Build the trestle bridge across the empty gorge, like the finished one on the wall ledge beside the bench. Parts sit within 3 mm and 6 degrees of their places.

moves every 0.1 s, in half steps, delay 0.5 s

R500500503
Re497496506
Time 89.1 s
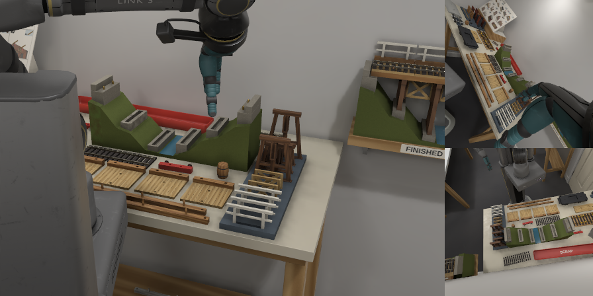C526 R500570437500600500495500600081t513490603i518589604m503590605e429530392

Re495490517
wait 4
B501500495
B504499482
B507498466
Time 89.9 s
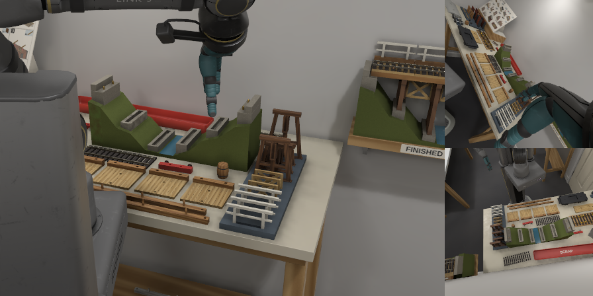C526 R499570437500600500495500600081t513490603i518589604m503590605e428529394

B510496451
B512495441
B514495435
B514496433
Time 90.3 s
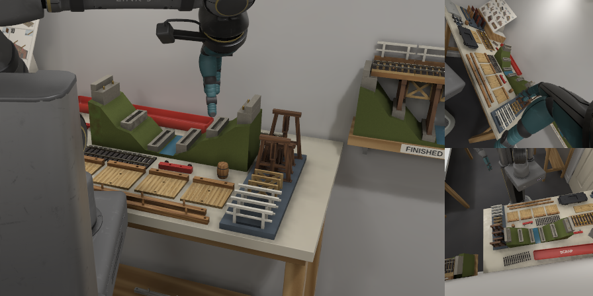C526 R500570437500600500495500600081t513490603i518589604m503590605e428529395

B513496437
B510496447
B508497460
B505498476
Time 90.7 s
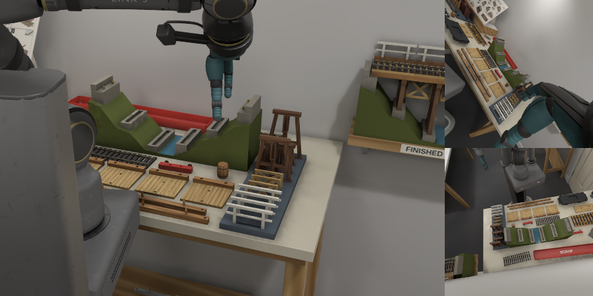C526 R504570432500600500509500600081t513490603i518589604m503590605e427529400

hold
hold
hold
hold
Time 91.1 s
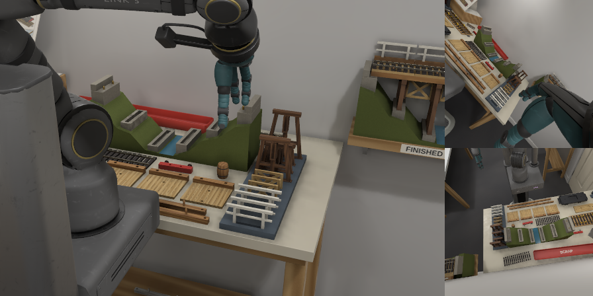C526 R508570425500600500527500596081t513490603i518589604m503590605e426529408

hold
hold
R507496507
R519490515496502499500
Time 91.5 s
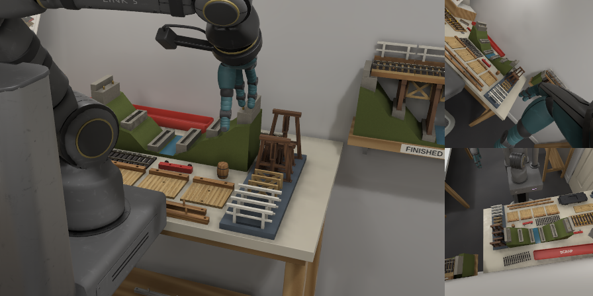C526 R509570423500600500531500595081t513490603i518589604m503590605e426529409

R537482528493504496500e525482523
R555476544488506495500e536472538
R573470563487508494500e549468550
R587470586487508491500e561466560
R600472611487506488500e572468573
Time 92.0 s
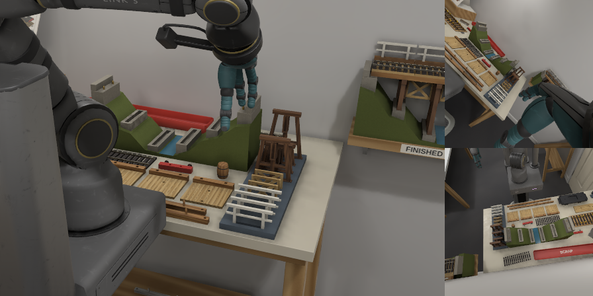C526 R509570424500600500531500595081t513490603i518589604m503590605e427529409

R605480637487504488500e580472585
R607494666489502488500e586480596
R603512694492498488500
R592534714497496489500
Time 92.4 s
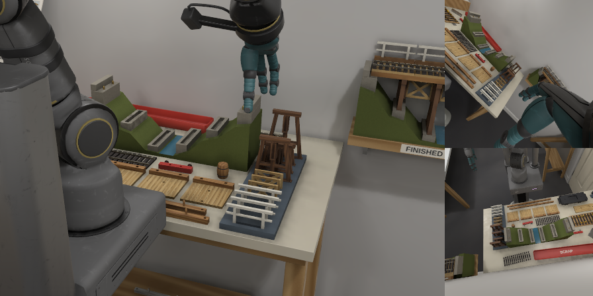C526 R519565431503600493535505594081t513490603i518589604m503590605e433524415

R578556731501492493500
R557578739505492497500
R534596737510492501500
R512610726512492505500e566554600
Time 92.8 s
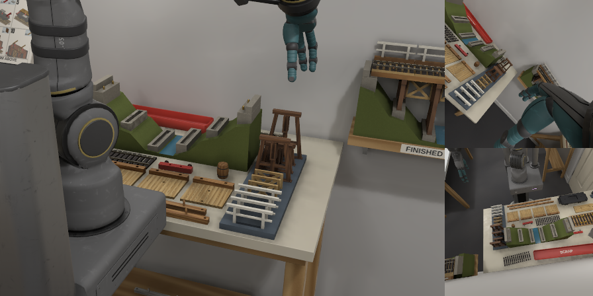C526 R537562455509598485538510592081t513490603i518589604m503590605e447519429

R494618707515494508500
R480620684516496512500
R470612659515498513500
R466600631513498512500
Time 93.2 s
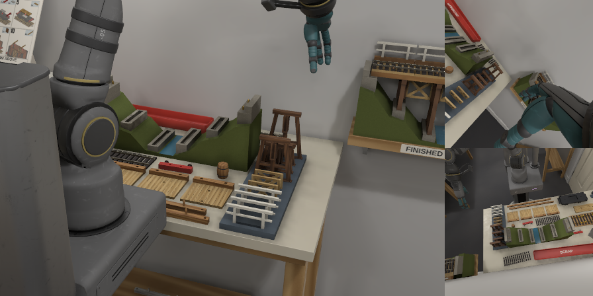C526 R550572495512598485534510594081t513490603i518589604m503590605e462522450

R467582600512500511500
R474560571510500509500
R484538542
R493518520
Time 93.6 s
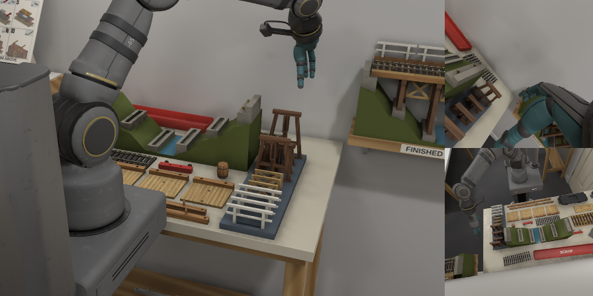C526 R549593531507599493530505595081t513490603i518589604m503590605e473532467

R497506506
hold
hold
hold
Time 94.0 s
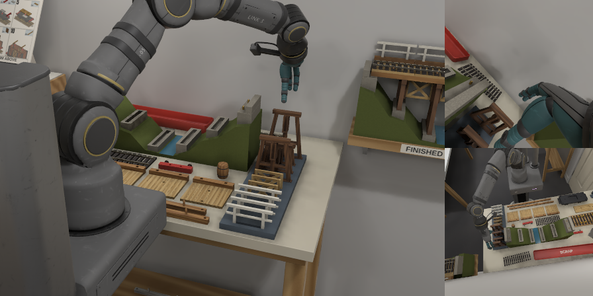C526 R544607548500600499530501595081t513490603i518589604m503590605e478541476

hold
hold
R501498499
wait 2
R500502500t500505501i500495501m500494500
R500506500t500511501i500489501m500489500
R500510500i500488501m500488500
R500510500t500512500i500488500m500488500
R500510500t500512500i500489500m500488500
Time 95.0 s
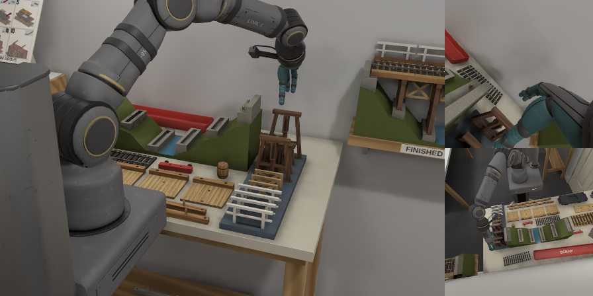C526 R543608549500600500530500595081t513490603i518589604m503590605e478542477

R500508500t500512500i500489500m500488500
R500508500t500504500i500499500m500499500
R500508500t501515498i500492499m500496499
R500508500t500503500i500496500m500496500
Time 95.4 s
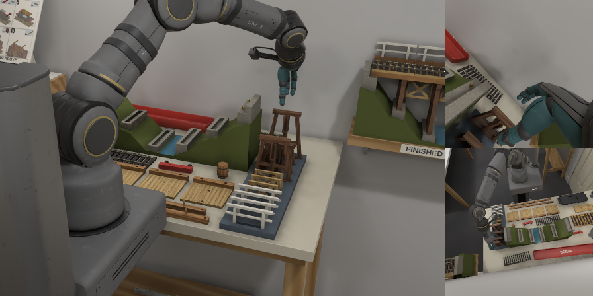C526 R543609549500600500530500595066t513500605i518578606m503579605e478543477

R500506500t500504500i500495500m500495500
R500506500t500501500i500498500m500499500
R500506500t501515497i500490498m500496499
R500506500t500499500i500500499m500498500
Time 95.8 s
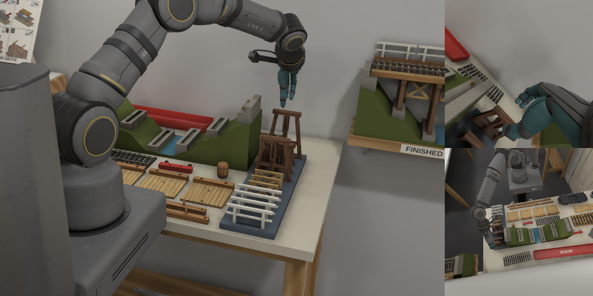C526 R543611549500600500530500595046t513510605i518568606m503569605e479543477

R500506500i500502500
hold
hold
Rt500499500
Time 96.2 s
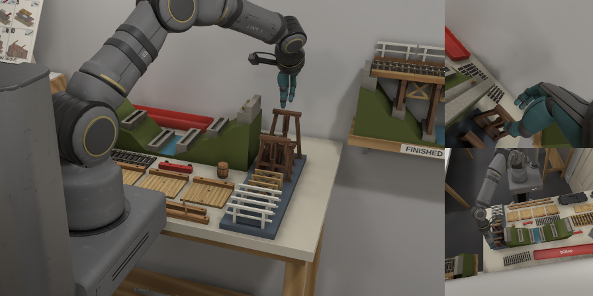C526 R543612549500600500530500595035t513517604i518563605m504565605e479543477

hold
hold
R506506500500502500500t500505500i500496500m500495500
R511516499
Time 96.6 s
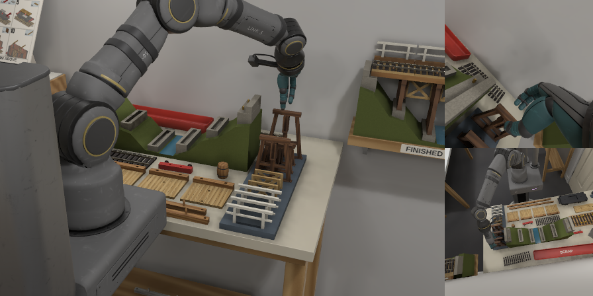C526 R543613549500600500530500595035t513516604i518563605m504563605e479543478

R511526499i500496500m500495500
R507528501500502500500t500504500i500496500m500495500
R503524500i500496500m500495500
R500516500t500503500i500496500m500495500
R500508500t500503500i500496500m500495500
Rt500504500i500496500m500495500
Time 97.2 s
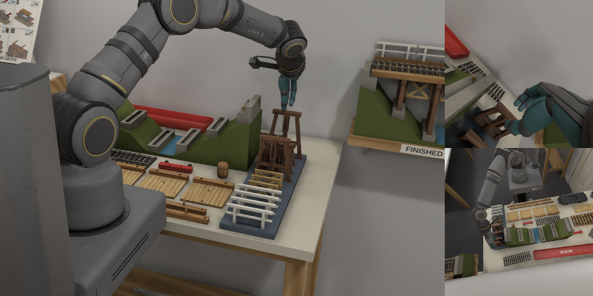C526 R544615549500600500531500595028t513519604i518560605m504559605e480544478

Ri500496500m500495500
Rt500504500i500496500m500495500
Rt499500500i500496500m500499500
Rt500499500i500496500
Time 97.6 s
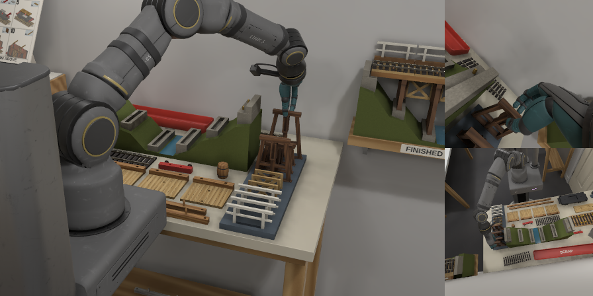C526 R545619549500600500531500595020t513522604i518555605m504553605e481546479

Ri500496500m500500499
Ri500495500
R500496500i500495500
R500490500t500501500i500497500
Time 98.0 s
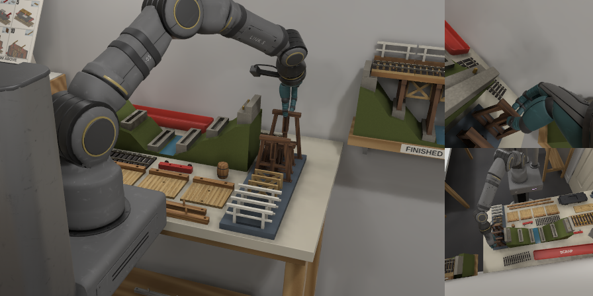C526 R545619549500600500531500595013t513525605i518551605m504549606e481546479

R500482500t500505499i500499499m500499500
R500470500i500500499
R500446500t500506499i500499499m500498500
R500422500t500504499
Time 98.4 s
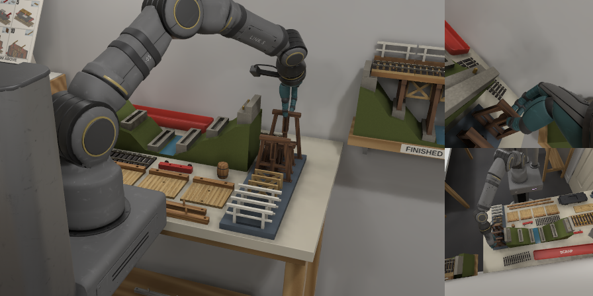C526 R545619549500600500531500595012t513523605i518546606m504549605e481546479

R499396499500498500500i500497499
R496378499
R490368499499496501500
R487364499499494501500
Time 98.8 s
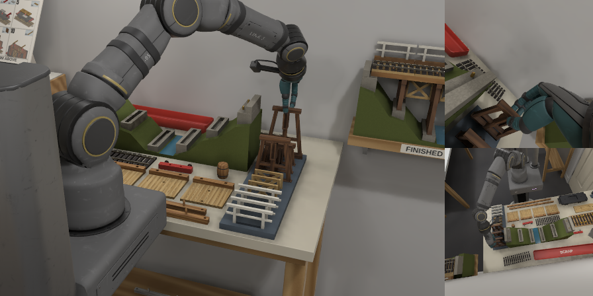C526 R545615549500600500531500595010t513525604i518547605m504548605e480545478

R482366500500490500500
R474376499500486500500
R459408498500478500500
R443444497500470500500
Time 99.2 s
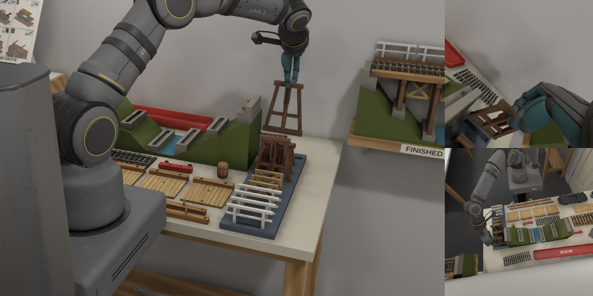C526 R544597549500600500530500595010t513525604i518547605m504548605e478541476

R429484498500462500500
R418508499501458501500
R412518499501454501500
R411516501500454500500
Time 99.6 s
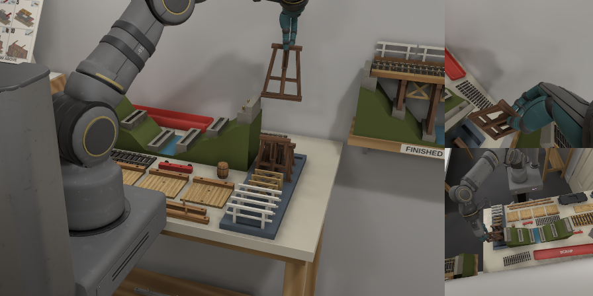C526 R541574549500600500524500597010t513525604i518547605m504548605e477540474

R412510502500452500500
R412508502499454501500
R411512501499454501500
R411518501499454501500e476490497
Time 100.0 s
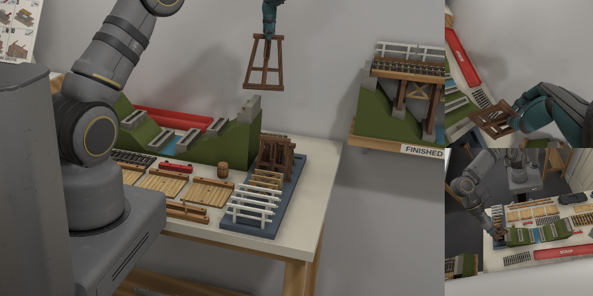C526 R528571549500600500502500600010t513525604i518547605m504548605e474535471

R411530501500452500500
R412544502501452501500
R414554503501454501500
R415562507499454501500
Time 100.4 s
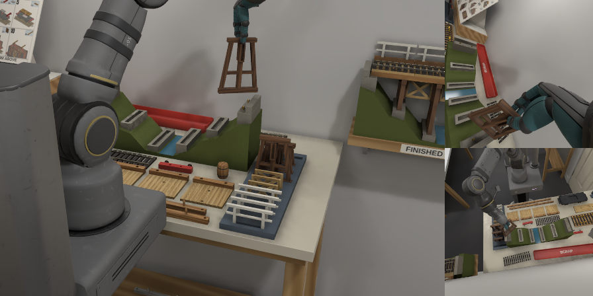C526 R512573549500600500473500596010t513525604i518547605m504548605e469531468

R418566520499454501500
R422570533500454500500
R424568542500454500500
R426566547500454500500
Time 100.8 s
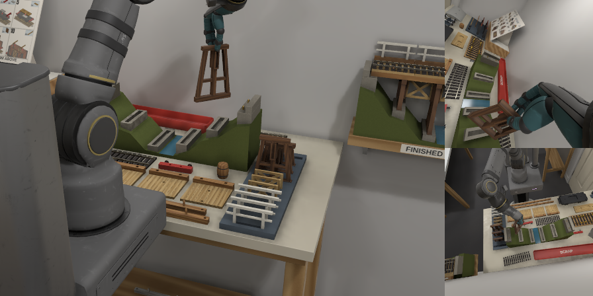C526 R497579549500600501447500585010t513525604i518547605m504548605e465529468

R428564548500454500500
R429562546501454501500
R436560545501458501500
R445556537501464501500
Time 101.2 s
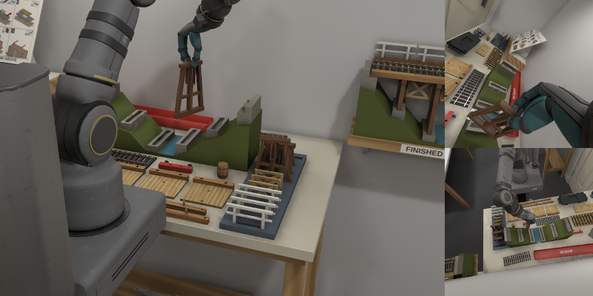C526 R482591553500600500426500567010t513525604i518547605m503548605e464531471

R465548525500478500500
R484536512
R497522503
hold
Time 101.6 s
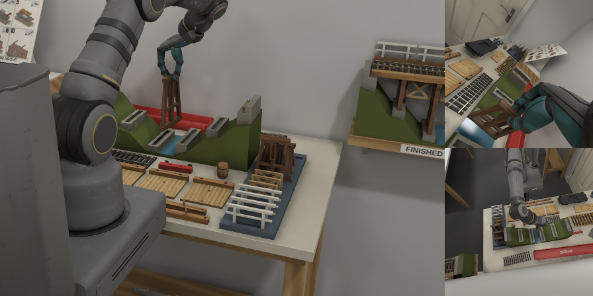C526 R469602562499600500410500543010t513525604i518547605m504548605e465539481

R501502499
hold
hold
R499502501506504500500
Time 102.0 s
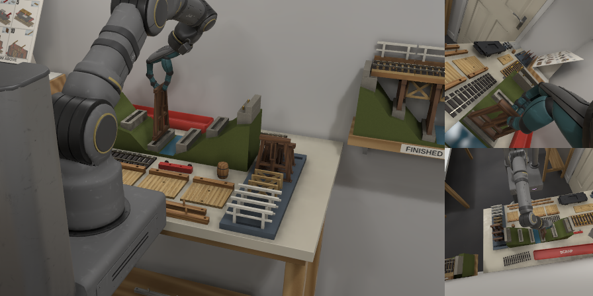C526 R463611566499600500405500531010t513525604i518547605m504548605e465547488

R497504500508510500500
R497504500
R499502499
hold
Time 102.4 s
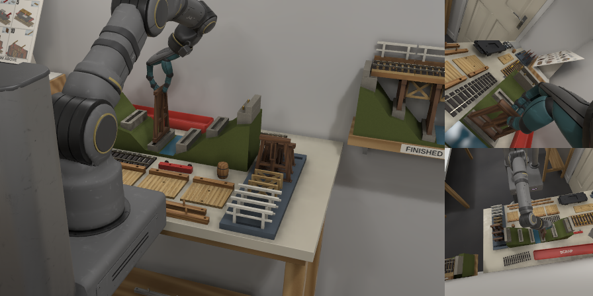C526 R463611566499600500405500531010t513525604i518547605m504548605e465547489

hold
R503500500
hold
hold
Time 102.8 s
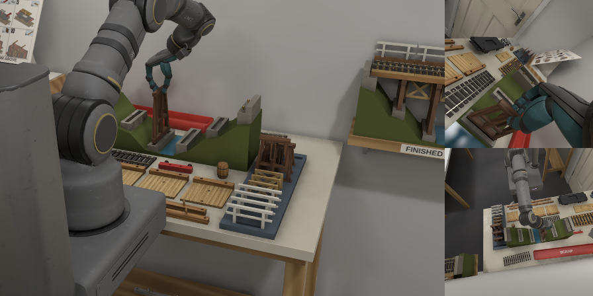C526 R463612566500600504406499535010t513525604i518547605m504548605e465545487

hold
hold
R501498499501502499500
hold
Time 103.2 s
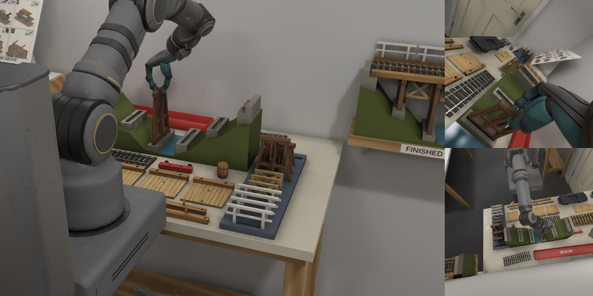C526 R463613566500600504406499535010t513525604i518547605m504548605e465545487

R501498499503500500500
R503502500
R503506500
R501510499
R500508500
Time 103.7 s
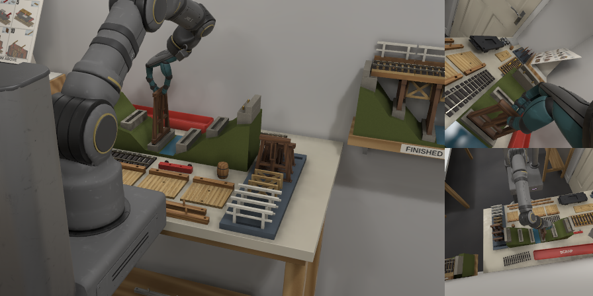C526 R463613566500600504407499536010t513525604i518547605m504548605e465545487

hold
hold
hold
R501506499
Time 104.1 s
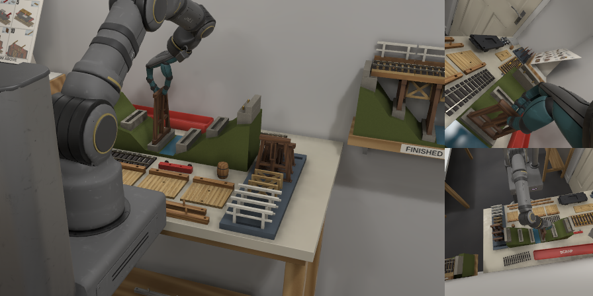C526 R463613566500600505407498535010t513525604i518547605m504548605e465544486

R501512499
R501512499
R500508500
hold
hold
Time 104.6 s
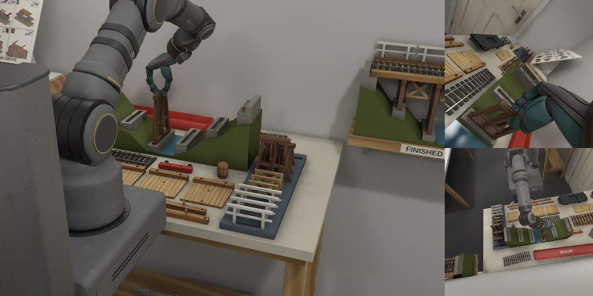C526 R463614566500600505407498535010t513525604i518547605m504548605e465545487

hold
R501498499t501502500
Rt500501500i500499500
R501496499t500499500i500501500m500501500
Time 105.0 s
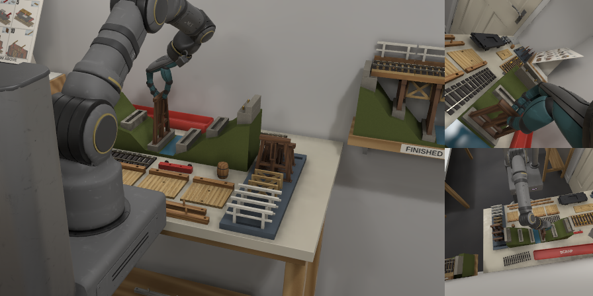C526 R463616566500600505407498536010t513525604i518547605m504548605e465545487

R501494501t500499500i500502500m500502500
R501488501t500498500i500502500m500503500
R503480500500502500500t500497500i500503500m500503500
R511470491500508500500t500494500i500508500m500508500
R523464480500514500500t500490500i500514500m500513500
R541470467500524500500t500492500
R556482456497534500500t500496500
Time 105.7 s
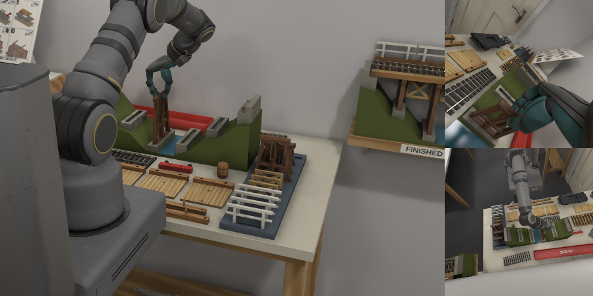C526 R463616566500600505407498535012t513524604i518547606m503549605e465545487

R568492448497542500500t501500500
R571496445497544500500t500501500e496460453
R573496445500544500500i499501500
R572496444499544501500
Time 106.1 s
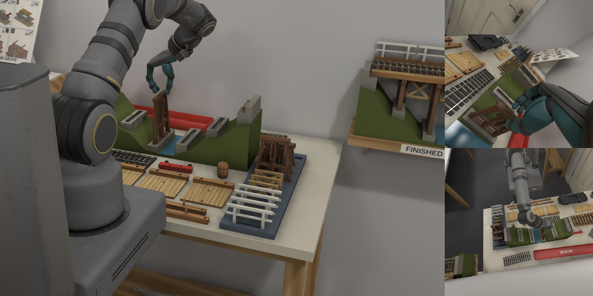C526 R465611565500600505408498539025t512519605i518555606m503556605e465542485

R572496444499544501500
R571494445497544500500
R571494445497544500500
R572492446497546500500
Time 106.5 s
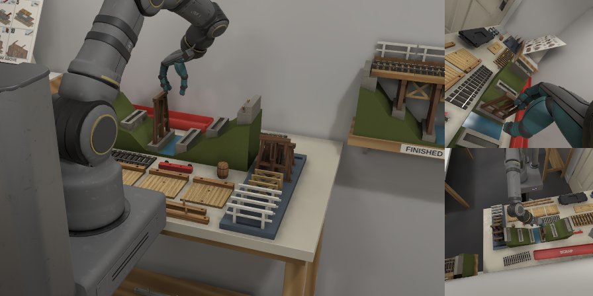C526 R475609557501600504419499559036t513515605i518563606m503563605e465535476

R573494445499546501500
R573492445499544501500
R572494444499544501500
R571496445499544501500
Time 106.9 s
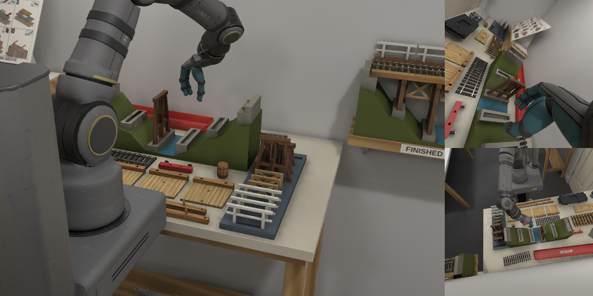C526 R488608547502600503438499578036t513515605i517563606m503563605e465529469

R572502446500544500500
R572506449499544501500
R574512453499544501500
R577516459499544501500
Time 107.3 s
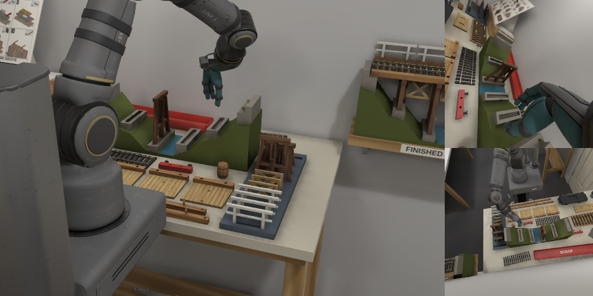C526 R500607537501600502462499593036t513515605i517563606m503563605e464526462

R579520466499544501500
R579520472500544500500
R573524479499540499500
R560528484499534499500
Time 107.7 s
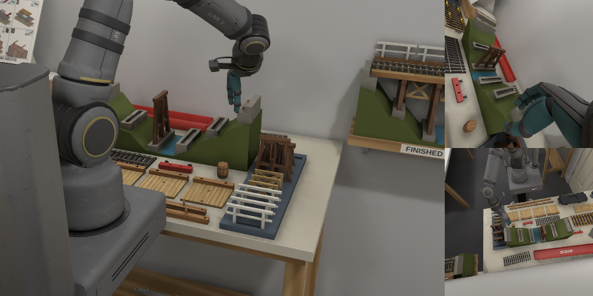C526 R513607527501600501488499599036t513515605i517563606m503563605e464525458

R539530492500522500500
R521528497
R507520501500504500500
hold
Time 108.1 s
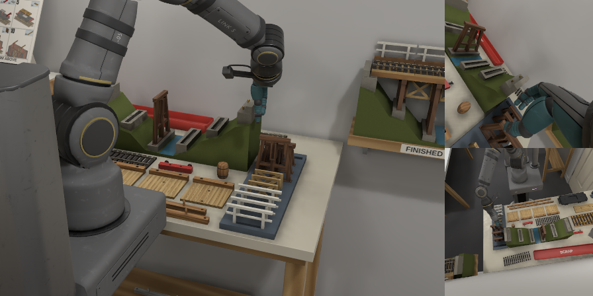C526 R527610521500600500515500599036t513515605i517563606m503563605e467526459

R500502500
hold
hold
R500508500t500505500i500494500m500495500
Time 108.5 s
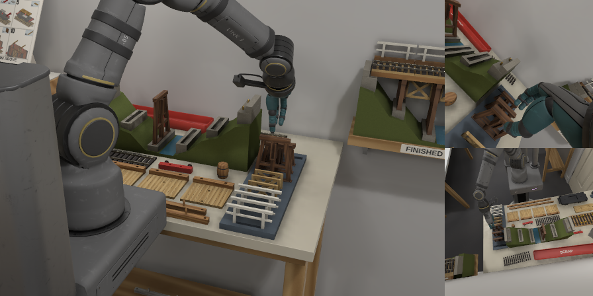C526 R535616519500600500530500595036t513515605i517563606m503563605e471528461

R503518500500502500500
R503528500t500505500i500494500m500495500
R501532501t500505500i500494500m500495500
R499526501t500504500i500494500m500495500
R500518500t500504500i500494500m500495500
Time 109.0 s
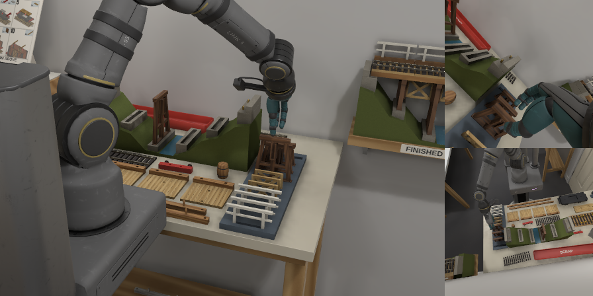C526 R535617519500600500531500595036t513515605i517563606m503563605e471528461

Rt500504500i500494500m500494500
Rt500504500i500494500m500495500
Rt500505500i500493500m500494500
Rt500505500i500493500m500494500
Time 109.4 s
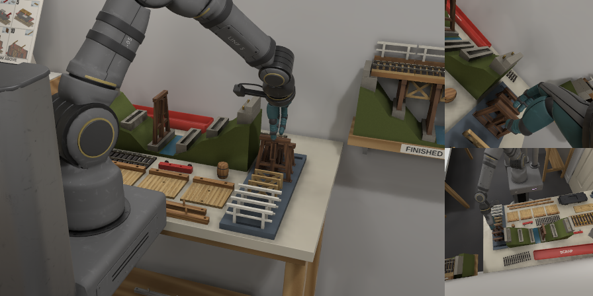C526 R535621519500600500532500595024t513521605i517557606m503558605e473530462

Rt500502499i500497499m500499499
R500502500t500504499i500497499m500499499
Ri500498498
hold
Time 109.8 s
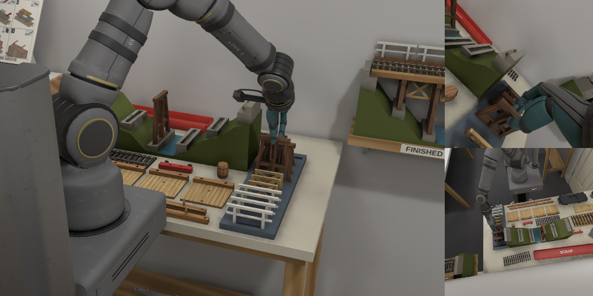C526 R535623519500600500532500595013t513525605i517549606m503551606e474530463

R500496500
R501492501
R500482503
R499472501
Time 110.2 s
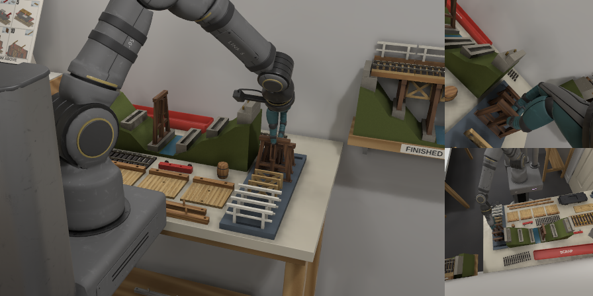C526 R535623519500600500532500595010t513525605i518547606m503549605e474530463

R492448506500494500500
R484426512500486500500
R473400524500474500500
R462386530500466500500
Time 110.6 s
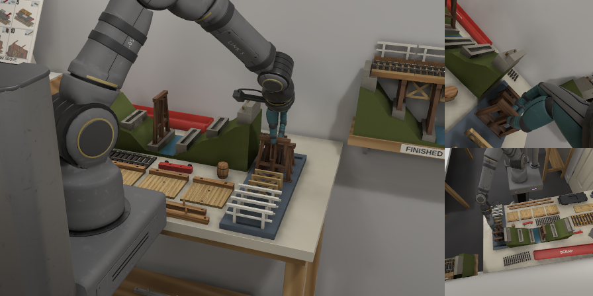C526 R535623518500600500532500595010t513525605i518547605m503549606e474530463

R454378537500460500500
R450378538500458500500
R447386541500454500500
R448398542500454500500
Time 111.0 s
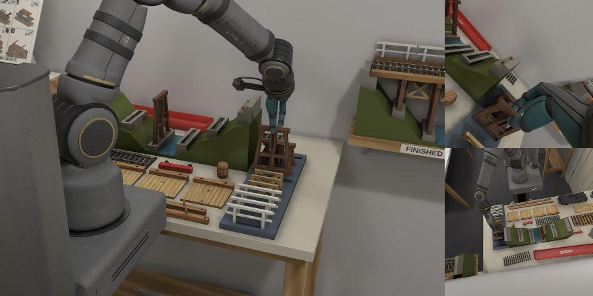C526 R534615520500600500529500596010t513526605i518547605m503550606e471528461

R447420544499452501500
R447442544499454501500
R446466543501454501500
R446484543501454501500
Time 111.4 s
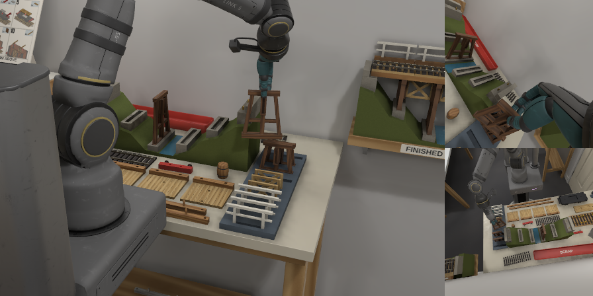C526 R526594525501600500506500600010t512526605i518547605m503550606e465525458

R447500541501452501500
R447514544500452500500e511522539
R447528544500452500500e511524542
R446542543500454500500e509526543
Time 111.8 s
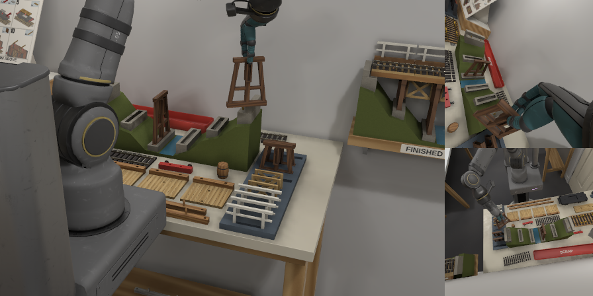C526 R517579533500600500478500598010t512526605i518547605m503550606e465525459

R447554541501454501500
R447564541501454501500
R447570544501454501500
R447574544500452500500
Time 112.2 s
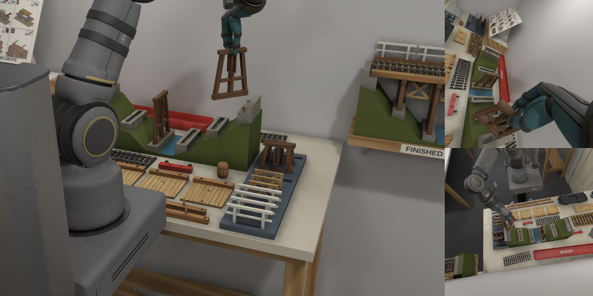C526 R508578540500600500451500587010t512526605i518547605m503550606e467528464

R446576543500452500500
R447576541500454500500
R453574538500460500500
R461568532500466500500
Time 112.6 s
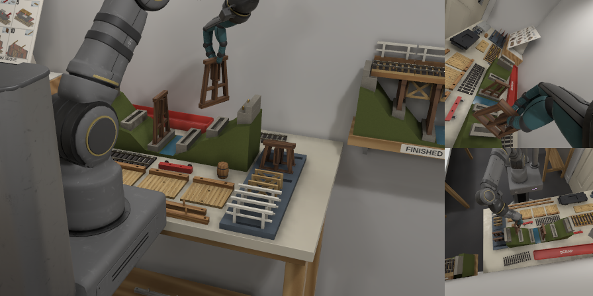C526 R498586548500600501429500570010t512526605i518547605m503550606e469533472

R473556521501476501500
R486542509
R496524502
hold
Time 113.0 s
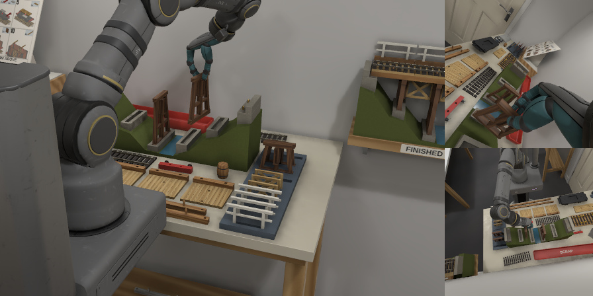C526 R487601556500600500410500544010t512526605i518547605m503550606e472544483

R500500500
hold
hold
R497500500500502497500
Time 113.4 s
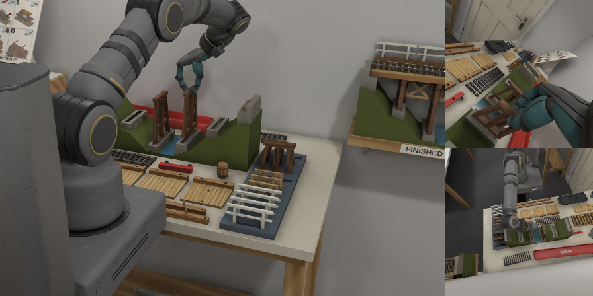C526 R483610560499600501405499531010t512526605i518547605m503550606e472549487

R494502500500504494500
R494504500
R497504500500504497500
hold
hold
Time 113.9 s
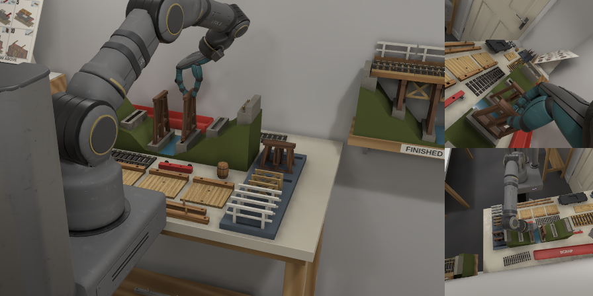C526 R483612560499600501405499531010t512526605i518547605m503550606e472550487

hold
R503502500
R503504500
R503508500499502501500
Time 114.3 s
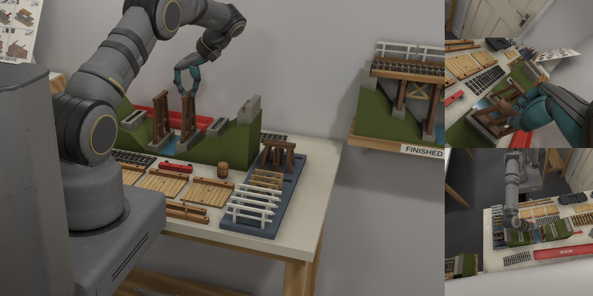C526 R482612560502600501406502533010t512526605i518547605m503550606e471548487

R501510499
R501508499
hold
hold
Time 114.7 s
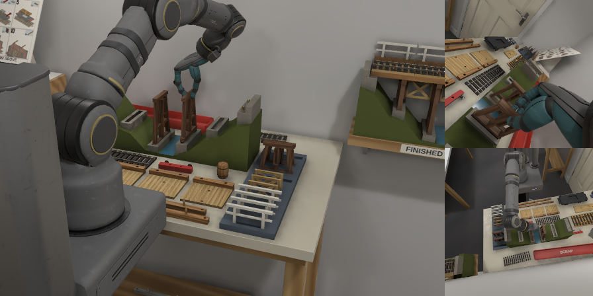C526 R482613560502600501406502534010t512526605i518547605m503550606e471548487

hold
R500506500
R500512500
R500512500
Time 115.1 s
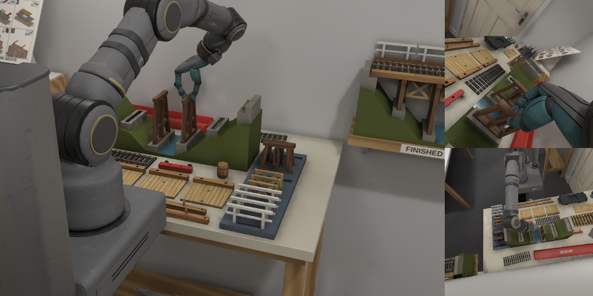C526 R482614560501600500406501534010t512526605i518547605m503550606e471549487

hold
hold
Rt501503499i500498500
R503498500t500501500i500499500m500499500
R503496500t500499500i500501500m500501500
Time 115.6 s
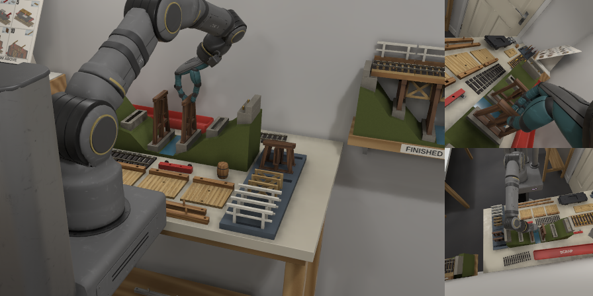C526 R482616560501600500406501534010t512526605i518547605m503550606e471549487

R503494500t500499500i500502500m500502500
R500488500t500498500i500502500m500503500
R501480499t500497500i500503500m500503500
R509470492500506500500t500495500i500507500m500506500
R520464483500516500500t500491500i500513500m500510500
R534470471500528500500i500512500m500510500
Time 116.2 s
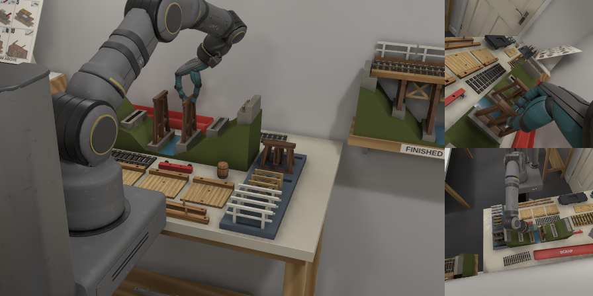C526 R482616560501600500406501534012t512525605i518548606m503550606e472549487

R543482464500536500500t500495500
R550490459500542500500
R554494457500544500500
R554494457500546500500
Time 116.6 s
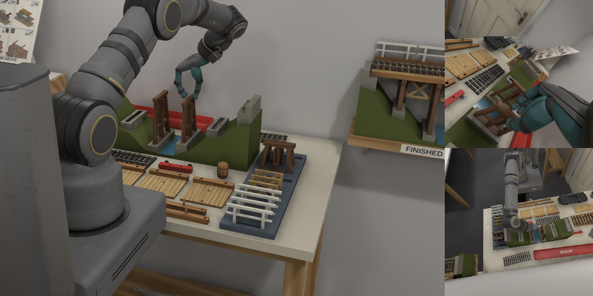C526 R483612560502600500407501536020t512521605i518552606m503555606e471548487

R554492457500546500500
R554492457500544500500
R554492457500544500500
R556492456500544500500
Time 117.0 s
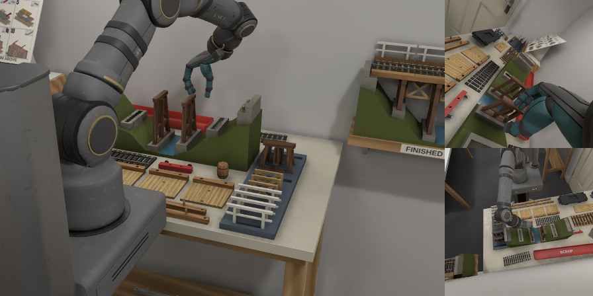C526 R490609553502600500417501556036t512515605i518563606m503563606e471541480

R554490457500546500500
R554490457500544500500
R554490457500544500500
R556490459500544500500
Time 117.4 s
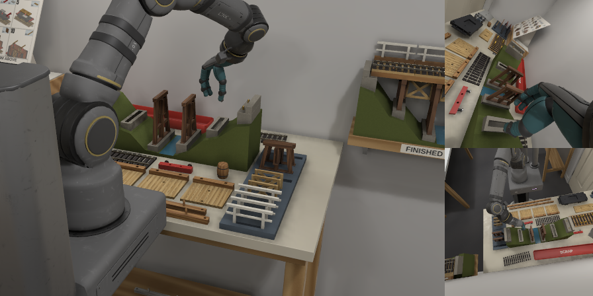C526 R500608546501600500435501576036t512515605i518563606m503563606e471535473

R554492457500546500500
R554496457500546500500
R553502462500544500500e492492491
R558514474500542500500
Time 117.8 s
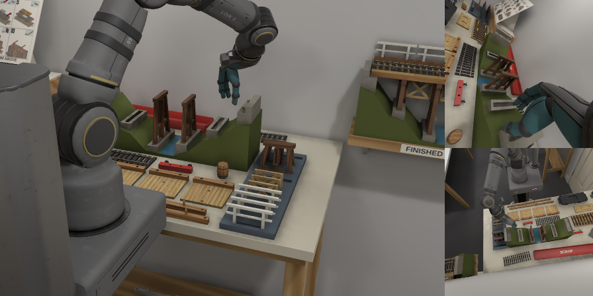C526 R510606538501600500459501591036t512515605i518563606m503563606e470531467

R562528488500542500500
R566550498500544500500
R568566502500544500500
R560576502500540500500
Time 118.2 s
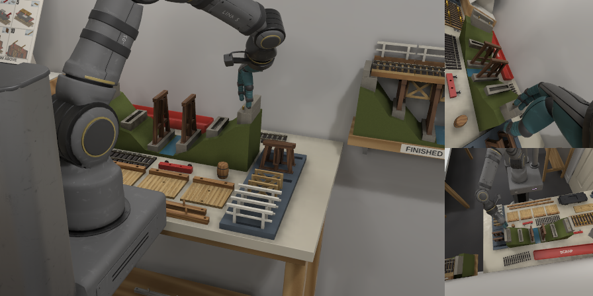C526 R519605531501600500485501599036t512515605i518563606m503563606e468528463

R550574502501532499500
R531560504501520499500
R517544502
R504524501500504500500
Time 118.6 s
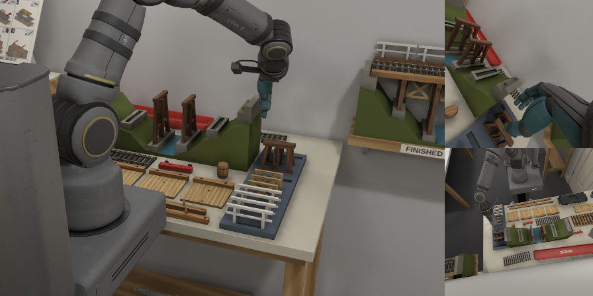C526 R530611528500600499511501599036t512515605i518563606m503563606e470529464

R500510500
hold
hold
hold
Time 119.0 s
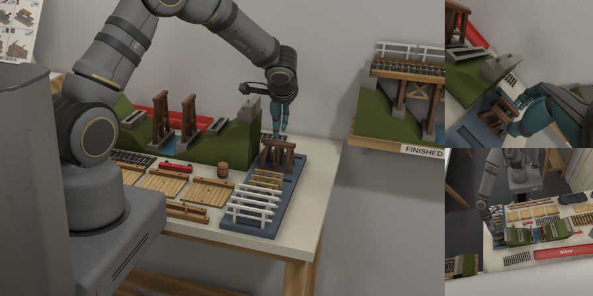C526 R538623529500600500529500596036t512515605i518563606m503563606e476535469

R500508500t501508500i500494500m500494500
R500516500500502500500
R500526500t500508499i500494499m500494499
R500530500t500507499i500493499m500494499
R500526500i500494500m500494500
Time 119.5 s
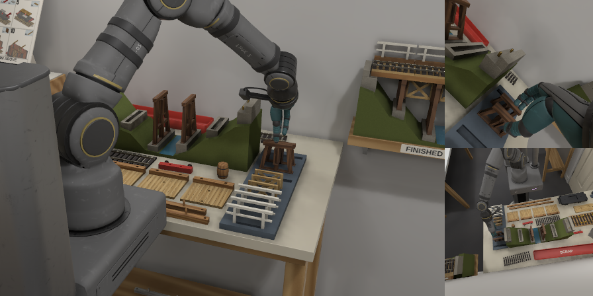C526 R538625529500600500530500595036t512515605i518563606m503563606e477536470

R500518500i500496500m500495500
Rt500503500i500496500m500495500
Rt500503500i500495500m500495500
Rt500504500m500495500
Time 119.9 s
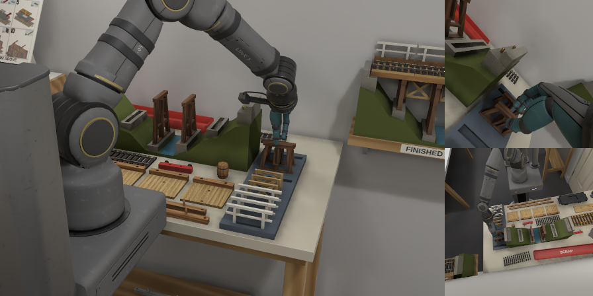C526 R538629529500600500531500595022t513522605i518557605m503557605e478537470

Rt500499500i500495500m500500499
R500502500i500494500m500501499
Rt500504499i500498499m500497499
Rt500506499
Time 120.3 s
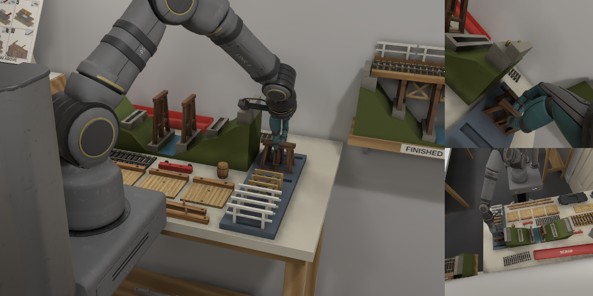C526 R538632529500600500531500595012t513526604i518551605m503551605e479538471

hold
R500498500
R500492500
R500484500
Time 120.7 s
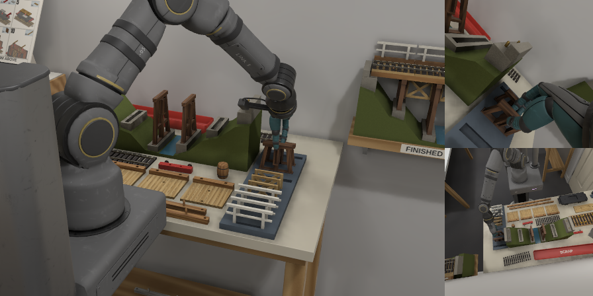C526 R538631529500600500531500595012t513524605i518546606m503550605e479538471

R500472500
R500448500
R499422501500498500500
R497394500
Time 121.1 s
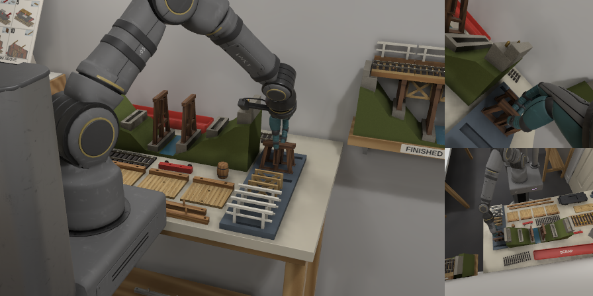C526 R538631529500600500531500595010t513526605i518548605m503550606e479538471

R492376500500496500500
R484366499500494500500
R479364500500492500500
R466372499500486500500
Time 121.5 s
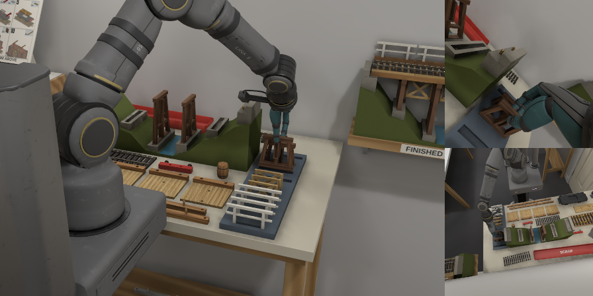C526 R538625529500600500531500595010t513526605i518548605m503550606e477536470

R455388500500480500500
R432426501499472501500
R415462502499464501500
R400494501499458501500
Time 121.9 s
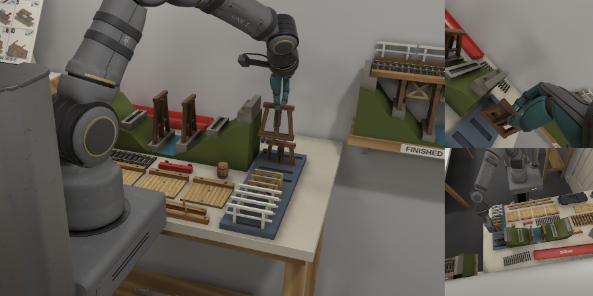C526 R536604529500600500528500596010t513527605i518548605m503550606e470530466

R397508504500454500500
R400512515501454501500
R408510528501456501500
R410510543501458501500
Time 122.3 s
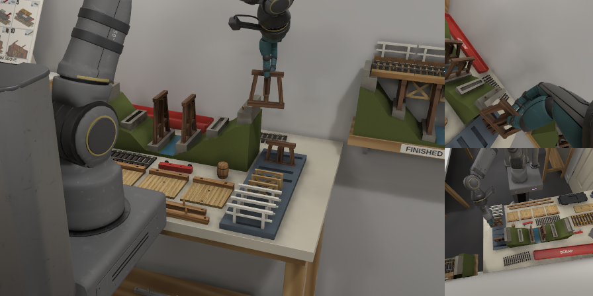C526 R527586529500600500515500599010t513527605i518548605m503550606e464525459

R411508554500456500500
R410508562500454500500
R410508562500452500500
R408506560500452500500
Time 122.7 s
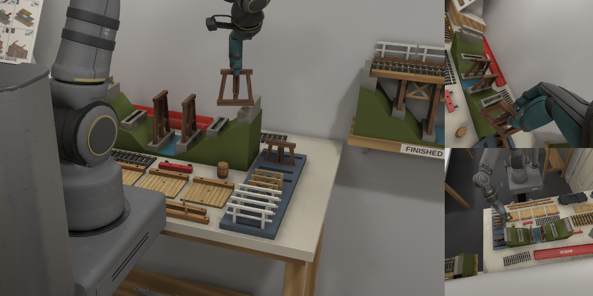C526 R509587530501600500488500599010t513527605i518548605m503550606e459522454

R408506560501452501500
R408504560501454501500e496520550
R410504562501454501500
R409502563500454500500
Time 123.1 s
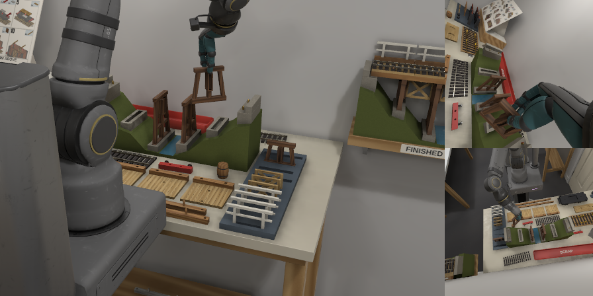C526 R493589540500600501462500592010t513527605i518548605m503550606e458523457

R410504562500454500500
R408514560500454503500
R408526560501454501500
R411550560501454501500
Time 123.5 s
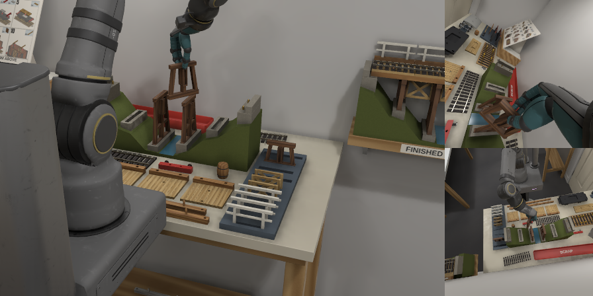C526 R477590550500600501437499578010t513527605i518548605m503550606e458525464

R417572554501456501500
R433586545501464501500
R449586533501474501500
R473568518
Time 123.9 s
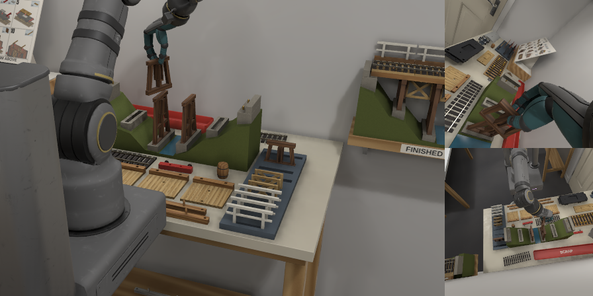C526 R461591561500600501418499557010t513527605i518548605m503550606e458531475

R488548508500494500500
R499526501
hold
hold
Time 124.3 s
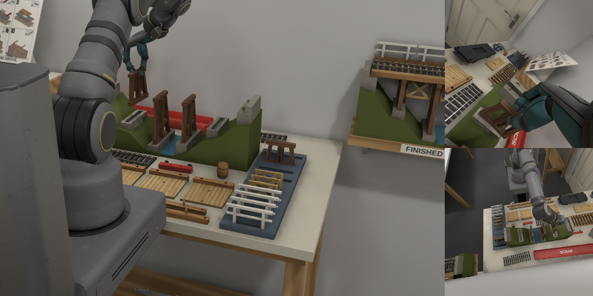C526 R447604571499600501406499534010t513527605i518548605m503550606e457543487

hold
R499502499
R499504499500498500500
R499506499
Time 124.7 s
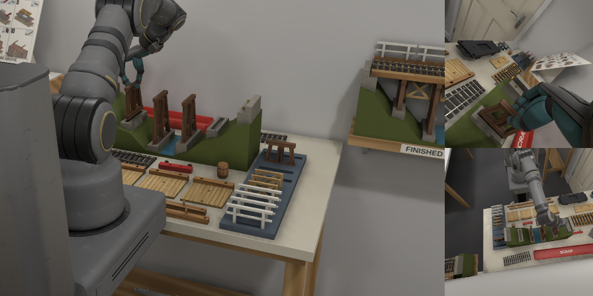C526 R444612572499600500405499530010t513527605i518548605m503550606e457548492

hold
R501502499
hold
hold
hold
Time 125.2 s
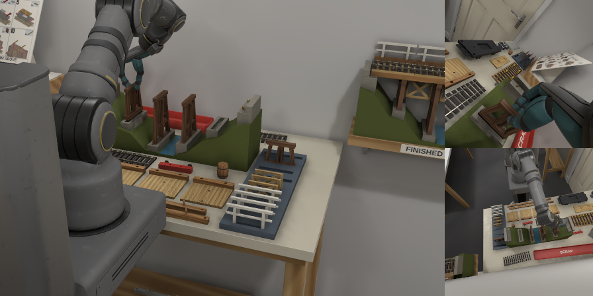C526 R444613572499600501405499530010t513527605i518548605m503550606e457549492

hold
R501500499
R501504499
R501508499
hold
R503504500
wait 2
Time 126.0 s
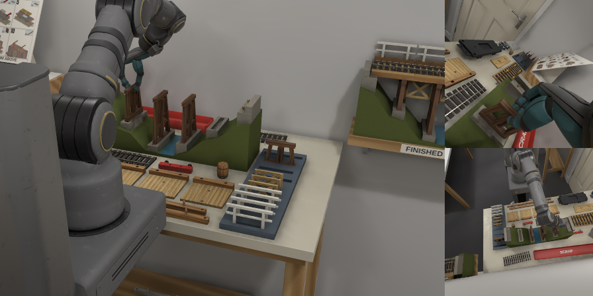C526 R444613572499600501404499529010t513527605i518548605m503550606e457549492

hold
R500504500
R500510500
hold
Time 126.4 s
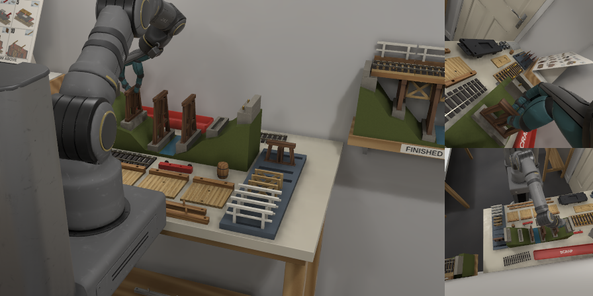C526 R444615572499600501404499529010t513527605i518548605m503550606e457549492

R501506499
hold
hold
R501498499t501503500
Rt500501500i500499500m500499500
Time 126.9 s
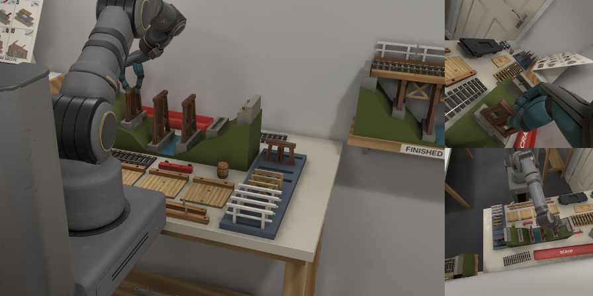C526 R444615572499600501404499529010t513527605i518548605m503550606e457550493

R500496500t500499500i500501500m500501500
R500494500t500499500i500502500m500502500
R500486500t500498500i500502500m500503500
R504478498t500497500i500503500m500503500
R514468491500506500500t500495500i500507500m500507500
R530464481500514500500t500490499i500512500m500511499
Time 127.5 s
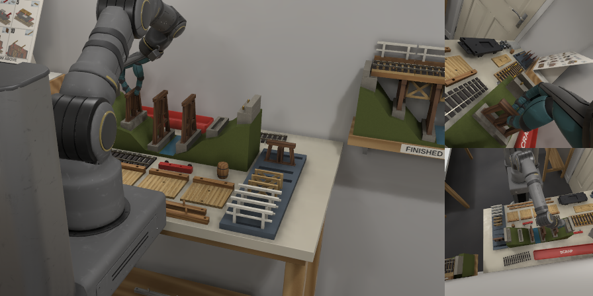C526 R444616572499600501404499529011t513526605i518548605m503550606e457550493

R552472466500526500500t500492499i500511500
R571482454499534501500
R583492446499542501500t500498500
R589494443500544500500e507448444
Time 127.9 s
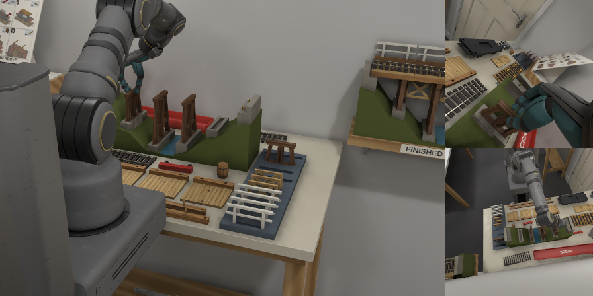C526 R444614572499600501404499529015t513524605i518551605m503552606e457549492

R590496441499546499500
R590494441499544499500
R590494441499546499500
R590494441500546500500
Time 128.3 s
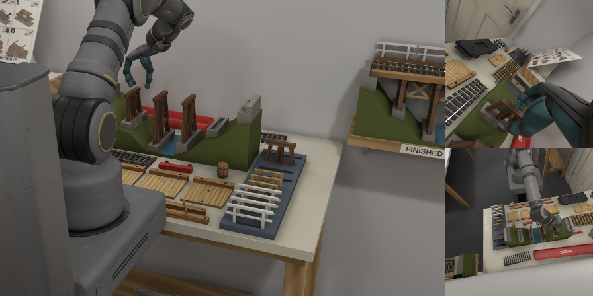C526 R451609567499600501409499542034t512516604i518562605m503563605e459541486

R590494441500546500500
R592494443500544500500
R592492448499544499500
R593492457499544499500
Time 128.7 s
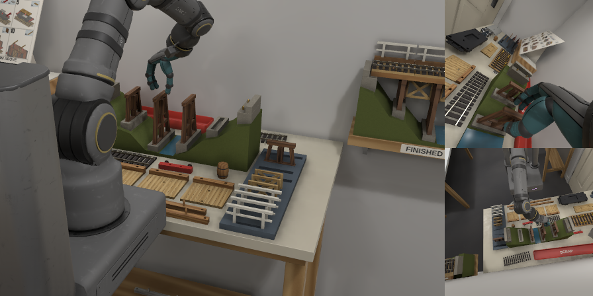C526 R467609557499600501424499565036t512515605i518563605m503563605e460533476

R597490469500546500500
R602490482500546500500
R606488490500546500500
R606488493499546499500
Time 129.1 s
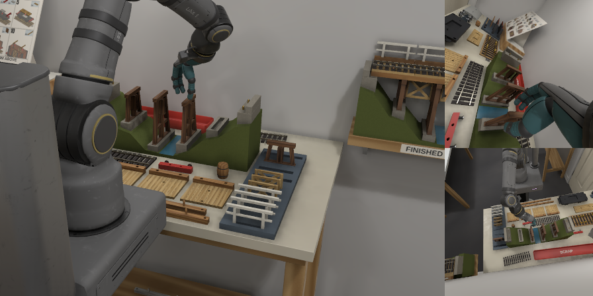C526 R483608547499600501445499583036t512515605i518563605m503563605e461528467

R606490496499544499500
R607496497500544500500
R607516497500546500500
R603540499500544500500
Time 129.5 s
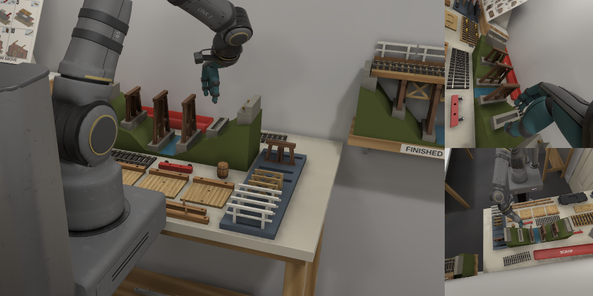C526 R500606541500600501470499595036t512515605i518563605m503563605e463526464

R596570498500542500500
R584592500500536500500e541550542
R564598501501528499500
R544590502500518497500
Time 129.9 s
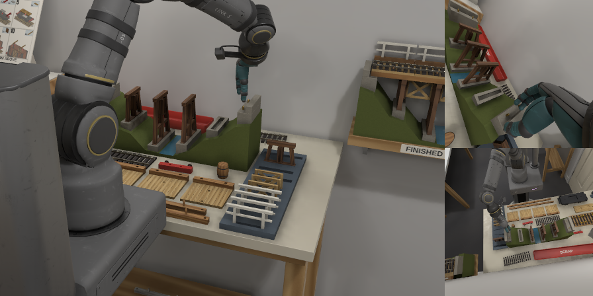C526 R519604539500600500497500600036t512515605i518563605m503563605e467529467

R524570500500510497500
R511548499
R503526500
hold
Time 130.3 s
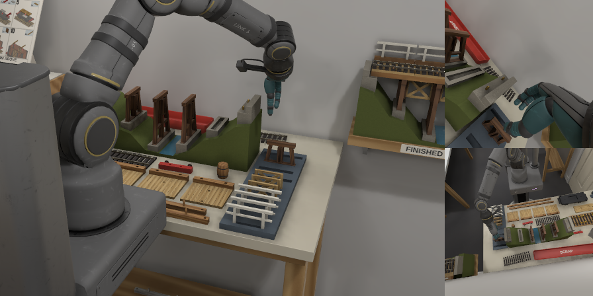C526 R536615539499600500522500598036t512515605i518563605m503563605e474536473

hold
hold
R500508500t500504500i500497500m500497500
R500518500t500506500i500495500m500495500
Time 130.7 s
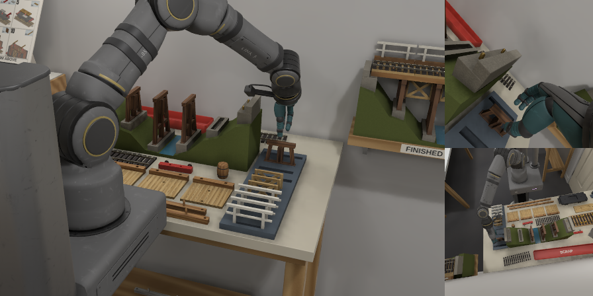C526 R542628539500600500530500595036t512515605i518563605m503563605e479543477

R500528500t500506500i500495500
R499532501t500505500i500494500m500495500
R499526501t500505500i500494500m500495500
R500518500t500505500i500494500m500495500
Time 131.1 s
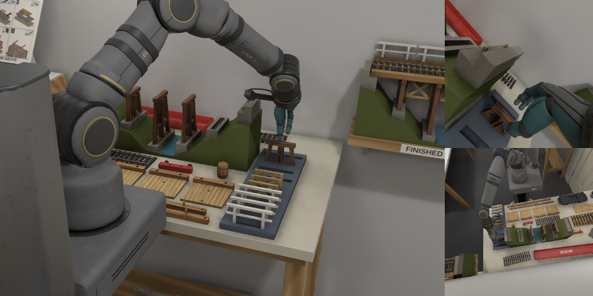C526 R542629539500600500530500595036t512515605i518563605m503563605e479543477

Rt500504500i500494500m500495500
Rt500505500i500494500m500495500
Rt500505500i500494500m500495500
Rt500505500i500494500m500495500
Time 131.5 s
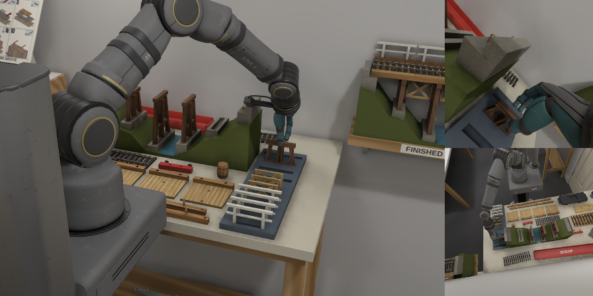C526 R542634539500600500530500595023t513522605i518557606m503558605e481545477

Rt500501500m500499500
Rt500504499i499497499
hold
hold
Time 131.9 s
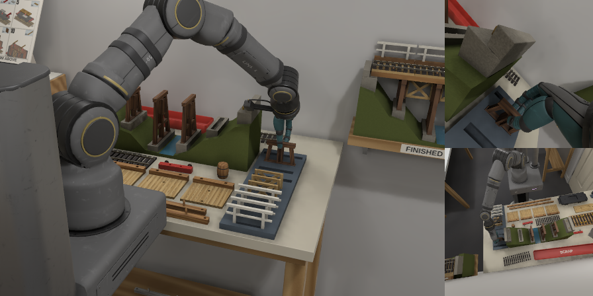C526 R542636539500600500530500595012t513527605i518550606m503551605e482546478

R500496500
R500492500
R500482500
R500472500
R499448499
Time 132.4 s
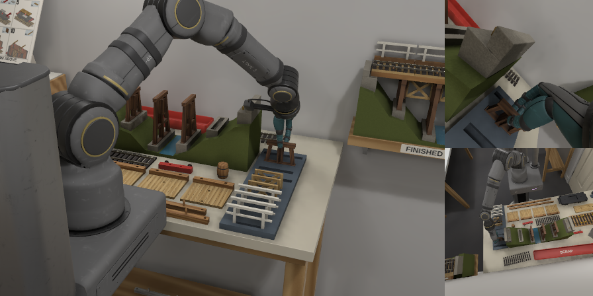C526 R542636539500600500530500595010t513527605i518548606m503551606e482546478

R497426500500498500500
R493398499500494500500
R490380499500490500500
R486370498499486501500
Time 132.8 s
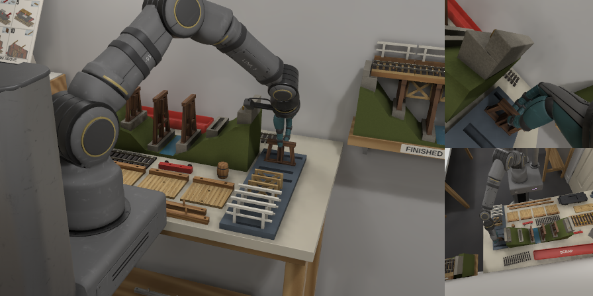C526 R542634539500600500530500595010t512527605i518549606m503551606e481545477

R481368497499482501500
R474372496499476501500
R470382495500470500500
R461416495500464500500
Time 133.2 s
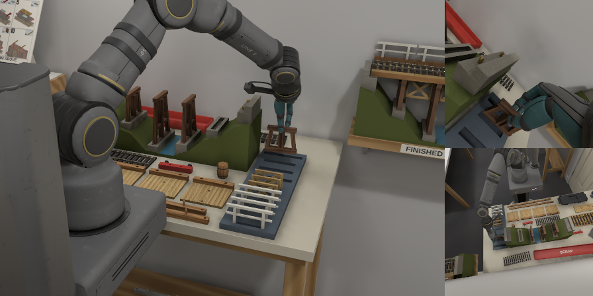C526 R541623539500600500529500596010t512527605i518549606m503551606e478540475

R459452495500458500500e494492492
R455486497501456501500
R456502498501454501500
R455510500500454500500
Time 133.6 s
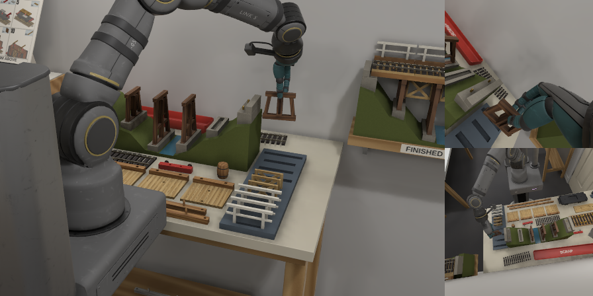C526 R538600539500600500519500598010t512527605i518549606m503551606e473534471

R456510501500454500500
R458508508499454501500
R461506516499454501500
R463502523499454501500
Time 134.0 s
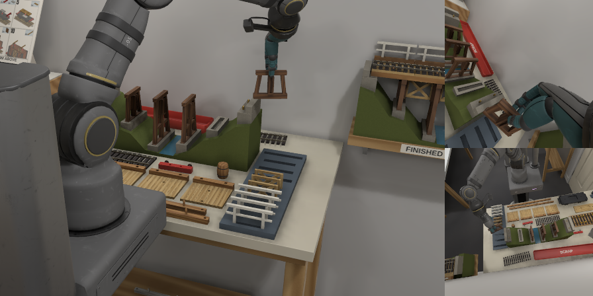C526 R531589538500600500495500600010t512527605i518549606m503551606e471531468

R465500527500456500500
R465496527501456501500
R465496527501454501500
R465500527501454501500
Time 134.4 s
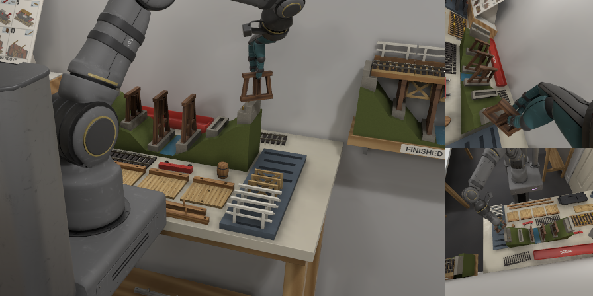C526 R523591538500600501468500595010t512527605i518549606m503551606e472532468

R465506527500454500500
R465520527500456500500
R465534527500456500500
R465554527500456500500
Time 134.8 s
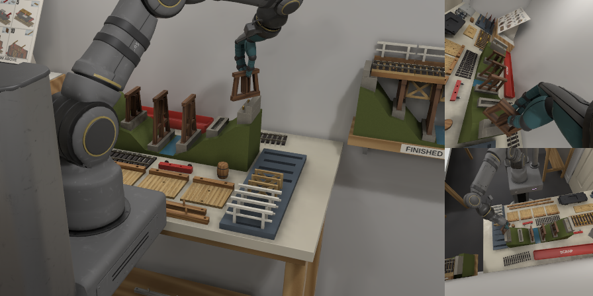C526 R516591542500600500443500582010t512527605i518549606m503551606e475536472

R465570527500456500500
R467576524501460501500
R473574521501466501500
R482560514500476500500
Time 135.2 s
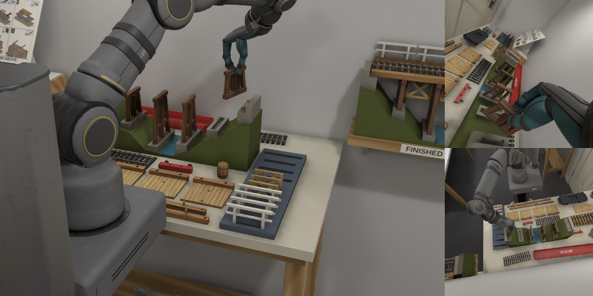C526 R509593548500600500421500561010t512527605i518549606m503551606e478544479

R492542506
R497522500
hold
R500502500
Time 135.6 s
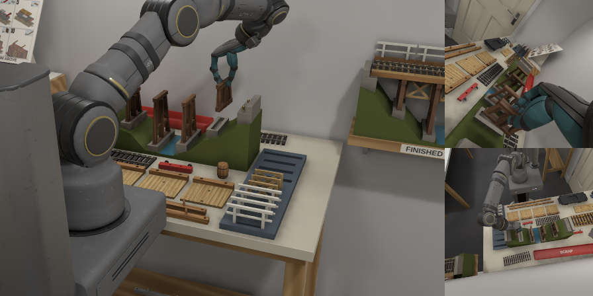C526 R504603552499600500409499541010t512527605i518549606m503551606e480552484

hold
hold
R500502500499502501500
R500504500499504504500
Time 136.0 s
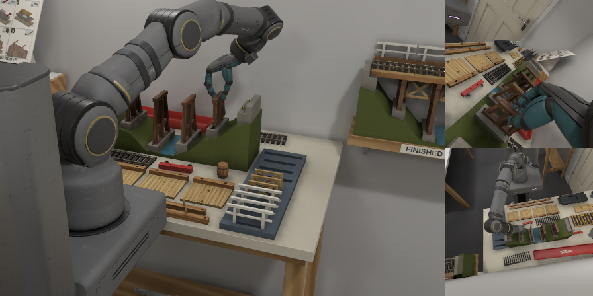C526 R502611554499600500405499531010t512527605i518549606m503551606e480557487

R500506500
hold
hold
hold
R500502500499500501500
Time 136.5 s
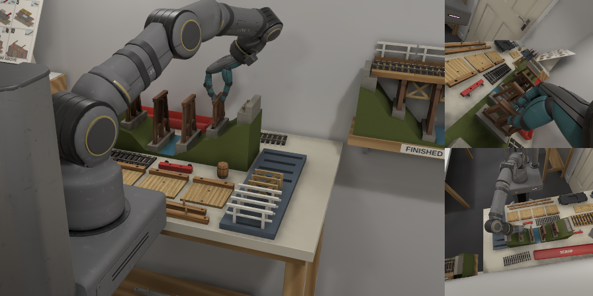C526 R501612554499600500405499531010t512527605i518549606m503551606e480557487

R501502499
R501506499
R501508499
R500508500
hold
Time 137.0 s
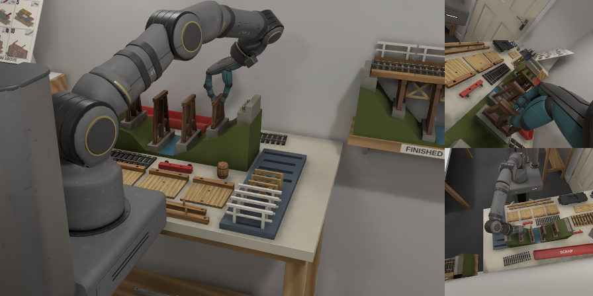C526 R501613554498600500405498533010t512527605i518549606m503551606e481558487

Rt502504499
hold
hold
R501510499
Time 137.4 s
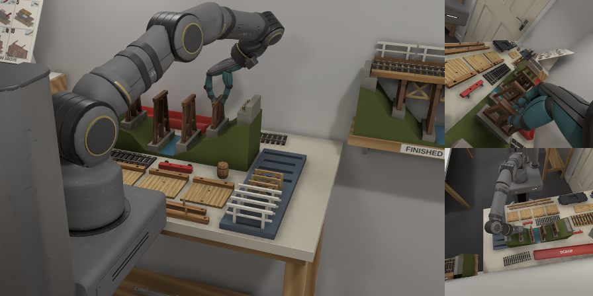C526 R501614554497600499405497533010t512527605i518549606m503551606e481559487

R501516499
R500518497
R500516497
hold
hold
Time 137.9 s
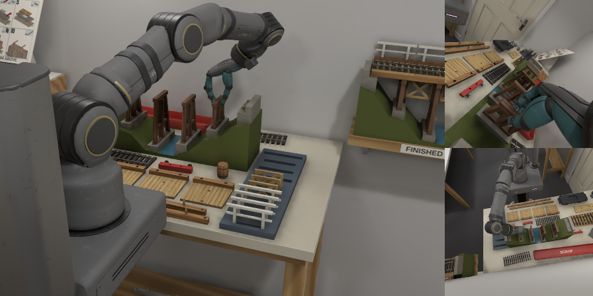C526 R501614554497600499405497533010t512527605i517548606m503551606e481559487

R501506501
R501508501
hold
R501510501
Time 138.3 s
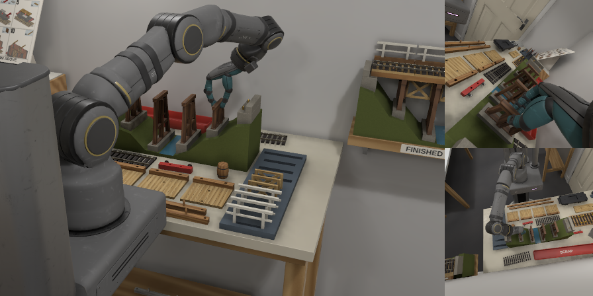C526 R501616553497600499405497533010t513527605i518548606m503551606e481559488

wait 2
R501508501t500502500i500499500
R501506501t500499500i500499500m500499500
Ri500501500m500501500
R501502501t500498500i500502500m500502500
R501496501t500497500i500503500m500503500
R503484500499502501500t500496500i500504500m500504500
R507470490500510500500t500491500i500512499m500508500
R513458479500520500500t500494500i500510500
R521458468500530500500i500507500m500504500e484434470
R526464462500538500500i500502500
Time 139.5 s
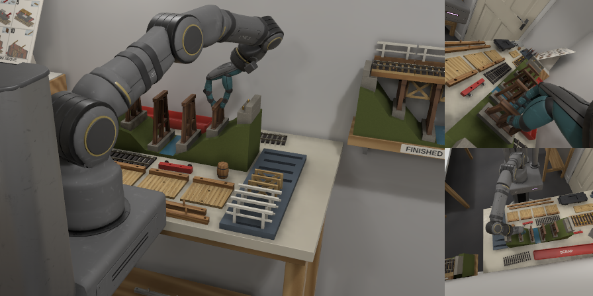C526 R501616554497600499405497533012t513526605i518549606m503552606e481559488

R530472457500542500500
R530478454500544500500
R530484454499546499500
R531488453500546497500
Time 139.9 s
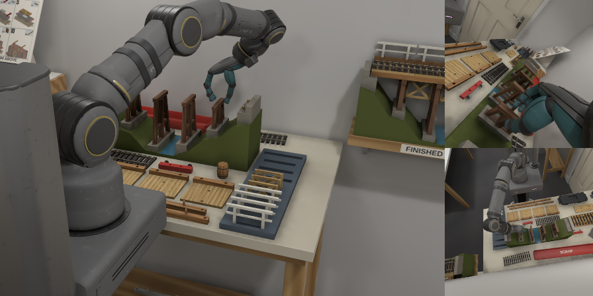C526 R503611552497600499408497540028t513519605i518559606m503559606e481555486

R530492454500544497500
R530494454500544500500
R532498456500544500500
R532500456500544500500
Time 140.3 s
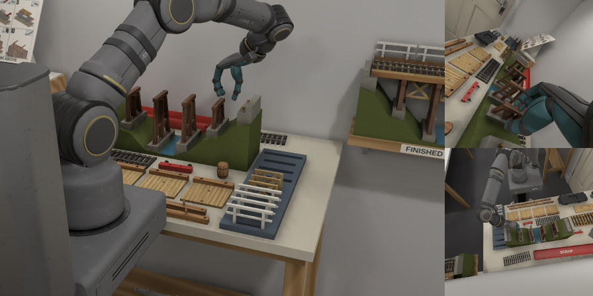C526 R508606544497600500421497561029t513519605i518560606m503560606e478544479

R532504456499544499500
R530508454499544499500
R530516454499544499500
R530524454499544499500
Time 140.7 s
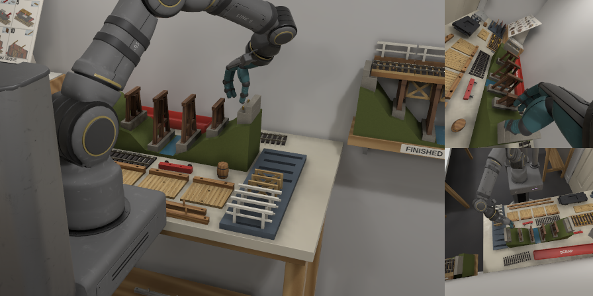C526 R513605536498600501441498581029t513519605i518560606m503560606e474535472

R530536457499544499500
R532548456499546499500
R532560456499546499500
R532568456500544500500
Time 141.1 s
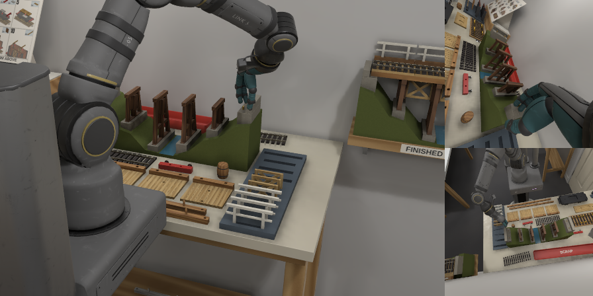C526 R519606528498600501465498594029t513519605i518560606m503560606e471530466

R530572457500544500500
R530574457499544499500
R526568462499540499500
R522560466499534499500
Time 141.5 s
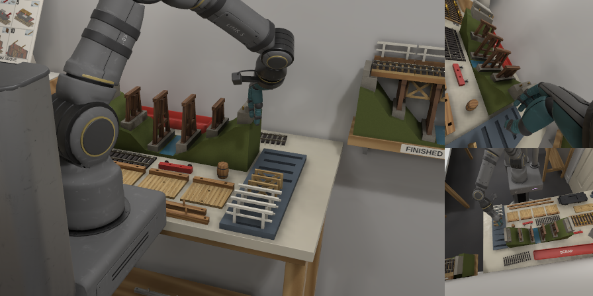C526 R524613520499600501492499600029t513519605i518560606m503560606e470528462

R514548478500522500500
R508538488
R504522496
hold
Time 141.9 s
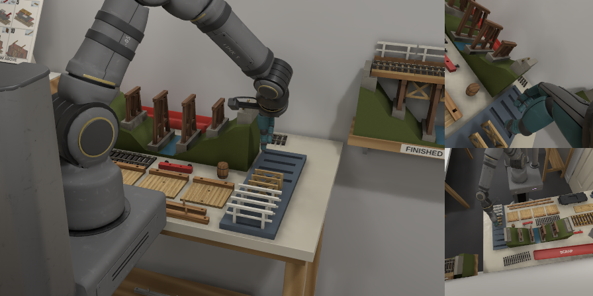C526 R529626513500600501519499598029t513519605i518560606m503560606e472529462

hold
hold
hold
hold
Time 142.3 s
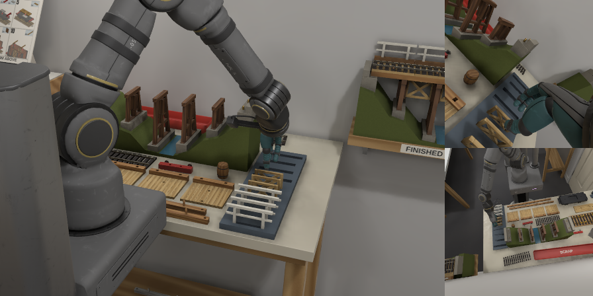C526 R532634509500600501531499595029t513519605i518560606m503560606e476531463

R500500503
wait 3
R499506501497500500500t500505500i500496500m501496500
R500516503t500507500i500494500m501494500e502508513
R500524503i500494500e508514515
R501528501t499506500i500494500m500494500
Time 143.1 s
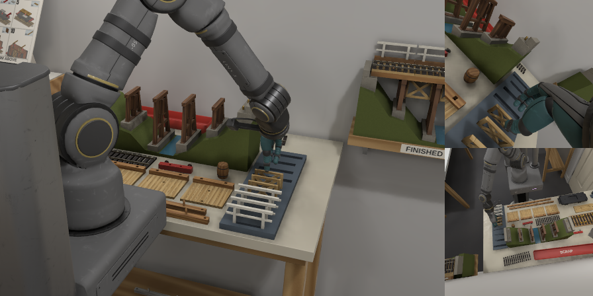C526 R532635509500600501531499595029t513519605i518560606m503560606e476532463

R500524500t499506500i500494500m500494500
R500518500t500506500i500494500m500494500
Rt500506499i500493499m500494499
Rt500506499i500493499m500494499
Rt500505500i500494500m500494500
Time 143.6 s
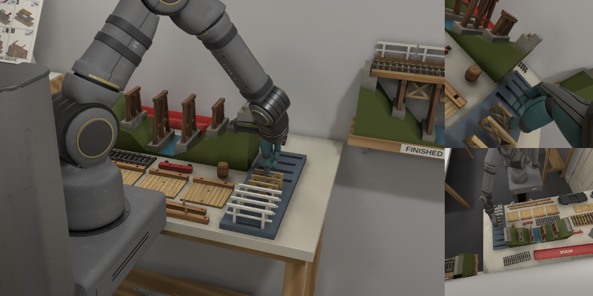C526 R532637509500600500531500595017t513525605i518555606m504554606e477533465

Rt500501500i500499500m499500500
Rt500503499i500499499m500500499
Ri500499498
hold
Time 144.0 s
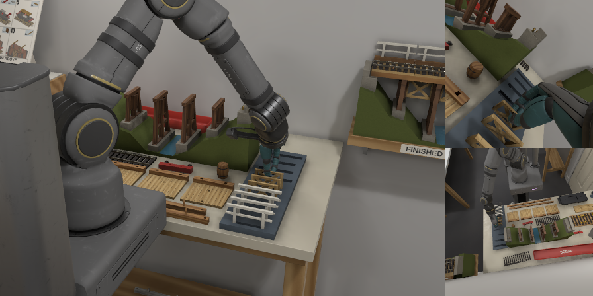C526 R532640509500600500531500595004t513531605i518547605m504547605e479534466

R500496500
R500482500
R500462500t500503499i500499500m500499500
R500434500t500502499
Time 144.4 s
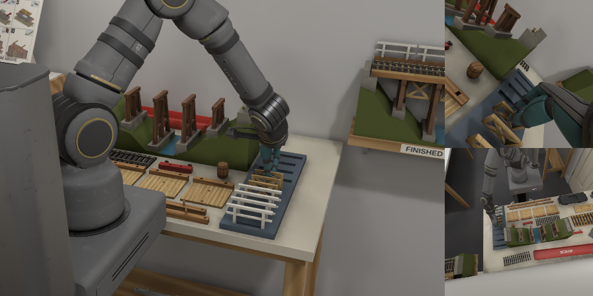C526 R532640509500600500531500595002t512531605i518545606m503546605e479534466

R500414500
R499410501
R500420500
R501440501
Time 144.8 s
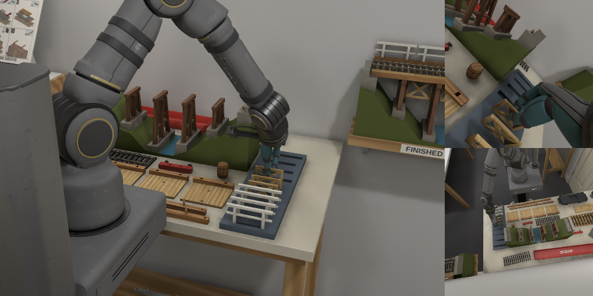C526 R532639509500600500531500595000t513533604i518545605m504546605e478534465

R501460501
hold
R500492500
hold
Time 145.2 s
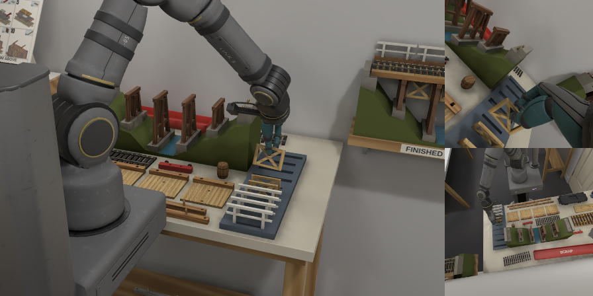C526 R532625509500600500531500595000t513534604i518545605m504545605e472529461

hold
hold
B500503500
B502513500
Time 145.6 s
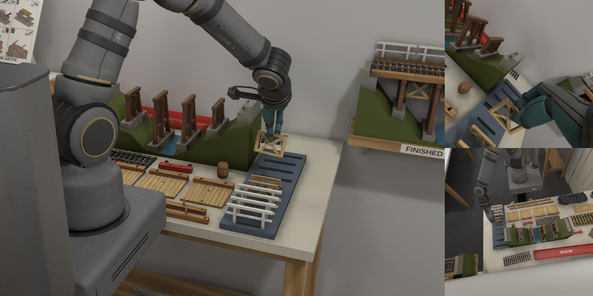C526 R532618509500600500531500595000t513534604i518545605m504545605e468526459

B504526500
B506539500
B508549500
B509556500
B509560500
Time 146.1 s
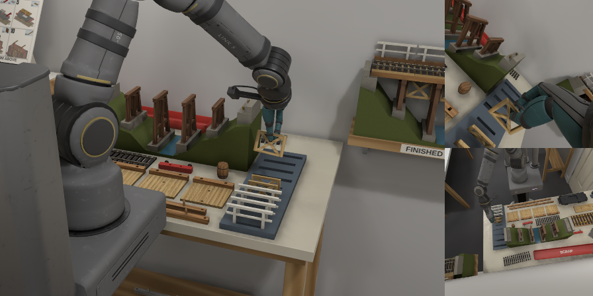C526 R532618509500600500531500595000t513534604i518545605m504545605e468526459

B509560500
B509557500
B508550500
B506540500
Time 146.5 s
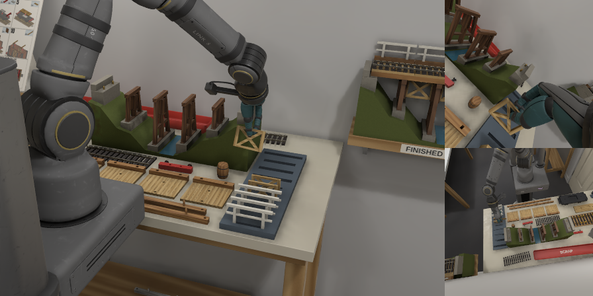C526 R518618516500600500531500595000t513534604i518545605m504545605e454526466

B504528500
B502514500
hold
hold
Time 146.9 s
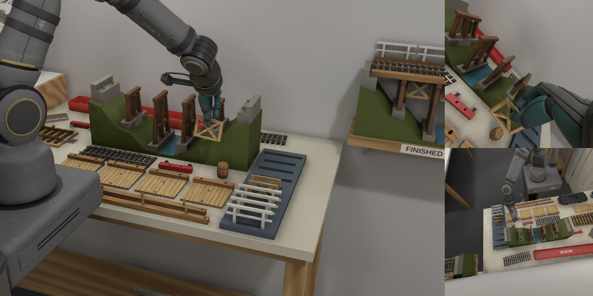C526 R494618528500600500531500595000t513534604i518545605m504545605e431526478

hold
hold
hold
hold
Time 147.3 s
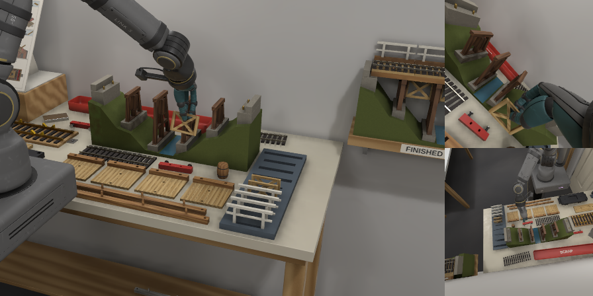C526 R482618535500600500531500595000t513534604i518545605m504545605e419526484

R499498501
R489486515
R475474531i500499499
R455458556
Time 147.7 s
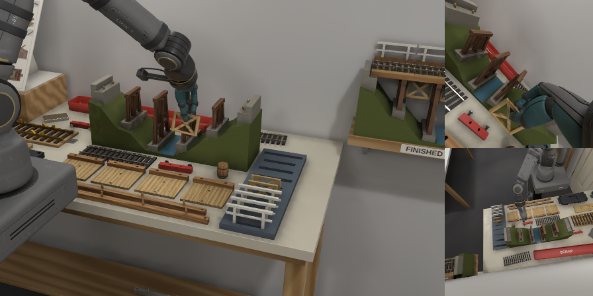C526 R483618534500600500531500595000t513534604i518545605m504545605e419526483

R440448575500502500500
R428440589
R425440596
R422448599500502500500
R422458599
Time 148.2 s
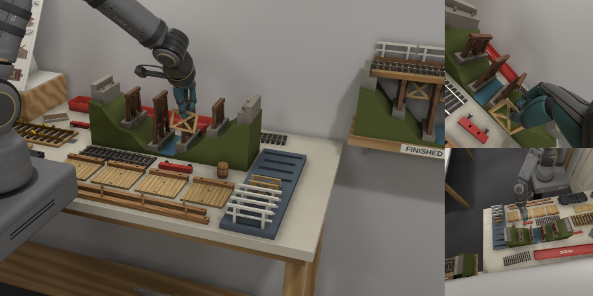C526 R481616536500600500531500595000t513534604i518545605m504545605e417525483

R428476589501502501500
R439492574
R460510548501502501500
R480520525
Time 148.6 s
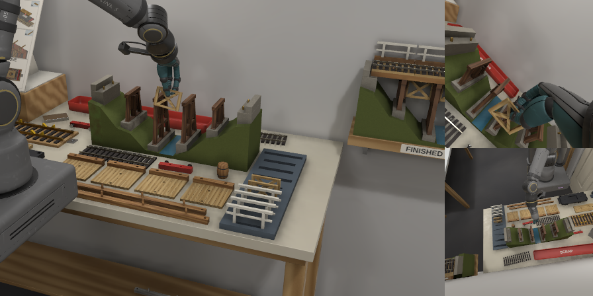C526 R468605553500600500531500595000t513534604i518544604m504545605e409523482

R495518509
hold
hold
hold
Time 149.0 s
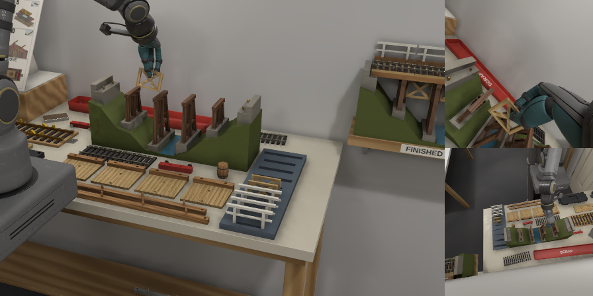C526 R457601566500600500532500595000t513534604i518545604m504545605e406523485

R500500500505500494500
R499498499511500491500
R498498496516500488500
R498498496519500485500
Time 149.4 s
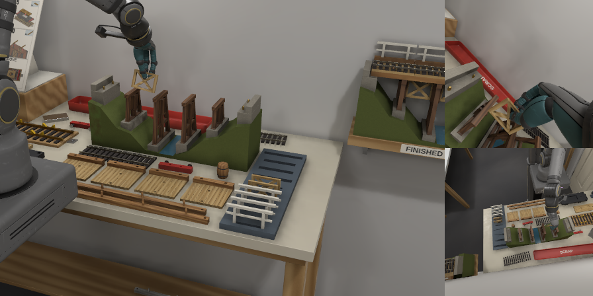C526 R454604570499600500533500594000t513534604i518545604m504545605e406524487

R497498497520500483500
R497498497520500483500
R500498497518500486500
R500500494514500488500
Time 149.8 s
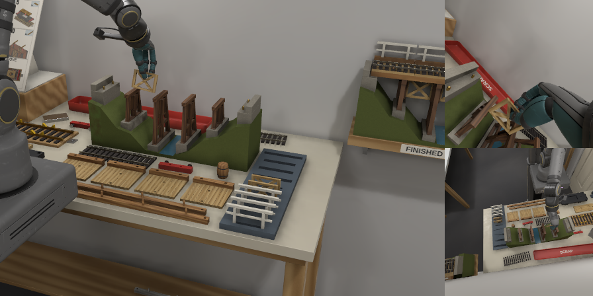C526 R454604570503600504533495594000t513534604i518545604m504545605e406524486

R498502496511500491500
R500502497511500491500
R500500500511500491500
R503498500
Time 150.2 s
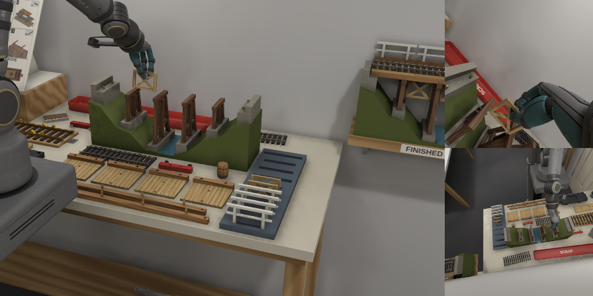C526 R454604570512598517531480593000t513534604i518545604m504545605e407522481

R503498500504502496500
R503498500
hold
hold
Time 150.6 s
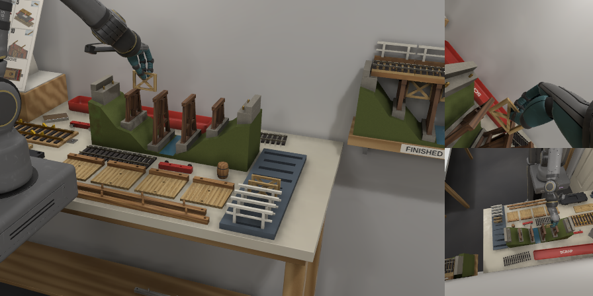C526 R453604569518596523530473591000t513534604i518545604m504545605e407521479

hold
R503504500
R503508500
R503510500
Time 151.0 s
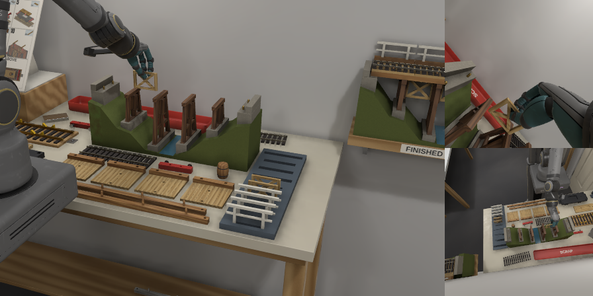C526 R454604569520595525530469590000t513534604i518545604m504545605e405521479

hold
R500508500
R500510500
hold
hold
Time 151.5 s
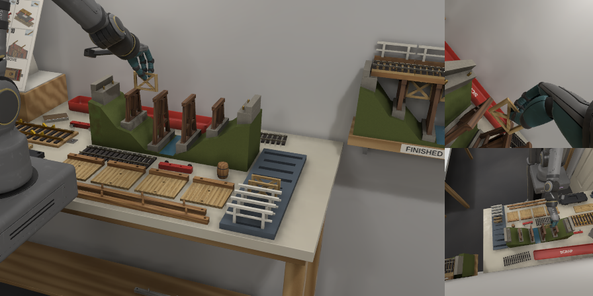C526 R454605569521595525530469590000t513534604i518545604m504545605e405521479

Re492500506
hold
hold
hold
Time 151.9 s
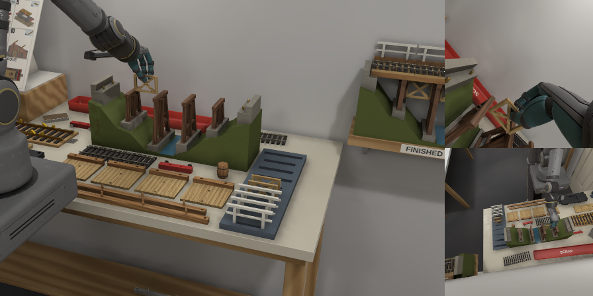C526 R454606569521595525530469590000t513534604i518545604m504545605e405522480

R501500501
R501502501
R500506500500500497500
R500510500
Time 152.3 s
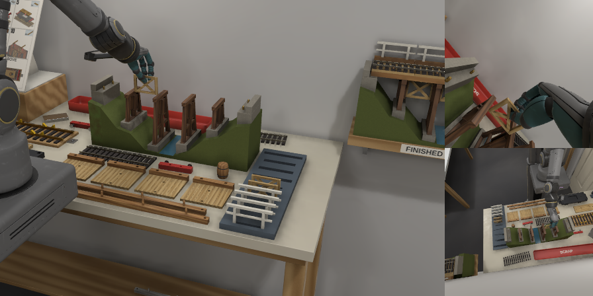C526 R454606569520595525530469590000t513534604i518545604m504545605e405522481

R500510500
R500508500
R501508499
R501508499e495504509
R501508501e493504510
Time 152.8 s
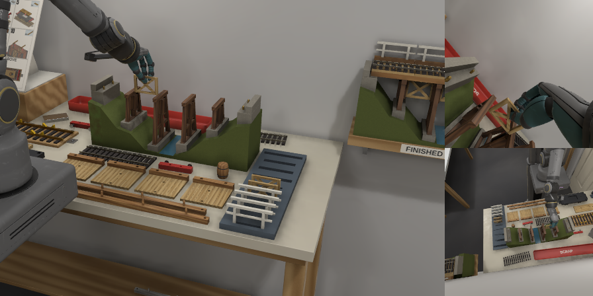C526 R454607569521594525530469590000t513534604i518545604m504545605e404522482

Re495502509
R501502501
hold
hold
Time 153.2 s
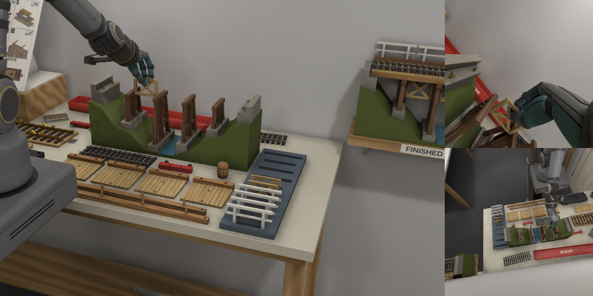C526 R454608569522594525530469590000t513534604i518545604m504545605e404522483

hold
R501512499
R501526499e491510525
R500536500e485514538
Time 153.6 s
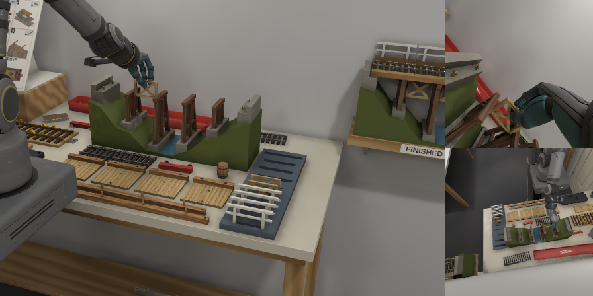C526 R454609569522594525530469590000t513534604i518544604m504545605e403523484

R500540503e483518543
R501534501e485516538
R503526500e487514529
R501516499e491510519
Re492506512
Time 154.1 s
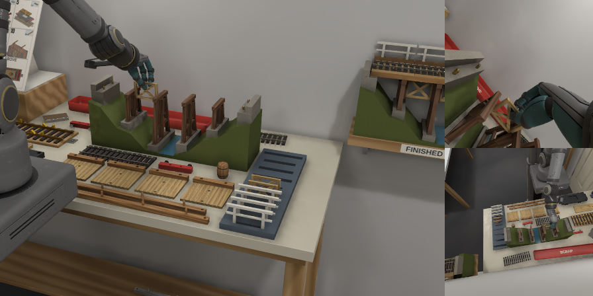C526 R454611569522594525530469590000t513534604i518544604m504545605e403523486

R500504500
hold
hold
hold
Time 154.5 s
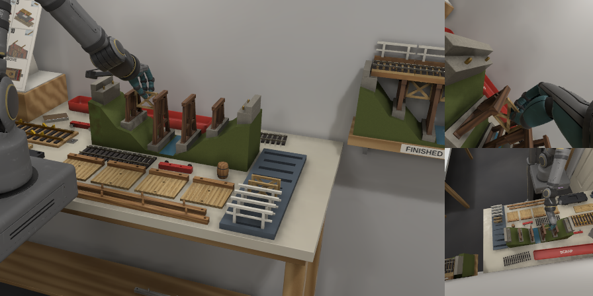C526 R454617569522594525530469590000t513534604i518545604m504545605e400526493

R500498500t500499500i500501500m500501500
R500496500t500494501i500506501m500506500e494500500
Rt500487501i500513501m500512500e493502502
R503494500t500486501i500514501m500513500
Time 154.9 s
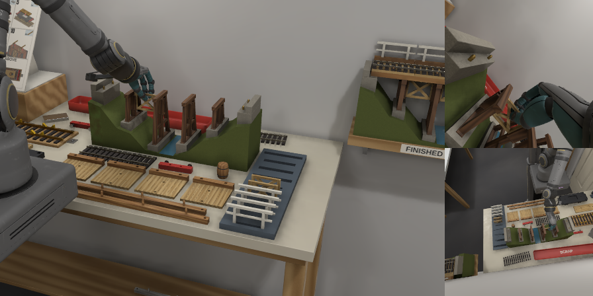C526 R454619569522594525530469590000t513534604i518545604m504545605e399527494

R503488500
R504478498
R515462486499498501500
R533450473496498504500
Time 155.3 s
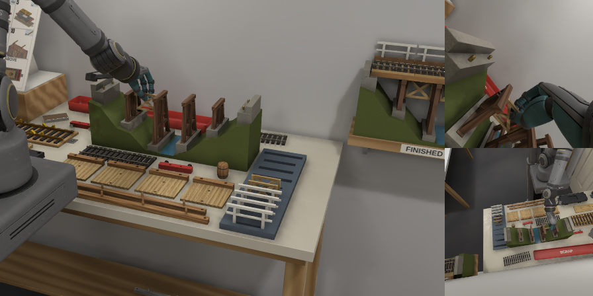C526 R454618569522594525530469590001t513533604i518546605m504547605e399527494

R561454450495498506500
R583468432492500506500
R595488421491500508500
R597504415491500508500
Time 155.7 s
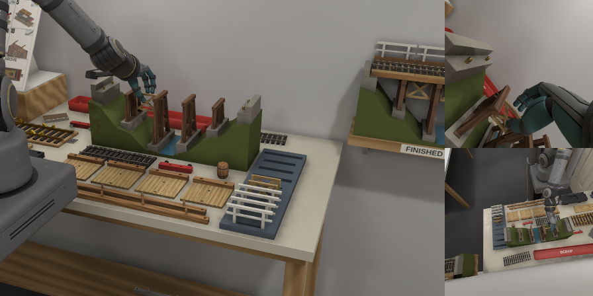C526 R454617569522594525530469590027t512520605i518559606m504559605e398526493

R599514414489500509500
R599518414489498509500
R597522415489498509500
R597526415491500508500
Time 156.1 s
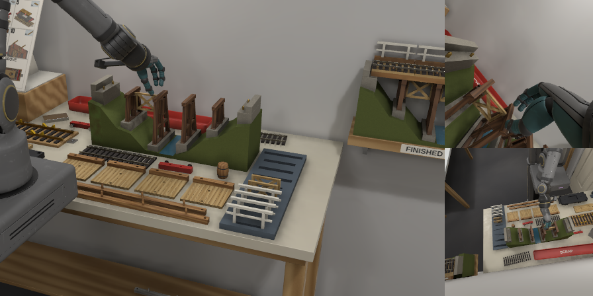C526 R462609561519596523530472591028t513519605i518560606m504560605e404523484

R596530417491500508500
R595536418491500508500
R593540420491500508500
R593542420490500505500e582562522
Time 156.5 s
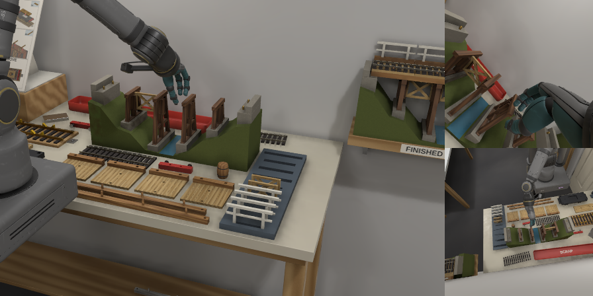C526 R479610546514598517531479593029t513519605i518560606m504560605e410524486

R593542420492500506500
R593542420492498506500
R593542420491498508500
R591540423491500508500
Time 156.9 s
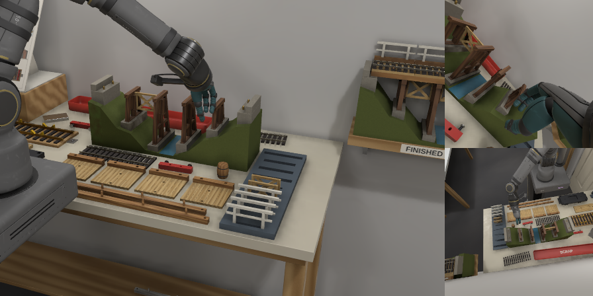C526 R496616531509599512531486594029t513519605i518560606m504560605e421531492

R581540430492500506500
R565538443495500503500
R541534464496500502500
R520528483
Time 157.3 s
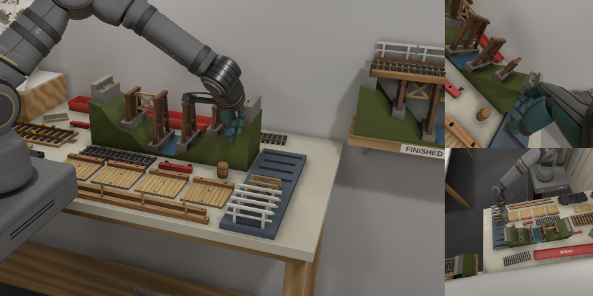C526 R512623517504600506531493595029t513519605i518560606m504560605e436542495

R507518495
hold
hold
hold
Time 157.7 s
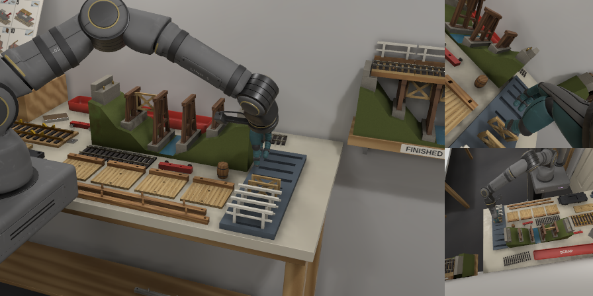C526 R527630504500600501530499595029t513519605i518560606m504560605e450555490

R502506504t500504500i500496500m500498500
R503516505t500507500i500494500m500495500
R502526504i500494500
R501528501t500506500i500494500m500495500
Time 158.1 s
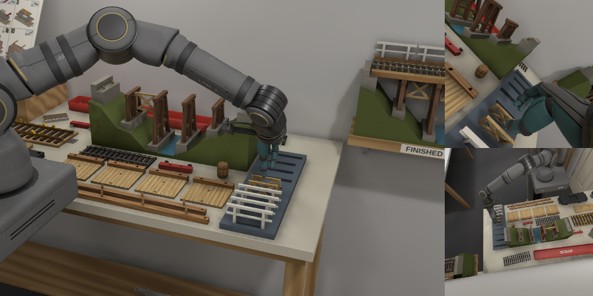C526 R530634502499600500531500595029t513519605i518560606m504560605e453559488

R500522500t500505500i500494500m500495500
R499516501t500505500i500494500m500495500
Rt500505500i500493500m500495500
Rt500505500i500493500m500495500
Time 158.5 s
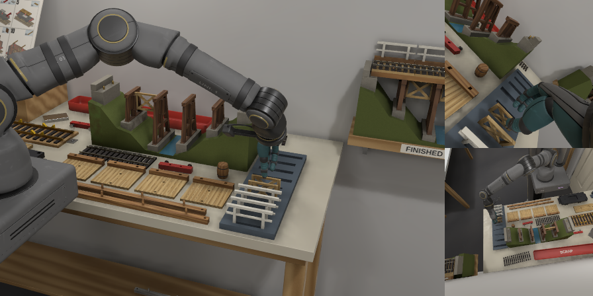C526 R530636502499600500531500595021t513523605i518556606m504557605e453560488

Rt500506499i500493499m500495500
Rt500503500i499496499m500495500
Rt500501499i499498499m500495500
Rt500504499i499496499m500500499
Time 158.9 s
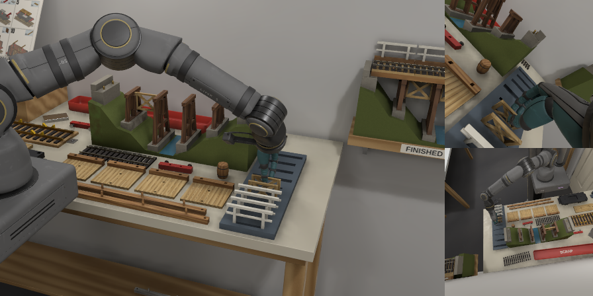C526 R530640502500600500531500595009t513529605i518549606m504551605e454562488

Rt500506498m500501499
hold
R500496500
R500490500m500499500e497500506
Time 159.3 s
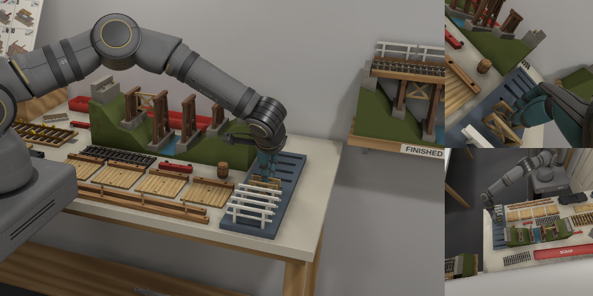C526 R530640502500600500531500595002t513531605i518545606m504546606e454562488

R500482500
R497474503
R488460513
R473450530499498499500
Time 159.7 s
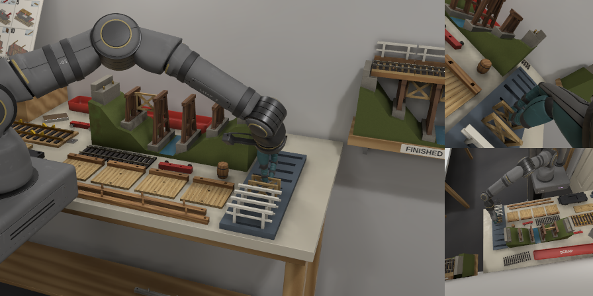C526 R530640502500600500531500595002t512531605i518545606m504547605e454562488

R453440552
R436436569
R426432579
R425432581e421436534
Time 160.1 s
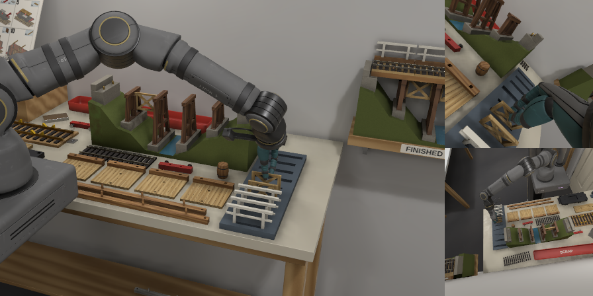C526 R530637502500600500531500595002t512532605i518545606m504547605e453561488

R424432582
R425432581499500501500
R424434582
R422436581
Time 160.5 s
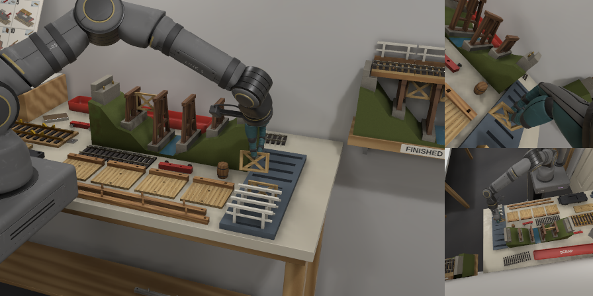C526 R521626512501600500530500595002t512532605i518545606m504547605e446552493

R421438582
R421440585
R420448587499500499500e431474500
R417456590
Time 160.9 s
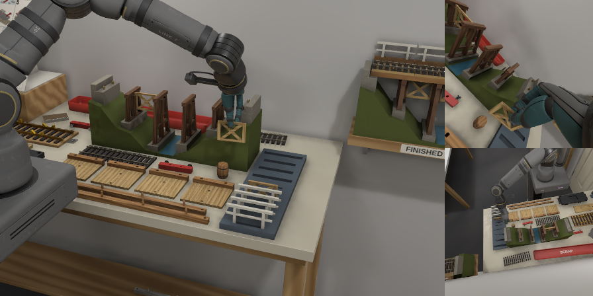C526 R506613528500600499530501595002t512532605i518545606m504547605e428538498

R416468591499500501500
R417478590
R426494579
R440506564
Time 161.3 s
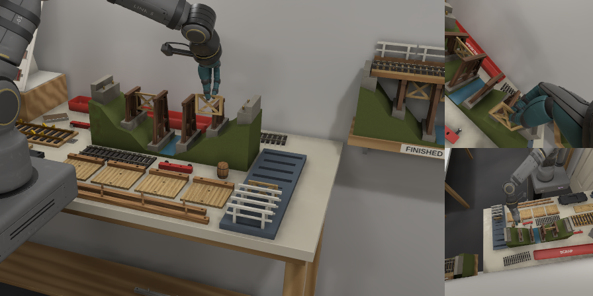C526 R494604540500600499530501595002t512532605i518545606m504547605e419533497

R463518542
R483522519
R495518506
hold
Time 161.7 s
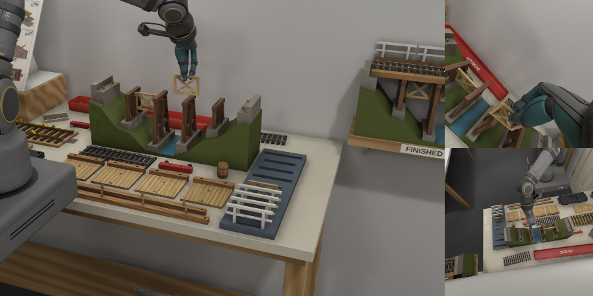C526 R480599556500600498530502595002t512532605i518545606m504547605e408530498

Rt502504499m500498499
hold
R501500501499500499500
hold
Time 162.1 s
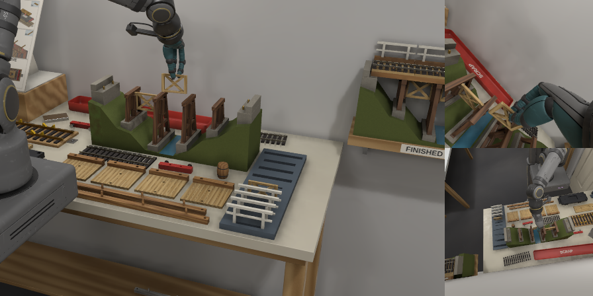C526 R473601563500600498530502595002t512532605i518545606m504547605e404530499

hold
R501500499510510498500
R501502499518518498500
R500502497517516499500
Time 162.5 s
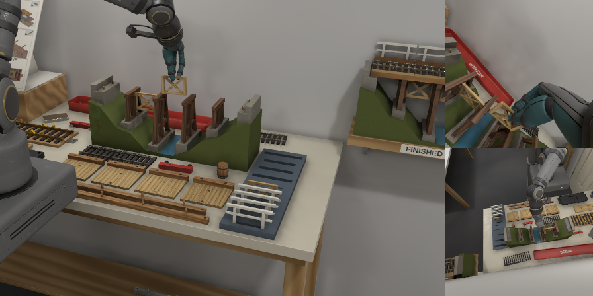C526 R473602563500600498530502595002t513531605i518545606m504547605e405530499

R500504497
hold
hold
hold
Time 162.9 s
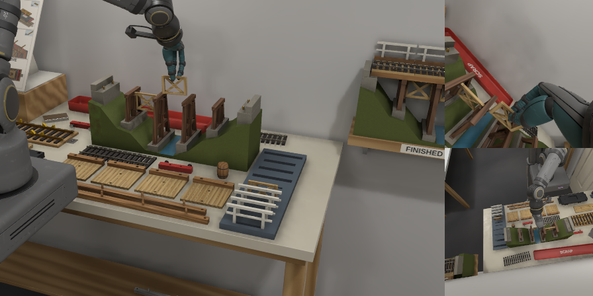C526 R473602563501600501533499594002t513531605i518545606m503546605e404530499

R503500500500498503500
R503504500503496505500
R503508500
R500510500
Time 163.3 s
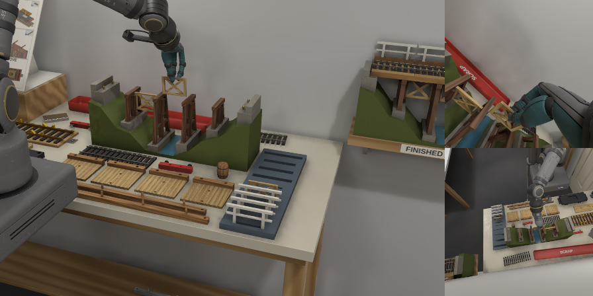C526 R473603563501600506538494592002t513531605i518545606m503546605e404528496

R500508500
hold
Rt500505499
hold
hold
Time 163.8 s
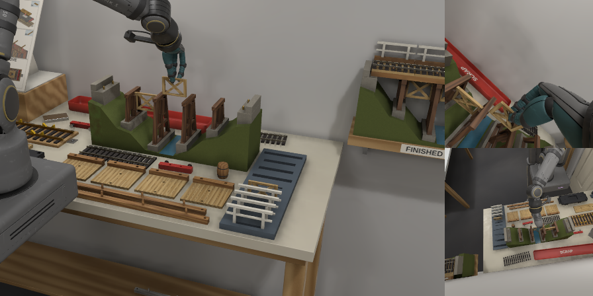C526 R473603563499600507537493593002t513531605i518545606m503546605e405529497

R501506501499498501500
R501510501
R501510501
R501508499
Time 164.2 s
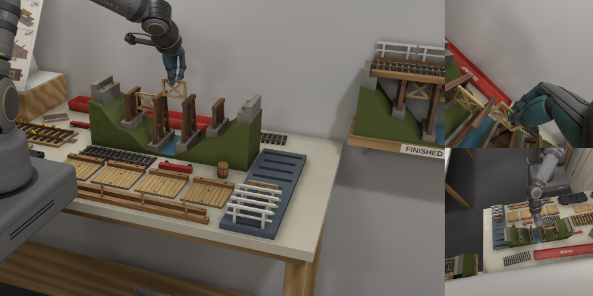C526 R473605563499600508537493593002t513531605i518545606m503546605e405529497

R501508499e498504509
R501510499
R500508500
hold
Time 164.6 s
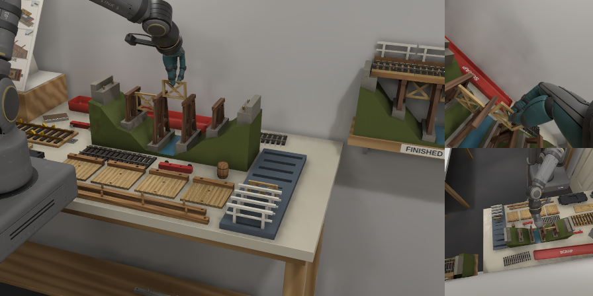C526 R473605563498600507536494593002t512531605i518545606m503546605e406529497

R500502500
hold
hold
hold
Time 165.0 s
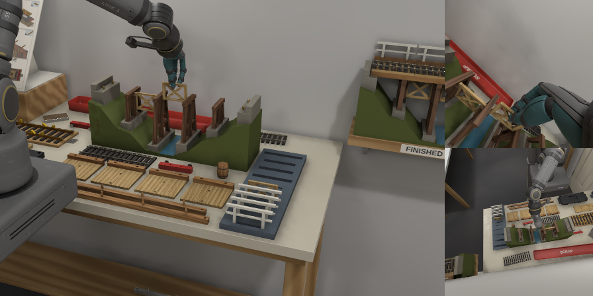C526 R473607563498600507536494593002t512531605i518545606m503546605e406530499

R501512501
R501526501
R501536501
R500540500
R500534500
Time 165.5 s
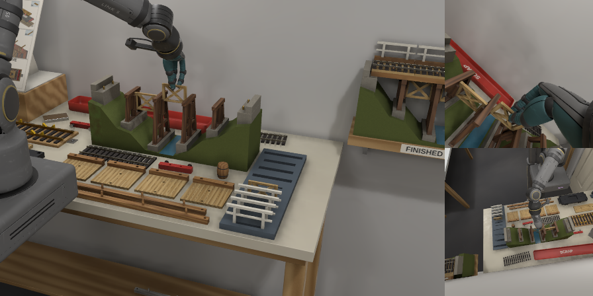C526 R473608563498600507536494593002t512531605i518545606m503546605e406530499

R500526500
R501516499
hold
R500504500
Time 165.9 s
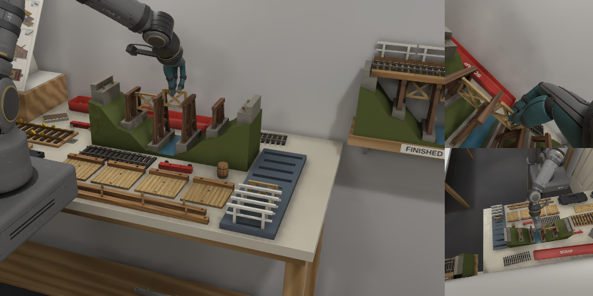C526 R473612563498600507536494593002t512531605i518545606m503546605e407531500

hold
hold
hold
R500498500t500502499i500498499m500499500
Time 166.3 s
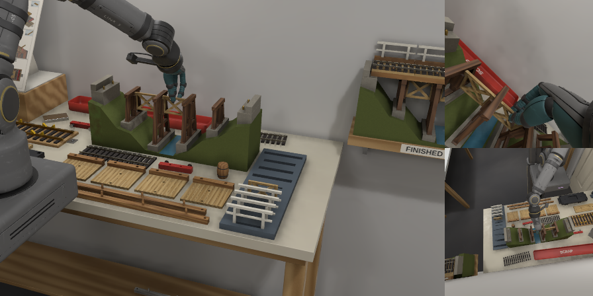C526 R473617563498600507536494593002t512531605i518545606m503546605e408532502

Rt500499500i500501500m500500501
R501496501m500501500
R503494500t500499500i500503501m500502500
R501488499t500498500i500504501m500503500
R503480497t500498500i500505501m500504500
R509470487t501493499i500511499m500509499
R523464472499500499500t501489499i500513499m500513499
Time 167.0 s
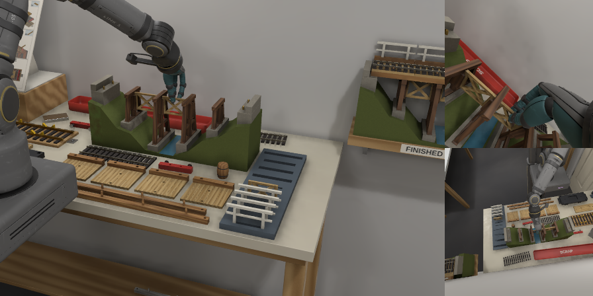C526 R473617563498600507536494593003t512530605i518544606m503546605e408532502

R545470447t501491499i500514499m500510500
R562482424497498500500t500495500i500508499m500504501
R577494408497498500500e538506494
R580502402496496499500
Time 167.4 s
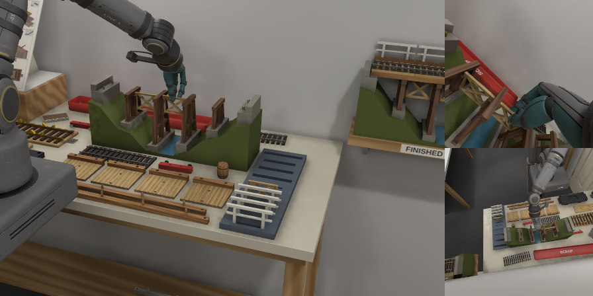C526 R473615563498600507536494593007t512528605i518546607m503549605e408532501

R580512402i500499500
R580522402497498500500
R578532404497498500500
R578538406496498499500
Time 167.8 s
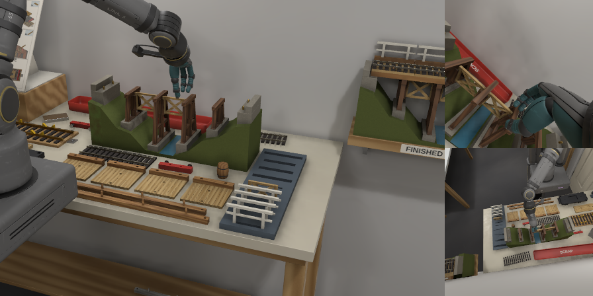C526 R480610555499600506536494593029t513519604i518560606m503560605e410530498

R576544407
R576546407497498500500e573548496
R576546407497498500500e576554490
R574546408e577556483
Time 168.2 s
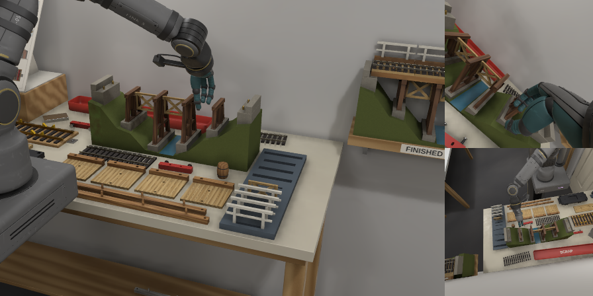C526 R494611538499600504534496594029t513519605i518560605m503559606e418533497

R574544408497498497500
R573544410497498497500
R565542419
R553538435499498499500
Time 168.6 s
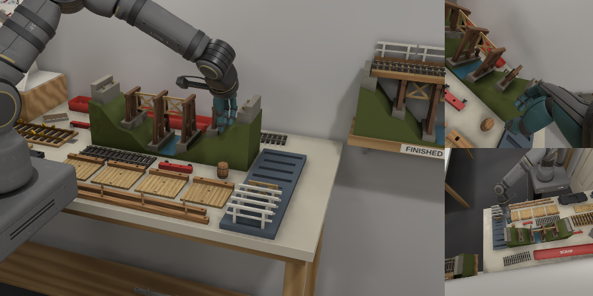C526 R507619521499600502533498594028t513519605i518559605m503559606e431539497

R533534460
R517528481
R505518494
R500508500
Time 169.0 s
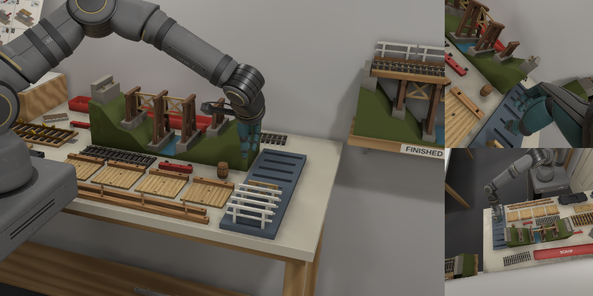C526 R520626505500600501531499595028t513519605i518559605m503559606e445550493

hold
R499500501
hold
Rt500504500i500497500m500496500
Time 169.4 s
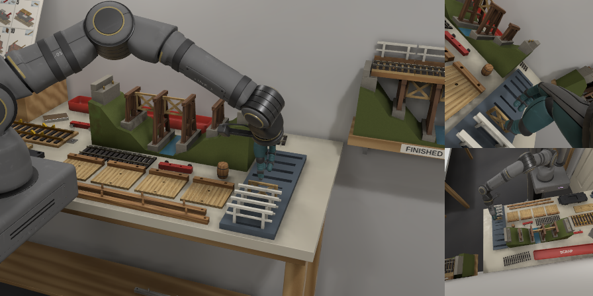C526 R528633496500600500530500595028t513519605i518559605m503559606e452557487

R499506501t500506500i500494500m500494500
R499516501t500506500
R499526501t500506500i500494500m500494500
R500528500t500506500i500494500m500494500
R500524500t500506500i500494500m500494500
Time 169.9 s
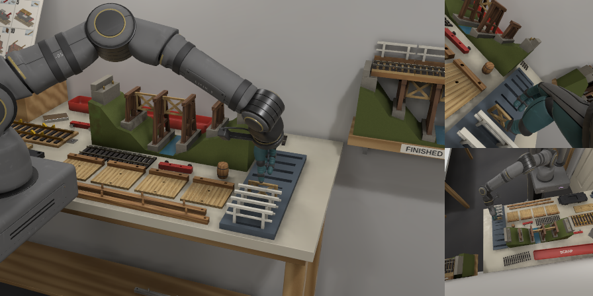C526 R528634496500600500530500595028t513519605i518559605m503559606e452558487

R500516500t500506500i500494500m500494500
R499508501t500506500i500494500m500494500
Rt500506500i500494500m500494500
Rt500503499i500497499m500499499
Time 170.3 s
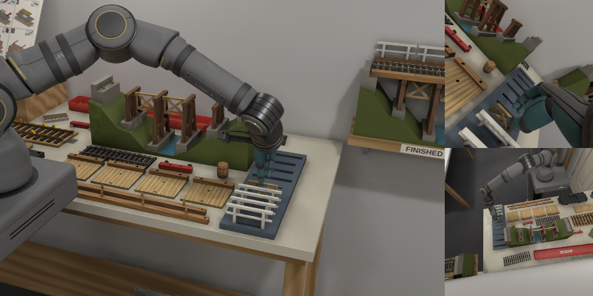C526 R528636496500600500530500595016t513525605i518553606m503553606e453559487

Rt500504498m500499498
hold
Rm500499499
hold
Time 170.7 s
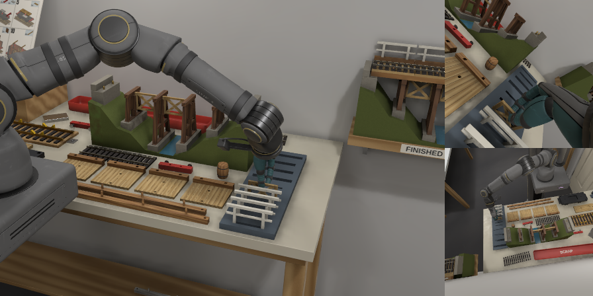C526 R528640496500600500530500595003t513531605i518547606m503546606e454560487

hold
R500496500
R500490500
R500482500
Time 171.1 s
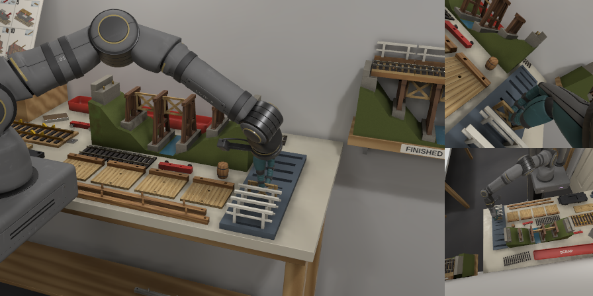C526 R527640496500600500530500595002t512531605i518546606m503546605e454560487

R499472504
R490460518e480478517
R479446535
R465434560
R455426578
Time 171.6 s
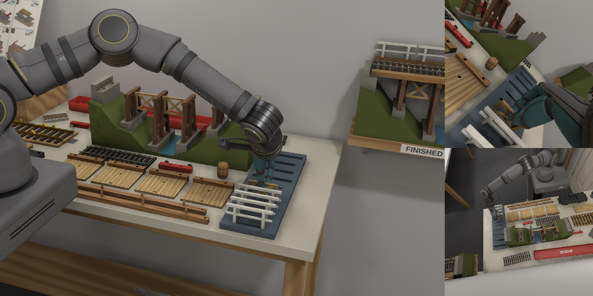C526 R528639496500600500530500595002t512532605i518546606m503546605e454560487

R450422589
R447420592
R447420592
R445418591
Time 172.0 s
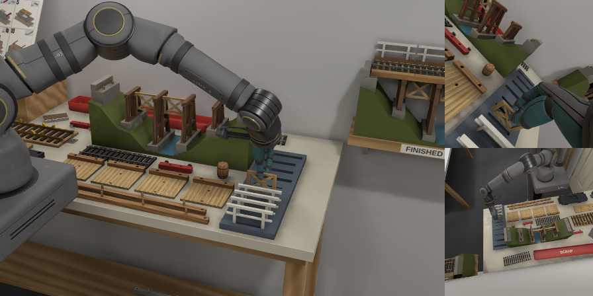C526 R526633498500600500530500595002t512532605i518546606m503546605e451556489

R447418589e433462521
R448418591
R446426594
R444436598
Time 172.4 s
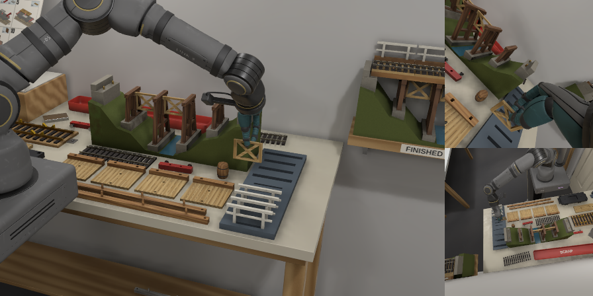C526 R518620512501600500530500595002t512532605i518546606m503546605e440546495

R439460604
R439482607
R443502597
R455514580
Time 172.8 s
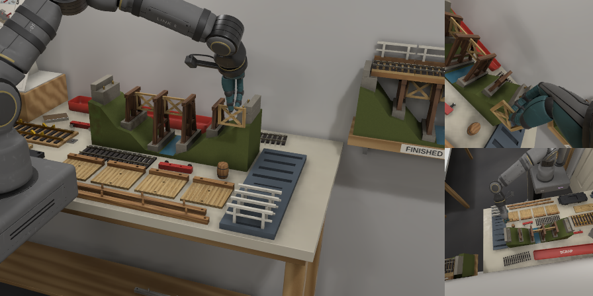C526 R509606528500600500530500595002t512532605i518546606m503546605e428538498

R470524551499500499500
R484526526t501503499i500497499m500499500
R495518509
hold
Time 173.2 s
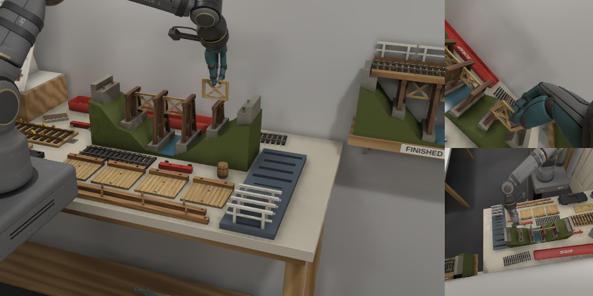C526 R498597546500600500530500595002t512532605i518546606m503546605e419535501

hold
hold
R501502499503498500500
R501506499507498498500
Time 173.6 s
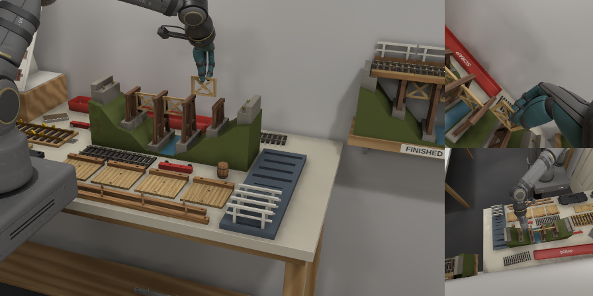C526 R492601557501600499530500595002t513532605i518546606m503546605e416536504

R501506499
R501506499
hold
hold
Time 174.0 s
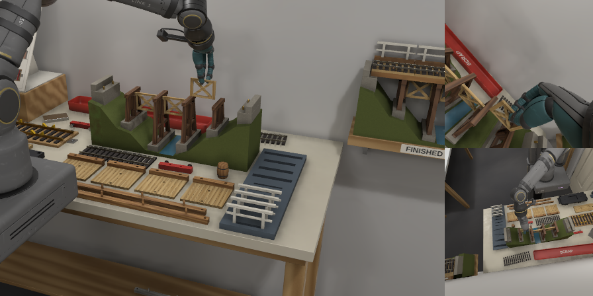C526 R492602557501600499530500595002t513531604i518546606m503546606e416537504

hold
R500500500501500499500
R501502499503500497500
R501506499
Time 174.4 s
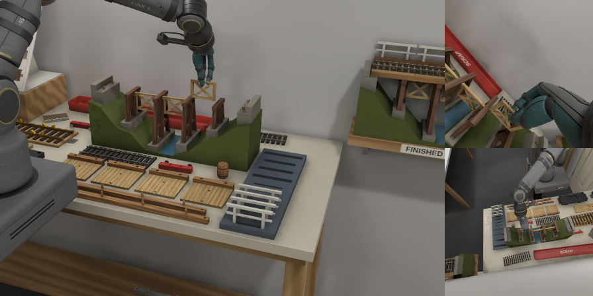C526 R492603557502600502530497596002t513531604i518546606m503546606e416536503

R501510499
hold
hold
R500502500
hold
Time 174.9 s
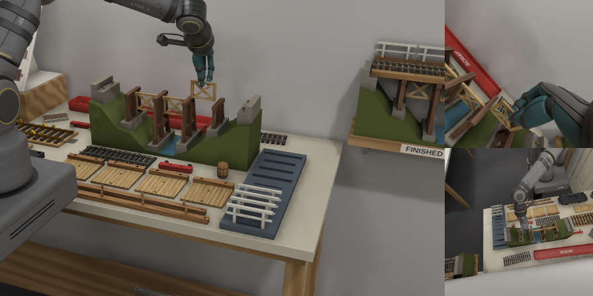C526 R492603557503600503529496595002t513531604i518546606m503546606e416536503

hold
hold
R500504500e496504507
R500508500
R500510500
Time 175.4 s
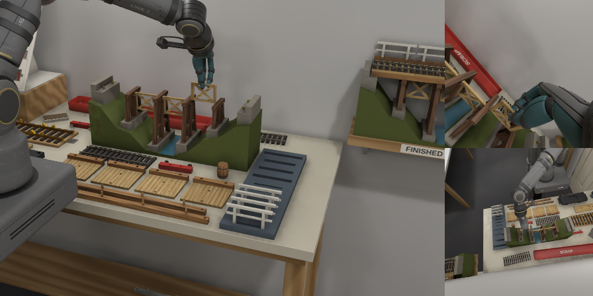C526 R492605557503600504530496595002t513531604i518546606m503546606e416536503

R500508500
R500508500
R500510500
hold
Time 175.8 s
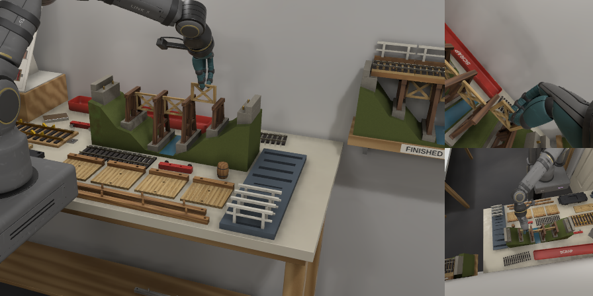C526 R492605557503600504529496595002t513531604i518546606m503546606e416536503

hold
R500502500
hold
hold
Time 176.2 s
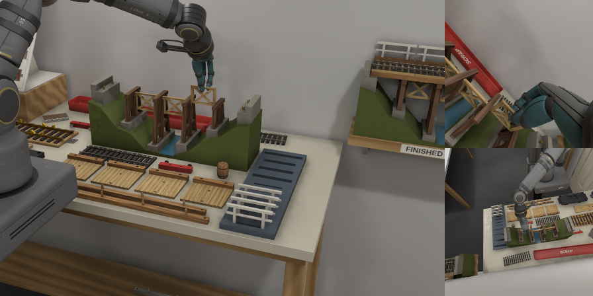C526 R492607557503600504529496595002t513531604i518546606m503546606e416537504

hold
R503512500
R503524500
R500536500
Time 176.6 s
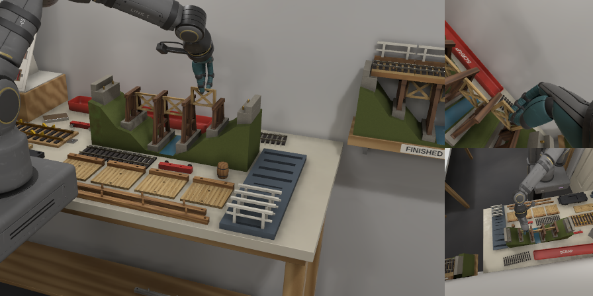C526 R492608557503600504529496595002t513531604i518546606m503546606e416537504

R500538500
R500534500
R500526500
R500516500
R500508500
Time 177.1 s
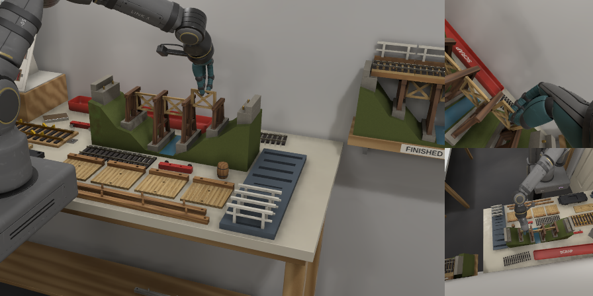C526 R492609557503600504529496595002t513531604i518546606m503546606e417537505

hold
hold
hold
Rt500502500i500499500
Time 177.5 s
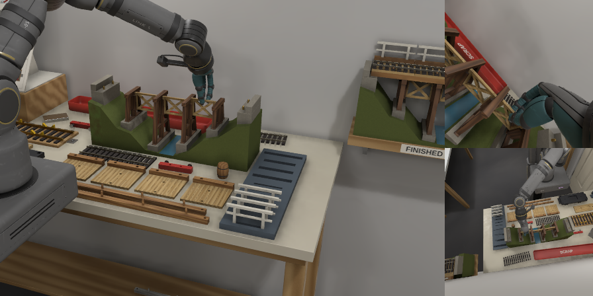C526 R492616557503600504529496595002t513531604i518546606m503546606e418539506

R500496500t500499500i500499500m500499500
Ri500501500m500501500
R500494500t500498500i500502500m500502500
R501488501t500498500i500503500m500503500
R500480497t500497500i500503500m500504500
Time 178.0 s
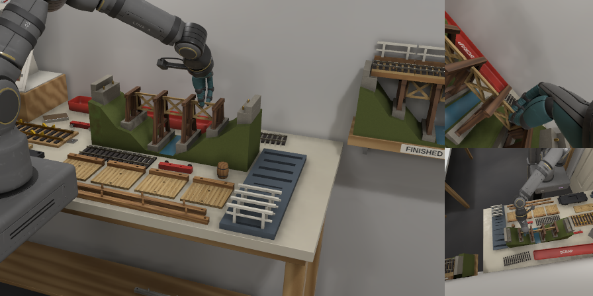C526 R492617557503600504530496595002t513531604i518546606m503546606e418539506

R496472483t500492500i500509500m500509500
R491470465500502500500i500509500m500509500
R482494439
R476524416499502501500m500503500e487472470
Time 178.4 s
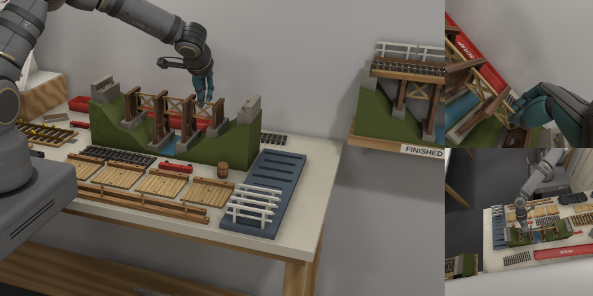C526 R492616557503600504529496595005t513530605i518547606m503547606e418539506

R472552400
R469566394497502503500
R469570391
R467572390495502503500
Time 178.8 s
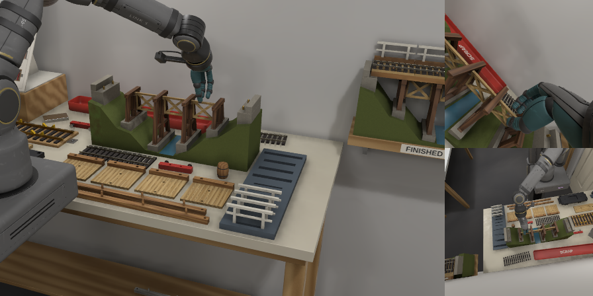C526 R491612553503600504530495595021t513523605i518555606m503556606e417536503

R468570388
R469570391e524506494
R472564400497500503500
R476556416
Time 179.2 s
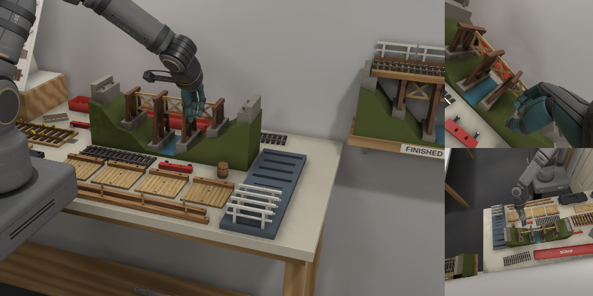C526 R486620536502600503531496595024t513522605i518557606m503558606e415532498

R484546446
R493536472499502501500
R498522490
hold
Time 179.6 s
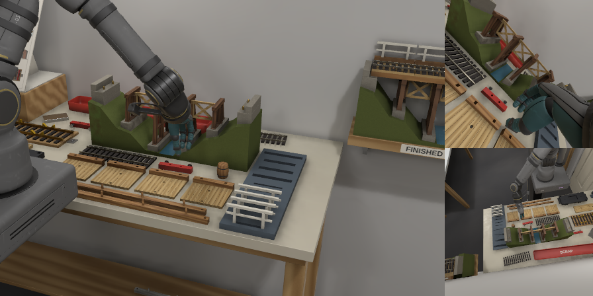C526 R480633516501600501532498595024t513522605i518558606m503558606e419531494

hold
hold
hold
B494507500
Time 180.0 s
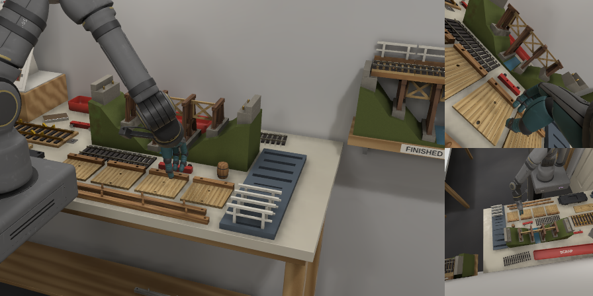C526 R478641507500600501532499595024t513522605i518558606m503558606e424534495

B485520500
B477532500
B471540500
B470542500
B473537500
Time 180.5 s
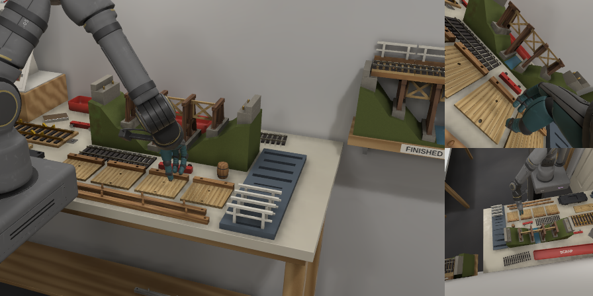C526 R478641507500600500533500595024t513522605i518558606m503558606e424534496

B479528500
B488515500
hold
hold
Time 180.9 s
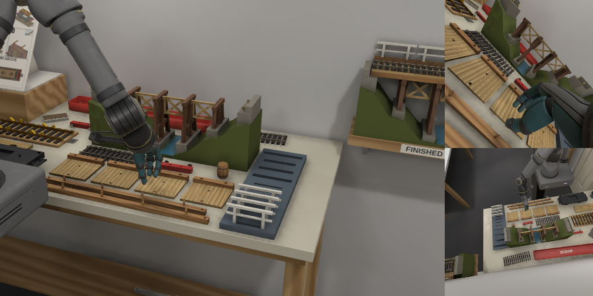C526 R461641501500600500533500595024t513522605i518558606m503558606e410534491

hold
hold
hold
hold
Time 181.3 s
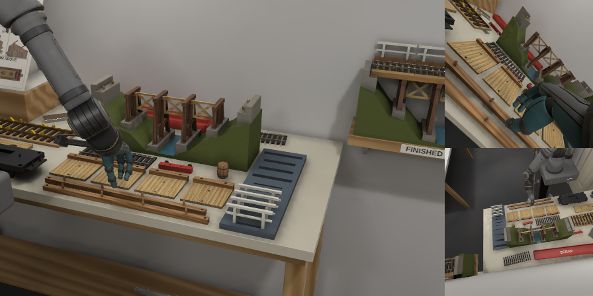C526 R448641497501600501533499595024t513522605i518558606m503558606e395534486

hold
R501502501500498500500
R502504504
R502504504499498501500
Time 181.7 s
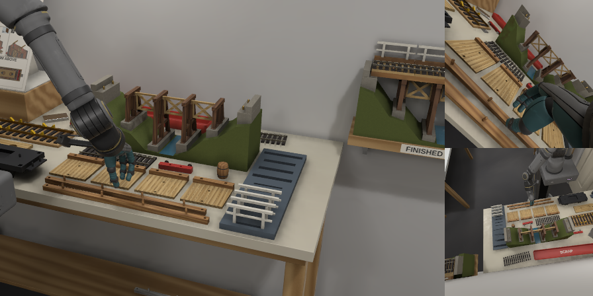C526 R449641497500600500533499595024t513522605i518558606m503558606e396534486

hold
hold
hold
R501510501
R501522501
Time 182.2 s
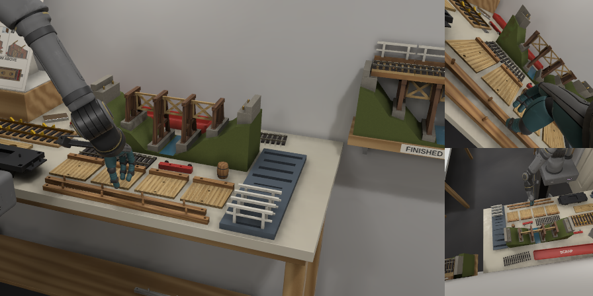C526 R449642498500600500532499595024t513522605i518558606m503558606e396535486

R501534501
R500540500
R500534500
R500524500
hold
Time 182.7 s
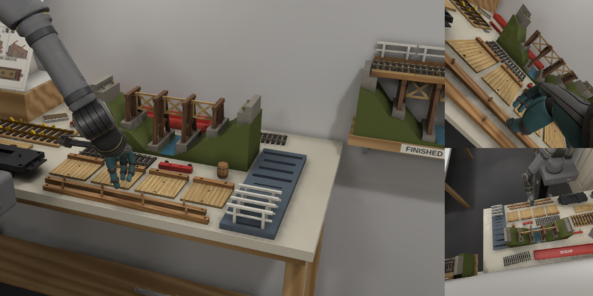C526 R449642498500600500532500595024t513522605i518558606m503558606e396535487

hold
hold
hold
Rt500506500i500493500m500494500
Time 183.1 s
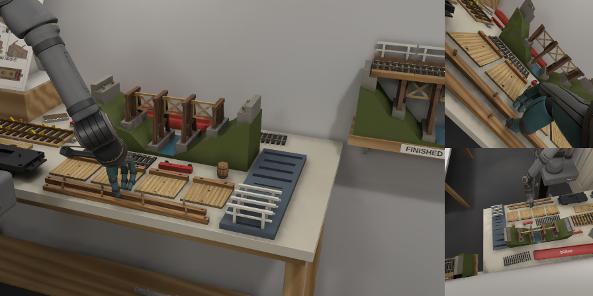C526 R449649498500600500531500595024t513522605i518558606m503558606e400540490

hold
Rt500506500i500492500m500494500
Rt500506499i500492499m500494499
R501500501i500492499m500494499
Rt500500499i499498499m500494500
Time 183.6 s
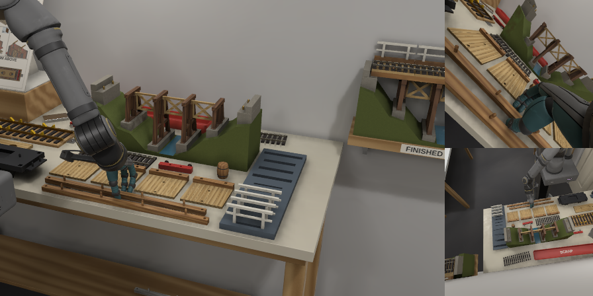C526 R449650498500600500532500595024t513522605i518557606m503558606e401541490

Rt500505498i499496498m500499499
Rt501512497i499493498m501499499
Rt502517495i499491497m501498498
Ri499490496
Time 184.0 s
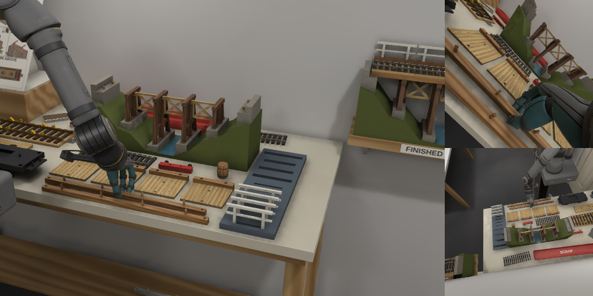C526 R449650498500600500532500595011t513527605i518549606m503550606e401541490

R500494500i499489496m500495498
R500486500
R502470510
R510456525
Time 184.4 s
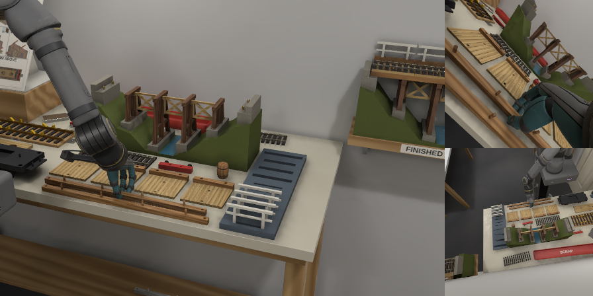C526 R449650498500600500532500595009t513527604i518548606m503549606e401541490

R518442549500498500500
R527434572
R532428587
R533426594
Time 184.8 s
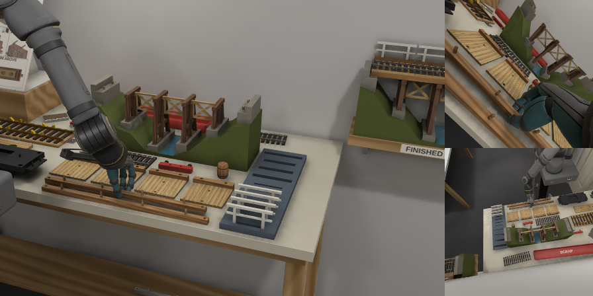C526 R449649498500600500531500595008t513528604i517548606m504549605e400540490

R535424596e471496512
R535422596e477502517
R535422596
R533422594
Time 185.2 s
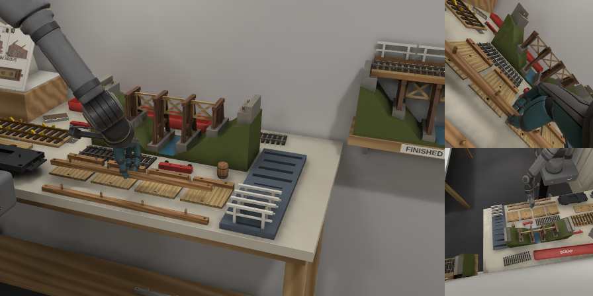C526 R452639507499600500531500595008t513528604i517548606m503549605e395535488

R533422594
R533422594
R535426596
R537432600
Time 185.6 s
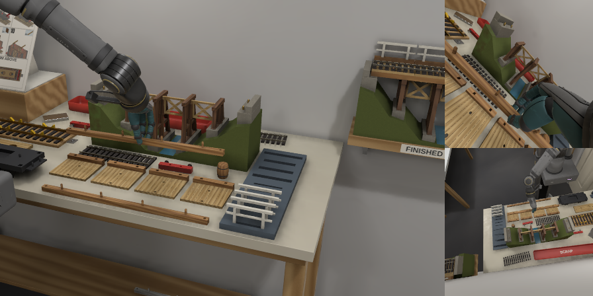C526 R459625524500600500531501595008t513528604i517548606m503549605e390534489

R538444604
R540460611
R538480604
R532498590501498499500
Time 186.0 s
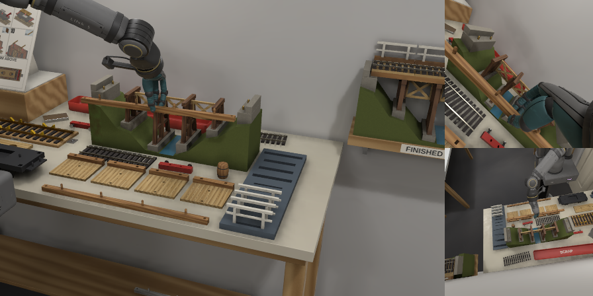C526 R465612540499600499530501595008t513528604i517548606m503549605e389537493

R522514563
R512522535
R505520515
hold
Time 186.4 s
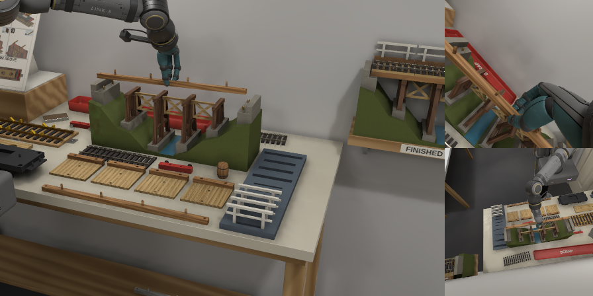C526 R471602559499600499531501595008t513528604i517548606m503549605e395545499

R501504501
hold
hold
hold
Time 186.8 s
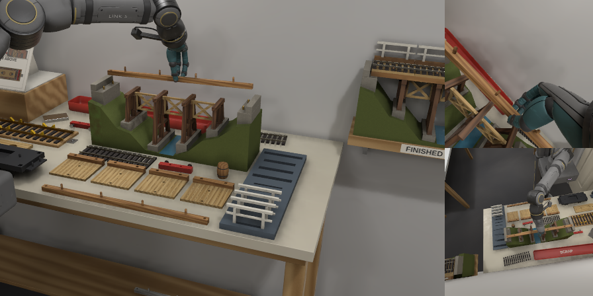C526 R475605569500600499530501595008t513528604i517548606m503549605e404557502

R501506499506502503500
R501514496509504502500e493494505
R501522496e492498506
R500524497504502501500
R500522500
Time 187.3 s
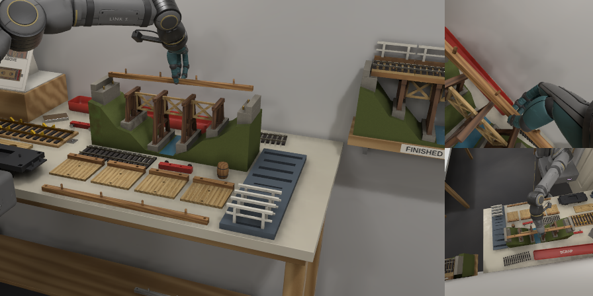C526 R475606569500600500530500595008t513528604i517548606m503549605e404558502

R500520500
hold
R500508500
hold
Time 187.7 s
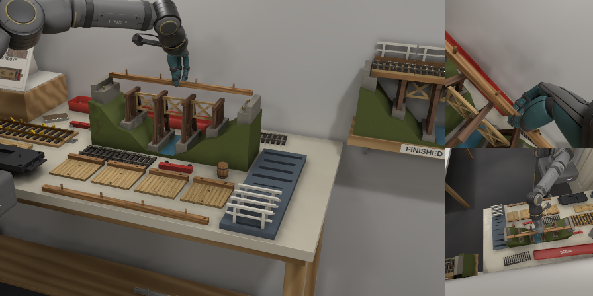C526 R475608569499600503531497595008t513528604i517548606m503549605e403557502

hold
hold
R500502500
R500506500
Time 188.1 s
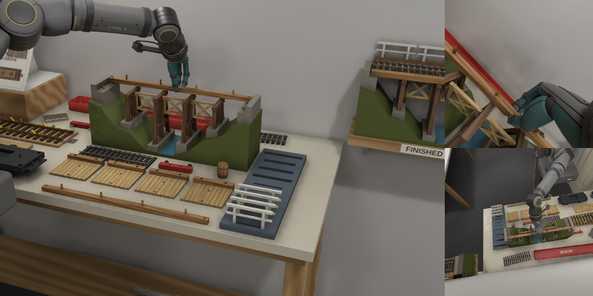C526 R475612569498600504532497595008t513528604i517548606m503549605e403558503

hold
R500504500t501514495i500490496m500496498
hold
hold
Rt500507498i499495498m500498499
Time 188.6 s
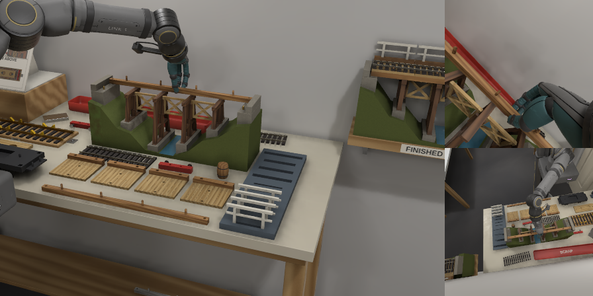C526 R475612569499600504532497595008t513528604i517548606m503549605e403558503

R500500500t500500501i499500500m500500501
R500498500t500499500i499501500m500501500
R500496500t500499500i500502500m500502500
R500488500t500498499i500502500m500503499
R500478497t500498500i500503500m500503500
R496470483t500492500i500510500m500508500
R491468465t500489500i500513499m500512500
R481484437t500492500
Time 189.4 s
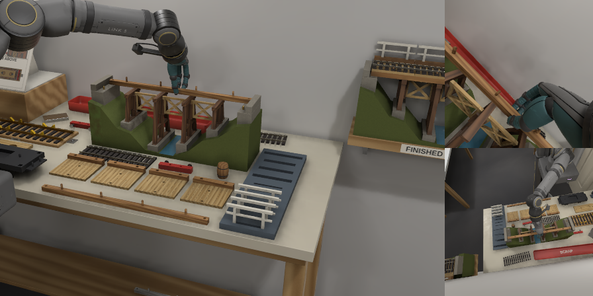C526 R475613569499600504532497595011t512526605i518549606m503550606e403558503

R472506411497500500500e455434481
R466530394i500502500e455436476
R466544389497498500500e464442471
R465550386e474450466
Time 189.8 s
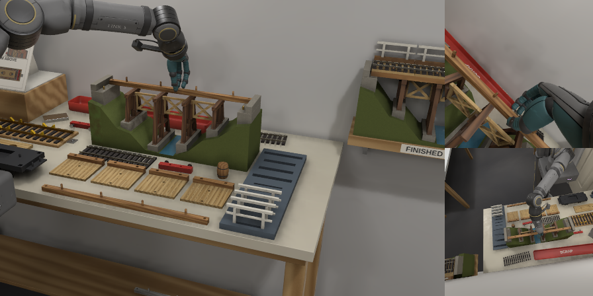C526 R475610568499600504532497595018t512523605i518553606m503554605e402557502

R467552387497500500500t501500500
R464552387497500500500
R466550389
R464550387497498500500
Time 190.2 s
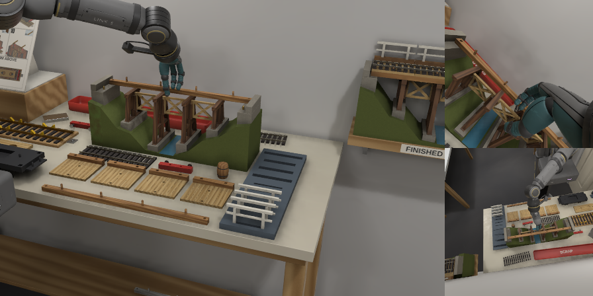C526 R471610555499600504532497595036t512515605i518564605m503564605e395546499

R467550387
R466552389496500499500e507486477
R466550389e510492480
R466550389497500500500
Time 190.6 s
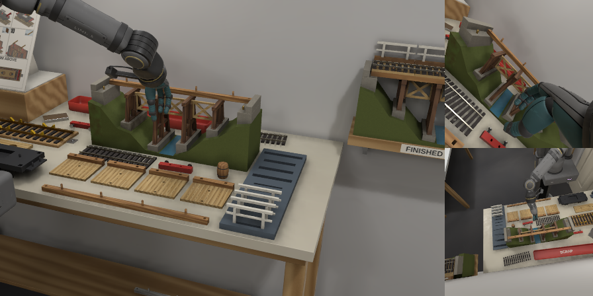C526 R464620533499600503531497595036t513515605i518564605m503564605e392536491

R467548390
R471544404497500500500
R476540422
R485536451
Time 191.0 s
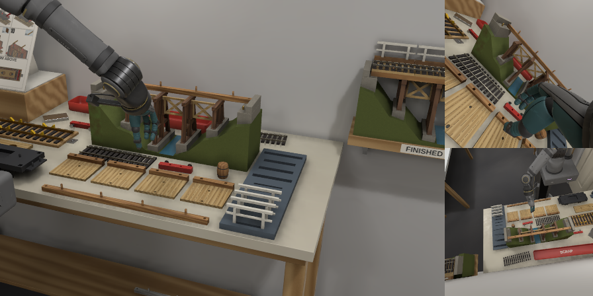C526 R459628515500600502531498595036t513515605i518564605m503564605e392533486

R493530475
R498520493
hold
hold
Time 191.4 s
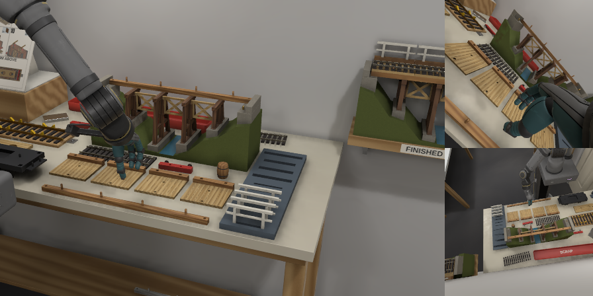C526 R453636496500600501531499595036t513515605i518564605m503564605e396533483

R500500500
hold
R500502500t500503500i500497500m500497500
R501510499499498501500t500505500i500495500m500495500
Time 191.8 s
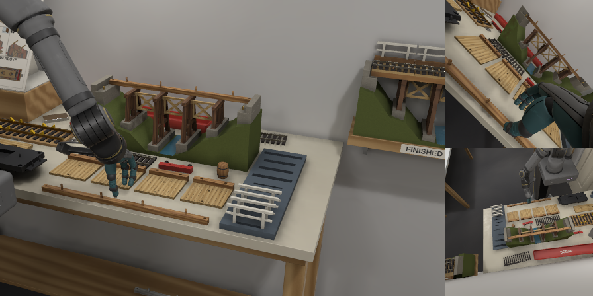C526 R451642489500600500531500595036t513515605i518564605m503564605e400535483

R500520497t500505500i500495500
R500532497t500505500i500495500m500495500
R500538500t500504500i500495500m500495500
R500534500t500505500i500495500m500495500
R501522501t500505500i500495500m500495500
R500512500t500505500i500495500m500495500
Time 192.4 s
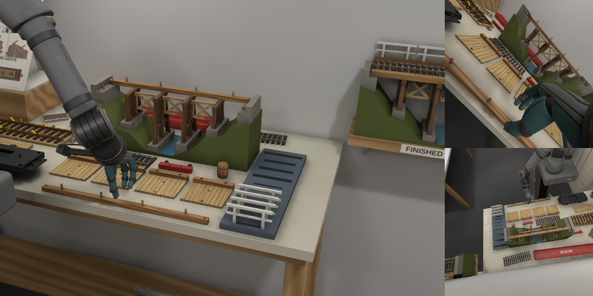C526 R451643489500600500531500595032t513517605i518561605m503562605e400535483

Rt500505500i500495500m500495500
Rt500505500i500495500m500495500
Rt500505500i500495500m500495500
Rt500504499i500498499m500499499
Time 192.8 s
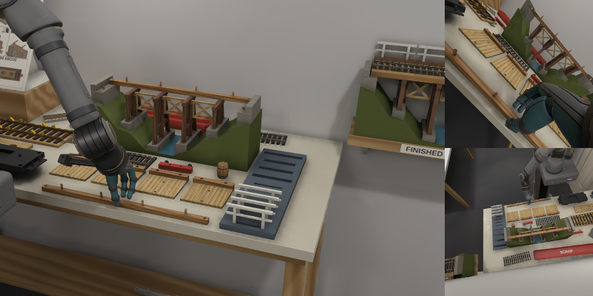C526 R451648489499600500530500595021t513522605i518555605m503556605e404539485

Rt500509497i500495498m500498499
Rt501514495i499493497m501497498
R501498501t501514495i499491497
R501490501t501515495i499490497m500494498
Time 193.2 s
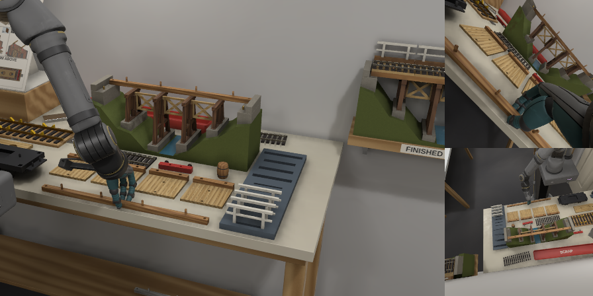C526 R451650489500600500530500595011t513527605i518550606m503550606e405540486

R502478504t501514495
R505462518
R512448540
R521436570e455472505
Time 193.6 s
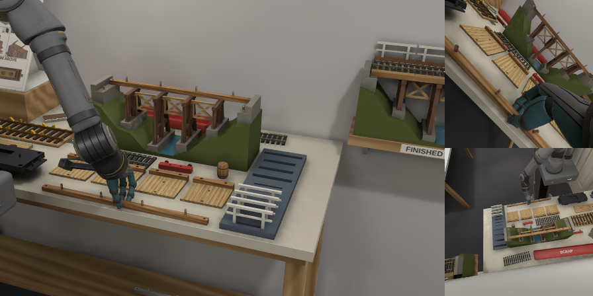C526 R451650489500600500530500595009t513528605i518550605m503550605e405540486

R528430592
R531428606
R533426610
R533426610501500499500
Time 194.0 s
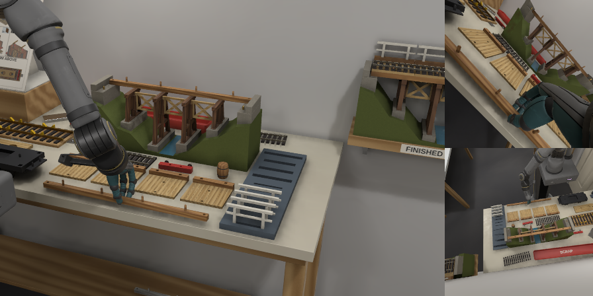C526 R451647490500600500530501595008t513529605i518549606m503550606e403538485

R533424610
R533424610
R533424610e487516529
R531424609e493524534
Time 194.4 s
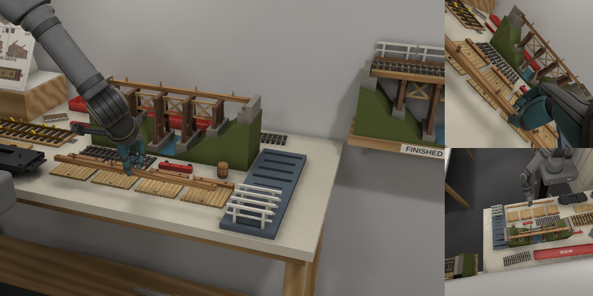C526 R455635504499600499530501595008t513529605i518549606m503549606e395534486

R531424609
R531424609
R531430606
R528450595
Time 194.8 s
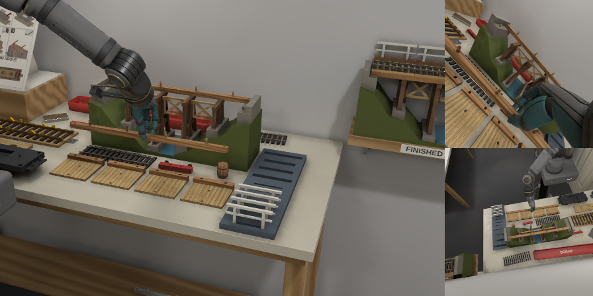C526 R461622523500600500530500595008t513529605i518549606m503549606e391533488

R523476577
R514502550
R509518526
hold
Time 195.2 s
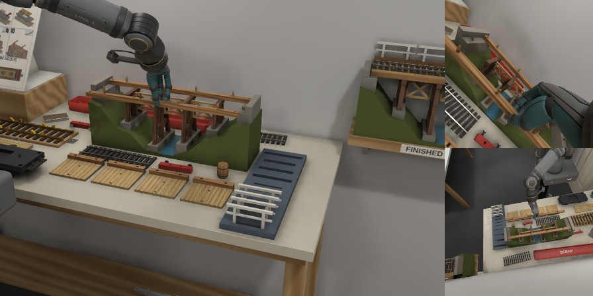C526 R467609542500600499530501595008t513529605i518549606m503549606e391538494

hold
R500502500
hold
hold
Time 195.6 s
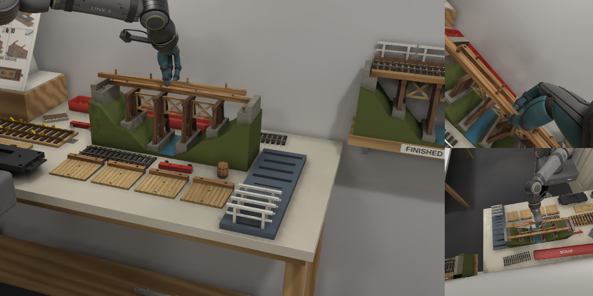C526 R471603556500600499530501595008t513529605i518549606m503549606e396545499

R501508499504498501500
R501516496507496501500
R501524496
R500526497
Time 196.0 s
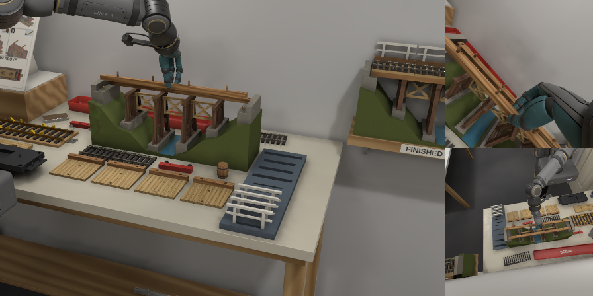C526 R471605558500600500530500595008t513529605i518549606m503549606e396547499

R500524500
R500520500
R500512500
hold
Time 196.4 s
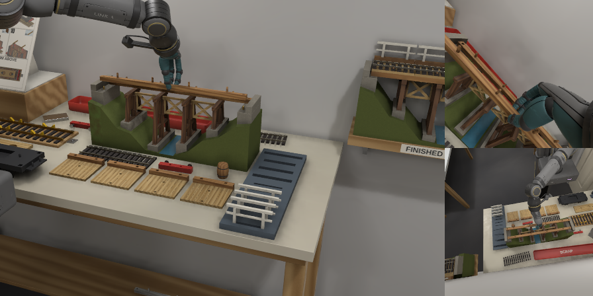C526 R471606558500600502529498596008t513529605i518549606m503549606e397547499

hold
R500500500
hold
hold
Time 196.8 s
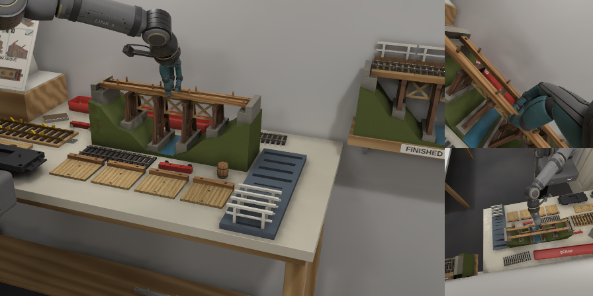C526 R472611557500600503528497596008t513529605i518549606m503549606e397547499

R500502500
R500504500t500513496i499490496m501494497
R500506500
hold
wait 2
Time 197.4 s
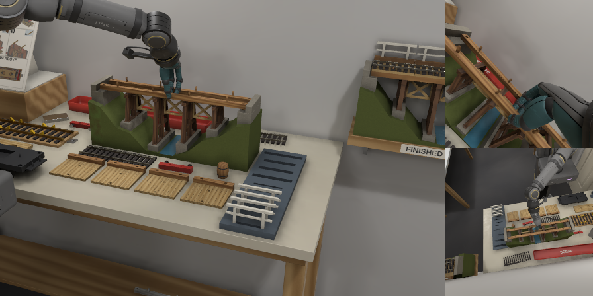C526 R471612557500600503528497596008t513529605i518549606m503549606e398547499

hold
Rt500511496i500493497m500496498
R500498500t500504499i500498499m500499499
R500496500t500499500i500501500m500501500
R500494500t500499500i500501500m500501500
R500488500t500498500i500502500m500502500
R499478499t500498500i500502500m500502500
R484466494t500495500i500506500m500505500e479482497
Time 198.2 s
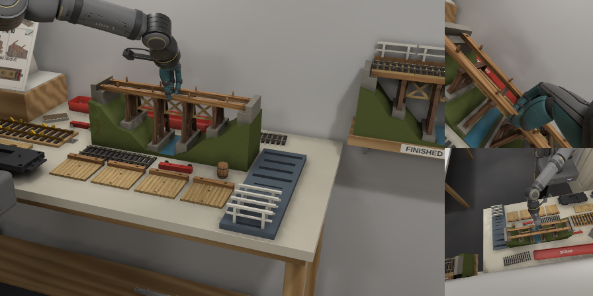C526 R471613557500600503528497596008t513528605i517549605m503549605e398548499

R463458488t500490500i500510500m500510500
R432462477t500489500i500511500m500512500
R406476467497500500500t500492500i501508500
R393510461497502500500
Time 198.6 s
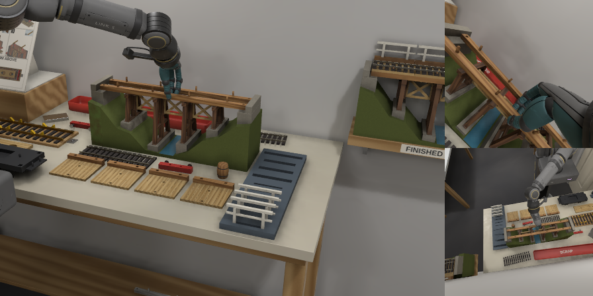C526 R471612557500600503528497596012t512526605i517551605m503551605e398547499

R393542461
R402568463
R407582465497500500500e465474474
R410588468
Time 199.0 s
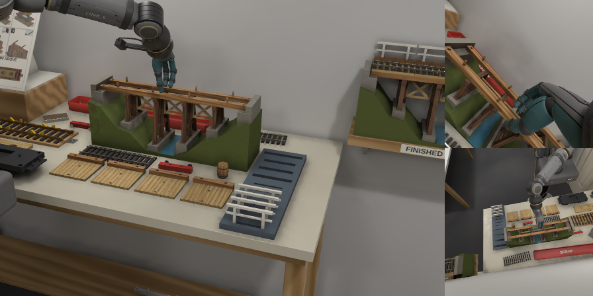C526 R466605555500600503528497596029t512518605i517560605m503560605e392542497

R410588468496500502500
R410588468
R413586468497502500500
R423578472
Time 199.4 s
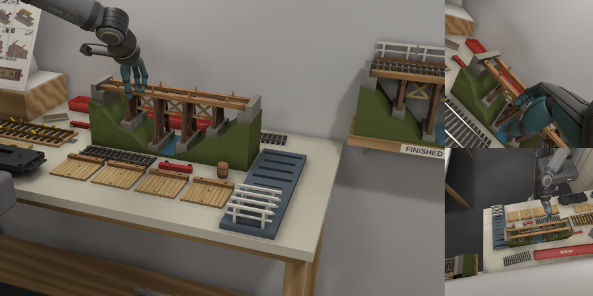C526 R448610549500600503529497596038t512514605i518564606m503565605e380531489

R436566475
R460550485
R480536493
R494522497
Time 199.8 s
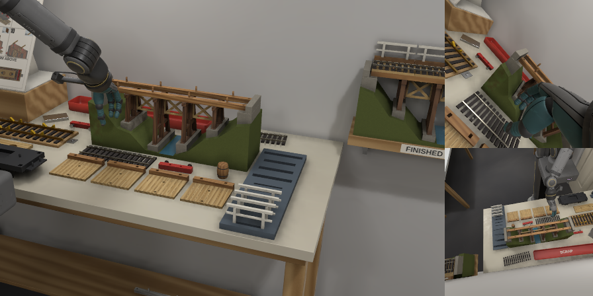C526 R432626543500600501529499596038t512514605i518564606m503565605e376528486

hold
hold
hold
R500510500t500505500i500497500m500497500
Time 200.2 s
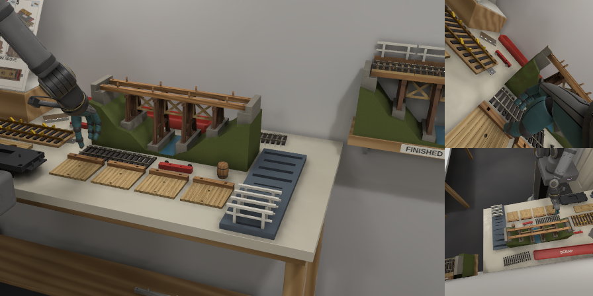C526 R420638539500600501530499595038t512514605i518564606m503565605e374529488

R500522500499500501500t500508500i500494500m500495500
R500534500m500495500
R501540499t500507500i500494500m500495500
R501534499t500506500i500494500m500495500
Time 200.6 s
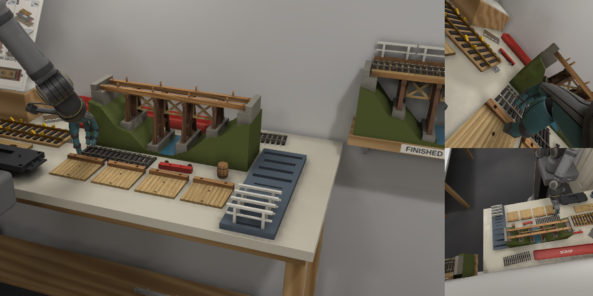C526 R419641538500600500530499595038t512514605i518564606m503565605e374531491

R501522501t500505500i500494500m500495500
R501510501t500506500i500494500m500495500
Rt500506500i500494500m500495500
Rt500506500i500494500m500495500
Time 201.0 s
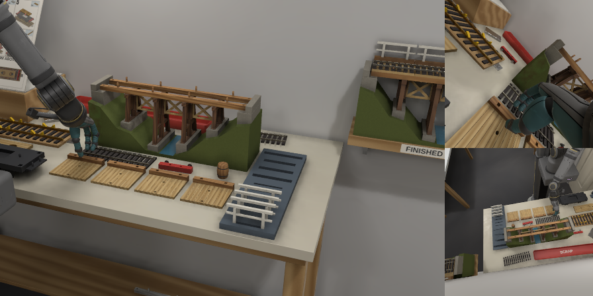C526 R419645538500600500530500595026t512521605i518559606m503560605e374533493

Ri500499499m500495500
Rt500505498i500496498m500499499
Rt501509497i499493498m500498499
Rt501512496i499491498m500497498
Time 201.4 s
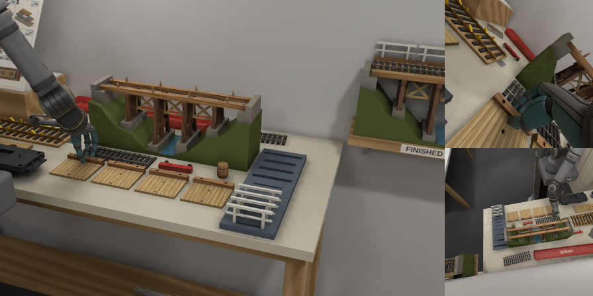C526 R419649538500600500530500595014t512527605i518552606m503554605e374536498

Rt501511497
R500492500
R501480501
R505458510
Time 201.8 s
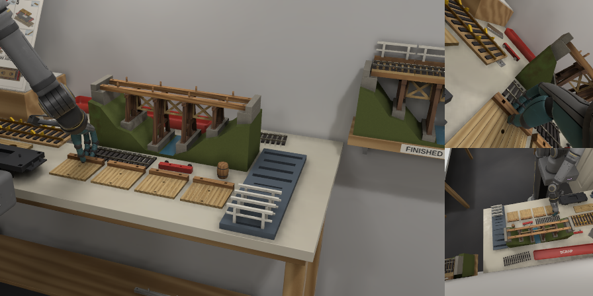C526 R419649538500600500530500595011t512528605i518552606m503552606e374536498

R510436519
R516414533
R522398541
R525388547
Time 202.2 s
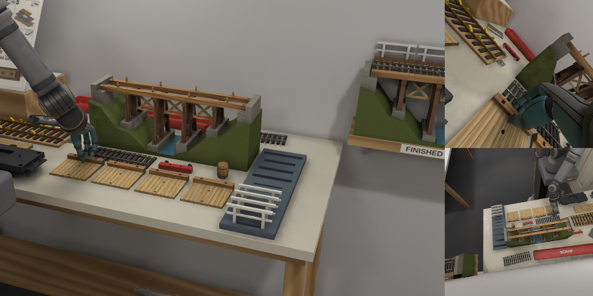C526 R419648538500600500530500595010t512529605i518551606m503552605e374536497

R527384551e484478461
R527386554
R527390557
R532402566
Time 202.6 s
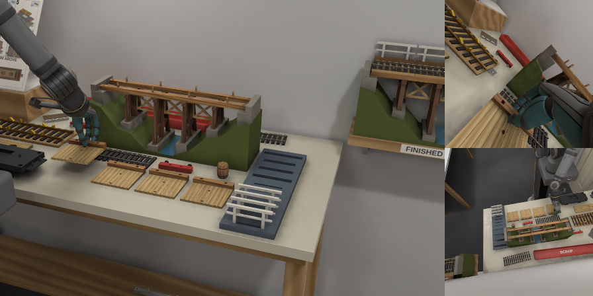C526 R420637542499600500530500595010t512529605i518550606m503552605e374530490

R538414577
R543436593499502499500
R550454604
R550470609
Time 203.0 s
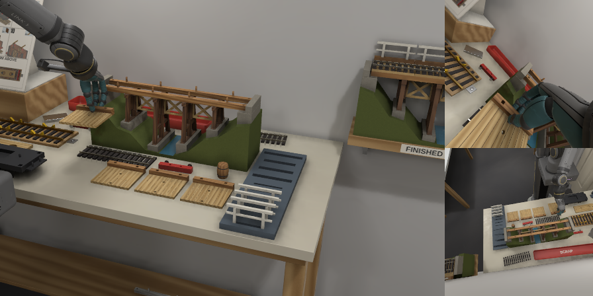C526 R425617551500600500530500595010t512529605i518550606m503552605e373526482

R550480609e541580583
R545494594
R534508573
R522518544
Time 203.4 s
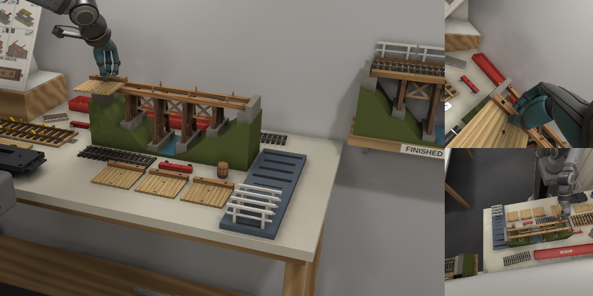C526 R432602565500600499531501595010t512529605i518550606m503552605e371529488

R510522522
R503516508
hold
hold
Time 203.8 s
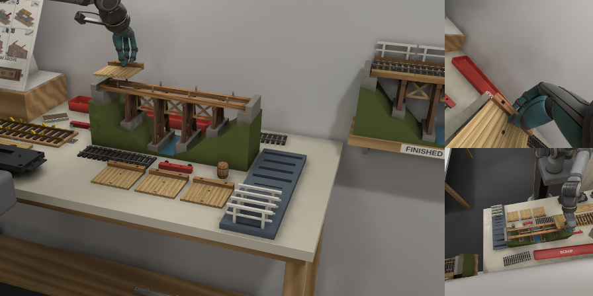C526 R440599583500600498531502595010t512529605i518550606m503552605e378542503

hold
hold
R501504499502502507500
R504508498505504512500
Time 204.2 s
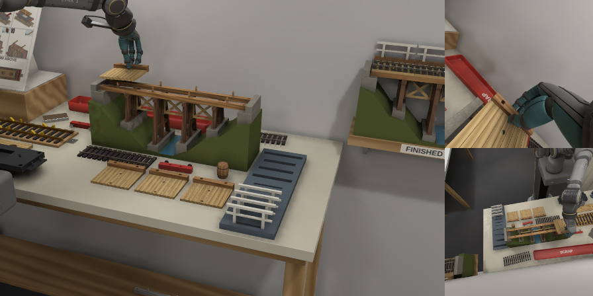C526 R442603587500600499531501595010t512529605i518550606m503552605e382548506

R504508498505504512500
R503508500
R501508499
R500512500
hold
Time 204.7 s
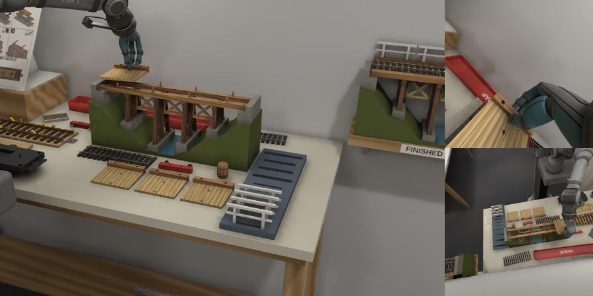C526 R442603587498600500531501595010t512529605i518550606m503552605e382548506

R500506500
hold
hold
hold
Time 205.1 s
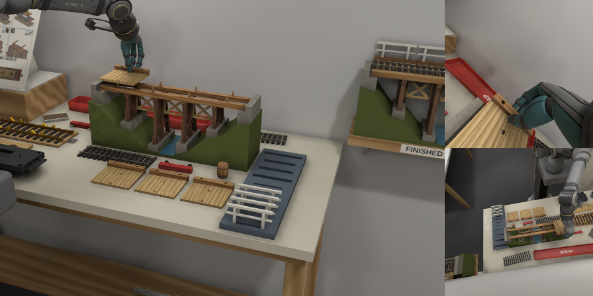C526 R442605587494600502533500595010t512529605i518550606m503552605e384549506

hold
hold
hold
R500498497
hold
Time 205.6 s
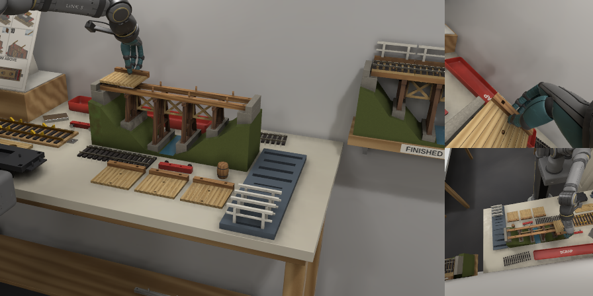C526 R442606587494600502533500595010t512529605i518550606m503552605e384549506

hold
R501500499
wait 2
R500508500
R500514500
R500514500
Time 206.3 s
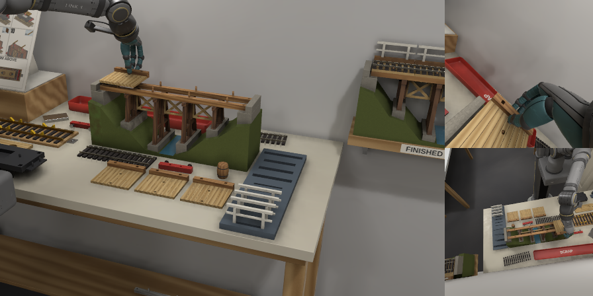C526 R442606587494600502533500595010t512529605i518550606m503552605e383548506

hold
R501502499
hold
hold
R501498499t501508498i500494498m500499500
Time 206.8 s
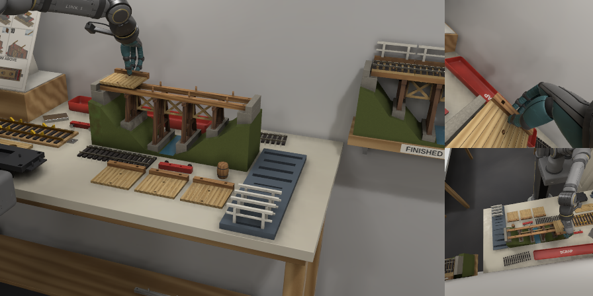C526 R442608587494600502533500595010t512529605i518550606m503552605e384549507

R501496499t500503499i500498499
Rt500499500i500501500m500501500
R500494500t500499500i500501500m500501500
R500486500t500498500i500502500m500502500
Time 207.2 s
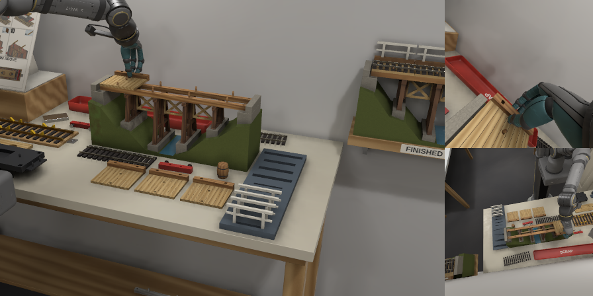C526 R442608587494600502533500595010t512529605i518551606m503552605e384549507

R500478497t500498500i500502500m500503500
R502470483t500493500i500506500m500506500
R503470460499500499500t501490499i500509499m500510499
R507480426t501489499i500510499m500511500
R508498395498498496500m501507500e475438450
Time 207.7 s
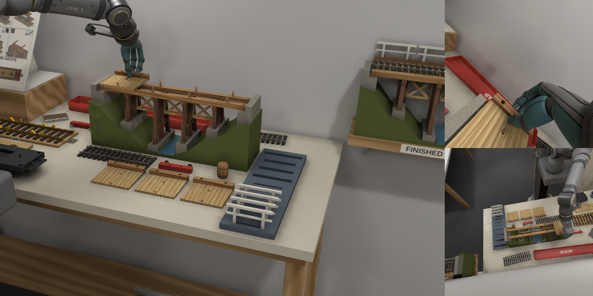C526 R442608587494600502533500595013t512527605i518552606m503553606e384549506

R510510375m501502500e478434440
R508518368498498496500e484438434
R509536371m500499500e494448438
R507556378497498497500
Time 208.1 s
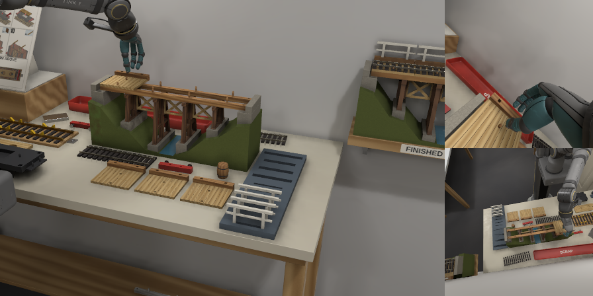C526 R442603583495600502533500595027t512520605i518559606m503560605e383546505

R507580393
R506598406497498497500
R505610416
R507612420
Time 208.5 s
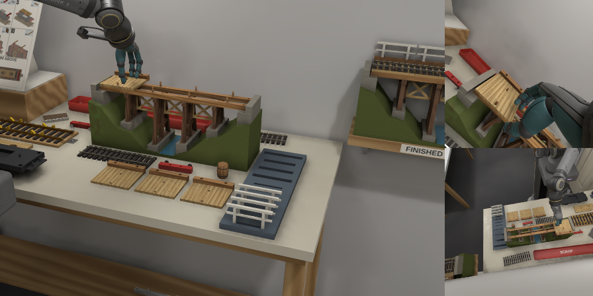C526 R444605562497600502532499595038t513514604i518564605m504565605e379534495

R507602429499500499500
R505588440e532526521
R502568459
R502548477499500499500
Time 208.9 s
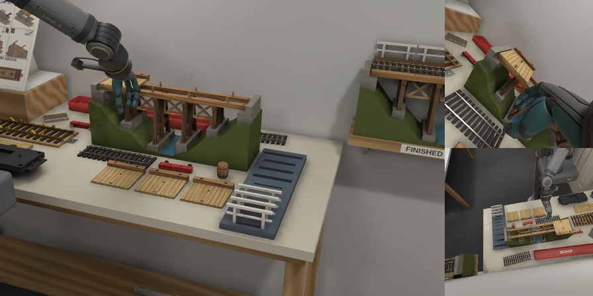C526 R445619543499600501531500595038t513514604i518564605m504564605e381530487

R502526491
hold
hold
hold
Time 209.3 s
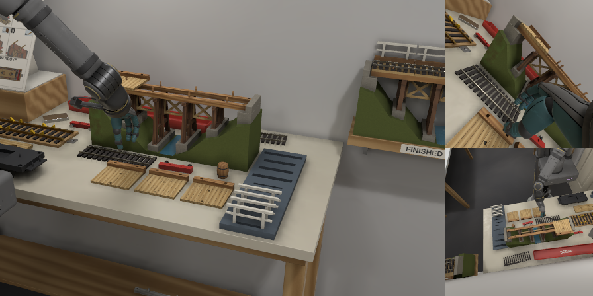C526 R446636531499600500531500595038t513514604i518564605m504564605e388533489

hold
hold
hold
R500498503
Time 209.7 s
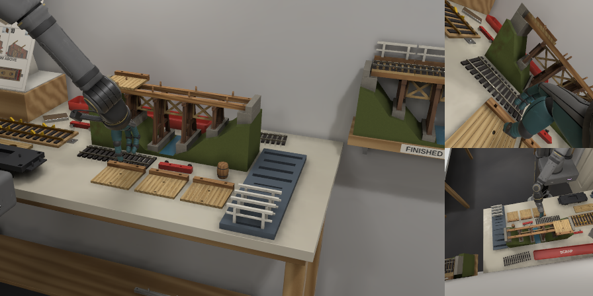C526 R446641529500600500531500595038t513514604i518564605m504564605e390536492

hold
hold
R500500500
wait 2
R500510500t500505500i500495500m500495500
R500522503501498499500
R500534503t500505500i500495500m500495500
R500540503t500504500i500495500m500495500
R500532500500500500500t500504500i500495500m500495500
R500522500t500504500i500495500m500495500
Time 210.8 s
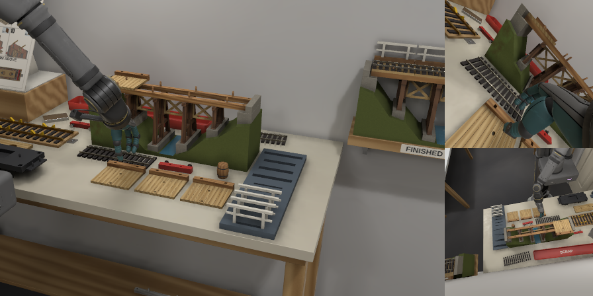C526 R446641529500600500531500595038t513514604i518564605m504564605e390536492

Rt500504500i500495500m500495500
R500504500t500504500i500495500m500495500
Rt500504500i500495500m500495500
Rt500504500i500495500m500495500
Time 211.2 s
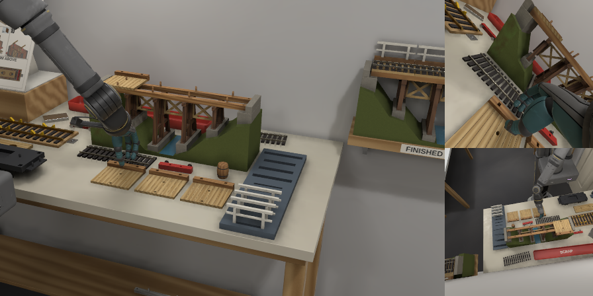C526 R446646530500600500530500595027t513519604i518559605m504558605e392539494

Rt500505500i500494500m500499500
Rt500501500i500499500m500499500
Rt500505499i500497499m500498499
Rt500509497i499495497m500496498
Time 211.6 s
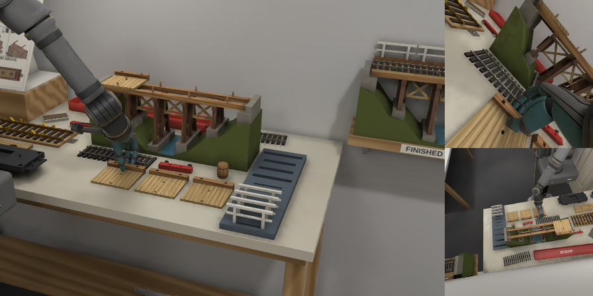C526 R446649530500600500530500595017t513523605i518553605m504552605e393541495

R501492501
R501478501t501510497i499494498m500496498
R506458511m500496499
R510438522
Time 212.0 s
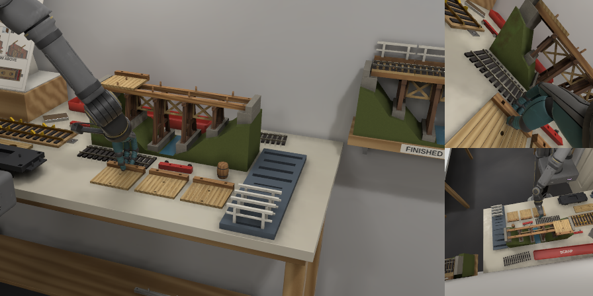C526 R446649530500600500530500595012t513525605i518549606m504550606e393541495

R513418539
R518402549
R521394554
R523392558
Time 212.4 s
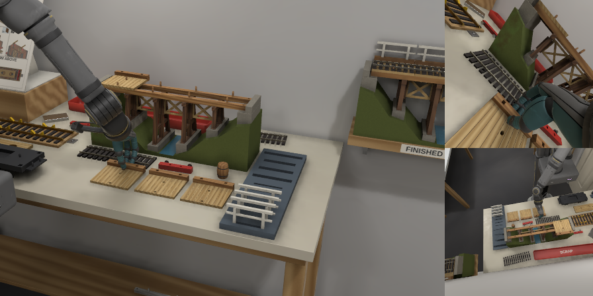C526 R446647530500600500530500595010t513526604i517549605m503549605e393540495

R523392558
R524392560e479500508
R528398565
R530406575
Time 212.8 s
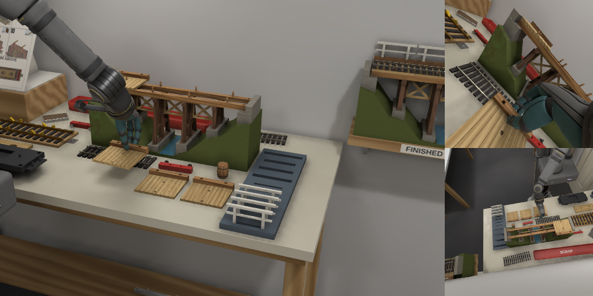C526 R448635535500600500530500595010t513526604i517549605m503549606e389535491

R535426587
R539446600t500509498i500494498
R543466608
R541480610
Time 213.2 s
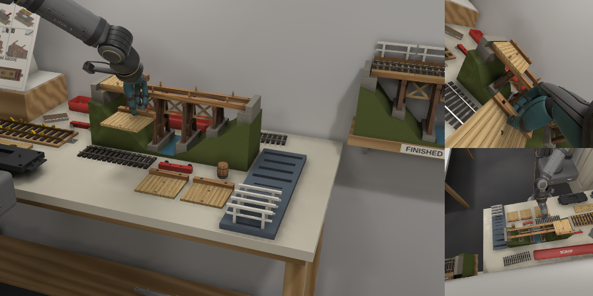C526 R452616546500600500530500595010t513526605i517549605m503548606e385532490

R536494594
R528506574
R518516546
R508522524
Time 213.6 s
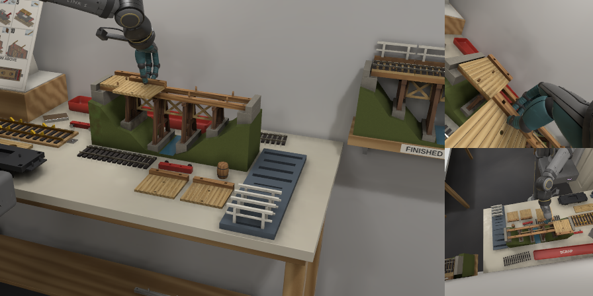C526 R458601560500600500530500595010t513526605i517549605m503548606e387538496

hold
hold
hold
R500500500
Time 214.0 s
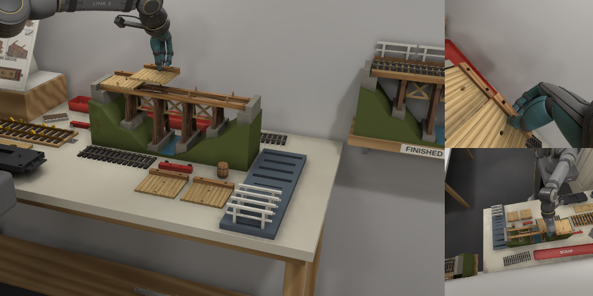C526 R465599577500600499530501595010t513526605i517549605m503548606e398554503

hold
hold
R501504501499498499500
R501508501497494500500
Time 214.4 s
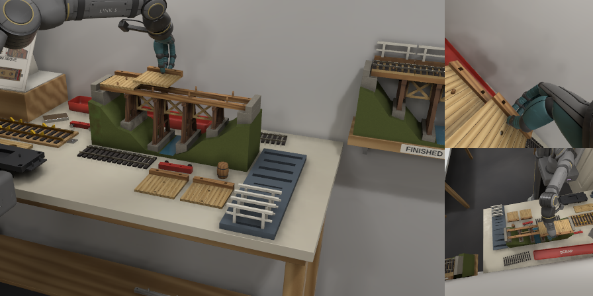C526 R466602580500600500530500595010t513526605i517549605m503548606e400558504

R501510501497494500500t499510497
hold
R500502500
hold
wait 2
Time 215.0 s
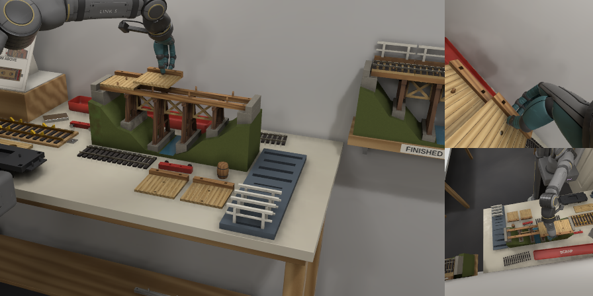C526 R466603580501600499529500596010t513526605i517549605m503548606e401558504

hold
R500500497
hold
hold
hold
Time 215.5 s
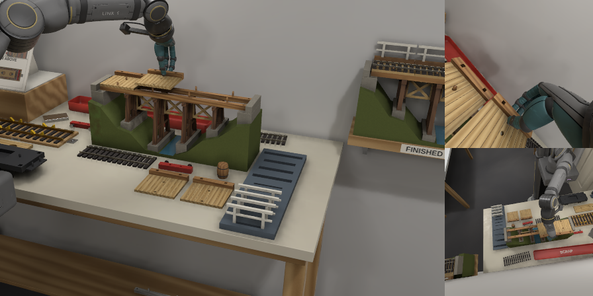C526 R466604580500600499527501596010t512526605i517549605m503549606e402559504

R499498499499502501500
R500496497499506504500
R500498497
R501502499
R500506500
R500510500
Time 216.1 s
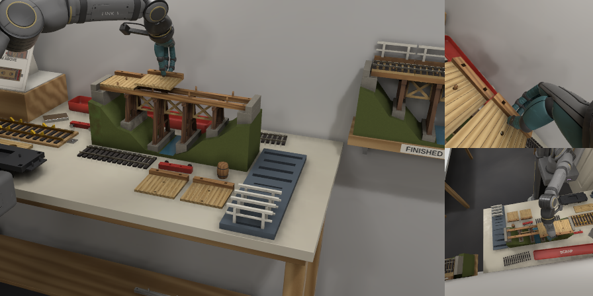C526 R466604580500600499527501596010t512526605i517549605m503549606e402559504

R500510500
hold
hold
hold
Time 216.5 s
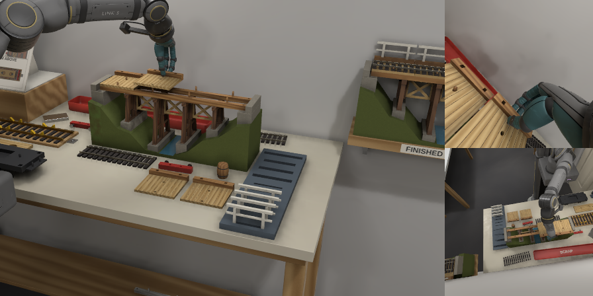C526 R466604580498600498530502595010t512526605i517549605m503549606e402559504

R500506500
R500508500
hold
R501508499t501508498
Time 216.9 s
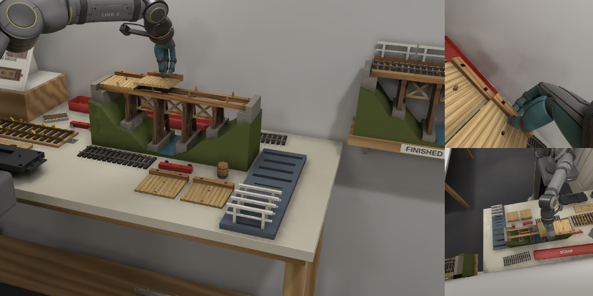C526 R466605580498600498530502595010t512527605i517549606m503549606e402559504

R501508499
hold
hold
R501498499
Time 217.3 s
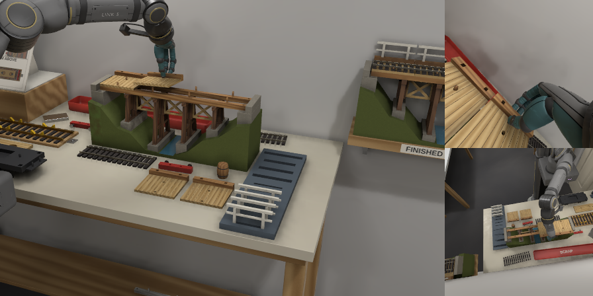C526 R465605580498600498530502595010t512527604i517550606m503550606e402559504

R501490499
R501488499
R500488500
hold
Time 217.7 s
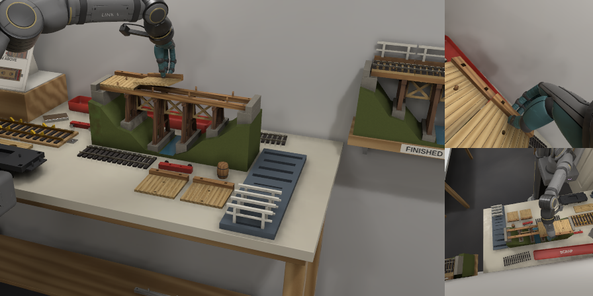C526 R465605580498600498530502595010t512527604i517550606m503550606e401559504

hold
hold
R501500501506498503500
R501500501512498505500
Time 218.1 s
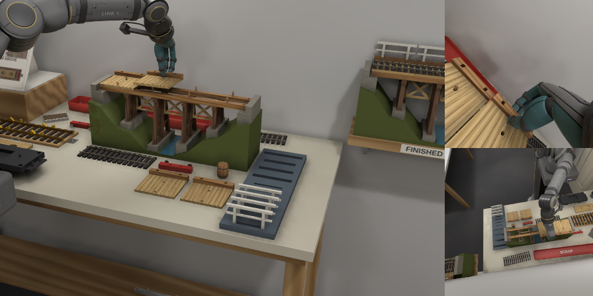C526 R466604579498600498530502595010t512526605i517549605m503549606e402559504

Rt502509497
R501502499
R500508500
R500512500
R499510499
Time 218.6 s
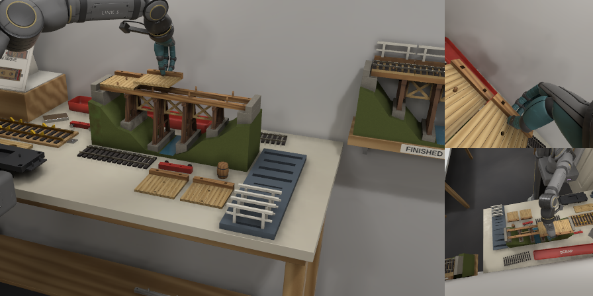C526 R465604580498600499530502596010t512526605i517549605m503549606e402559504

hold
R501506499
hold
hold
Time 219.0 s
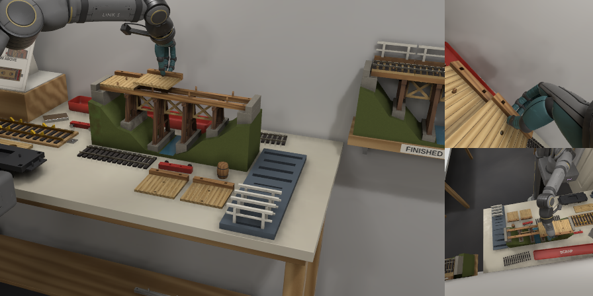C526 R466604580496600503529498596010t513526604i517549605m503549606e402558503

R500504500
hold
hold
R500498500t500508498m500495498
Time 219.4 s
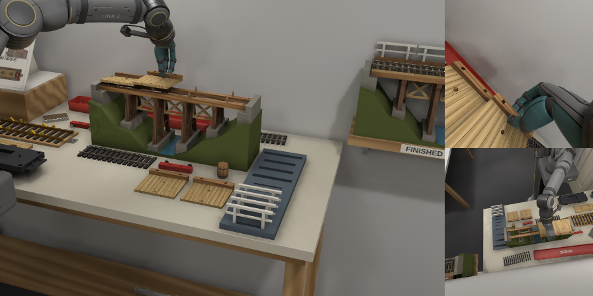C526 R465605580496600503529498596010t513527604i517550606m503549606e402558503

R501492499
R501490499
R501490499
hold
R500496500
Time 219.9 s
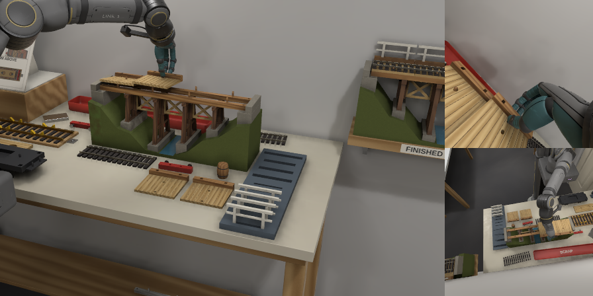C526 R465605580496600503529498596010t513527604i517550606m503549606e402558503

hold
hold
R500498500504494498500
R503500500505490497500
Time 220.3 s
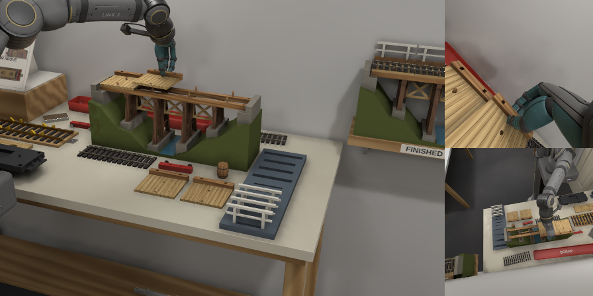C526 R466604580496600503529498596010t513526604i517549605m503548606e402558503

R503500500504490498500
R500502500
R500508500
R500512500
R500510500
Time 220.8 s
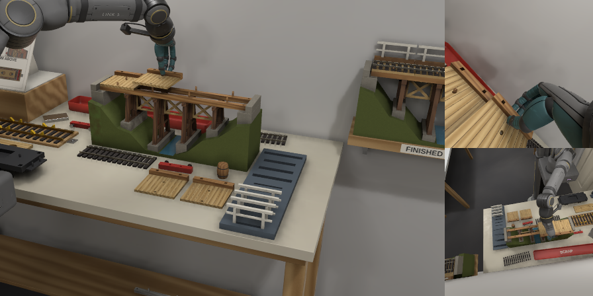C526 R466604580497600504527497596010t513526604i517549605m503548606e402557503

hold
hold
hold
R500510500
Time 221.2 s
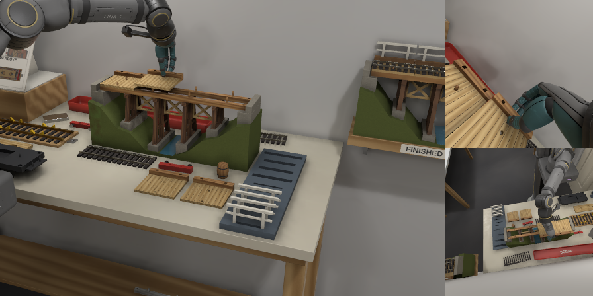C526 R466605580497600505524495597010t513526604i517549605m503548606e403557503

R500518500t499509497m501497498
R500518500
R500510500
Re495504506
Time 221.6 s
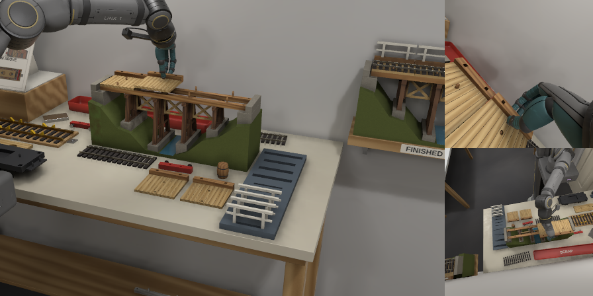C526 R466606580497600505524495597010t513526604i517549605m503548606e403558503

hold
R501502499
R501502499
hold
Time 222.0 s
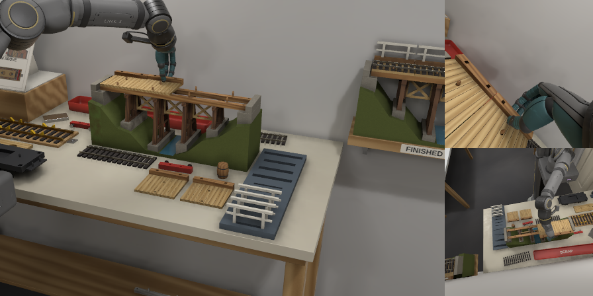C526 R466608580497600505524495597010t513526604i517549605m504548605e402558503

Rt500507499i500495499m500497499
R501500499t500502500i500498500m500499500
R501498499t500499500i500500499m500501500
Rt500498500i500501500
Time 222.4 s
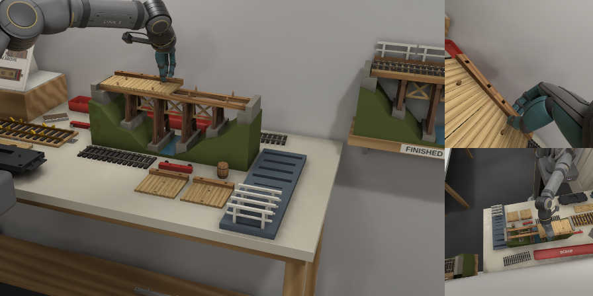C526 R466608580497600505524496597010t513526604i517549605m504549605e402559504

R500494500t500497499i500502499m500502499
R500488500t500497500i500502500m500502500
R500478497t500494500i500507500m500507500
R502470486t500494500i500508500m500509500
R505468467499500499500t500496501
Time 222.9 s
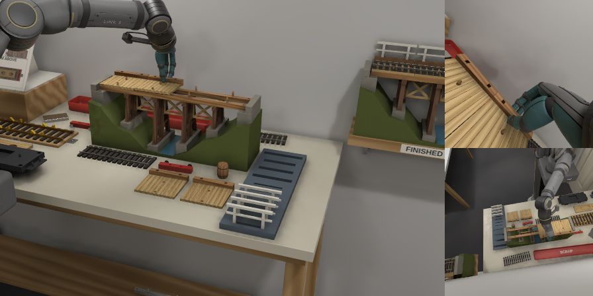C526 R466608580497600505524496597011t513526604i518550606m504550606e402559504

R508480437499502499500
R509496412499504499500
R511508392499504499500
R512512382496504499500
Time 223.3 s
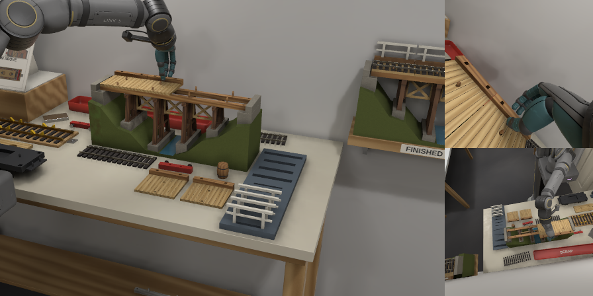C526 R466607580497600505524495597018t513523604i518553606m504552605e402558504

R515520379496504499500
R515532382496504499500e491464468
R512552390496504499500
R512570403
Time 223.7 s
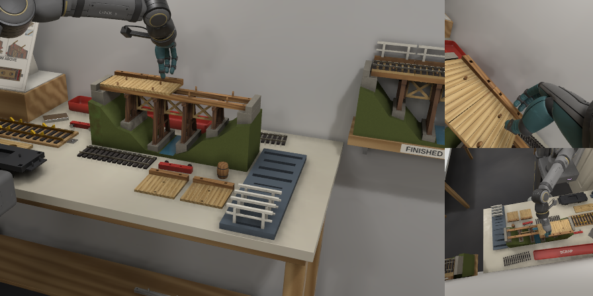C526 R467603571498600505525496597029t513519605i518559605m504560605e399550500

R511586413496502499500
R510594420496502499500
R509598424
R509596427497504500500
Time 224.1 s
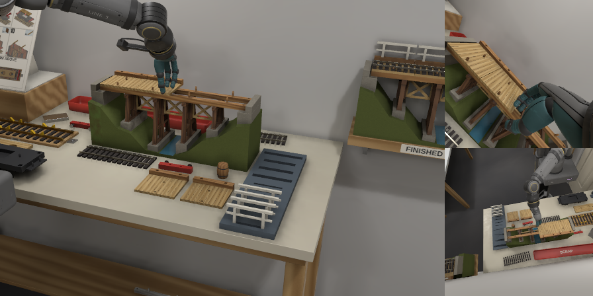C526 R469606550499600504527497596029t513519605i518559605m504560605e396540493

R508586434
R506574446497502500500e528526501
R504554466e520522505
R502538483e513518506
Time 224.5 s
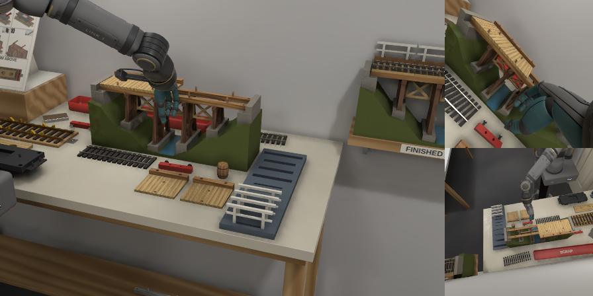C526 R471620534500600502529498596029t513519605i518559605m504560605e399539491

R500520494
hold
R500502500
hold
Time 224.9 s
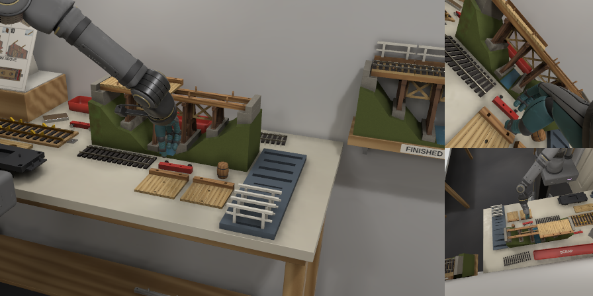C526 R473637521500600500530500595029t513519605i518559605m504560605e405544490

hold
R501510501
R500520503
R500534503
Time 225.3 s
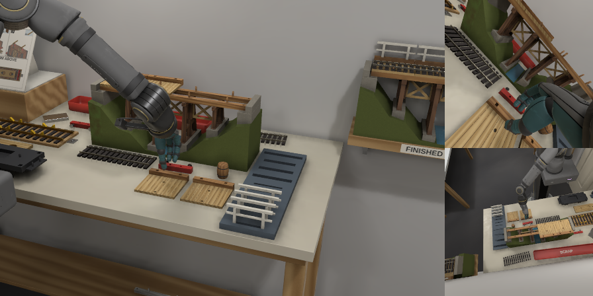C526 R473641519500600500530500595029t513519605i518559605m504560605e406546490

R501538501
R500534500
R500522500
hold
hold
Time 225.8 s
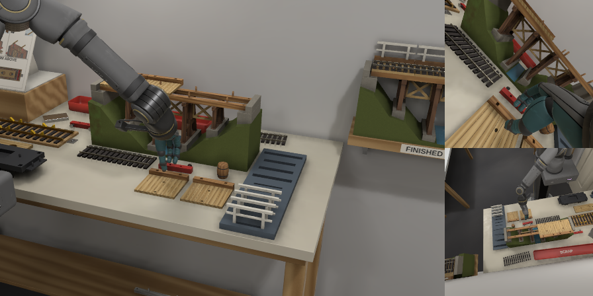C526 R473643520500600500530500595029t513519605i518559605m504560605e407547491

hold
Rt500506499i500497500m500497500
Rt500508499i500495500m500495500
Ri500495500m500495500
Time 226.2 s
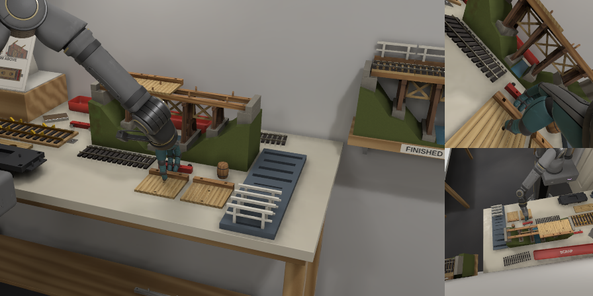C526 R473648520500600500530500595029t513519605i518559605m504560605e409550491

Ri500494500m500495500
R500500500t500503500i500494500m500495500
Rt500503500i500494500m500495500
Ri500494500m500495500
Rt500499500i500499500m500495500
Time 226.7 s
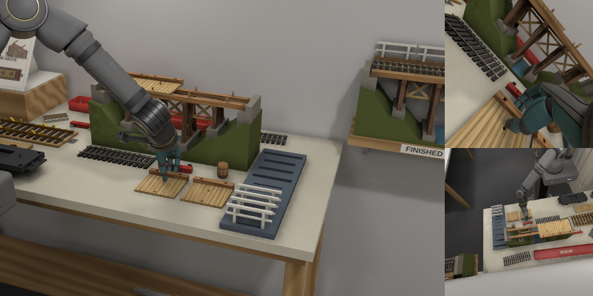C526 R473649520500600500530500595023t513523605i518557605m504558605e410550491

Rt500503499i500497499m500499499
Rt501508498i500495498m500499499
Rt501513496i500493497m500499498
hold
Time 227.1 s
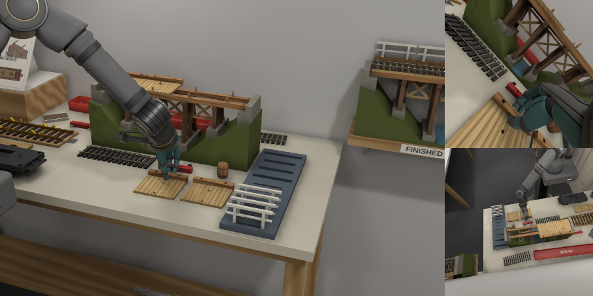C526 R473649520500600500530500595013t513527604i518551606m504552605e410550491

Ri499492498m500497499
R499490501m500496499
R499478504i499492497
R494458516
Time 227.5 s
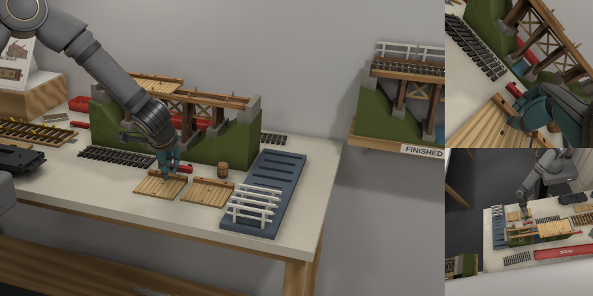C526 R473649520500600500530500595011t513526604i518549606m503550605e410550491

R485438532
R475418552
R468406568500502500500
R466400577
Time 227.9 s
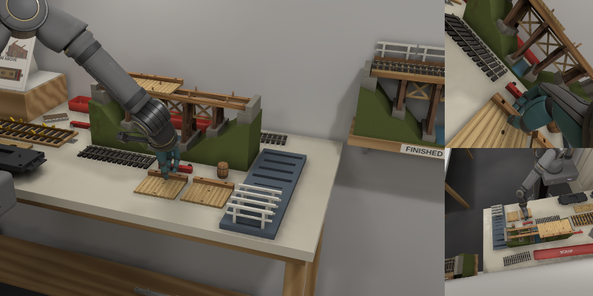C526 R473649520500600500530500595010t513528604i518550606m503551605e409550491

R465398578e439464505
R465396578
R463396577
R465396578
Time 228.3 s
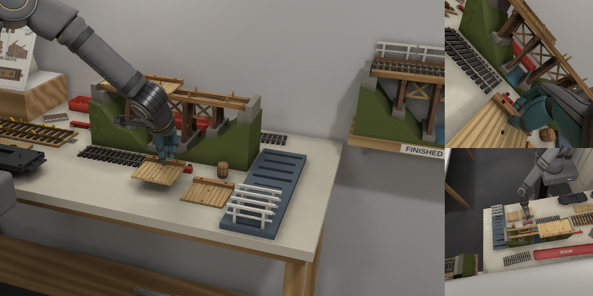C526 R471639524500600500530500595010t513528604i518549605m503550605e404544491

R463400580
R462406584
R461418586
R463444577
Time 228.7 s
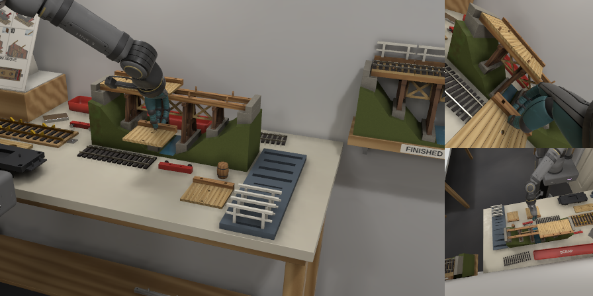C526 R465621538500600500531500595010t513528604i518549605m503550605e394537491

R468476565
R481504542
R490518523
R498516509
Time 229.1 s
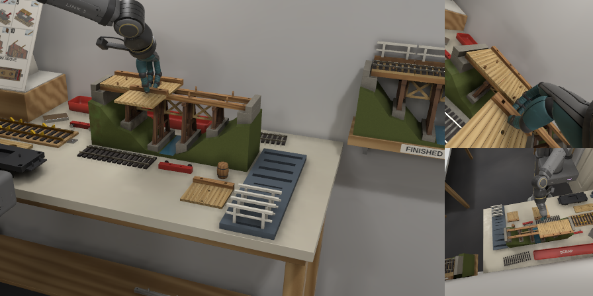C526 R458604552500600500531500595010t513528604i518549605m503550605e386534492

hold
hold
R501500499
hold
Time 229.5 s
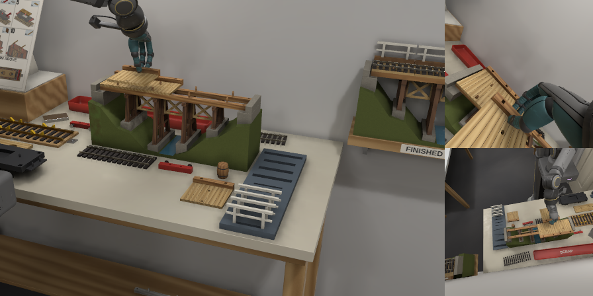C526 R452597564500600500531500595010t513528604i518549605m503550605e384536495

B501499500
B504492500
B510480500
B517467500
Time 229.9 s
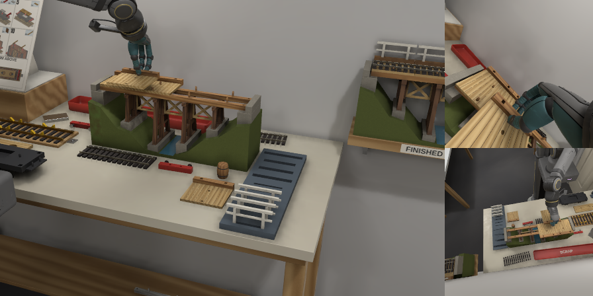C526 R452599565500600500531500595010t513528604i518549605m503550605e384536496

B522457499
B525451499
B526451499
B524455500
B519464500
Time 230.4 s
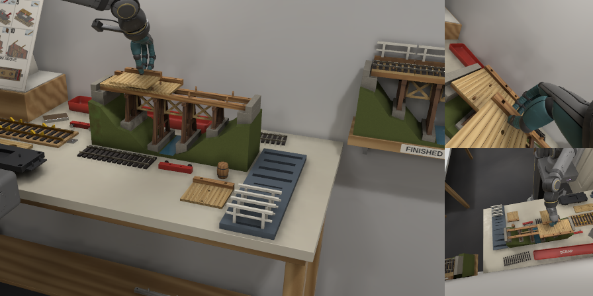C526 R455599566501600500531500595010t513528604i518549605m503550605e388536496

B512476500
hold
hold
hold
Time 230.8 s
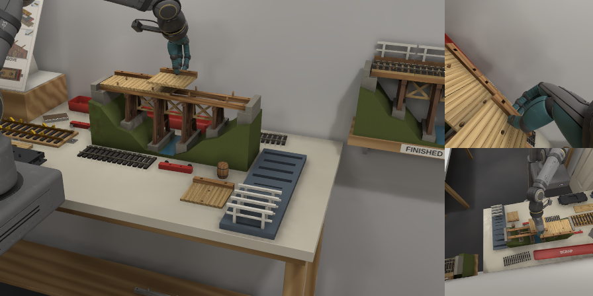C526 R482600569500600500531500595010t513528604i518549605m503550605e416536501

hold
hold
hold
hold
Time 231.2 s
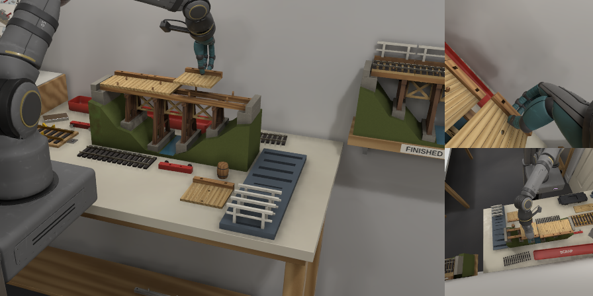C526 R492600571500600500531500595010t513528604i518549605m503550605e423536502

R499504501
R496510504
R496514504
R496514504
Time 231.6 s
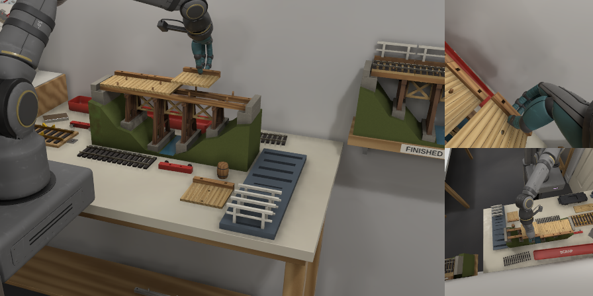C526 R491599571500600500531500595010t513528604i518549605m503550605e422536502

hold
hold
hold
hold
R500506500501498501500
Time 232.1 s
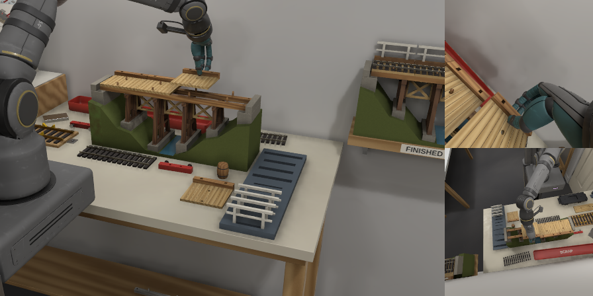C526 R490601572500600500531500595010t513528604i518549605m503550605e422537502

R500510500503498503500
R500512500
hold
R500504500
hold
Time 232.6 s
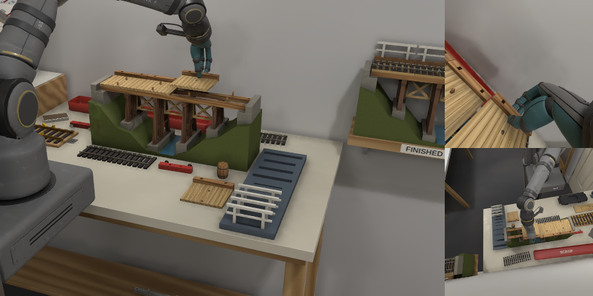C526 R490602572500600500531500595010t513528604i518549605m503550605e422537502

hold
hold
hold
R500502500500502500500
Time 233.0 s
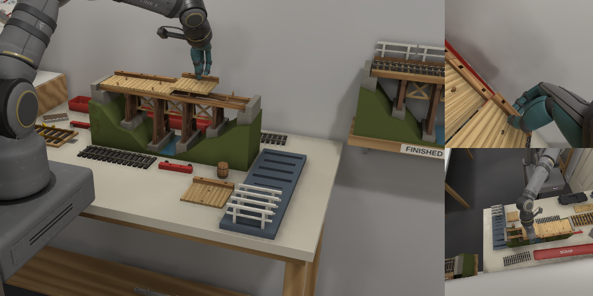C526 R490604572499600501531499595010t513528604i518549605m503550605e423537502

R500506500
R500510500
R500510500
hold
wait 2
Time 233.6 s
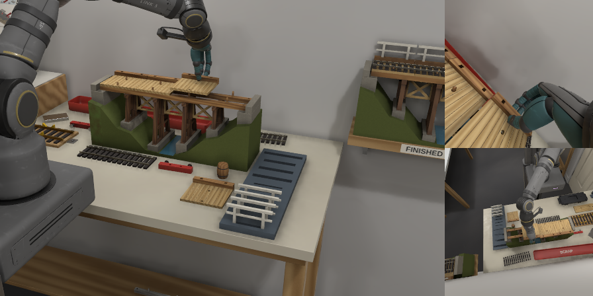C526 R490604572499600501531499595010t513528604i518549605m503550605e423537502

R501506499
R501506499
hold
hold
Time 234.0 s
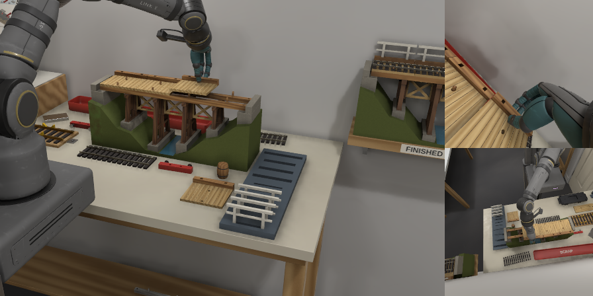C526 R490605572499600501531499595010t513528604i518550605m503550605e423537502

Rm500495497
hold
hold
R500492500
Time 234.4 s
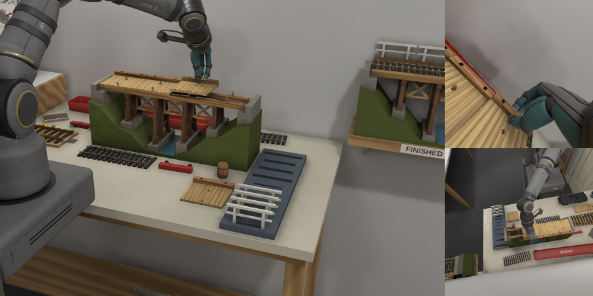C526 R490606572499600501531499595010t513528604i518550606m503551606e423538503

R500482500
R500482500
R500486500
hold
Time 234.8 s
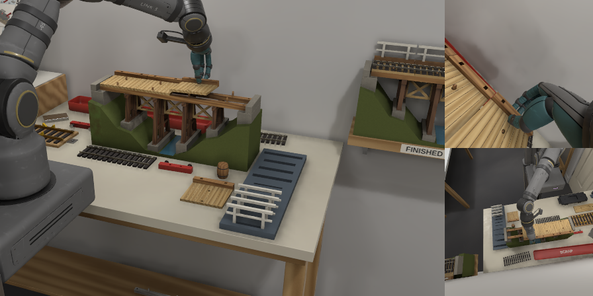C526 R490606572499600501531499595010t513528604i518550606m503551605e423538503

hold
hold
R501502499504498501500
R501504499507496501500
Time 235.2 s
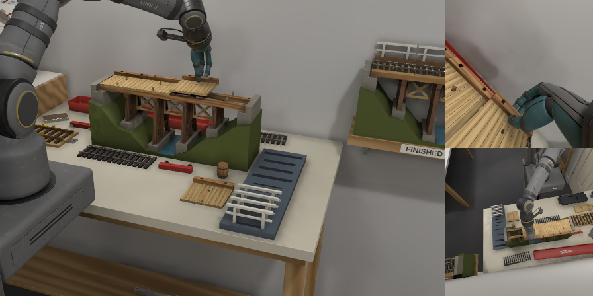C526 R490605572499600501531499595010t513528604i518550605m503550604e423537502

R503508497507496501500
R501512499
R501510499
R500508500
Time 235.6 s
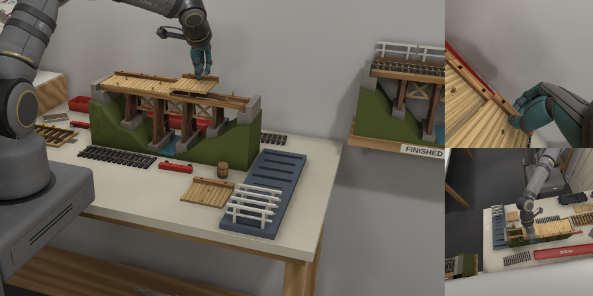C526 R490604572499600501531499595010t513528604i518550605m503550604e423537502

hold
hold
hold
R500508500
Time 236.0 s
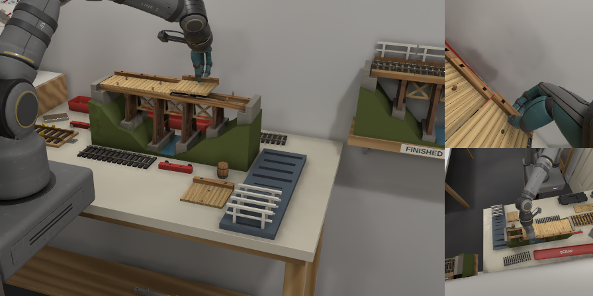C526 R490605572498600505529496595010t513528604i518550605m503550605e424537501

R500514500
R501516499
hold
R501504499
hold
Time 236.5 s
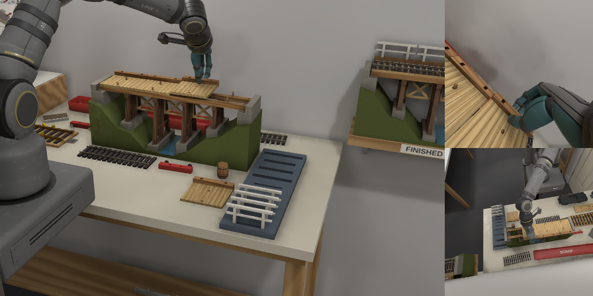C526 R490606572499600505529496595010t513528604i518550605m503550604e424537501

hold
R500500500t500505499i500496499m500498500
R500498500t500499500i500499500m500499500
R500496500i500501500m500501500
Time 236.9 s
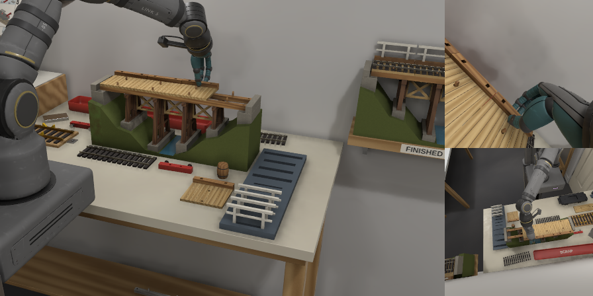C526 R490608572498600505529496595010t513528604i518550605m503550605e425537502

R501494499t500498500i500502500m500502500
R501488499t500498500i500502500
R501480496t500497500i500503500m500503500
R502470486t500491500i500509499m500508499
R505468467t500486501i500514500m500514500
R509480436t500487500i500514499m500514500
R515494409497500500500t500491500i500509500
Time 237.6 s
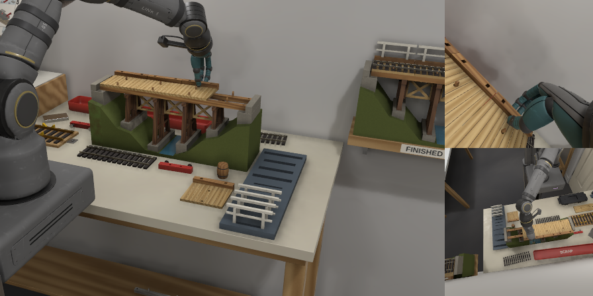C526 R490608572498600505529496596013t513526604i518552606m503552605e425537502

R518504387m501504500e496468453
R519512377496502499500
R519522377
R519534380
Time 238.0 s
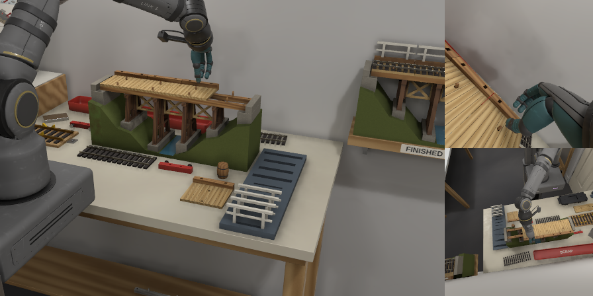C526 R490604569498600505529496595028t513519604i518560605m503559605e424535500

R517554391497500500500
R516572401
R512588412496500499500
R514594416
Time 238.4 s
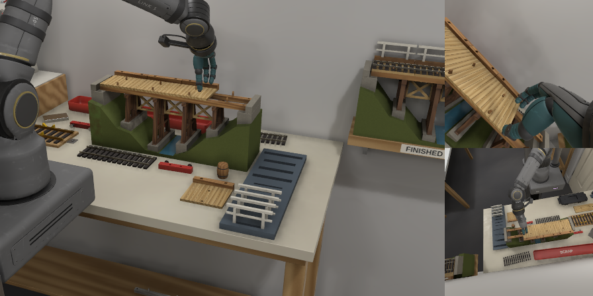C526 R493604551499600504530497595046t513510604i518569605m503568605e423529491

R513598420
R514594421497500500500e552534520
R512586430
R510574441497502500500
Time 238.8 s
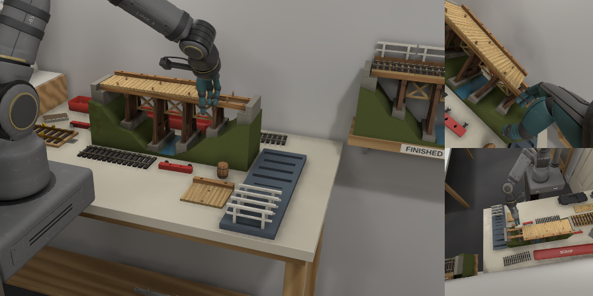C526 R496612532499600503530497595046t513510604i518569605m504568605e426527486

R505556461
R502538480
R501520493
R500510500
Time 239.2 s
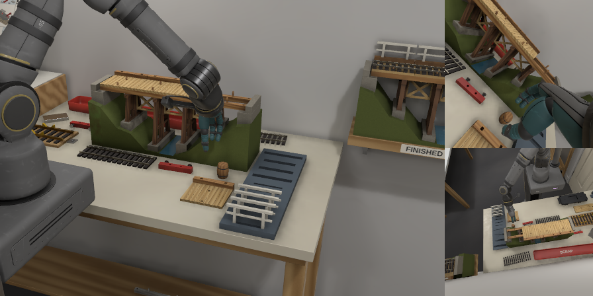C526 R498629517500600501530499595046t513510604i518569605m504568605e434531487

hold
hold
hold
hold
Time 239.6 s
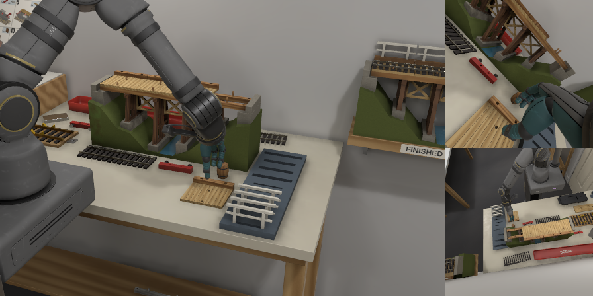C526 R499640509500600500531500595046t513510604i518569605m504568605e441537489

hold
R501498501
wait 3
R500510503
R500522503500498500500
R500534503
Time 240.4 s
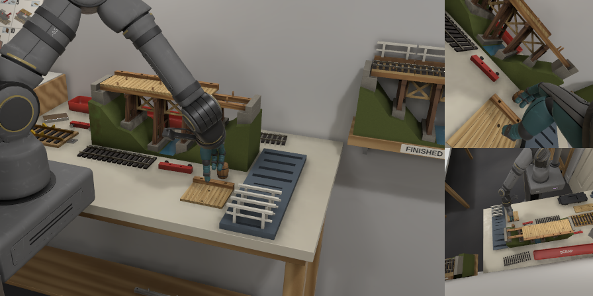C526 R499641509500600500531500595046t513510604i518569605m504568605e441537490

R500538503
R500532503
R500522500
hold
R500504500
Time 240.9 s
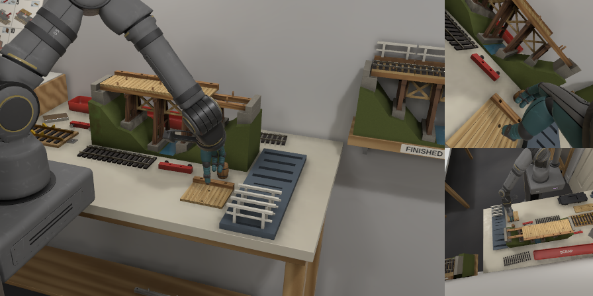C526 R499643509500600500530500595046t513510604i518569605m504568605e442538490

hold
hold
hold
Rt500506500i500495500m500495500
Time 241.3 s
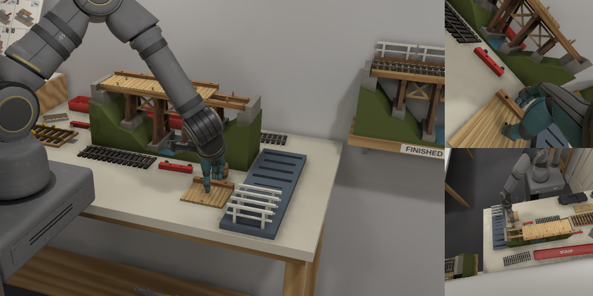C526 R499649509500600500530500595046t513510604i518569605m504568605e445542492

hold
Rt500506500i500495500m500495500
Rt500505500i500495500m500495500
Ri500495500m500501500
Rt500504500i500494500
Rt500504500i500499500
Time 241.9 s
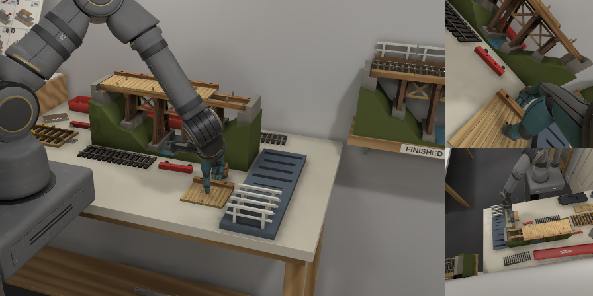C526 R499649509500600500530500595042t513512604i518567605m504566605e445542492

Rt500504500i500501500m500501500
Rt500504500
Rt500504500
Rt500504500
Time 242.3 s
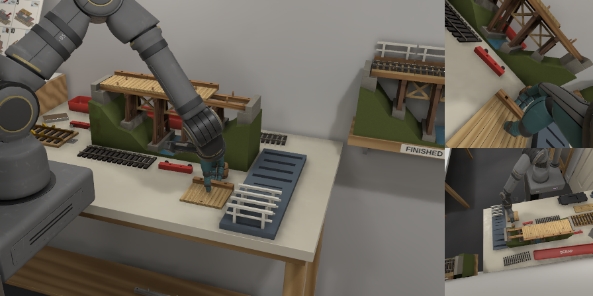C526 R499649509500600500530500595033t513517604i518562606m504563605e445542492

Rt500504500
Rt500504500
Rt500504500
Rt500504500
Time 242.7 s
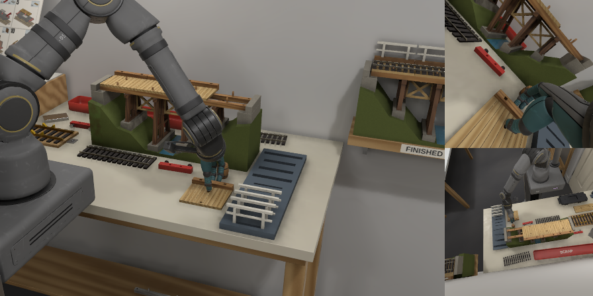C526 R499649509500600500530500595030t513521605i518562606m504565605e445542492

Rt500504500
Rt500505500
Rt500505500
Rt500505500
Rt500506500
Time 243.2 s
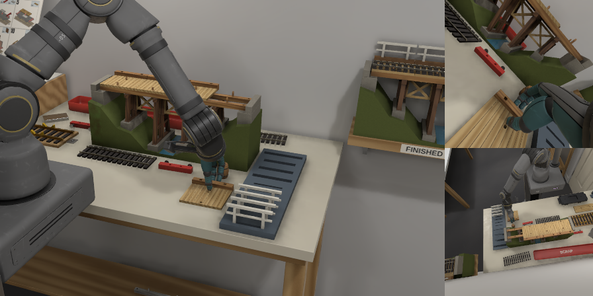C526 R499649509500600500530500595026t513525605i518562606m504565605e445542492

Rt500506499
Rt500504499i500498500m500499500
Rt500506498i500494499m500497500
Rt501509496i500492498m500496499
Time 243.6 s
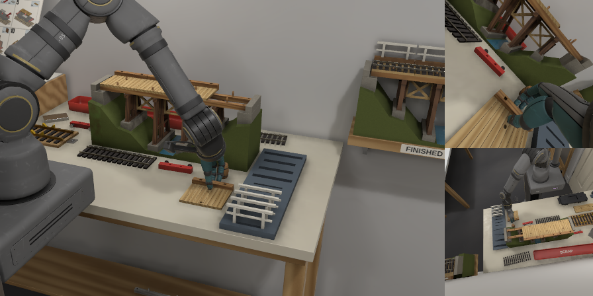C526 R499649509500600500530500595022t513529605i518562606m504565605e445542492

Rt501510496i500492498m500496499
hold
R500494500t501507497
R500484500
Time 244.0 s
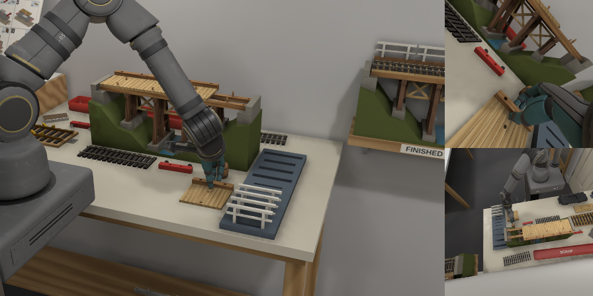C526 R499649509500600500530500595017t513534605i518562606m504565605e445542492

R502468507
R505448518
R509428535
R513408549
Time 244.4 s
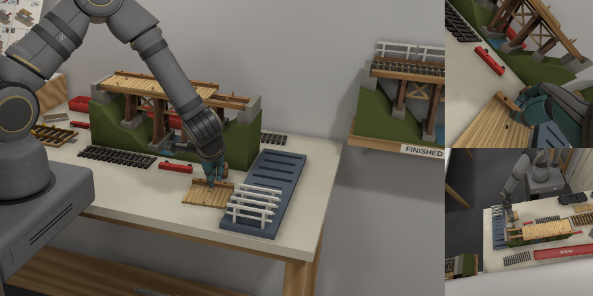C526 R499649509500600500530500595011t513537603i518559605m504561604e445542492

R515396559
R516392563
R516392566
R518392567e465484503
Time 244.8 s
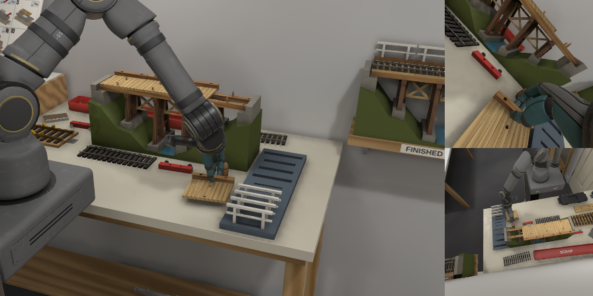C526 R500644510500600500530500595011t513537603i518559605m504561604e443539491

R518396573e472494510
R520402580
R522418589
R525438603
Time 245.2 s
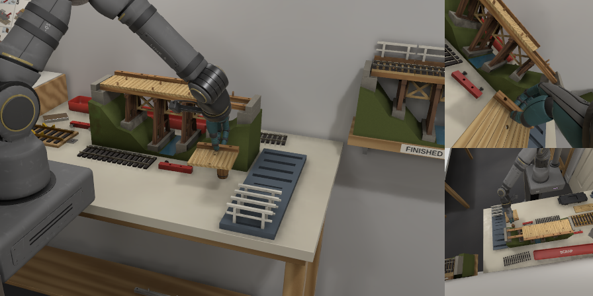C526 R502627520500600500530500595011t513537603i518559605m504561604e435533489

R527458613
R531472619
R527486610501502499500
R524498594
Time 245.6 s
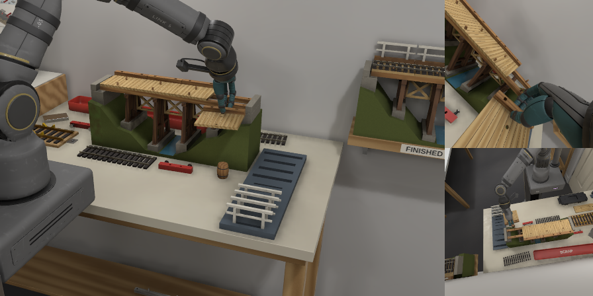C526 R505609532500600500530500595011t513537603i518559605m504561604e430531490

R516510566
R509520535
R504520514t502507498
hold
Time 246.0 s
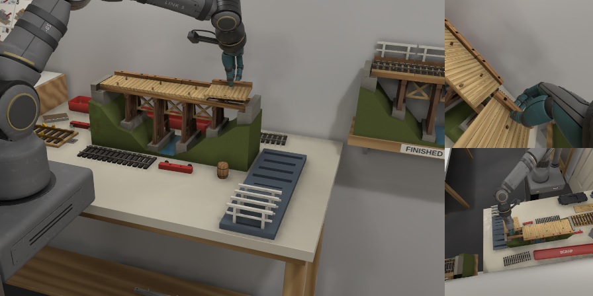C526 R510600551500600500530501595011t513537603i518559605m504561604e434538497

hold
hold
hold
R500498494501506501500
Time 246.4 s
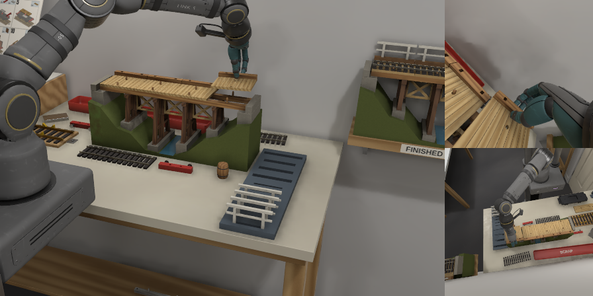C526 R513601564500600500531500595011t513537603i518559605m504561604e439547503

R497498489503512503500
R495498488504514504500
R495498488504512504500
hold
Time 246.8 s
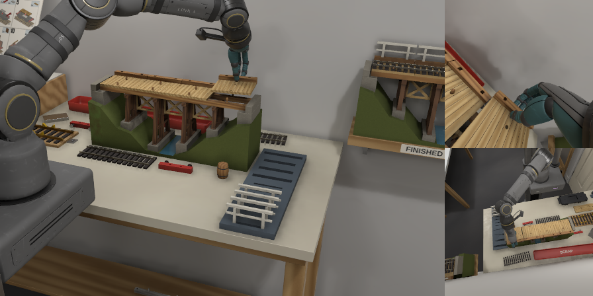C526 R513602565500600500531500595011t513537604i518559605m504561604e439547503

Re493498505
hold
hold
hold
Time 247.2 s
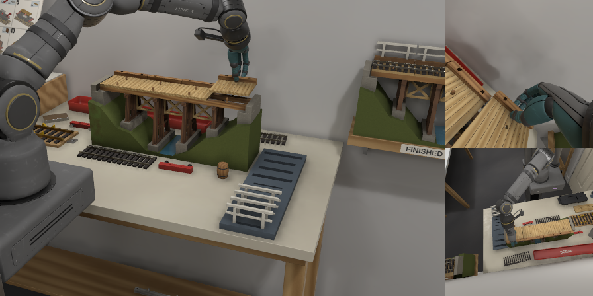C526 R513602563499600502536499593011t513537604i518559605m504561604e437545502

R500506500497500500500
R500514500
R501514501497500500500
R501510501t503507497m500498499
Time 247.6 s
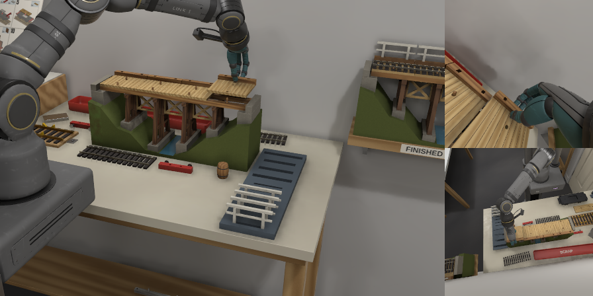C526 R513602562498600503539498592011t513537604i518559605m504561604e436544503

R500508500
R500510500
R500510500
hold
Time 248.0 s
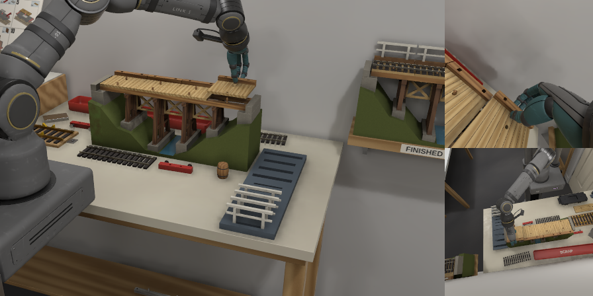C526 R513603562498600502539499592011t513537604i518559605m504561604e436545503

hold
hold
hold
hold
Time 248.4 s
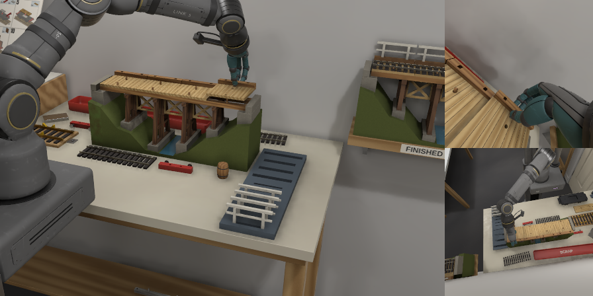C526 R513605562498600502539499592011t514537604i518559605m504561604e437545503

hold
R499500499
hold
Rt501506498i499492498
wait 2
R501512499
R501520499
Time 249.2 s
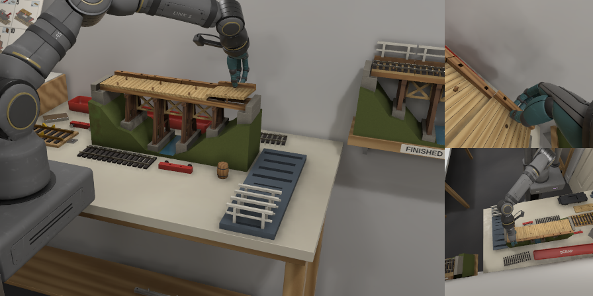C526 R513606562498600501539499592011t514537603i518559605m504561604e437546503

R501520499
R500512497
R500506497
Rt500503499m500497499
hold
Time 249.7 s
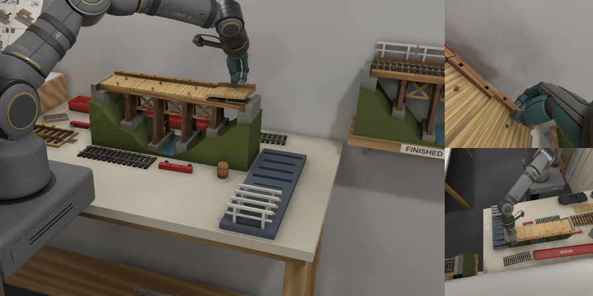C526 R513607562498600501539499592011t514537603i518559605m504561604e437545503

hold
R501510499
R500514497
R500516497
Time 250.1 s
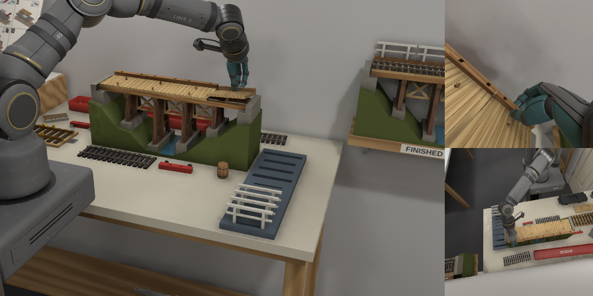C526 R513609562498600501539500592010t514539603i518561605m504562604e437546504

R500512497
R500510497
hold
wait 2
Rt499500500i500489498m500495499
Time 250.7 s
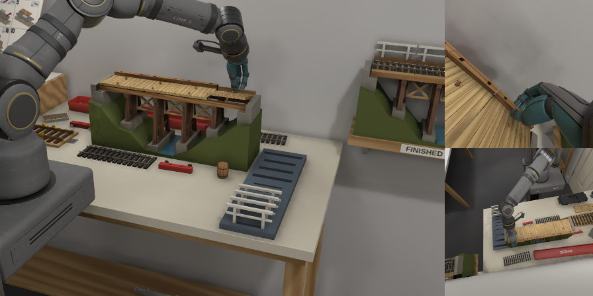C526 R513610562498600502539499592010t514540602i518561605m504562604e437546504

R500504494t499498501i500492499m500497500
R500498494
R500492494
R500488494497498500500
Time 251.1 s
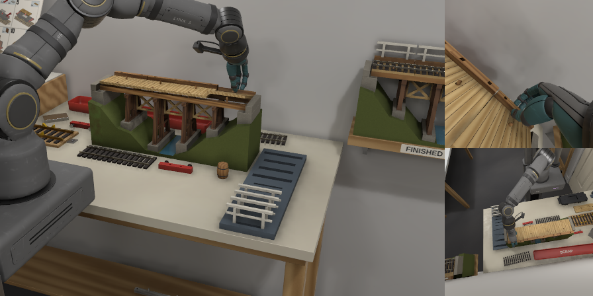C526 R513610563498600502539499592010t514540602i518561605m504563604e437546504

R500486494499496501500
R500486494500494500500t500503499i500494499m500499500
R500490494500492500500i500496499
Rt500504498i500495499
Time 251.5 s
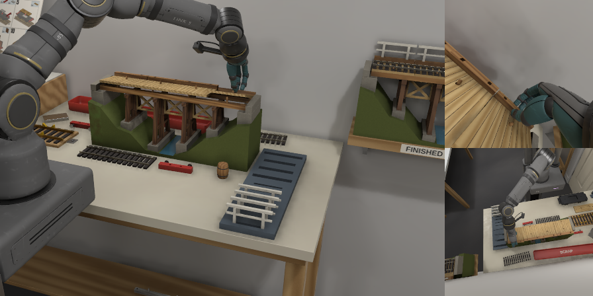C526 R513610563498600502539499592010t514540603i518561606m504562605e437546504

R500496497t500504498m500499500
Rt500504498i500493498
hold
hold
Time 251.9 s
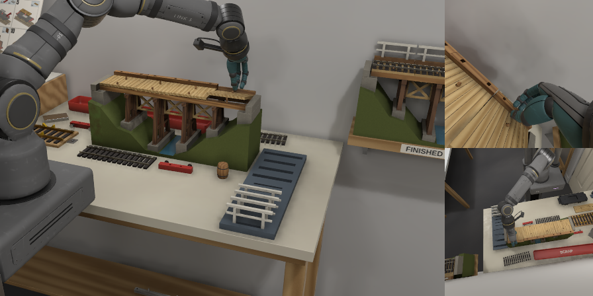C526 R512608562498600501537500593009t513538603i518558605m504561605e437546503

hold
Ri499495499
hold
hold
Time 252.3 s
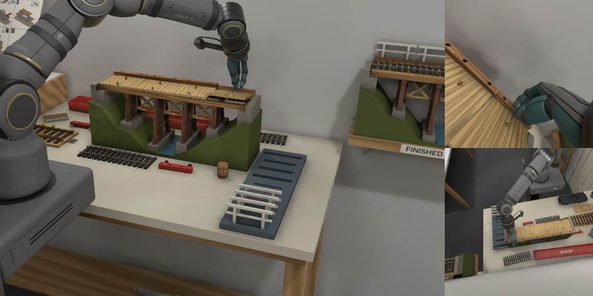C526 R512607562498600501535500594004t513543601i518557605m504561605e438546503

hold
hold
hold
hold
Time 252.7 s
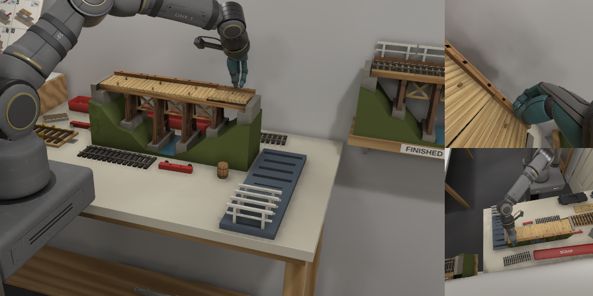C526 R512607562498600501535500594002t513544601i518557605m504560605e438546503

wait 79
R501492496
R501484499t500493502i500497499
R503474503499498499500t499482504i500501500
R502468510498494496500t499476504i500503501m500500501
R504472514498492496500i500504501
R504480514
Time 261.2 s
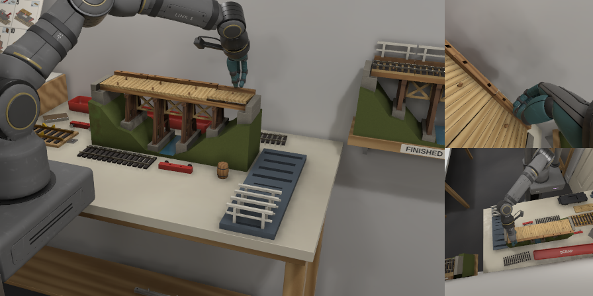C526 R512607562498600501535500594002t513544601i517557605m504560605e438546503

R503490508499496499500t500495500
hold
hold
hold
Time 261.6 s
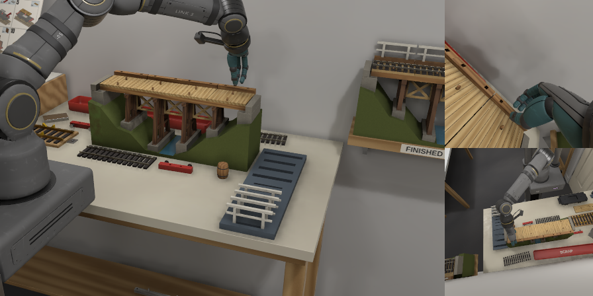C526 R513603563499600501533500595020t513527604i517558605m504560605e438546503

R495496479
R486490455
R474486421e460442467
R466486394e452430452
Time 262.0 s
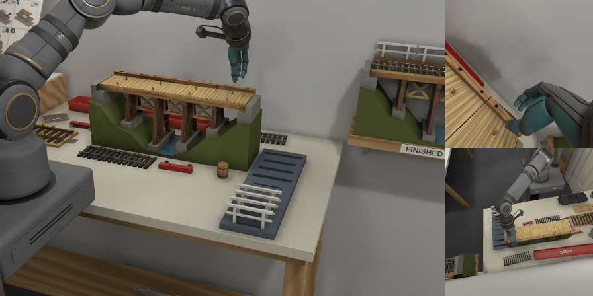C526 R513601564500600500530500595028t512519605i517560606m504560605e439547503

R461486376e450428439
R459486372e452432430
R462494383
R468502404
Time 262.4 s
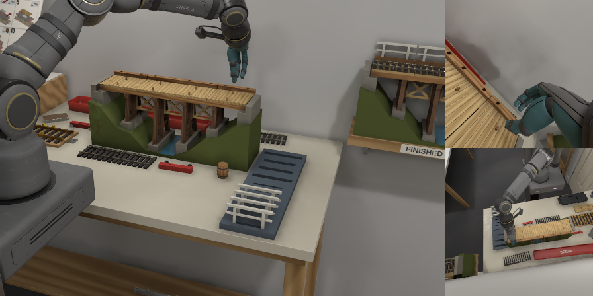C526 R512601561500600500530500595028t512519605i517560606m504560605e437544502

R480514439
R491520468
R498518490
R500510497
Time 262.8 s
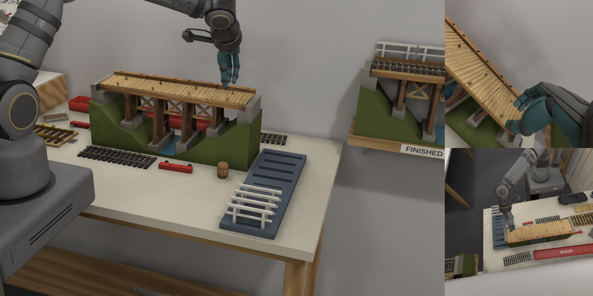C526 R506598541501600500531499595029t512519605i517560606m504560605e429532492

hold
hold
hold
hold
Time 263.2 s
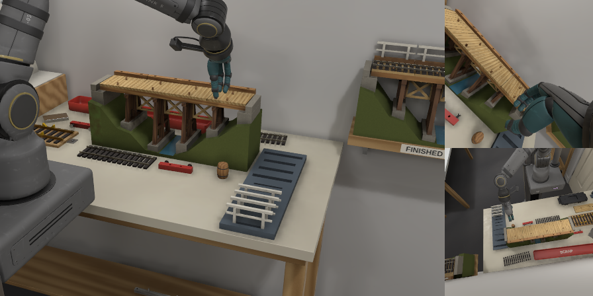C526 R502600528500600500530500595029t512519605i517560606m504560605e425526484

hold
Rt500499500i500501500m500499499
Rt500493501i499509501m500492495
Rt500483501i497519501m501480480
Rt500475500i496525499m501479468
Rt500476498i496521497m502486468
Rt501484497m502495479
Rm500499489
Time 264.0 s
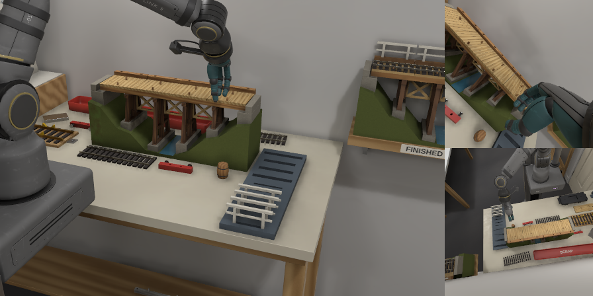C526 R502601528500600500530500595029t512519605i517560606m504560605e426527485

Rm500500493
Rt500499500m500500496
B499503500
B494513500
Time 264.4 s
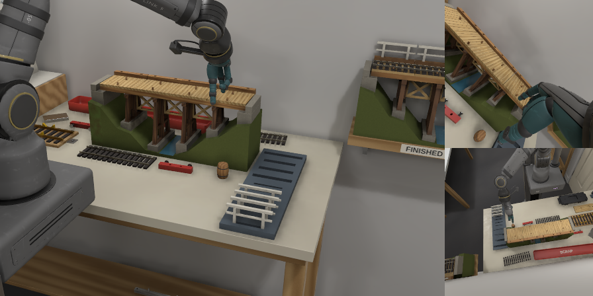C526 R502601528500600500530500595052t512497605i514584605m505538575e426527485

B489526500
B483538500
B479547500
B477553500
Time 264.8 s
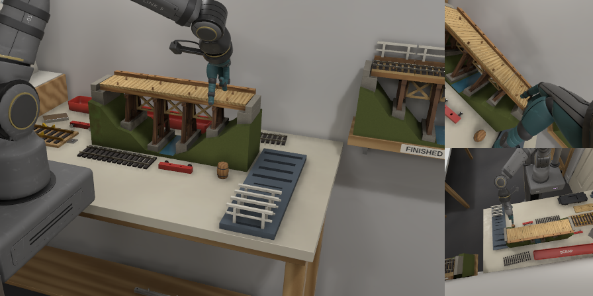C526 R502601528500600500530500595061t513489603i513589604m505537563e426527485

B477554500
B478552500
B481545500
B485535500
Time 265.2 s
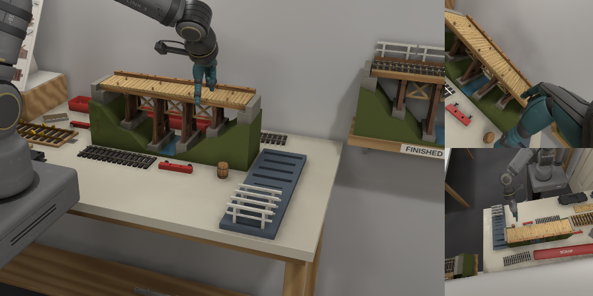C526 R491601527500600500530500595061t513489603i513589604m505537563e415527483

B490523500
hold
hold
hold
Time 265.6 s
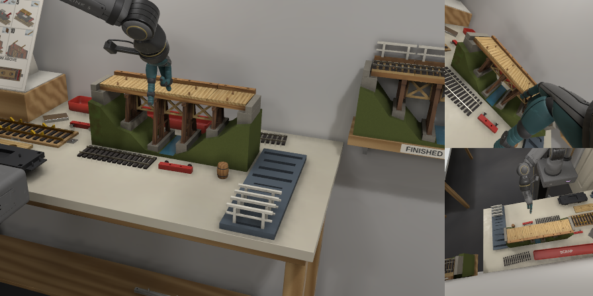C526 R466601525500600500530500595061t513489603i513589604m505537563e390527481

hold
hold
hold
hold
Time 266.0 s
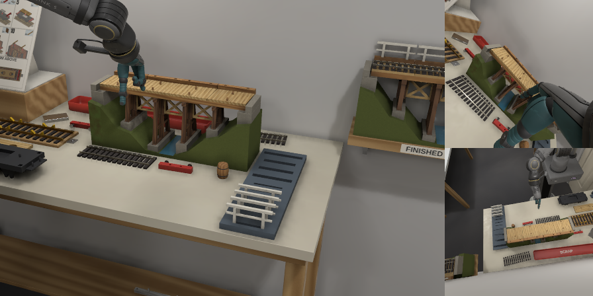C526 R453601524500600500530500595061t513489603i513589604m505537563e378527480

R492512506t500503501i500497501
R482528514t500508501i500492501
R467558524t500511498i500489497
R458584532t500511494i500488492
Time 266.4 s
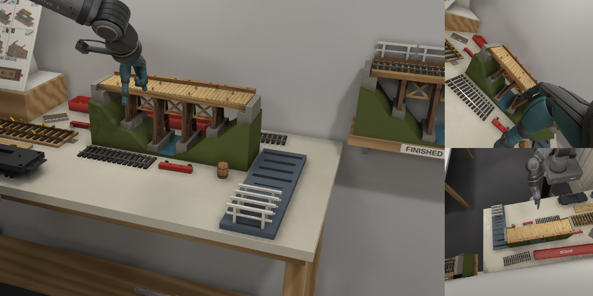C526 R455601524500600500530500595061t513489603i513589604m505537563e379527480

R450604538t500512488i500488487
R447612538t500510488i500490489
R444616538t500506496i500500499
R447614538t499503499i500498499m500500498e514530545
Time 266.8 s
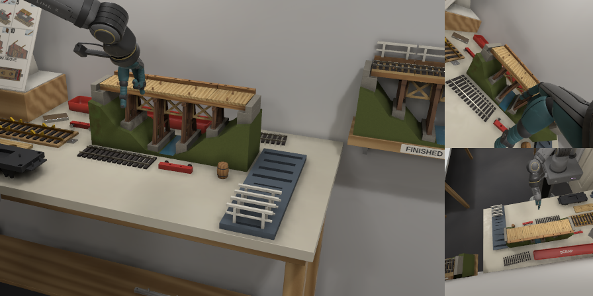C526 R453604525500600500530500595054t513494604i513583605m505537563e378527481

R451604534t500502498i501498499m500499500e512534546
R458588529t499500499i500499499m500499500
R471566520t500503498i500498499m500500499
R485544511t500502498i500499499m500501500
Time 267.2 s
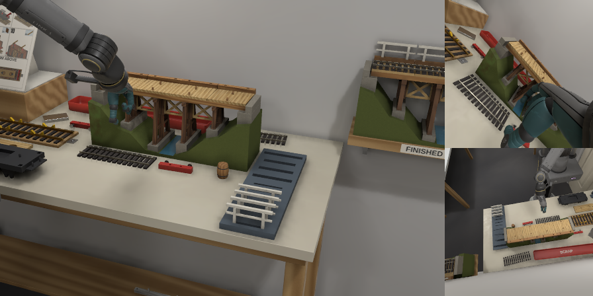C526 R444622532500600500530500595031t513509593i513568592m505537563e379529484

R496524504t500498502i500498498
Rt500500499m500500501
hold
Rt500502498
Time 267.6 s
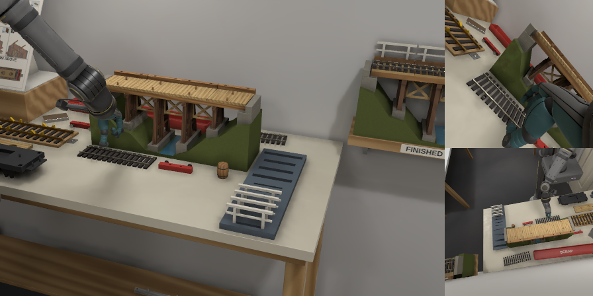C526 R436640537500600500530500595029t513511592i513568593m505536562e381534492

hold
hold
hold
hold
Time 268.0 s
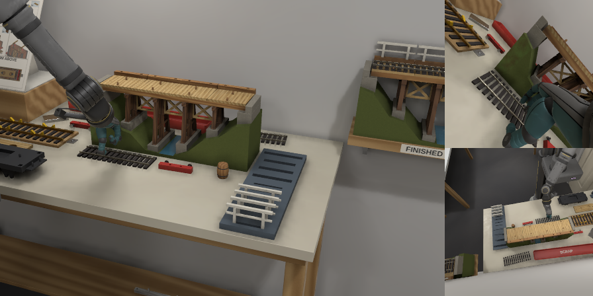C526 R435644538500600500530500595026t513513591i513566591m505537562e383537495

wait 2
R501510501
R501522501
R501536501
R500542500
R500536500
R500524500
R497512492
R495504482
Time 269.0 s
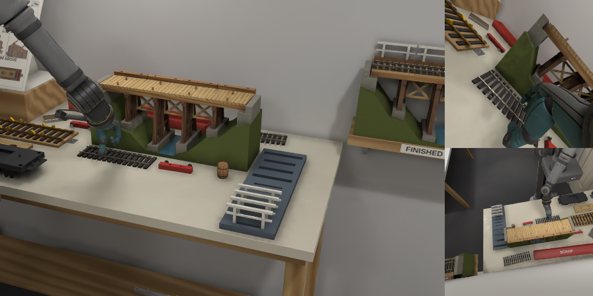C526 R435645538500600500530500595026t513513591i513566591m505537562e383538496

R494500476
R493498475
R495500479
R495500485
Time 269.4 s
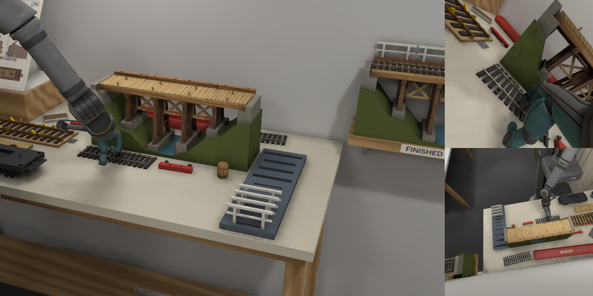C526 R435652538500600500530500595026t513513591i513566591m505537562e385542499

R497500492
hold
hold
Ri500501501
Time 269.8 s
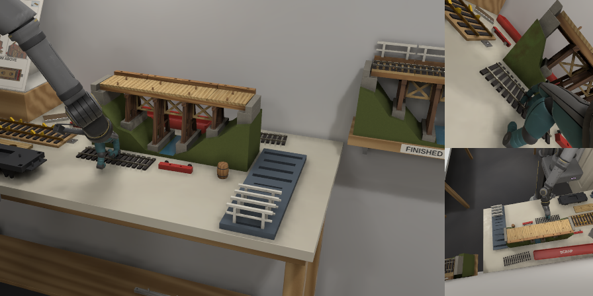C526 R434652534500600500530500595026t513513591i513566591m505537562e385541498

hold
R500498500
R500490500
R501480501i500499500
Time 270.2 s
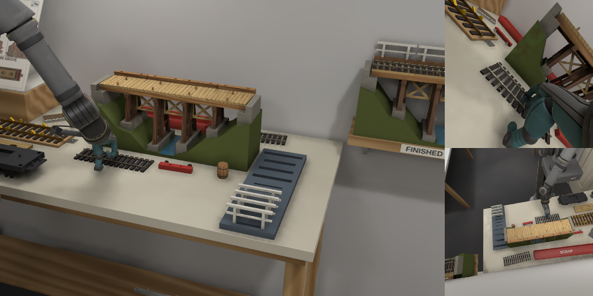C526 R433652533500600500530500595027t513513591i513567592m505537562e385541497

R503464511
R505452521
R506444529
R506448532
R509470535
R508496536
R506514527
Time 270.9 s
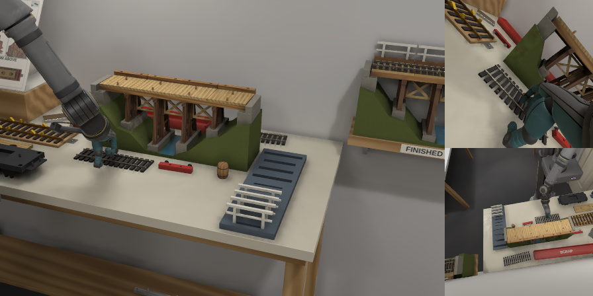C526 R433649533500600500530500595026t513513591i513566592m505537562e384539496

R502520515
R502514504
R501508501
hold
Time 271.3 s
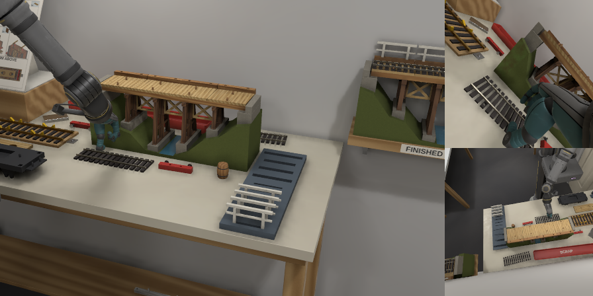C526 R434641539500600500530500595026t513513591i513566592m505537562e381535493

hold
R500500500
R500502500
R500510500501502501500
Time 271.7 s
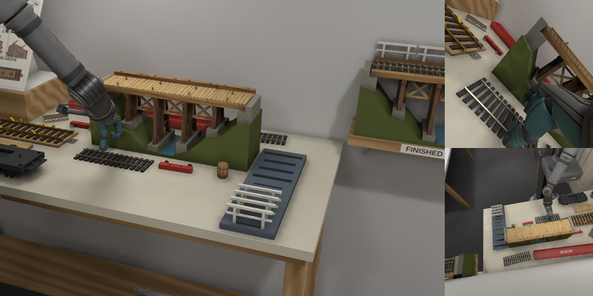C526 R435643542500600500530500595026t513513591i513566592m505537562e382538496

R501522501501504501500
R501536501
R501542501
R500536500
R500524500
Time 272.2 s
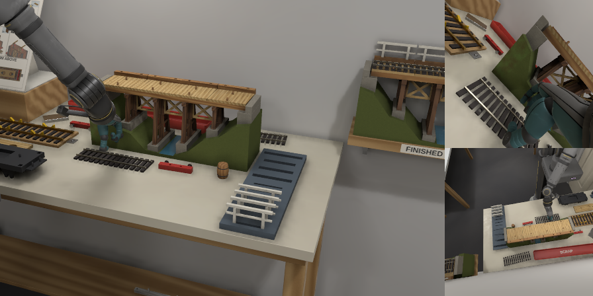C526 R435644542500600500530500595026t513513591i513566592m505537562e383538496

R500512500
hold
hold
hold
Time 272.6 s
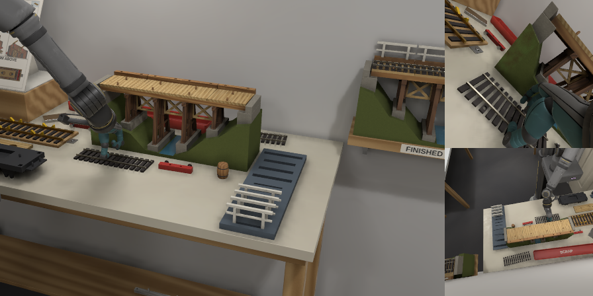C526 R435650542500600500532500595026t513513591i513566592m505537562e384541498

Rt500502500i500497500
Rt501505500i501495500
Ri501495500
Ri501494500
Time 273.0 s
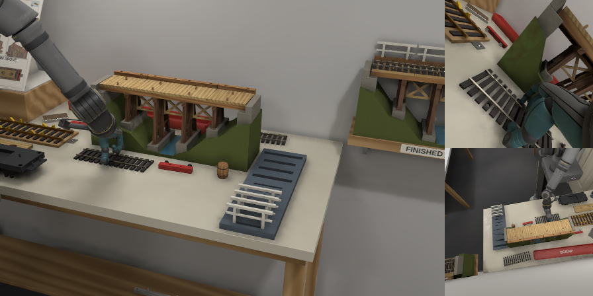C526 R435652542500600500532500595026t513513591i513566592m505537562e385543500

Rt500498500i500499499
Rt500499500i500497499m500500499
R500498500t500502499i501497498m500500497
R500490500t500502499
R500478500t500504499i500495499m500500497
R501456501t500504499i500494499m500500497
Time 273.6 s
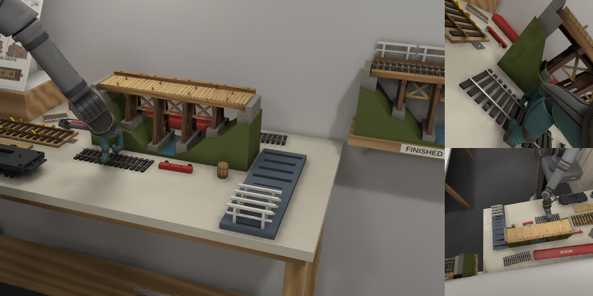C526 R435652542500600500532500595021t514516591i514561592m505537562e385543500

R503432503
R505406507m500500497
R506388511i501494498
R509378516
R513374522m500500498
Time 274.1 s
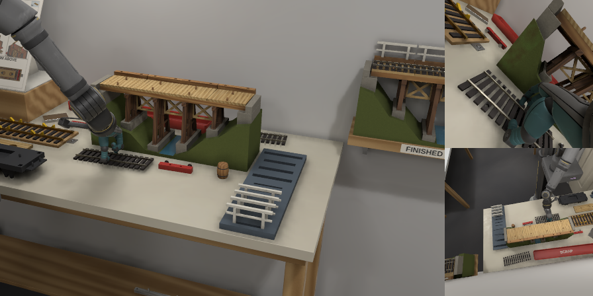C526 R435651542500600500532500595020t514516591i514560591m505537559e385542499

R514376529
R517380534
R522396547m500501498
R530416562499498499500e496516529
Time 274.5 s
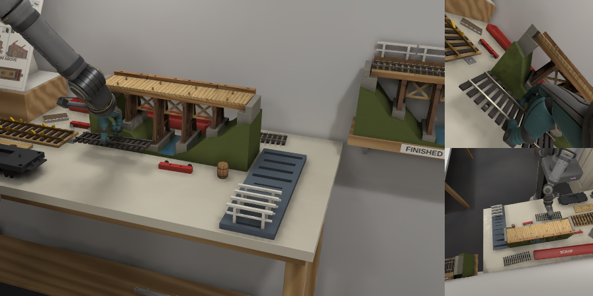C526 R435636544500600501532500595020t514516591i514560592m505537556e380534493

R540440581e511538553
R546460595e526556567
R543482590
R535498572
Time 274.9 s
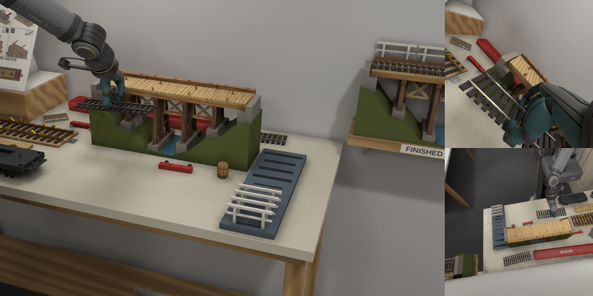C526 R438615548500600501532499595020t514516591i514560592m505537554e375529487

R521512546
R510518522
R505516507
hold
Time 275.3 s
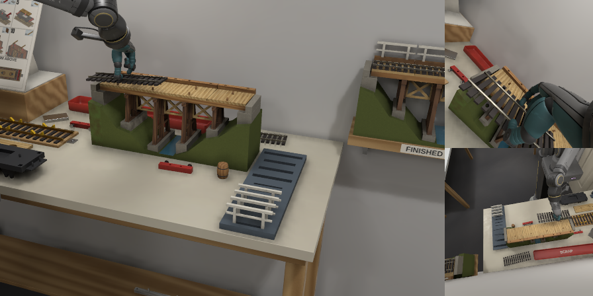C526 R444602561500600500531500595021t514516591i514560592m505538553e376534494

hold
R500500500
hold
R500500500
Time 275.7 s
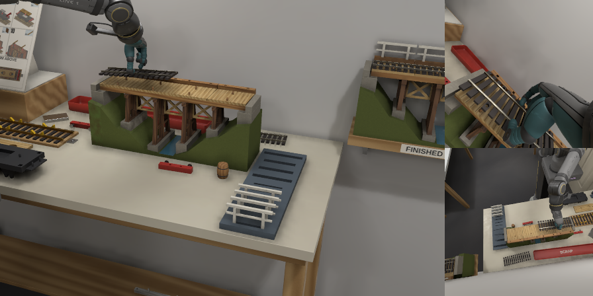C526 R449603571500600500531500595021t514516591i514560592m505538553e380542501

R501506501501498501500
R501512501504498501500
R501516501
R500516500
R500514500
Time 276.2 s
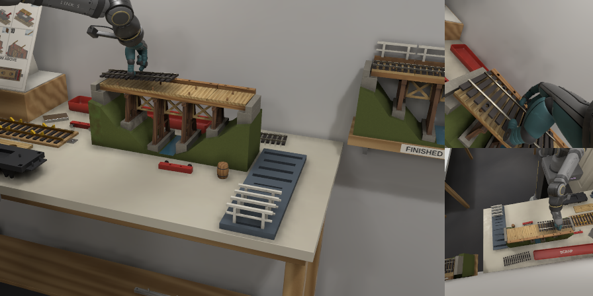C526 R449604571500600500531500595021t514516591i514560592m505538553e381542501

R501512499
R501510499
hold
hold
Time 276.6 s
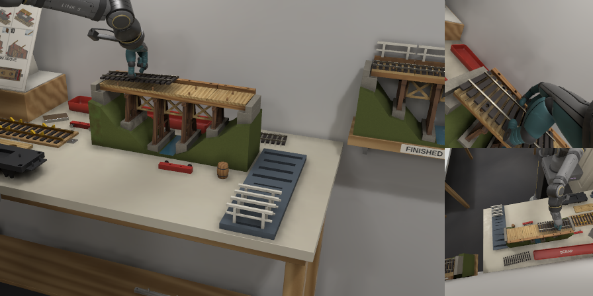C526 R449606571500600502530498595021t514516591i514560592m505538553e381542501

hold
hold
R500502500
R500506500
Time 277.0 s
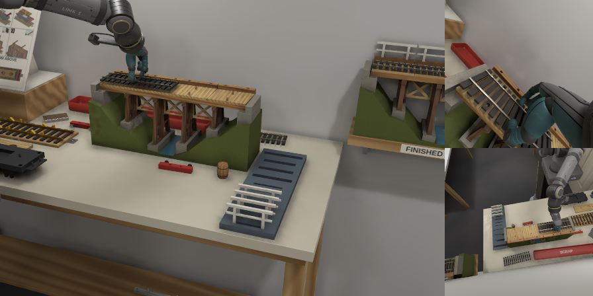C526 R449609571500600502530498595021t514516591i514560592m505538553e382543501

R500508500
hold
hold
R500504500
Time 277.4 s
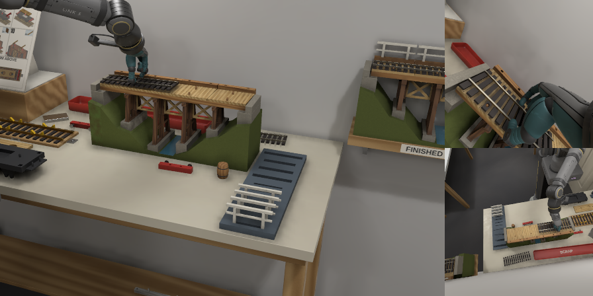C526 R449609571500600502530498595021t514516591i514560592m505538553e382543501

R500506500
hold
hold
Rt499503499i501495498
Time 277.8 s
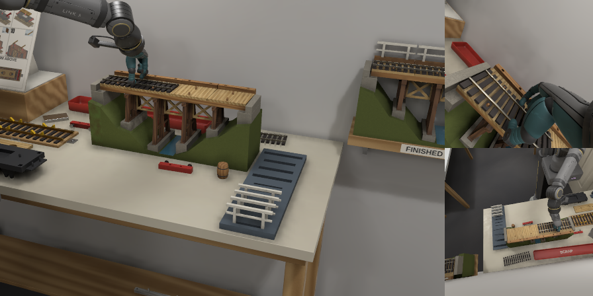C526 R449610571500600502530498595021t514516591i514560592m505538553e382543501

R501502501t499501500i500498500
Rt500499500i500501500
R501498501t500498500
R500494500t500497500i500503500
R500484497t500497500i500503500
R495474482t499497500i499505500m500499503
R488466462m500499506
R479464430m500498506
R471468404m500500506
R468482398m500500504
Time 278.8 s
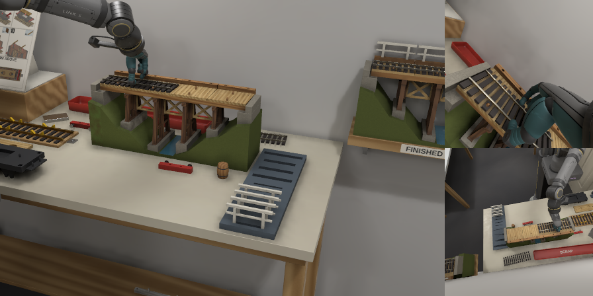C526 R449610571500600502530498595023t514515591i514562592m505538553e382543501

R471496412t500501500e471456445
R481512443m500500502
R491520471
R498518490
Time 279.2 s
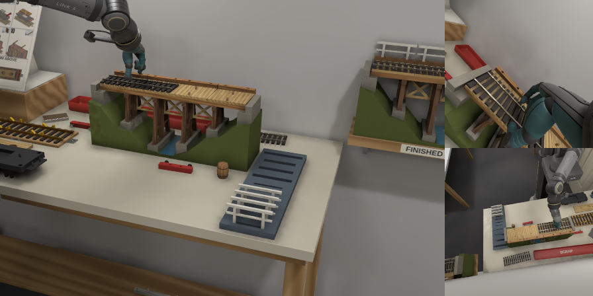C526 R447605565500600502530498595027t513512591i513566592m505536558e379537497

R500510497
hold
R500500500
hold
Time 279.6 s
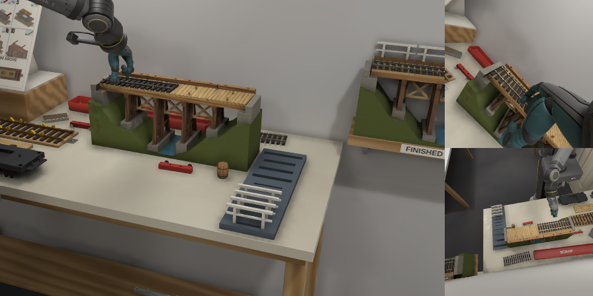C526 R442603550500600502530498595027t513512591i513567592m505536562e374528486

hold
Rt511506503i500506502m500500505
Rt532521501i501524505m499509526
Rt543539492i503540500m497545543
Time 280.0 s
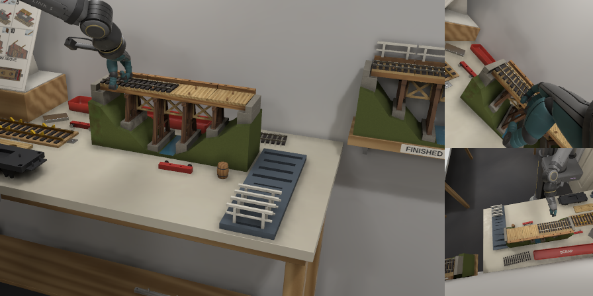C526 R442606549500600502530498595027t513513591i513567592m505536562e374528486

Rt535553479i508544489m498582525
Rt511556469i508528487m500584498
Rt493542475i507515489
Ri503504496m501513491
Rt491507498i502498502m500495503
Rt493495508i502488510m500458517
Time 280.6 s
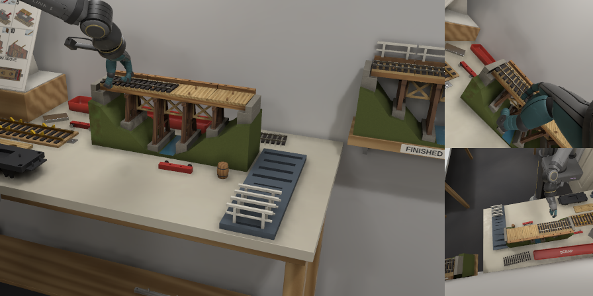C526 R442605549500600502530498595028t549536591i514597596m504556600e374528486

Rt490488514i502484513m500421498
Rt483483514i502482513m501420465
Rt481486509m501448452
Rt487492504m501484464
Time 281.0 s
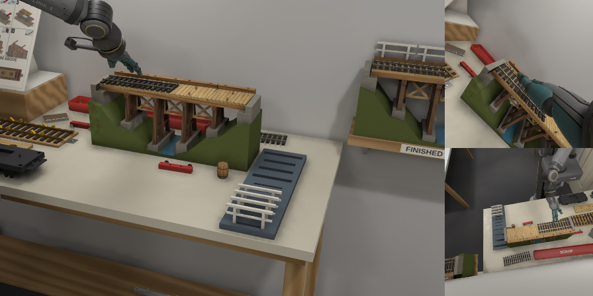C526 R442605549500600502530498595025t553584563i522618583m504625590e374528486

Ri500493503
Rt499497501m500500494
R500498500m500501495
R500488500
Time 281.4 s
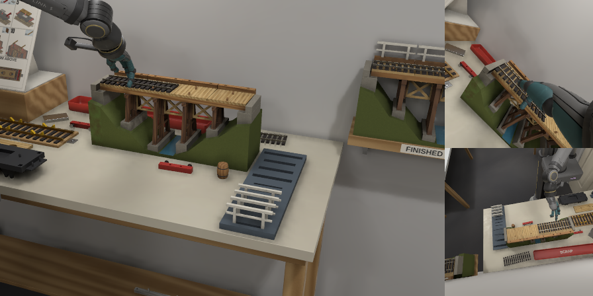C526 R442605549500600502530498595000t541575575i524603596m504549594e374528486

R501478501t500499500
R501478501t499499500
hold
hold
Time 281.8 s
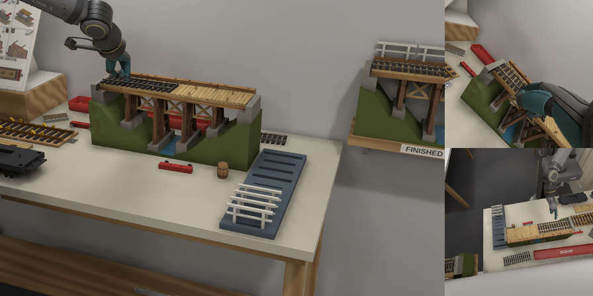C526 R442605549500600502530498595000t528568579i524593601m505533558e374528486

hold
hold
B501498500
B504491500
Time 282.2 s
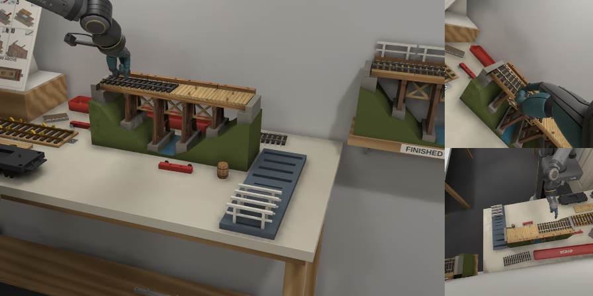C526 R442603549500600502530498595000t528566580i524592602m505534554e374528486

B507482500
B511473500
B515464501
B518456501
B521450501
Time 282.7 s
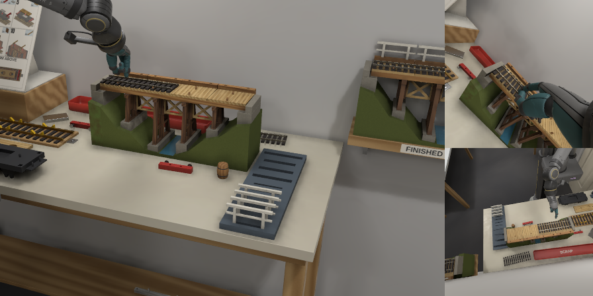C526 R442602549500600502530498595000t527565580i524592602m505534554e374528485

B523445500
B525441500
B526439501
B526437501
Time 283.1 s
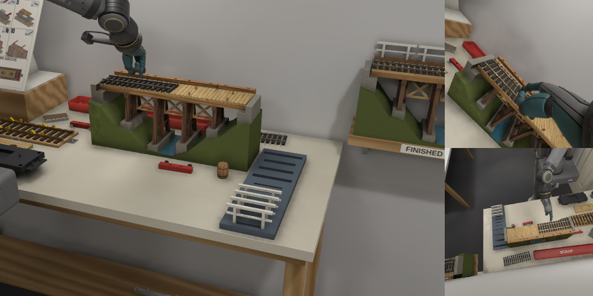C526 R453602550500600502530498595000t527565580i524592602m505534554e386528486

B526437501
B525439501
R500500500 B524443501
B522448501
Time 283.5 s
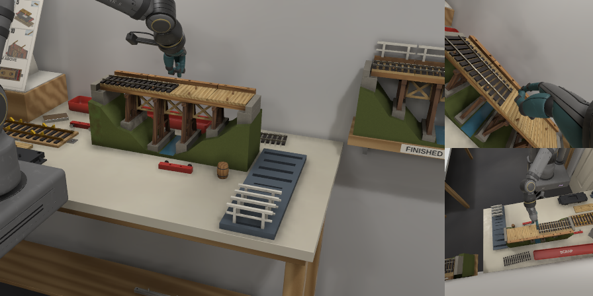C526 R482602552500600502530498595000t527565580i524592602m505534554e418528489

B519454500
B516461500
B513468500
B510477501
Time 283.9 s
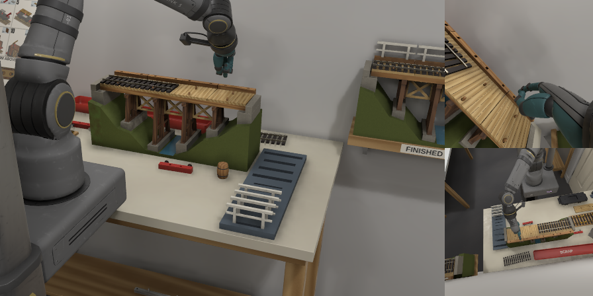C526 R512602555500600502530498595000t527565580i524592602m505534554e447528491

B506486500
hold
hold
hold
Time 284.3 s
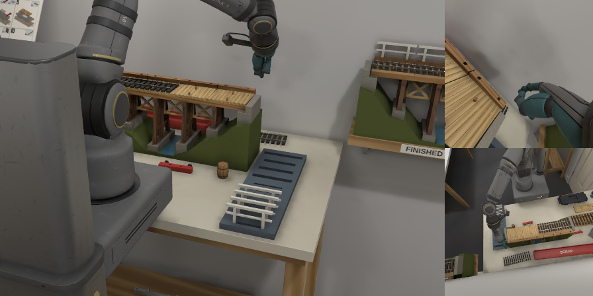C526 R530603556500600502530498596000t527565580i524592602m505534554e462528492

hold
hold
R504502504502500504500
R506512508503500511500
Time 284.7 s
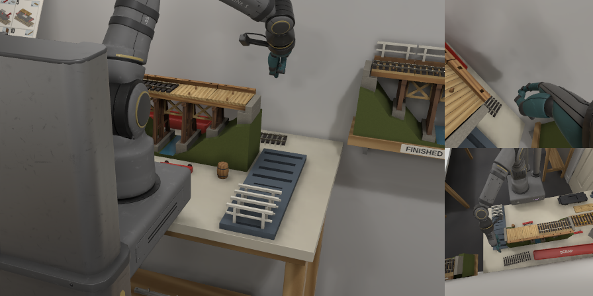C526 R538603557500600502530498596000t527565580i524592602m505534554e470528493

R509542514505500518500
R512574516506500524500
R514602520507500528500
R515614522509502532500
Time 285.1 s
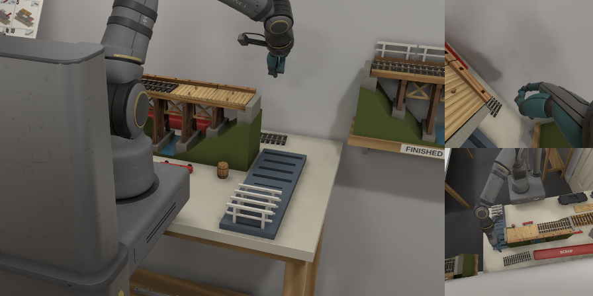C526 R537602557500600502530498596000t527565580i524592602m505534554e470528493

R515620522510502533500
R515618522510502531500
R515604519510502528500
R511586515508500524500
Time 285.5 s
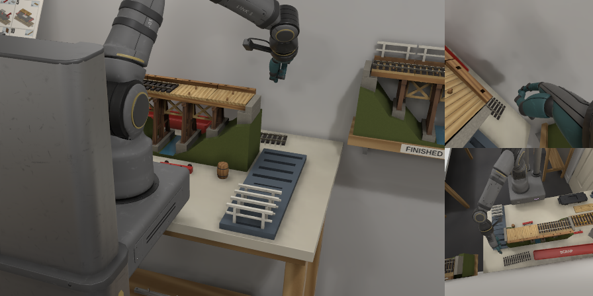C526 R538608559491599504530499596000t527565580i524592602m505534554e474532497

R508562509505500515500e533558514
R503540505
R501520501
hold
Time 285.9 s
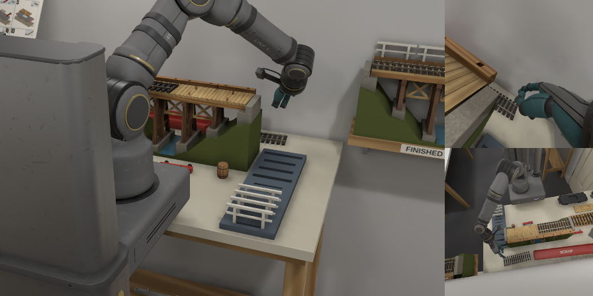C526 R540631563470595510530500595000t527565580i524592602m505534554e490549506

hold
R500500500
hold
R501502501
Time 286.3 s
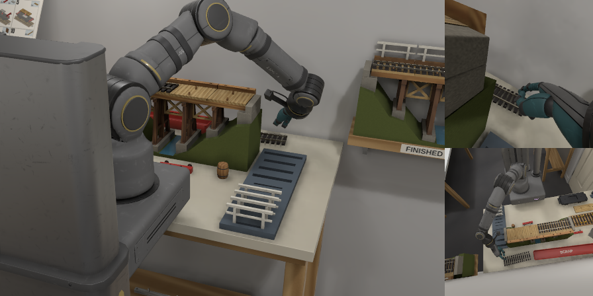C526 R541642565461591512530500595000t527565580i524592602m505534554e495557508

R504510501
R506522503
R504534501
R501542501
R500536500
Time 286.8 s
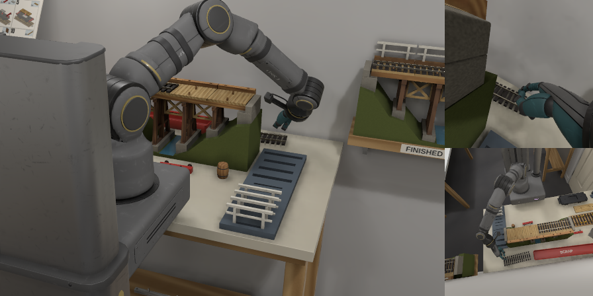C526 R541642565462591513531500595000t527565580i524592602m505534554e495557508

R500524497
R496510486
R494502473
R492500464
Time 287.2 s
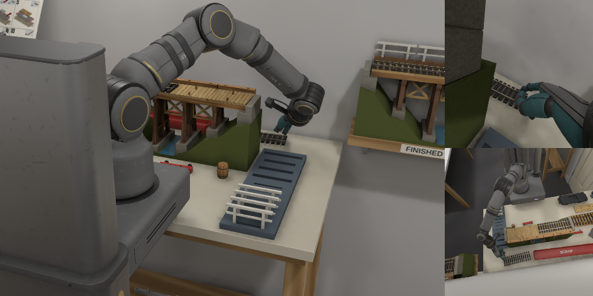C526 R542647565462591512531500595000t527565580i524592602m505534554e496559508

R491500462
R493500469
R494498476
R498494487
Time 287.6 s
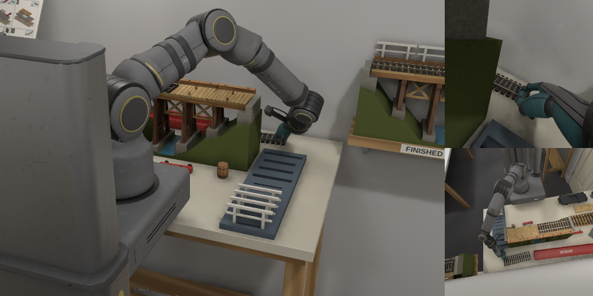C526 R542651564462591512531500595000t527565580i524592602m505534554e497562509

R497490492
R492488476
R485488454
R479488433e491464484
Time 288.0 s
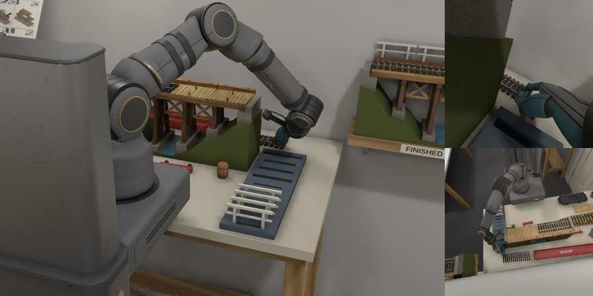C526 R540651558462592513531500595000t527565580i525592602m505534554e497558507

R476490422
R474490418
R473488417
R473488417
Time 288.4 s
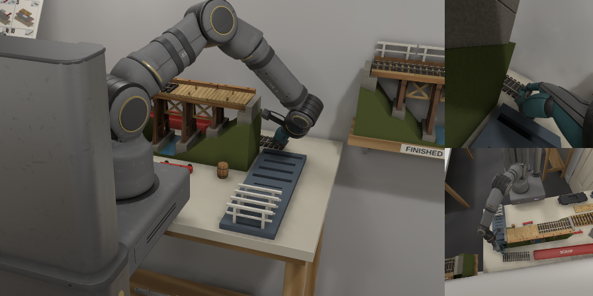C526 R539649554462592513531500595000t527565580i525592602m505534554e497555505

R474488418
R474490421
R475490426
R481492440
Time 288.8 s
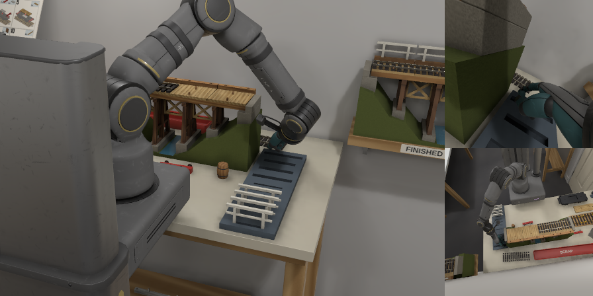C526 R535648541462592513531499595000t527565580i525592602m505534554e495549502

R486494458
R493496478
R497498489
hold
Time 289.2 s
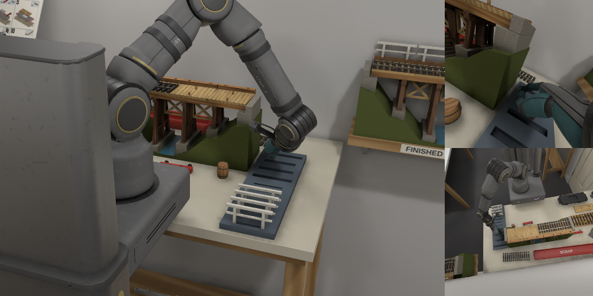C526 R531646527462592513531499595000t527565580i525592602m505534554e495543497

hold
hold
R500478503
R500452503e471472493
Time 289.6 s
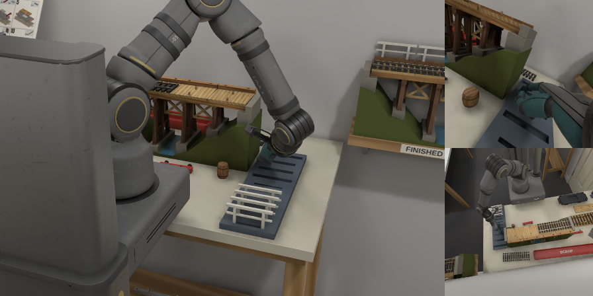C526 R528645520462592513531500595000t527565580i525592602m505534554e494541493

R497416506499502501500
R495390509497502500500
R492374515496502499500
R490368520493500499500
R485370529490500499500
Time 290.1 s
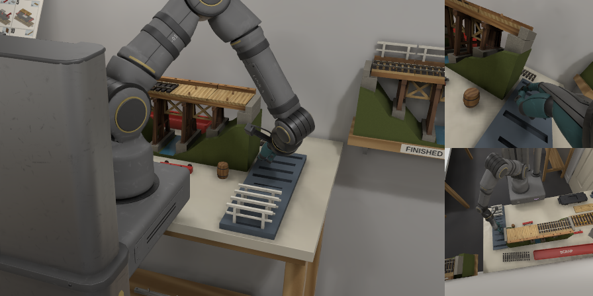C526 R528643520462591513531500595000t527565580i525592602m505534554e494540493

R481380539486502498500
R471410562480504495500
R461440586473504494500
R449464608466506493500
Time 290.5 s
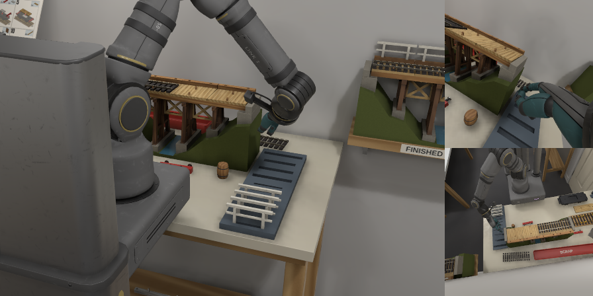C526 R527624521462592511532501595000t527565580i525592602m505534554e483530488

R444474619461506492500
R439480625460508494500
R440490626460508494500
R442516622460508494500
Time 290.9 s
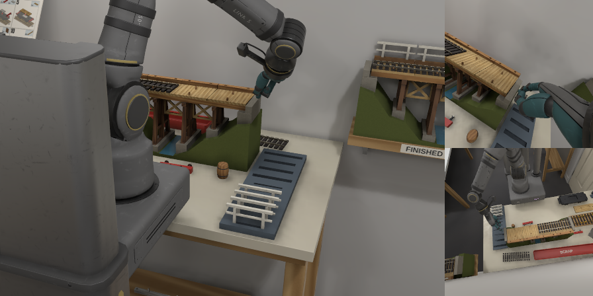C526 R523605529464593503533510594000t527565580i525592602m505534554e471522479

R444544616461506495500e482562616
R449572605466506496500e487578617
R454590593470506497500e492588608
R463606577474504499500e499592594
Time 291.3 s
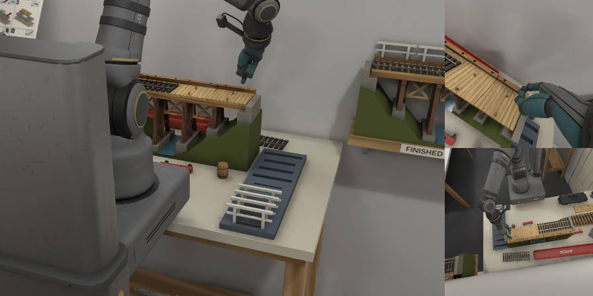C526 R514600549468593482537530588000t527565580i525592602m505534554e466523483

R471614562480504498500e504592579
R478610545486502501500e506584562
R485596532492502500500
R491570519494502500500
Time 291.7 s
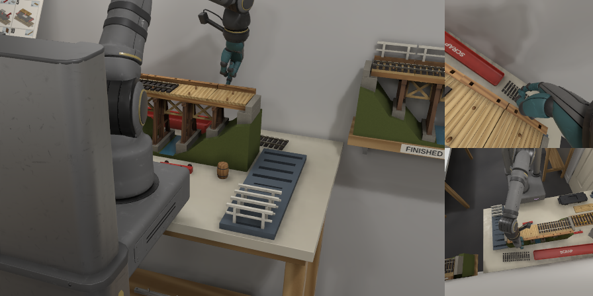C526 R504608568469587462541548577000t527565580i525592602m505534554e464533503

R498548509
R500524503
R500510500
hold
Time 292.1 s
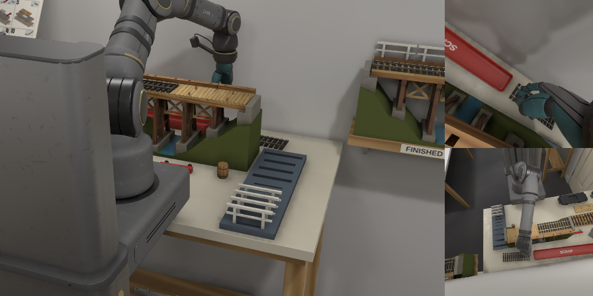C526 R499627579469582451542558570000t527565580i525592602m505534554e464549518

hold
hold
R503510503
R504522504
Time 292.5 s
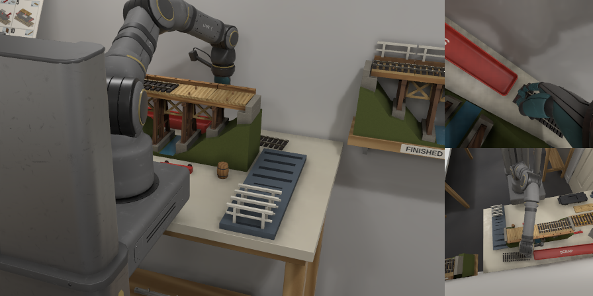C526 R498635581469581450543559568000t527565580i525592602m505534554e465556521

R504534504
R503540503
R501534501
R504524498
R514512494
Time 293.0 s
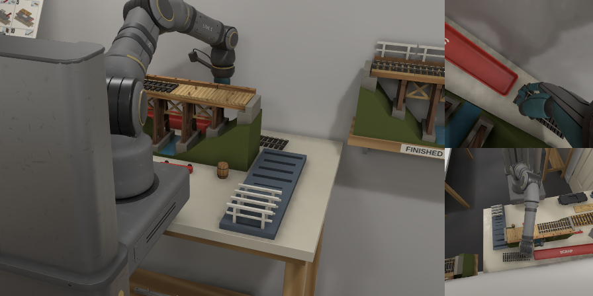C526 R498636581469581450543559568000t527565580i525592602m505534554e465556522

R528504487
R544500481
R555498477
R561500474
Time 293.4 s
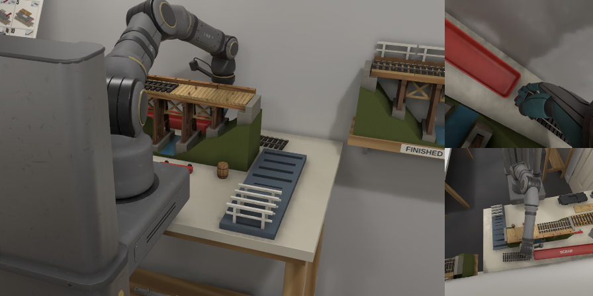C526 R498642581469581450543559568000t527565580i525592602m505534554e466560523

R562500473
R562500473
R562498473
R562500473i499500500
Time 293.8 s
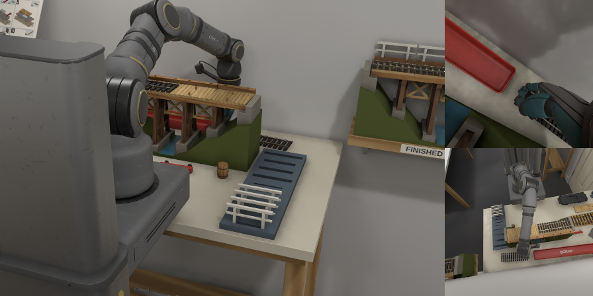C526 R503643579469581450543559568000t527565580i525592602m505534554e468561523

R561498474
R554500476
R547500480
R536500484
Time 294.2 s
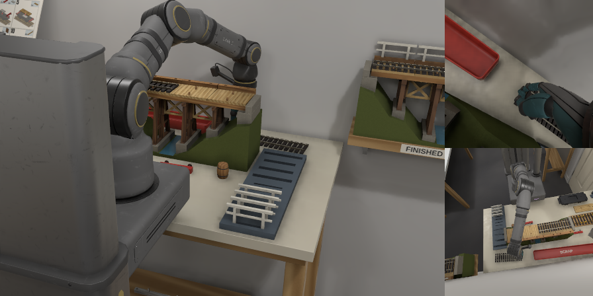C526 R514643574468581450543559568000t527565580i525592602m505534554e474561522

R526498489
R514494494
R505486497
R500468500
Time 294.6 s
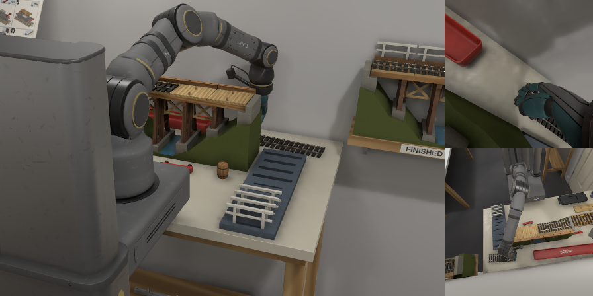C526 R524643570468581450543559568000t527565580i524592602m505534554e480563520

R500446500
R500430500
R500420500
R500416500
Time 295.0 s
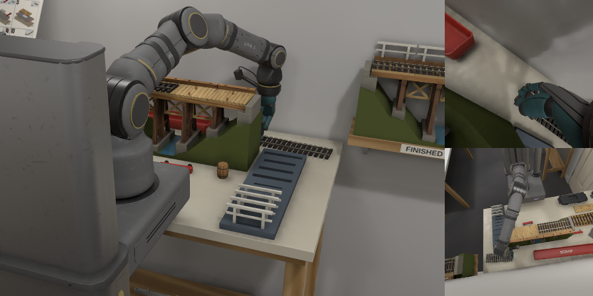C526 R528643568468581450543559568000t527565580i524592602m505534554e483564519

R501414499
R501418499
R501424499
R501440499
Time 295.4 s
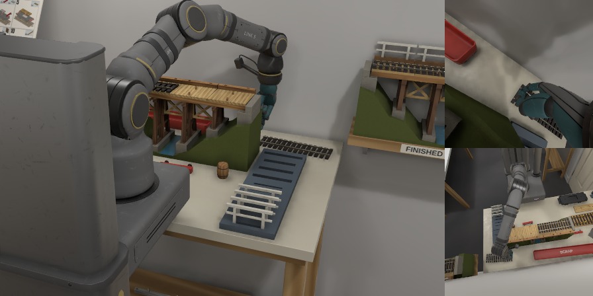C526 R529634568469581450543559569000t527565580i524592602m505534554e482560518

R501456499
R501476499
hold
hold
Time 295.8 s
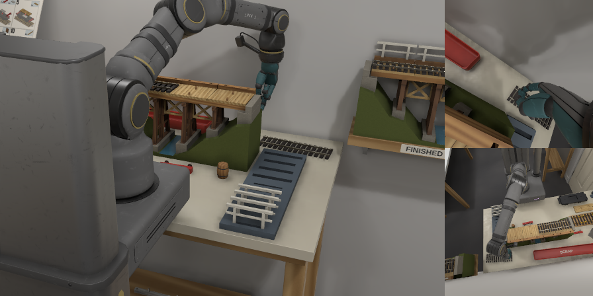C526 R528619568469581450543559569000t527565580i524592602m505534554e481555516

hold
hold
Rt500495507i499500501
Rt498477520i495499501m500500503
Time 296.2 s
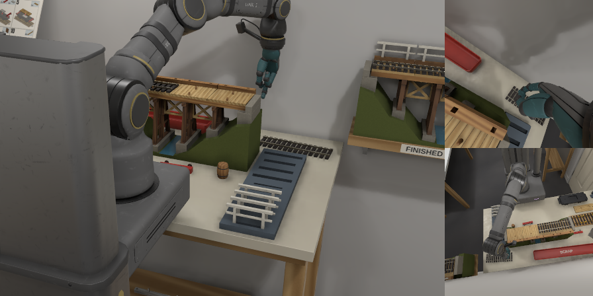C526 R529612568469581450543559568000t527565580i524592602m505534554e481553515

Rt492452526i492498502m501501506
Rt487434518i492497502m501501506
Rt488447507i494497501
Rt491464498m500502504
Rt494472495i498499500
Rt494470493
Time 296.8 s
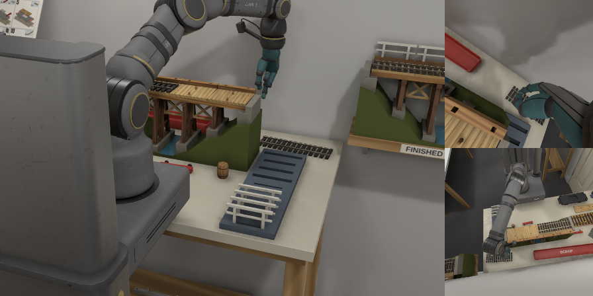C526 R529612568469581450543559568000t527554592i521592603m505534555e482553515

Rt493468491
Rt493465489
R504494487504498498500t496486496i500490499
R511486485510498498500t497495493i500484491e490482493
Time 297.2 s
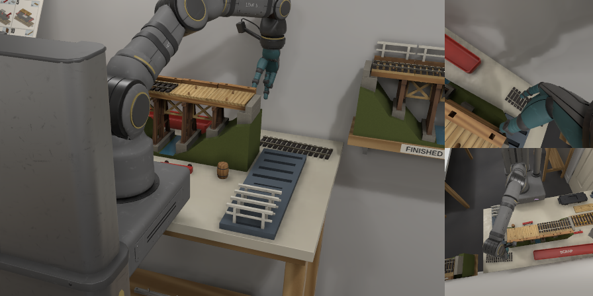C526 R529612569469581450543559569039t517511607i514589604m505536561e482553515

R523482486518496495500t497502487i500484488e491472486
R538488491528494493500t495504486i500489489
R549506496536494492500t498506489i500497494
R554534497541494491500t499501495i500496498
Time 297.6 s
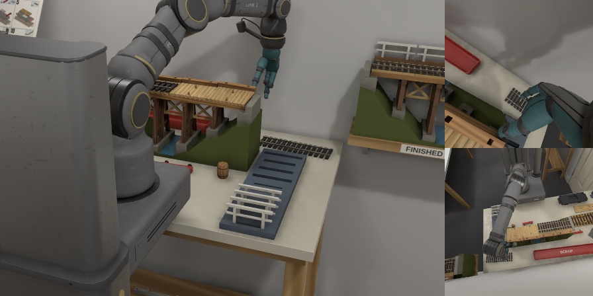C526 R529612570469581450543559568044t516506606i513588604m505536562e482554515

R556562497542494492500t500502498
R555586496542494492500t500502499i500497499m500500499
R556600497544494493500t500502500i500499500m499500500
R555604496544494493500m499500500
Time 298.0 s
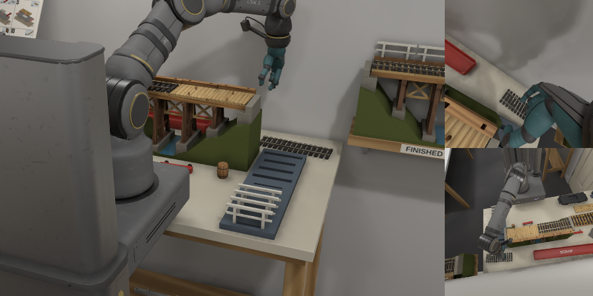C526 R533610568472587460543549576031t514509594i513569593m505536562e481550513

R552598496539496495500m500500501
R547586496534496495500
R535568497525498496500m501500500
R520548499515498498500
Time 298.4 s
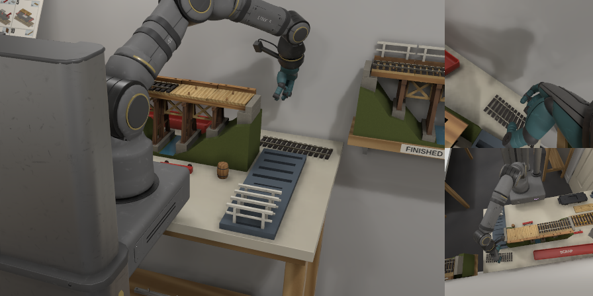C526 R543622569477596482542526587027t513512590i513566591m505536562e485547508

R508530500508500500500
hold
hold
hold
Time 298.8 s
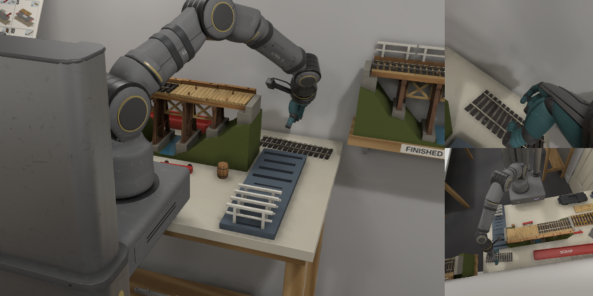C526 R552639569480598503539505592026t513513591i513566591m505536563e496552504

hold
hold
R500510500
R501522501
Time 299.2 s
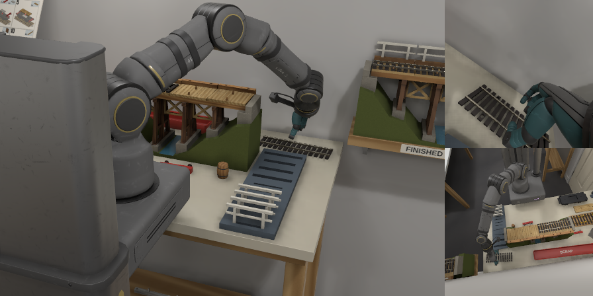C526 R554644569481598508539500592026t513513591i513566591m506536562e501557502

R501536501
R500542500
R500536500
R500524500
hold
R500504500
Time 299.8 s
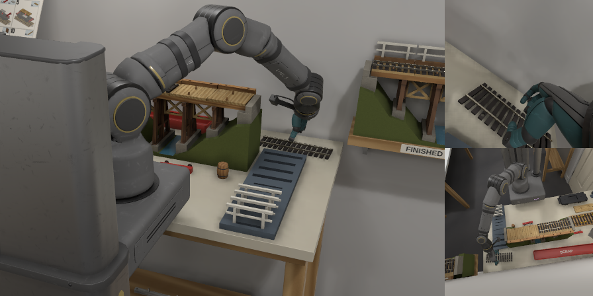C526 R554646569481598508539500592026t513513591i513566591m506536562e502558502

hold
hold
hold
Rt501505500i501495500
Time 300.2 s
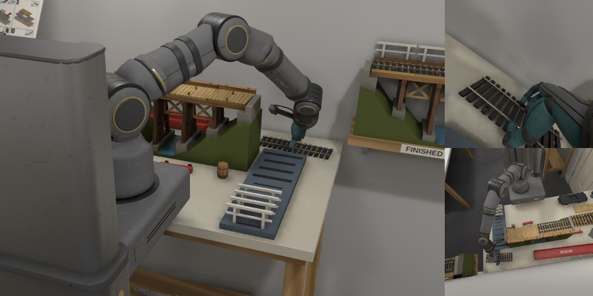C526 R554652569481598508539500592026t513513591i513566591m506536562e503562502

hold
Ri500495500
Rt500502500i500495500
Rt499497500i500499500
Rt499500499i500497499m500500499
Rt500502499m500500497
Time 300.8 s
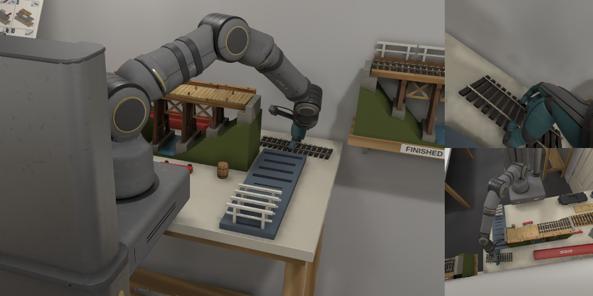C526 R554652569481598508539500592023t514515591i514564591m506536562e504562502

Rt500504499i500496499
R500488500i501495499m500500497
R500466500t500504499i501494498m500500497
R500434500e476460500
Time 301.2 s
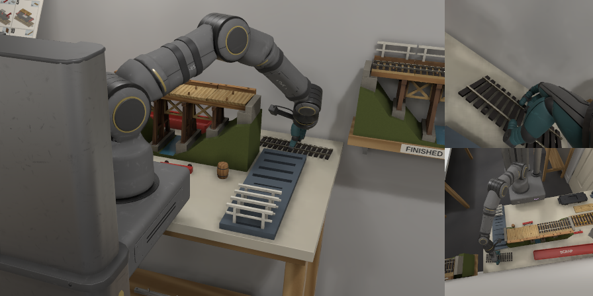C526 R554652569481598508539500592021t514515591i514560592m506536562e503562502

R500402500m500500497
R500380500
R500366500
R499364499m500500498
R499362499
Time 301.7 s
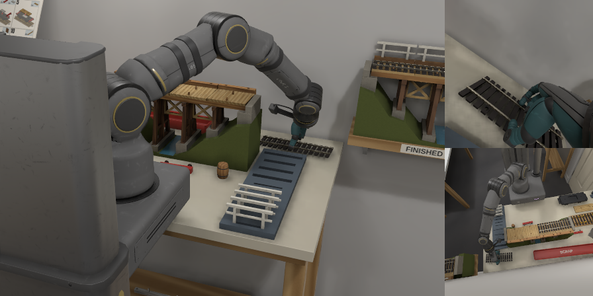C526 R554650569481598508539500592020t514516591i514560592m506537559e503561502

R500372500
R501386499m500501498
R500412500
R500438500
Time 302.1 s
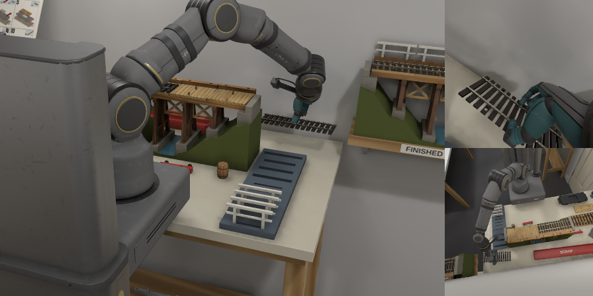C526 R554631569481598509539499592020t514516591i514560592m506537556e497551501

R500462500
hold
hold
hold
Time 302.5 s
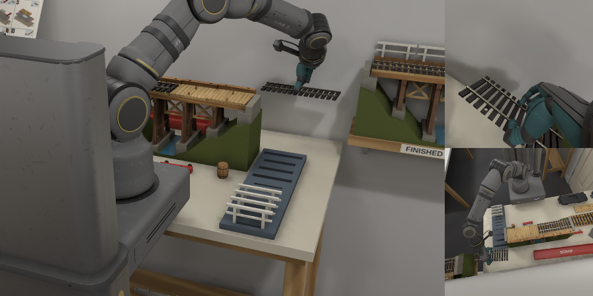C526 R554609569481598509539499592020t514516591i514560592m506537554e492543498

hold
B498503500
B491511500
B482523500
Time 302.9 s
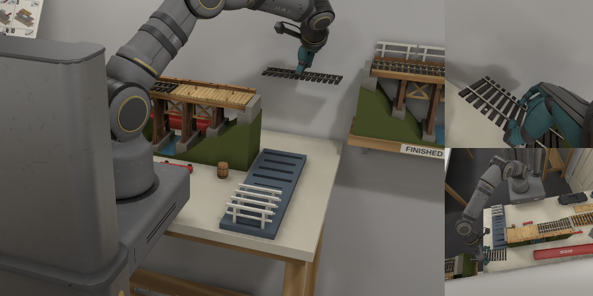C526 R554600569481598508539500592021t514516591i514560592m506538553e491541497

B474534500
B469542501
B466546501
B465547500
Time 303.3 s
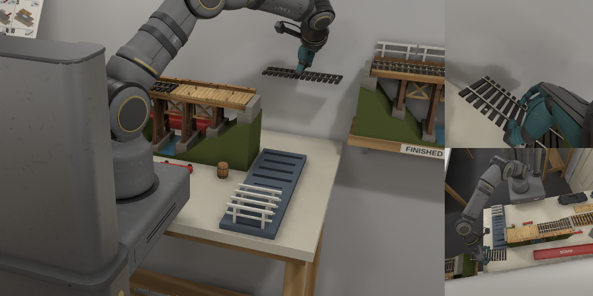C526 R554600569481598508539500592021t514516591i514560592m506538553e491541497

B467543500
B473536501
B481526501
B489514500
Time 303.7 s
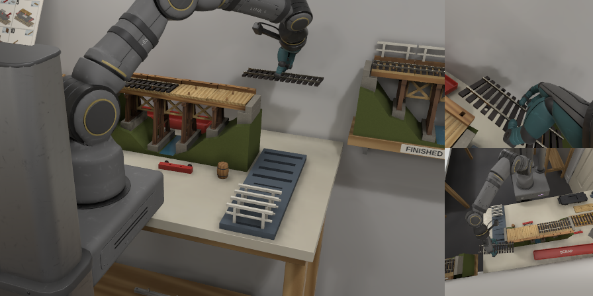C526 R538600563481598508539500592021t514516591i514560592m506538553e475541492

R506502503
hold
hold
hold
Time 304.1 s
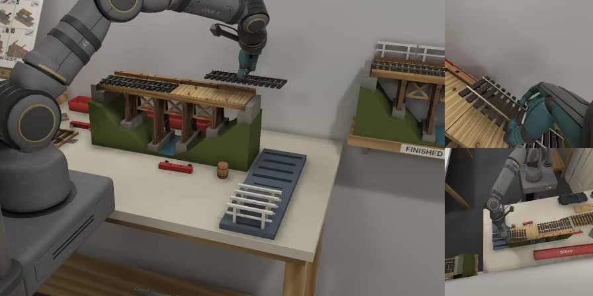C526 R515600555481598509539499592021t514516591i514560592m506538553e453541484

hold
hold
hold
R485498502500498500500
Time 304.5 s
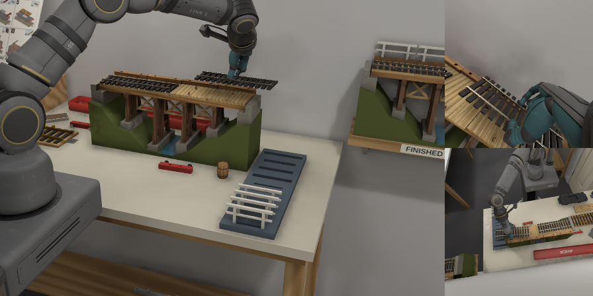C526 R512600554481598508539500592021t514516591i514560592m506538553e448541483

R468496503500494500500
R442494507500490500500
R427496510500488500500
R430504510500488500500
R445512507497490500500
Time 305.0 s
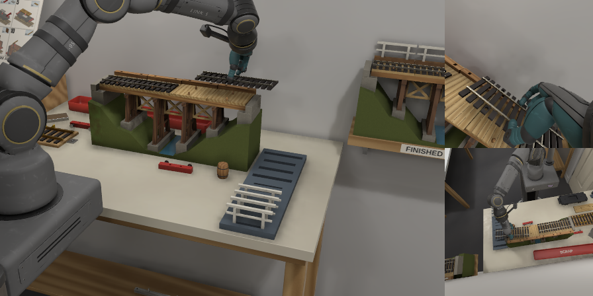C526 R511600554481598508539500592021t514516591i514560592m506538553e449541483

R468520503
R485520502
R494516500
hold
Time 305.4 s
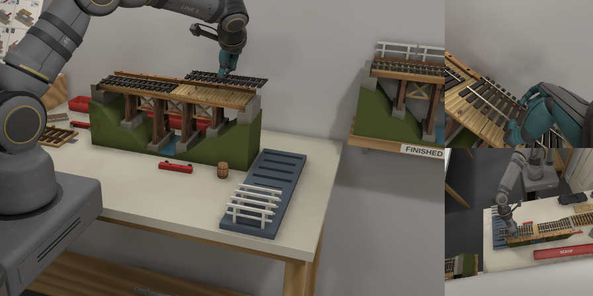C526 R503600555481598508534499594021t514516591i514560592m506538553e444537481

hold
hold
R501510501
R501522501
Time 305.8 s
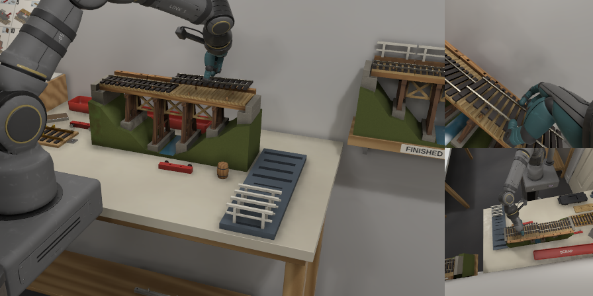C526 R496602556480598506530500595021t514516591i514560592m506538553e441535481

R501522501
R500514500
hold
hold
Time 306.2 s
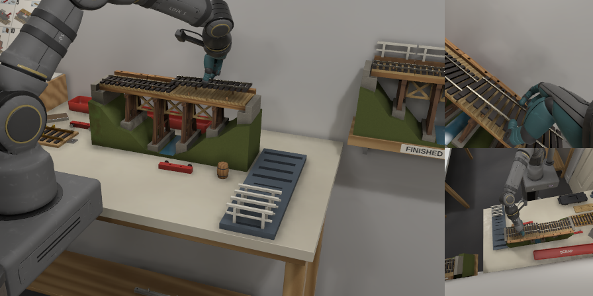C526 R496604556480598506530501595021t514516591i514560592m506538553e441535481

hold
R501502499
R501506499
R501510499
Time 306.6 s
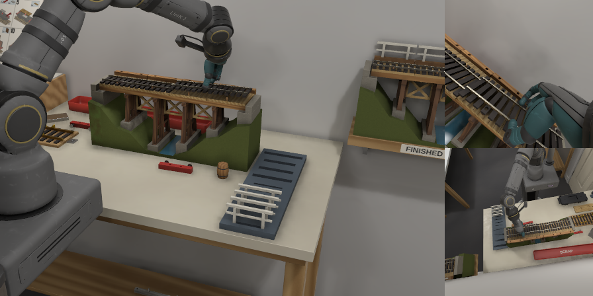C526 R496607556480598506530501595021t514516591i514560592m506538553e442536481

R501512499
hold
R500504500
R500502500
hold
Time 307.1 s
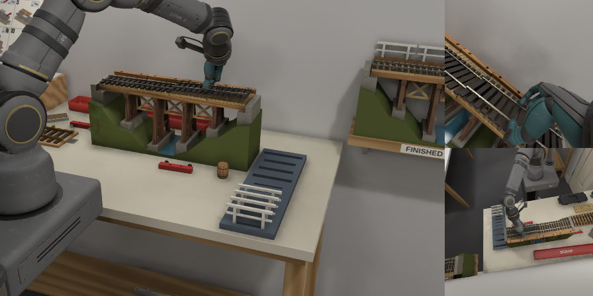C526 R496608556480598506530501595021t514516591i514560592m506538553e442536481

hold
hold
R500502500
R500504500
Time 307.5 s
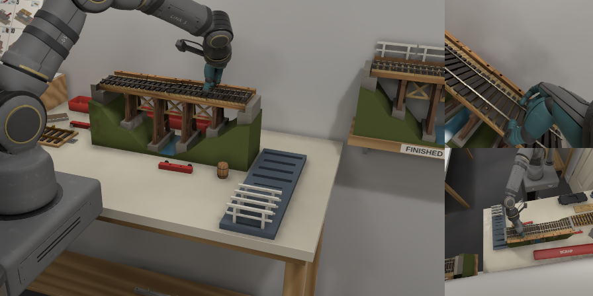C526 R496609556480598506530501595021t514516591i514560592m506538553e443536482

hold
R500502500
hold
hold
hold
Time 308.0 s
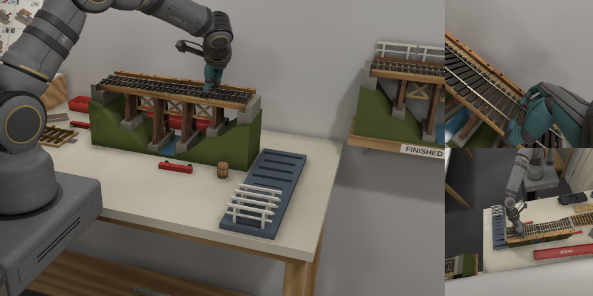C526 R496610556480598506530501595021t514516591i514560592m506538553e443536482

Ri500496499
R500498500t500501500i500498500
Rt500499500i500501500
R501494501t500498500
R501484501t500497500i500503500
R500472500t499496500i499505500m500499503
R500468500m500499506
R500470500t500499500m500499507
hold
R500490500m500500504
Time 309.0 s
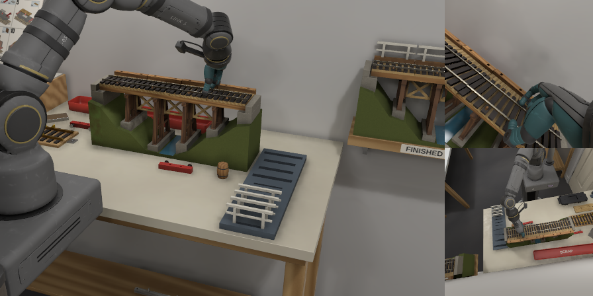C526 R496610556480598506530501595022t514515591i514561592m506538553e443536482

hold
hold
hold
hold
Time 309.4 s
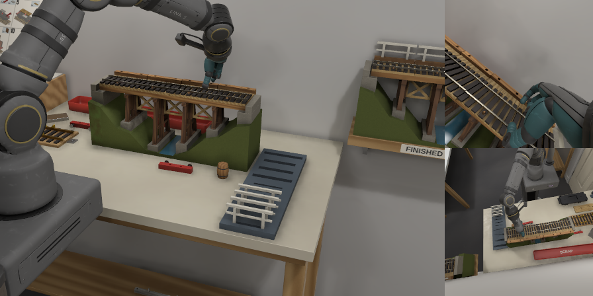C526 R496605556480598506530501595027t513512591i513565592m506536558e442535481

Rt500499502i500503504m499500504
Rt501493509i501510511m499503518
Rt501485512i502518512m498521536
Rt500480510i503519508m498541538
Rt500484504i504512502m499549525
Rt499491500m500532509
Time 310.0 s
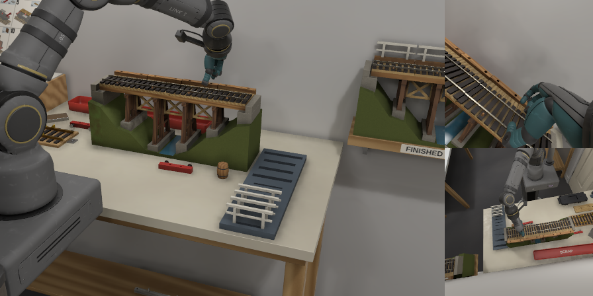C526 R496604556480598506530501595027t513512591i513566592m506536562e442535481

Rt499496499i502501500m500518501
Rm500508500
hold
hold
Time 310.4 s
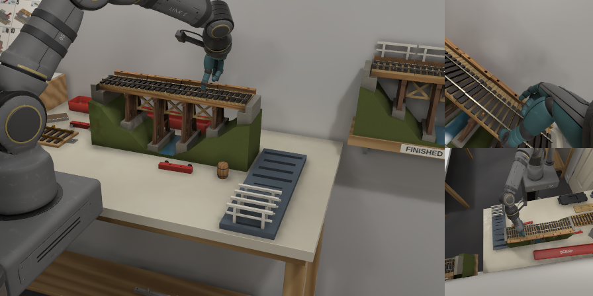C526 R496604556480598506530501595057t514499603i514584604m503552596e442535481

hold
R508494483t500508502i500497501m500497500
R518490462500500497500t500514501i500491501m500491499
R530490430498500493500t500516501i500489501m500489500
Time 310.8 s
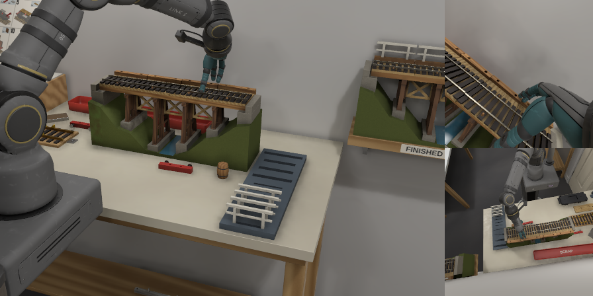C526 R496604556480598506530501595081t513490603i517588605m503587606e442535481

R540492407498500490500t500512500i500488500m500488500
R546500391497500492500t500511500i500489500m500488500
R549508385497500492500t500513500i500488500m500488500
R549524385497500492500t500512500i500488500m500488500
R549538388497500492500t500505500i500489500m500489500
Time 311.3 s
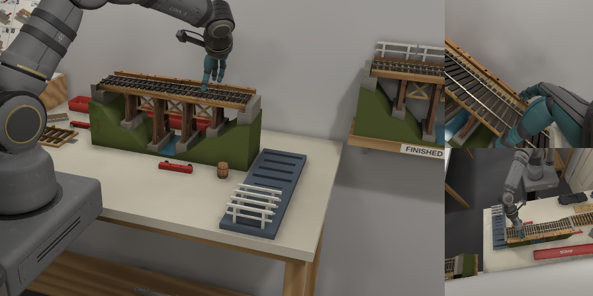C526 R498603552481598506530500595073t513498605i517583606m503584605e442533478

R548552393497500492500t500503500i500495500m500495500
R545562398495500490500t500499500i500499500m500499500
R544566400497500489500t500505499i500497499m500499499
R543568401497500492500t500501500i500498500m500498500
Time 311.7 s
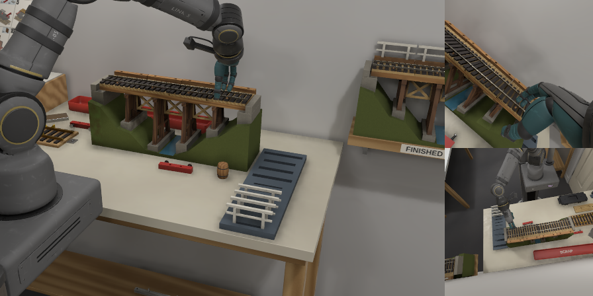C526 R505603536486599504531500595048t513511605i517571605m503571605e442530472

R543570399497500492500t500502500i500497500m500499500
R541568403497500492500t500505499i500496500m500498500e542526486
R538562413497500492500t499500500i500501500m500499500
R532554429498500493500t500499500
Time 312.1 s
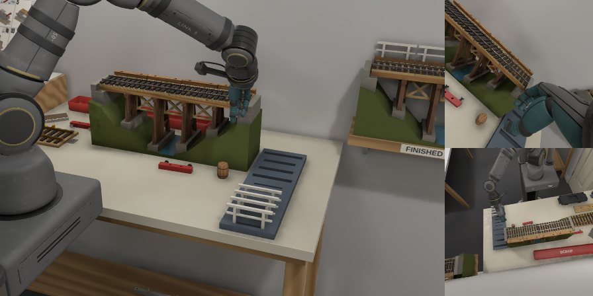C526 R513611516492600503530500595033t513517605i517562605m503562605e445530467

R520544454
R510534474i500501500
R502520491
hold
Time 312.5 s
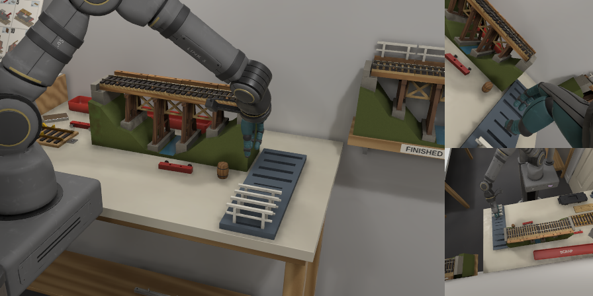C526 R521623499497600501530500595028t513520604i517559605m503561605e452534464

R500502503
hold
hold
hold
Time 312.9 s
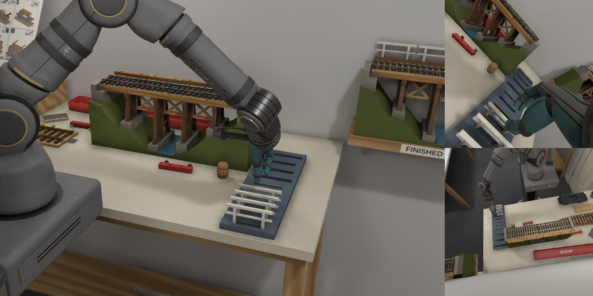C526 R525632489500600501530499595029t513519604i517560605m503560605e458538462

hold
R499508501t500504500i500495500m500495500
R499516504
R499526504t500504500i500495500m500495500
R500528503t500504500i500495500m500495500
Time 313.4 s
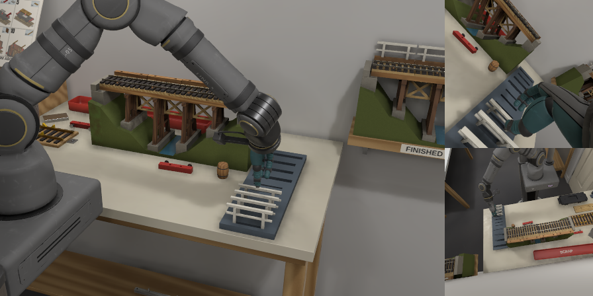C526 R525633488500600501530500595029t513519604i517560605m503560605e459539462

R500524500t500504500i500495500m500495500
R500516500i500495500m500495500
Rt500503500i500495500m500495500
Rt500504500i500495500m500495500
Ri500495500m500495500
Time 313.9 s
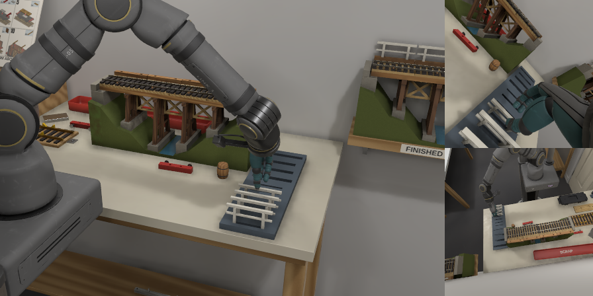C526 R525635489500600501530500595021t513522604i517556605m503556605e459540462

Rt500504500i500494500m500495500
Rt499504500i500494500m500495500
Rt500501500i500497500m500499500
Rt500505498i500497498m500499499
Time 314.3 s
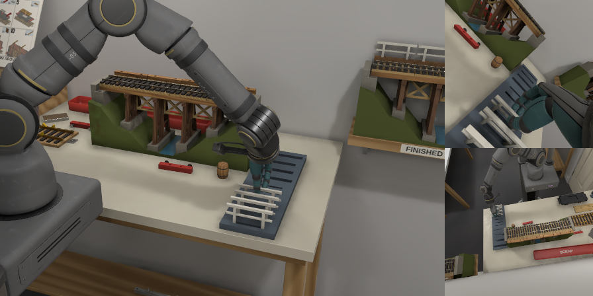C526 R525639489500600501530500595012t513526604i517550605m503550605e461541462

Rt501506498i500497498
R500498500t501509498i500496499m500497499
R500492500
R499482501t500508498
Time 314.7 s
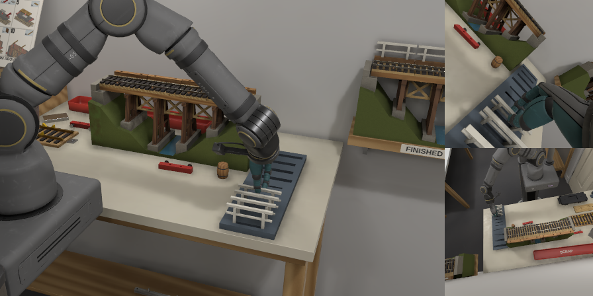C526 R525639489500600501530500595004t513529605i518545606m503545606e461541462

R499472504
R488462516
R473454533
R452448556499500499500
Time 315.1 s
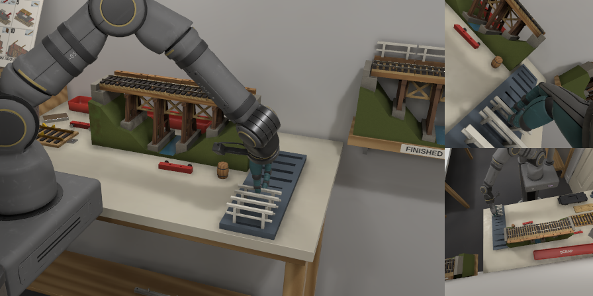C526 R525639489500600501530500595003t513528605i518543606m503544605e461541462

R436446574
R427446588
R424446591
R423446592
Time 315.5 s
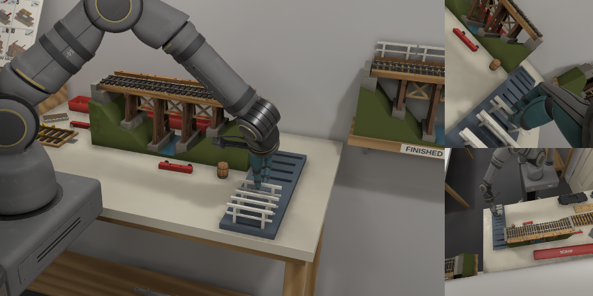C526 R525635489500600501530499595002t513529605i518544606m503544606e459539462

R423446589
R424446591
R424444591
R424444591
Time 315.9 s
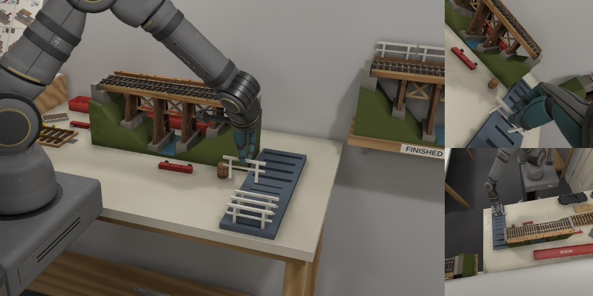C526 R515626501501600500531500595002t513529605i518544606m503544606e449531464

R424442591
R424442591
R424442591
R424444591t501508498i499495498m501497498
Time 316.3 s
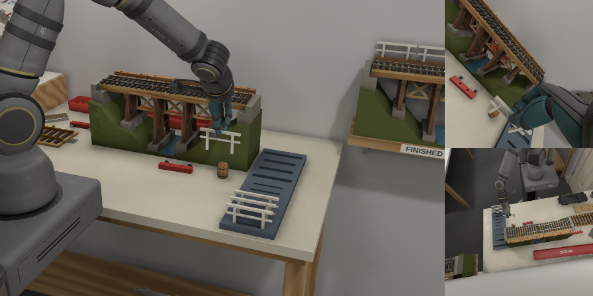C526 R501616517501600500531500595002t513529605i518544606m503544606e437525464

R424446591
R423450592
R422454594
R420464595
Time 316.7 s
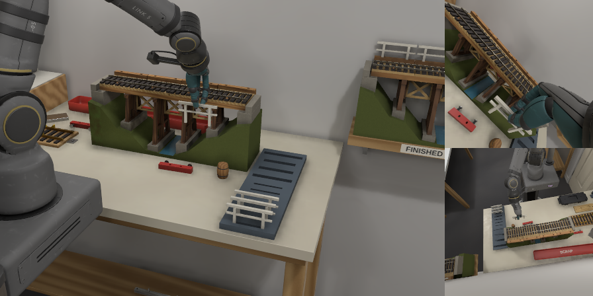C526 R488606533501600500530500595002t513529605i518544606m503544606e429523464

R419472596
R418480598
R418486598
R416490599
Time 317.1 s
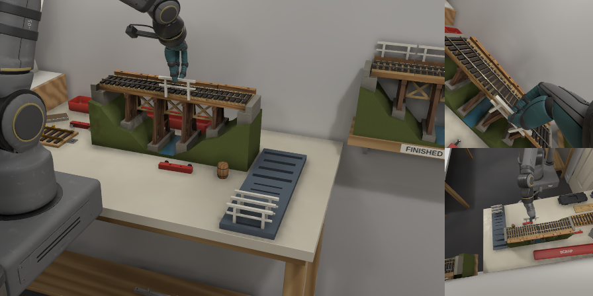C526 R475597549501600500530500595002t513529605i517544606m504544605e424522465

R419494596
R428502586
R443510567
R464518543
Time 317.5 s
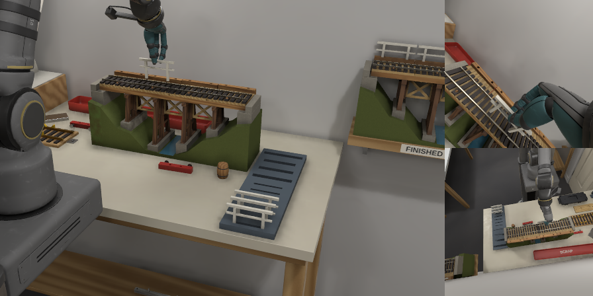C526 R460591566501600499530500595002t513529605i517544606m504544605e421524472

R484522521
R496518507
hold
hold
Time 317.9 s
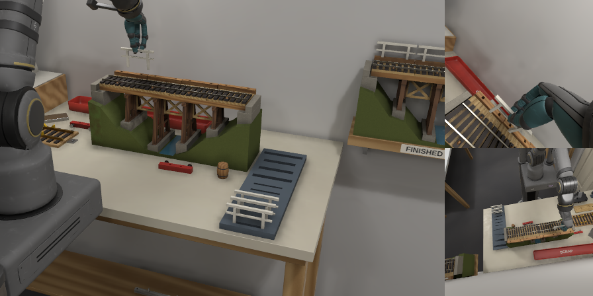C526 R446590582501600499531500595002t513529605i517544606m504544605e418529483

hold
hold
hold
R501500499500496500500
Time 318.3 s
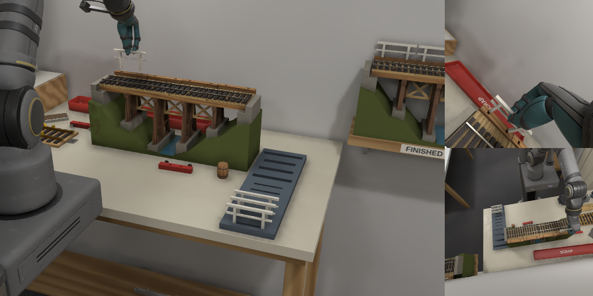C526 R441593588501600500531500595002t513529605i517544606m504544605e417532488

R501502501
R501504501501496501500t502508498m500498500
R501504501
hold
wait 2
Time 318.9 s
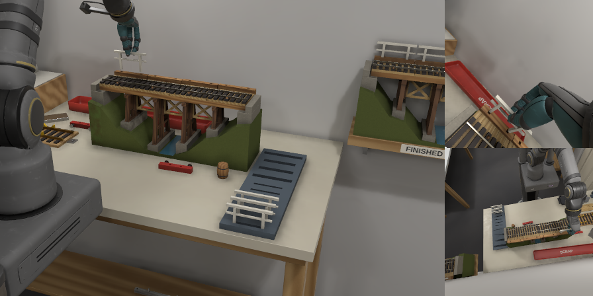C526 R441594588501600500530500595002t513529605i517544606m504544605e417532488

R501502499
R501504499
R501508499
R501508499
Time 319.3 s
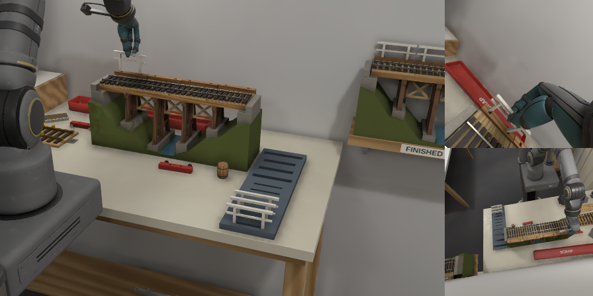C526 R441594588500600500528500596002t514530605i517544606m504544606e417532488

R501508499
hold
R501504501
hold
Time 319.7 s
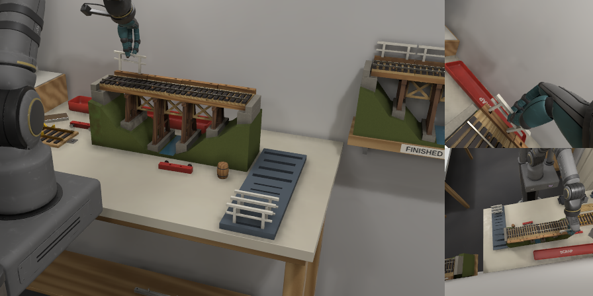C526 R441595588500600500528499596002t514530605i517544606m504544606e417532488

hold
R501500499t500508497i500495498m500497498
hold
hold
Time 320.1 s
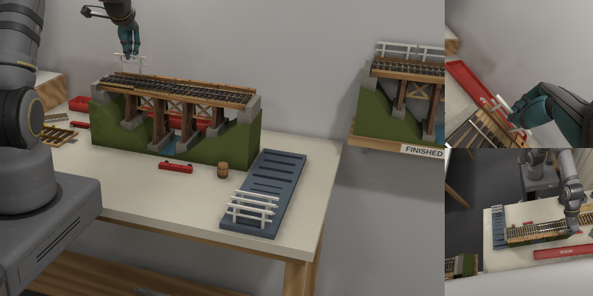C526 R441596588500600501528499596002t514530605i517544606m504544606e417532488

R503494500
R503488500
R503488500
R500492500
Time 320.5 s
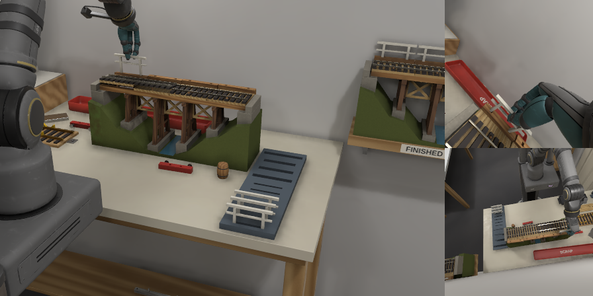C526 R441596588500600501528499596002t514530605i518544606m504544606e417532488

hold
hold
hold
R503498500501494499500
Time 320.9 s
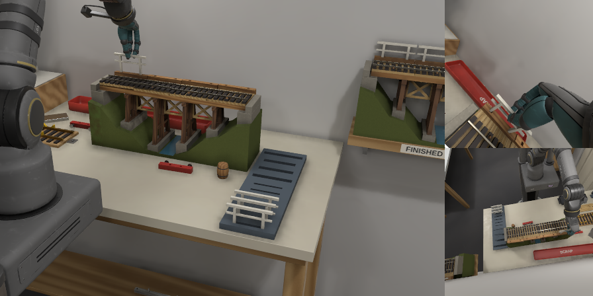C526 R441595588500600501528499596002t514530604i518544606m504544605e417532488

R504500498503490497500
hold
R501504499
R501506499
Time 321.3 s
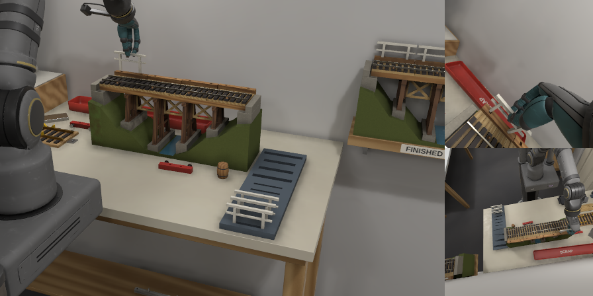C526 R441595588500600500528500596002t514530604i518545606m504544605e417532488

R500510500
hold
R500504500
hold
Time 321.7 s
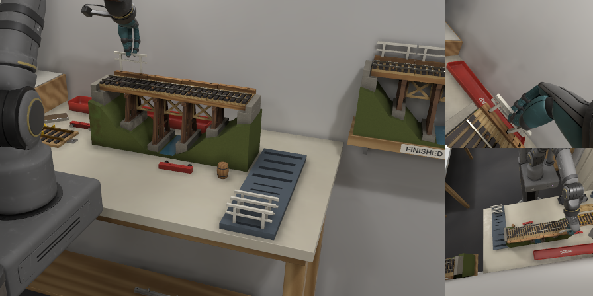C526 R442595588501600502524498597002t514530604i518545606m504544605e418532487

hold
R503500500
hold
hold
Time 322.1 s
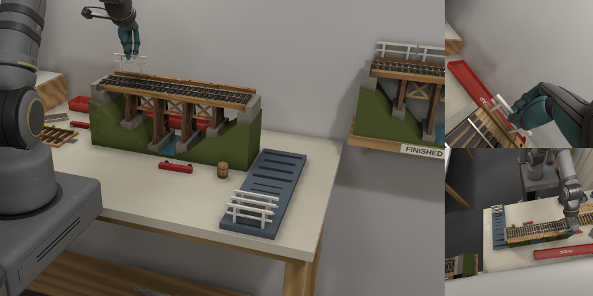C526 R441596588501600502524498597002t514530604i518545606m504544605e418532487

R501508499
R501514499
R500514500
R501508501
hold
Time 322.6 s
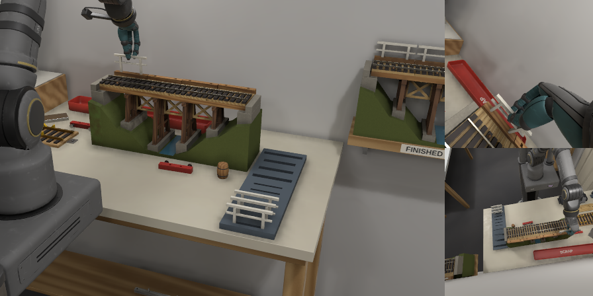C526 R441596588501600502524498597002t514530604i518545606m504544605e418532487

hold
hold
Rt500504499i500497499m500499499
R503498500t499500500i500499500m500499500
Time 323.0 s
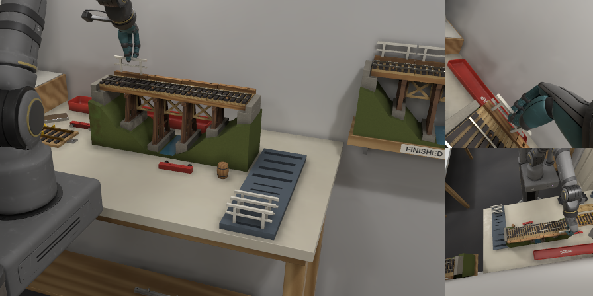C526 R441598588501600502524498597002t514530604i518545606m504544605e418532488

R501496499t500499500i500501500m500501500
R501494499t500498500i500502500m500502500
R500486500t500498500i500503500m500503500
R504480498t500497500i500503500m500503500
R512470487t500492500i500510500m500510500
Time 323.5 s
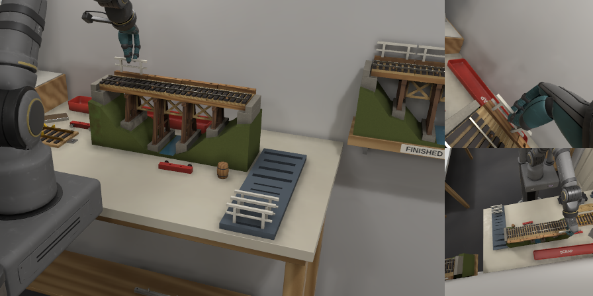C526 R442599588501600502524498597003t514530605i518545606m504544605e418532488

R524468470t500489500i500513500m500513500
R544480445t499493500
R562500422i500506500
R574520405499502501500i500502499
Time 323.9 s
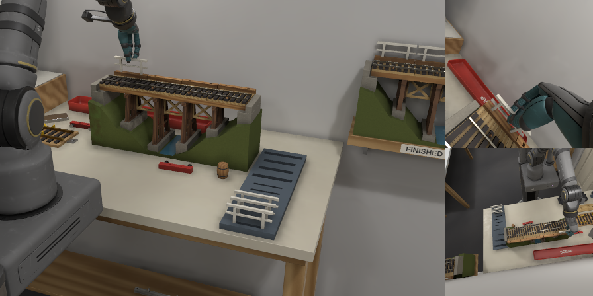C526 R442597588501600502524498597007t514527605i518547606m504547606e418532487

R577530400
R577534400
R578536401499502499500
R579538399
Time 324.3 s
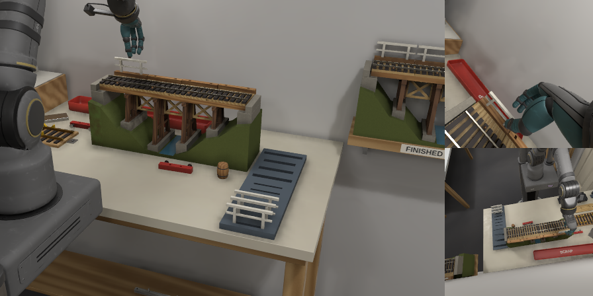C526 R445593584501600502524498597027t513519605i518558606m504558606e419529483

R578538401497502500500
R579538399
R578538401499502501500
R577538400
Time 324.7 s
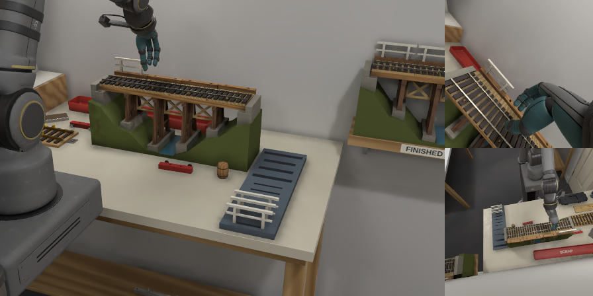C526 R458597567501600502525498597030t513518605i518560605m504560606e423524473

R577538400500502500500
R578538401499502499500
R578540401
R578540401497502500500e534510498
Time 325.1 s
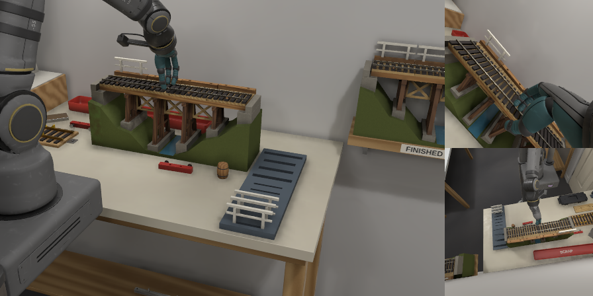C526 R472604549501600501526499597030t513518605i518560605m504560606e426522466

R578540401
R578540401
R578538401500502500500
R577538400
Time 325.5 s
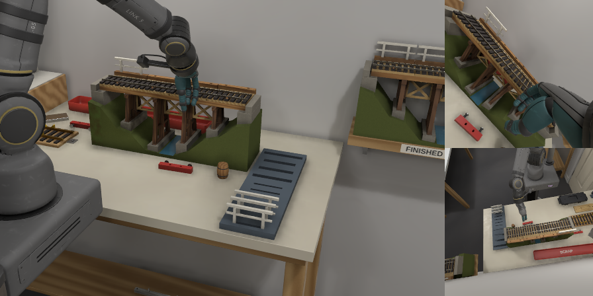C526 R485611531501600501527499596030t513518605i518560605m504560606e430522462

R577536400
R577536400499502501500
R575536404
R567536413
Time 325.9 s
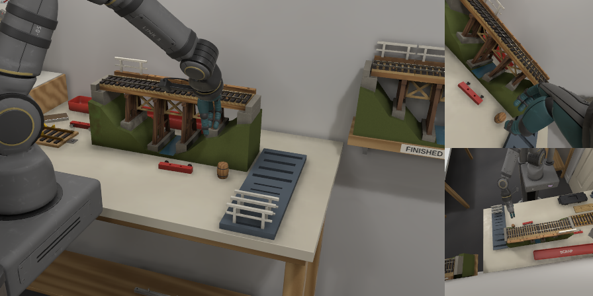C526 R499618514500600500528500596030t513518605i518560605m504560606e437525462

R556536429499502499500
R536534454
R517530478
R505520494
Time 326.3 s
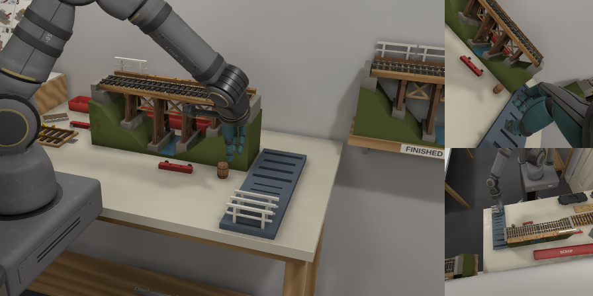C526 R512624496500600501529499596030t513518605i518560605m504560606e447529460

hold
hold
hold
R499506501t500504499i499498500m500496499
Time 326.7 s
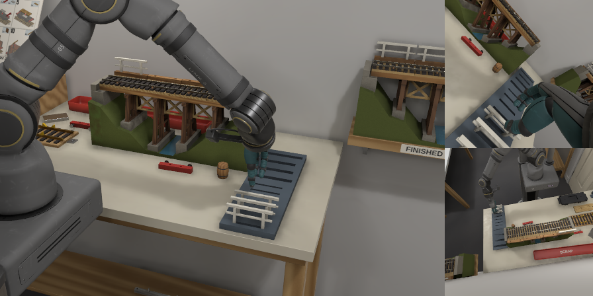C526 R523631483500600500530500595030t513518605i518560605m504560606e456535457

R499516501t500507499i499496500m500494499
R500526503t500506500i500496500m500494500
R500530503i500496500m500495500
R500524503t500503500i500496500m500495500
R499516501t500504500i500496500m500495500
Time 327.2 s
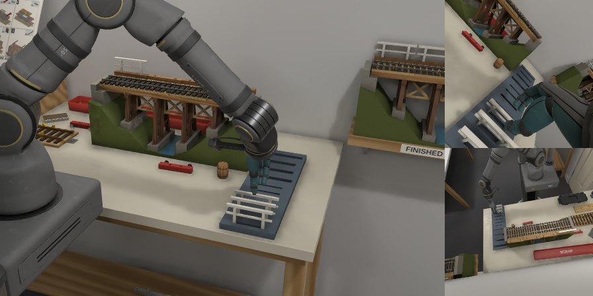C526 R523633482500600500530500595030t513518605i518560605m504560606e458537457

R499508501t500504500i500495500m500495500
Rt500504500i500495500m500495500
Rt500504500i500495500m500495500
Rt500504500i500495500m500495500
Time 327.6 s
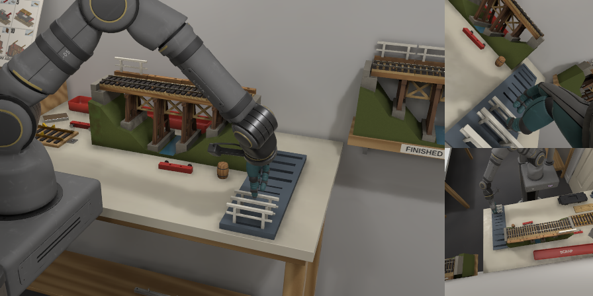C526 R523637482500600500530500595019t513524604i518556605m504554605e460538457

Rt500504500i500495500m500495500
Rt500499500i500495500m500500499
Rt500502499m500498499
Rt500507498i500498499m500497499
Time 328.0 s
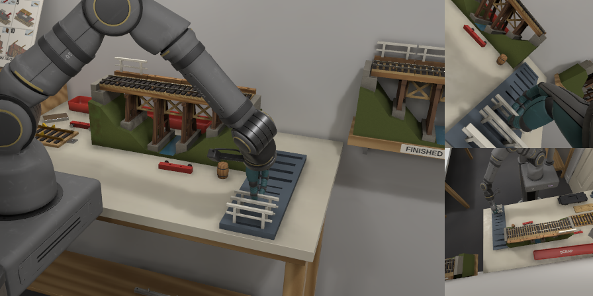C526 R523639482500600500530500595009t513528604i518551605m504548605e460539457

R500496500t500509497m500497499
R500492500i500498499m500497499
R500482500t501507498
R499474504i500497498m500496498
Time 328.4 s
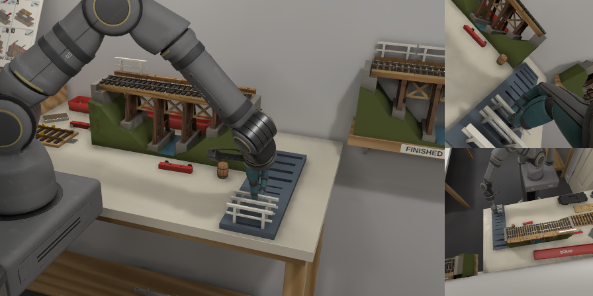C526 R523639482500600500530500595004t513529605i518546606m504545606e460539457

R490460520
R478450539
R461444567500502500500
R447442589
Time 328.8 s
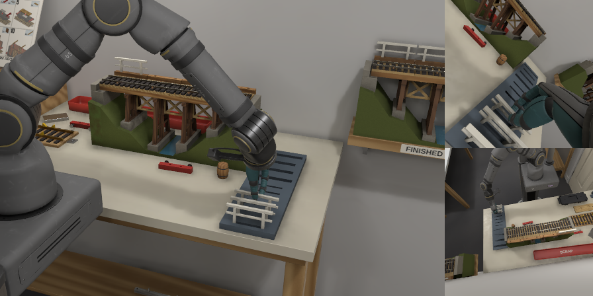C526 R523639482500600500530500595003t513531604i518546605m503545606e460539457

R439440604
R436438607
R436438607
R438438605
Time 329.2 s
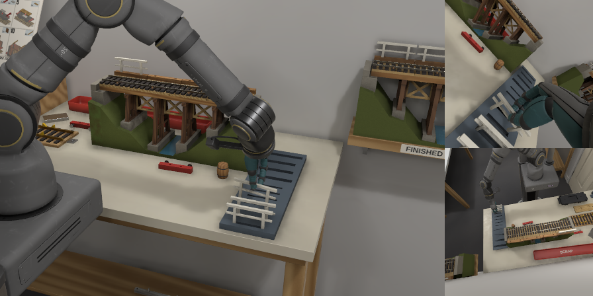C526 R522632485500600500530500595002t513530604i518546605m503545606e456536458

R438438605
R439436607
R439436607
R438436605
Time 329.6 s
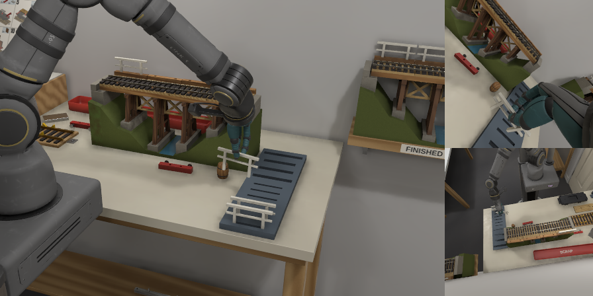C526 R512622501500600500531500595002t513531604i518546605m503545606e445529461

R438436605
R438436605
R438440608
R437446610
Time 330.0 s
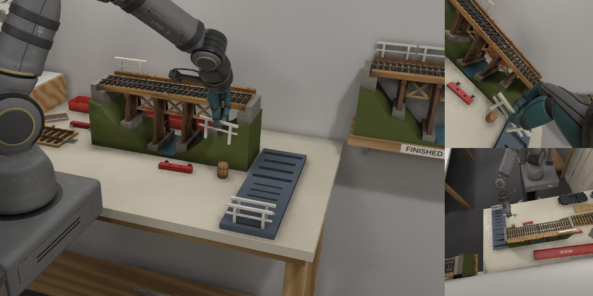C526 R500610522500600500531500595002t513531604i518546605m503545606e434524464

R434458613501502501500
R433468614
R433478617
R434486615t499506498i499496499
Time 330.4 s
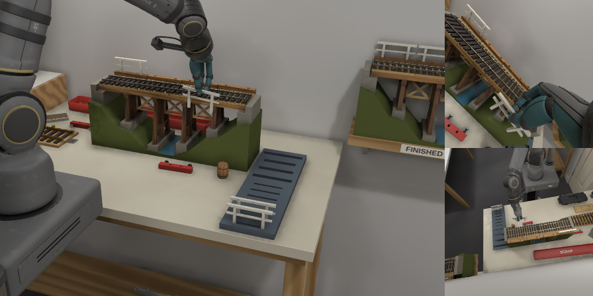C526 R490600538500600499531500595002t513531604i518546605m503545606e430523465

R439498604
R449508586
R466518556
R483524528
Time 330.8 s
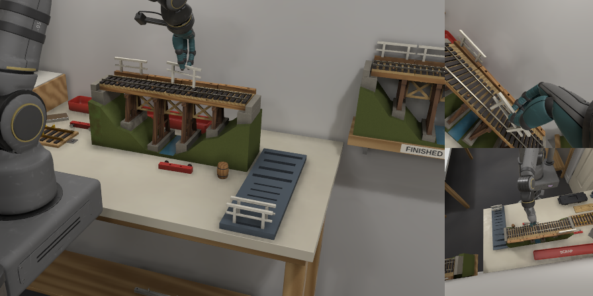C526 R479592558500600500532500595002t513531604i518546605m503545606e428525472

R495518509
hold
hold
hold
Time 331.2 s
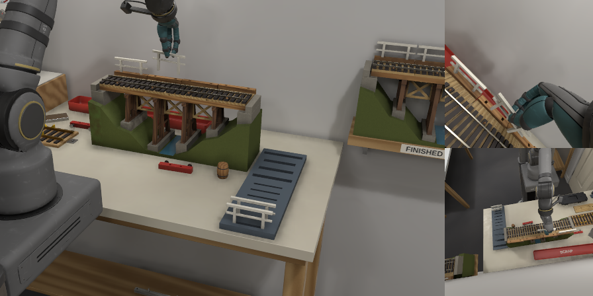C526 R468591576500600500532500595002t513531604i518546605m503545606e426530483

hold
R500502500500490494500
R500504500501480490500
R500504500502482491500
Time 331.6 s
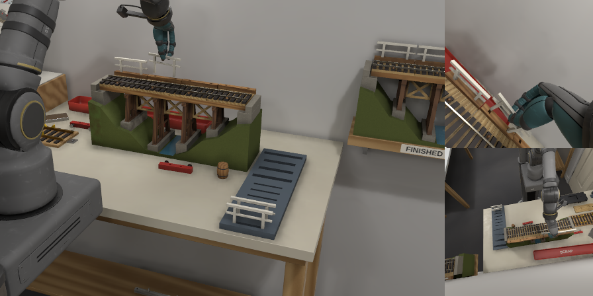C526 R465594580500600500532500595002t513530604i517546605m503545606e426532485

R500504500
hold
hold
hold
R501500499499500499500
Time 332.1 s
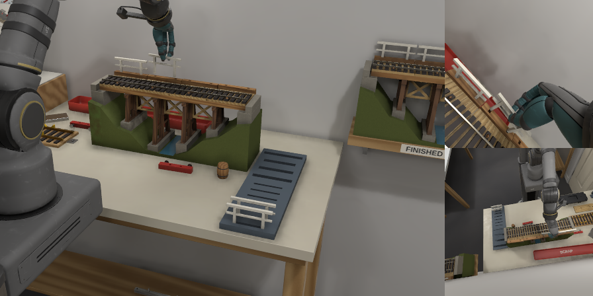C526 R465594580503600500527499596002t513530604i517546605m503545606e426532485

R501502499499498499500
R501506499
R500510500
hold
R500506500
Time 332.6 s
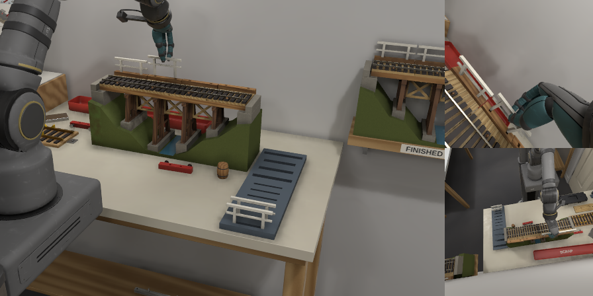C526 R465595580505600501523498597002t513530604i517546605m503545606e427532485

hold
hold
hold
R503508500
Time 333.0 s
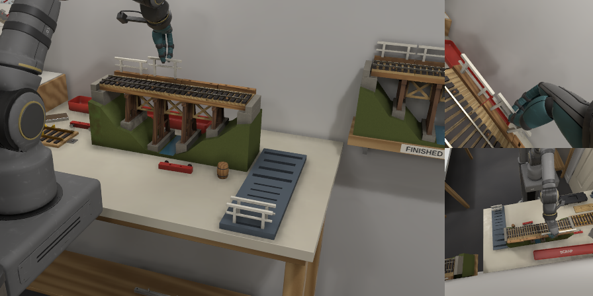C526 R465596580505600501522498598002t513530604i517546605m503545606e427532485

R503514500
R500514500
R500510500
hold
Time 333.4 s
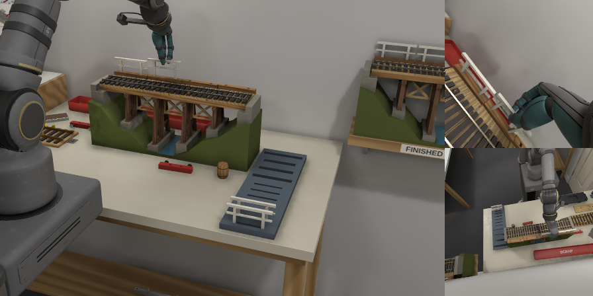C526 R465597580505600501522498598002t513530604i517546605m503545606e427532485

hold
hold
hold
R500498500t500505499i500497499
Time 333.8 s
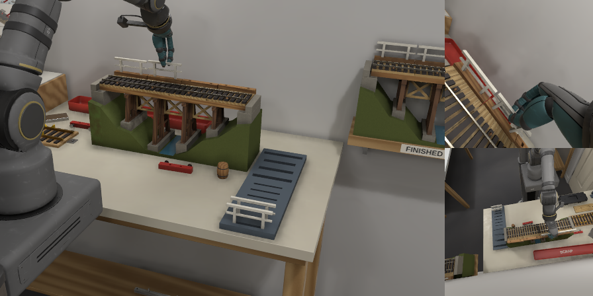C526 R465598580505600501522498598002t513530604i517546605m503545606e427532485

R500496500t500502500i500499500m500499500
Rt500499500i500501500m500501500
R501494499i500501500
R503488500t500498500i500502500m500502500
R503480497t500498500i500503500m500503500
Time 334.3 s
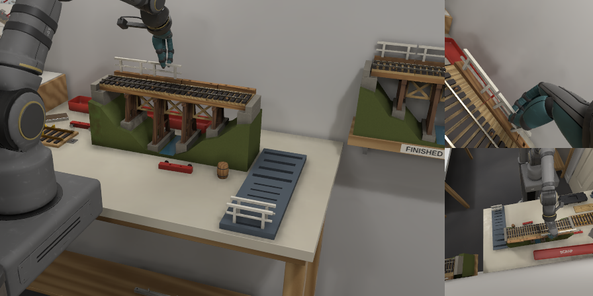C526 R465599580505600501522498598002t513530604i517546605m503545606e427532485

R508470485t500495500i500505500m500505500
R518468468t500490500i500510500m500512500
R533480439500502500500i500511500m500512500
R546500415499502501500i500508500
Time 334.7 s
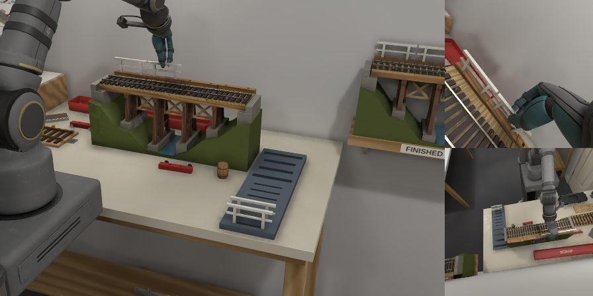C526 R465598580505600501522498598005t513529605i518547605m503546606e427532485

R555520399500504503500
R558532393
R559540392
R558542393499502501500
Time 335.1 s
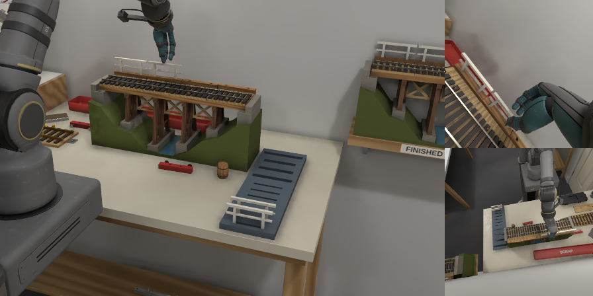C526 R467594577505600501522498598019t512523605i518554605m503554606e427530483

R558542393
R559542392499504501500
R558542391
R559542392499502501500
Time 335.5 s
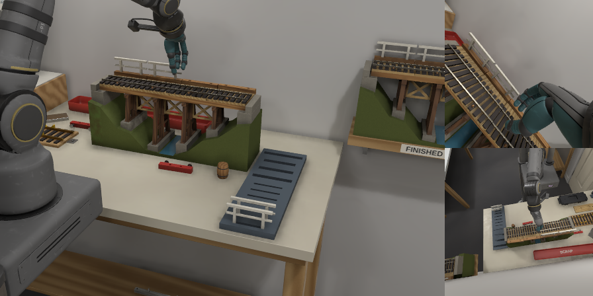C526 R476597559504600501524498597029t512518605i518560605m503560606e429526473

R558542393499502501500
R558542393499502501500
R558542393499502501500
R559542392499502501500
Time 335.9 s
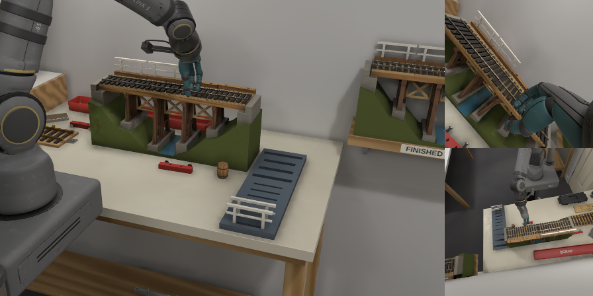C526 R486605540503600501526498597029t512518605i518560605m503560606e431524466

R559542392499502501500e536512492
R558542393499504501500
R558540393
R558540393499504501500
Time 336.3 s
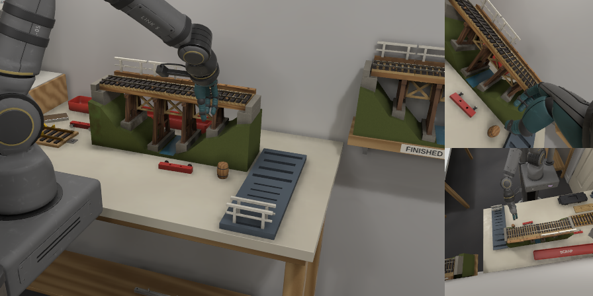C526 R496612521503600501527499596029t512518605i518560605m503560606e434523461

R558540391
R558538393
R552538407499502501500
R541538424
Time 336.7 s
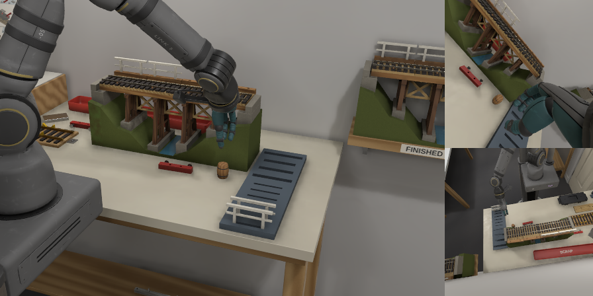C526 R507619502502600500528499596029t512518605i518560605m503560606e440525459

R524534452
R513528477
R503518494
R500510500
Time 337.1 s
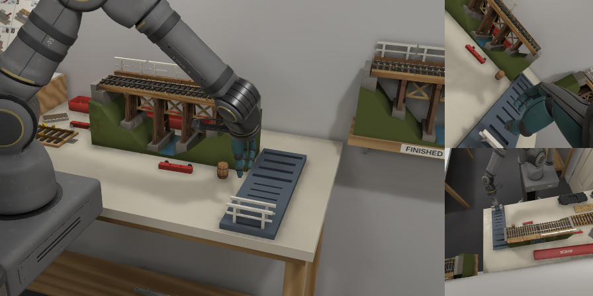C526 R517626483501600500530500596029t512518605i518560605m503560606e449530456

hold
hold
hold
hold
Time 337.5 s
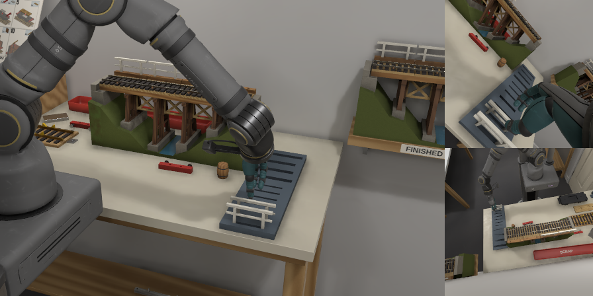C526 R521632475500600500530500595029t512518605i518560605m503560606e456535454

R500506503t500505500i500497500m501496499
R499516504501500501500t500507500i500495500m501494499
R499526504
R500530503t500505500i500495500m500495500
R501524501t500505500i500495500m500496500
R501516501t500505500i500495500m500496500
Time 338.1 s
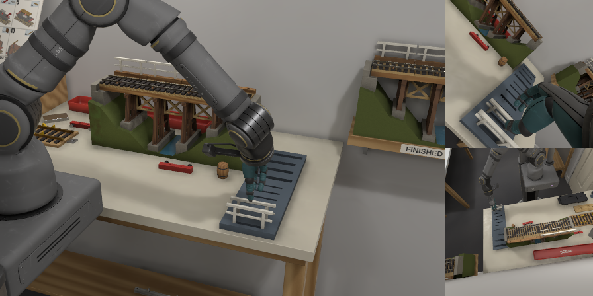C526 R521633475500600500530500595028t512519605i518559605m503560606e457535454

Rt500505500i500495500m500495500
Rt500505500i500495500m500495500
Rt500505500i500495500m500495500
Rt500505500i500494500m500495500
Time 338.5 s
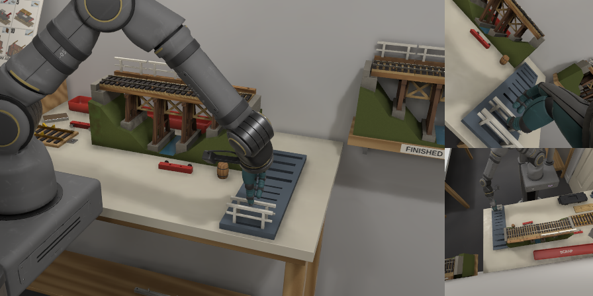C526 R521637475500600500530500595016t513525605i518554605m504554605e459537453

Rt500502499i500497500m499500500
Rt501506497i500497498m500499499
Rt501508497
Rt501509498i500496498m500497499
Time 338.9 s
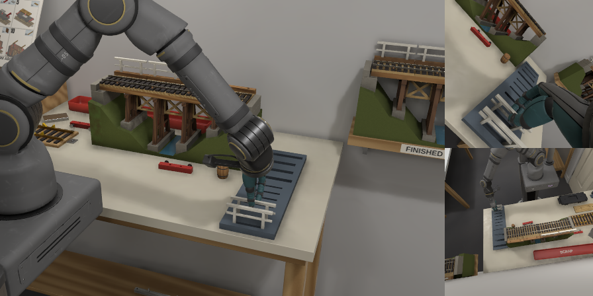C526 R521639475500600500530500595005t513531605i518548606m504548605e460538453

R500496500
R500490500t500507498i499495499
R499482501
R497474506
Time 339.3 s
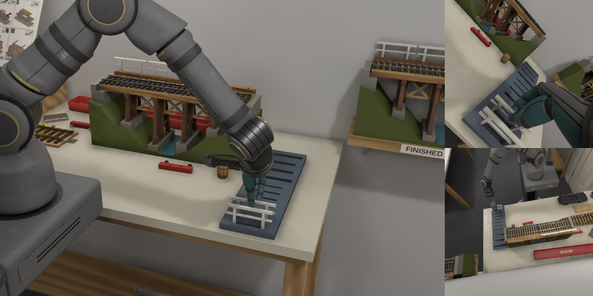C526 R521639475500600500530500595003t513531605i518547606m503547605e460538453

R493462520
R485448543
R476440575
R467436600
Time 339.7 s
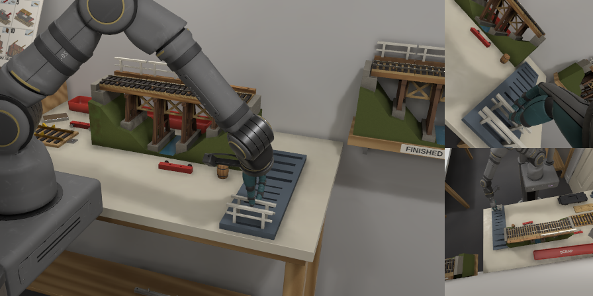C526 R521638475500600500530500595002t513532605i518547606m503547606e460538453

R464436612
R462436617
R462434617
R461434618501500499500
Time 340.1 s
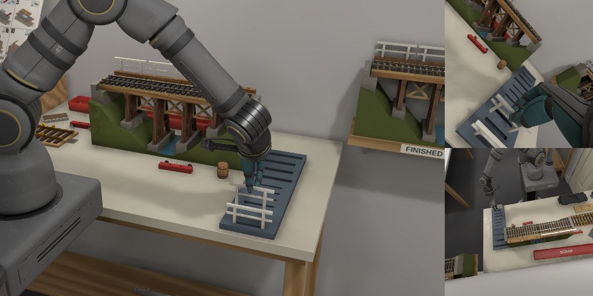C526 R520631480500600500530500595002t512532605i517547606m503547606e456534454

R462432617
R461432615
R461430615
R461430615
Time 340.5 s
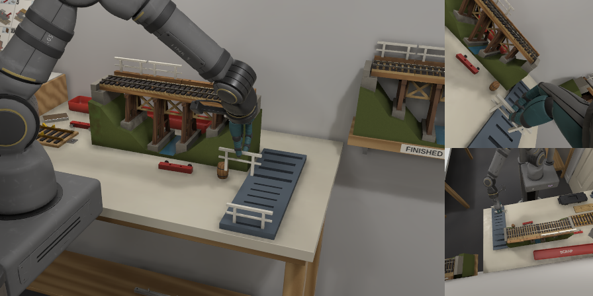C526 R513620499500600500530500595002t512532605i517547606m503547606e447529459

R462432617500502500500
R462434617
R461442621
R460452623
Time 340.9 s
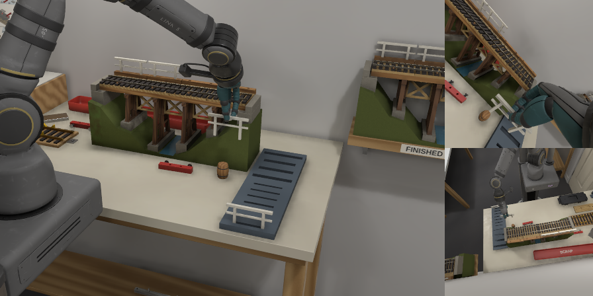C526 R507608519500600500530500595002t512532605i517547606m503547606e439526463

R459466627
R459478627501500499500
R461492615
R467504597
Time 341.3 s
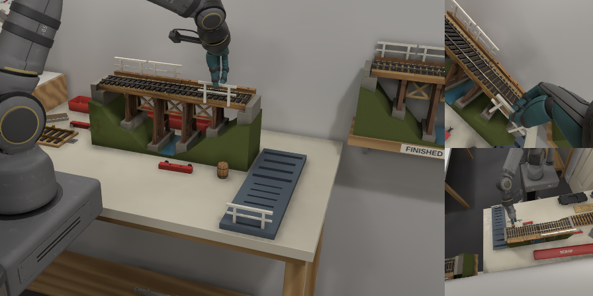C526 R500596540501600500531500595002t512532605i517547606m503547606e435526468

R479516562
R489522533
R498518511
hold
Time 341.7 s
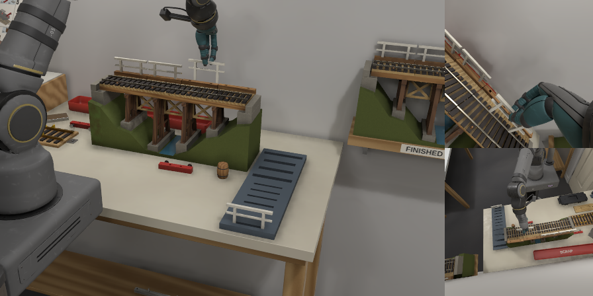C526 R493590562501600500531500595002t512532605i517547606m503547606e435530477

hold
hold
Ri500495498m501496498
hold
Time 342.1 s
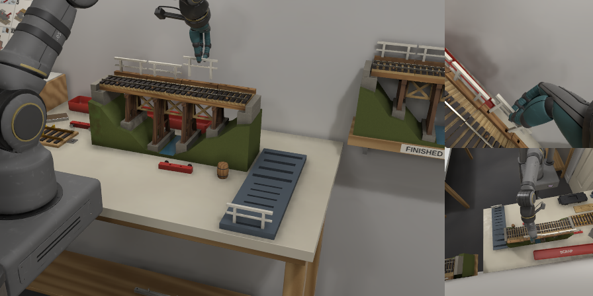C526 R489593573501600500531500595002t512532605i517547606m503547606e436535485

R500502497506498500500
R500504494511496499500
R500504494510496498500
R501504496
hold
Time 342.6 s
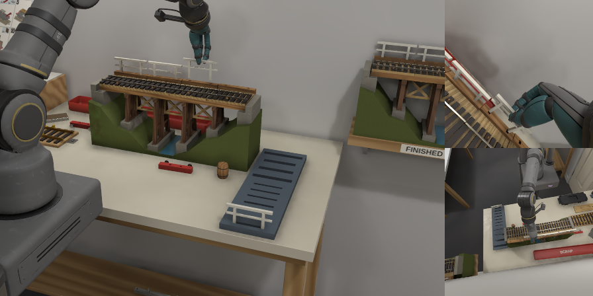C526 R489594573501600500531499595002t512532605i517547606m503547606e436535486

hold
hold
R501502501500502500500
R501504501497502500500
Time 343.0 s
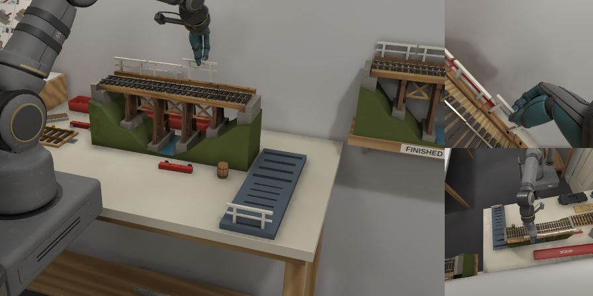C526 R489594572502600505529495595002t512532605i518546605m504547605e436534483

R501506501497502500500
R500508500
R501508499
hold
hold
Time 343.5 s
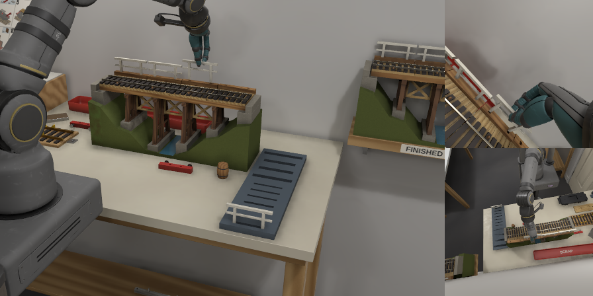C526 R489595572502600505530494595002t512532605i518546605m504547605e436534484

hold
R500500500
hold
hold
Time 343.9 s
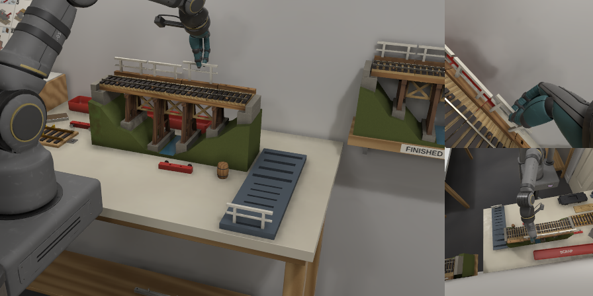C526 R489596572502600504530496595002t512532605i518546605m504547605e436534484

hold
R500508500
R500514500
R500514500
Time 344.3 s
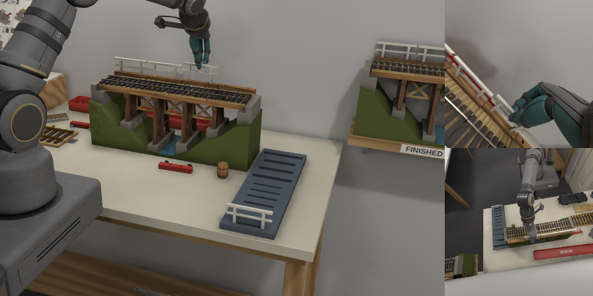C526 R489596572502600504530496595002t512532605i518546605m504547605e436534484

R500508500
hold
hold
hold
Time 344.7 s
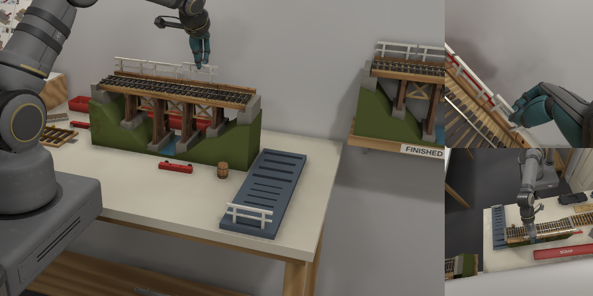C526 R489597572502600504530495595002t512532605i518546605m504547605e436534484

hold
hold
hold
Rt501506498i500496499m500497499
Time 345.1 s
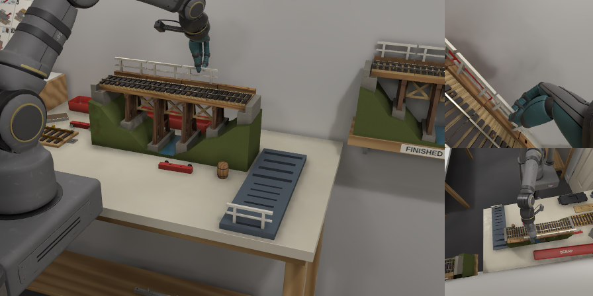C526 R489599572502600504530496595002t512532605i518546605m504547605e437534484

R500498500t500503500i500498500m500499500
R500496500t500499500i500501500m500501500
R500494500t500499500m500501500
R501488501t500498499i500502499m500502499
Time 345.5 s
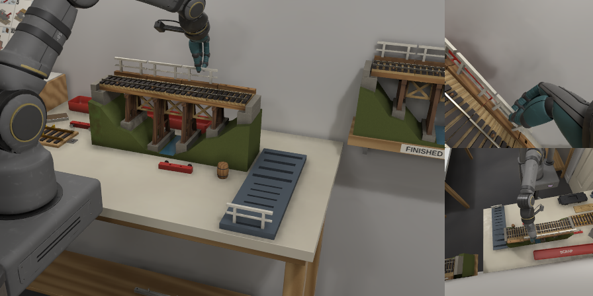C526 R489599572502600504530496595002t512532605i518546605m504547605e437534484

R501480499t500498500i500503500m500503500
R506470484t500495500i500505500m500505500
R511468464t500491500i500509500m500510500
R519484434t500490500i500510500m500510500
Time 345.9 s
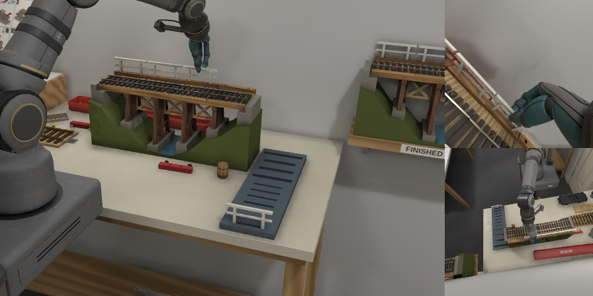C526 R489598572502600504530496595004t512531605i518547606m504547606e437534484

R528508409497500500500
R532530392
R533542385
R535546383
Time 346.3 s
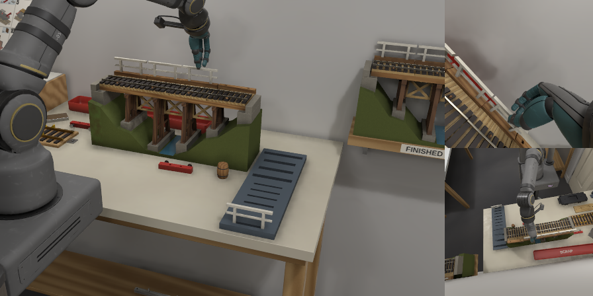C526 R489596572502600504530496595009t512528605i518550605m504550605e436534483

R533546385499500501500
R533546385
R535546383
R535546383497500500500
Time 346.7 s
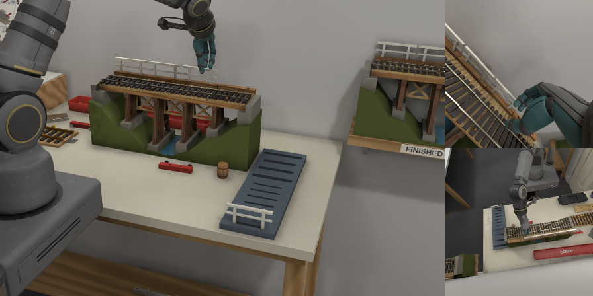C526 R493595558502600503530496595028t512519605i518560605m504560605e436529475

R535546383
R535544383
R533544382499500501500
R535544383497502503500e523508483
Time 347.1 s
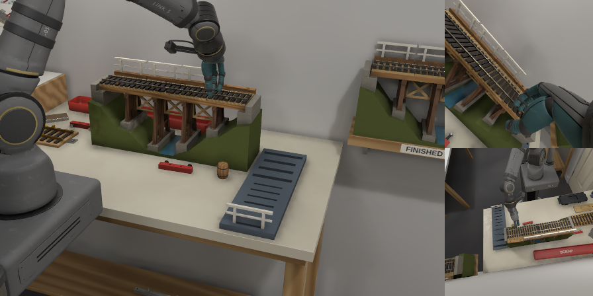C526 R499604537502600503530496595029t512519605i518560606m504560605e437526466

R535546383
R535546383497500500500
R535544383497500500500
R533542382
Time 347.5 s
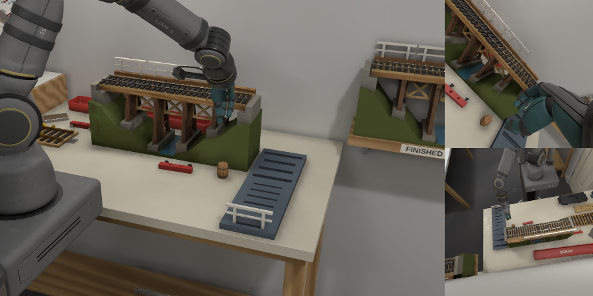C526 R505612516502600502530497595029t512519605i518560606m504560605e439525461

R532542386
R530542398
R524540417497500500500
R516536447
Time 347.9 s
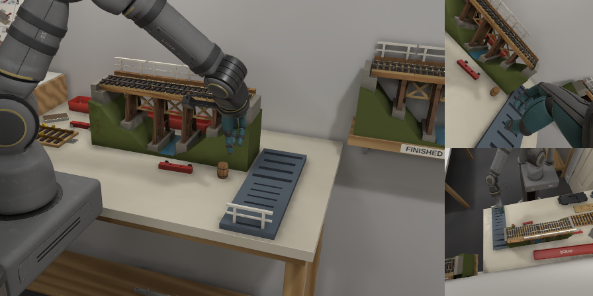C526 R511620496501600502531498595029t512519605i518560606m504560605e444527457

R507530474
hold
R501508501
hold
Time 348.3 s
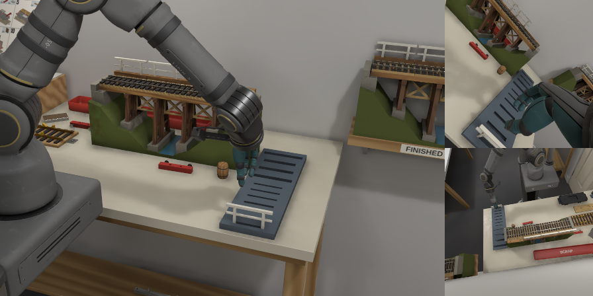C526 R517628474500600501531499595029t512519605i518560606m504560605e453532451

hold
hold
R500508503t500506500i500496500m500497500
R500516503t500508500i500494500m500495500
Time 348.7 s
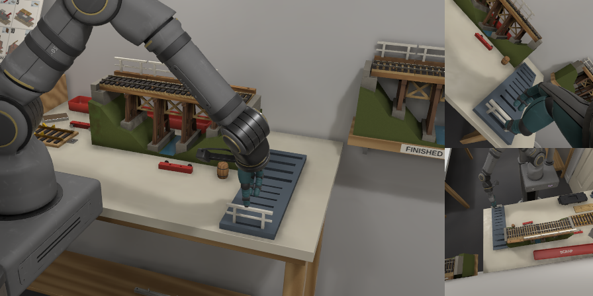C526 R519633468500600500531500595029t512519605i518560606m504560605e456534450

R500526503m500495500
R500530503t500507500i500494500m500495500
R500524503t500506500i500494500m500495500
R500516503t500506500i500494500m500495500
R500508500t500506500i500494500m500495500
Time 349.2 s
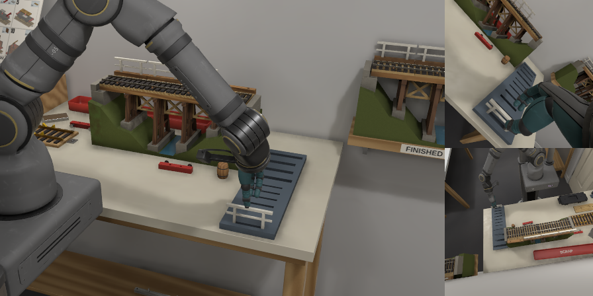C526 R519633469500600500531500595028t512519605i518559606m504560605e456534450

Rt500507500i500494500m500495500
Ri500493500m500495500
Rt500502499i500499499m500494500
Rt501508497i499495498m500499499
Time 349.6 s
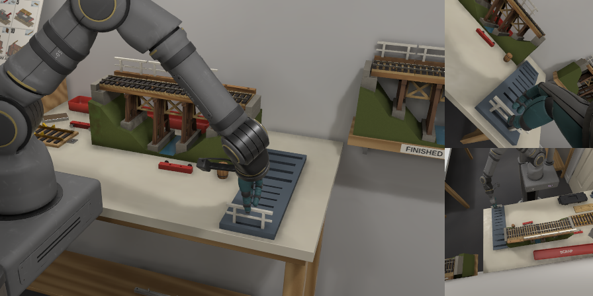C526 R519638469500600500531500595010t512529605i518551606m504553605e459537450

Rt501511496i499494497m500499498
R500500503
Ri500494498
hold
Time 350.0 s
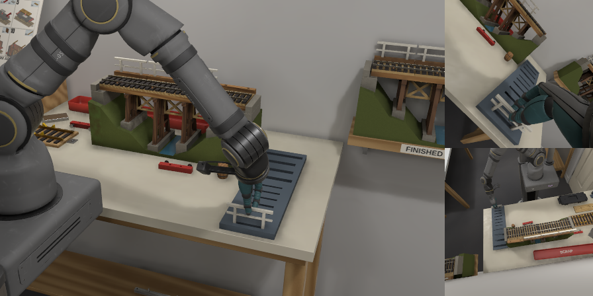C526 R519639469500600500531500595003t512532606i518547607m504548606e459537450

hold
R500500503
hold
hold
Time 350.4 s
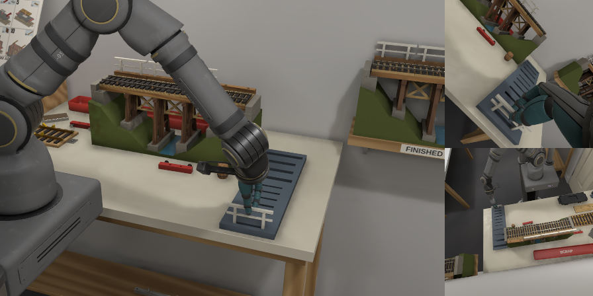C526 R519639469500600500531500595002t512533605i518547606m504548605e459537450

R499496501
R499490501
R499482501
R499472504
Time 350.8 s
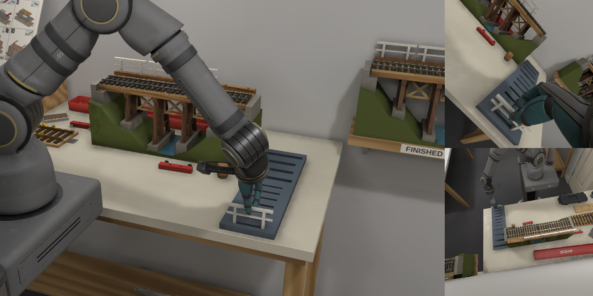C526 R519639469500600500531500595002t512533605i518548606m504549605e459537450

R498460520
R498450544
R496442574
R494438597
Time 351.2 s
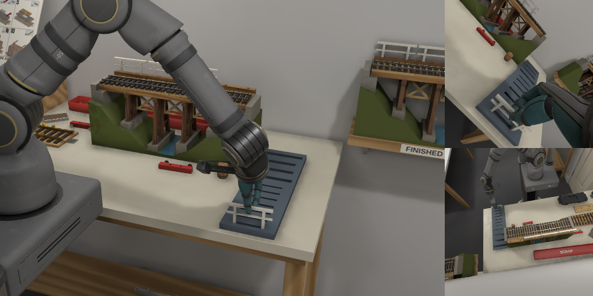C526 R519639469500600500531500595002t512533605i518548606m504549605e458537450

R493436612
R492436617
R494434618
R492434617503500500500
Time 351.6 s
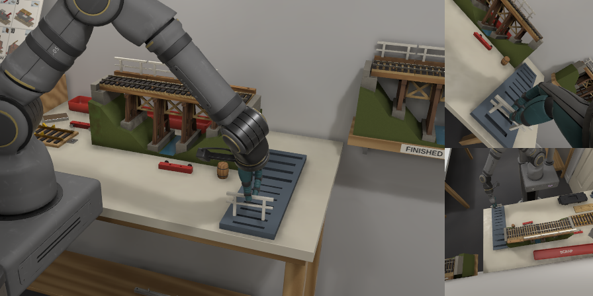C526 R519632472500600500531500595002t512533605i518547606m504549605e455534452

R492432617
R492432617
R494432615
R494434615t502508498m500497499
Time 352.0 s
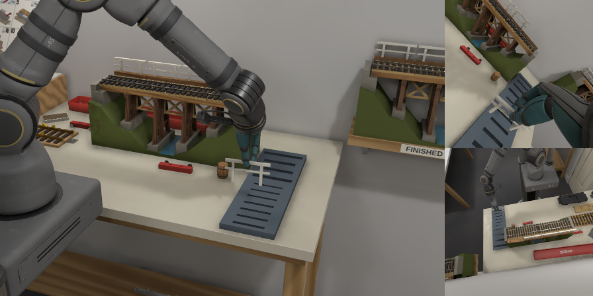C526 R518621490500600499531500595002t512533605i518547606m504549605e449530457

R494434615500502500500
R492436617
R492442619
R491450624
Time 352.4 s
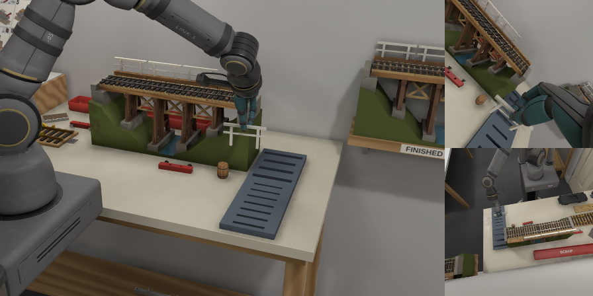C526 R516610510500600500531500595002t512533605i518547606m504549605e445528462

R491462627
R491474627
R492490614
R494504594
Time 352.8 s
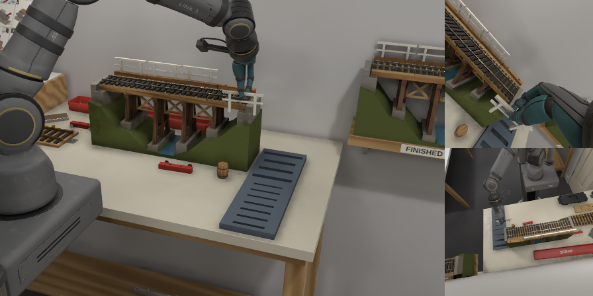C526 R515597533500600500531500595002t512533605i518547606m504549605e444531471

R498516560
R500522530
R501516511
R500510503
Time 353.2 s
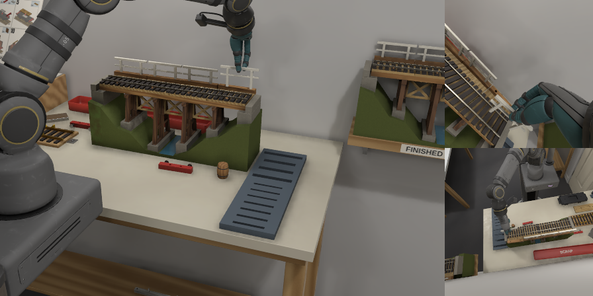C526 R514591552500600500532500595002t513533605i518547606m504549605e446537480

R500502500
hold
hold
hold
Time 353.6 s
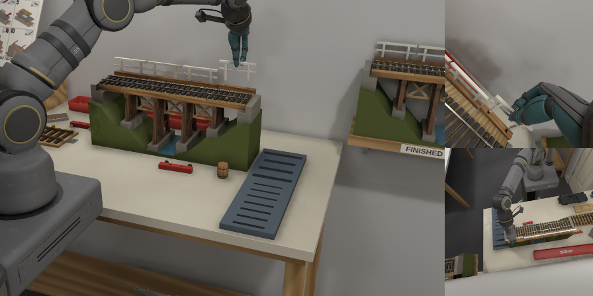C526 R513592565500600500532500595002t513533605i518547606m504549605e449545487

hold
R501500499
hold
hold
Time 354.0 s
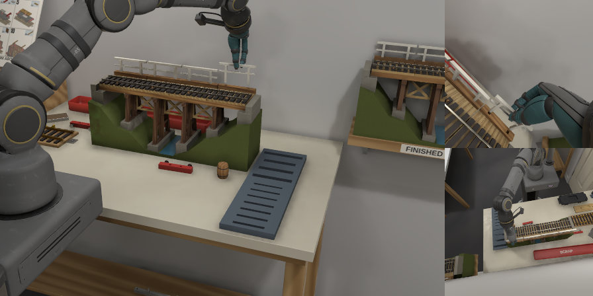C526 R513594565500600500532500595002t513533605i518547606m504549605e449546487

R500498497
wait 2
R500502497501506501500
R498504496504512501500
R498504496
R500504497
hold
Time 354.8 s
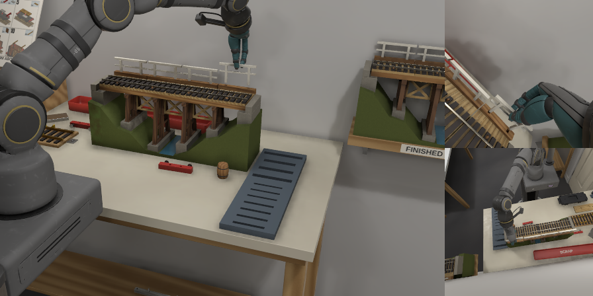C526 R513594565500600500532500595002t513533605i518547606m504549605e449545487

hold
hold
hold
R500500500
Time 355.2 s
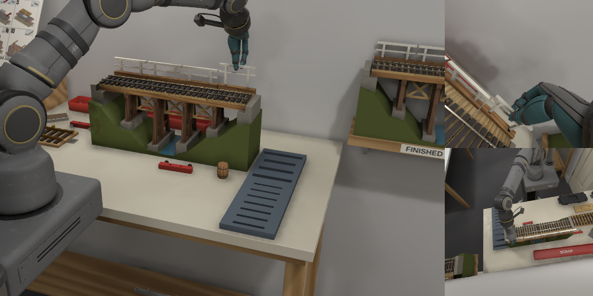C526 R513594565500600502536498593002t513533605i518547606m504549605e448543486

R500502500
R500506500500502500500
R500510500
R500508500
R500506500
hold
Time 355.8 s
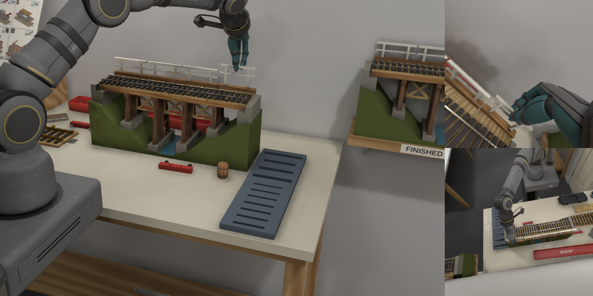C526 R513595564500600502536498593002t513533605i518547606m504549605e448543486

hold
hold
hold
hold
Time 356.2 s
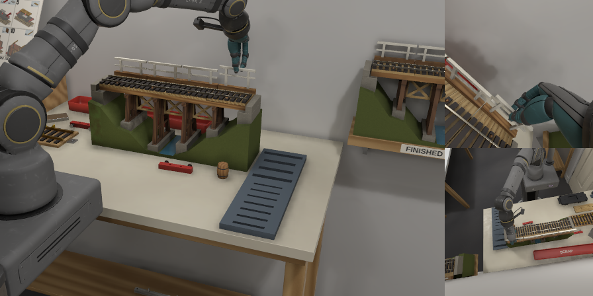C526 R513596564500600502537498593002t513533605i518547606m504549605e448543486

hold
R500506500
R500514500
R500514500
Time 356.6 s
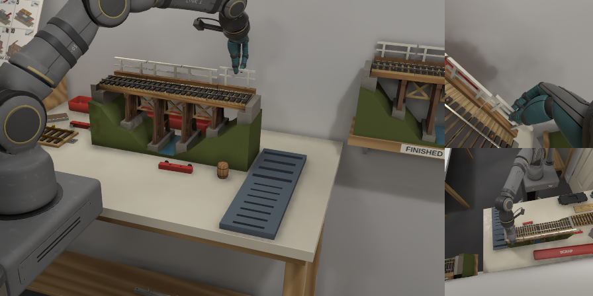C526 R513597564500600502537498593002t513533605i518547606m504549605e448543486

R500508500
hold
hold
hold
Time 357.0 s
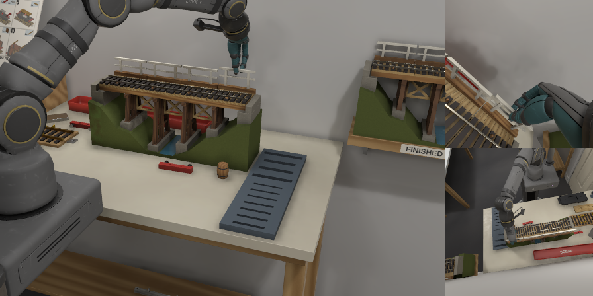C526 R513597564500600502537498593002t513533605i518547606m504549605e448543486

hold
R500498500t500505499i499497499m500499500
Rt499500500i500499500m500499500
R500496500t500499500i500501500m500501500
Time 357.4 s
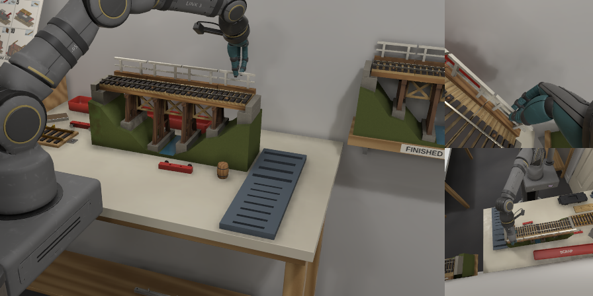C526 R513599564500600502537498593002t513533605i518547606m504549605e448543486

R500494500t501498500i500502500m500502500
R500492500t501498500i500503500m500503500
R500488500t500497500i500503500m500503500
R500476500t500491499i500507499m500508499
R500464497t500490499i500508499m500510500
R495456482m500507500
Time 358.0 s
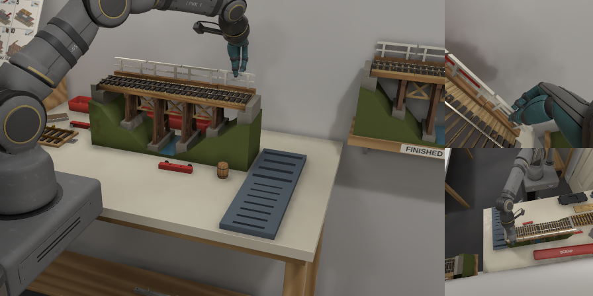C526 R513598564500600502537498593004t512532606i518548606m504549606e448543486

R488454462499500499500t500496499m500501500
R478456432
R471458407497500500500
R464460390
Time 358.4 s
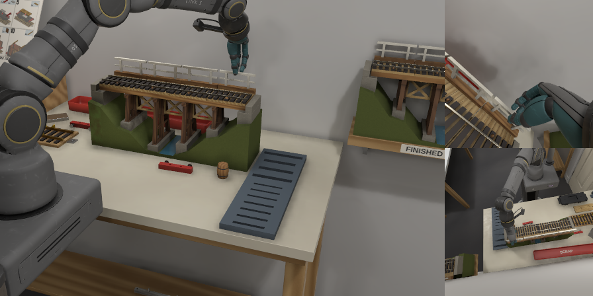C526 R513596564500600502537498593012t512528606i518551606m504553605e448543486

R464462387
R468476401497500500500
R474492421
R485510451
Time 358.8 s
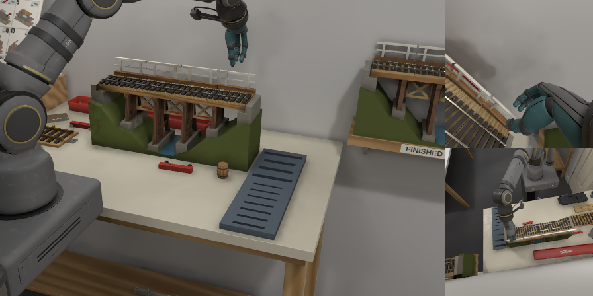C526 R510588557501600502537498593025t512521604i518558605m504558605e442534479

R493518475
R500516492
hold
hold
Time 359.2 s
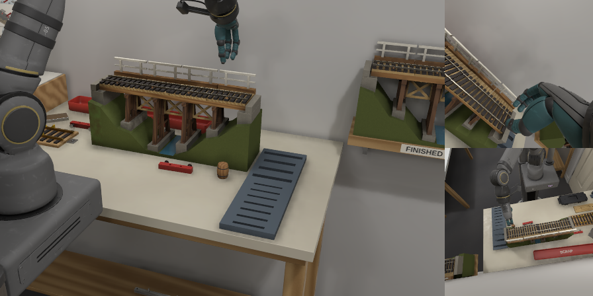C526 R505582540501600501537498593025t512521604i518558605m504558605e435526468

hold
hold
hold
hold
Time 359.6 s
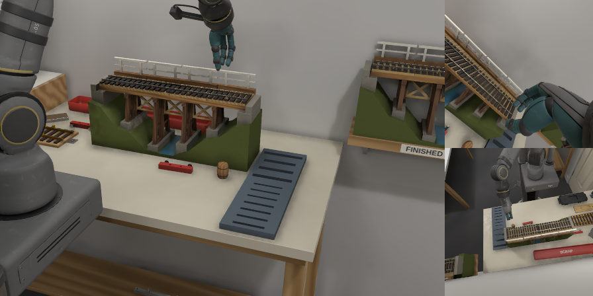C526 R503585533501600501537499593025t512521604i518558605m504558605e432524464

hold
hold
R500500500
hold
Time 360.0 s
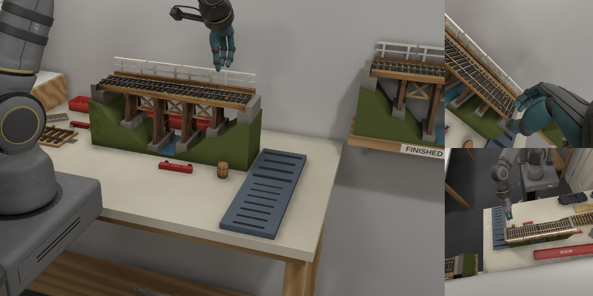C526 R503585533501600500537500593025t512521604i518558605m504558605e432524465

hold
hold
hold
hold
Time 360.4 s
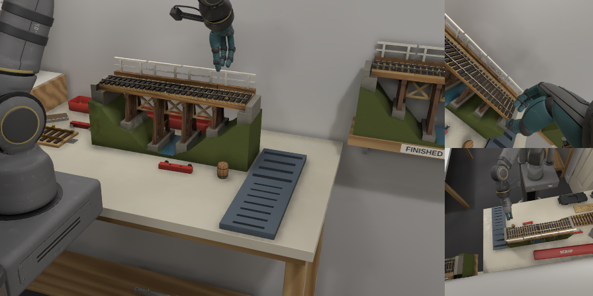C526 R503585533501600500537500593025t512521604i518558605m504558605e432524465

done
